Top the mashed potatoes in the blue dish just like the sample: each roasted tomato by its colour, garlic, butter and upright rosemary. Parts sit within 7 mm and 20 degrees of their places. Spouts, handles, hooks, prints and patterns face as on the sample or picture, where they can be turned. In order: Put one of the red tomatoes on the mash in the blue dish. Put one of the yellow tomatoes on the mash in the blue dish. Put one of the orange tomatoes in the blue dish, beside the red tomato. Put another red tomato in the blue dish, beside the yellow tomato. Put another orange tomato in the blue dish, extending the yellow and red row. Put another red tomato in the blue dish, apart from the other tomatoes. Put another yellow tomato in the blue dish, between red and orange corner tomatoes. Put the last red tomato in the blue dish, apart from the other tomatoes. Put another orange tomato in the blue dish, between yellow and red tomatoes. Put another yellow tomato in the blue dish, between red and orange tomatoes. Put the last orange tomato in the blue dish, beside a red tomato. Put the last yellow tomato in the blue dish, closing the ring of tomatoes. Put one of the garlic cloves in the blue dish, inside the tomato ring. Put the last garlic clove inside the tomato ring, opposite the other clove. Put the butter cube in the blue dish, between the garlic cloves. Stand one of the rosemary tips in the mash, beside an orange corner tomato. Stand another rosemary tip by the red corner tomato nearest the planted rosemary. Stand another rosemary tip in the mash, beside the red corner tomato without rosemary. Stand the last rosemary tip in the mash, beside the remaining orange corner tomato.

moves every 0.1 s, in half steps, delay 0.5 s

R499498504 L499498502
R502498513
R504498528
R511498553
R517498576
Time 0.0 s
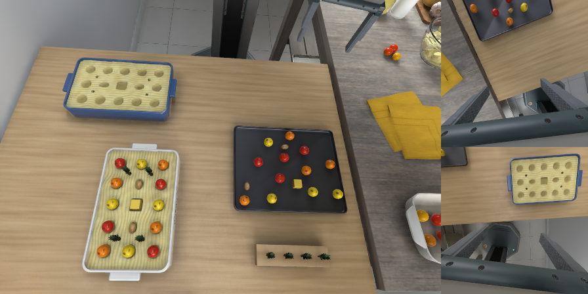C566 R472605409500600500403500523128e398551449 L584623384500600500403500523128e661569418

R520498592
R520498598e492480519
R519498587
R514498571
R509500547
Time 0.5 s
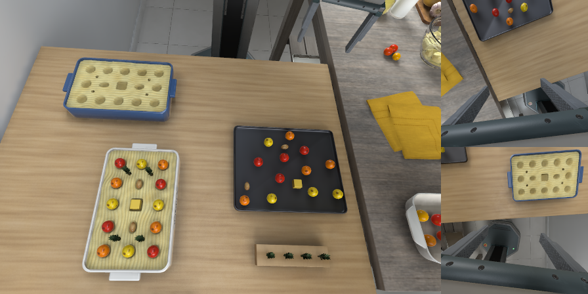C566 R474605416500600500403500523128e397550451 L584623383500600500403500523128e661569418

R505500525
hold
hold
hold
hold
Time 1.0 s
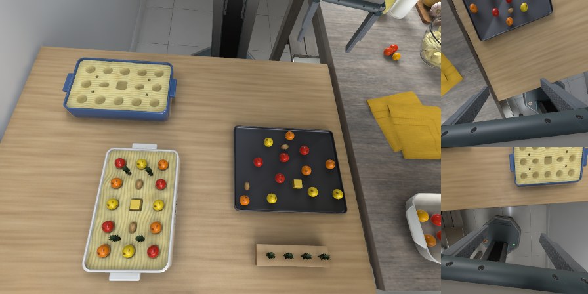C566 R478605433500600499403500523128e396546454 L584623384500600500403500523128e661569418

hold
hold
R496498505
hold
hold
R499498504
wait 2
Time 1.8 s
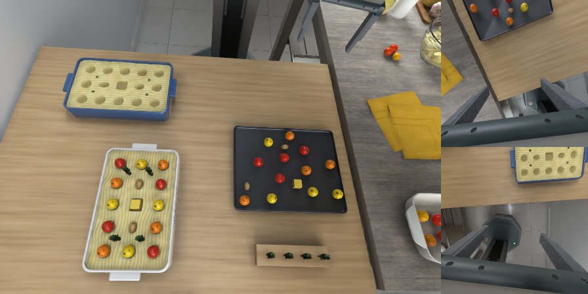C566 R478605434500600500403500523128e396546454 L584623383500600500403500523128e661569418

B500500499
B502502492
B506505479
B511509463
B515512450
B519514439
B522516431
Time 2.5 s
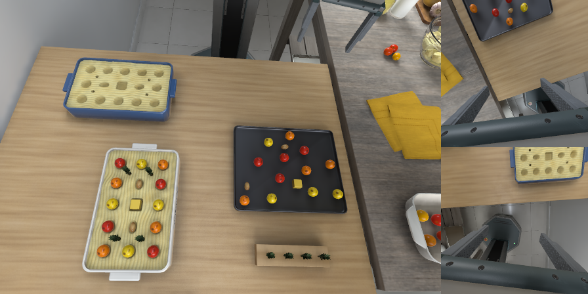C566 R478605434500600500403500523128e396546455 L584623383500600500403500523128e660569417

B523517425
B524518422
B524517421
B523517425
L499498504 B521515431
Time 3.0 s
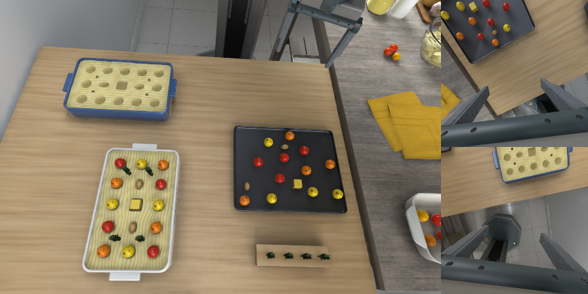C566 R466605436500600500409500541128e389546471 L561623367500600500409500541128e642569386

B518514440
B514511452
B510508465
B506504480
hold
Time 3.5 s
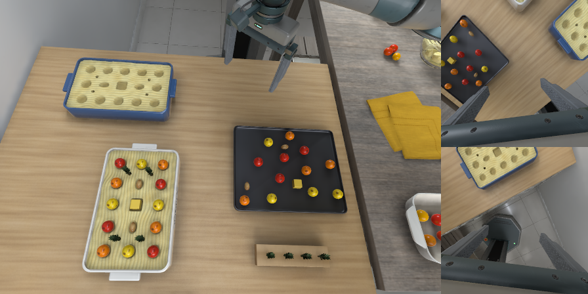C566 R449605443500600500423500564128e385546498 L522623351500600500423500563128e606569348

hold
hold
hold
hold
L499498502
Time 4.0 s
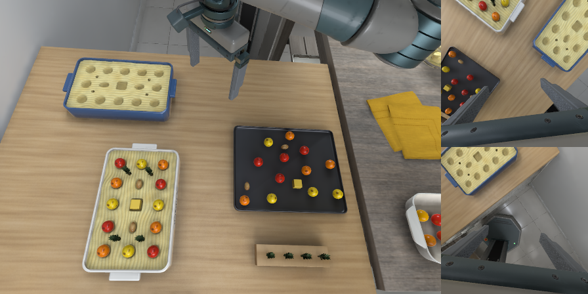C566 R443605448500600500430500572128e385546509 L506623348500600500430500572128e589569336

R501492502e498496499 L501490502e496494499
R501478504e498484499 L501478502e496480499
R501460504e498466499 L501460502e496464499
R501446504e500452500 L501446504e496450499
R501434502e502444501 L501432504e494442500
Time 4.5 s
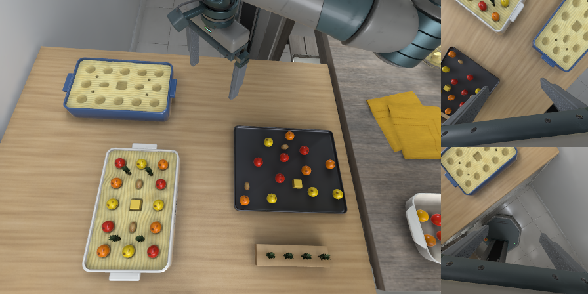C566 R443605448500600500430500572128e385546509 L506623348500600500430500572128e589569336

R501438502e502448499 L501438504e494446500
R501444502e501452498 L501442502e494450498
R501450502e499454498 L501450502e496452499
R499446502e498450499 L499446502e496450499
R501446502e498450499 L499446502e496448499
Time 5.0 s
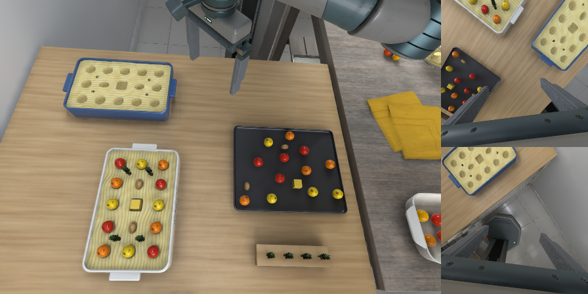C566 R443597448500600500430500572128e385538509 L506615348500600500430500572128e589562336

R501446502e498450499 L501444502e496448499
R501448504e499452498 L501446502e496448499
R501450502e498452499 L501448502e496448499
R501456504e498456499 L501458502e496454499
R501470502e496468499 L501470504e496466499
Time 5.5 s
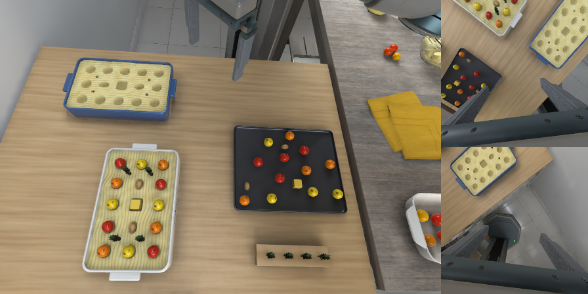C566 R443585448500600500430500572128e385527509 L506603348500600500430500572128e589550336

hold
hold
L499498502
hold
hold
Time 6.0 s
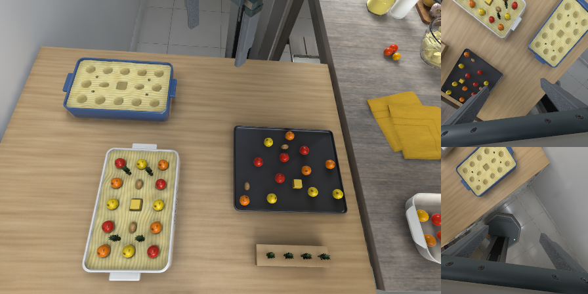C566 R443575448500600500430500572128e385517509 L506594348500600500430500572128e589540336

hold
L508508494500500500460
L517524484499498502460
L530548471498498501460
L541566460498498501460
R501498502 L553584449498498501460
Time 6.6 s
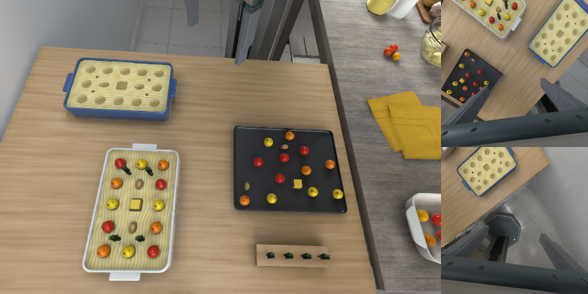C566 R443575448500600500430500572128e385516509 L506593348500600500430500572128e589539336

L559596443497496503489
L563602438
L563604438495496503500e564536522
L561604437495496503500e558530522
L560604439494496505500e551526524
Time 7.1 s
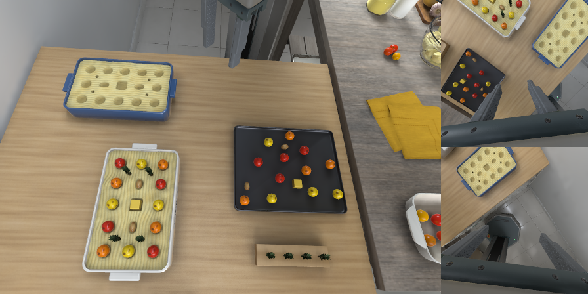C566 R443575448500600500430500572128e385516509 L511602343499600500429500571040e597545337

L560604439494496505500
L560604439495496503500
L560606439495496503500
L558606440495496503500
L552598447
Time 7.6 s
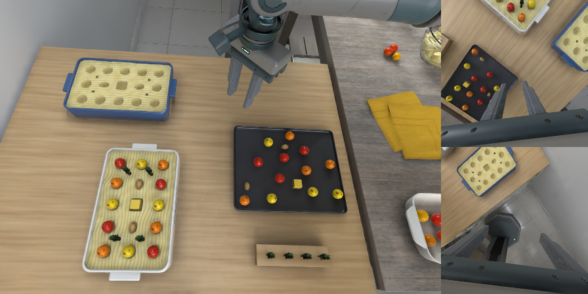C566 R443575448500600500430500572128e385516509 L524624329497600498427500569039e611553342

L545586455495496503500
L533568468
L523552480
L509528490
hold
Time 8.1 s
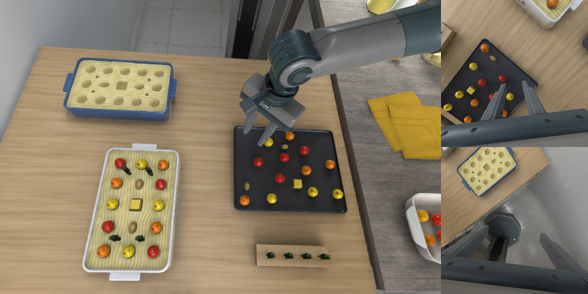C566 R443575448500600500430500572128e385516509 L537647315495600495425500567039e618559346

L499500502
hold
hold
hold
hold
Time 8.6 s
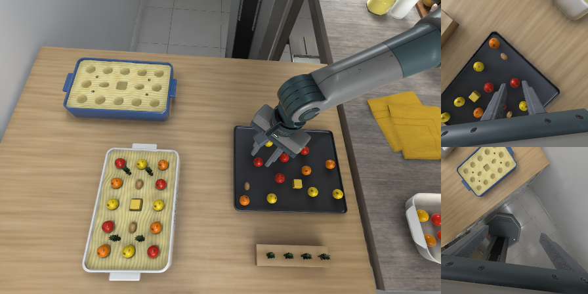C566 R443575448500600500430500572128e385516509 L542660309494600494425500566039e619562346

L500494506
hold
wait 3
L499510502500500500497
L499524502
L499538502
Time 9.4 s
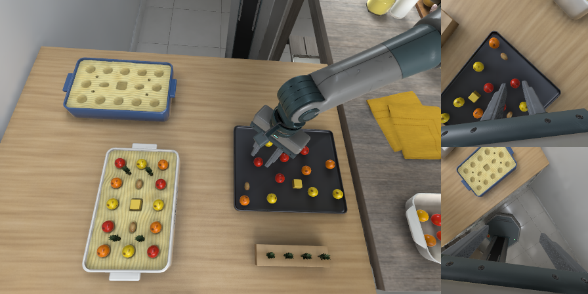C566 R443575448500600500430500572128e385516509 L542660310495600493425500566039e619562346

L499540502
L499534502
L501524502
L501512504500500500497
hold
hold
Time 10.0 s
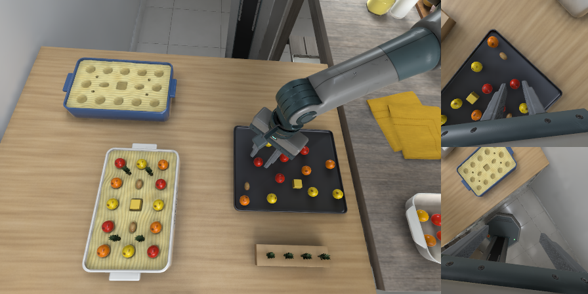C566 R443575448500600500430500572128e385516509 L542665310495600494425500566039e617563345

L499498502500500500497
hold
L499498502499500502497
hold
L501496502498500499497
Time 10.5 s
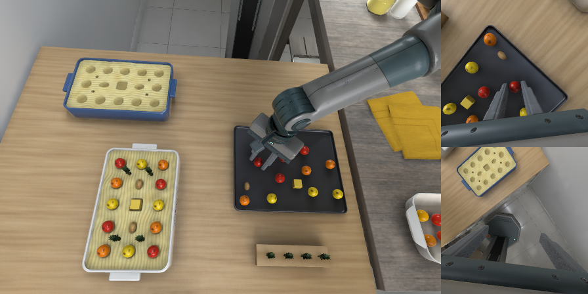C566 R443575448500600500430500572128e385516509 L542669310495600494425500566033e616564345

hold
L499494504
L489486507500500500500
L474476511
L448466520e469494484
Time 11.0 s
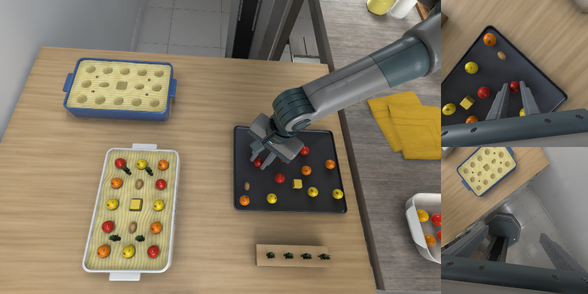C566 R443575448500600500430500572128e385516509 L542669310494600494425500566027e616564345

L422462529e451496477
L397462538e426494467
L382464544e414500466
L373468545
L371470546
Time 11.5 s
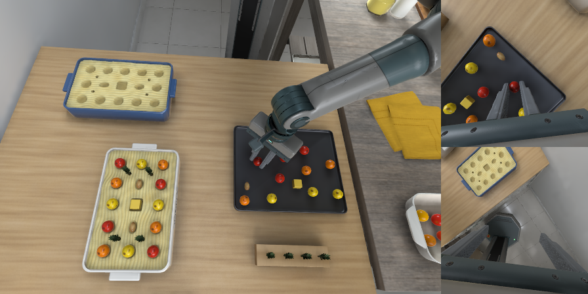C566 R443575448500600500430500572128e385516509 L540667310495600493425500566026e615564344

L369472546
L368474548
L368476548
L368478548
L368480548e371502492
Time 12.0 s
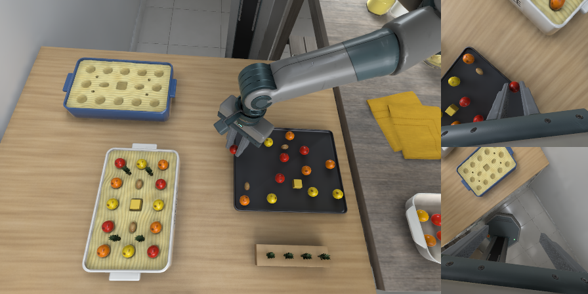C566 R443575448500600500430500572128e385516509 L517660318495600493425500566026e597564338

L368480548e371502498
L368482548e371498505
L368482548499500502500
L368484548
L368484548
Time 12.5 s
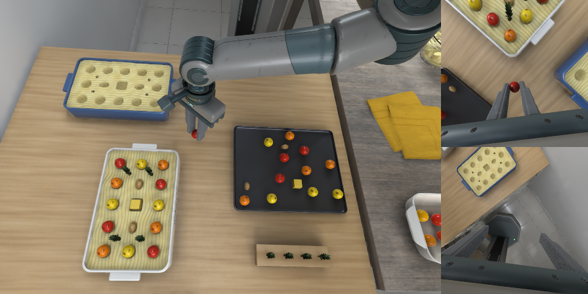C566 R443575448500600500430500572128e385516509 L489655327495600493425501566026e572565334

L368486548
L368486548
L368488548
L370488548
L371490546
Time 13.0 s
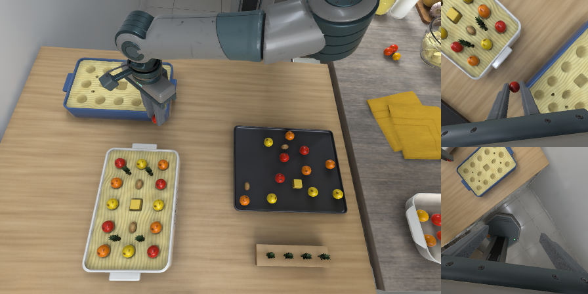C566 R443575448500600500430500572128e385516509 L461652337495600493425500566026e545565336

L373492547
L380496543
L395500537
L420504528
L446508519
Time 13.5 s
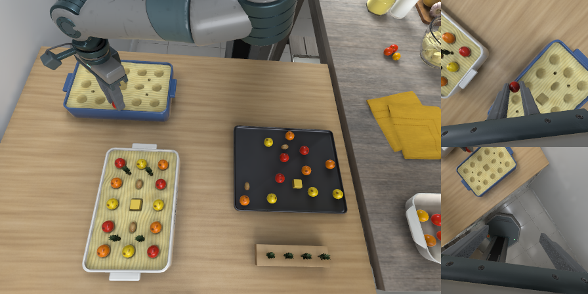C566 R443575448500600500430500572128e385516509 L432650347495600494425500566026e517566346

L472506510
hold
hold
hold
hold
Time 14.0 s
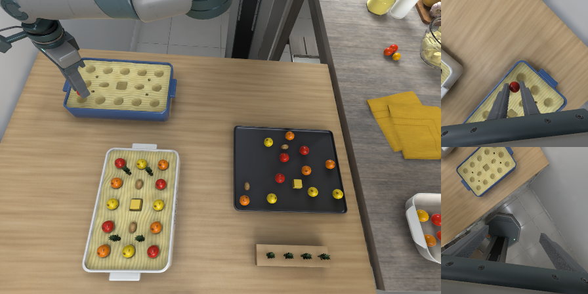C566 R443575448500600500430500572128e385516509 L409650355495600494425500566026e496568361

hold
L504498501
L504504501
L502516499
L502530499
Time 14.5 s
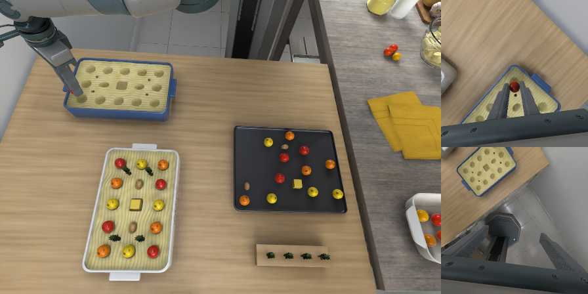C566 R443575448500600500430500572128e385516509 L407651356494600493425500566026e495569363

L502538499
L502536501
L502528501
L502518501
L504510501
L504504501500500500510
hold
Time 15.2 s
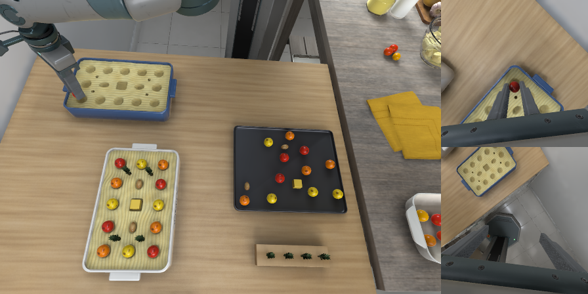C566 R443575448500600500430500572128e385516509 L406656355494600493425500566026e494572364

hold
hold
L504488501
L504472501
L511456499
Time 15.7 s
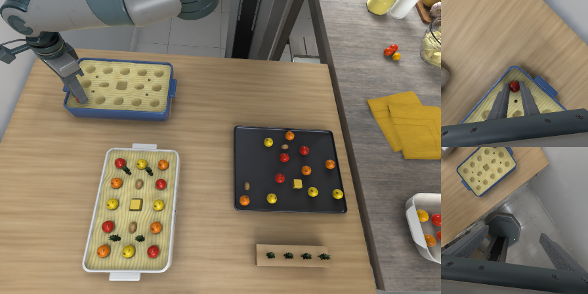C566 R443575448500600500430500572128e385516509 L406660355494600493425500566035e494574365

L526448496
L553452491500500500503
L584464484
L611476477502498499500
L632486473
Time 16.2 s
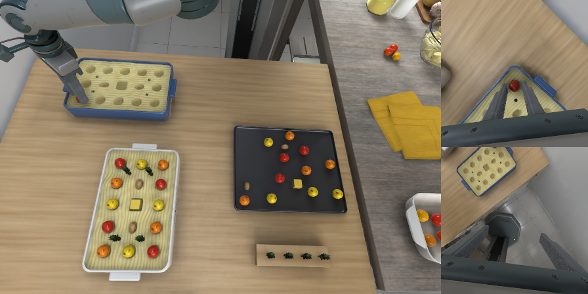C566 R443575448500600500430500572128e385516509 L407657355494600493425500566036e494572364

L640492474503498497500
L644496475503498497500
L644498475
L644500475503498497500
L644502473503498497500
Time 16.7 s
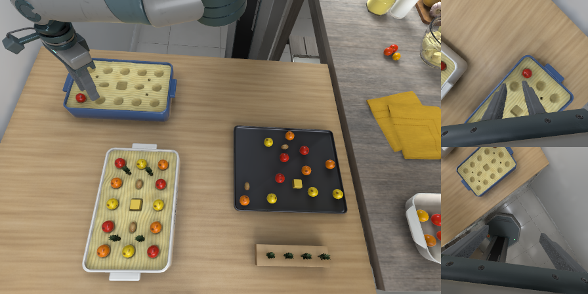C566 R443575448500600500430500572128e385516509 L423649352494600493424500565039e511567350

L644504473e625492467
L644506473503498497500
L644506475503498497500
L642506474505498497500
L641508476
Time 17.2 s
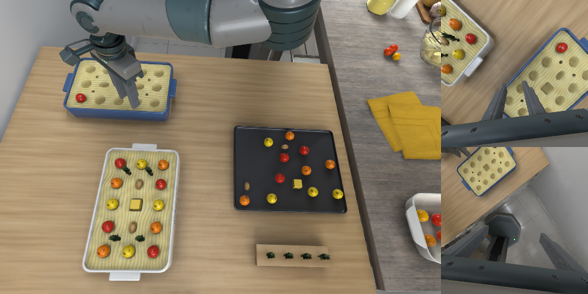C566 R443575448500600500430500572128e385516509 L453649346495600494423500564039e539565337

L641508476503498497500
L641510476
L640510474501498496500
L640510474
L639510475503498497500e617486527
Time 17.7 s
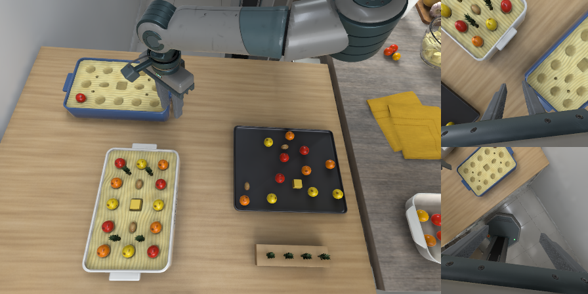C566 R443575448500600500430500572128e385516509 L483651340497600496423500563039e568564333

L639512475
L639514475
L639516475502500499500
L632518478503498497500
L619518480
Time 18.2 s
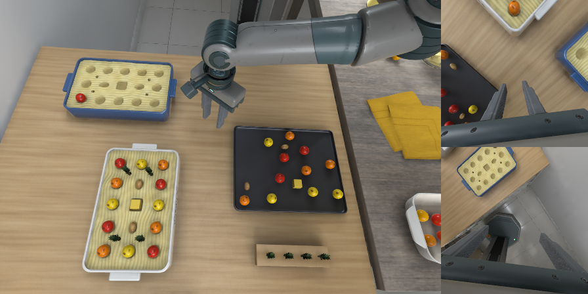C566 R443575448500600500430500572128e385516509 L513653334498600497422500563039e596563337

L597518484
L571518488
L546516493
hold
hold
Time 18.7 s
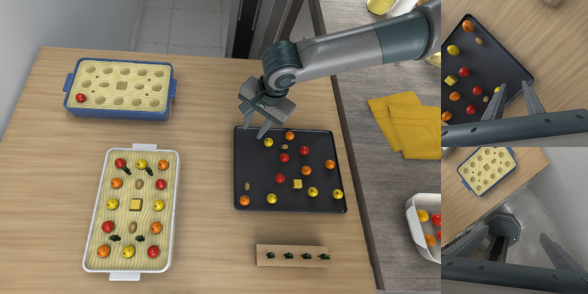C566 R444575448500600500430500572128e385516509 L542657329499600500421500562039e620560347

hold
hold
L499510502500500500497
L501524502
L501538502
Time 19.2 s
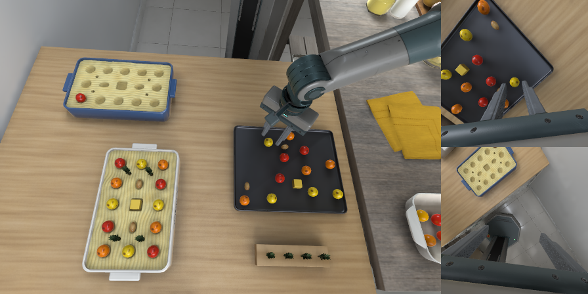C566 R443575448500600500430500572128e385516509 L552660326500600500421500561039e627560351

L499540502500500500497
L499534504
L499524504
hold
L501504502
hold
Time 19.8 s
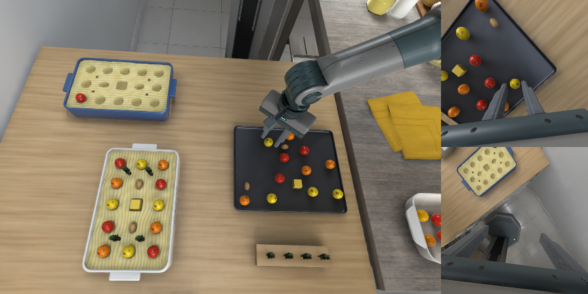C566 R443575448500600500430500572128e385516509 L552666326500600500421500561033e625561350

L501498502498500499497
hold
L499496502500500500497
hold
L499498502500500500497
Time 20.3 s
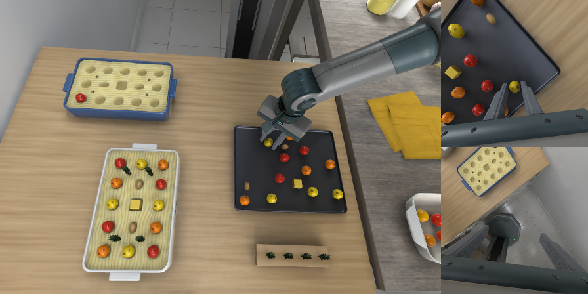C566 R443575448500600500430500572128e385516509 L552669326500600500421500561033e624562349

hold
L499496504
L491482508
L482468511
L458454523
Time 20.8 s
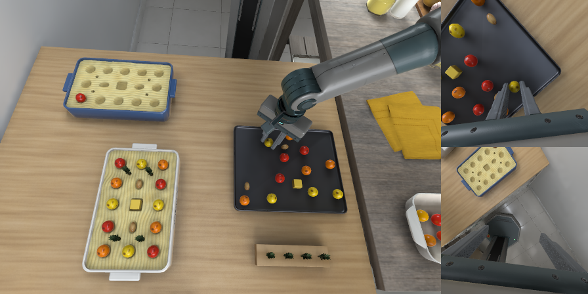C566 R443575448500600500430500572128e385516509 L552669326500600500421500561026e624562349

L435450535
L408450549e437500466
L391456557e417502458
L381462562e401500453
L376468563
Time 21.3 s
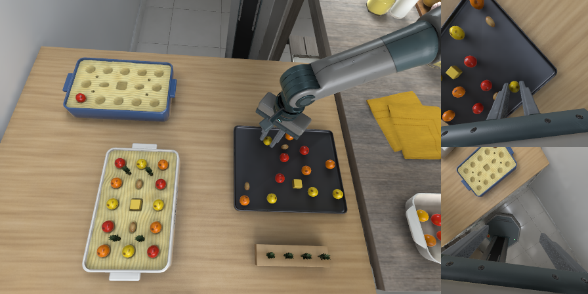C566 R443575448500600500430500572128e385516509 L549666328500600500421500561025e623562349

L376470563
L376474565
L376478565
L374480564
L374482564e362508481
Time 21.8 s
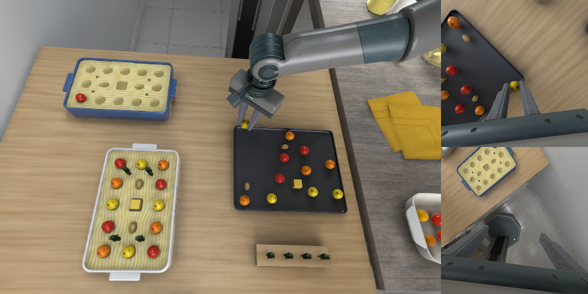C566 R443575448500600500430500572128e385516509 L527657339500600500421501561025e607562341

L374482564e357502488
L373484566
L374486564
L375488567
L376490565
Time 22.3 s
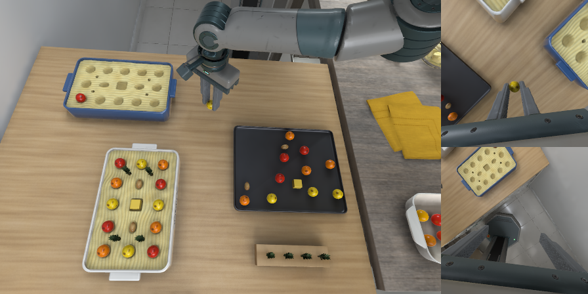C566 R443575448500600500430500572128e385516509 L500653352501600500421501561025e580565334

L376492565
L374494564
L374494564
L378498563
L388502558e384504551
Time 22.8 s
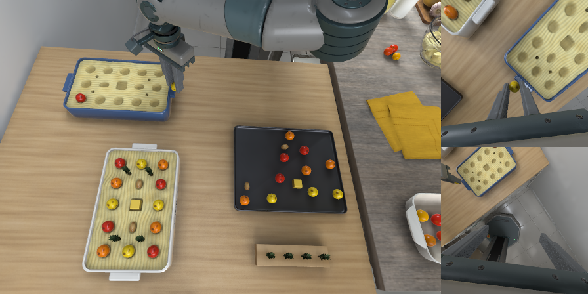C566 R443575448500600500430500572128e385516509 L473650365501600500421501561025e550566335

L401504551
L423508539
L448510528
L473510515
L490504505
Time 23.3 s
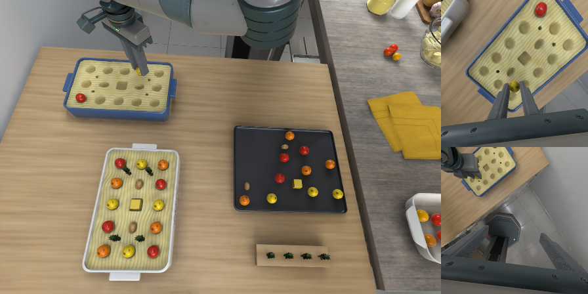C566 R443575448500600500430500572128e385516509 L446650378501600500421501561025e522568344

hold
hold
hold
hold
hold
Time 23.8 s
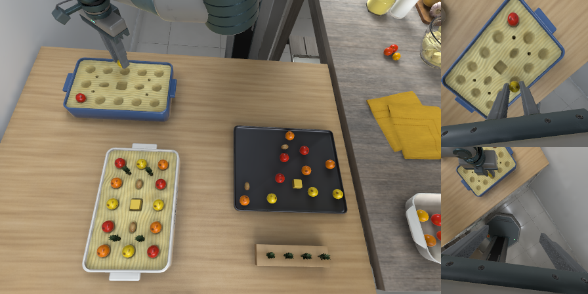C566 R443575448500600500430500572128e385516509 L435652384501600500421501561025e511569350

hold
L504498499
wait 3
L502510501
L501522502
L501534502
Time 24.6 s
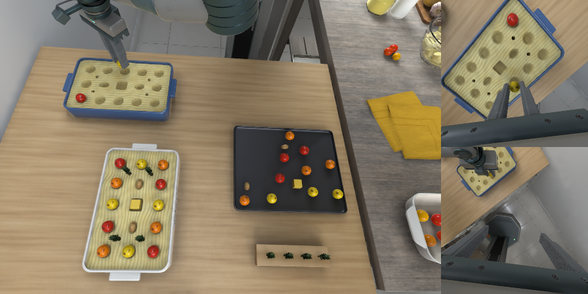C566 R443575448500600500430500572128e385516509 L435652384500600500421500561025e511569350

L501534502
L501530502
L503522503
L502514501
L502508499499500502511
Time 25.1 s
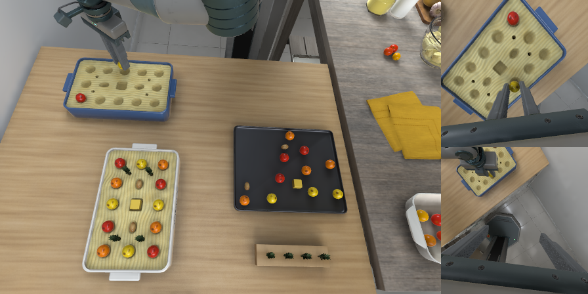C566 R443575448500600500430500572128e385516509 L435655384500600500421501561025e511571350

hold
hold
L504498501500500500500
L503494503
L502482501
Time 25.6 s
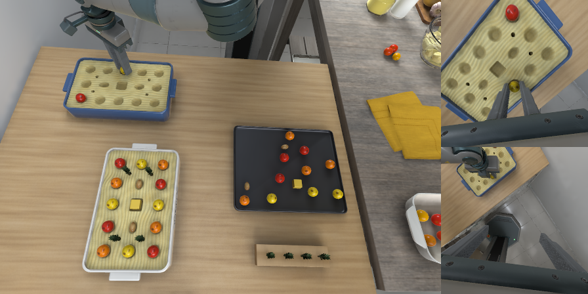C566 R443575448500600500430500572128e385516509 L435660384500600500421500561033e511574351

L504464499
L517446484500496500500
L533436466500490500503
L557442442499484502500
L576452423499478502500
L589468408499476502500
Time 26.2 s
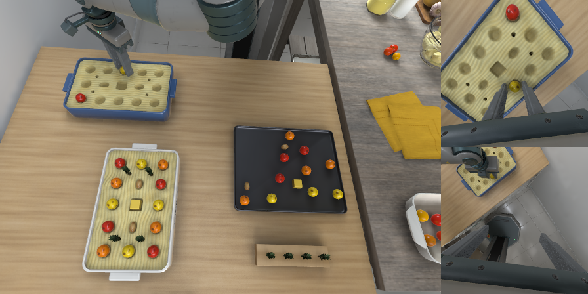C566 R443575448500600500430500572128e385516509 L435659384500600500421500562036e511572351

L592478403499474502500
L592486403499474502500
L592490403498474501500
L592496403498474501500
L592500403498474499500
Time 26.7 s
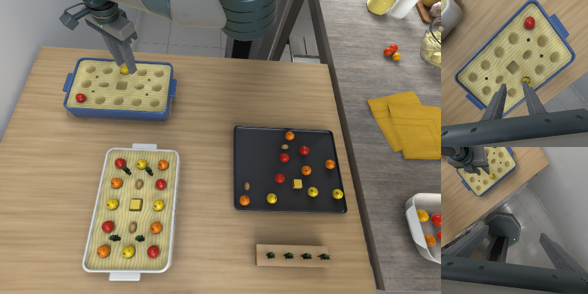C566 R443575448500600500430500572128e385516509 L444648374499600499416500554039e526566342

L592504403500474500500e599494484
L592506403499474502500e593490489
L592506403498474501500e594496493
L592508405498474501500e593498497
L592510405498474501500
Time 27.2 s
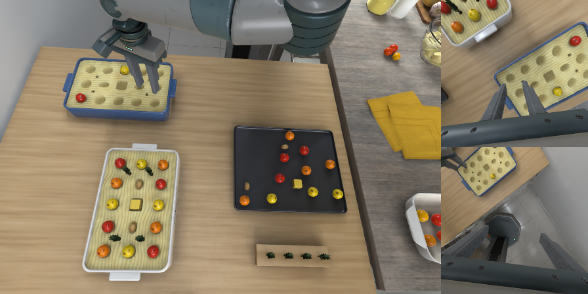C566 R443575448500600500430500572128e385516509 L464645352497600498407498536039e550564335

L592512405498474501500
L592514405498474501500
L592514405496474501500
L592516405496474501500
L590516404496474501500
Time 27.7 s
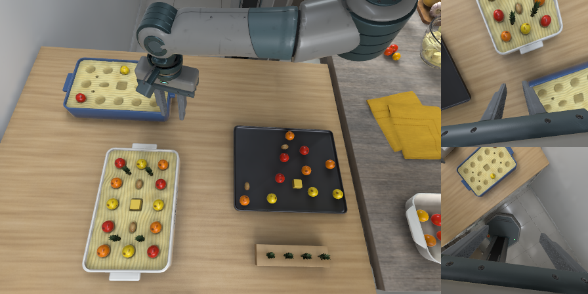C566 R443575448500600500430500572128e385516509 L483647331497600497402498518039e571563333

L592518405498474499500
L590520404498474499500e539502510
L590522404498474501500e533504508
L587524407496474501500e522502504
L581526418496478501500
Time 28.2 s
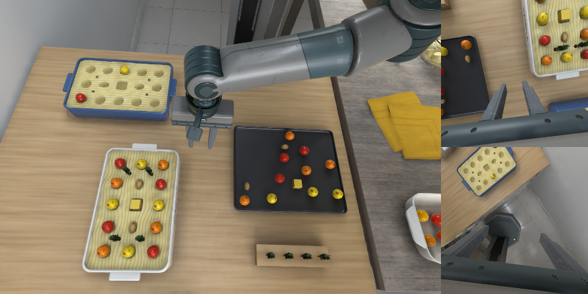C566 R443575448500600500430500572128e385516509 L502651310497600495400497499039e587564335

L570522429496480499500
L552520447498486499500
L536520463498490499500
L518512481
hold
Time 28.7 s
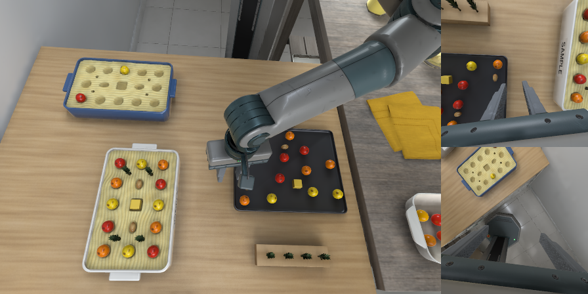C566 R443575448500600500430500572128e385516509 L522656290497600493402496480039e594565337

L502498501498498499500
hold
hold
L498510506500500500497
L498524508
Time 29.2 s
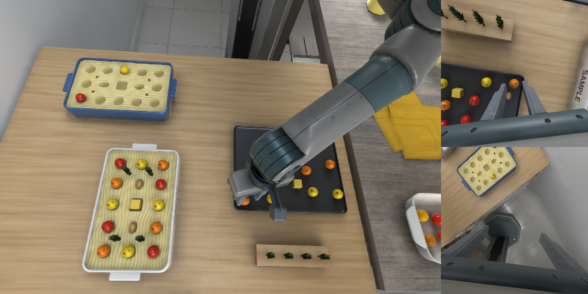C566 R443575448500600500430500572128e385516509 L531661280498600492404496471039e595566337

L498538508500500500497
L498540506
L499532504
L501524504
hold
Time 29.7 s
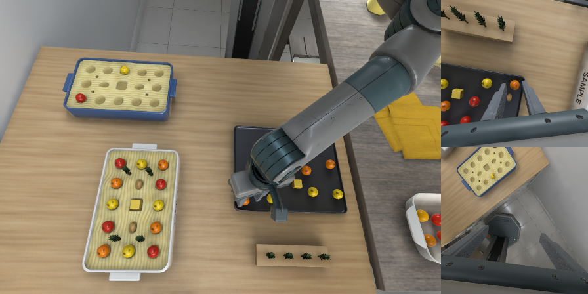C566 R443575448500600500430500572128e385516509 L531662280498600492404496471036e594567337

hold
L501498502500500500497
hold
L499498502500500500497
hold
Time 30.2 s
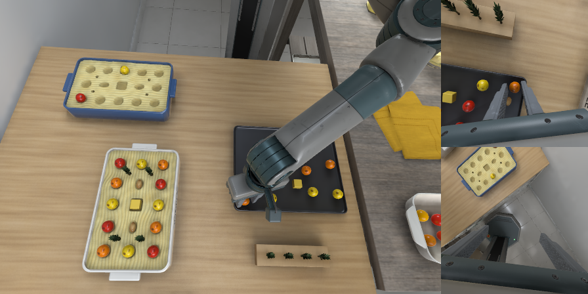C566 R443575448500600500430500572128e385516509 L530669280498600492404496471033e593570337

L499496504500500500497
hold
hold
L501496502498500499497
hold
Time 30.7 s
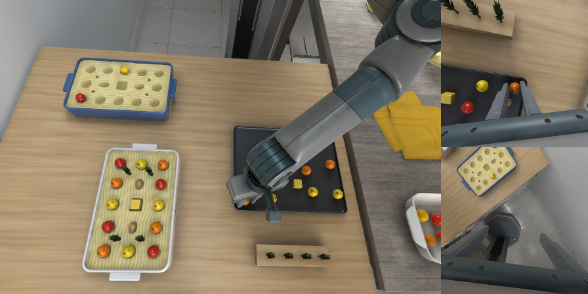C566 R443575448500600500430500572128e385516509 L531670280498600492404496471028e592570337

L501494502
L496482505
L489466509
L470448522
L452436535
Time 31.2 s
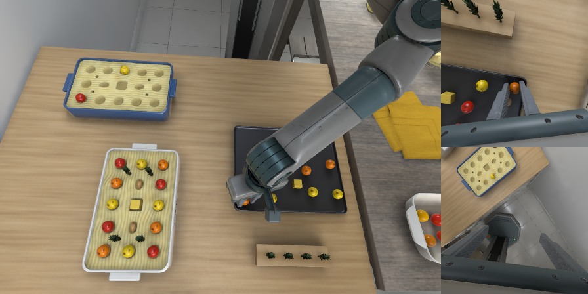C566 R443575448500600500430500572128e385516509 L531670280499600491404496471026e593570337

L427434553
L410438562
L399448572
L394456574e437484487
L391464578
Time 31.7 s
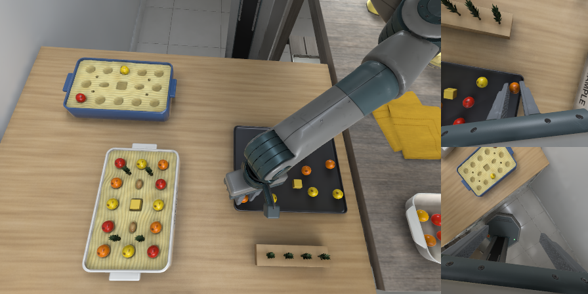C566 R443575448500600500430500572128e385516509 L527663283499600491404496471026e593568337

L391468578
L390472579
L388474579
L388478579
L388480579
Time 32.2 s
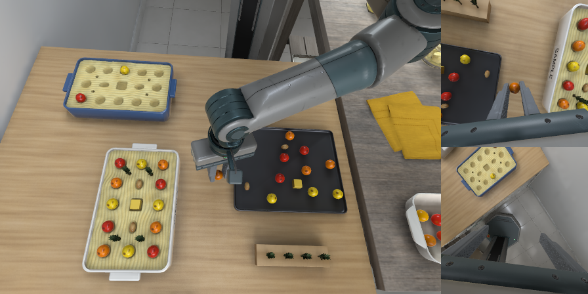C566 R443575448500600500430500572128e385516509 L506652297499600491404496471026e584564335

L390484579
L388486579501500502500
L388488579e392498513
L388490579
L388492579
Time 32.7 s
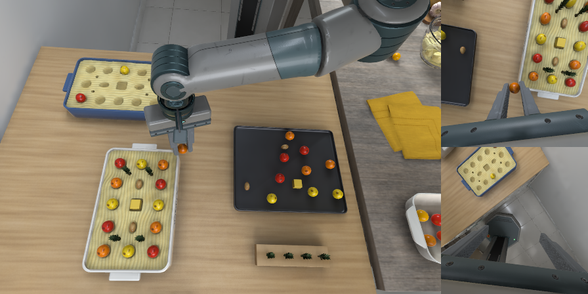C566 R443575448500600500430500572128e385516509 L482648313499600491404496471026e566564333

L388494579
L388498579
L388500579
L390506579
L391508576
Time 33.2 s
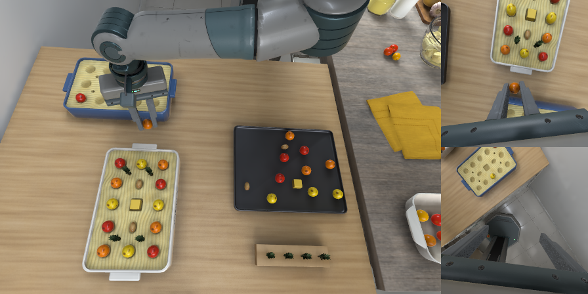C566 R443575448500600500430500572128e385516509 L458646329498600492405496471026e544563336

L401514570
L415520560
L440524545
L462526528
L483518514
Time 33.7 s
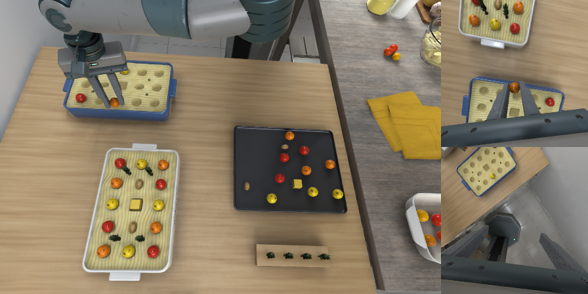C566 R443575448500600500430500572128e385516509 L434646346498600492405496471026e519566345

hold
hold
hold
hold
L502510501
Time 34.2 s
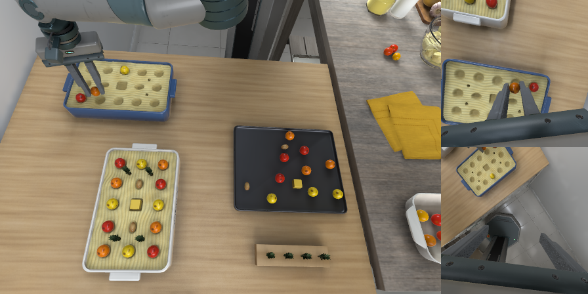C566 R443575448500600500430500572128e385516509 L421651355498600492405496470026e506569353

L500522500500502500500
L502532501
L502534501
L504530501
L502524501
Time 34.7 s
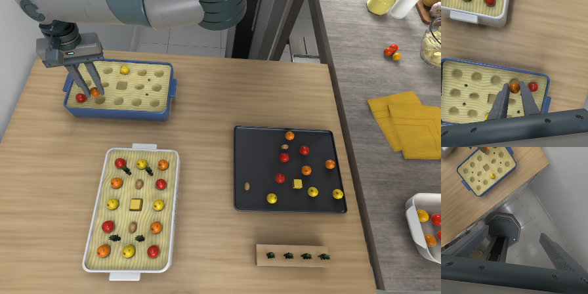C566 R443575448500600500430500572128e385516509 L421652355498600492405495471026e506569354

L502514501
L502508501498500499510
hold
hold
hold
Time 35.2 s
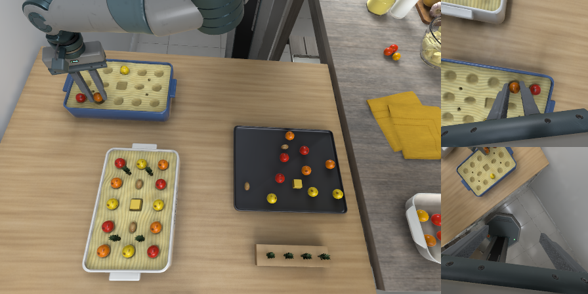C566 R443575448500600500430500572128e385516509 L420659355498600492404496471026e505573355

L504494501
L504480501
L509464499
L531452493502500501500
L559450485502500501503
L594458474
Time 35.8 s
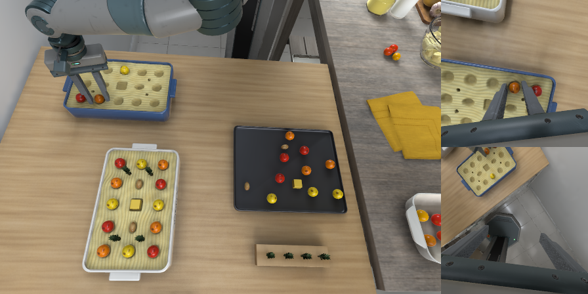C566 R443575448500600500430500572128e385516509 L420660355498600491404496471036e505574355

L616468468502502499500
L630478464
L634484464504502499500
L636492464
L636496464504502499500
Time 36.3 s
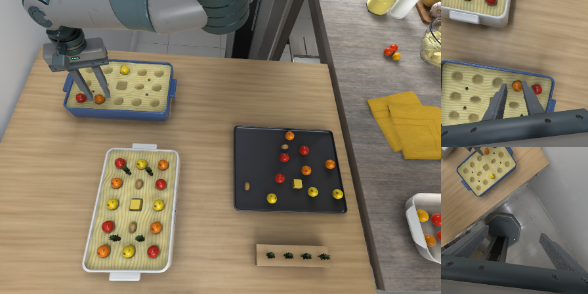C566 R443575448500600500430500572128e385516509 L426653353498600491404496471039e513569349

L636498464
L634500464503502497500
L634502464503502497500e622488483
L634504464
L634504464502502499500
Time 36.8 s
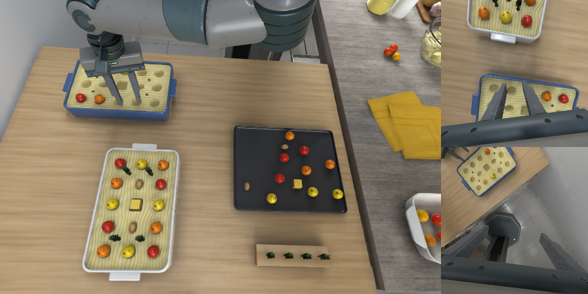C566 R443575448500600500430500572128e385516509 L453649345497600493404496473039e541566337

L634504464502502499500
L634506464502502499500
L634508464502502499500
L634510465
L634510465503502497500
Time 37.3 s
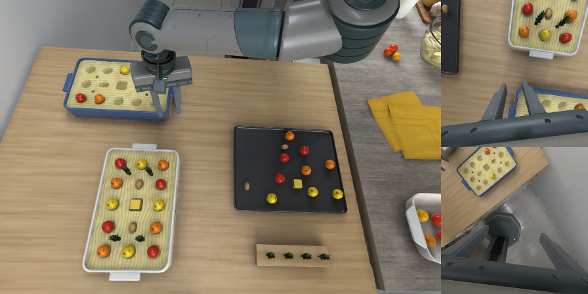C566 R443575448500600500430500572128e385516509 L481650337498600495404497474039e569564333

L632512465
L632512465
L632514465502502499500
L632514465
L630516464502502499500
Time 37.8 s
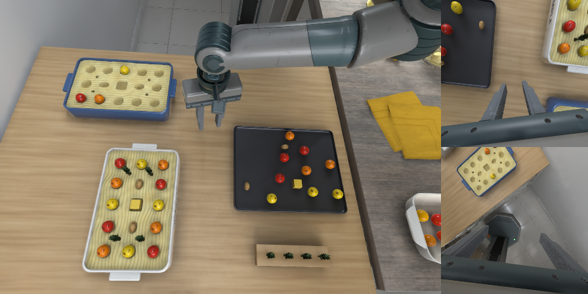C566 R443575448500600500430500572128e385516509 L510652329498600496403498475039e596563337

L629518466
L618520469
L604518473501502498500
L577518480
L554518487
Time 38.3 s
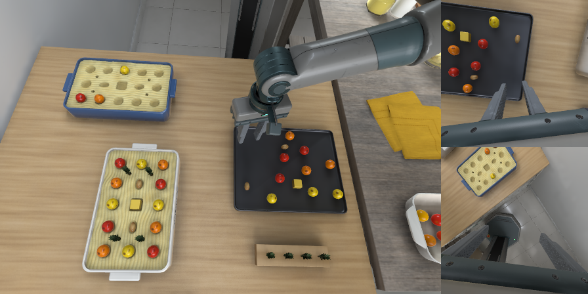C566 R443575448500600500430500572128e385516509 L538655321499600499403499477039e619561346

L529512494500500500500
hold
hold
hold
hold
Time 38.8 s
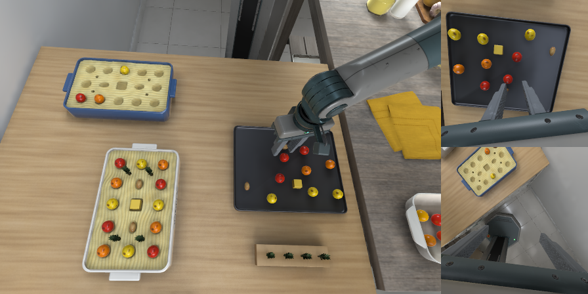C566 R444575448500600500430500572128e385516509 L560659314500600500402500478039e630560353

hold
hold
L497496503
hold
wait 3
L501512502500500500497
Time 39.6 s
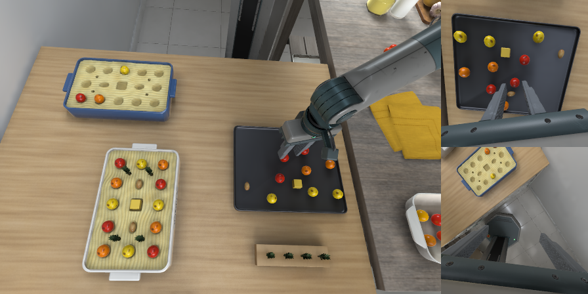C566 R443575448500600500430500572128e385516509 L563661314500600500402500478039e631560354

L501526502
L501538502500500500497
L501540502
L499534504
L499524504
hold
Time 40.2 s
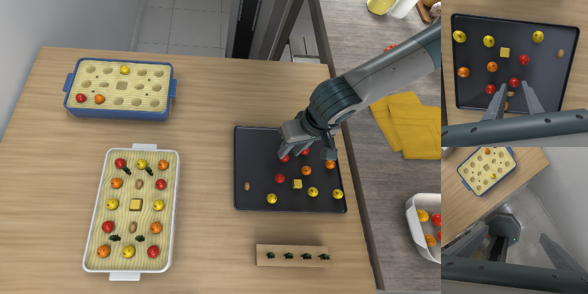C566 R443575448500600500430500572128e385516509 L563663314500600500402500478036e630560353

hold
L501498502500500500497
hold
hold
hold
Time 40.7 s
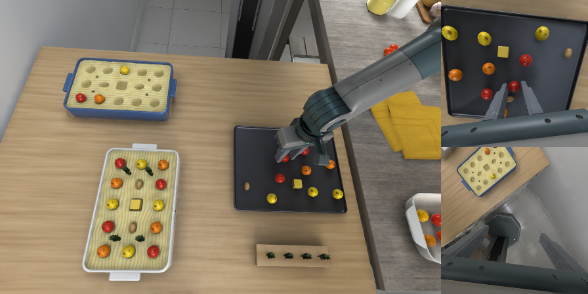C566 R443575448500600500430500572128e385516509 L563670314500600500402500478033e628562352

hold
L499498502500500500497
hold
L499496502500500500497
hold
L499494504
L494484506
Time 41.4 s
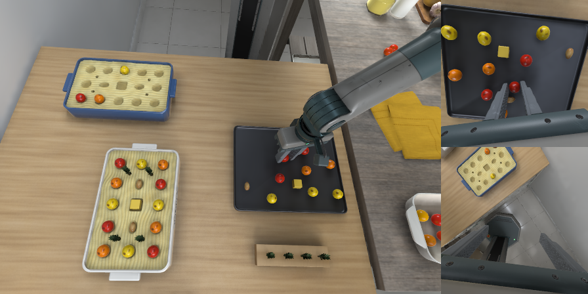C566 R443575448500600500430500572128e385516509 L563670314500600500402500478027e628562352

L482472511498500499497e494492494
L460460521e486490490
L437456535
L413456547
L398460555
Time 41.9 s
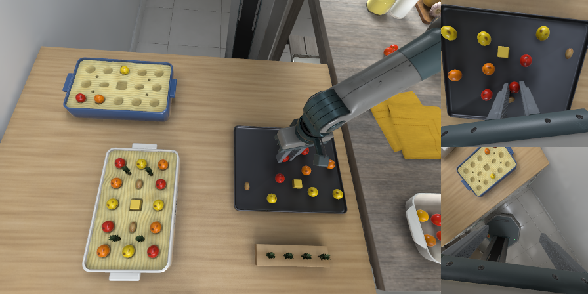C566 R443575448500600500430500572128e385516509 L563670314500600500402500478026e628562352

L386464559
L383468563
L381472562
L381476562e404508458
L381478562
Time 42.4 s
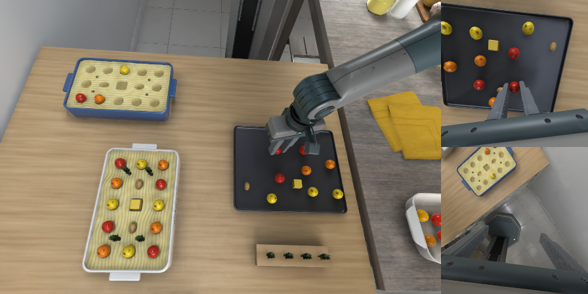C566 R443575448500600500430500572128e385516509 L551662320500600499402500478025e623561348

L381480562
L380482564502500501500
L380484564
L381484562e377508477
L379484561e369506483
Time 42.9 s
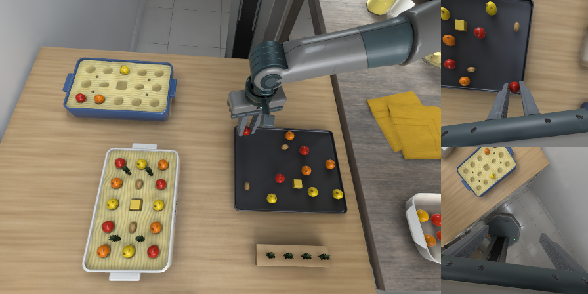C566 R443575448500600500430500572128e385516509 L526656332500600499403500478025e605563340

L379486561
L378488563
L380490564
L380490564
L381490562
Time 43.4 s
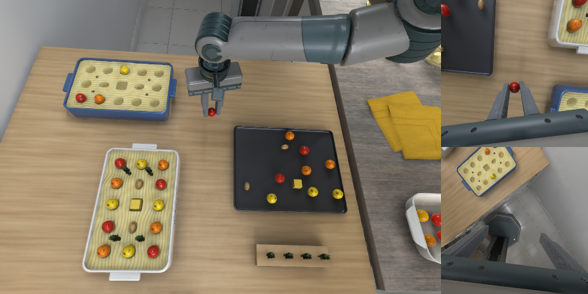C566 R443575448500600500430500572128e385516509 L501653345500600500403500478025e580565334

L381490562e370504523
L381492562e367500531
L381494562e369502538
L381494562
L381496562
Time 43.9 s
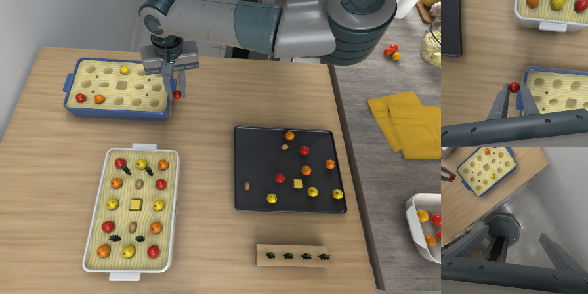C566 R443575448500600500430500572128e385516509 L475651357501600500403501478025e552567335

L381498562
L383500561
L393502555
L408504547
L431508535
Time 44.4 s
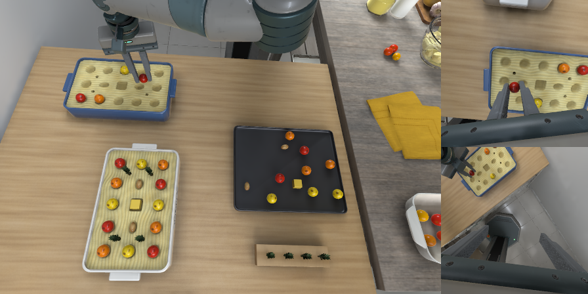C566 R443575448500600500430500572128e385516509 L449650370501600500403501478025e525568343

L453510525
L475508513
hold
hold
L502498501499500502500
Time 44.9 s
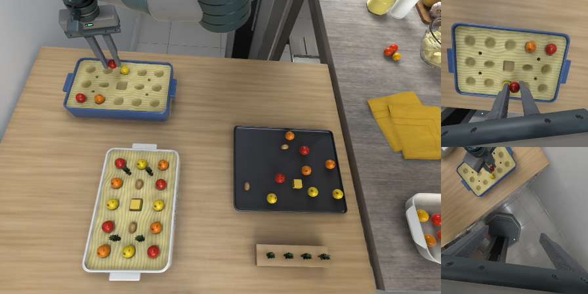C566 R443575448500600500430500572128e385516509 L425650382501600500403501478025e504570356

hold
L504500501
L504510501
L504520499
L502530499
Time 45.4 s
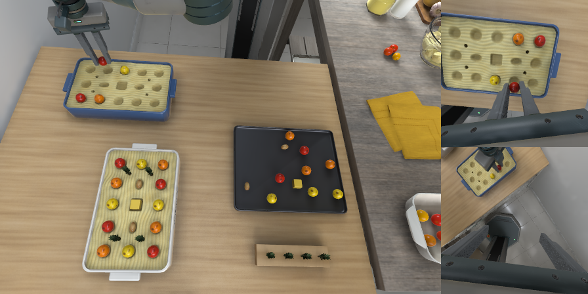C566 R443575448500600500430500572128e385516509 L421652384500600500402500478025e501571358

L502534499
L502530501
L504524501
L504514501
L502506501500500500511
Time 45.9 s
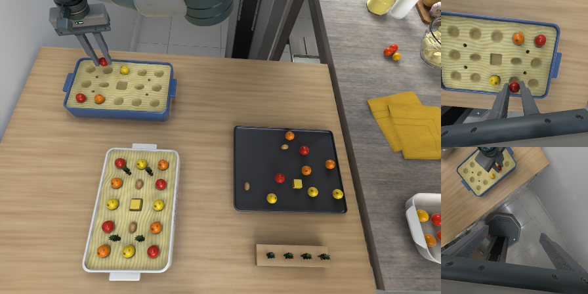C566 R443575448500600500430500572128e385516509 L421654384500600500403500478025e501572358

L502500499
hold
hold
L502496501
L502482501
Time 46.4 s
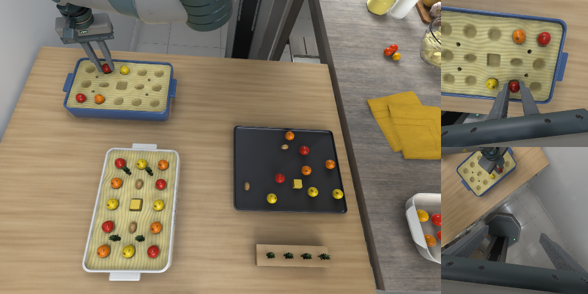C566 R443575448500600500430500572128e385516509 L421660384500600500402500478026e501575359

L504464499
L516452496
L534450492500502500503
L565460480
L591470469500504500500
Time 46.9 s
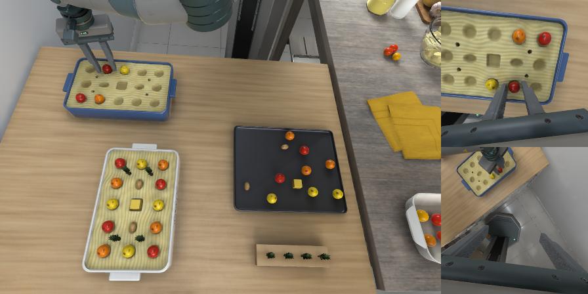C566 R443575448500600500430500572128e385516509 L421660384500600500403500478036e500575359

L617482460500504500500
L628488457500506500500
L635492455
L635496455501506498500
L637498456
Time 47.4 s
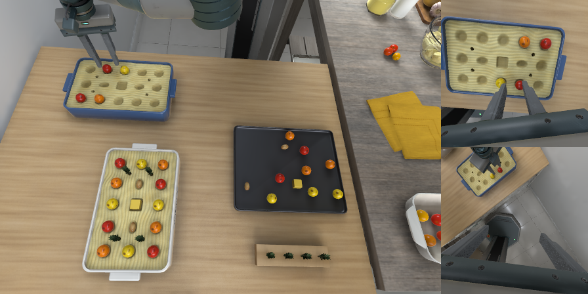C566 R443575448500600500430500572128e385516509 L429651381500600500402500479039e508570352

L635500455501506498500
L635502455501506498500e629490466
L635504455e632486473
L635504455501506498500
L635504455
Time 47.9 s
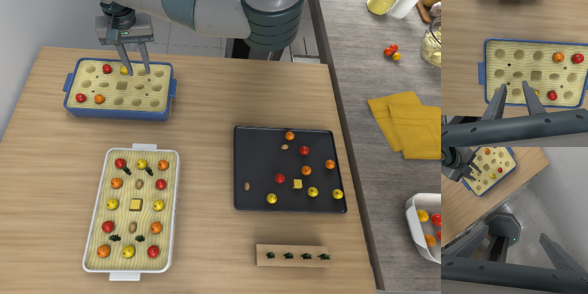C566 R443575448500600500430500572128e385516509 L456649372499600499402499483039e534568339

L634504457501506498500
L634506457
L634508457501506498500
L634508457
L634508457500506500500
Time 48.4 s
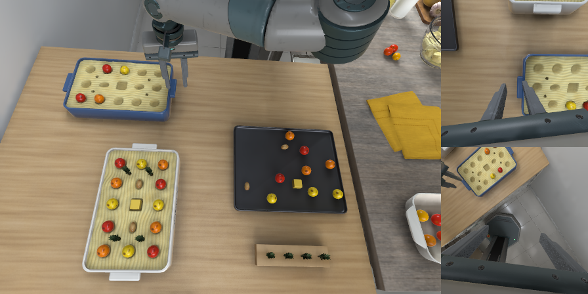C566 R443575448500600500430500572128e385516509 L485650362499600500401499487039e563566334

L632508457
L632510457500506500500
L632512457501506498500
L632512457
L632512457499504498500
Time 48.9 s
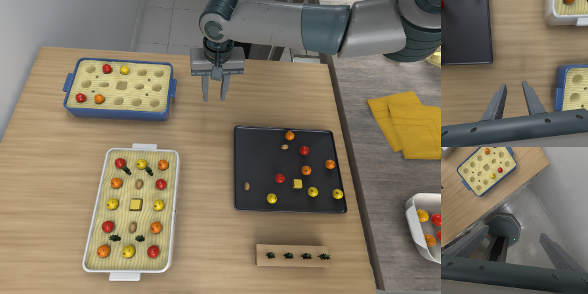C566 R443575448500600500430500572128e385516509 L513652352500600500400500490039e595564337

L632514459498504499500
L629516460498506499500
L620518461
L604518467500504500500
L579518474
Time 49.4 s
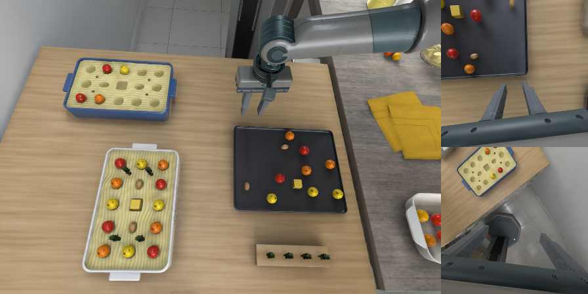C566 R443575448500600500430500572128e385516509 L541655342500600500400500494039e622561348

L555516483501502498500
L530510490
hold
L504500501
hold
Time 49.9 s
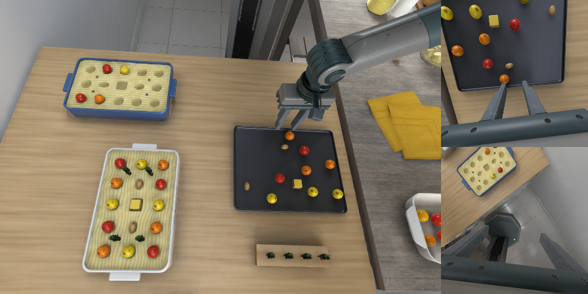C566 R444575448500600500430500572128e385516509 L566659334499600500400499497039e639557360

hold
hold
L499510502498500499497
L499524502
L499536502500500500497
L499540502
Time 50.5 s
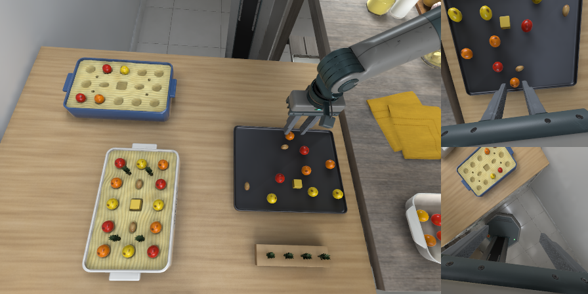C566 R443575448500600500430500572128e385516509 L570661333500600500400500498039e641556361

L499534502
L501524502
L499512502
hold
hold
L501496504500500500497
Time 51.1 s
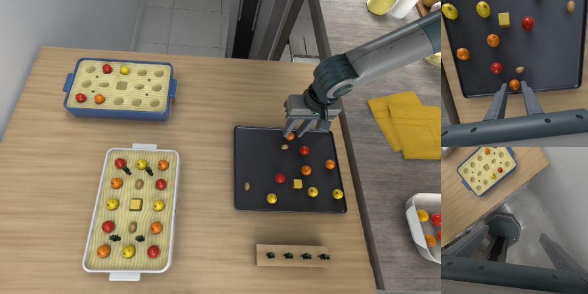C566 R443575448500600500430500572128e385516509 L569667333500600500400500498033e638558359

hold
L501496504500500500497
L499498502
L499498502498500499497
hold
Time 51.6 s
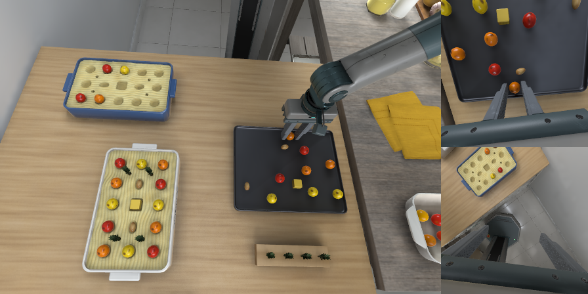C566 R443575448500600500430500572128e385516509 L569670333500600500400500498032e638558359

L499496504
L492484506
L481472509
L457460516
L432456523
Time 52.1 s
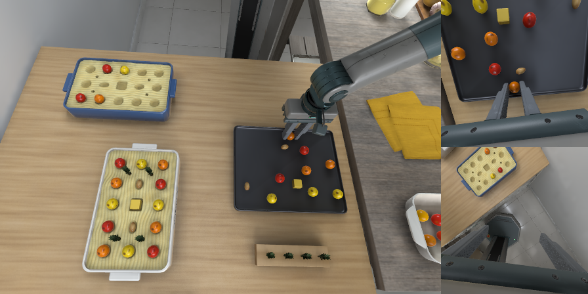C566 R443575448500600500430500572128e385516509 L570670333500600500400500498026e638558359

L405458532
L388462537e430512447
L378466542e412514440
L374468543e400512438
L374474543e391514440
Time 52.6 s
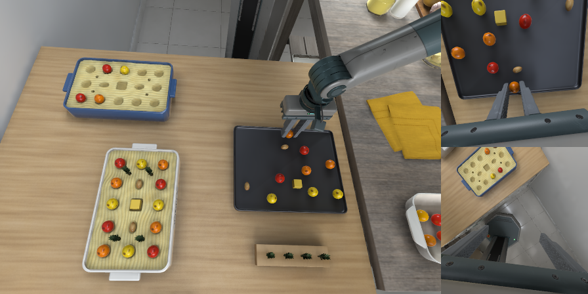C566 R444575448500600500430500572128e385516509 L565665334500600500400500498026e636559357

L374476543501502502500e387512445
L374480543
L372480543
L371482545500500500500
L371482545
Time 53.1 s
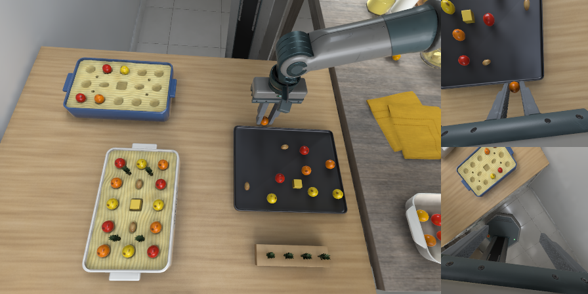C566 R443575448500600500430500572128e385516509 L541658342501600499400501498026e618562346

L371484545e360508472
L371484545e360506480
L372486543499500502500e359504489
L373488545
L372488543
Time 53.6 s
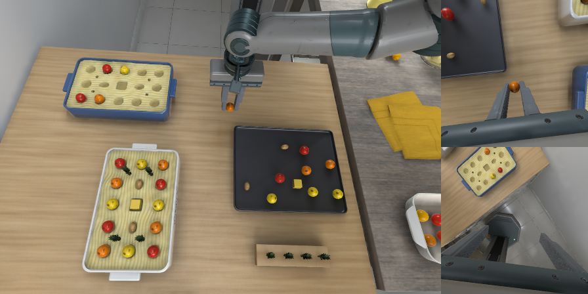C566 R443575448500600500430500572128e385516509 L514654350500600500400500498026e592565336

L372488543
L372490543
L371492545
L371492545
L372492543
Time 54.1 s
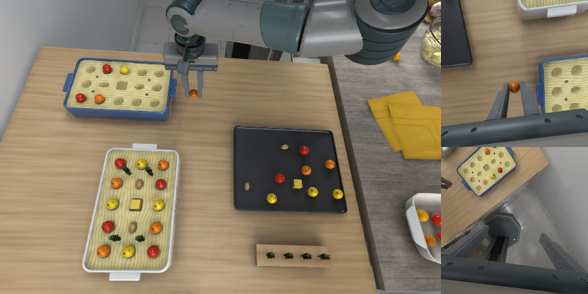C566 R443575448500600500430500572128e385516509 L487652359500600500400500498026e562566334

L374492543e373500545
L374494543
L374496543
L372496543
L374498543
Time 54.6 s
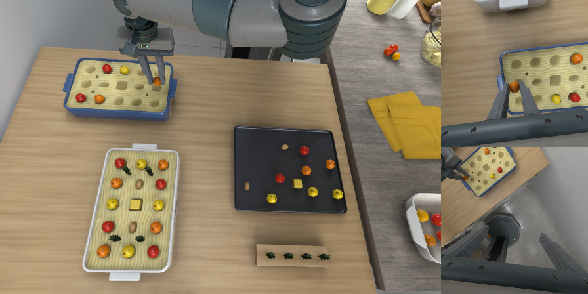C566 R443575448500600500430500572128e385516509 L459650368500600500400500498026e534568339

L376500542
L388504537
L402506533
L425508525
L449510518
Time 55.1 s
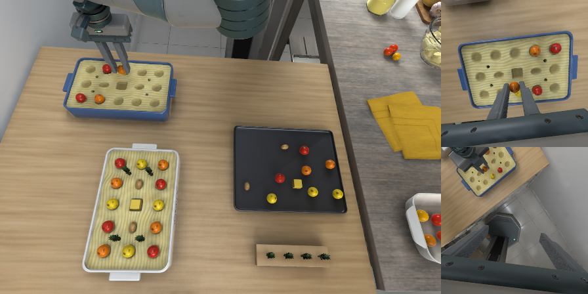C566 R443575448500600500430500572128e385516509 L431650377501600500400501498026e508568352

L472508508
hold
hold
hold
hold
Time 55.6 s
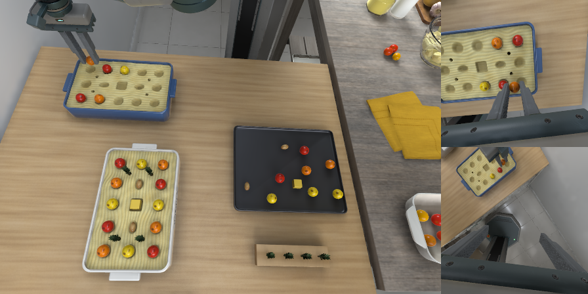C566 R443575448500600500430500572128e385516509 L409651384501600500400501498026e491570367

hold
hold
L505498497
L507498498
L507498498
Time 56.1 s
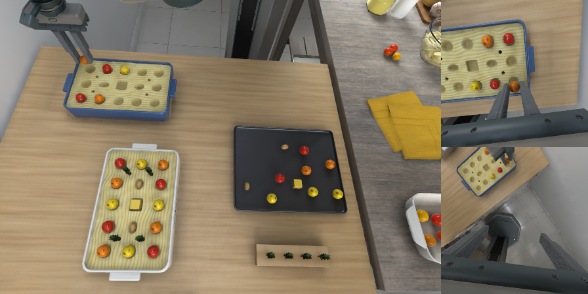C566 R443575448500600500430500572128e385516509 L407652385500600500400500498026e490570368

hold
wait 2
L502510499
L502520499
L504532499
L504534501
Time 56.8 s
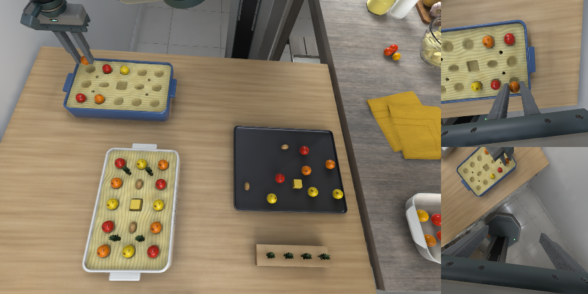C566 R443575448500600500430500572128e385516509 L407652384500600500400500498026e490570368

L502530501
L502522501
L502512501
L504506501500498500510
hold
hold
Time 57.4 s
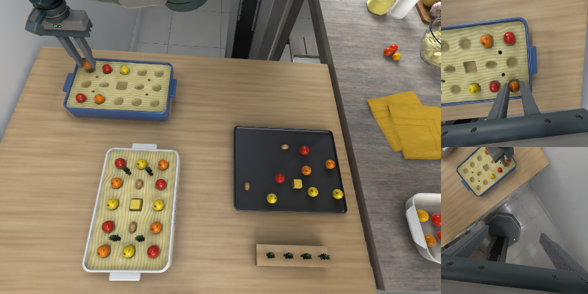C566 R443575448500600500430500572128e385516509 L407658384500600500400500498026e490574369

hold
L502496501
L502482501
L504466499
L514452494
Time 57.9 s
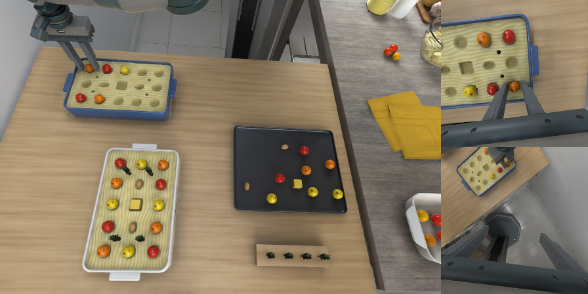C566 R443575448500600500430500572128e385516509 L407660384500600500400500497036e490575370

L529452486500502500503
L553460470
L578470457
L601480443
L613486436500502500500
L619490432
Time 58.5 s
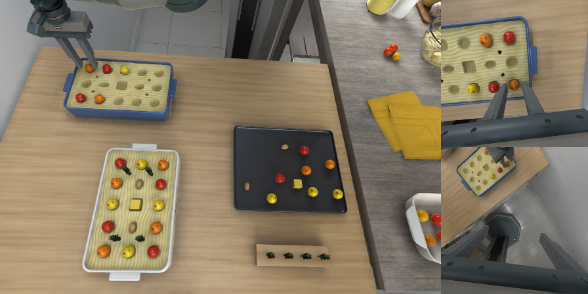C566 R443575448500600500430500572128e385516509 L408655384500600500400500498036e491571367

L621494432
L621496432501502498500
L620498434
L620500434501502498500
L620500434501502498500
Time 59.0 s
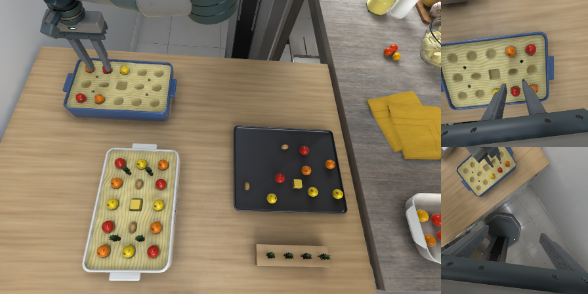C566 R443575448500600500430500572128e385516509 L425650374499600499400499499039e510568351

L620502434
L618502434501502498500
L618504434e616490477
L618504434500502500500e614486482
L618504434500502500500e614490489
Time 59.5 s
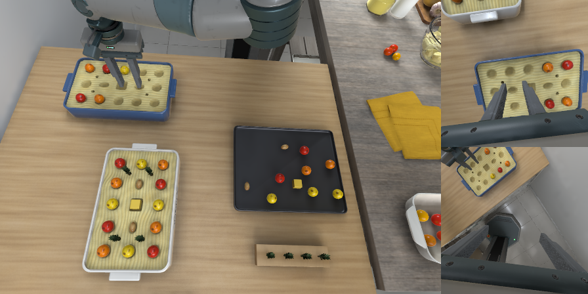C566 R443575448500600500430500572128e385516509 L451650359499600499400499500039e535567339

L618504434e612492494
L618506436501502498500
L618506436
L618506436501502498500
L618508434500502500500
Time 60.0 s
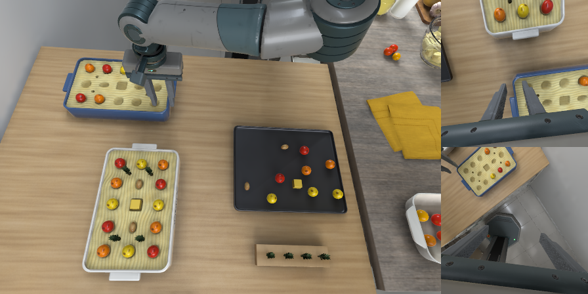C566 R443575448500600500430500572128e385516509 L476651344500600500400500502039e561565334

L616508435
L618508434498502499500
L618508436
L618510436498504499500
L616510435e572488524
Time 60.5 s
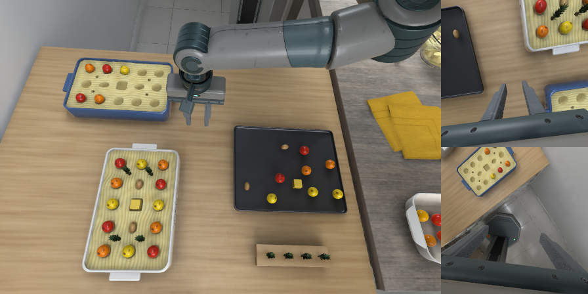C566 R443575448500600500430500572128e385516509 L501652330500600500400500503039e586564335

L616512435500502500500
L616512435
L613514436501502498500
L605514442
L590516450
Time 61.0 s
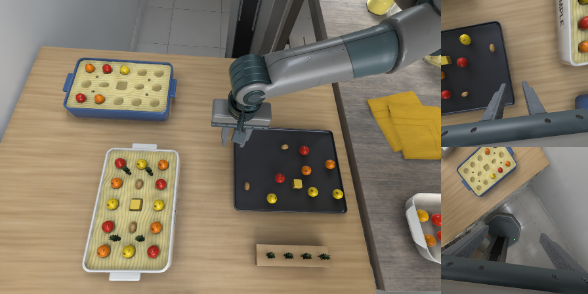C566 R443575448500600500430500572128e385516509 L526655316500600500400500505039e606562340

L568514462
L547514475
L527510487
hold
hold
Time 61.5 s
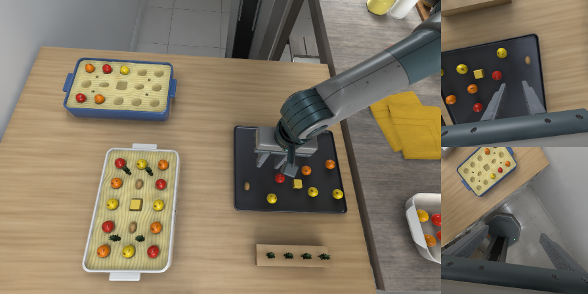C566 R443575448500600500430500572128e385516509 L550658302500600501400500507039e618561346

hold
hold
hold
L499496504
L496496505
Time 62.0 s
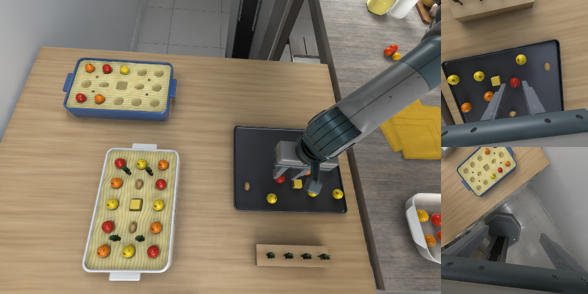C566 R443575448500600500430500572128e385516509 L558661297500600500400500507039e620562347

hold
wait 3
L501510502499502502497
L501524502
L501536502500500500497
L499538502
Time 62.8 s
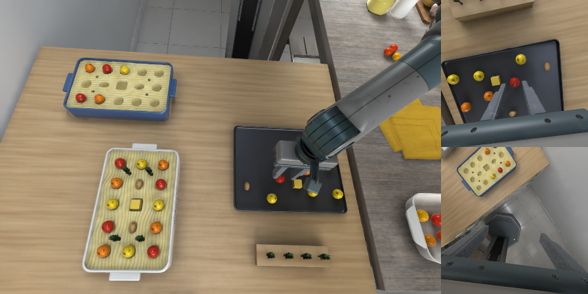C566 R443575448500600500430500572128e385516509 L557661297500600500400500507039e620562347

L499532502
L499524504
hold
L501504502
hold
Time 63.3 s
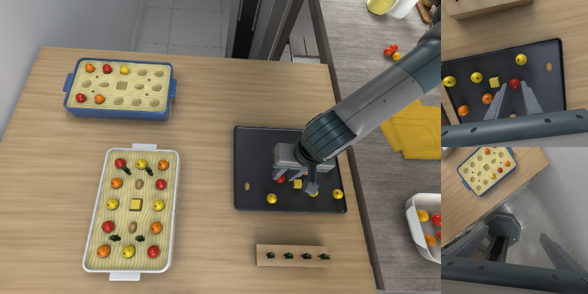C566 R443575448500600500430500572128e385516509 L558666297500600500400500507033e618563346

L501498502498500499497
hold
hold
L499496502500500500497
hold
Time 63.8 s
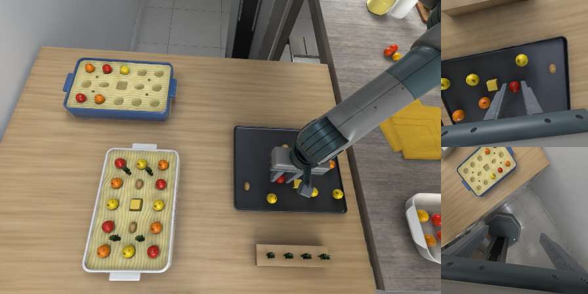C566 R443575448500600500430500572128e385516509 L558670297500600500400500507033e617564345

L499496502500500500497
hold
hold
L499496504
L491486508
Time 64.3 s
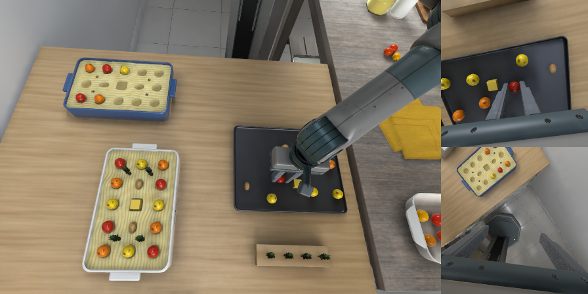C566 R443575448500600500430500572128e385516509 L558670297500600500400500507027e617564346

L479474514
L456464526
L434460538e473488486
L412462549e458490479
L397464556e449496476
L387468562e437502473
L385470563
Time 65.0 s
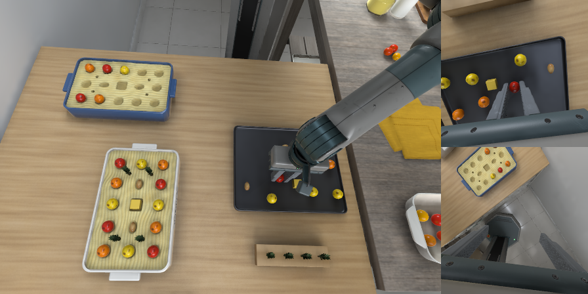C566 R443575448500600500430500572128e385516509 L556667298500600500400500507026e617564345

L382472564
L382474564
L382476564
L384478565
L382478564
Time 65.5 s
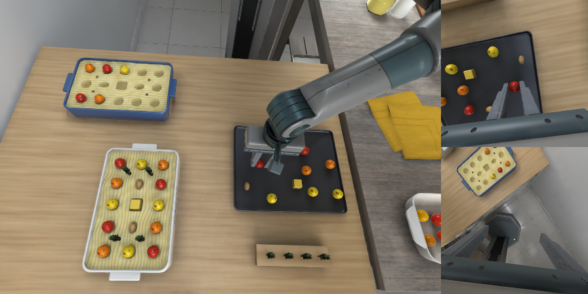C566 R443575448500600500430500572128e385516509 L536660309500600500400500507026e607563341

L382480566
L382480564e390502485
L382482564501500502500e384500490
L382482564
L382486564
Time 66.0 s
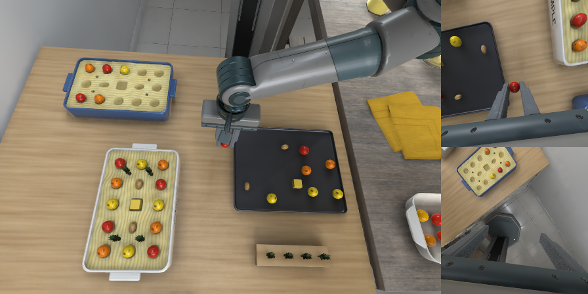C566 R443575448500600500430500572128e385516509 L511655322501600500400501507026e589564335

L382486566
L382488564
L382490564
L387492564
L397496558
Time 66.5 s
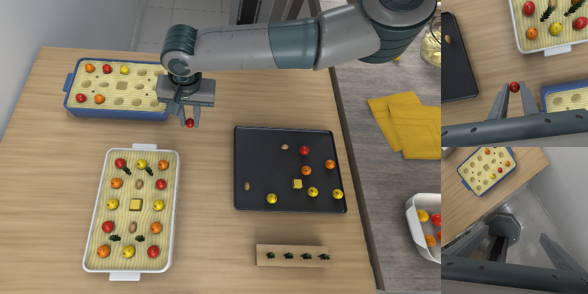C566 R443575448500600500430500572128e385516509 L485652335500600500400500507026e566564333

L409500552
L430504539
L452508527
L474506515
hold
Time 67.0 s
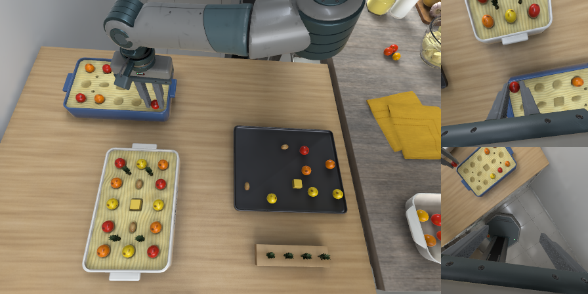C566 R443575448500600500430500572128e385516509 L460650348500600500400500507026e541566337

hold
hold
hold
hold
hold
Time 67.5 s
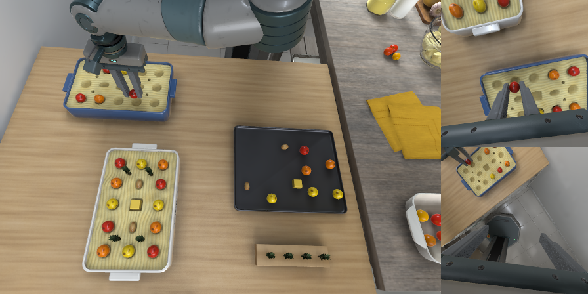C566 R443575448500600500430500572128e385516509 L448652355500600500400500507026e530568341

hold
L504500499498500499500
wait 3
L499508502
L499520502
L501532502
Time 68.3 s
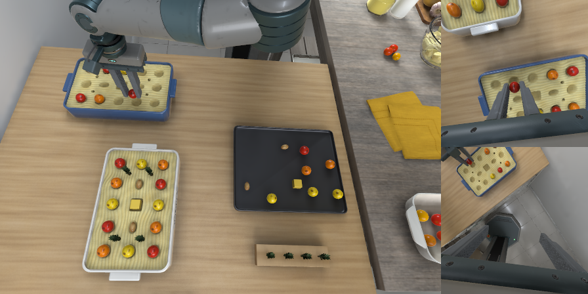C566 R443575448500600500430500572128e385516509 L448652355500600500400500507026e531568340

L501536502e492516506
L501532502
L502522501
L502512501
L502506501500500500510
hold
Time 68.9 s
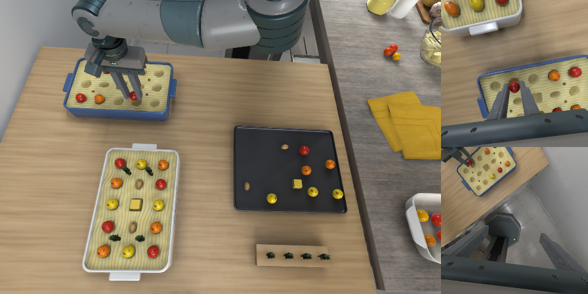C566 R443575448500600500430500572128e385516509 L448656355500600500400500507026e530570341

hold
hold
L501496502
L502482501
L507464498
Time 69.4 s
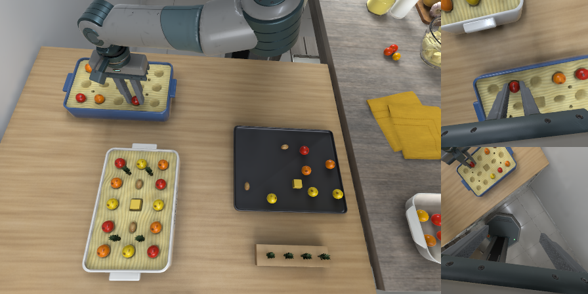C566 R443575448500600500430500572128e385516509 L448660355500600500400500507036e529572342

L526450483
L552448468500500500503
L581456447
L600466432500502500500
L611478423
L616488422
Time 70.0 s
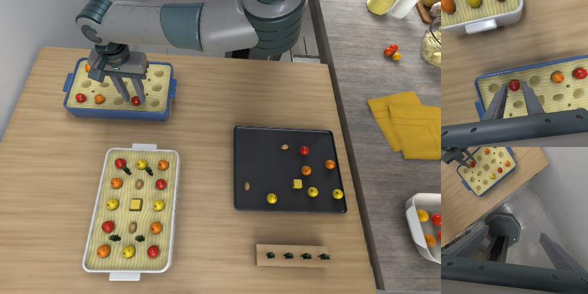C566 R443575448500600500430500572128e385516509 L449656354500600500400500507036e531569341

L616494422
L616498422501502498500
L614500422e600488495
L614502422
L614504422
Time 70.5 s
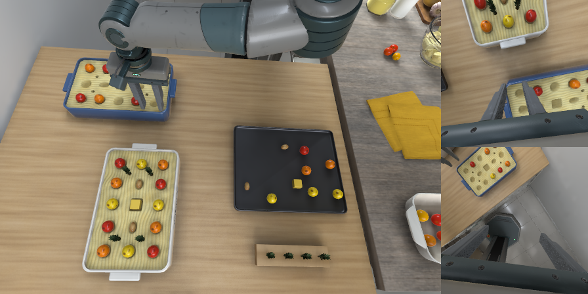C566 R443575448500600500430500572128e385516509 L468649340500600499400500508039e552565335

L616506422500502500500
L616508422
L616510422
L614512422
L613514424
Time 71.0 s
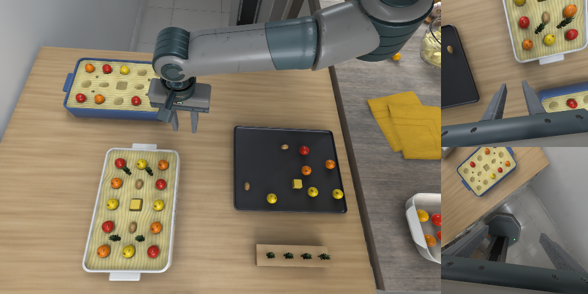C566 R443575448500600500430500572128e385516509 L492650323500600500400500509039e575563333

L611514423498502499500e560498516
L613516424e548498513
L611518423e544498513
L611520425
L601520430
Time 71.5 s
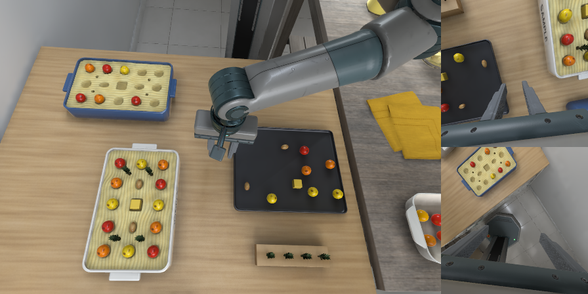C566 R443575448500600500430500572128e385516509 L517652306500600500400500510039e594563336

L589520441
L568520456
L547520470498502499500
L524512484
hold
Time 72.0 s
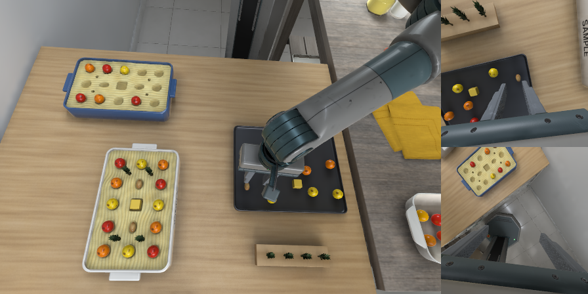C566 R443575448500600500430500572128e385516509 L540657289500600500401500511039e604563340

hold
L501498502
hold
L501500502500500500497
L499510504
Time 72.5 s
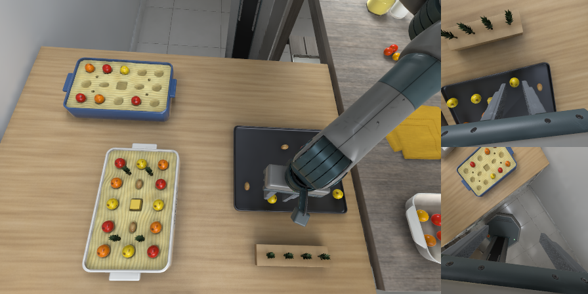C566 R443575448500600500430500572128e385516509 L550661282500600500401500511039e606564341

L499524504500498500497
L497534503
L499538502
L499532502
L501524502
hold
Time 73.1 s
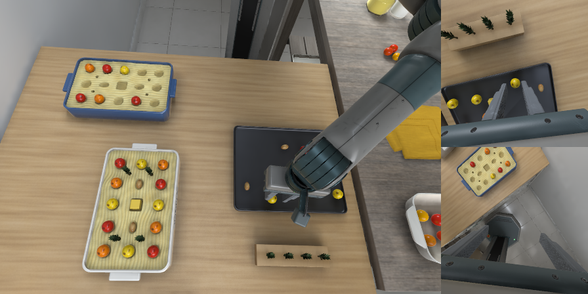C566 R443575448500600500430500572128e385516509 L550663282500600500401500511034e606565340

L501504504500500500497
hold
L499498504500500500497
hold
L499496502500500500497
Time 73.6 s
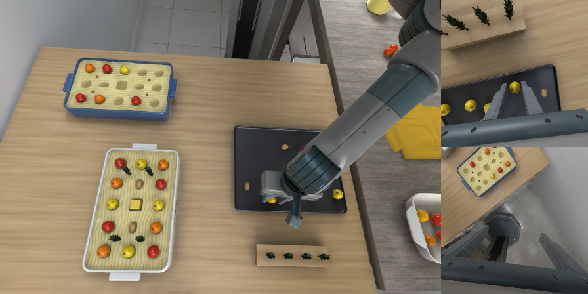C566 R443575448500600500430500572128e385516509 L550670282500600500401500511034e604568340

hold
L499494502
L496482505
L488466511500500500497
L470450522
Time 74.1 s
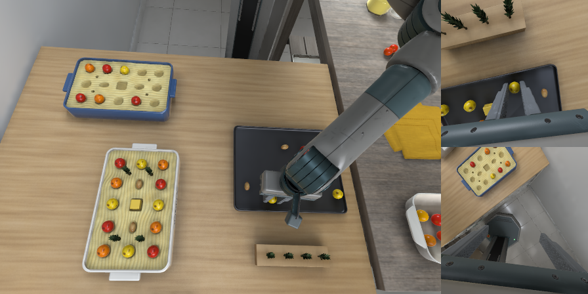C566 R443575448500600500430500572128e385516509 L550670282500600500401500511027e603568340

L447442536
L422440550e481478492
L406446561e470482489
L394452568e457484485
L389460571e448490484
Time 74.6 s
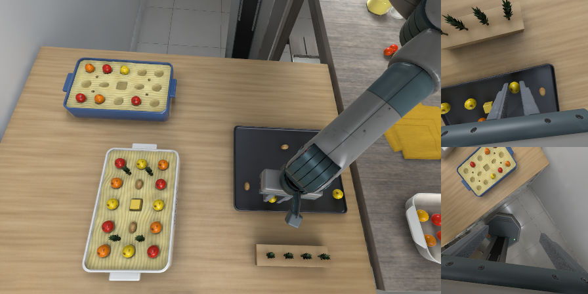C566 R443575448500600500430500572128e385516509 L548666283500600500401500511026e604567340

L388466573e437492481
L386468572
L387474574
L386474574
L386478574
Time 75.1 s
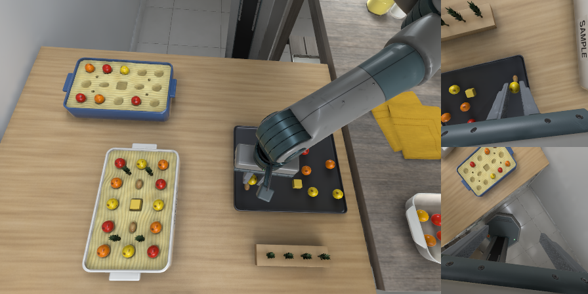C566 R443575448500600500430500572128e385516509 L529655295500600500401500511025e599563338

L386480574
L384482573
L386484574
L386484574
L386486574e393500503
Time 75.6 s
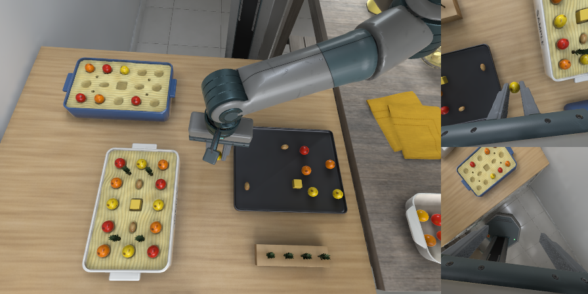C566 R443575448500600500430500572128e385516509 L505650310500600500401500511025e584562334

L384488573e387496507
L384490573
L386492574
L386492574
L386494574
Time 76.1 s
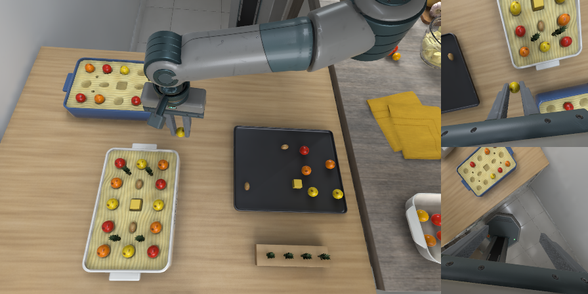C566 R443575448500600500430500572128e385516509 L480647325500600500401500511025e563563333

L386496574499502502500
L386498574
L386498574
L386500574
L386504574
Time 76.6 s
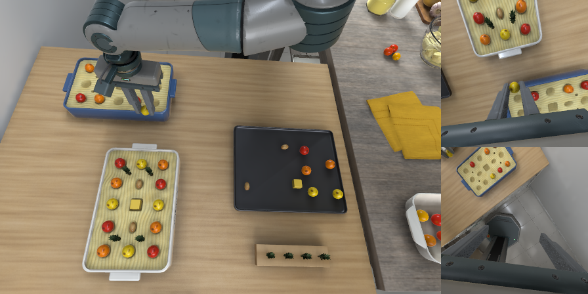C566 R443575448500600500430500572128e385516509 L455646340500600500401500511025e539563337

L388508573
L391510571
L399514563
L412518555
L438522540
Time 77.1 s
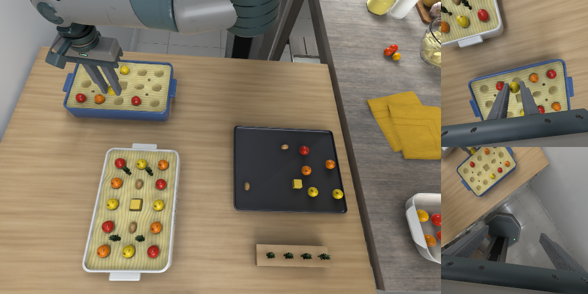C566 R443575448500600500430500572128e385516509 L430646355500600500401500511025e514565348

L460524528
L481516513
hold
hold
L504498501
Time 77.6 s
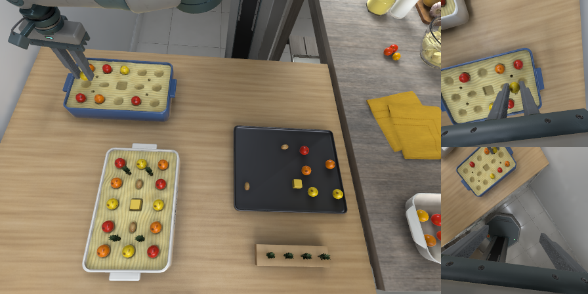C566 R443575448500600500430500572128e385516509 L409650368500600500401500511025e494568364

hold
hold
hold
L504498499
hold
hold
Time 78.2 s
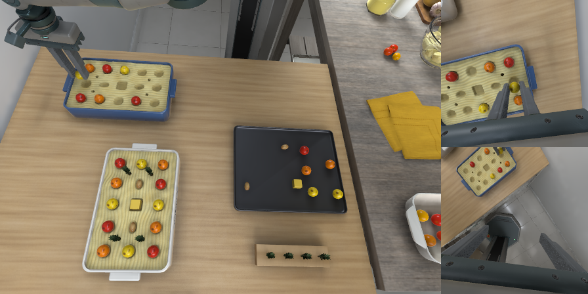C566 R443575448500600500430500572128e385516509 L407652370500600500401500511025e491570367

L504508499
L504520501500498500500
L504532501
L504534501
L504530499
L504522499
L502512501
L502506501500500500511
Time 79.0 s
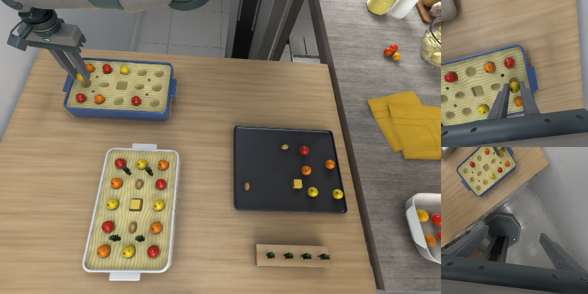C566 R443575448500600500430500572128e385516509 L407655370500600500401500511025e491571367

hold
hold
hold
L504496501
L504482501
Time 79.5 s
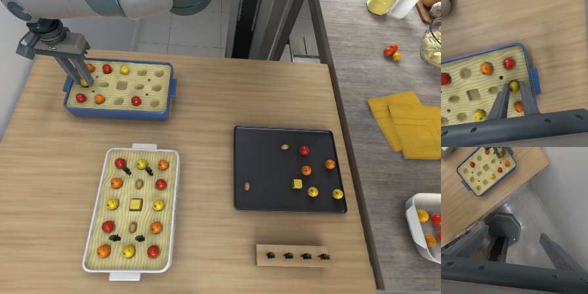C566 R443575448500600500430500572128e385516509 L407660370500600500401500511033e491574368

L506464500
L518452497
L534450492500500500503
L564460482500498500500
L592470474
L617480467500496500500
L630486464500496500500
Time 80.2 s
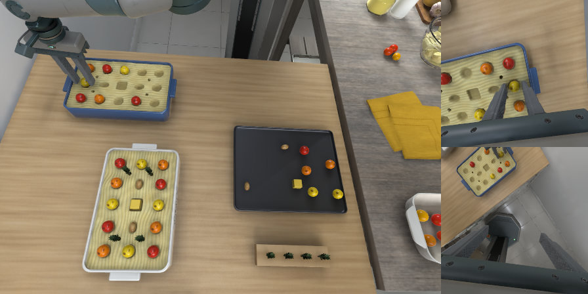C566 R443575448500600500430500572128e385516509 L407657370500600500401500510036e491572367

L637492462501494498500
L639496463502494499500e621488432
L639498463
L637500462502496499500
L639500463501496498500
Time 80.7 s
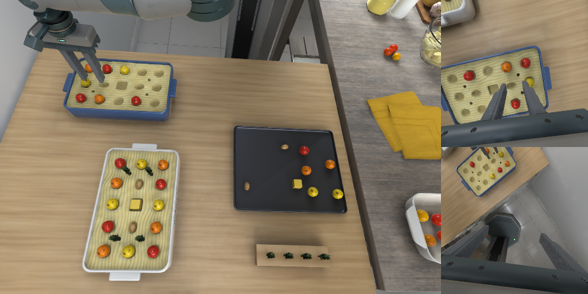C566 R443575448500600500430500572128e385516509 L423650365500600499400500509039e509567351

L637500462501494498500
L637502462
L636504464501496498500
L636504464501496498500
L636504464501496498500
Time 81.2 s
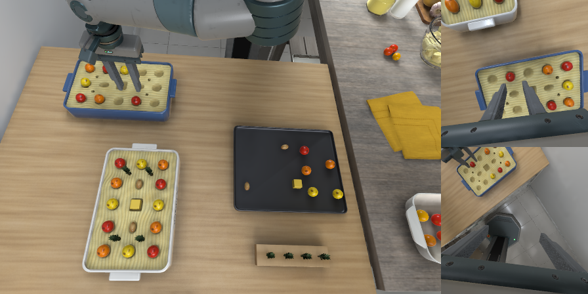C566 R443575448500600500430500572128e385516509 L451650357499600500400499506039e536565338

L636504464501494498500e632490498
L634506464e628490505
L634506464500494500500e626488513
L634506464
L634506464500496500500
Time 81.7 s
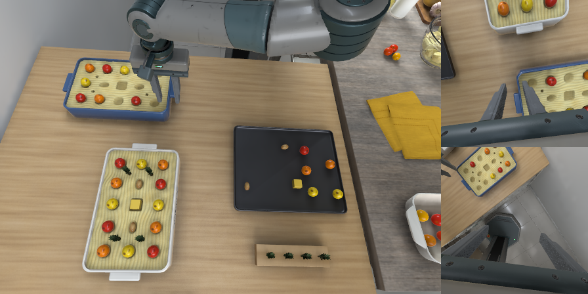C566 R443575448500600500430500572128e385516509 L480650349500600500400500502039e565564333

L634508464501496498500
L634508464501494498500
L634508464
L634508464500496500500
L634510465500496500500
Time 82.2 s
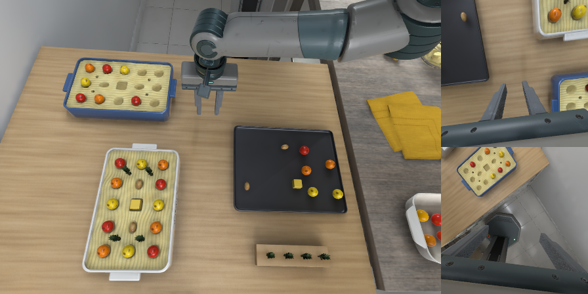C566 R443575448500600500430500572128e385516509 L509652340499600500400499499039e594562337

L634510465498494499500
L632512465
L633514463499494498500
L630514464
L621514468501496498500
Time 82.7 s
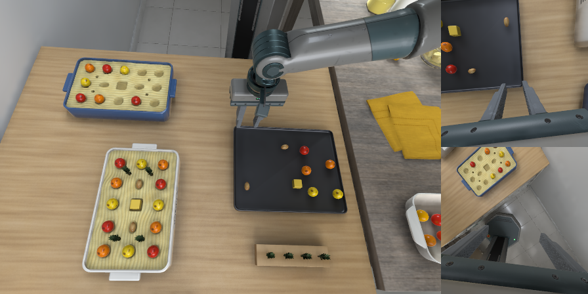C566 R443575448500600500430500572128e385516509 L537654332499600500400499496039e620560347

L606516474500496500500
L580516478
L557516486
L530510492
L515504498
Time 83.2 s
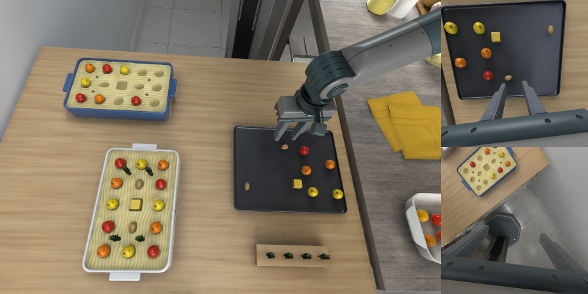C566 R443575448500600500430500572128e385516509 L566658324500600500400500492039e638557359

hold
hold
hold
hold
hold
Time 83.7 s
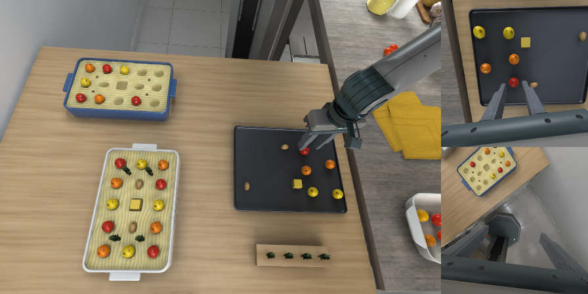C566 R443575448500600500430500572128e385516509 L580661320500600500400500490039e643555363

L497496503
L494496505
hold
hold
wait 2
L501512502500500500497
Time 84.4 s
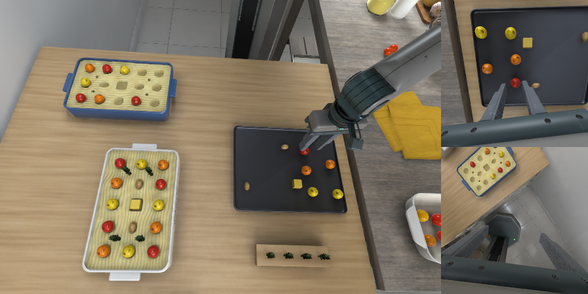C566 R443575448500600500430500572128e385516509 L580661320500600500400500490039e643555364

L501526502500498500500
L499538502500498500497
L499538502
L499532502
L501524504
hold
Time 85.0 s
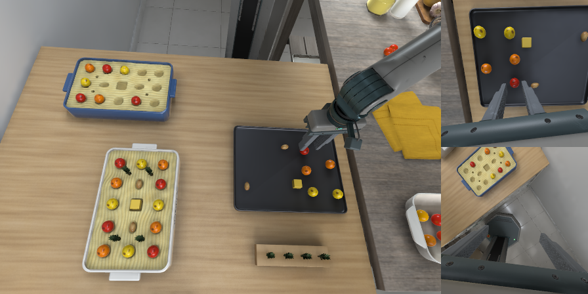C566 R443575448500600500430500572128e385516509 L580663320500600500400500490036e642556363

hold
L501498502498500499497
hold
L499498502500500500497
L499498502
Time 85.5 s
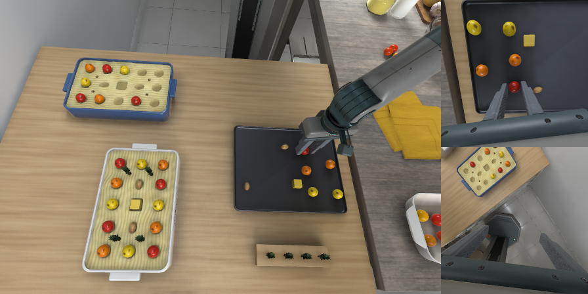C566 R443575448500600500430500572128e385516509 L579670320500600500401500489034e640557361

L499498502500500500497
hold
L501496502500500500497
hold
hold
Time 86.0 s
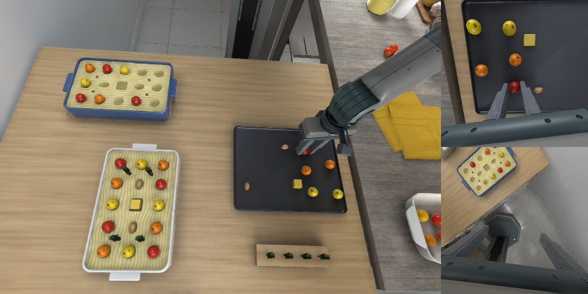C566 R443575448500600500430500572128e385516509 L579670320500600500401500489029e640557361

L499496504
L492484506
L484470512
L462458522
L441452534
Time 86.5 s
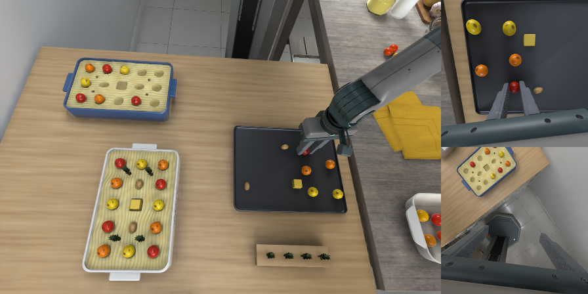C566 R443575448500600500430500572128e385516509 L580670320500600500401500489025e640557361

L417452546
L400456555
L389462562
L386468566e438514450
L386472566e426510446
L384474565
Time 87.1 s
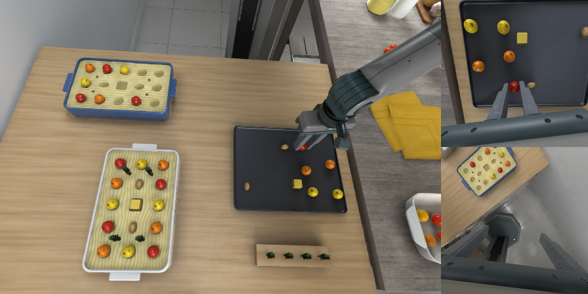C566 R443575448500600500430500572128e385516509 L573663324500600500401500489025e639557360

L384476565
L383480567
L383482567
L384484565
L382484566500502500500
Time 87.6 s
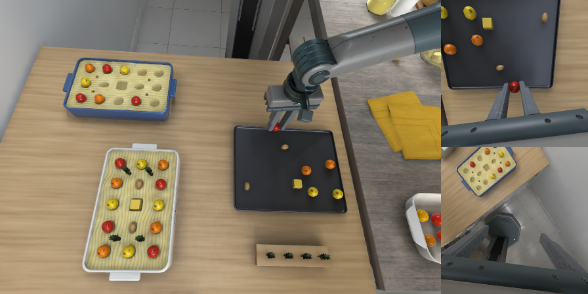C566 R443575448500600500430500572128e385516509 L549656336500600500401500489025e626559350

L383486567e364510459
L382486566
L383488567
L382488566
L383492567
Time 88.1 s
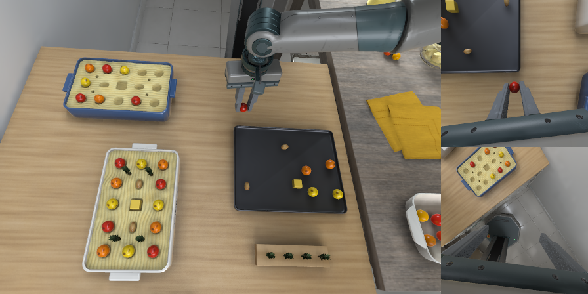C566 R443575448500600500430500572128e385516509 L525653350500600500401500489025e603562339

L383492567e359510497
L384494565e358506505
L384496565
L387498564
L394502560
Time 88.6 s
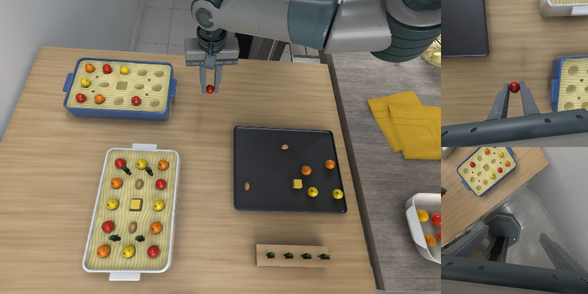C566 R443575448500600500430500572128e385516509 L499650363501600500401501490025e573565334

L409504552
L431508540
L454510528
L474508515
hold
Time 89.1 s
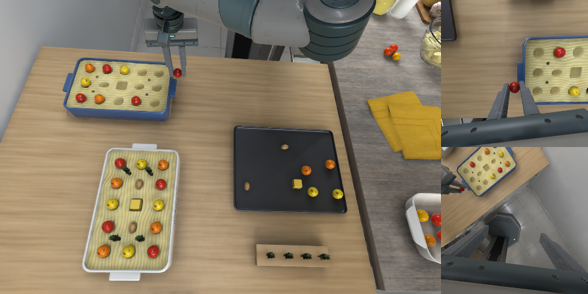C566 R443575448500600500430500572128e385516509 L474650377501600500401501490025e544567336

hold
hold
hold
hold
L504500501
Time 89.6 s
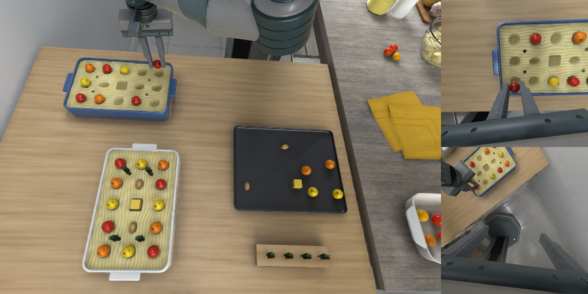C566 R443575448500600500430500572128e385516509 L462652383501600500401501490025e533569340

L504500499
hold
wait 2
L503510503
L503522503
L503532503
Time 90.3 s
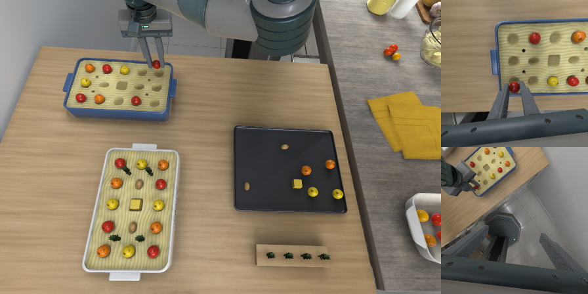C566 R443575448500600500430500572128e385516509 L462652383500600500400500490025e533569340

L502534501
L500530500
L501524502
L501514502
L501506502499500502511
L502502501
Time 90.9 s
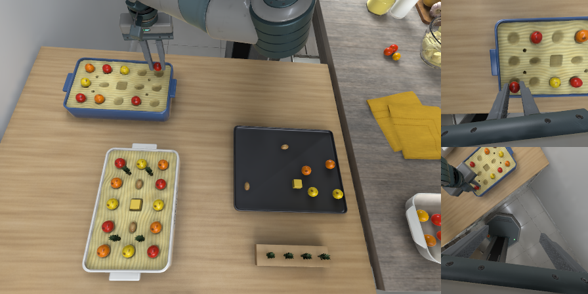C566 R443575448500600500430500572128e385516509 L462656383500600500400500490025e533572340

hold
hold
L502496501
L502482501
L505466497
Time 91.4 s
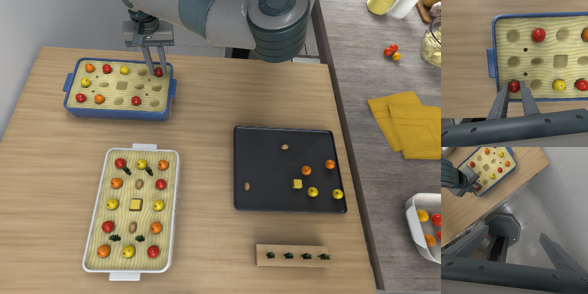C566 R443575448500600500430500572128e385516509 L462660383500600500400500490036e533574341

L523454486
L546450472500500500503e546464480
L575458454e582466473
L594466439e605468471
L607478430e623478475
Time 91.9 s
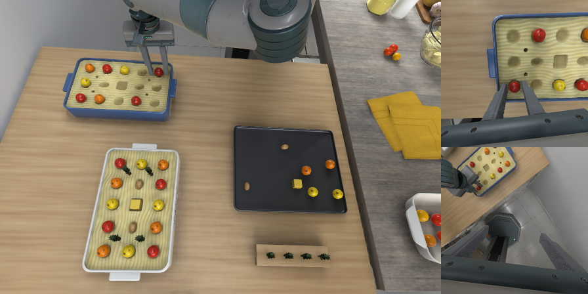C566 R443575448500600500430500572128e385516509 L462658383500600500400500490036e534573340

L610484427e629480481
L610490427e631482488
L610494427
L612498427
L612500427
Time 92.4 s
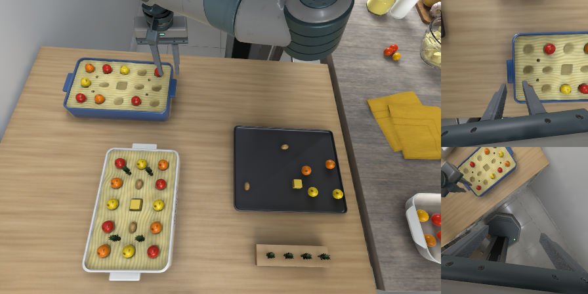C566 R443575448500600500430500572128e385516509 L477650373499600500400499490039e551566335

L612502427501502498500
L610504427
L610504427e615484527
L610506427
L610506427
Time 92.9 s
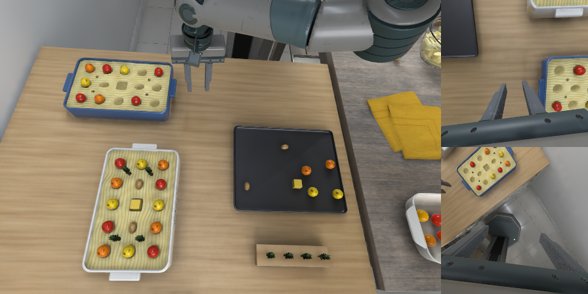C566 R443575448500600500430500572128e385516509 L500649357499600500400499490039e581563334

L609508429
L610508427
L609510429
L608510426498500499500
L608512428498502499500
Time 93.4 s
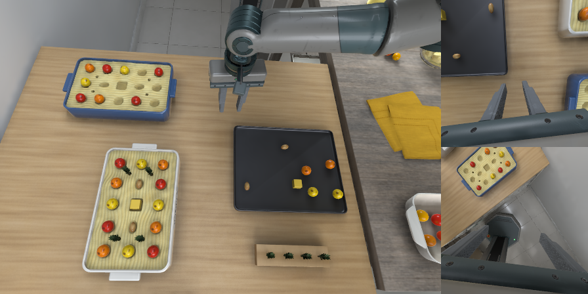C566 R443575448500600500430500572128e385516509 L524651341500600501400500491039e606561340

L609514429
L609516429
L608516428
L605518430
L596518437
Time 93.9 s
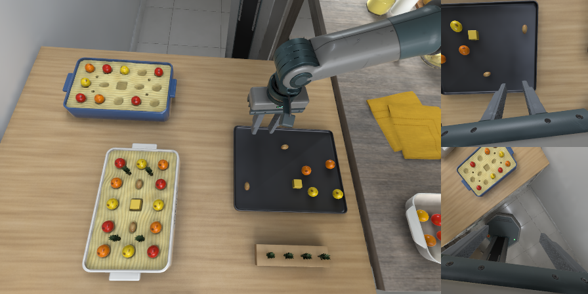C566 R443575448500600500430500572128e385516509 L547653325500600500400500491039e625559349

L583518446
L563518458
L542518471
L523512486
hold
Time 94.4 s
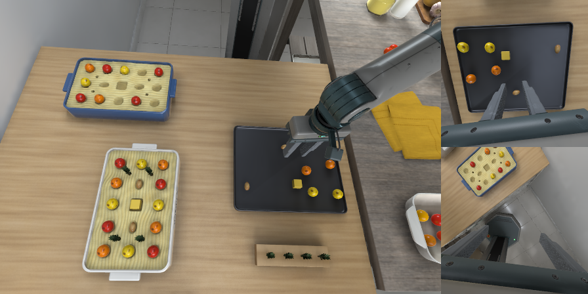C566 R443575448500600500430500572128e385516509 L570658310500600501400500492039e634558356

hold
hold
hold
hold
L499496504
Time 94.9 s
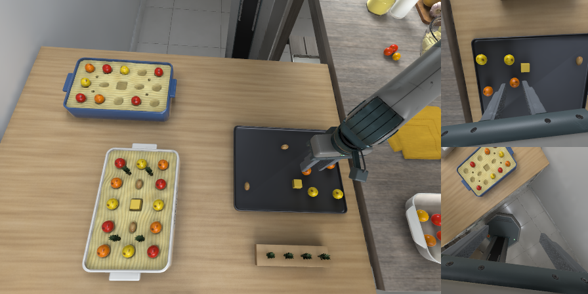C566 R443575448500600500430500572128e385516509 L579661303500600500400500492039e635558357

L497496503
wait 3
L501510504500500500497
L501524504
L501536504500500500497
L499540502
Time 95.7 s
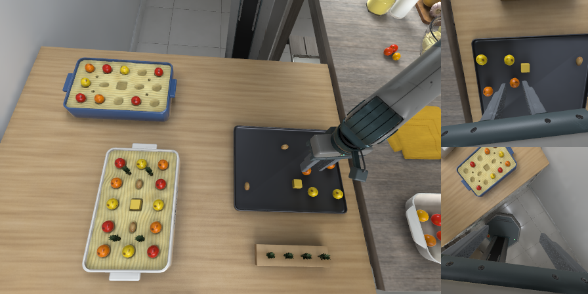C566 R443575448500600500430500572128e385516509 L579661303500600500400500492039e635558357

L499534502
L501524502
L501512504
hold
L499498504498500499497
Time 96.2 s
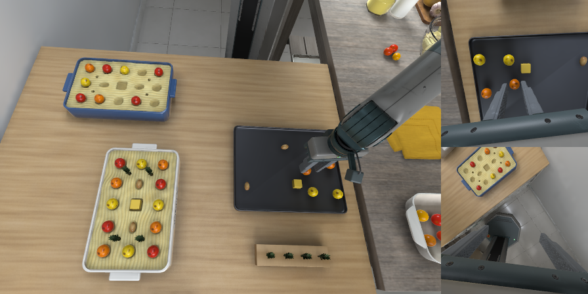C566 R443575448500600500430500572128e385516509 L578666304500600500400500492033e634559356

hold
L499496502500500500497
hold
L501496502500500500497
hold
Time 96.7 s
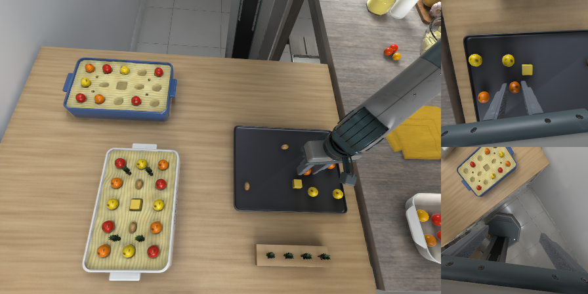C566 R443575448500600500430500572128e385516509 L579670304500600500400500492031e633560355

hold
L499496504500500500497
L489486507
L476476516
L453466530
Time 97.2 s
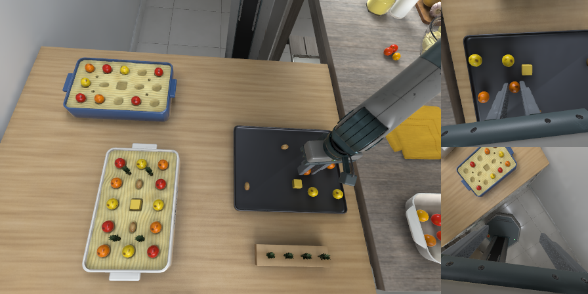C566 R443575448500600500430500572128e385516509 L579670304500600500400500492027e633560355

L432464546
L409464558e477496480
L396466569e466498475
L388470573e452500466
L386472574
L384476573
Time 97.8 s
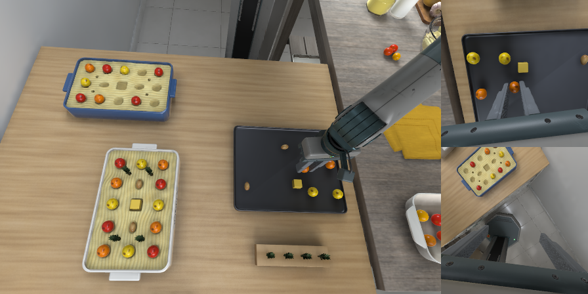C566 R443575448500600500430500572128e385516509 L574666306500600500400500492026e632560355

L383476575
L383478575
L383478575
L383480575e400508457
L383482575e391506459
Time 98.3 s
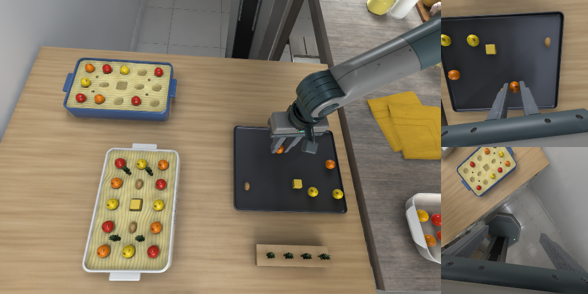C566 R443575448500600500430500572128e385516509 L551660320500600500400500492026e623560349

L383482575e388504462
L383484575e383508466
L383484575e375512472
L382486577e369508477
L382486577
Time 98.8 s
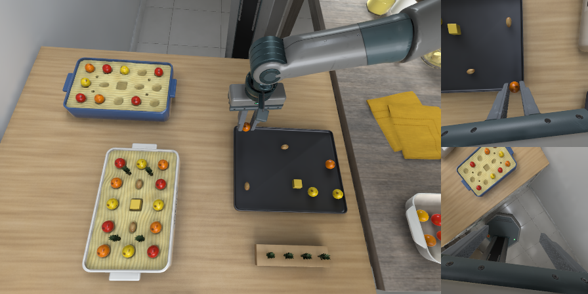C566 R443575448500600500430500572128e385516509 L526656336500600500400500492026e605562340

L381486575
L381486575
L383488575
L383490575
L383492575
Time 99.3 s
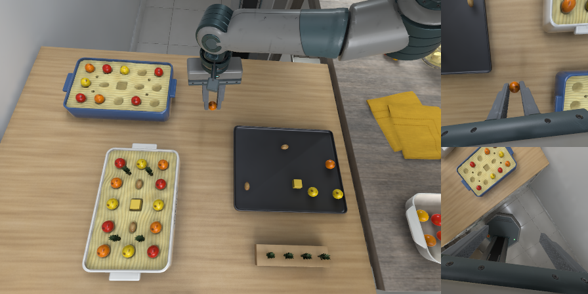C566 R443575448500600500430500572128e385516509 L501653351501600500400501492026e578563334

L383492575e364504528
L386494574
L394496568
L409502560
L432506546
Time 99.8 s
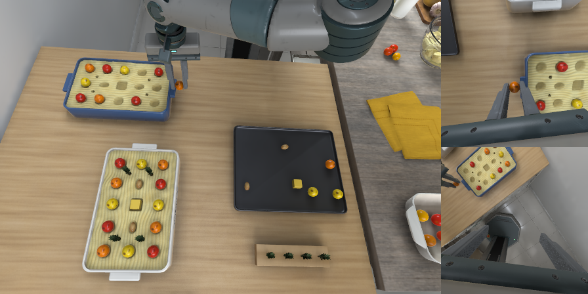C566 R443575448500600500430500572128e385516509 L476651366501600500400501492026e549566335

L452508534
L474506517
hold
hold
L502498501
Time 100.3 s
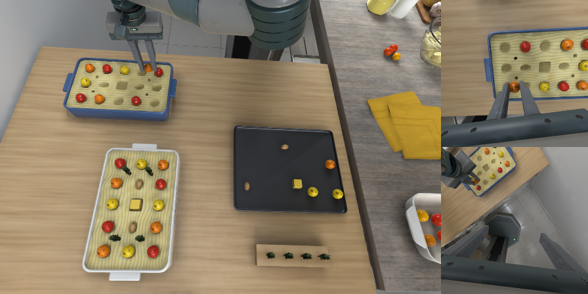C566 R443575448500600500430500572128e385516509 L453651381501600500400501492026e525567343

hold
hold
hold
L504498501
L504498499
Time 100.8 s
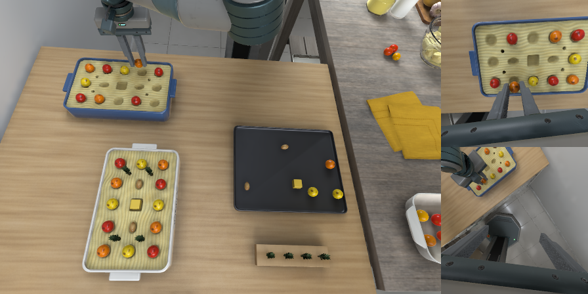C566 R443575448500600500430500572128e385516509 L448652384500600500400500492026e522568344

hold
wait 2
L502510501
L502522501
L502534501
L502536501
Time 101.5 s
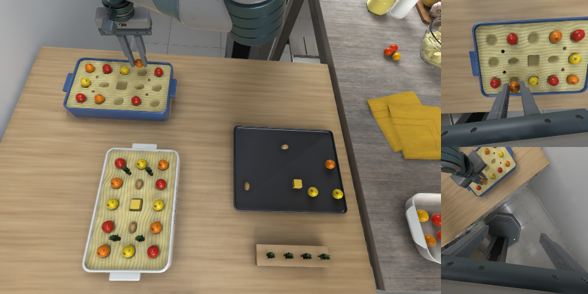C566 R443575448500600500430500572128e385516509 L448652384500600500400500492026e522568344

L503532503
L503524503
L502514501
L502506501500500500510
L502502501
hold
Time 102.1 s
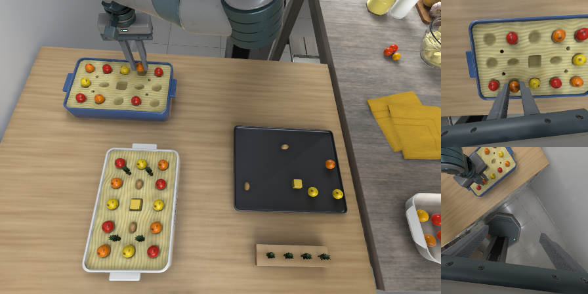C566 R443575448500600500430500572128e385516509 L448657384500600500400500492026e522572345

hold
L502496501
L502480501
L507464496
L528452483
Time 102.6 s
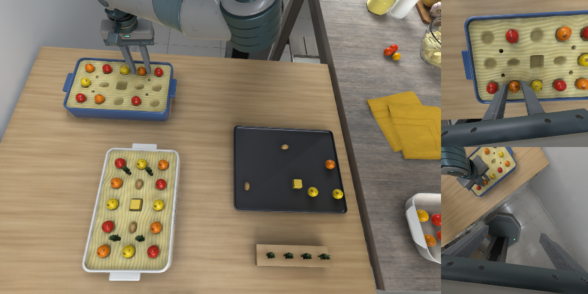C566 R443575448500600500430500572128e385516509 L448660384500600500400500492036e522573345

L553452464500498500503
L582460443500496500500
L601468428500494500500
L612478421500494500500e623474460
L615484418500494500500
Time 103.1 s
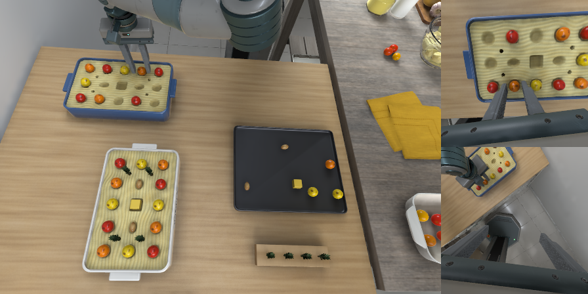C566 R443575448500600500430500572128e385516509 L449657383500600500400500492036e523571344

L617490418500492500500
L617494418
L617496418501492498500
L617500418501494498500
L616502420499492498500
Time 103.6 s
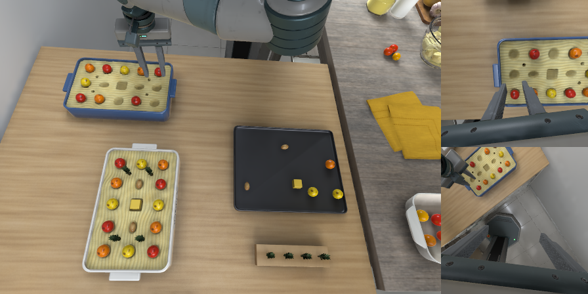C566 R443575448500600500430500572128e385516509 L467650370500600500401500489039e546565336

L614502420498494499500e620486509
L614502420498494499500e619484515
L614504420500494500500
L615504418500492500500
L615506418500492500500
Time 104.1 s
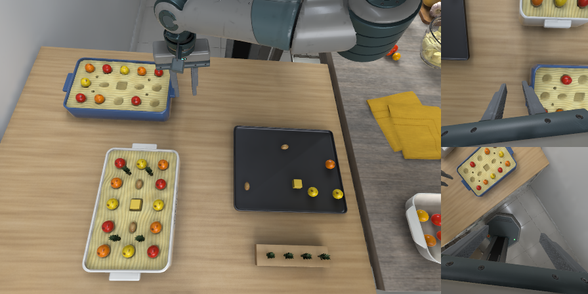C566 R443575448500600500430500572128e385516509 L491649352500600500401500484039e575563334

L614506420498492499500
L614508420499494498500
L614508422499494498500
L612510419500494500500
L614510420500492500500
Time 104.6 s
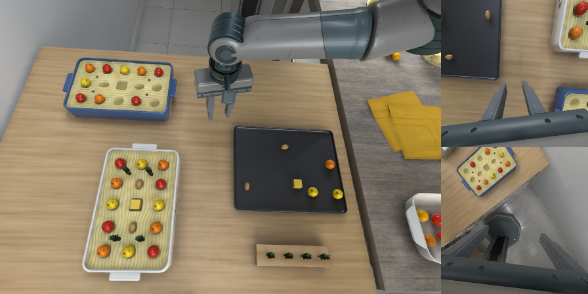C566 R443575448500600500430500572128e385516509 L516650335499600500402499479039e601561338

L614512420498492499500
L614512420498494499500
L612512419498494499500
L614514420498494499500
L610516421498494499500
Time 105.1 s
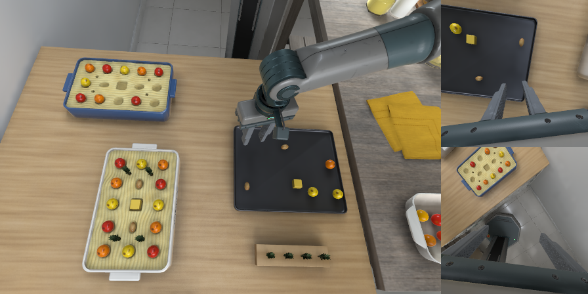C566 R443575448500600500430500572128e385516509 L540653317500600500403500474039e618560346

L603518429498494499500
L590520438499494498500e502498501
L569518452
L548516466498496499500
L526510483
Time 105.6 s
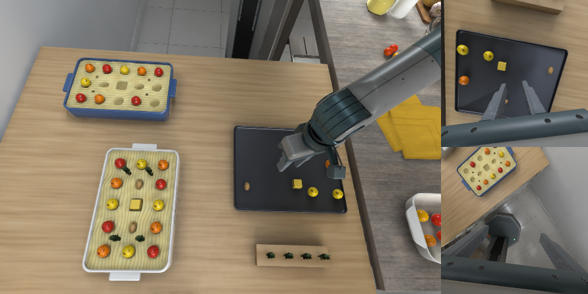C566 R443575448500600500430500572128e385516509 L564656299499600500405500470039e627559351

hold
hold
hold
hold
hold
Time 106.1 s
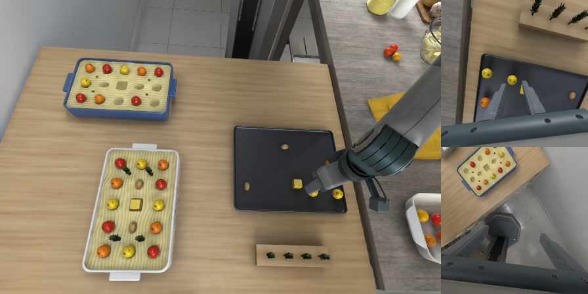C566 R443575448500600500430500572128e385516509 L580661287500600500406500466039e627560351

hold
L496496505
hold
hold
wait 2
L501510502500500500497
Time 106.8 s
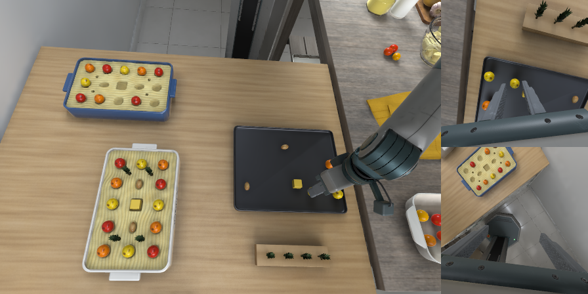C566 R443575448500600500430500572128e385516509 L581661287500600500406500466039e627560351

L501524502
L501536504500500500497
L499540504
L501532502
L501524502
hold
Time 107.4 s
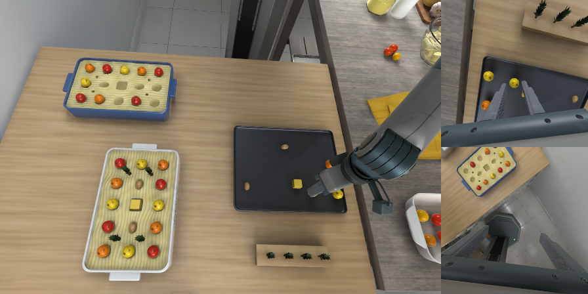C566 R443575448500600500430500572128e385516509 L581663287500600500406500466036e627560351

hold
L499498502500500500497
hold
L499498502500500500497
hold
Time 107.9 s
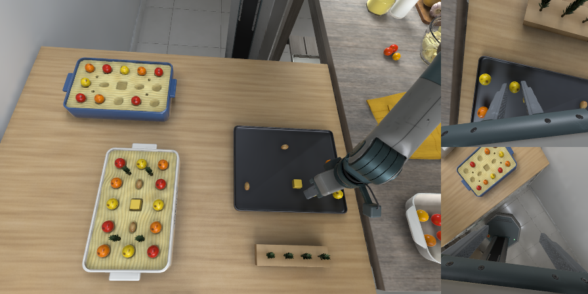C566 R443575448500600500430500572128e385516509 L581670287500600500406500466033e624562349

L501496504500500500497
L501496504
hold
L499494502
L494482505498500499497
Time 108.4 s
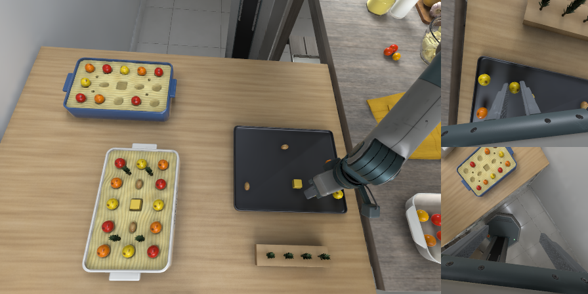C566 R443575448500600500430500572128e385516509 L581670287500600500406500466027e624562349

L485466508
L463450520
L441442530500500500500
L414442543
L395448550
L383456556
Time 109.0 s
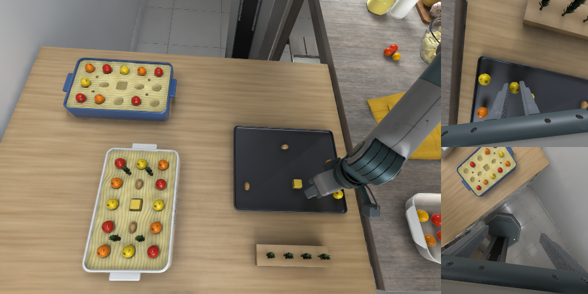C566 R443575448500600500430500572128e385516509 L581669287500600500406500466025e625562350

L378464559e450496470
L377468561e443496468
L377474561e435494466
L376476563
L374480562
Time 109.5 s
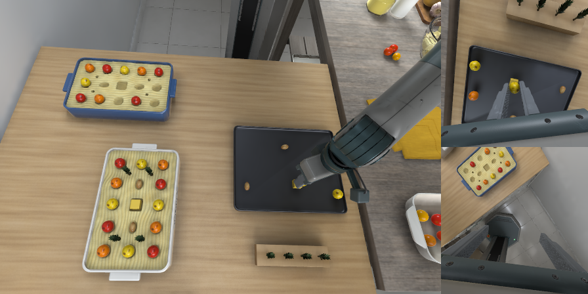C566 R443575448500600500430500572128e385516509 L565658294500600499406500466025e623560349

L373482562
L373484560
L374486562
L374488562
L374488562e389504474
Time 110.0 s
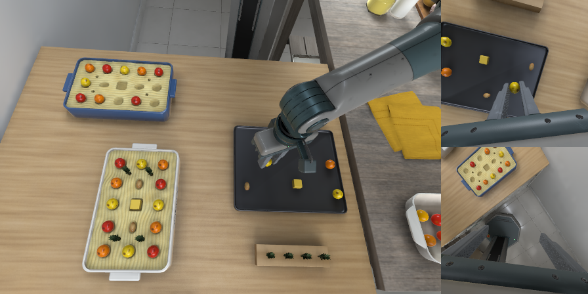C566 R443575448500600500430500572128e385516509 L539652307500600500406500466025e611559342

L374490562e386500478
L373490560
L375494560
L373492562
L374494562
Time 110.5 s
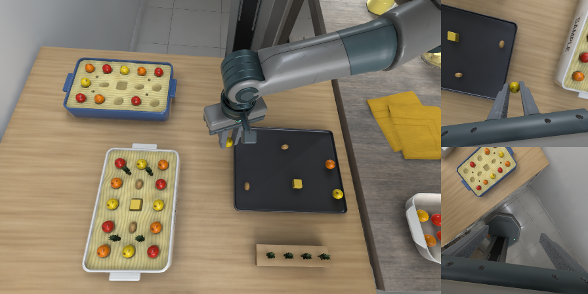C566 R443575448500600500430500572128e385516509 L512650319500600500406500466025e590561336

L374496562
L375498560
L375500560
L374502562e366506528
L375502560
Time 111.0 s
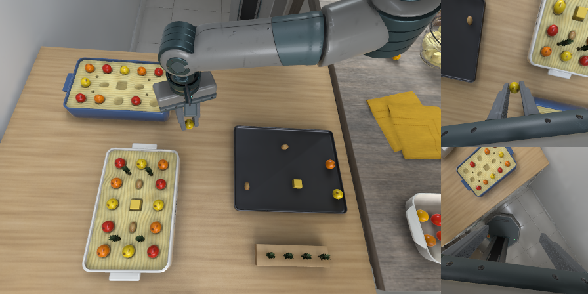C566 R443575448500600500430500572128e385516509 L485648331500600500406500466025e565561333

L377504561
L387508555
L401510549
L426512536
L448512526
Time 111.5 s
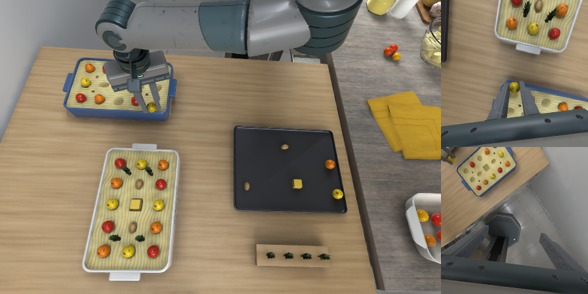C566 R443575448500600500430500572128e385516509 L458649344501600500406501466025e538563337

L473508513
hold
L499498502
hold
hold
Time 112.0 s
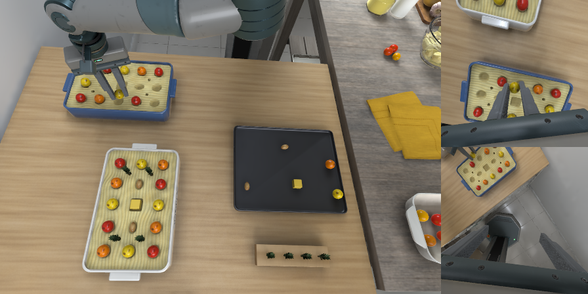C566 R443575448500600500430500572128e385516509 L436651354501600500406501466025e518566346

hold
hold
L504498501
L504500499
hold
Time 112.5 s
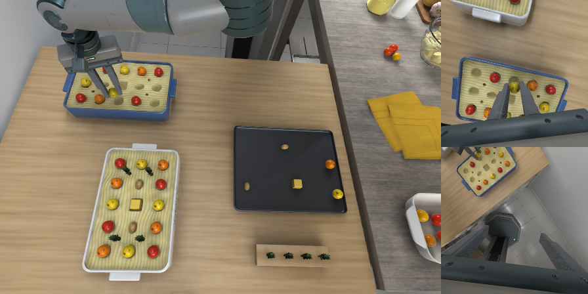C566 R443575448500600500430500572128e385516509 L433652355500600500406500466025e517566347

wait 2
L504508501
L504520501
L504532501
L502536501
L502530501
L502522501
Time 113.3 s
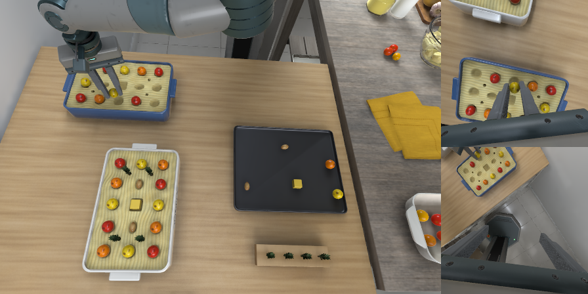C566 R443575448500600500430500572128e385516509 L434652355500600500406500466025e517567346

L502512501
L502508501500500500511
hold
hold
hold
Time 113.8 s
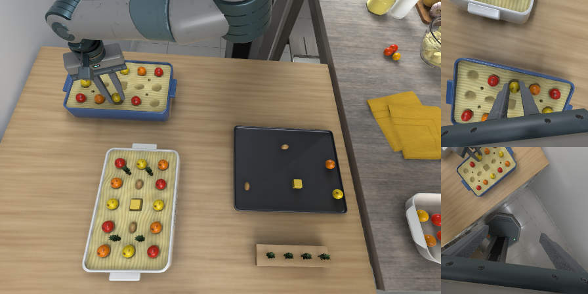C566 R443575448500600500430500572128e385516509 L434659355500600500406500466025e516570347

hold
hold
L504494501
L504482501
L508466500500498500500
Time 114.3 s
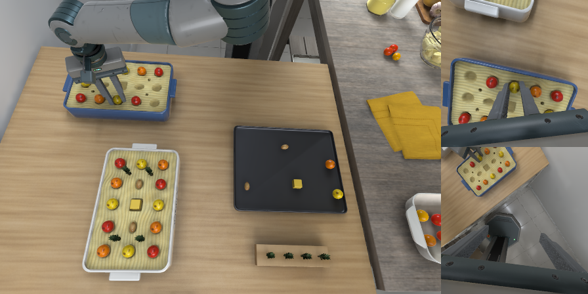C566 R443575448500600500430500572128e385516509 L434660355500600500406500466025e516571348

L531454495500494500500
L558452486500488500503
L593458476500482500500
L616468468500476500500
L630478464500474500500
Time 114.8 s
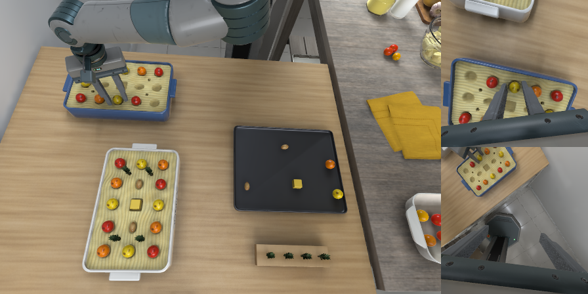C566 R443575448500600500430500572128e385516509 L434659355500600500406500466036e517570347

L634484464500472500500
L634488465502472501500e624484469
L634492465502472499500e622486477
L634496465502472499500
L634500465501474498500
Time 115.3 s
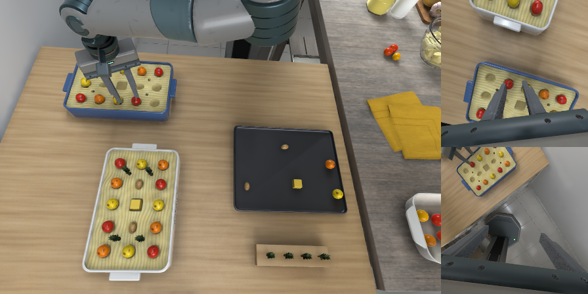C566 R443575448500600500430500572128e385516509 L449651350500600499410500455039e535565338

L634500465501474498500
L634500465501472498500
L634502465501472498500
L634502465500472500500
L634504465500474500500
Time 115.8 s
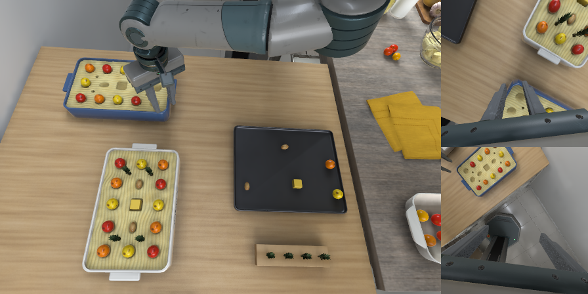C566 R443575448500600500430500572128e385516509 L478649342499600500422499438039e564562333

L632504465500472500500e615490529
L632506465501472498500
L632506465501472498500
L633508467501474498500
L633508467500474500500
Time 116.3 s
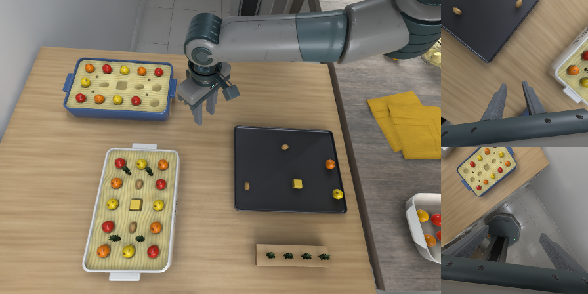C566 R443575448500600500430500572128e385516509 L506650335499600500435500424039e592562336

L631508467498472499500
L632508465498472499500
L632510465499472498500
L632512465501474498500
L632512465500472500500
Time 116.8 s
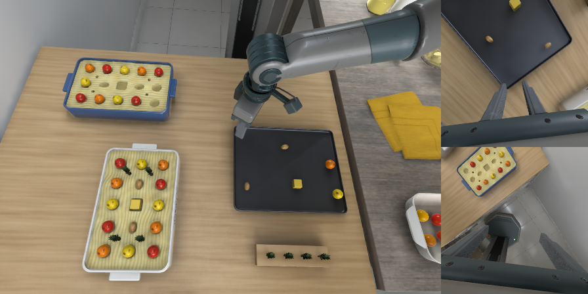C566 R443575448500600500430500572128e385516509 L534652327500600500452500412039e617560345

L631512467500472500500
L631514467498472499500
L629516468498474499500
L618518469498476499500e535494536
Re499504498 L602518473500478500500e527500527
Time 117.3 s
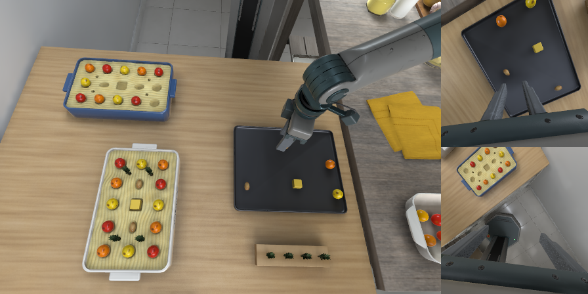C566 R443575448500600500430500572128e385516509 L563654319500600500471500404039e635557357

L577518480500484500500
L554516487501490498500
L531510495499494498500
hold
hold
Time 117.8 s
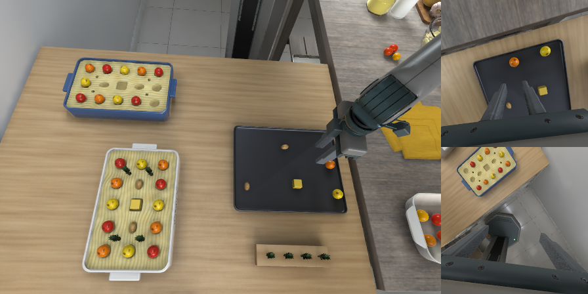C566 R443575448500600500430500572128e385516509 L590658311500600500490500400039e646555366

hold
hold
hold
L499498504
hold
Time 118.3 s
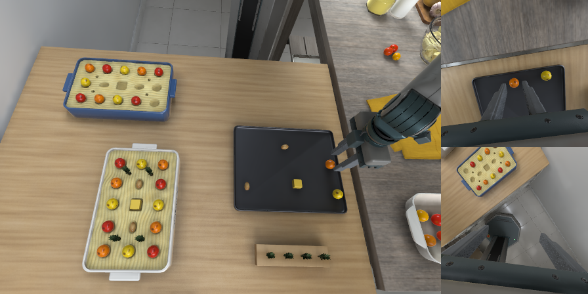C566 R443575448500600500430500572128e385516509 L599661309500600500497500400039e647555368

hold
L499510504500500500497
L499524504
L499536504500500500497
L499538502
L499532502
L499522502
L499512504
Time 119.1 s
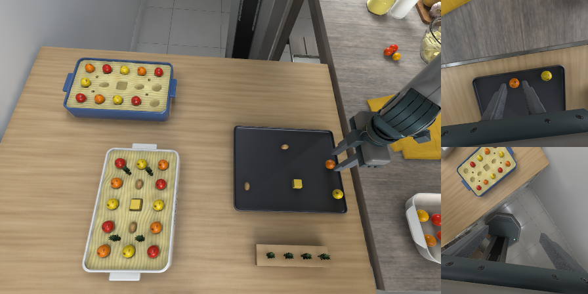C566 R443575448500600500430500572128e385516509 L599662309500600500497500400036e646555367

hold
hold
L501496502500500500497
hold
hold
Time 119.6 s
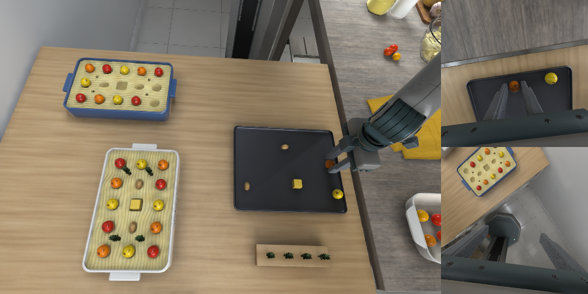C566 R443575448500600500430500572128e385516509 L598669309500600500497500400033e644556365

L499498502500500500497
hold
L499498502500500500497
hold
hold
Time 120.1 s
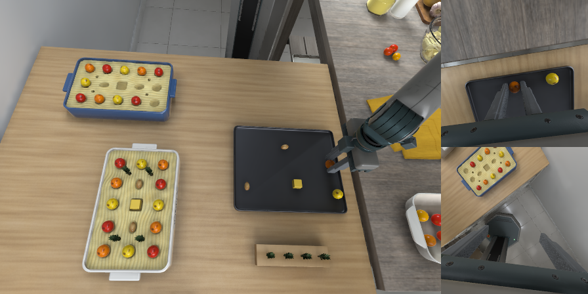C566 R443575448500600500430500572128e385516509 L598670309500600500497500400030e644556365

L499496504
L489486507
L474474511500500500497
L448464520
L422462529
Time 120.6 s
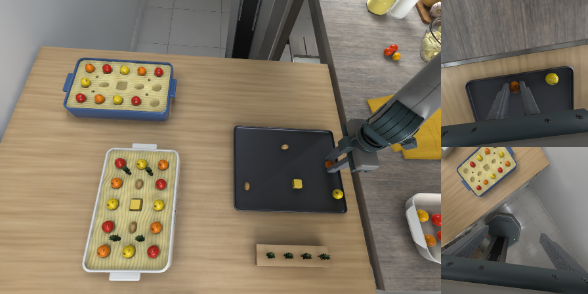C566 R443575448500600500430500572128e385516509 L598670309500600500497500400026e644556364

L395462537
L378466542
L369468546
L369472546
L368474548
L366476547
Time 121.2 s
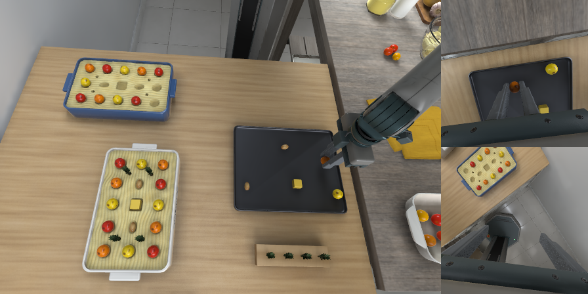C566 R443575448500600500430500572128e385516509 L589665312500600500497500400025e642556363

L366476547e419508442
L366478547
L367478545
L366480547
L366482547
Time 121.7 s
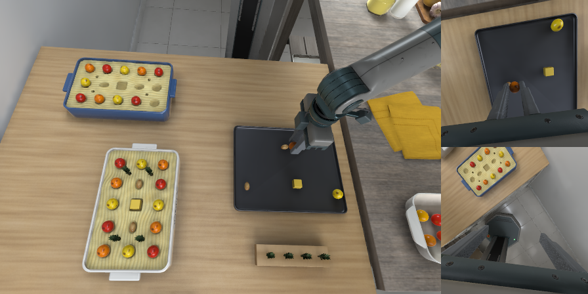C566 R443575448500600500430500572128e385516509 L562659321501600500497500400025e631559354

L366484549499500502500
L368486550
L366486547e373506463
L366486547e365506469
L366486547e359502476
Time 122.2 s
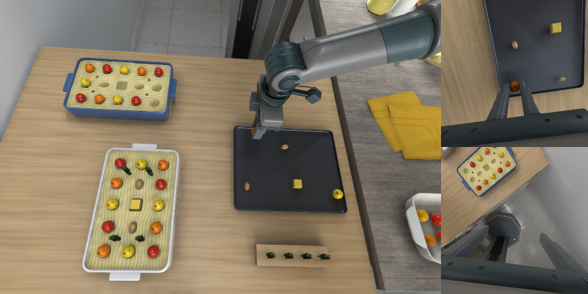C566 R443575448500600500430500572128e385516509 L533655330501600500497500400025e610561342

L366488547
L366488547
L366490547
L368492548
L378496544
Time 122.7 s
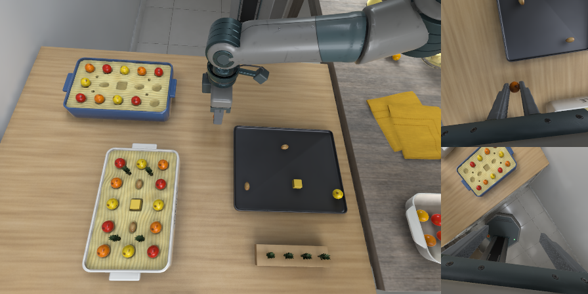C566 R443575448500600500430500572128e385516509 L505652340500600500497500400025e584562334

L392500538
L418506529
L444508520e435504514
L471506512e460500509
Le480498504
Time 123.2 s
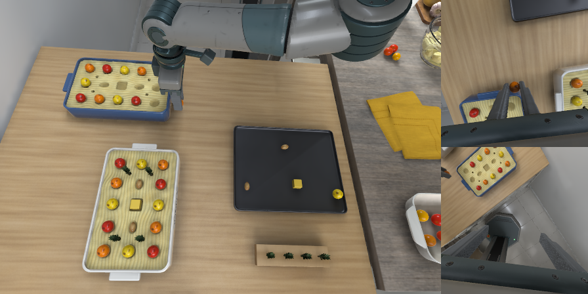C566 R443575448500600500430500572128e385516509 L476650349500600500497500400025e555564334

hold
L501498502
hold
hold
hold
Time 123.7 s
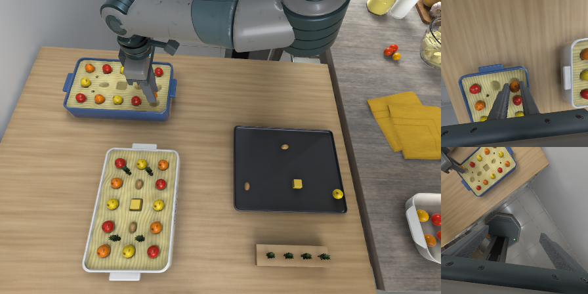C566 R443575448500600500430500572128e385516509 L461652354500600500497500400025e542565336

L502498501
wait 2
L502510501
L504522501
L504532501
L502534501
L502530501
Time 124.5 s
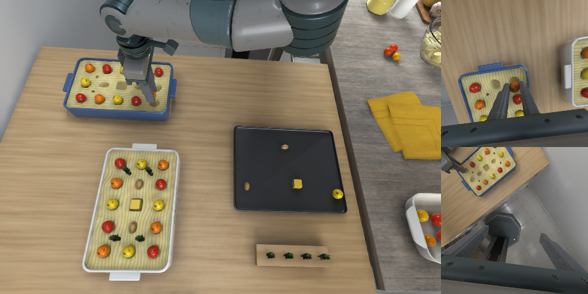C566 R443575448500600500430500572128e385516509 L461652354500600500497500400025e543565336

L499524502
L501514502
L501508502500500500511
hold
hold
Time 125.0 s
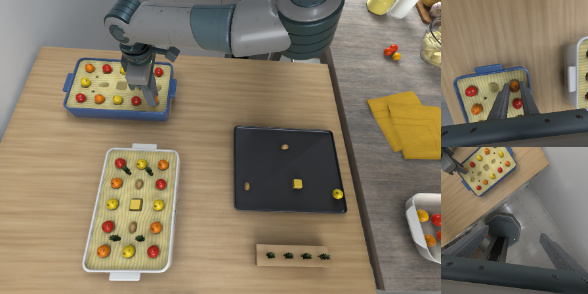C566 R443575448500600500430500572128e385516509 L462658354500600500497500400025e542568337

hold
L502494501
L502482501
L507466498
L526454489
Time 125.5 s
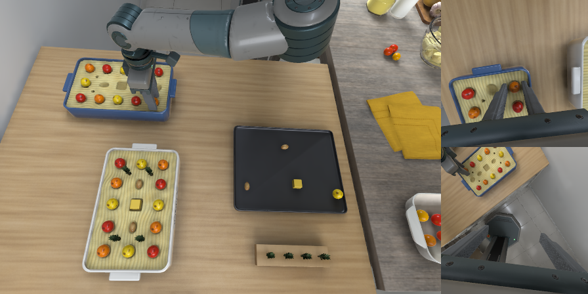C566 R443575448500600500430500572128e385516509 L461660354500600500497500400036e542570337

L551452478500500500503
L580458464
L602466452
L617478446
L620484442500502500500
L620490442e613484499
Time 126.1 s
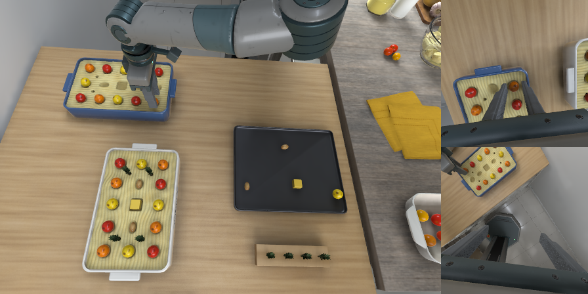C566 R443575448500600500430500572128e385516509 L465654353500600500497500400039e546566336

L620492442
L622496443
L622498443
L622500443
L620502442
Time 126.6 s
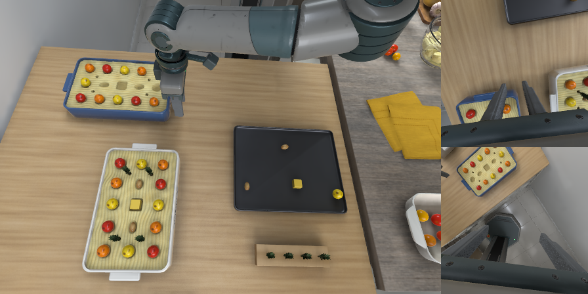C566 R443575448500600500430500572128e385516509 L488649341499600500496500400039e571563333

L620504442
L620504442
L619504444499502498500
L619504444
L619506444
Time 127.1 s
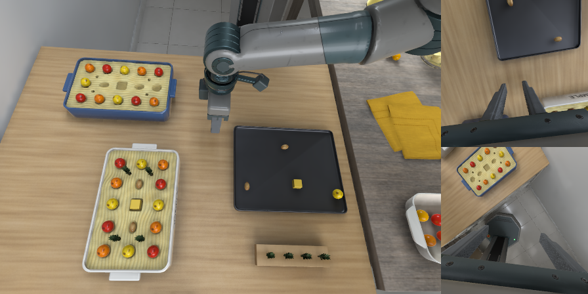C566 R443575448500600500430500572128e385516509 L514649328499600500496500400039e596561337

L620508442
L620510442500500500500
L620510442
L619510444
L619510444
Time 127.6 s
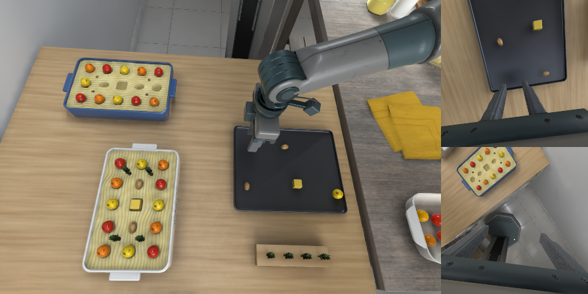C566 R443575448500600500430500572128e385516509 L539651316500600500495500400039e616559345

L619512444
L619512444
L619516444498502499500
L615516445
L606518448
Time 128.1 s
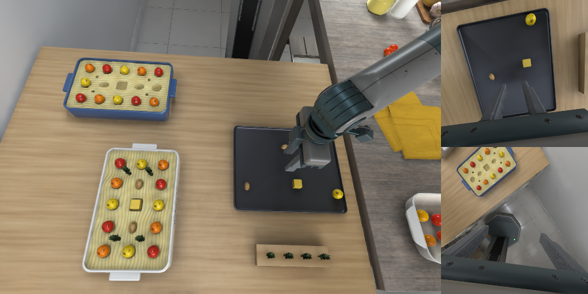C566 R443575448500600500430500572128e385516509 L565654303500600500495500400039e629558352

L593518457
L571518467
L548516479
L526510489
hold
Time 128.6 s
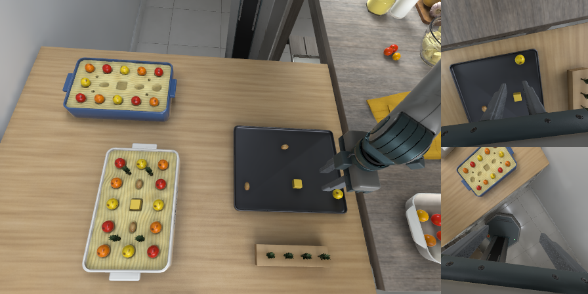C566 R443575448500600500430500572128e385516509 L590658291500600500494500400039e634558356

hold
hold
hold
hold
hold
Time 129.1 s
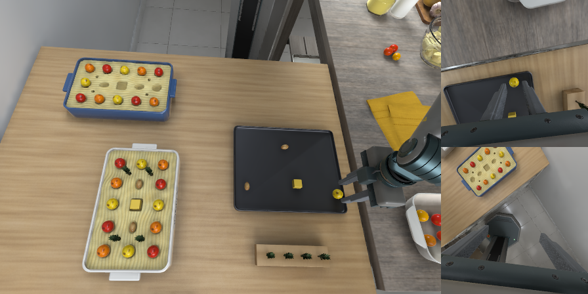C566 R443575448500600500430500572128e385516509 L600661286500600500494500400039e634558356

L499496504
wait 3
L499510504500500500497
L499524504
L499536504500500500497
L501538502
L501532504
L499524504
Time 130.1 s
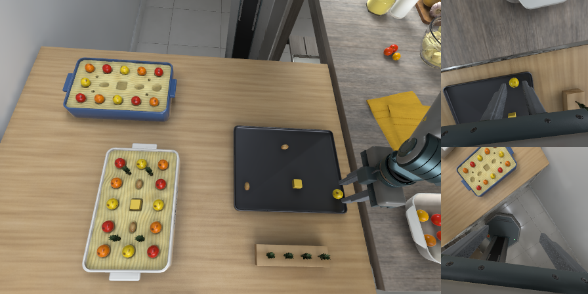C566 R443575448500600500430500572128e385516509 L600661286500600500494500400036e634558356

hold
hold
L499498502
L499498502500500500497
hold
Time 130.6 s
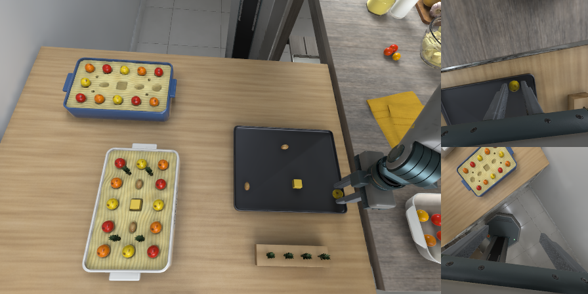C566 R443575448500600500430500572128e385516509 L600669286500600500494500400033e632560354

L501496502500500500497
hold
L501496502500500500497
hold
L497496503
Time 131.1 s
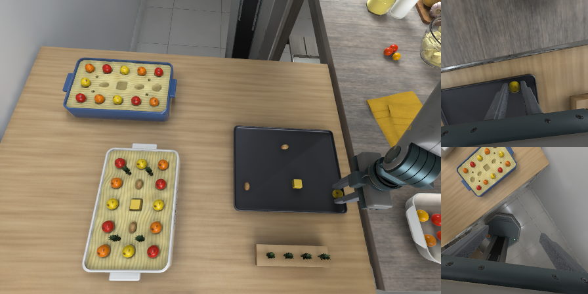C566 R443575448500600500430500572128e385516509 L600670286500600500494500400030e631561354

L489486509
L476476516498500499497
L455466530
L435464543
L412466557
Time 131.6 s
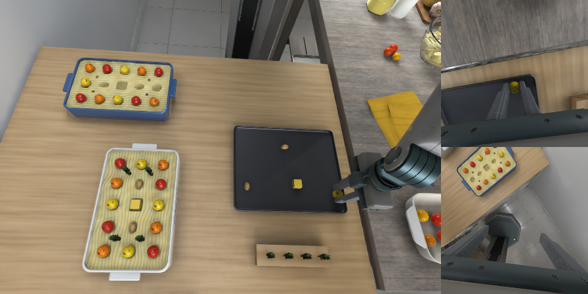C566 R443575448500600500430500572128e385516509 L600670286500600500494500400026e631561354

L397468565
L389470569
L386474572502500501500
L386476572
L384478573
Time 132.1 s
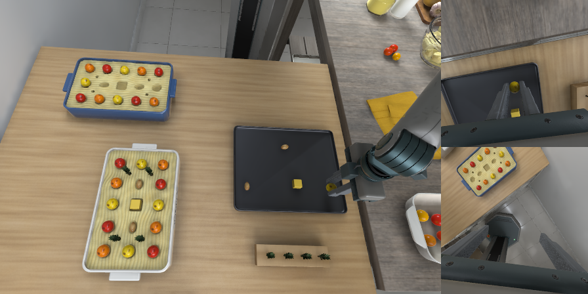C566 R443575448500600500430500572128e385516509 L590664292500600499494499400025e633559355

L384478571
L384480573e448508465
L386482574
L384482573
L384482571
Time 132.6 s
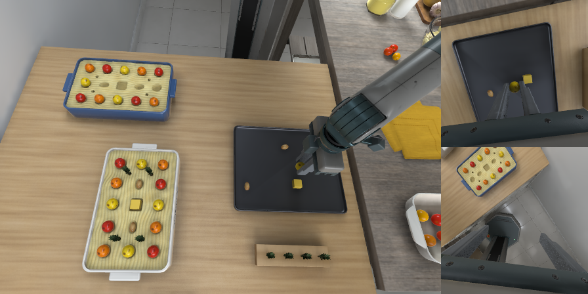C566 R443575448500600500430500572128e385516509 L566659306500600500494500400025e630560353

L386482572
L386484572
L386484574
L384486573
L384486573e391516467
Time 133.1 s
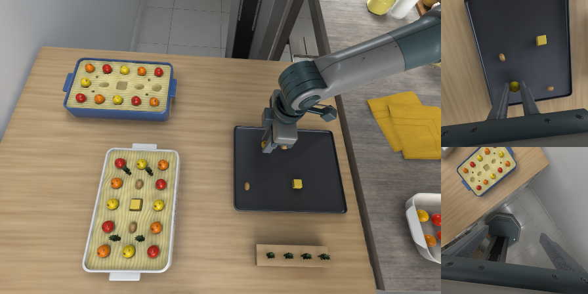C566 R443575448500600500430500572128e385516509 L541656321500600500494500400025e618562346

L384488573e386510469
L384488573
L384490573
L384490571
L384490571
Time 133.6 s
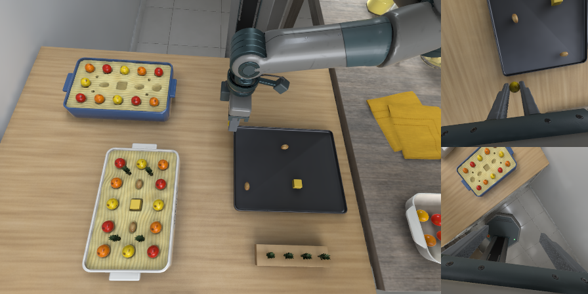C566 R443575448500600500430500572128e385516509 L516653336500600500494500400025e599566338

L386492574
L386492574
L386494572e371510511
L397498565
L410502556
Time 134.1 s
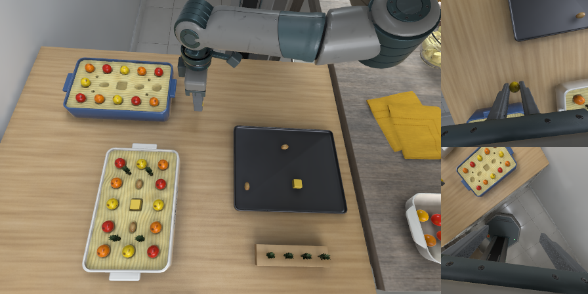C566 R443575448500600500430500572128e385516508 L491651351501600500494500400025e573569334

L430506544499500502500
L453508532
L476506518
hold
hold
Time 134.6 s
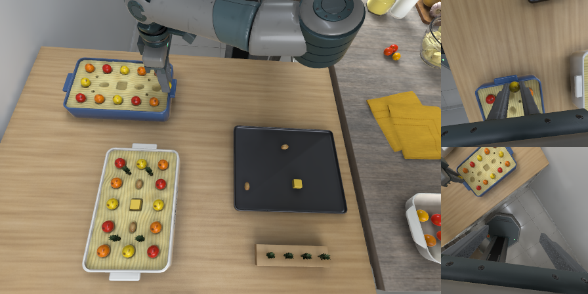C566 R443575448500600500430500572128e385516508 L468651365501600500494500400025e547571336

hold
L501498502
hold
hold
hold
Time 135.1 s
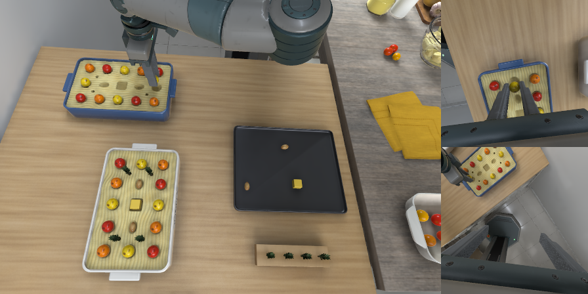C566 R443575448500600500430500572128e385516509 L462652369500600500494500400025e540573338

L502500501
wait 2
L502510501
L504520501
L503532503
L503534503
L501530502
L502524501
L502514501
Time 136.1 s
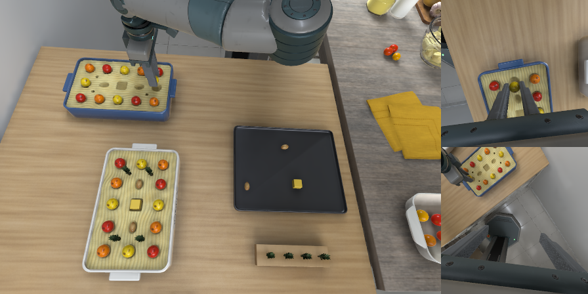C566 R443575448500600500430500572128e385516509 L462653369500600500494500400025e540574338

L502508501500500500511
hold
hold
hold
L501496502
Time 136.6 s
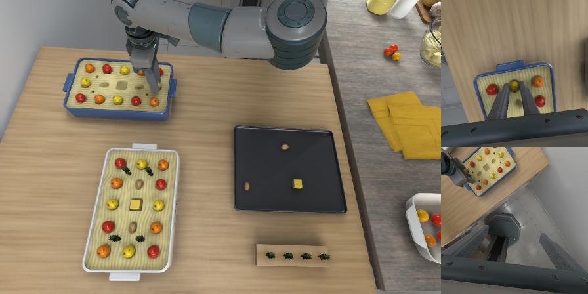C566 R443575448500600500430500572128e385516509 L462660369500600500494500400025e540577339

L502482501
L505466497500502500500
L517452484500510500500
L533448468500520500497
L552454447500532500500
L565466432500540500497
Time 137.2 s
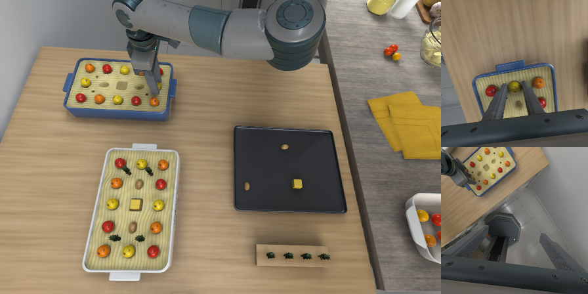C566 R443575448500600500430500572128e385516509 L462660369500600500494500400036e540577339

L573480426500544500500e581472483
L573486424500546500497e579474487
L573492424500546500500e576474490
L573496426501546498500e575484494
L571498423498546499500e572488497
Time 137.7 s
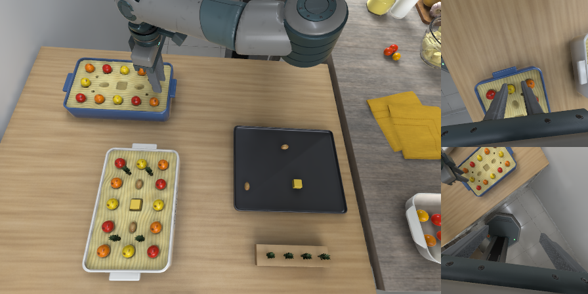C566 R443575448500600500430500572128e385516509 L469651361500600500478500402030e550571336

L571500423498546499500
L571502423500546500500
L573504426500546500500
L573506426500546500500
L573506426498546499500
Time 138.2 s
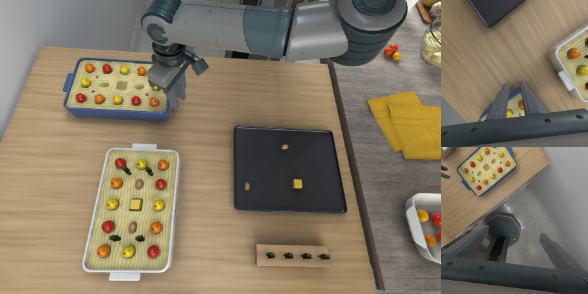C566 R443575448500600500430500572128e385516509 L484649345500600500447500415027e567566334

L571508423498546499500
L571510423498546499500
L571512423500546500500
L573512426500546500500e538494507
L573514426500546500500
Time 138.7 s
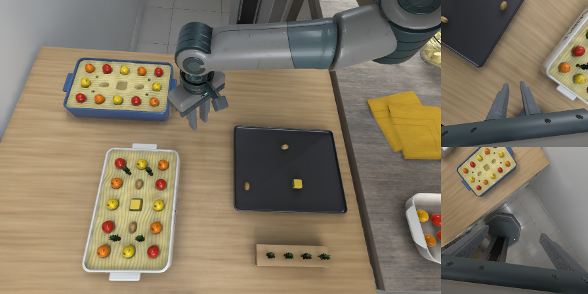C566 R443575448500600500430500572128e385516509 L500651328500600500422500438027e583565335

L571514425498546499500
L571518425498546499500
L570518427498546499500
L564520434498542499500
L557520442498538499500
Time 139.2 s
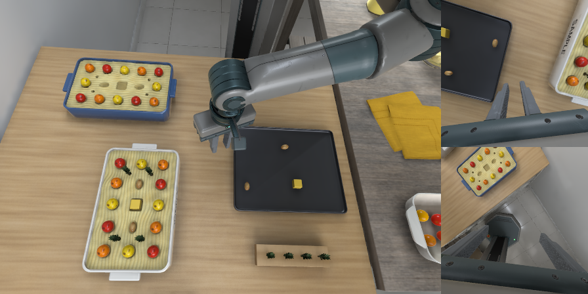C566 R443575448500600500430500572128e385516509 L515654311500600501405500467027e594564337

L543520456498528499500
L530520469498520499500
L515512484
hold
L501498502500502500500
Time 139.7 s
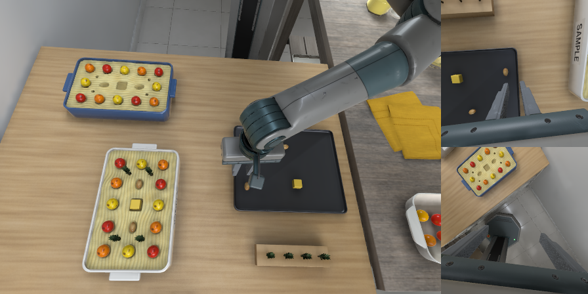C566 R443575448500600500430500572128e385516509 L529658296500600500400500499027e599565338

hold
hold
hold
hold
hold
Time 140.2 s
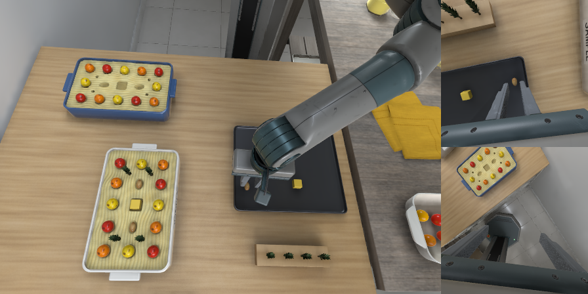C566 R443575448500600500430500572128e385516509 L533661291500600500400500508027e599566338

hold
L499496502
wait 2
L499512502500498500497
L498528501
L499542502500496500497
L499544502
L501536502
L499526504498500499500
L499514504
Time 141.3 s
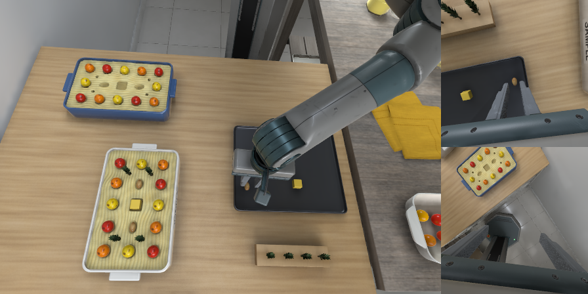C566 R443575448500600500430500572128e385516509 L533662291500600500400500508024e599567338

L499504504
hold
L501496502500500500497
hold
hold
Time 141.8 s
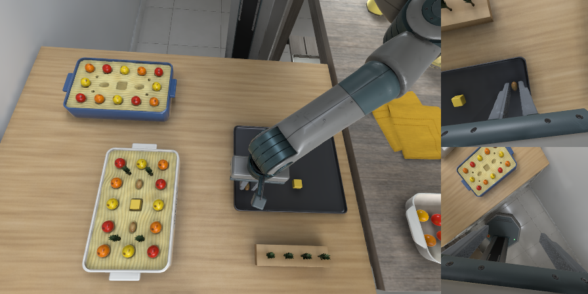C566 R443575448500600500430500572128e385516509 L533670291500600500400500507021e596570338

L499498502500500500497
hold
L499498504500500500497
hold
hold
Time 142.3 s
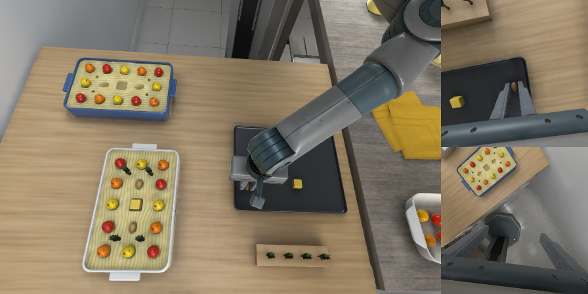C566 R443575448500600500430500572128e385516509 L533671291500600500400500507018e596570338

L501494502
L496480505500498500500
L489464509500496500500e497482497
L470446524500488500500
L450436539500480500500
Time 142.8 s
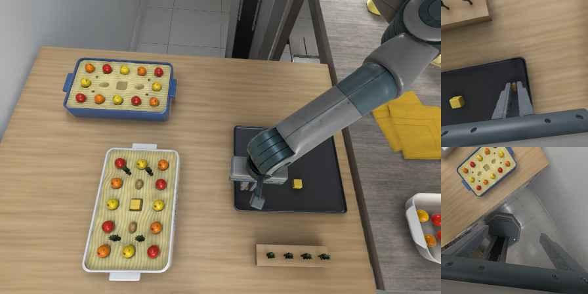C566 R443575448500600500430500572128e385516509 L533671291500600500400500507014e596570338

L424434556500470500500
L408440568500462500500
L396448575500456500500
L391456578500454500500
L388462579500454500500e423492485
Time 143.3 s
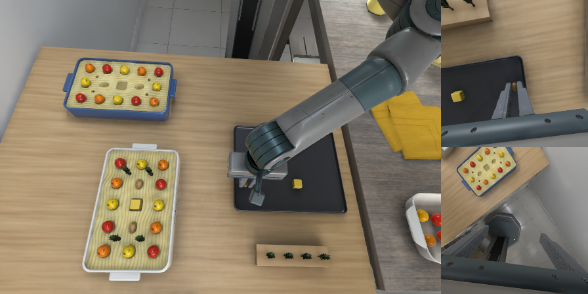C566 R443575448500600500430500572128e385516509 L529664294500600500400500501014e596567338

L388468581500454500500
L387472583500454500500
L387476583500452500500
L387478583500452500500
L387482583499452502500
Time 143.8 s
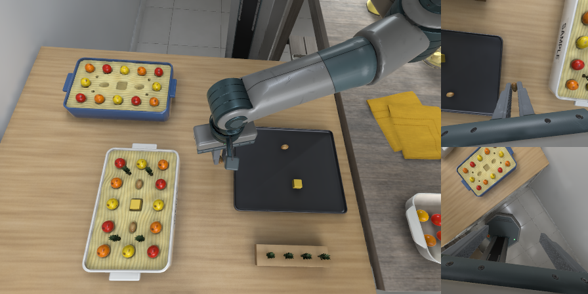C566 R443575448500600500430500572128e385516509 L507653309500600500404500471014e586565335

L387484583501454502500
L387486583501454502500
L385488582502452501500e380506516
L387490583500452500500e377500521
L385492582500452500500e377502527
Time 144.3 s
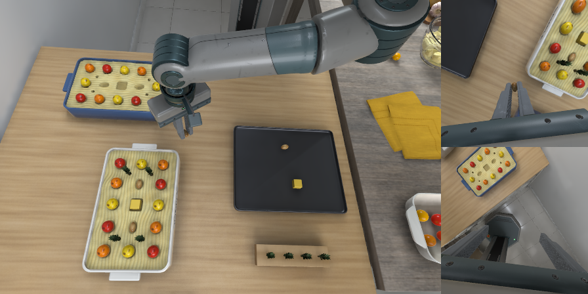C566 R443575448500600500430500572128e385516509 L483649326501600500420500440014e566565333

L387496583499452502500
L387498583499452502500
L387502583498452501500
L387504583498454499500
L390508581500454500500
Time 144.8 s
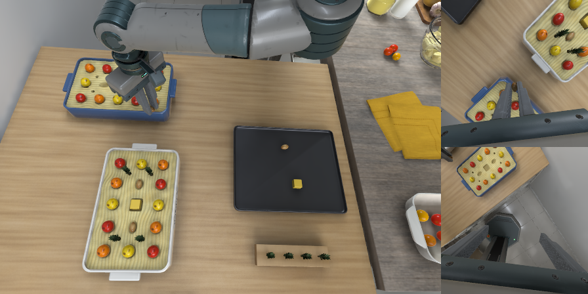C566 R443575448500600500430500572128e385516508 L459647343501600500446500416014e542565337

L400514574499458502500
L414520564499462502500
L438524546499474502500
L460526530499482502500
L481518515
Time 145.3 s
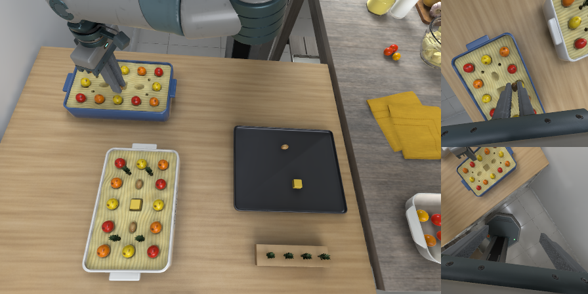C566 R443575448500600500430500572128e385516509 L434648360501600500478500402014e517568347

hold
hold
hold
hold
hold
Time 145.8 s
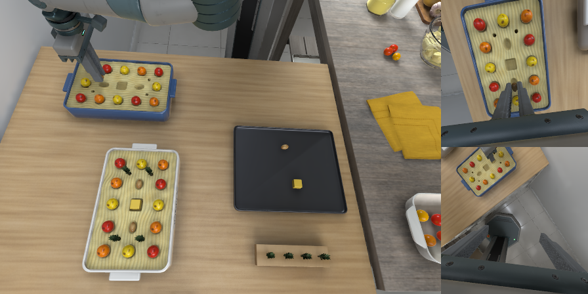C566 R443575448500600500430500572128e385516509 L420653370501600500497500400014e504572356

L504498499
hold
hold
L504500499
hold
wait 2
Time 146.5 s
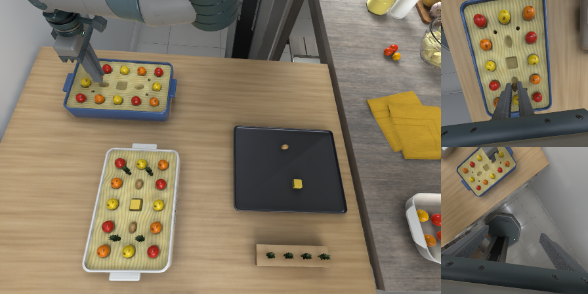C566 R443575448500600500430500572128e385516509 L420653370500600500498500400014e504572356

L502508501500506500500
L504518501500514500500
L504530501500514500500
L504532501500510500500
L502528501500506500500
L502520501
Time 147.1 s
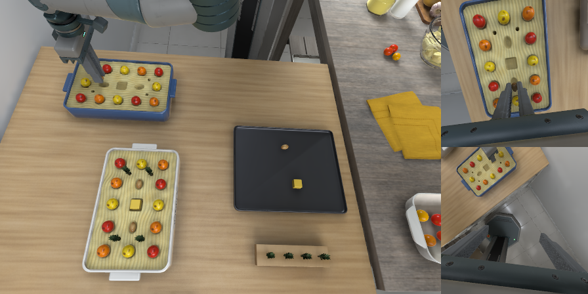C566 R443575448500600500430500572128e385516509 L421653369500600500497500400014e504572356

L502512501
L504506501500500500509
hold
hold
hold
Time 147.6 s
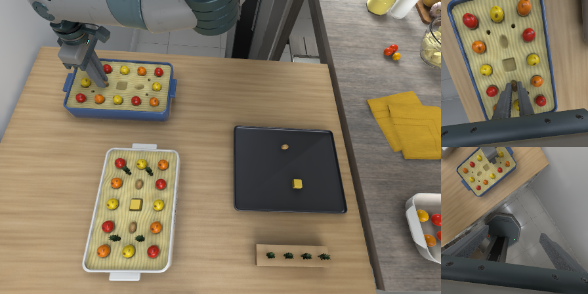C566 R443575448500600500430500572128e385516509 L421660370500600500489500401014e503576357

L502496501
L509484499
L518468495499498502500
L541452488499496502500
L568446481500496500504
L599452470500494500500
L620462463501492498500
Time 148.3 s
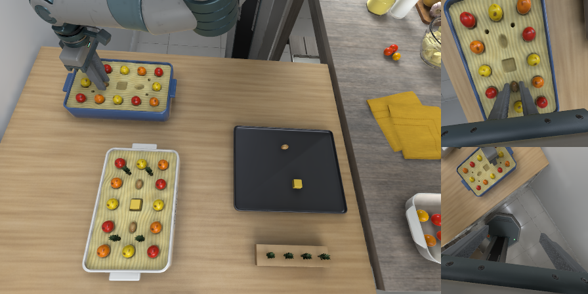C566 R443575448500600500430500572128e385516509 L421661370501600500489500401023e503576357

L630472458502490501500
L634480459502490499500
L636486458502492499500
L636492460501492498500
L636496458501492498500e627490468
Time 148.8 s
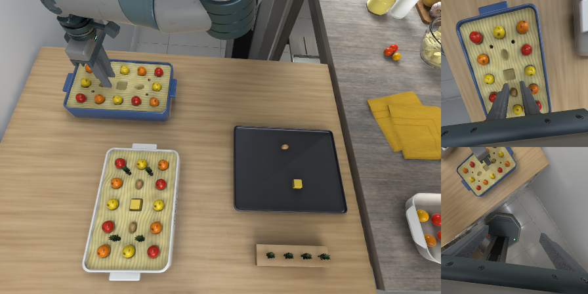C566 R443575448500600500430500572128e385516509 L433652366500600499492499400027e518571347

L636498460501490498500e629488474
L636500458501490498500e631488481
L636502460501490498500e629492489
L636506460501492498500e631492496
L634506459500492500500
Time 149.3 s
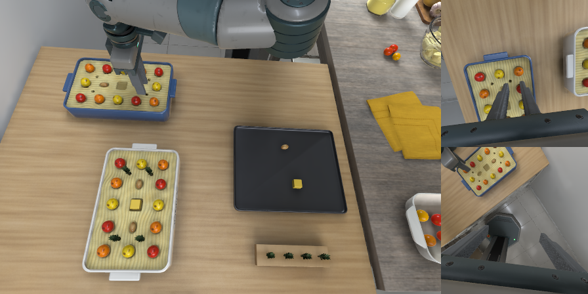C566 R443575448500600500430500572128e385516509 L460648357499600500499500400027e546568336

L634508459500492500500
L634508459500490500500
L633510461501490498500
L633510461501490498500
L631512460501492498500
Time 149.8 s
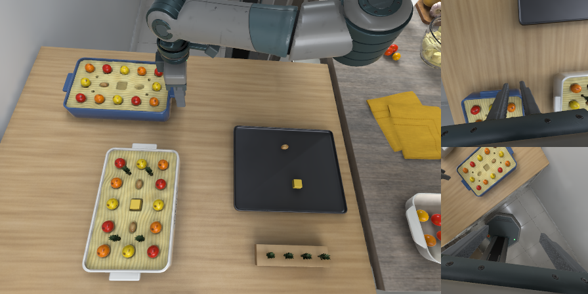C566 R443575448500600500430500572128e385516509 L489649348500600500506500400027e575566334

L632514459500492500500
L634516459498492499500
L634516459498490499500
L631518460499490498500
L627520461501490498500
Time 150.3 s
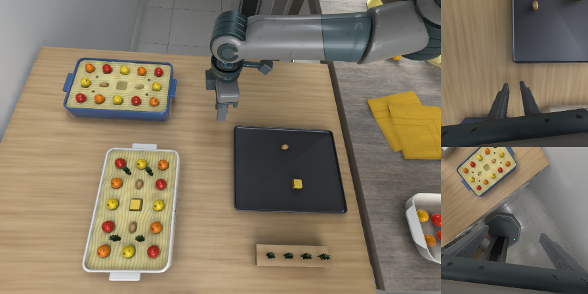C566 R443575448500600500430500572128e385516509 L518651338500600500512500401027e603564340

L617522465501492498500
L603522471500494500500
L580522478500494500500
L557520486
L530512492
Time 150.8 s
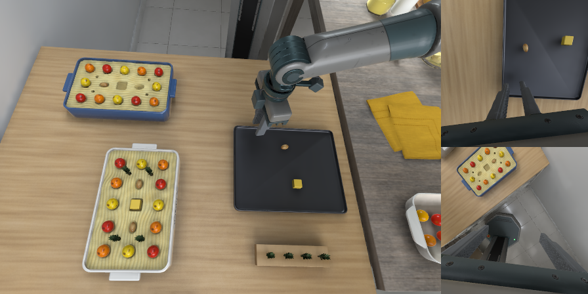C566 R444575448500600500430500572128e385516509 L546655329500600500519500402027e626561350

hold
L502500501498500499500
hold
hold
L501512504500498500497
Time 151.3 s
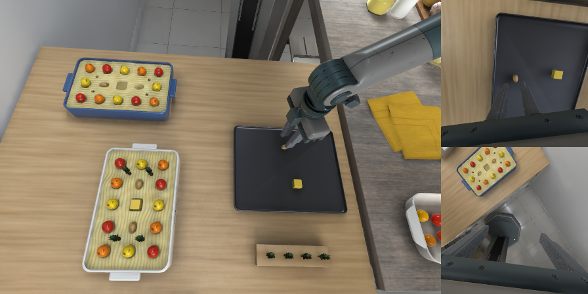C566 R444575448500600500430500572128e385516509 L564661323500600501523501403027e635558357

L501526504
L499542504500498500497
L499544504
L499538502
L501526502
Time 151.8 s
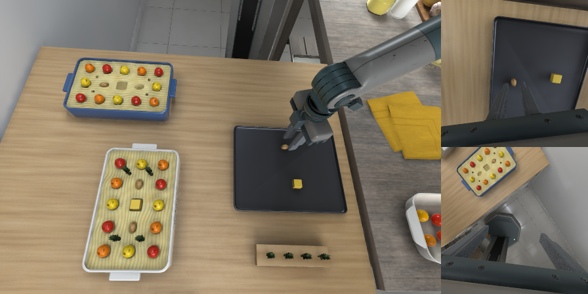C566 R443575448500600500430500572128e385516509 L565661323500600500523500403027e635558357

L501514502
hold
L499498504500500500497
hold
L499498502500500500497
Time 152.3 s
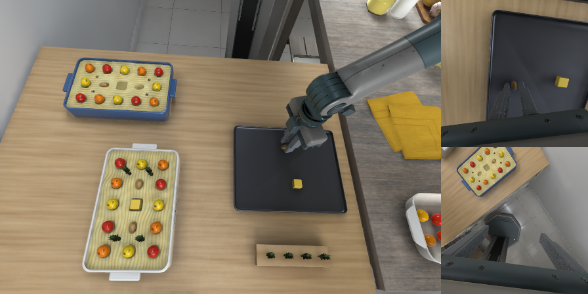C566 R443575448500600500430500572128e385516509 L565670323500600500524500403022e632561355

hold
L501498502500500500497
hold
L501496504498500499497
hold
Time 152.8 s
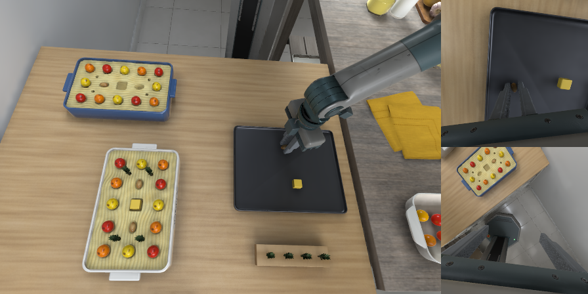C566 R443575448500600500430500572128e385516509 L565671323500600500524500403016e632561355

hold
L499496502500500500500
L490486505
L476476509500502500500
L452466521500504500500
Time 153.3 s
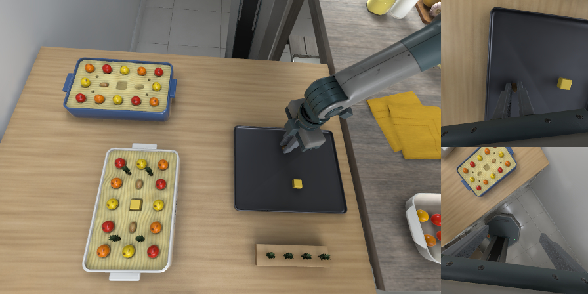C566 R443575448500600500430500572128e385516509 L565671323500600500524500403014e632561355

L429462528500506500500e466502475
L406460540500506500500e450506466
L390462546500508500500e430508456
L380466549500508500500
L376470550500508500500
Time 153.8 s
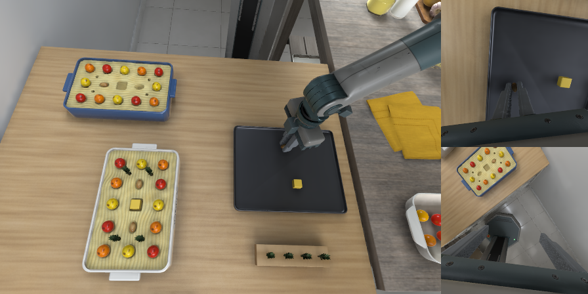C566 R443575448500600500430500572128e385516509 L563669324500600500524500403014e631561354

L376472550500508500500
L375474552500508500500
L377476553500508500500
L375478554502508501500
L375480552502508501500
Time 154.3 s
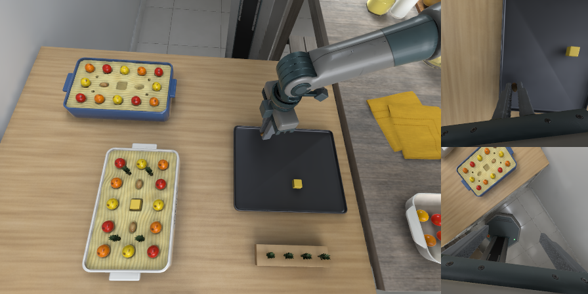C566 R443575448500600500430500572128e385516509 L542661332500600500519500402014e618563346

L375480552499508502500e370512473
L374480551499508502500e368510479
L374482551499508502500e367506485
L374484551499508502500e362506492
L375486552500508500500e360508499
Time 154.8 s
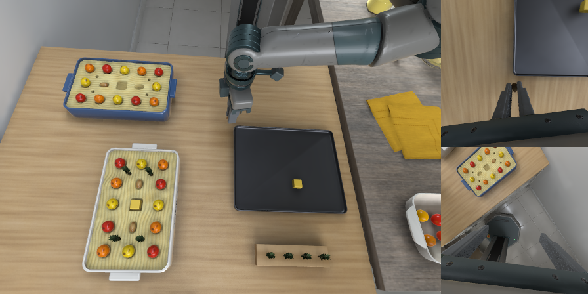C566 R443575448500600500430500572128e385516509 L515657343501600500513500401014e594567337

L375486552500508500500
L375488552500508500500
L375490552499508502500
L378492551499508502500
L387494547499508502500
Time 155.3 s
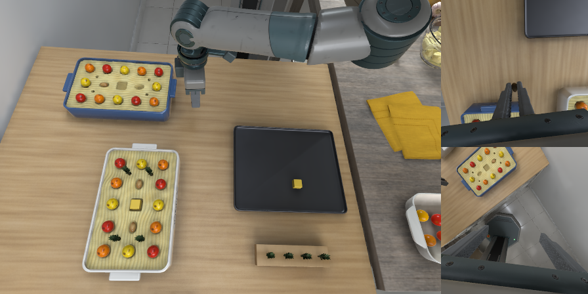C566 R443575448500600500430500572128e385516508 L488653353500600500507500400014e566568334

L402498541499508502500
L426504532
L449508522
L473508513
L490504505
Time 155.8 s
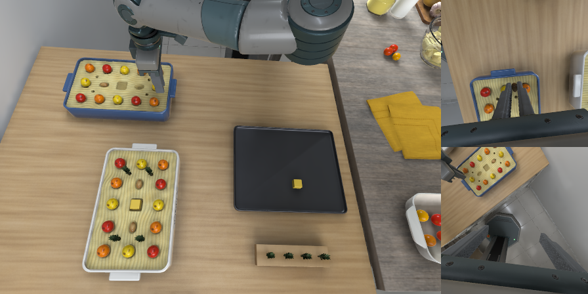C566 R443575448500600500430500572128e385516508 L462652363500600500501500400014e539570338

L499500502500502500500
hold
hold
L502498501
L502500501
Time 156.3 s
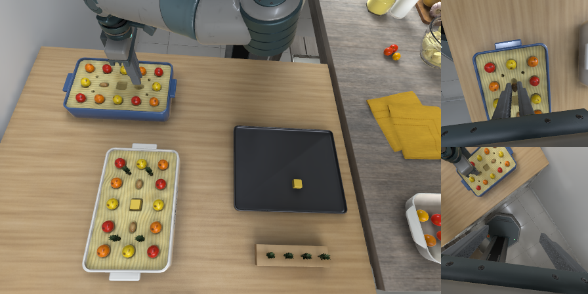C566 R443575448500600500430500572128e385516509 L448653369500600500498500400014e528572342

L502510501500498500500
L504520501500496500500
L504530501
L504532501
L502528501499498502500e494512505
L502522501
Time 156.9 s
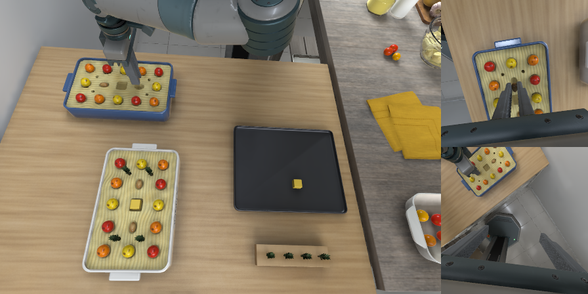C566 R443575448500600500430500572128e385516509 L448653369500600500497500400014e528572342

L502512501
L501506502500500500509
hold
hold
hold
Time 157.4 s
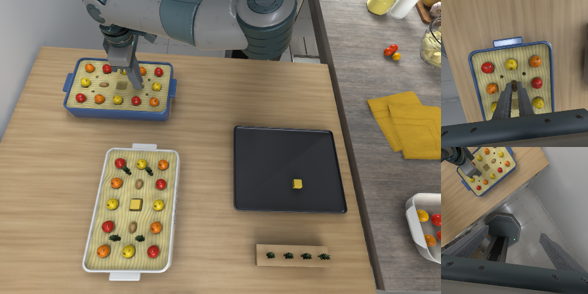C566 R443575448500600500430500572128e385516509 L448659369500600500500500400014e528575343

L502496501
L507484498
L514468494
L533454481
L554448468500500500513
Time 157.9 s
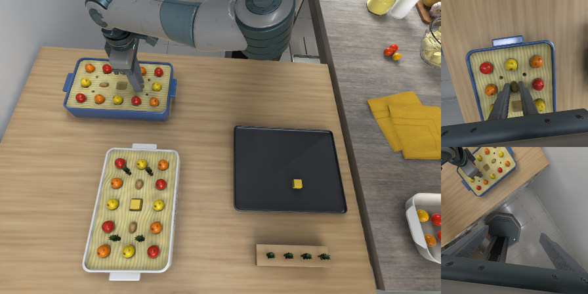C566 R443575448500600500430500572128e385516509 L448661369500600500500500400023e528576343

L580452451
L599460442
L612472436
L615478432500502500500
L615486431
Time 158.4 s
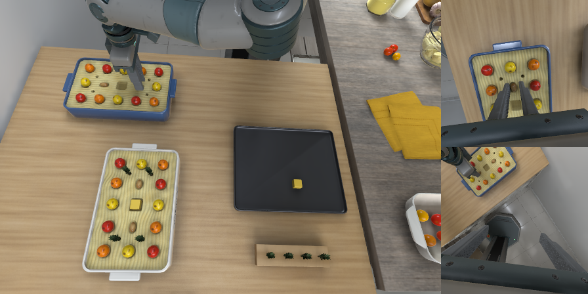C566 R443575448500600500430500572128e385516509 L452655366500600500500500400031e532572341

L615490431e617478487
L615496431
L615498432
L615500432
L615502432
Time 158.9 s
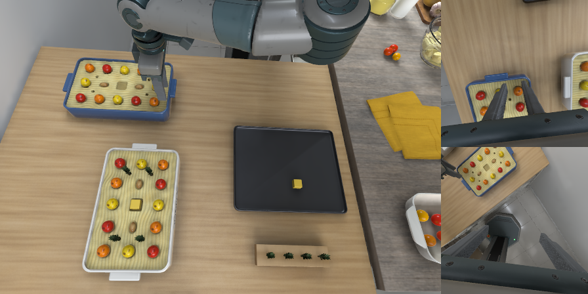C566 R443575448500600500430500572128e385516509 L475649353500600500499500400036e557567334

L615504432
L615506432
L615506432498502499500
L615508432
L615510432e584488528
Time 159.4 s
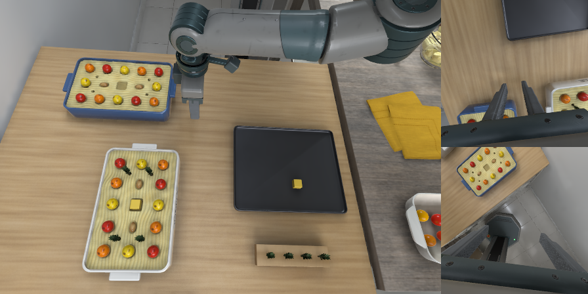C566 R443575448500600500430500572128e385516509 L499648338500600500499500400036e583564334

L615512432e573484527
L615512432
L613512432500502500500
L612514434
L612516434
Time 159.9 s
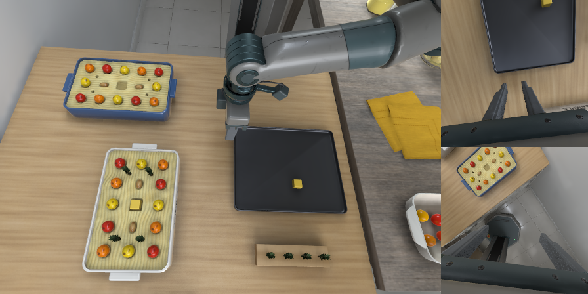C566 R443575448500600500430500572128e385516509 L523651323500600500498500400036e605563340

L612520434
L610520435
L602522441
L587520449
L564520461
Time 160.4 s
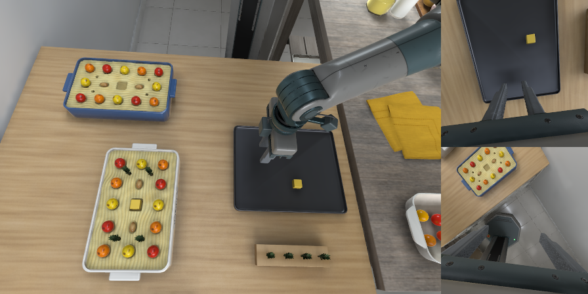C566 R443575448500600500430500572128e385516509 L548654308500600500497500400036e619560346

L546518474
L525512487
hold
hold
hold
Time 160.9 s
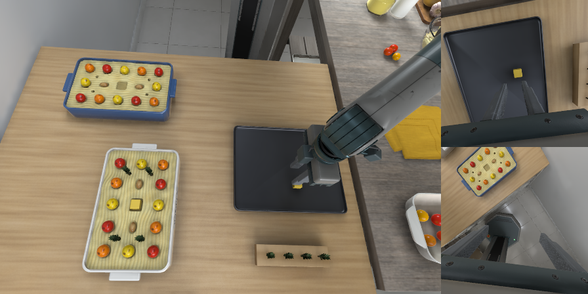C566 R443575448500600500430500572128e385516509 L568659295499600500497500400036e626560350

hold
hold
L497496503
L496496505
hold
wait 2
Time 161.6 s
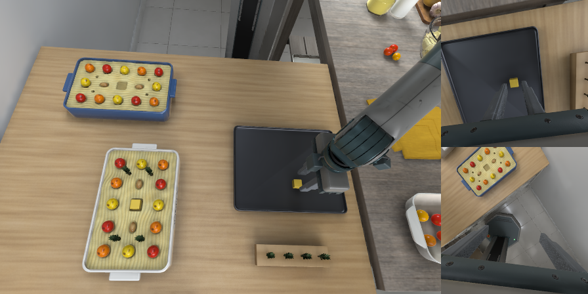C566 R443575448500600500430500572128e385516509 L571661293500600500497500400036e626561350

L499510504500502500497
L501524504
L501536504500502500497
L501538502
L499534502
L499524502
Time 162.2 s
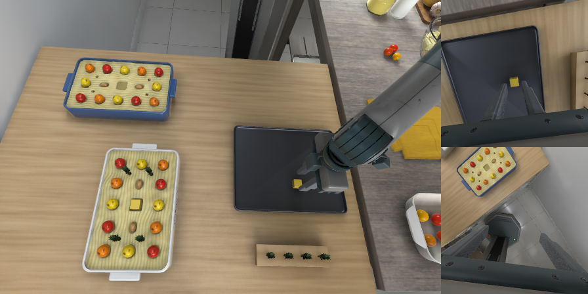C566 R443575448500600500430500572128e385516509 L570661293500600500497500400036e626561350

hold
L501504502
hold
L501498502500500500497
hold
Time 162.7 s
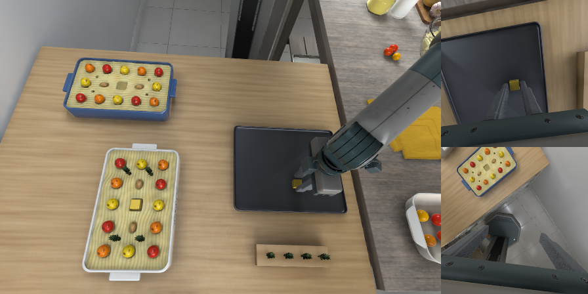C566 R443575448500600500430500572128e385516509 L570668293500600500496500400030e623563349

hold
hold
hold
L499496504498500499497
hold
L499496502500500500497
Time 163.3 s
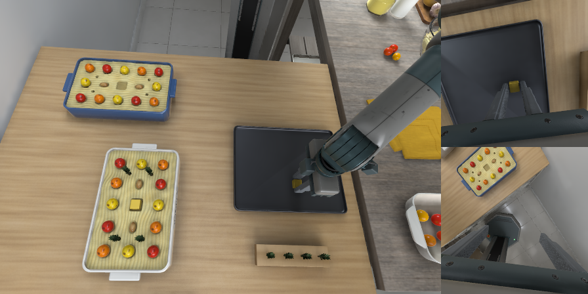C566 R443575448500600500430500572128e385516509 L571670293500600500496500400030e623563349

hold
L499498502500500500500
L499496504
L493484508
L484470512
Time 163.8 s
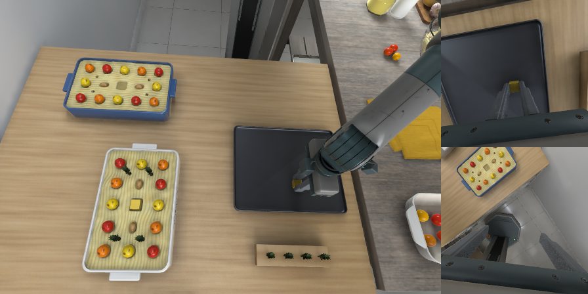C566 R443575448500600500430500572128e385516509 L570670294500600500496500400024e623563349

L463458524
L441454536
L416454550e476492484
L399456557e465494479
L388460564e454494473
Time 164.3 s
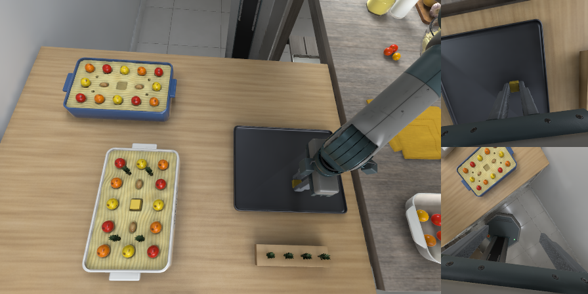C566 R443575448500600500430500572128e385516509 L570669294500600500496500400023e624563349

L386466566e446500471
L385470568e438504469
L385474568500498500500e432510469
L385476568e428512470
L385478569e419512469
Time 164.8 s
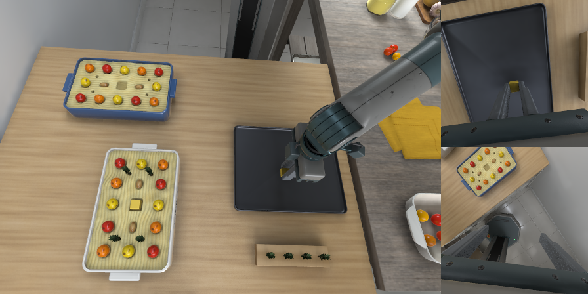C566 R443575448500600500430500572128e385516509 L555660302500600499496499400023e620561347

L385480569e411510469
L383480569e407506470
L383482567502500501500
L383484567
L383484567
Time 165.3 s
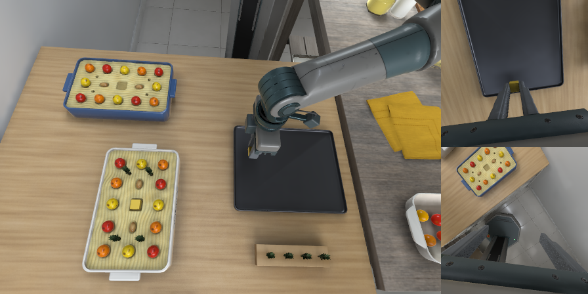C566 R443575448500600500430500572128e385516509 L530654316500600499497499400023e606562341

L383486569
L383488569
L383490569
L383492567
L383492569e377508506
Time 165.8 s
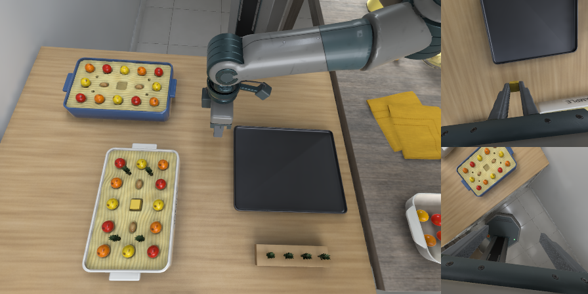C566 R443575448500600500430500572128e385516509 L505651330500600500497500400023e586564335

L383494567499498502500e371504513
L383494569
L383498567
L383500567
L385502568
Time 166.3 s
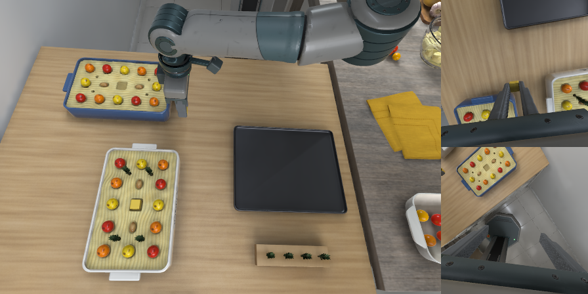C566 R443575448500600500430500572128e385516509 L480649344500600500497500400023e561567334

L388506566
L398510561
L411516550
L436522537
L459522525
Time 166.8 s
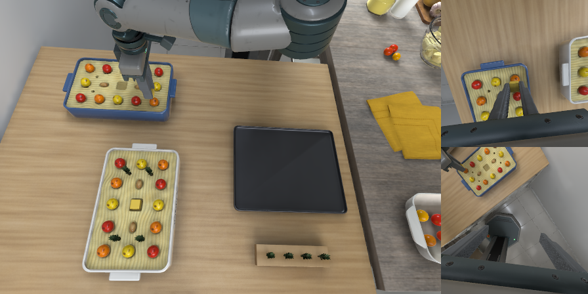C566 R443575448500600500430500572128e385516509 L455649357500600500498500400023e535568339

L481516513
hold
hold
hold
L502498501
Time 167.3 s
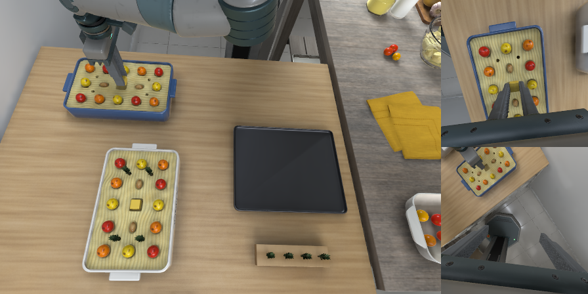C566 R443575448500600500430500572128e385516509 L436652369500600500498500400023e516572348

hold
hold
L504500501
L504500499
hold
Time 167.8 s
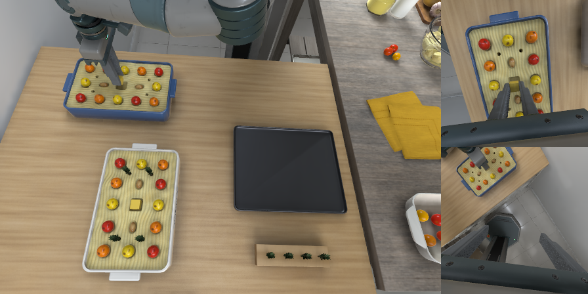C566 R443575448500600500430500572128e385516509 L434654370500600500498500400023e516572348

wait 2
L504506501
L504514501500498500500
L504520501
L502522501
L502520501
L502516501
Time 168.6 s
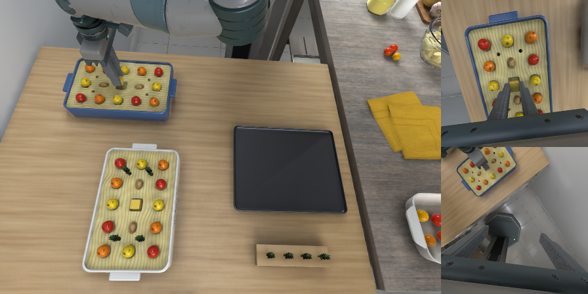C566 R443575448500600500430500572128e385516509 L434654369500600500498500400023e516572348

L501510502
L501506502
hold
hold
hold
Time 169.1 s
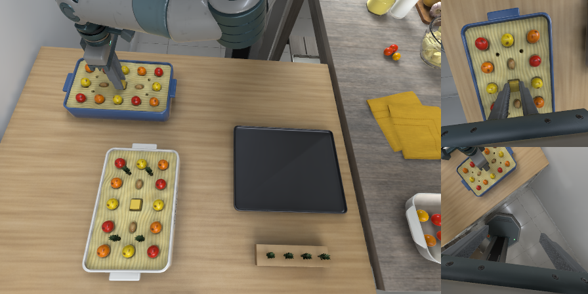C566 R443575448500600500430500572128e385516509 L434659369500600500498500400023e516575349

L502498501500500500509
hold
hold
hold
L502496501
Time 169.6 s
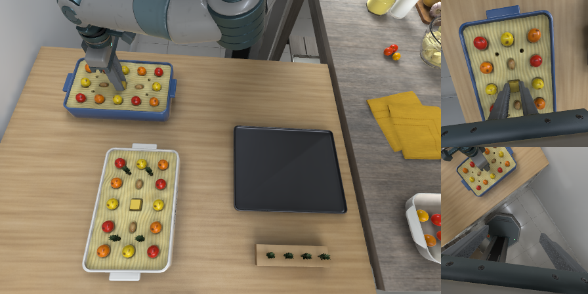C566 R443575448500600500430500572128e385516509 L434660369500600500498500400023e516576349

L504482501
L507464496500502500500
L523450478499510498500
L543446455499518498500
L566452426499528496500
L582460410500534494500
L592468398500540494500
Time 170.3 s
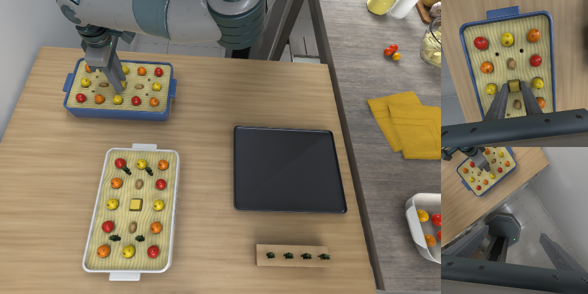C566 R443575448500600500430500572128e385516509 L434658369500600500498500400032e516575349

L596474398500542494500e579472466
L596478398498542493500e583470469
L594480397498542493500
L594486397497542495500
L595488395497542495500
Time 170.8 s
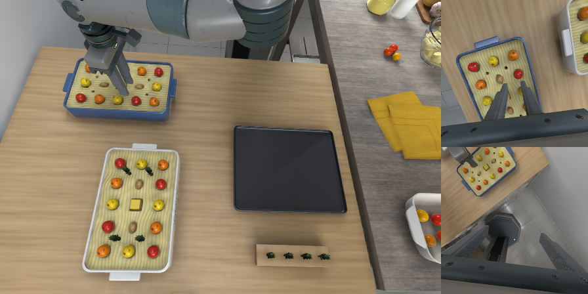C566 R443575448500600500430500572128e385516509 L447649354503600499479500402032e528568341

L595490395495540494500
L595490395495540494500
L595492395495542494500
L595492395495542494500
L597494396495542494500
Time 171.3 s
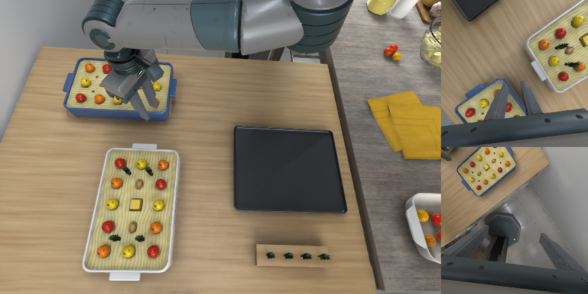C566 R443575448500600500430500572128e385516509 L467645332506600497449500414032e547563335

L594494397495542494500
L595496395493542496500e559490499
L594496397493542496500
L594496397492542498500
L594496397494542498500
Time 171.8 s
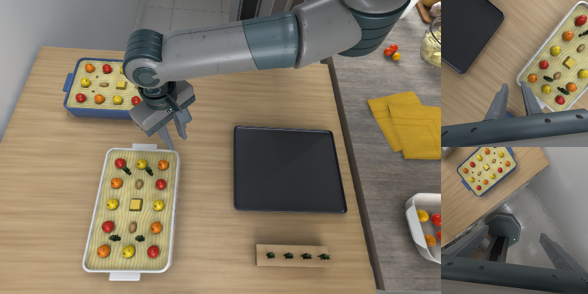C566 R443575448500600500430500572128e385516509 L487644309508599492426500433032e564561333

L594500397494542498500
L594500397492542498500
L592502398492542498500
L592502398492542498500
L592504398492542498500
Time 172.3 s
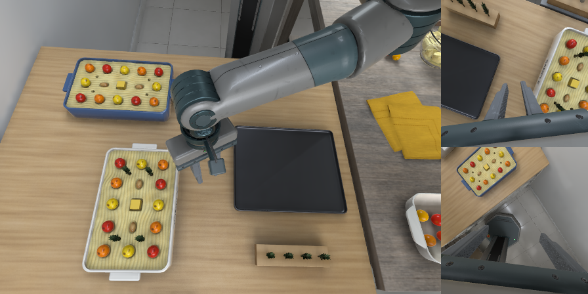C566 R443575448500600500430500572128e385516509 L507644287506599485409500459032e578559333

L591506400492540500500
L582506408492538500500
L573508420494532500500
L556510440494526498500
L540512458496518499500
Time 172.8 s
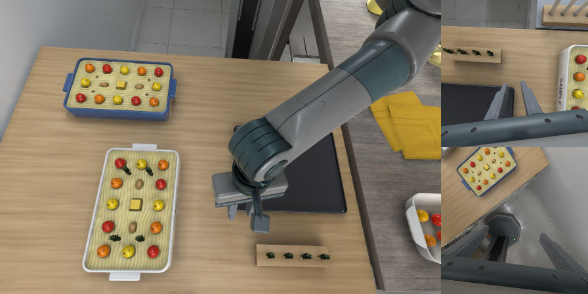C566 R443575448500600500430500572128e385516509 L527645264502598480401500489032e586560335

L521508479496510499500
hold
hold
hold
hold
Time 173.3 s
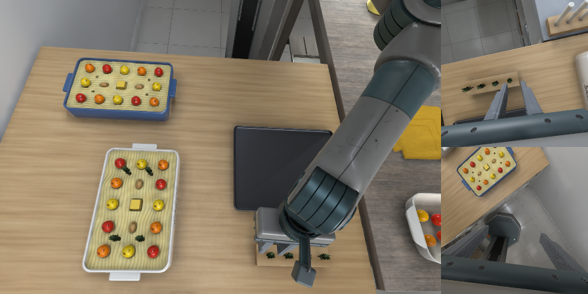C566 R443575448500600500430500572128e385516509 L541648247497597477401500511032e586564335

hold
L499496504
L498494506
hold
hold
hold
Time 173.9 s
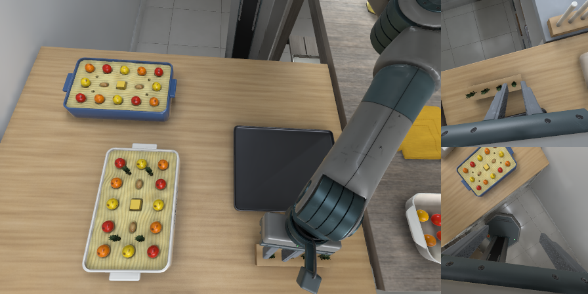C566 R443575448500600500430500572128e385516509 L542648246497597476401500513032e586564335

hold
L502514501500500500497
L505530497
L506546495
L505550497500500500497
L502542499
L501530504498500499497
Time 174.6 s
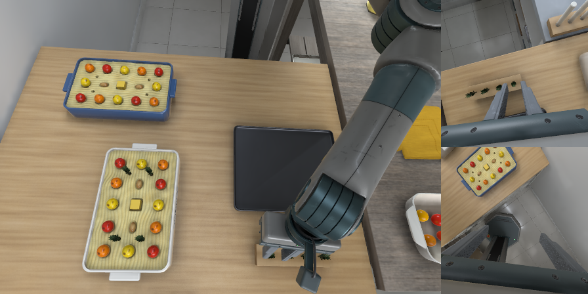C566 R443575448500600500430500572128e385516509 L542648246497597476401500513031e586564335

L499514504
hold
hold
L501496504500500500497
hold
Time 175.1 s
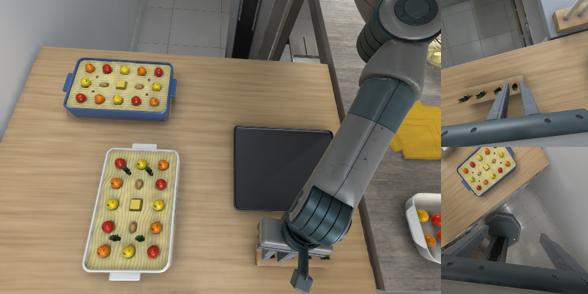C566 R443575448500600500430500572128e385516509 L543658245497597476401500513023e582569335

L501496504500500500497
hold
L501496502499500502497
hold
L501496504500500500497
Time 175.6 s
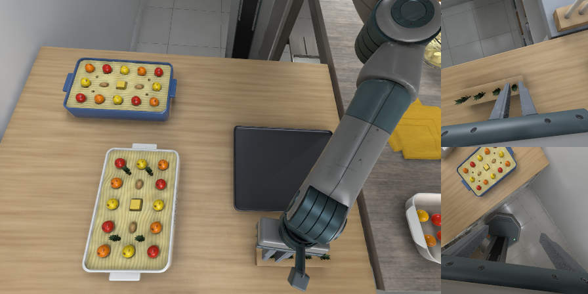C566 R443575448500600500430500572128e385516509 L543659245497597476401501513020e582570335

hold
L499492504
L499480504
L501460504
L501436504e507464496
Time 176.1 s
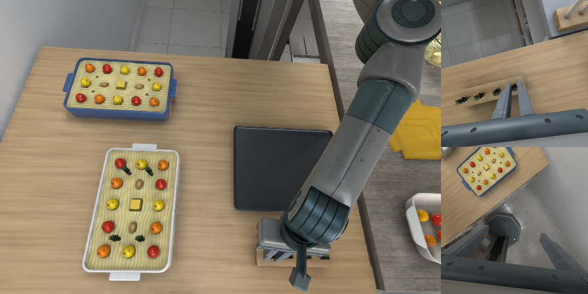C566 R443575448500600500430500572128e385516509 L543659245497597476401500513014e583570335

L498418508
L480418523
L461428545
L435446568
L420458584
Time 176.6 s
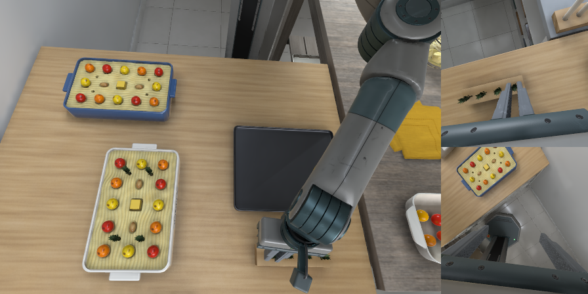C566 R443575448500600500430500572128e385516509 L543654245497597476401500513014e584567335

L408470595
L405476601
L404482602
L404484602
L402486602
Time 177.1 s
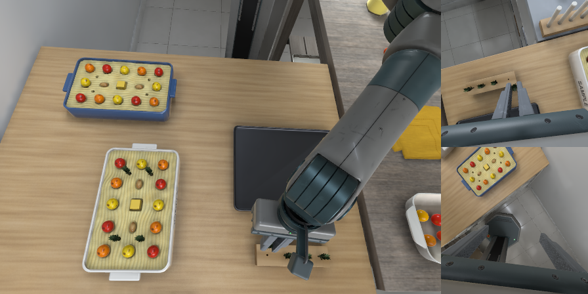C566 R443575448500600500430500572128e385516509 L534641254497597475401500513014e590559335

L402488602e456494493
L402490604e447492490
L404492602e438494492
L402494604e433496492
L402492602
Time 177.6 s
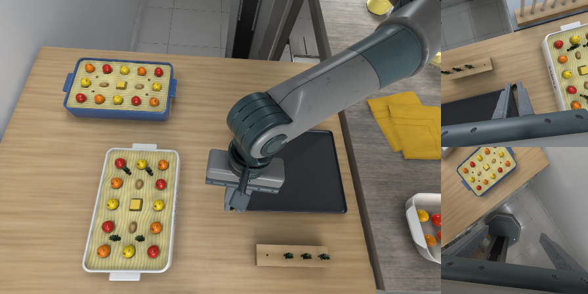C566 R443575448500600500430500572128e385516509 L514637275497597475401501513014e588557335

L404496602
L404498602
L402498602
L402498602
L404498602
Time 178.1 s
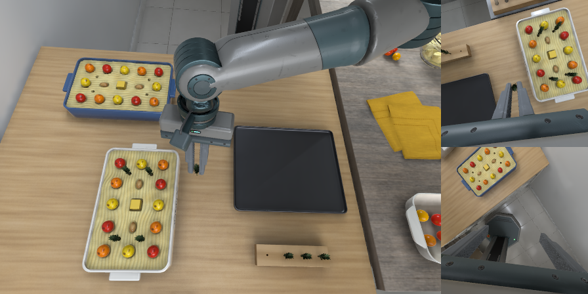C566 R443575448500600500430500572128e385516509 L493636296497597475401500513014e576555333

L404500602
L404500602e390500517
L402502604
L404502602
L404502602
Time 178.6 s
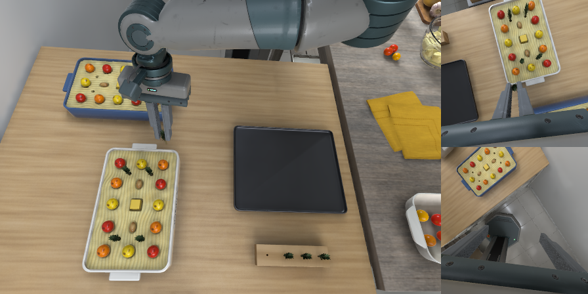C566 R443575448500600500430500572128e385516509 L472636317497597476401501513014e558556333

L405502601
L405504601
L405506601
L405508601
L405508601
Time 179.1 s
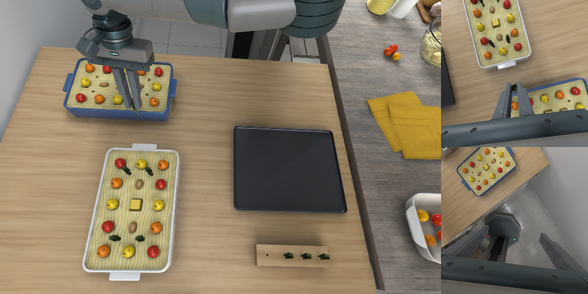C566 R443575448500600500430500572128e385516509 L451637339498597476401501513014e535557338

L405510599
L414510591
L426512580
L444514560
L462514543
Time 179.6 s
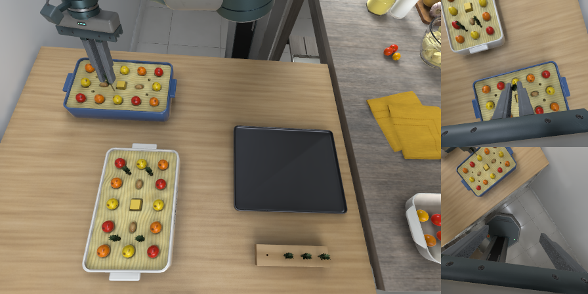C566 R443575448500600500430500572128e385516509 L430638360498597476401501513014e511559349

L480510523
hold
hold
hold
hold
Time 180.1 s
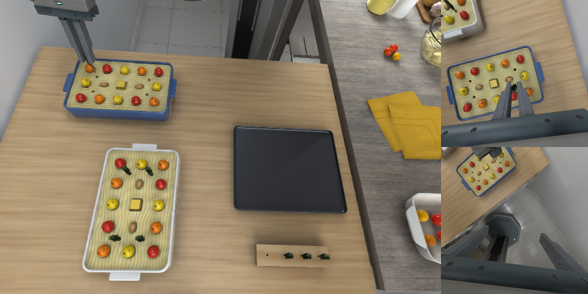C566 R443575448500600500430500572128e385516509 L415641376498597476401501513014e495562362

hold
L504498499
L507500498
hold
hold
hold
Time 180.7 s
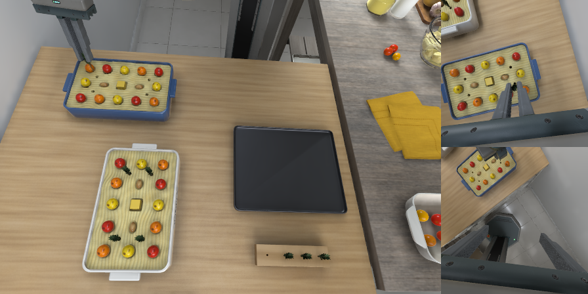C566 R443575448500600500430500572128e385516509 L413642377497597476401500513014e494563363

L502508499
L502516499
L504526501
L504526501
L504526501
L502526501
L502526501
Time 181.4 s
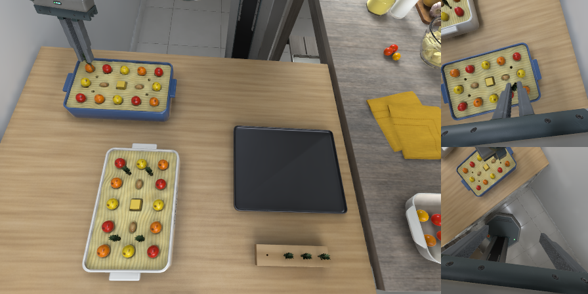C566 R443575448500600500430500572128e385516509 L414643377497597476401500513014e494563363

L504524501
L504522499
L504520501
L504516501
L504510501
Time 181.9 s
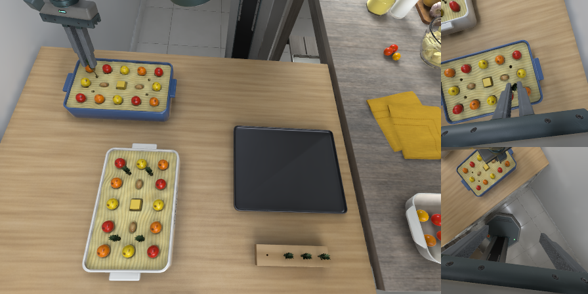C566 R443575448500600500430500572128e385516509 L414649377497597476401500513014e494567363

hold
hold
L502500501500498500514
hold
L502498501
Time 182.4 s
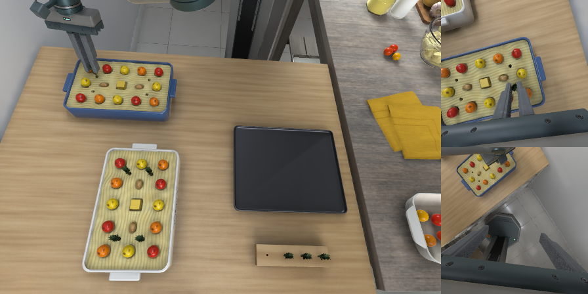C566 R443575448500600500430500572128e385516509 L414654377497597476401500513014e494569364

hold
L502492501
L504480499
L504460499
L513436491
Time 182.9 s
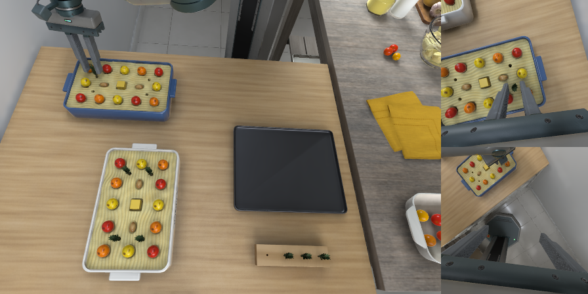C566 R443575448500600500430500572128e385516509 L414654377498597476401501512028e494570364

L525418480500500500504
L549416456
L572424436
L590442417
L601456407
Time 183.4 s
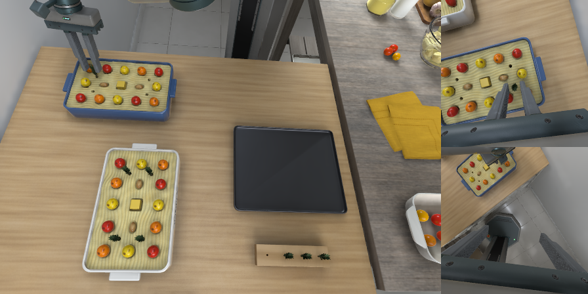C566 R443575448500600500430500572128e385516509 L414650377497597476401500512028e494566363

L604470406
L606478405500498500500
L604486404
L604490404
L606494405501498498500
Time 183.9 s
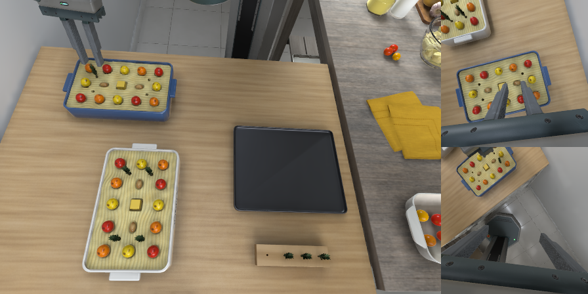C566 R443575448500600500430500572128e385516509 L426635365497597475401500512032e509557350

L606496405
L606500405
L604502406500498500500
L604504406e603498483
L604504406
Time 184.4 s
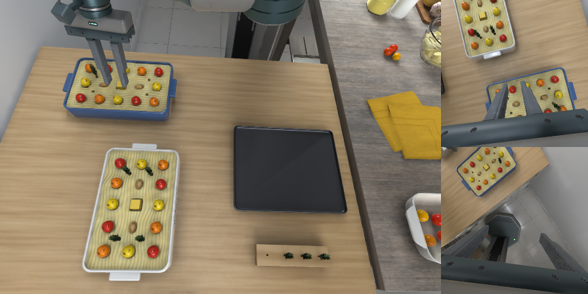C566 R443575448500600500430500572128e385516509 L448631345497597476401500512032e534555338

L604506404
L604508406500498500500
L604508406
L604508406
L604510406498498499500
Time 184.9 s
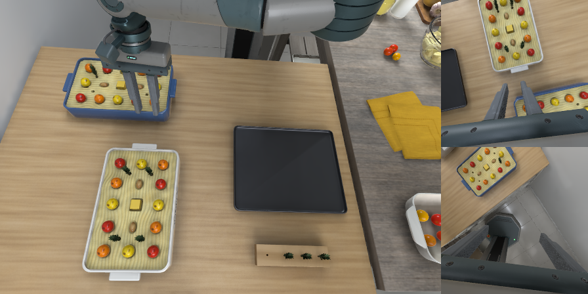C566 R443575448500600500430500572128e385516509 L470632324497597476401500511032e558554333

L602512406
L601512407e560500508
L604514406
L604514406
L603516408500498500500
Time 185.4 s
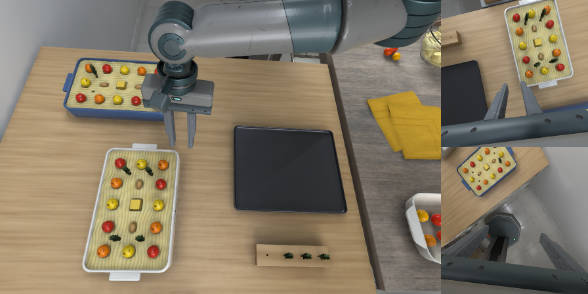C566 R443575448500600500430500572128e385516509 L492634303497597476400500510032e579556333

L601516407
L603518408
L601518407498498499500
L601520407
L601522409
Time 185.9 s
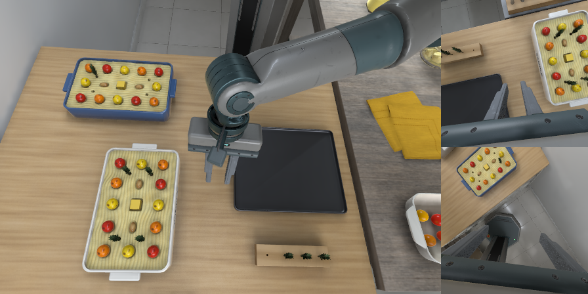C566 R443575448500600500430500572128e385516509 L514638283498597476400500509032e592556336

L601522409498498499500
L592524417
L578522428e465518491
L560522447e466514494
L541518462
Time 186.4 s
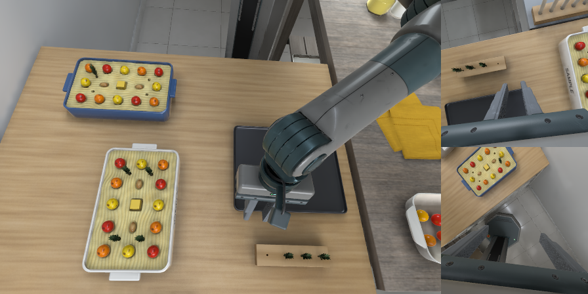C566 R443575448500600500430500572128e385516509 L535642263498597477400500508032e597559337

L524510482
hold
L502498501
hold
hold
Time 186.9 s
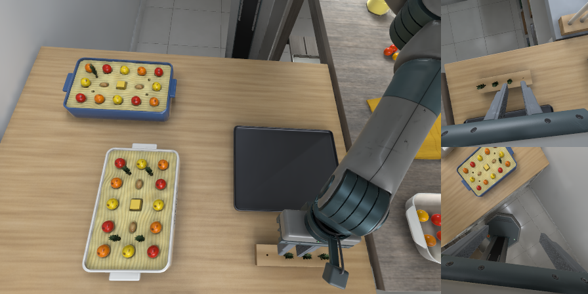C566 R443575448500600500430500572128e385516509 L553648246498597477400499507032e593563336

L498512506498498499497
L496526507
L496540507500500500497
L496542505500500500500
L499536504500500500497
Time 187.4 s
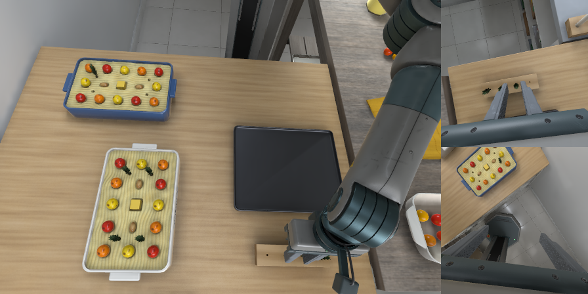C566 R443575448500600500430500572128e385516509 L555649244498597476400500507032e592563336

L499526504
L501512504
hold
hold
L501496504500500500497
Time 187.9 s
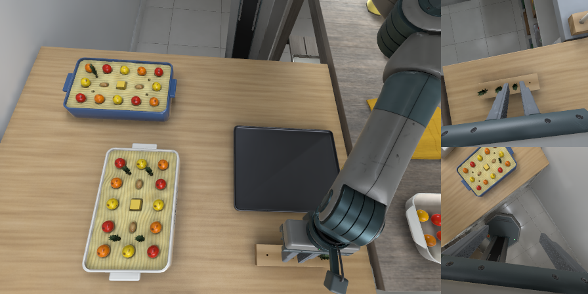C566 R443575448500600500430500572128e385516509 L554656245498597476400500506023e589567336

hold
L499496504500500500497
hold
L499496504500500500497
hold
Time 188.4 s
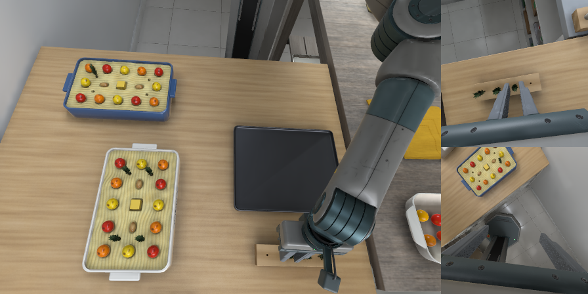C566 R443575448500600500430500572128e385516509 L554659245499597476400500506020e589568336

L501496504500500500497
hold
L501494504
L501480502
L501460502
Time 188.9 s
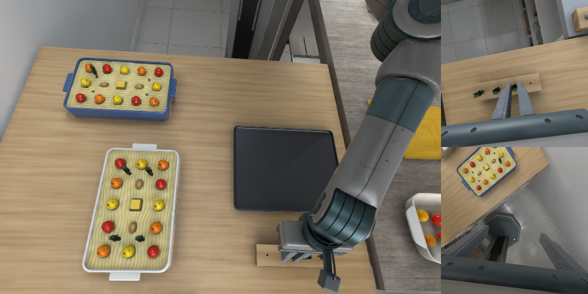C566 R443575448500600500430500572128e385516509 L554659245499597476400500507015e589568336

L499436502
L496424507
L482428519
L464442535
L438458554
L418468571
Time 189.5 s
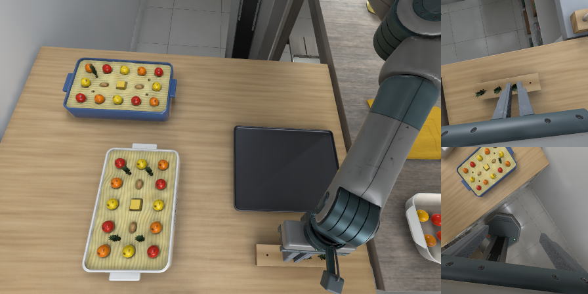C566 R443575448500600500430500572128e385516509 L555654245499597476400500506014e590566336

L405476584
L397480590
L394484593
L392486593e471490493
L392488593e459490490
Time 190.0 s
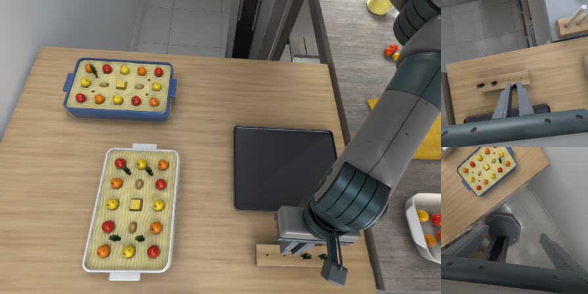C566 R443575448500600500430500572128e385516509 L546643252499597476400500506014e595560337

L392490593e453490490
L394490593
L392490593
L393492591
L395492591
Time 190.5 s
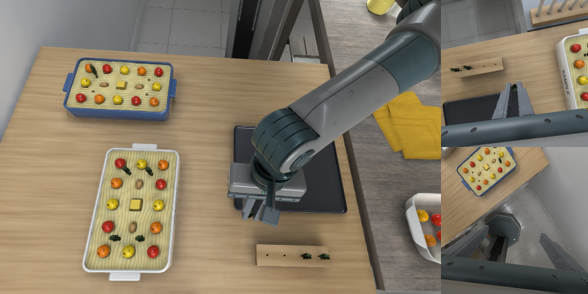C566 R443575448500600500430500572128e385516509 L523640271499597475400500506014e593557336

L394494593
L394494593
L392496593e405498496
L392496593
L392496593
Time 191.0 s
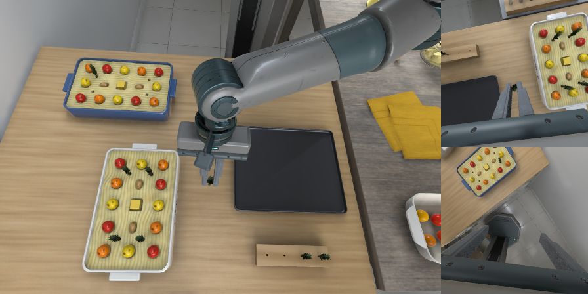C566 R443575448500600500430500572128e385516509 L500639290499597476400500506014e581557334

L394496593
L395496591
L395498591
L395500591
L393500591
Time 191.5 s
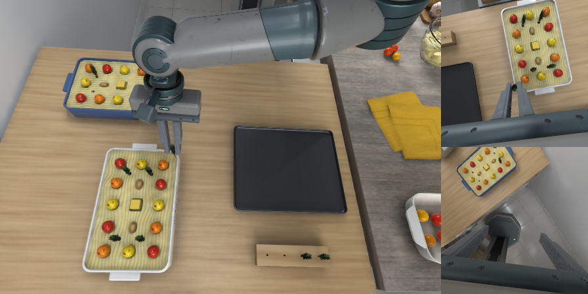C566 R443575448500600500430500572128e385516509 L477638309499597476400500506014e562556333

L393500591
L393500591
L395500591
L395502591
L395504591
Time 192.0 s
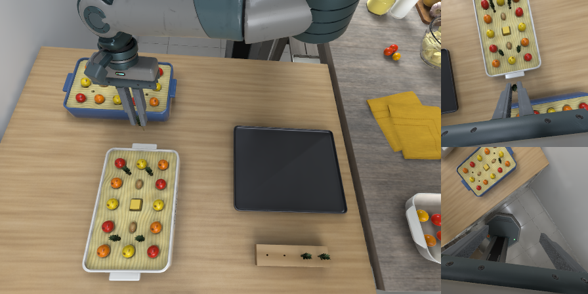C566 R443575448500600500430500572128e385516509 L455638328499597476400500506014e539558337

L397506590
L406508582
L418510571
L438512554
L457512539
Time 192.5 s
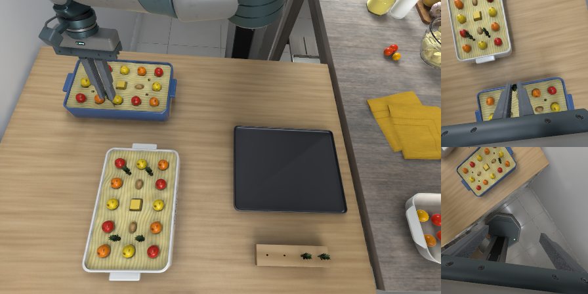C566 R443575448500600500430500572128e385516509 L432639347499597476400501506014e515560347

L477508522
hold
hold
hold
L505508497
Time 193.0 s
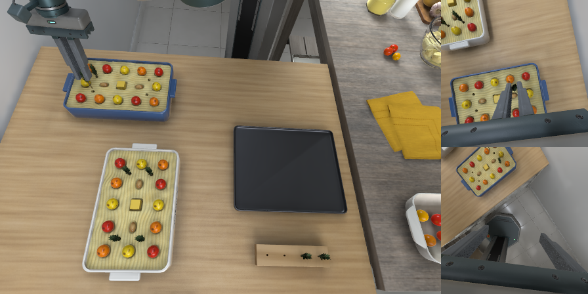C566 R443575448500600500430500572128e385516509 L415642361499597476400501506014e498562359

L505518497
L505526497
L504526499
L504526501
L504524501
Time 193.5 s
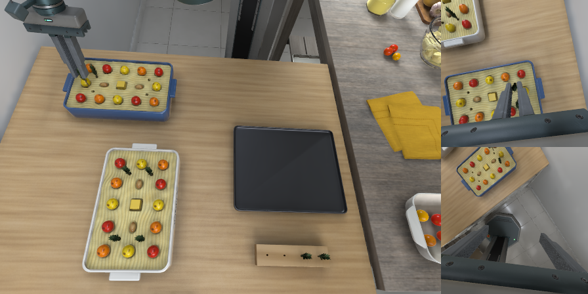C566 R443575448500600500430500572128e385516509 L413642362499597476400500506014e497563360

L502524501
L502524501
L502524501
L504522501
L502516501
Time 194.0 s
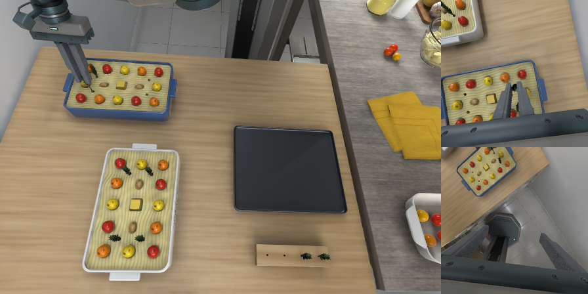C566 R443575448500600500430500572128e385516509 L413648362499597476400500507014e497566361

hold
hold
L504500501
hold
hold
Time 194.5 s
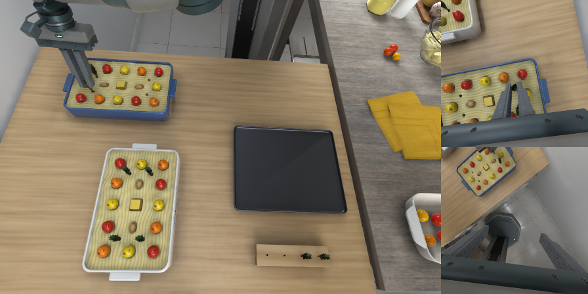C566 R443575448500600500430500572128e385516509 L413653362499597476400500506014e496569362

L504500499500500500514
hold
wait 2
L502494501
L502480501
L502462501
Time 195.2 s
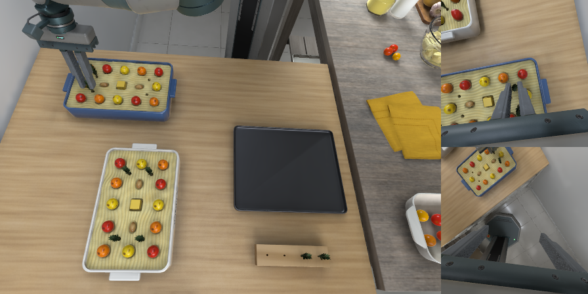C566 R443575448500600500430500572128e385516509 L413654362499597476400500507028e496570362

L507436498
L516416490500500500504
L537404474
L559404457
L581420441
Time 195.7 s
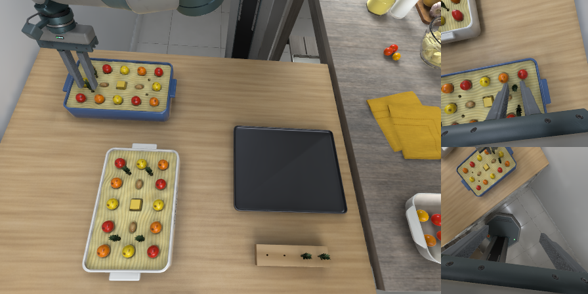C566 R443575448500600500430500572128e385516509 L413652362499597476400500507028e496568361

L594436430
L603454423500498500500
L608466420
L610476419
L610482421501498498500
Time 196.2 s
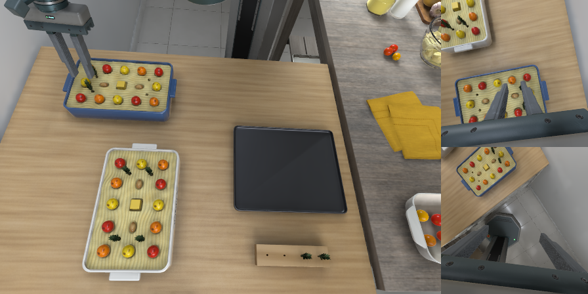C566 R443575448500600500430500572128e385516509 L421634356498597476400500507032e505557353

L610488419e606486461
L609492418
L609496418
L610500421
L610502419500498500500
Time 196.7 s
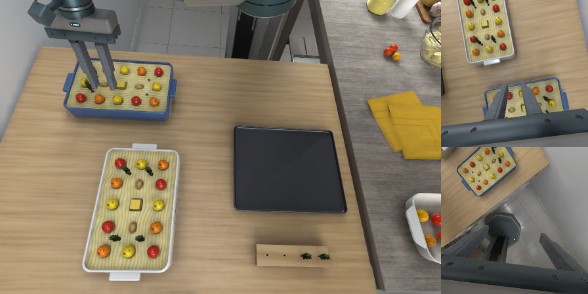C566 R443575448500600500430500572128e385516509 L443626339498597475400500506032e528553340

L610504419
L608506420
L608510420
L608512420499498498500
L608512420e583504502
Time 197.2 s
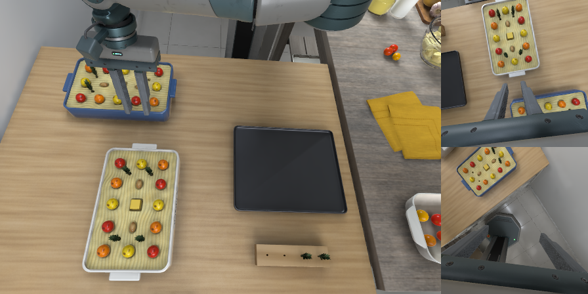C566 R443575448500600500430500572128e385516509 L466626321499597476400500505032e552551334

L608512420e580504505
L608514420500498500500e577504507
L607516422e572508509
L607516422
L605518421
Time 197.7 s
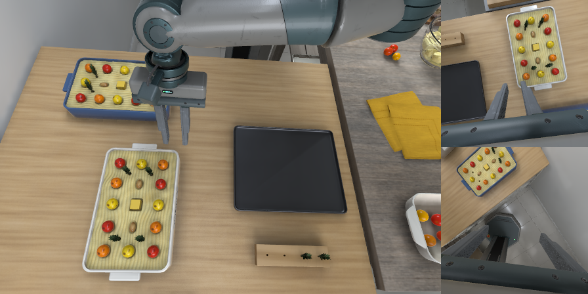C566 R443575448500600500430500572128e385516509 L489628303499597476400500504032e574553333

L606520419498498499500
L605520421
L605520421
L607522422
L607524422500498500500
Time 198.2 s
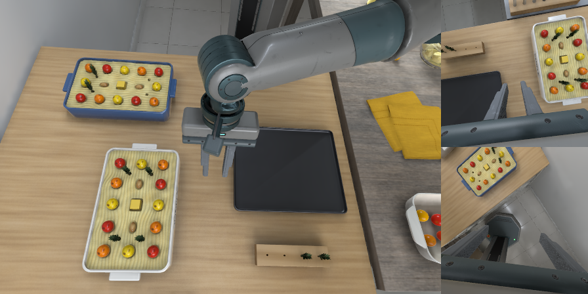C566 R443575448500600500430500572128e385516509 L512632286499597476400500503032e591554335

L605526421
L605526423498498499500e508506502
L603528423e498508499
L602528425e490514497
L592528432498498499500
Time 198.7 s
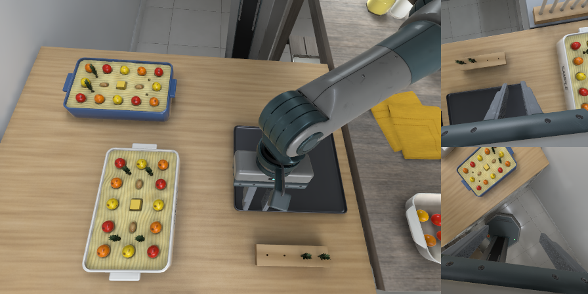C566 R443575448500600500430500572128e385516509 L535638268499597476400500503032e600557338

L581528441
L561524456
L544520472
L523512486
hold
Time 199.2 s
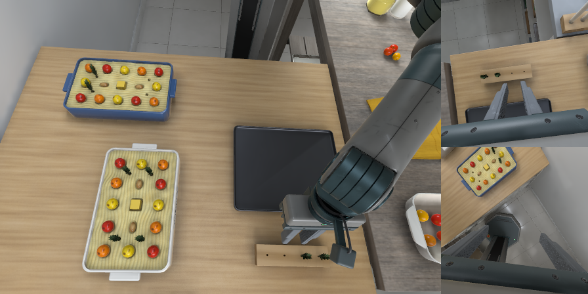C566 R443575448500600500430500572128e385516509 L557644251500597476400500502032e601559338

hold
hold
hold
hold
L499496504
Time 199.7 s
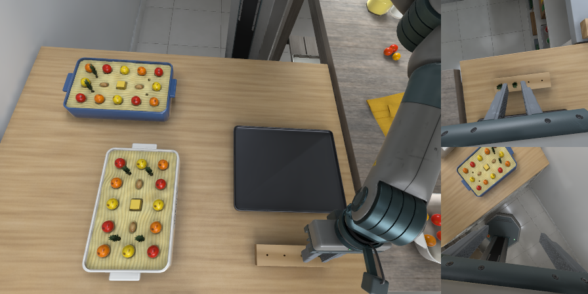C566 R443575448500600500430500572128e385516509 L566649245500597476400500501032e598563338

L496496505
hold
L498496506
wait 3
L501510504500500500497
L501526502
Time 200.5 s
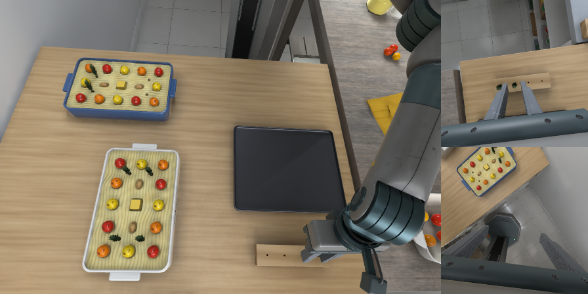C566 R443575448500600500430500572128e385516509 L565649245500597476400500501032e598563338

L501540502500500500497
L501544502
L499538504500500500497
L501528504
hold
hold
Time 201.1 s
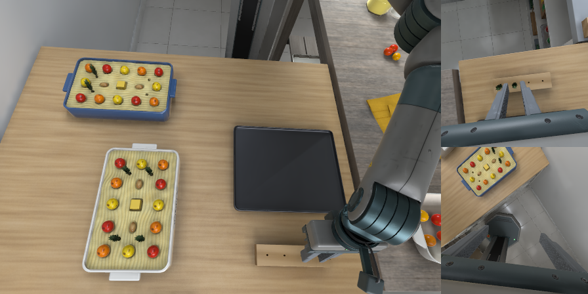C566 R443575448500600500430500572128e385516509 L566653245500597476400501501026e597565338

L501498504
L499496504498500499497
hold
L499496504500500500497
hold
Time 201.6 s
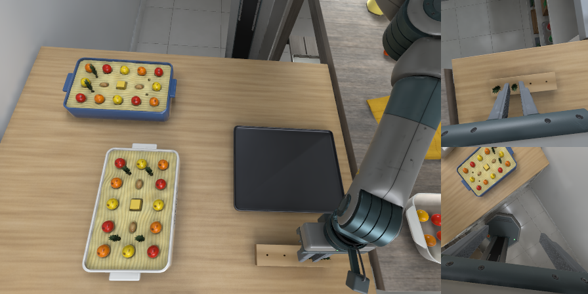C566 R443575448500600500430500572128e385516509 L566659245500597476400500501023e595568337

L501496504500500500497
hold
L501496504500500500497
hold
L501494502
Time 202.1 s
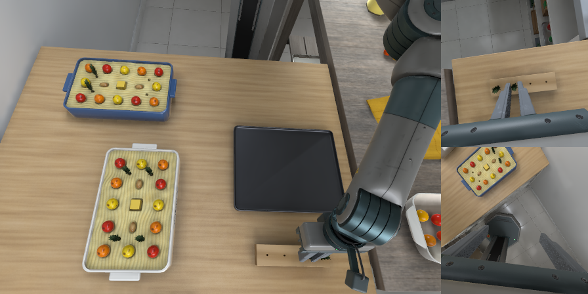C566 R443575448500600500430500572128e385516509 L565659245500597476400501501017e595568337

L501480502
L499462504
L499436504
L498422508
L485426521
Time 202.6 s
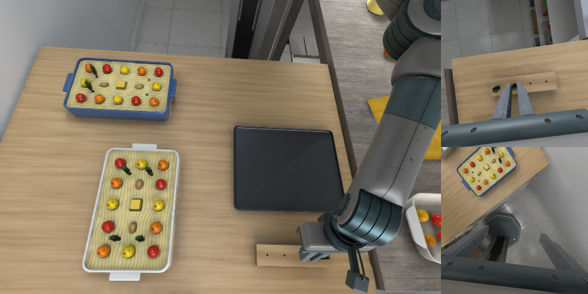C566 R443575448500600500430500572128e385516509 L565659245500597476400501501014e595568337

L469442541
L447458565
L430468585
L419474601
L413480607e522484509
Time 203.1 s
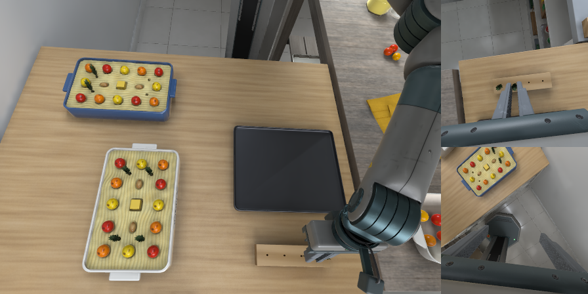C566 R443575448500600500430500572128e385516509 L565647245500597476400501501014e599562338

L410484611e506486502
L410486611
L410488611
L410490611
L410492611
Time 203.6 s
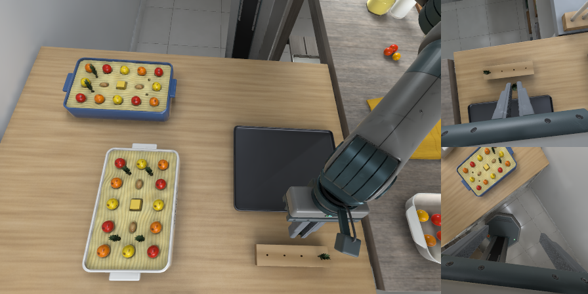C566 R443575448500600500430500572128e385516509 L551641262501597475400501501014e607558341

L410492611
L410494611e455500484
L410494611e447494482
L411494609
L411494609
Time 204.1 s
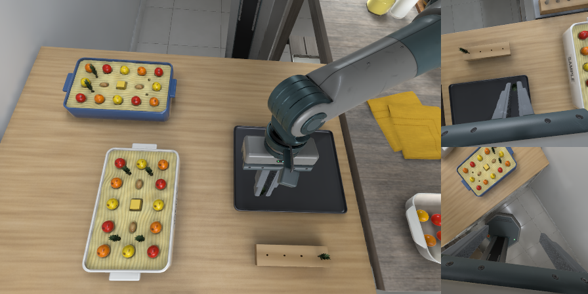C566 R443575448500600500430500572128e385516509 L532639285500597475400501501014e606556340

L410496611
L410496611
L410498611
L411498609
L411500609500500500500e390502490
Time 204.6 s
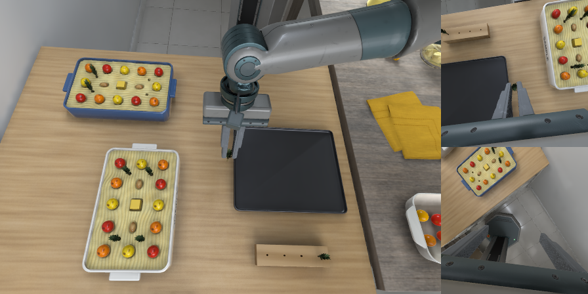C566 R443575448500600500430500572128e385516509 L512638308500597476400501501014e595556336

L411498609
L411498609
L410500611
L411502609
L411504609
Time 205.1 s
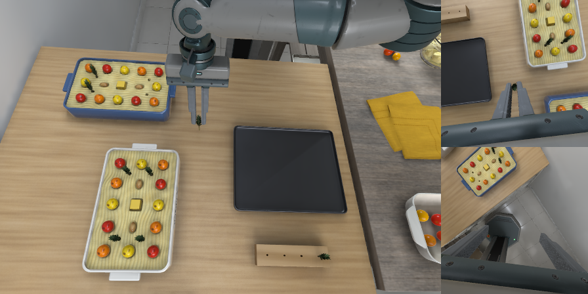C566 R443575448500600500430500572128e385516509 L493638330500597476400501501014e576558333

L412504609
L413506607
L422508600
L430510587e399512536
L449512566
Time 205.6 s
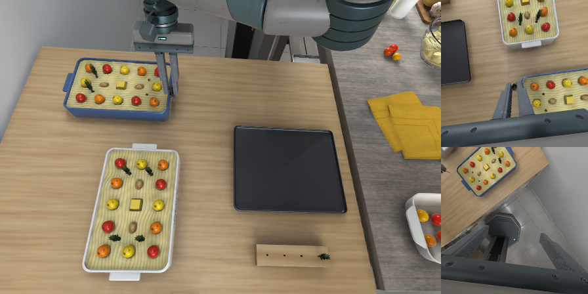C566 R443575448500600500430500572128e385516509 L474638353501597476400501501014e550559335

L463514547
L482510526
hold
hold
hold
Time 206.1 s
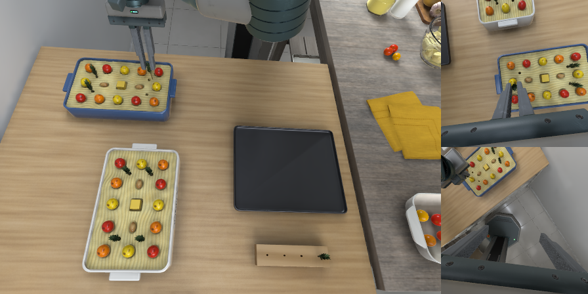C566 R443575448500600500430500572128e385516509 L457640373501597476400501501014e526562342

hold
hold
L504500501
L504500499
hold
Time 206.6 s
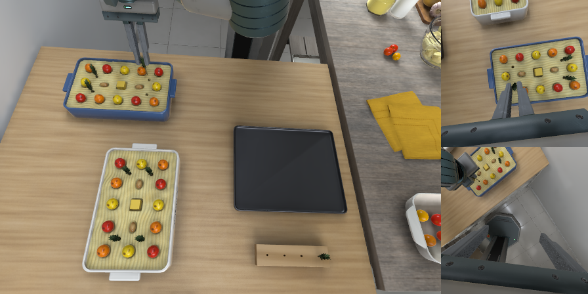C566 R443575448500600500430500572128e385516509 L455642376500597476400501501014e522563343

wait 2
L501508502
L501518502
L501528502
L502528501
L502526501
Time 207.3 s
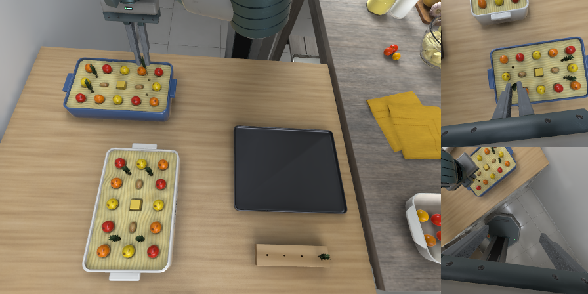C566 R443575448500600500430500572128e385516509 L455642376500597476400501501014e523563343

L502526501
L502526501
L502526501
L502522501
L502520501
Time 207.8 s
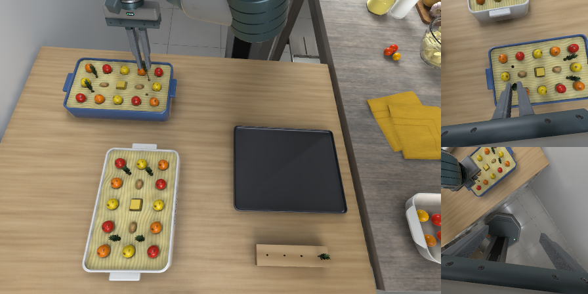C566 R443575448500600500430500572128e385516509 L455647376500597476400501501014e523567344

L502514501
L502510501
hold
hold
L502498501
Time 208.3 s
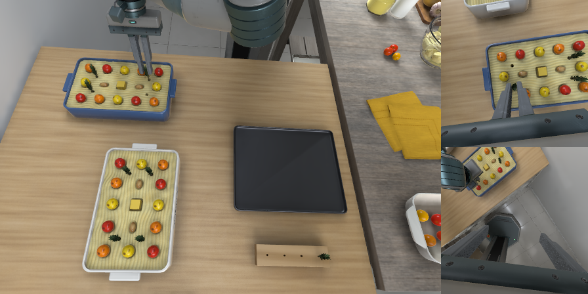C566 R443575448500600500430500572128e385516509 L455652376500597476400501501014e522570344

hold
hold
hold
L502498501500500500515
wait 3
L501492502
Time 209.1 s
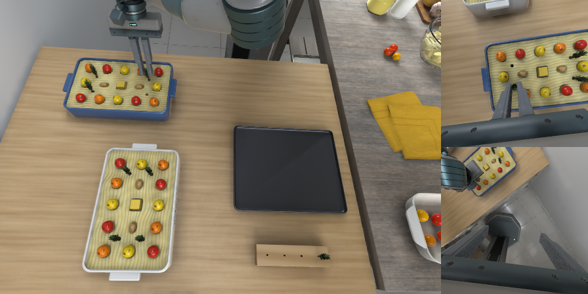C566 R443575448500600500430500572128e385516509 L455653376501597476400501501014e522570344

L501480502
L504460499
L514440490
L532430470499500502504
L554434445
L576446423500498500500
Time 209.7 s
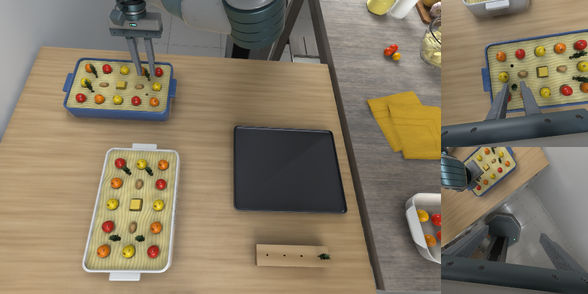C566 R443575448500600500430500572128e385516509 L455653376501597476400501501029e522570344

L589460408
L595472401
L595480399
L595486401
L595490399
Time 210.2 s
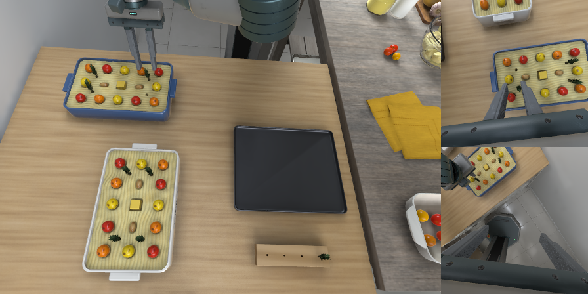C566 R443575448500600500430500572128e385516509 L460641370500597476400500501033e533562339

L597494400500498500500e623486494
L597496400
L597498400
L595498401498498499500
L595500401
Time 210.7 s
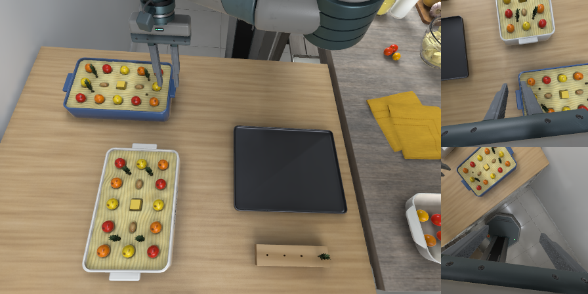C566 R443575448500600500430500572128e385516509 L480636349500597476400500500033e560558333

L593502401
L595504399
L593504401500498500500e578494519
L595504401
L593504401498498499500
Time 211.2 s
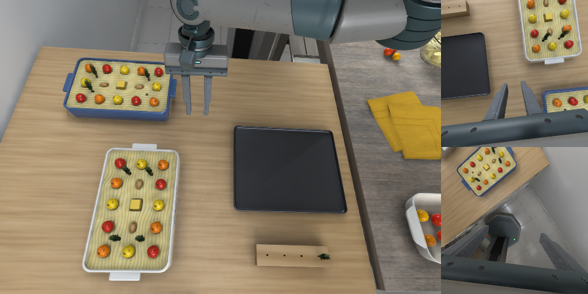C566 R443575448500600500430500572128e385516509 L500636327500597476400500499033e586556334

L595508401498498499500
L595508401
L595510401
L595510401
L594510403498498499500
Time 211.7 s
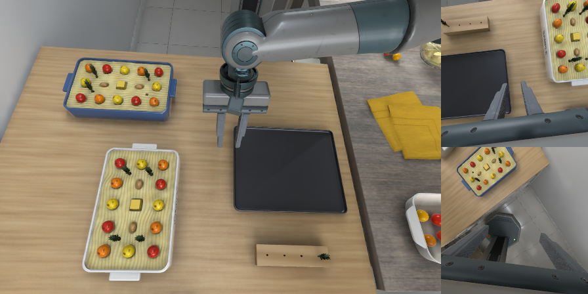C566 R443575448500600500430500572128e385516509 L520637305500597476400500498033e603556339

L592510403e513500506
L594512403e502500501
L595512401
L595516401498498499500
L592518403
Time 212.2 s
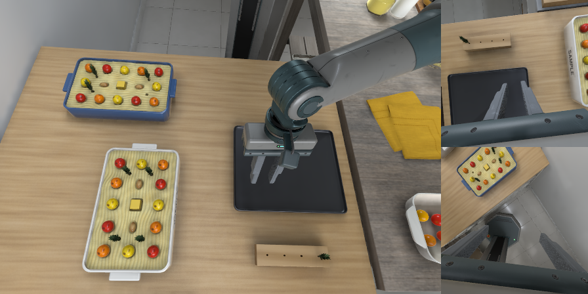C566 R443575448500600500430500572128e385516509 L540640284501597476400500497033e612557343

L589518406
L580518416
L568518429
L549518448
L533516466
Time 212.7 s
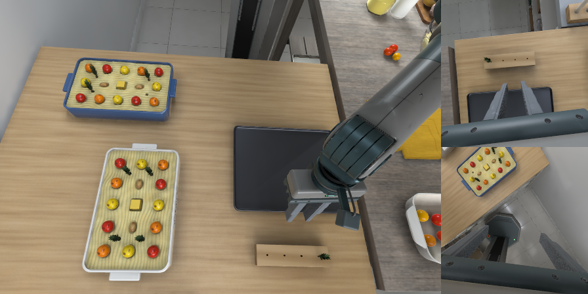C566 R443575448500600500430500572128e385516509 L560643262501597476400500496033e612558343

hold
hold
hold
hold
hold
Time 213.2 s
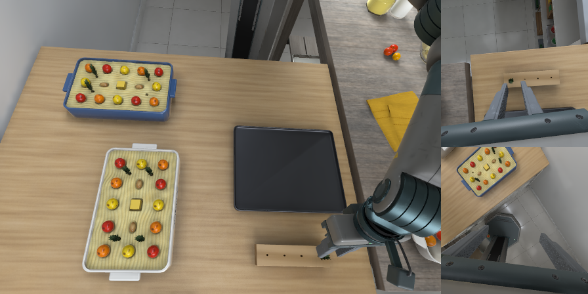C566 R443575448500600500430500572128e385516509 L576648246501597476400500496033e604562340

hold
L497496503
L496496505
hold
hold
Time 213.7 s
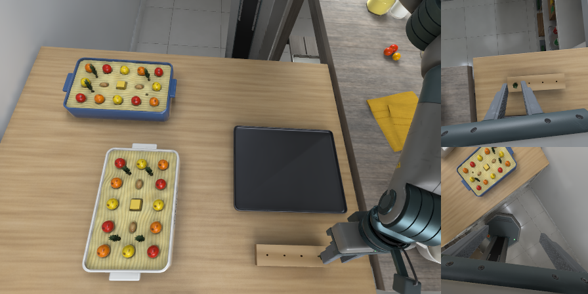C566 R443575448500600500430500572128e385516509 L577649244501597476400500496033e603563339

hold
L501510504500498500497
L501526504
L501540504500498500497
L499544502
L501538502500498500497
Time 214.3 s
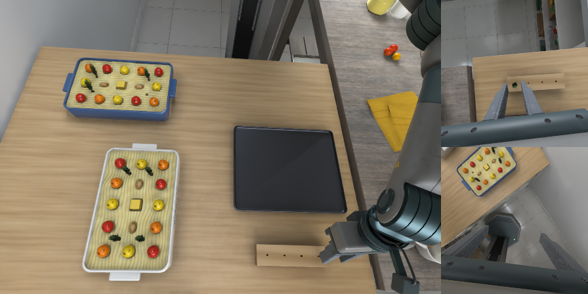C566 R443575448500600500430500572128e385516509 L577649244501597476400500496033e603563339

L501526502
L501512504
hold
hold
L501498504498502499497
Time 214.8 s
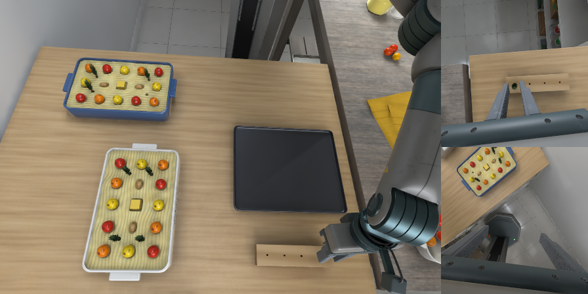C566 R443575448500600500430500572128e385516509 L577657244502597476400500495024e601566339

hold
L501498502500500500497
L499496502
L499496504500500500497
hold
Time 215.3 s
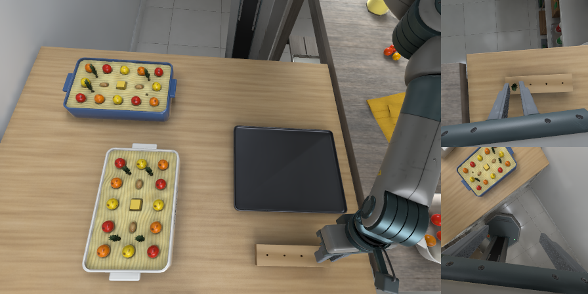C566 R443575448500600500430500572128e385516509 L577659244502597476400500494021e600567339

L501496504500500500497
hold
L499492504
L499480504
L499460504
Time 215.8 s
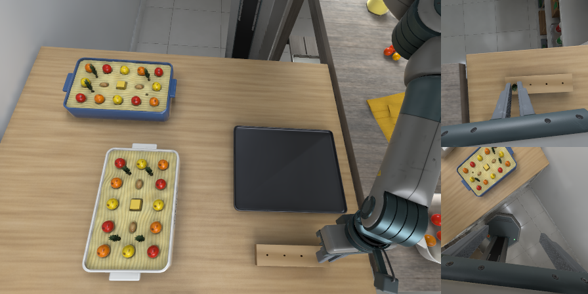C566 R443575448500600500430500572128e385516509 L577659244502597476400501495015e600567339

L501438504
L498422506
L486428519
L466440536e527466508
L443458558e532470512
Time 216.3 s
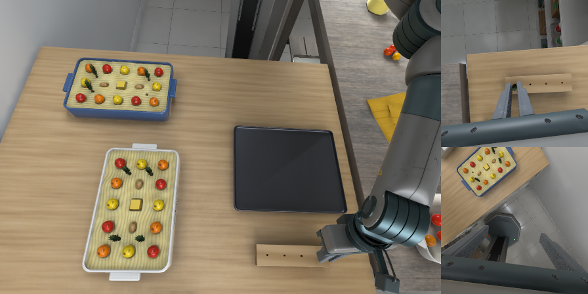C566 R443575448500600500430500572128e385516509 L577657244502597476400501494014e601566339

L425468575
L411476588
L404480596
L401482598
L401484599
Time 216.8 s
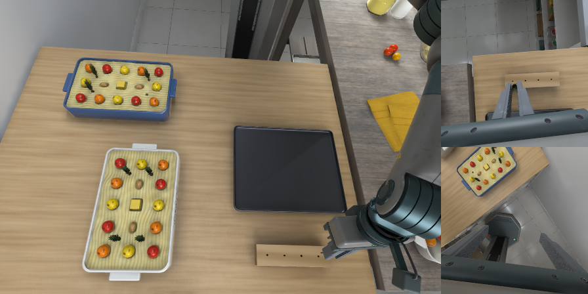C566 R443575448500600500430500572128e385516509 L572644249502597476400500494014e607559341

L401488599
L401490599e474492488
L401492599
L399492599
L401492599
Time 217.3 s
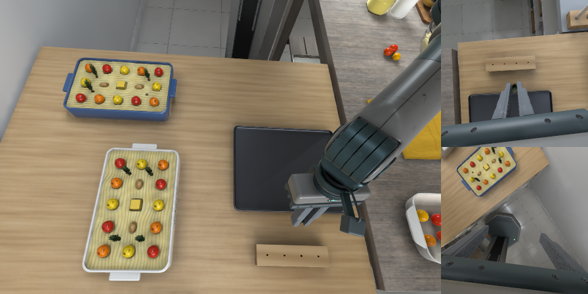C566 R443575448500600500430500572128e385516509 L552640268502597475400501494014e612557342

L399494599
L401494599
L401496599500502500500
L401496598e421498478
L401496598
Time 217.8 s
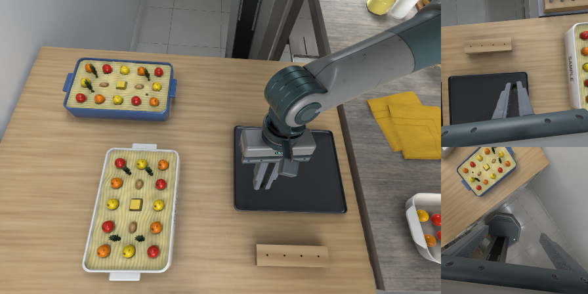C566 R443575448500600500430500572128e385516509 L531638288502597475400500494014e606556340

L401496598
L401496599
L401498599
L401498599
L401500599e382504496
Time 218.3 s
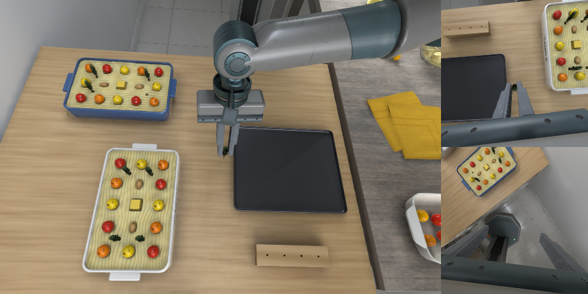C566 R443575448500600500430500572128e385516509 L510638309502597475400501495014e592556336

L401500598
L399502597
L401504598
L401506598
L404506596
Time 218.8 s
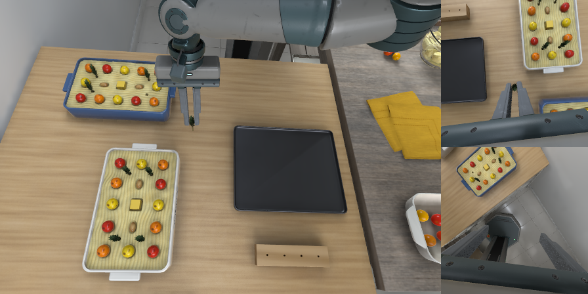C566 R443575448500600500430500572128e385516508 L488638329502597475400501495014e570557333

L412508588
L424510579
L442512560e425512525
L460512542e446504519
L478508523e469502512
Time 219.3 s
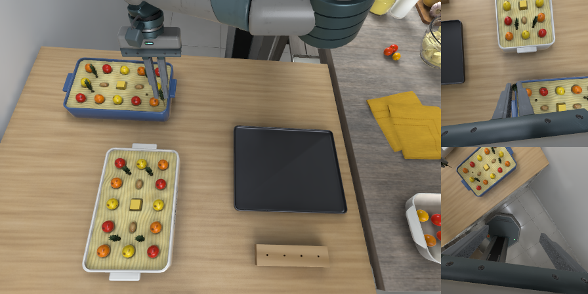C566 R443575448500600500430500572128e385516508 L467639349502597475400501495014e544559336

hold
hold
hold
hold
hold
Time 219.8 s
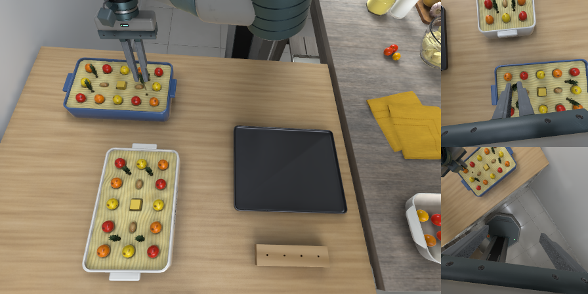C566 R443575448500600500430500572128e385516509 L455642361502597475400501495014e528561341

hold
L504500501
L504500499
hold
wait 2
L501508502
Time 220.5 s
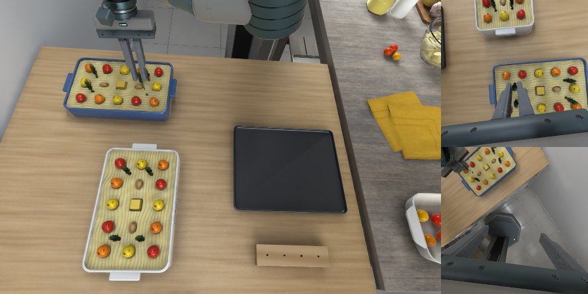C566 R443575448500600500430500572128e385516509 L454642362502597476400501495014e528561341

L501518502
L501526502
L500528500
L502526501
L502526501
L502524501
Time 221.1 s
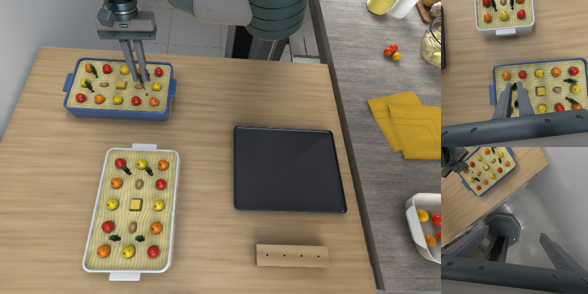C566 R443575448500600500430500572128e385516509 L455643362502597476400501495014e528562341

L501524502
L501524502
L501522502
L502516501
L502508501
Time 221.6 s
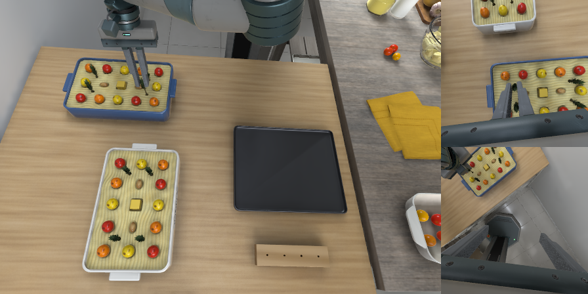C566 R443575448500600500430500572128e385516509 L454649361502597476400501495014e528566341

hold
L502502501
hold
hold
L502498501
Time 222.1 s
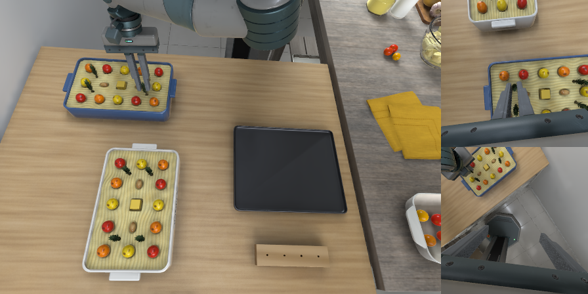C566 R443575448500600500430500572128e385516509 L454654361502597476400501495014e528568342

hold
hold
hold
L502498501500500500514
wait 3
L501494502
L501482502
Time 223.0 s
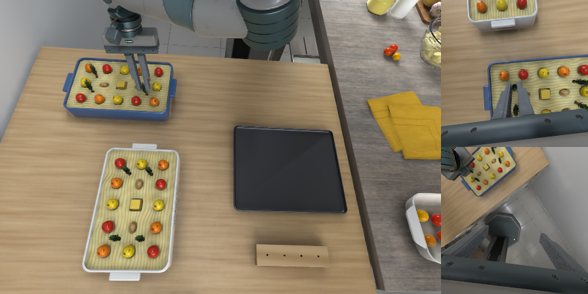C566 R443575448500600500430500572128e385516509 L454654361502597476400501495027e528568342

L501462502
L499438502
L492418506502500501540
L476404511504500501540
L459398519508500500540
L439400528510500501540
L429412533513500500540
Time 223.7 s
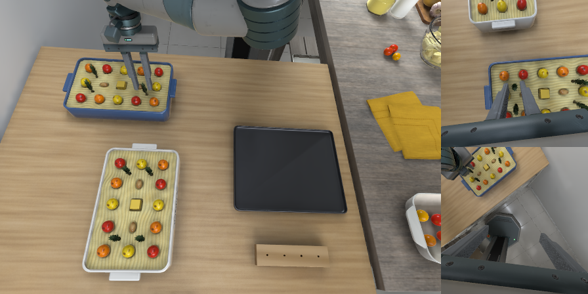C566 R443575448500600500430500572128e385516509 L454650361502597476400501495028e528565341

L427426532513500500530
L437442529512500502500
L451458523510500501500
L468474517
L483486509
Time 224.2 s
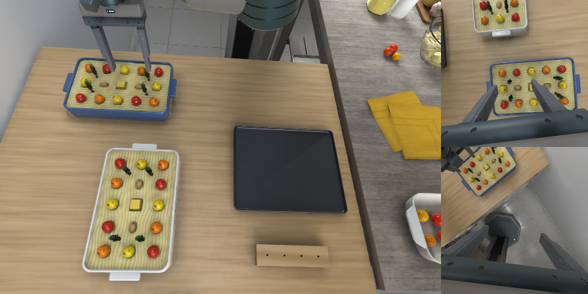C566 R443575448500600500430500572128e385516509 L447630365501598480400500495109e521555343

hold
hold
hold
hold
hold
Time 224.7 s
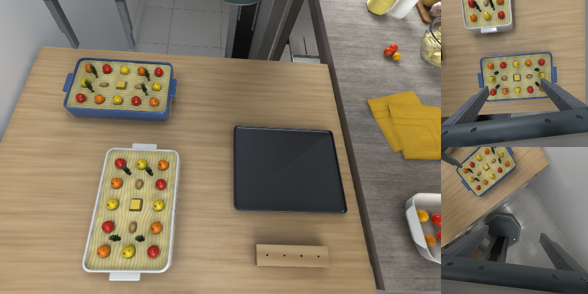C566 R443575448500600500430500572128e385516509 L435620370502599488400501495128e513552348

hold
hold
hold
hold
hold
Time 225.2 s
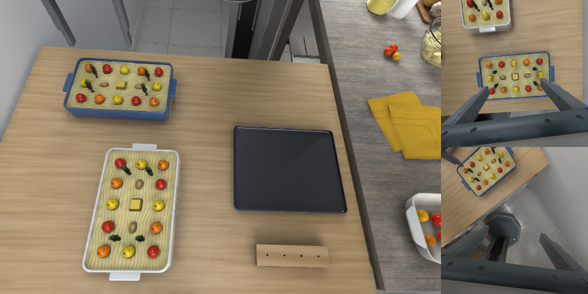C566 R443575448500600500430500572128e385516509 L434620370501599487400501495128e513551348

hold
hold
hold
hold
hold
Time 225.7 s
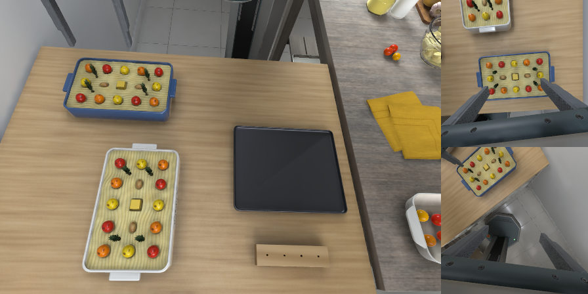C566 R443575448500600500430500572128e385516509 L434620370501599487400501495128e513551348

done
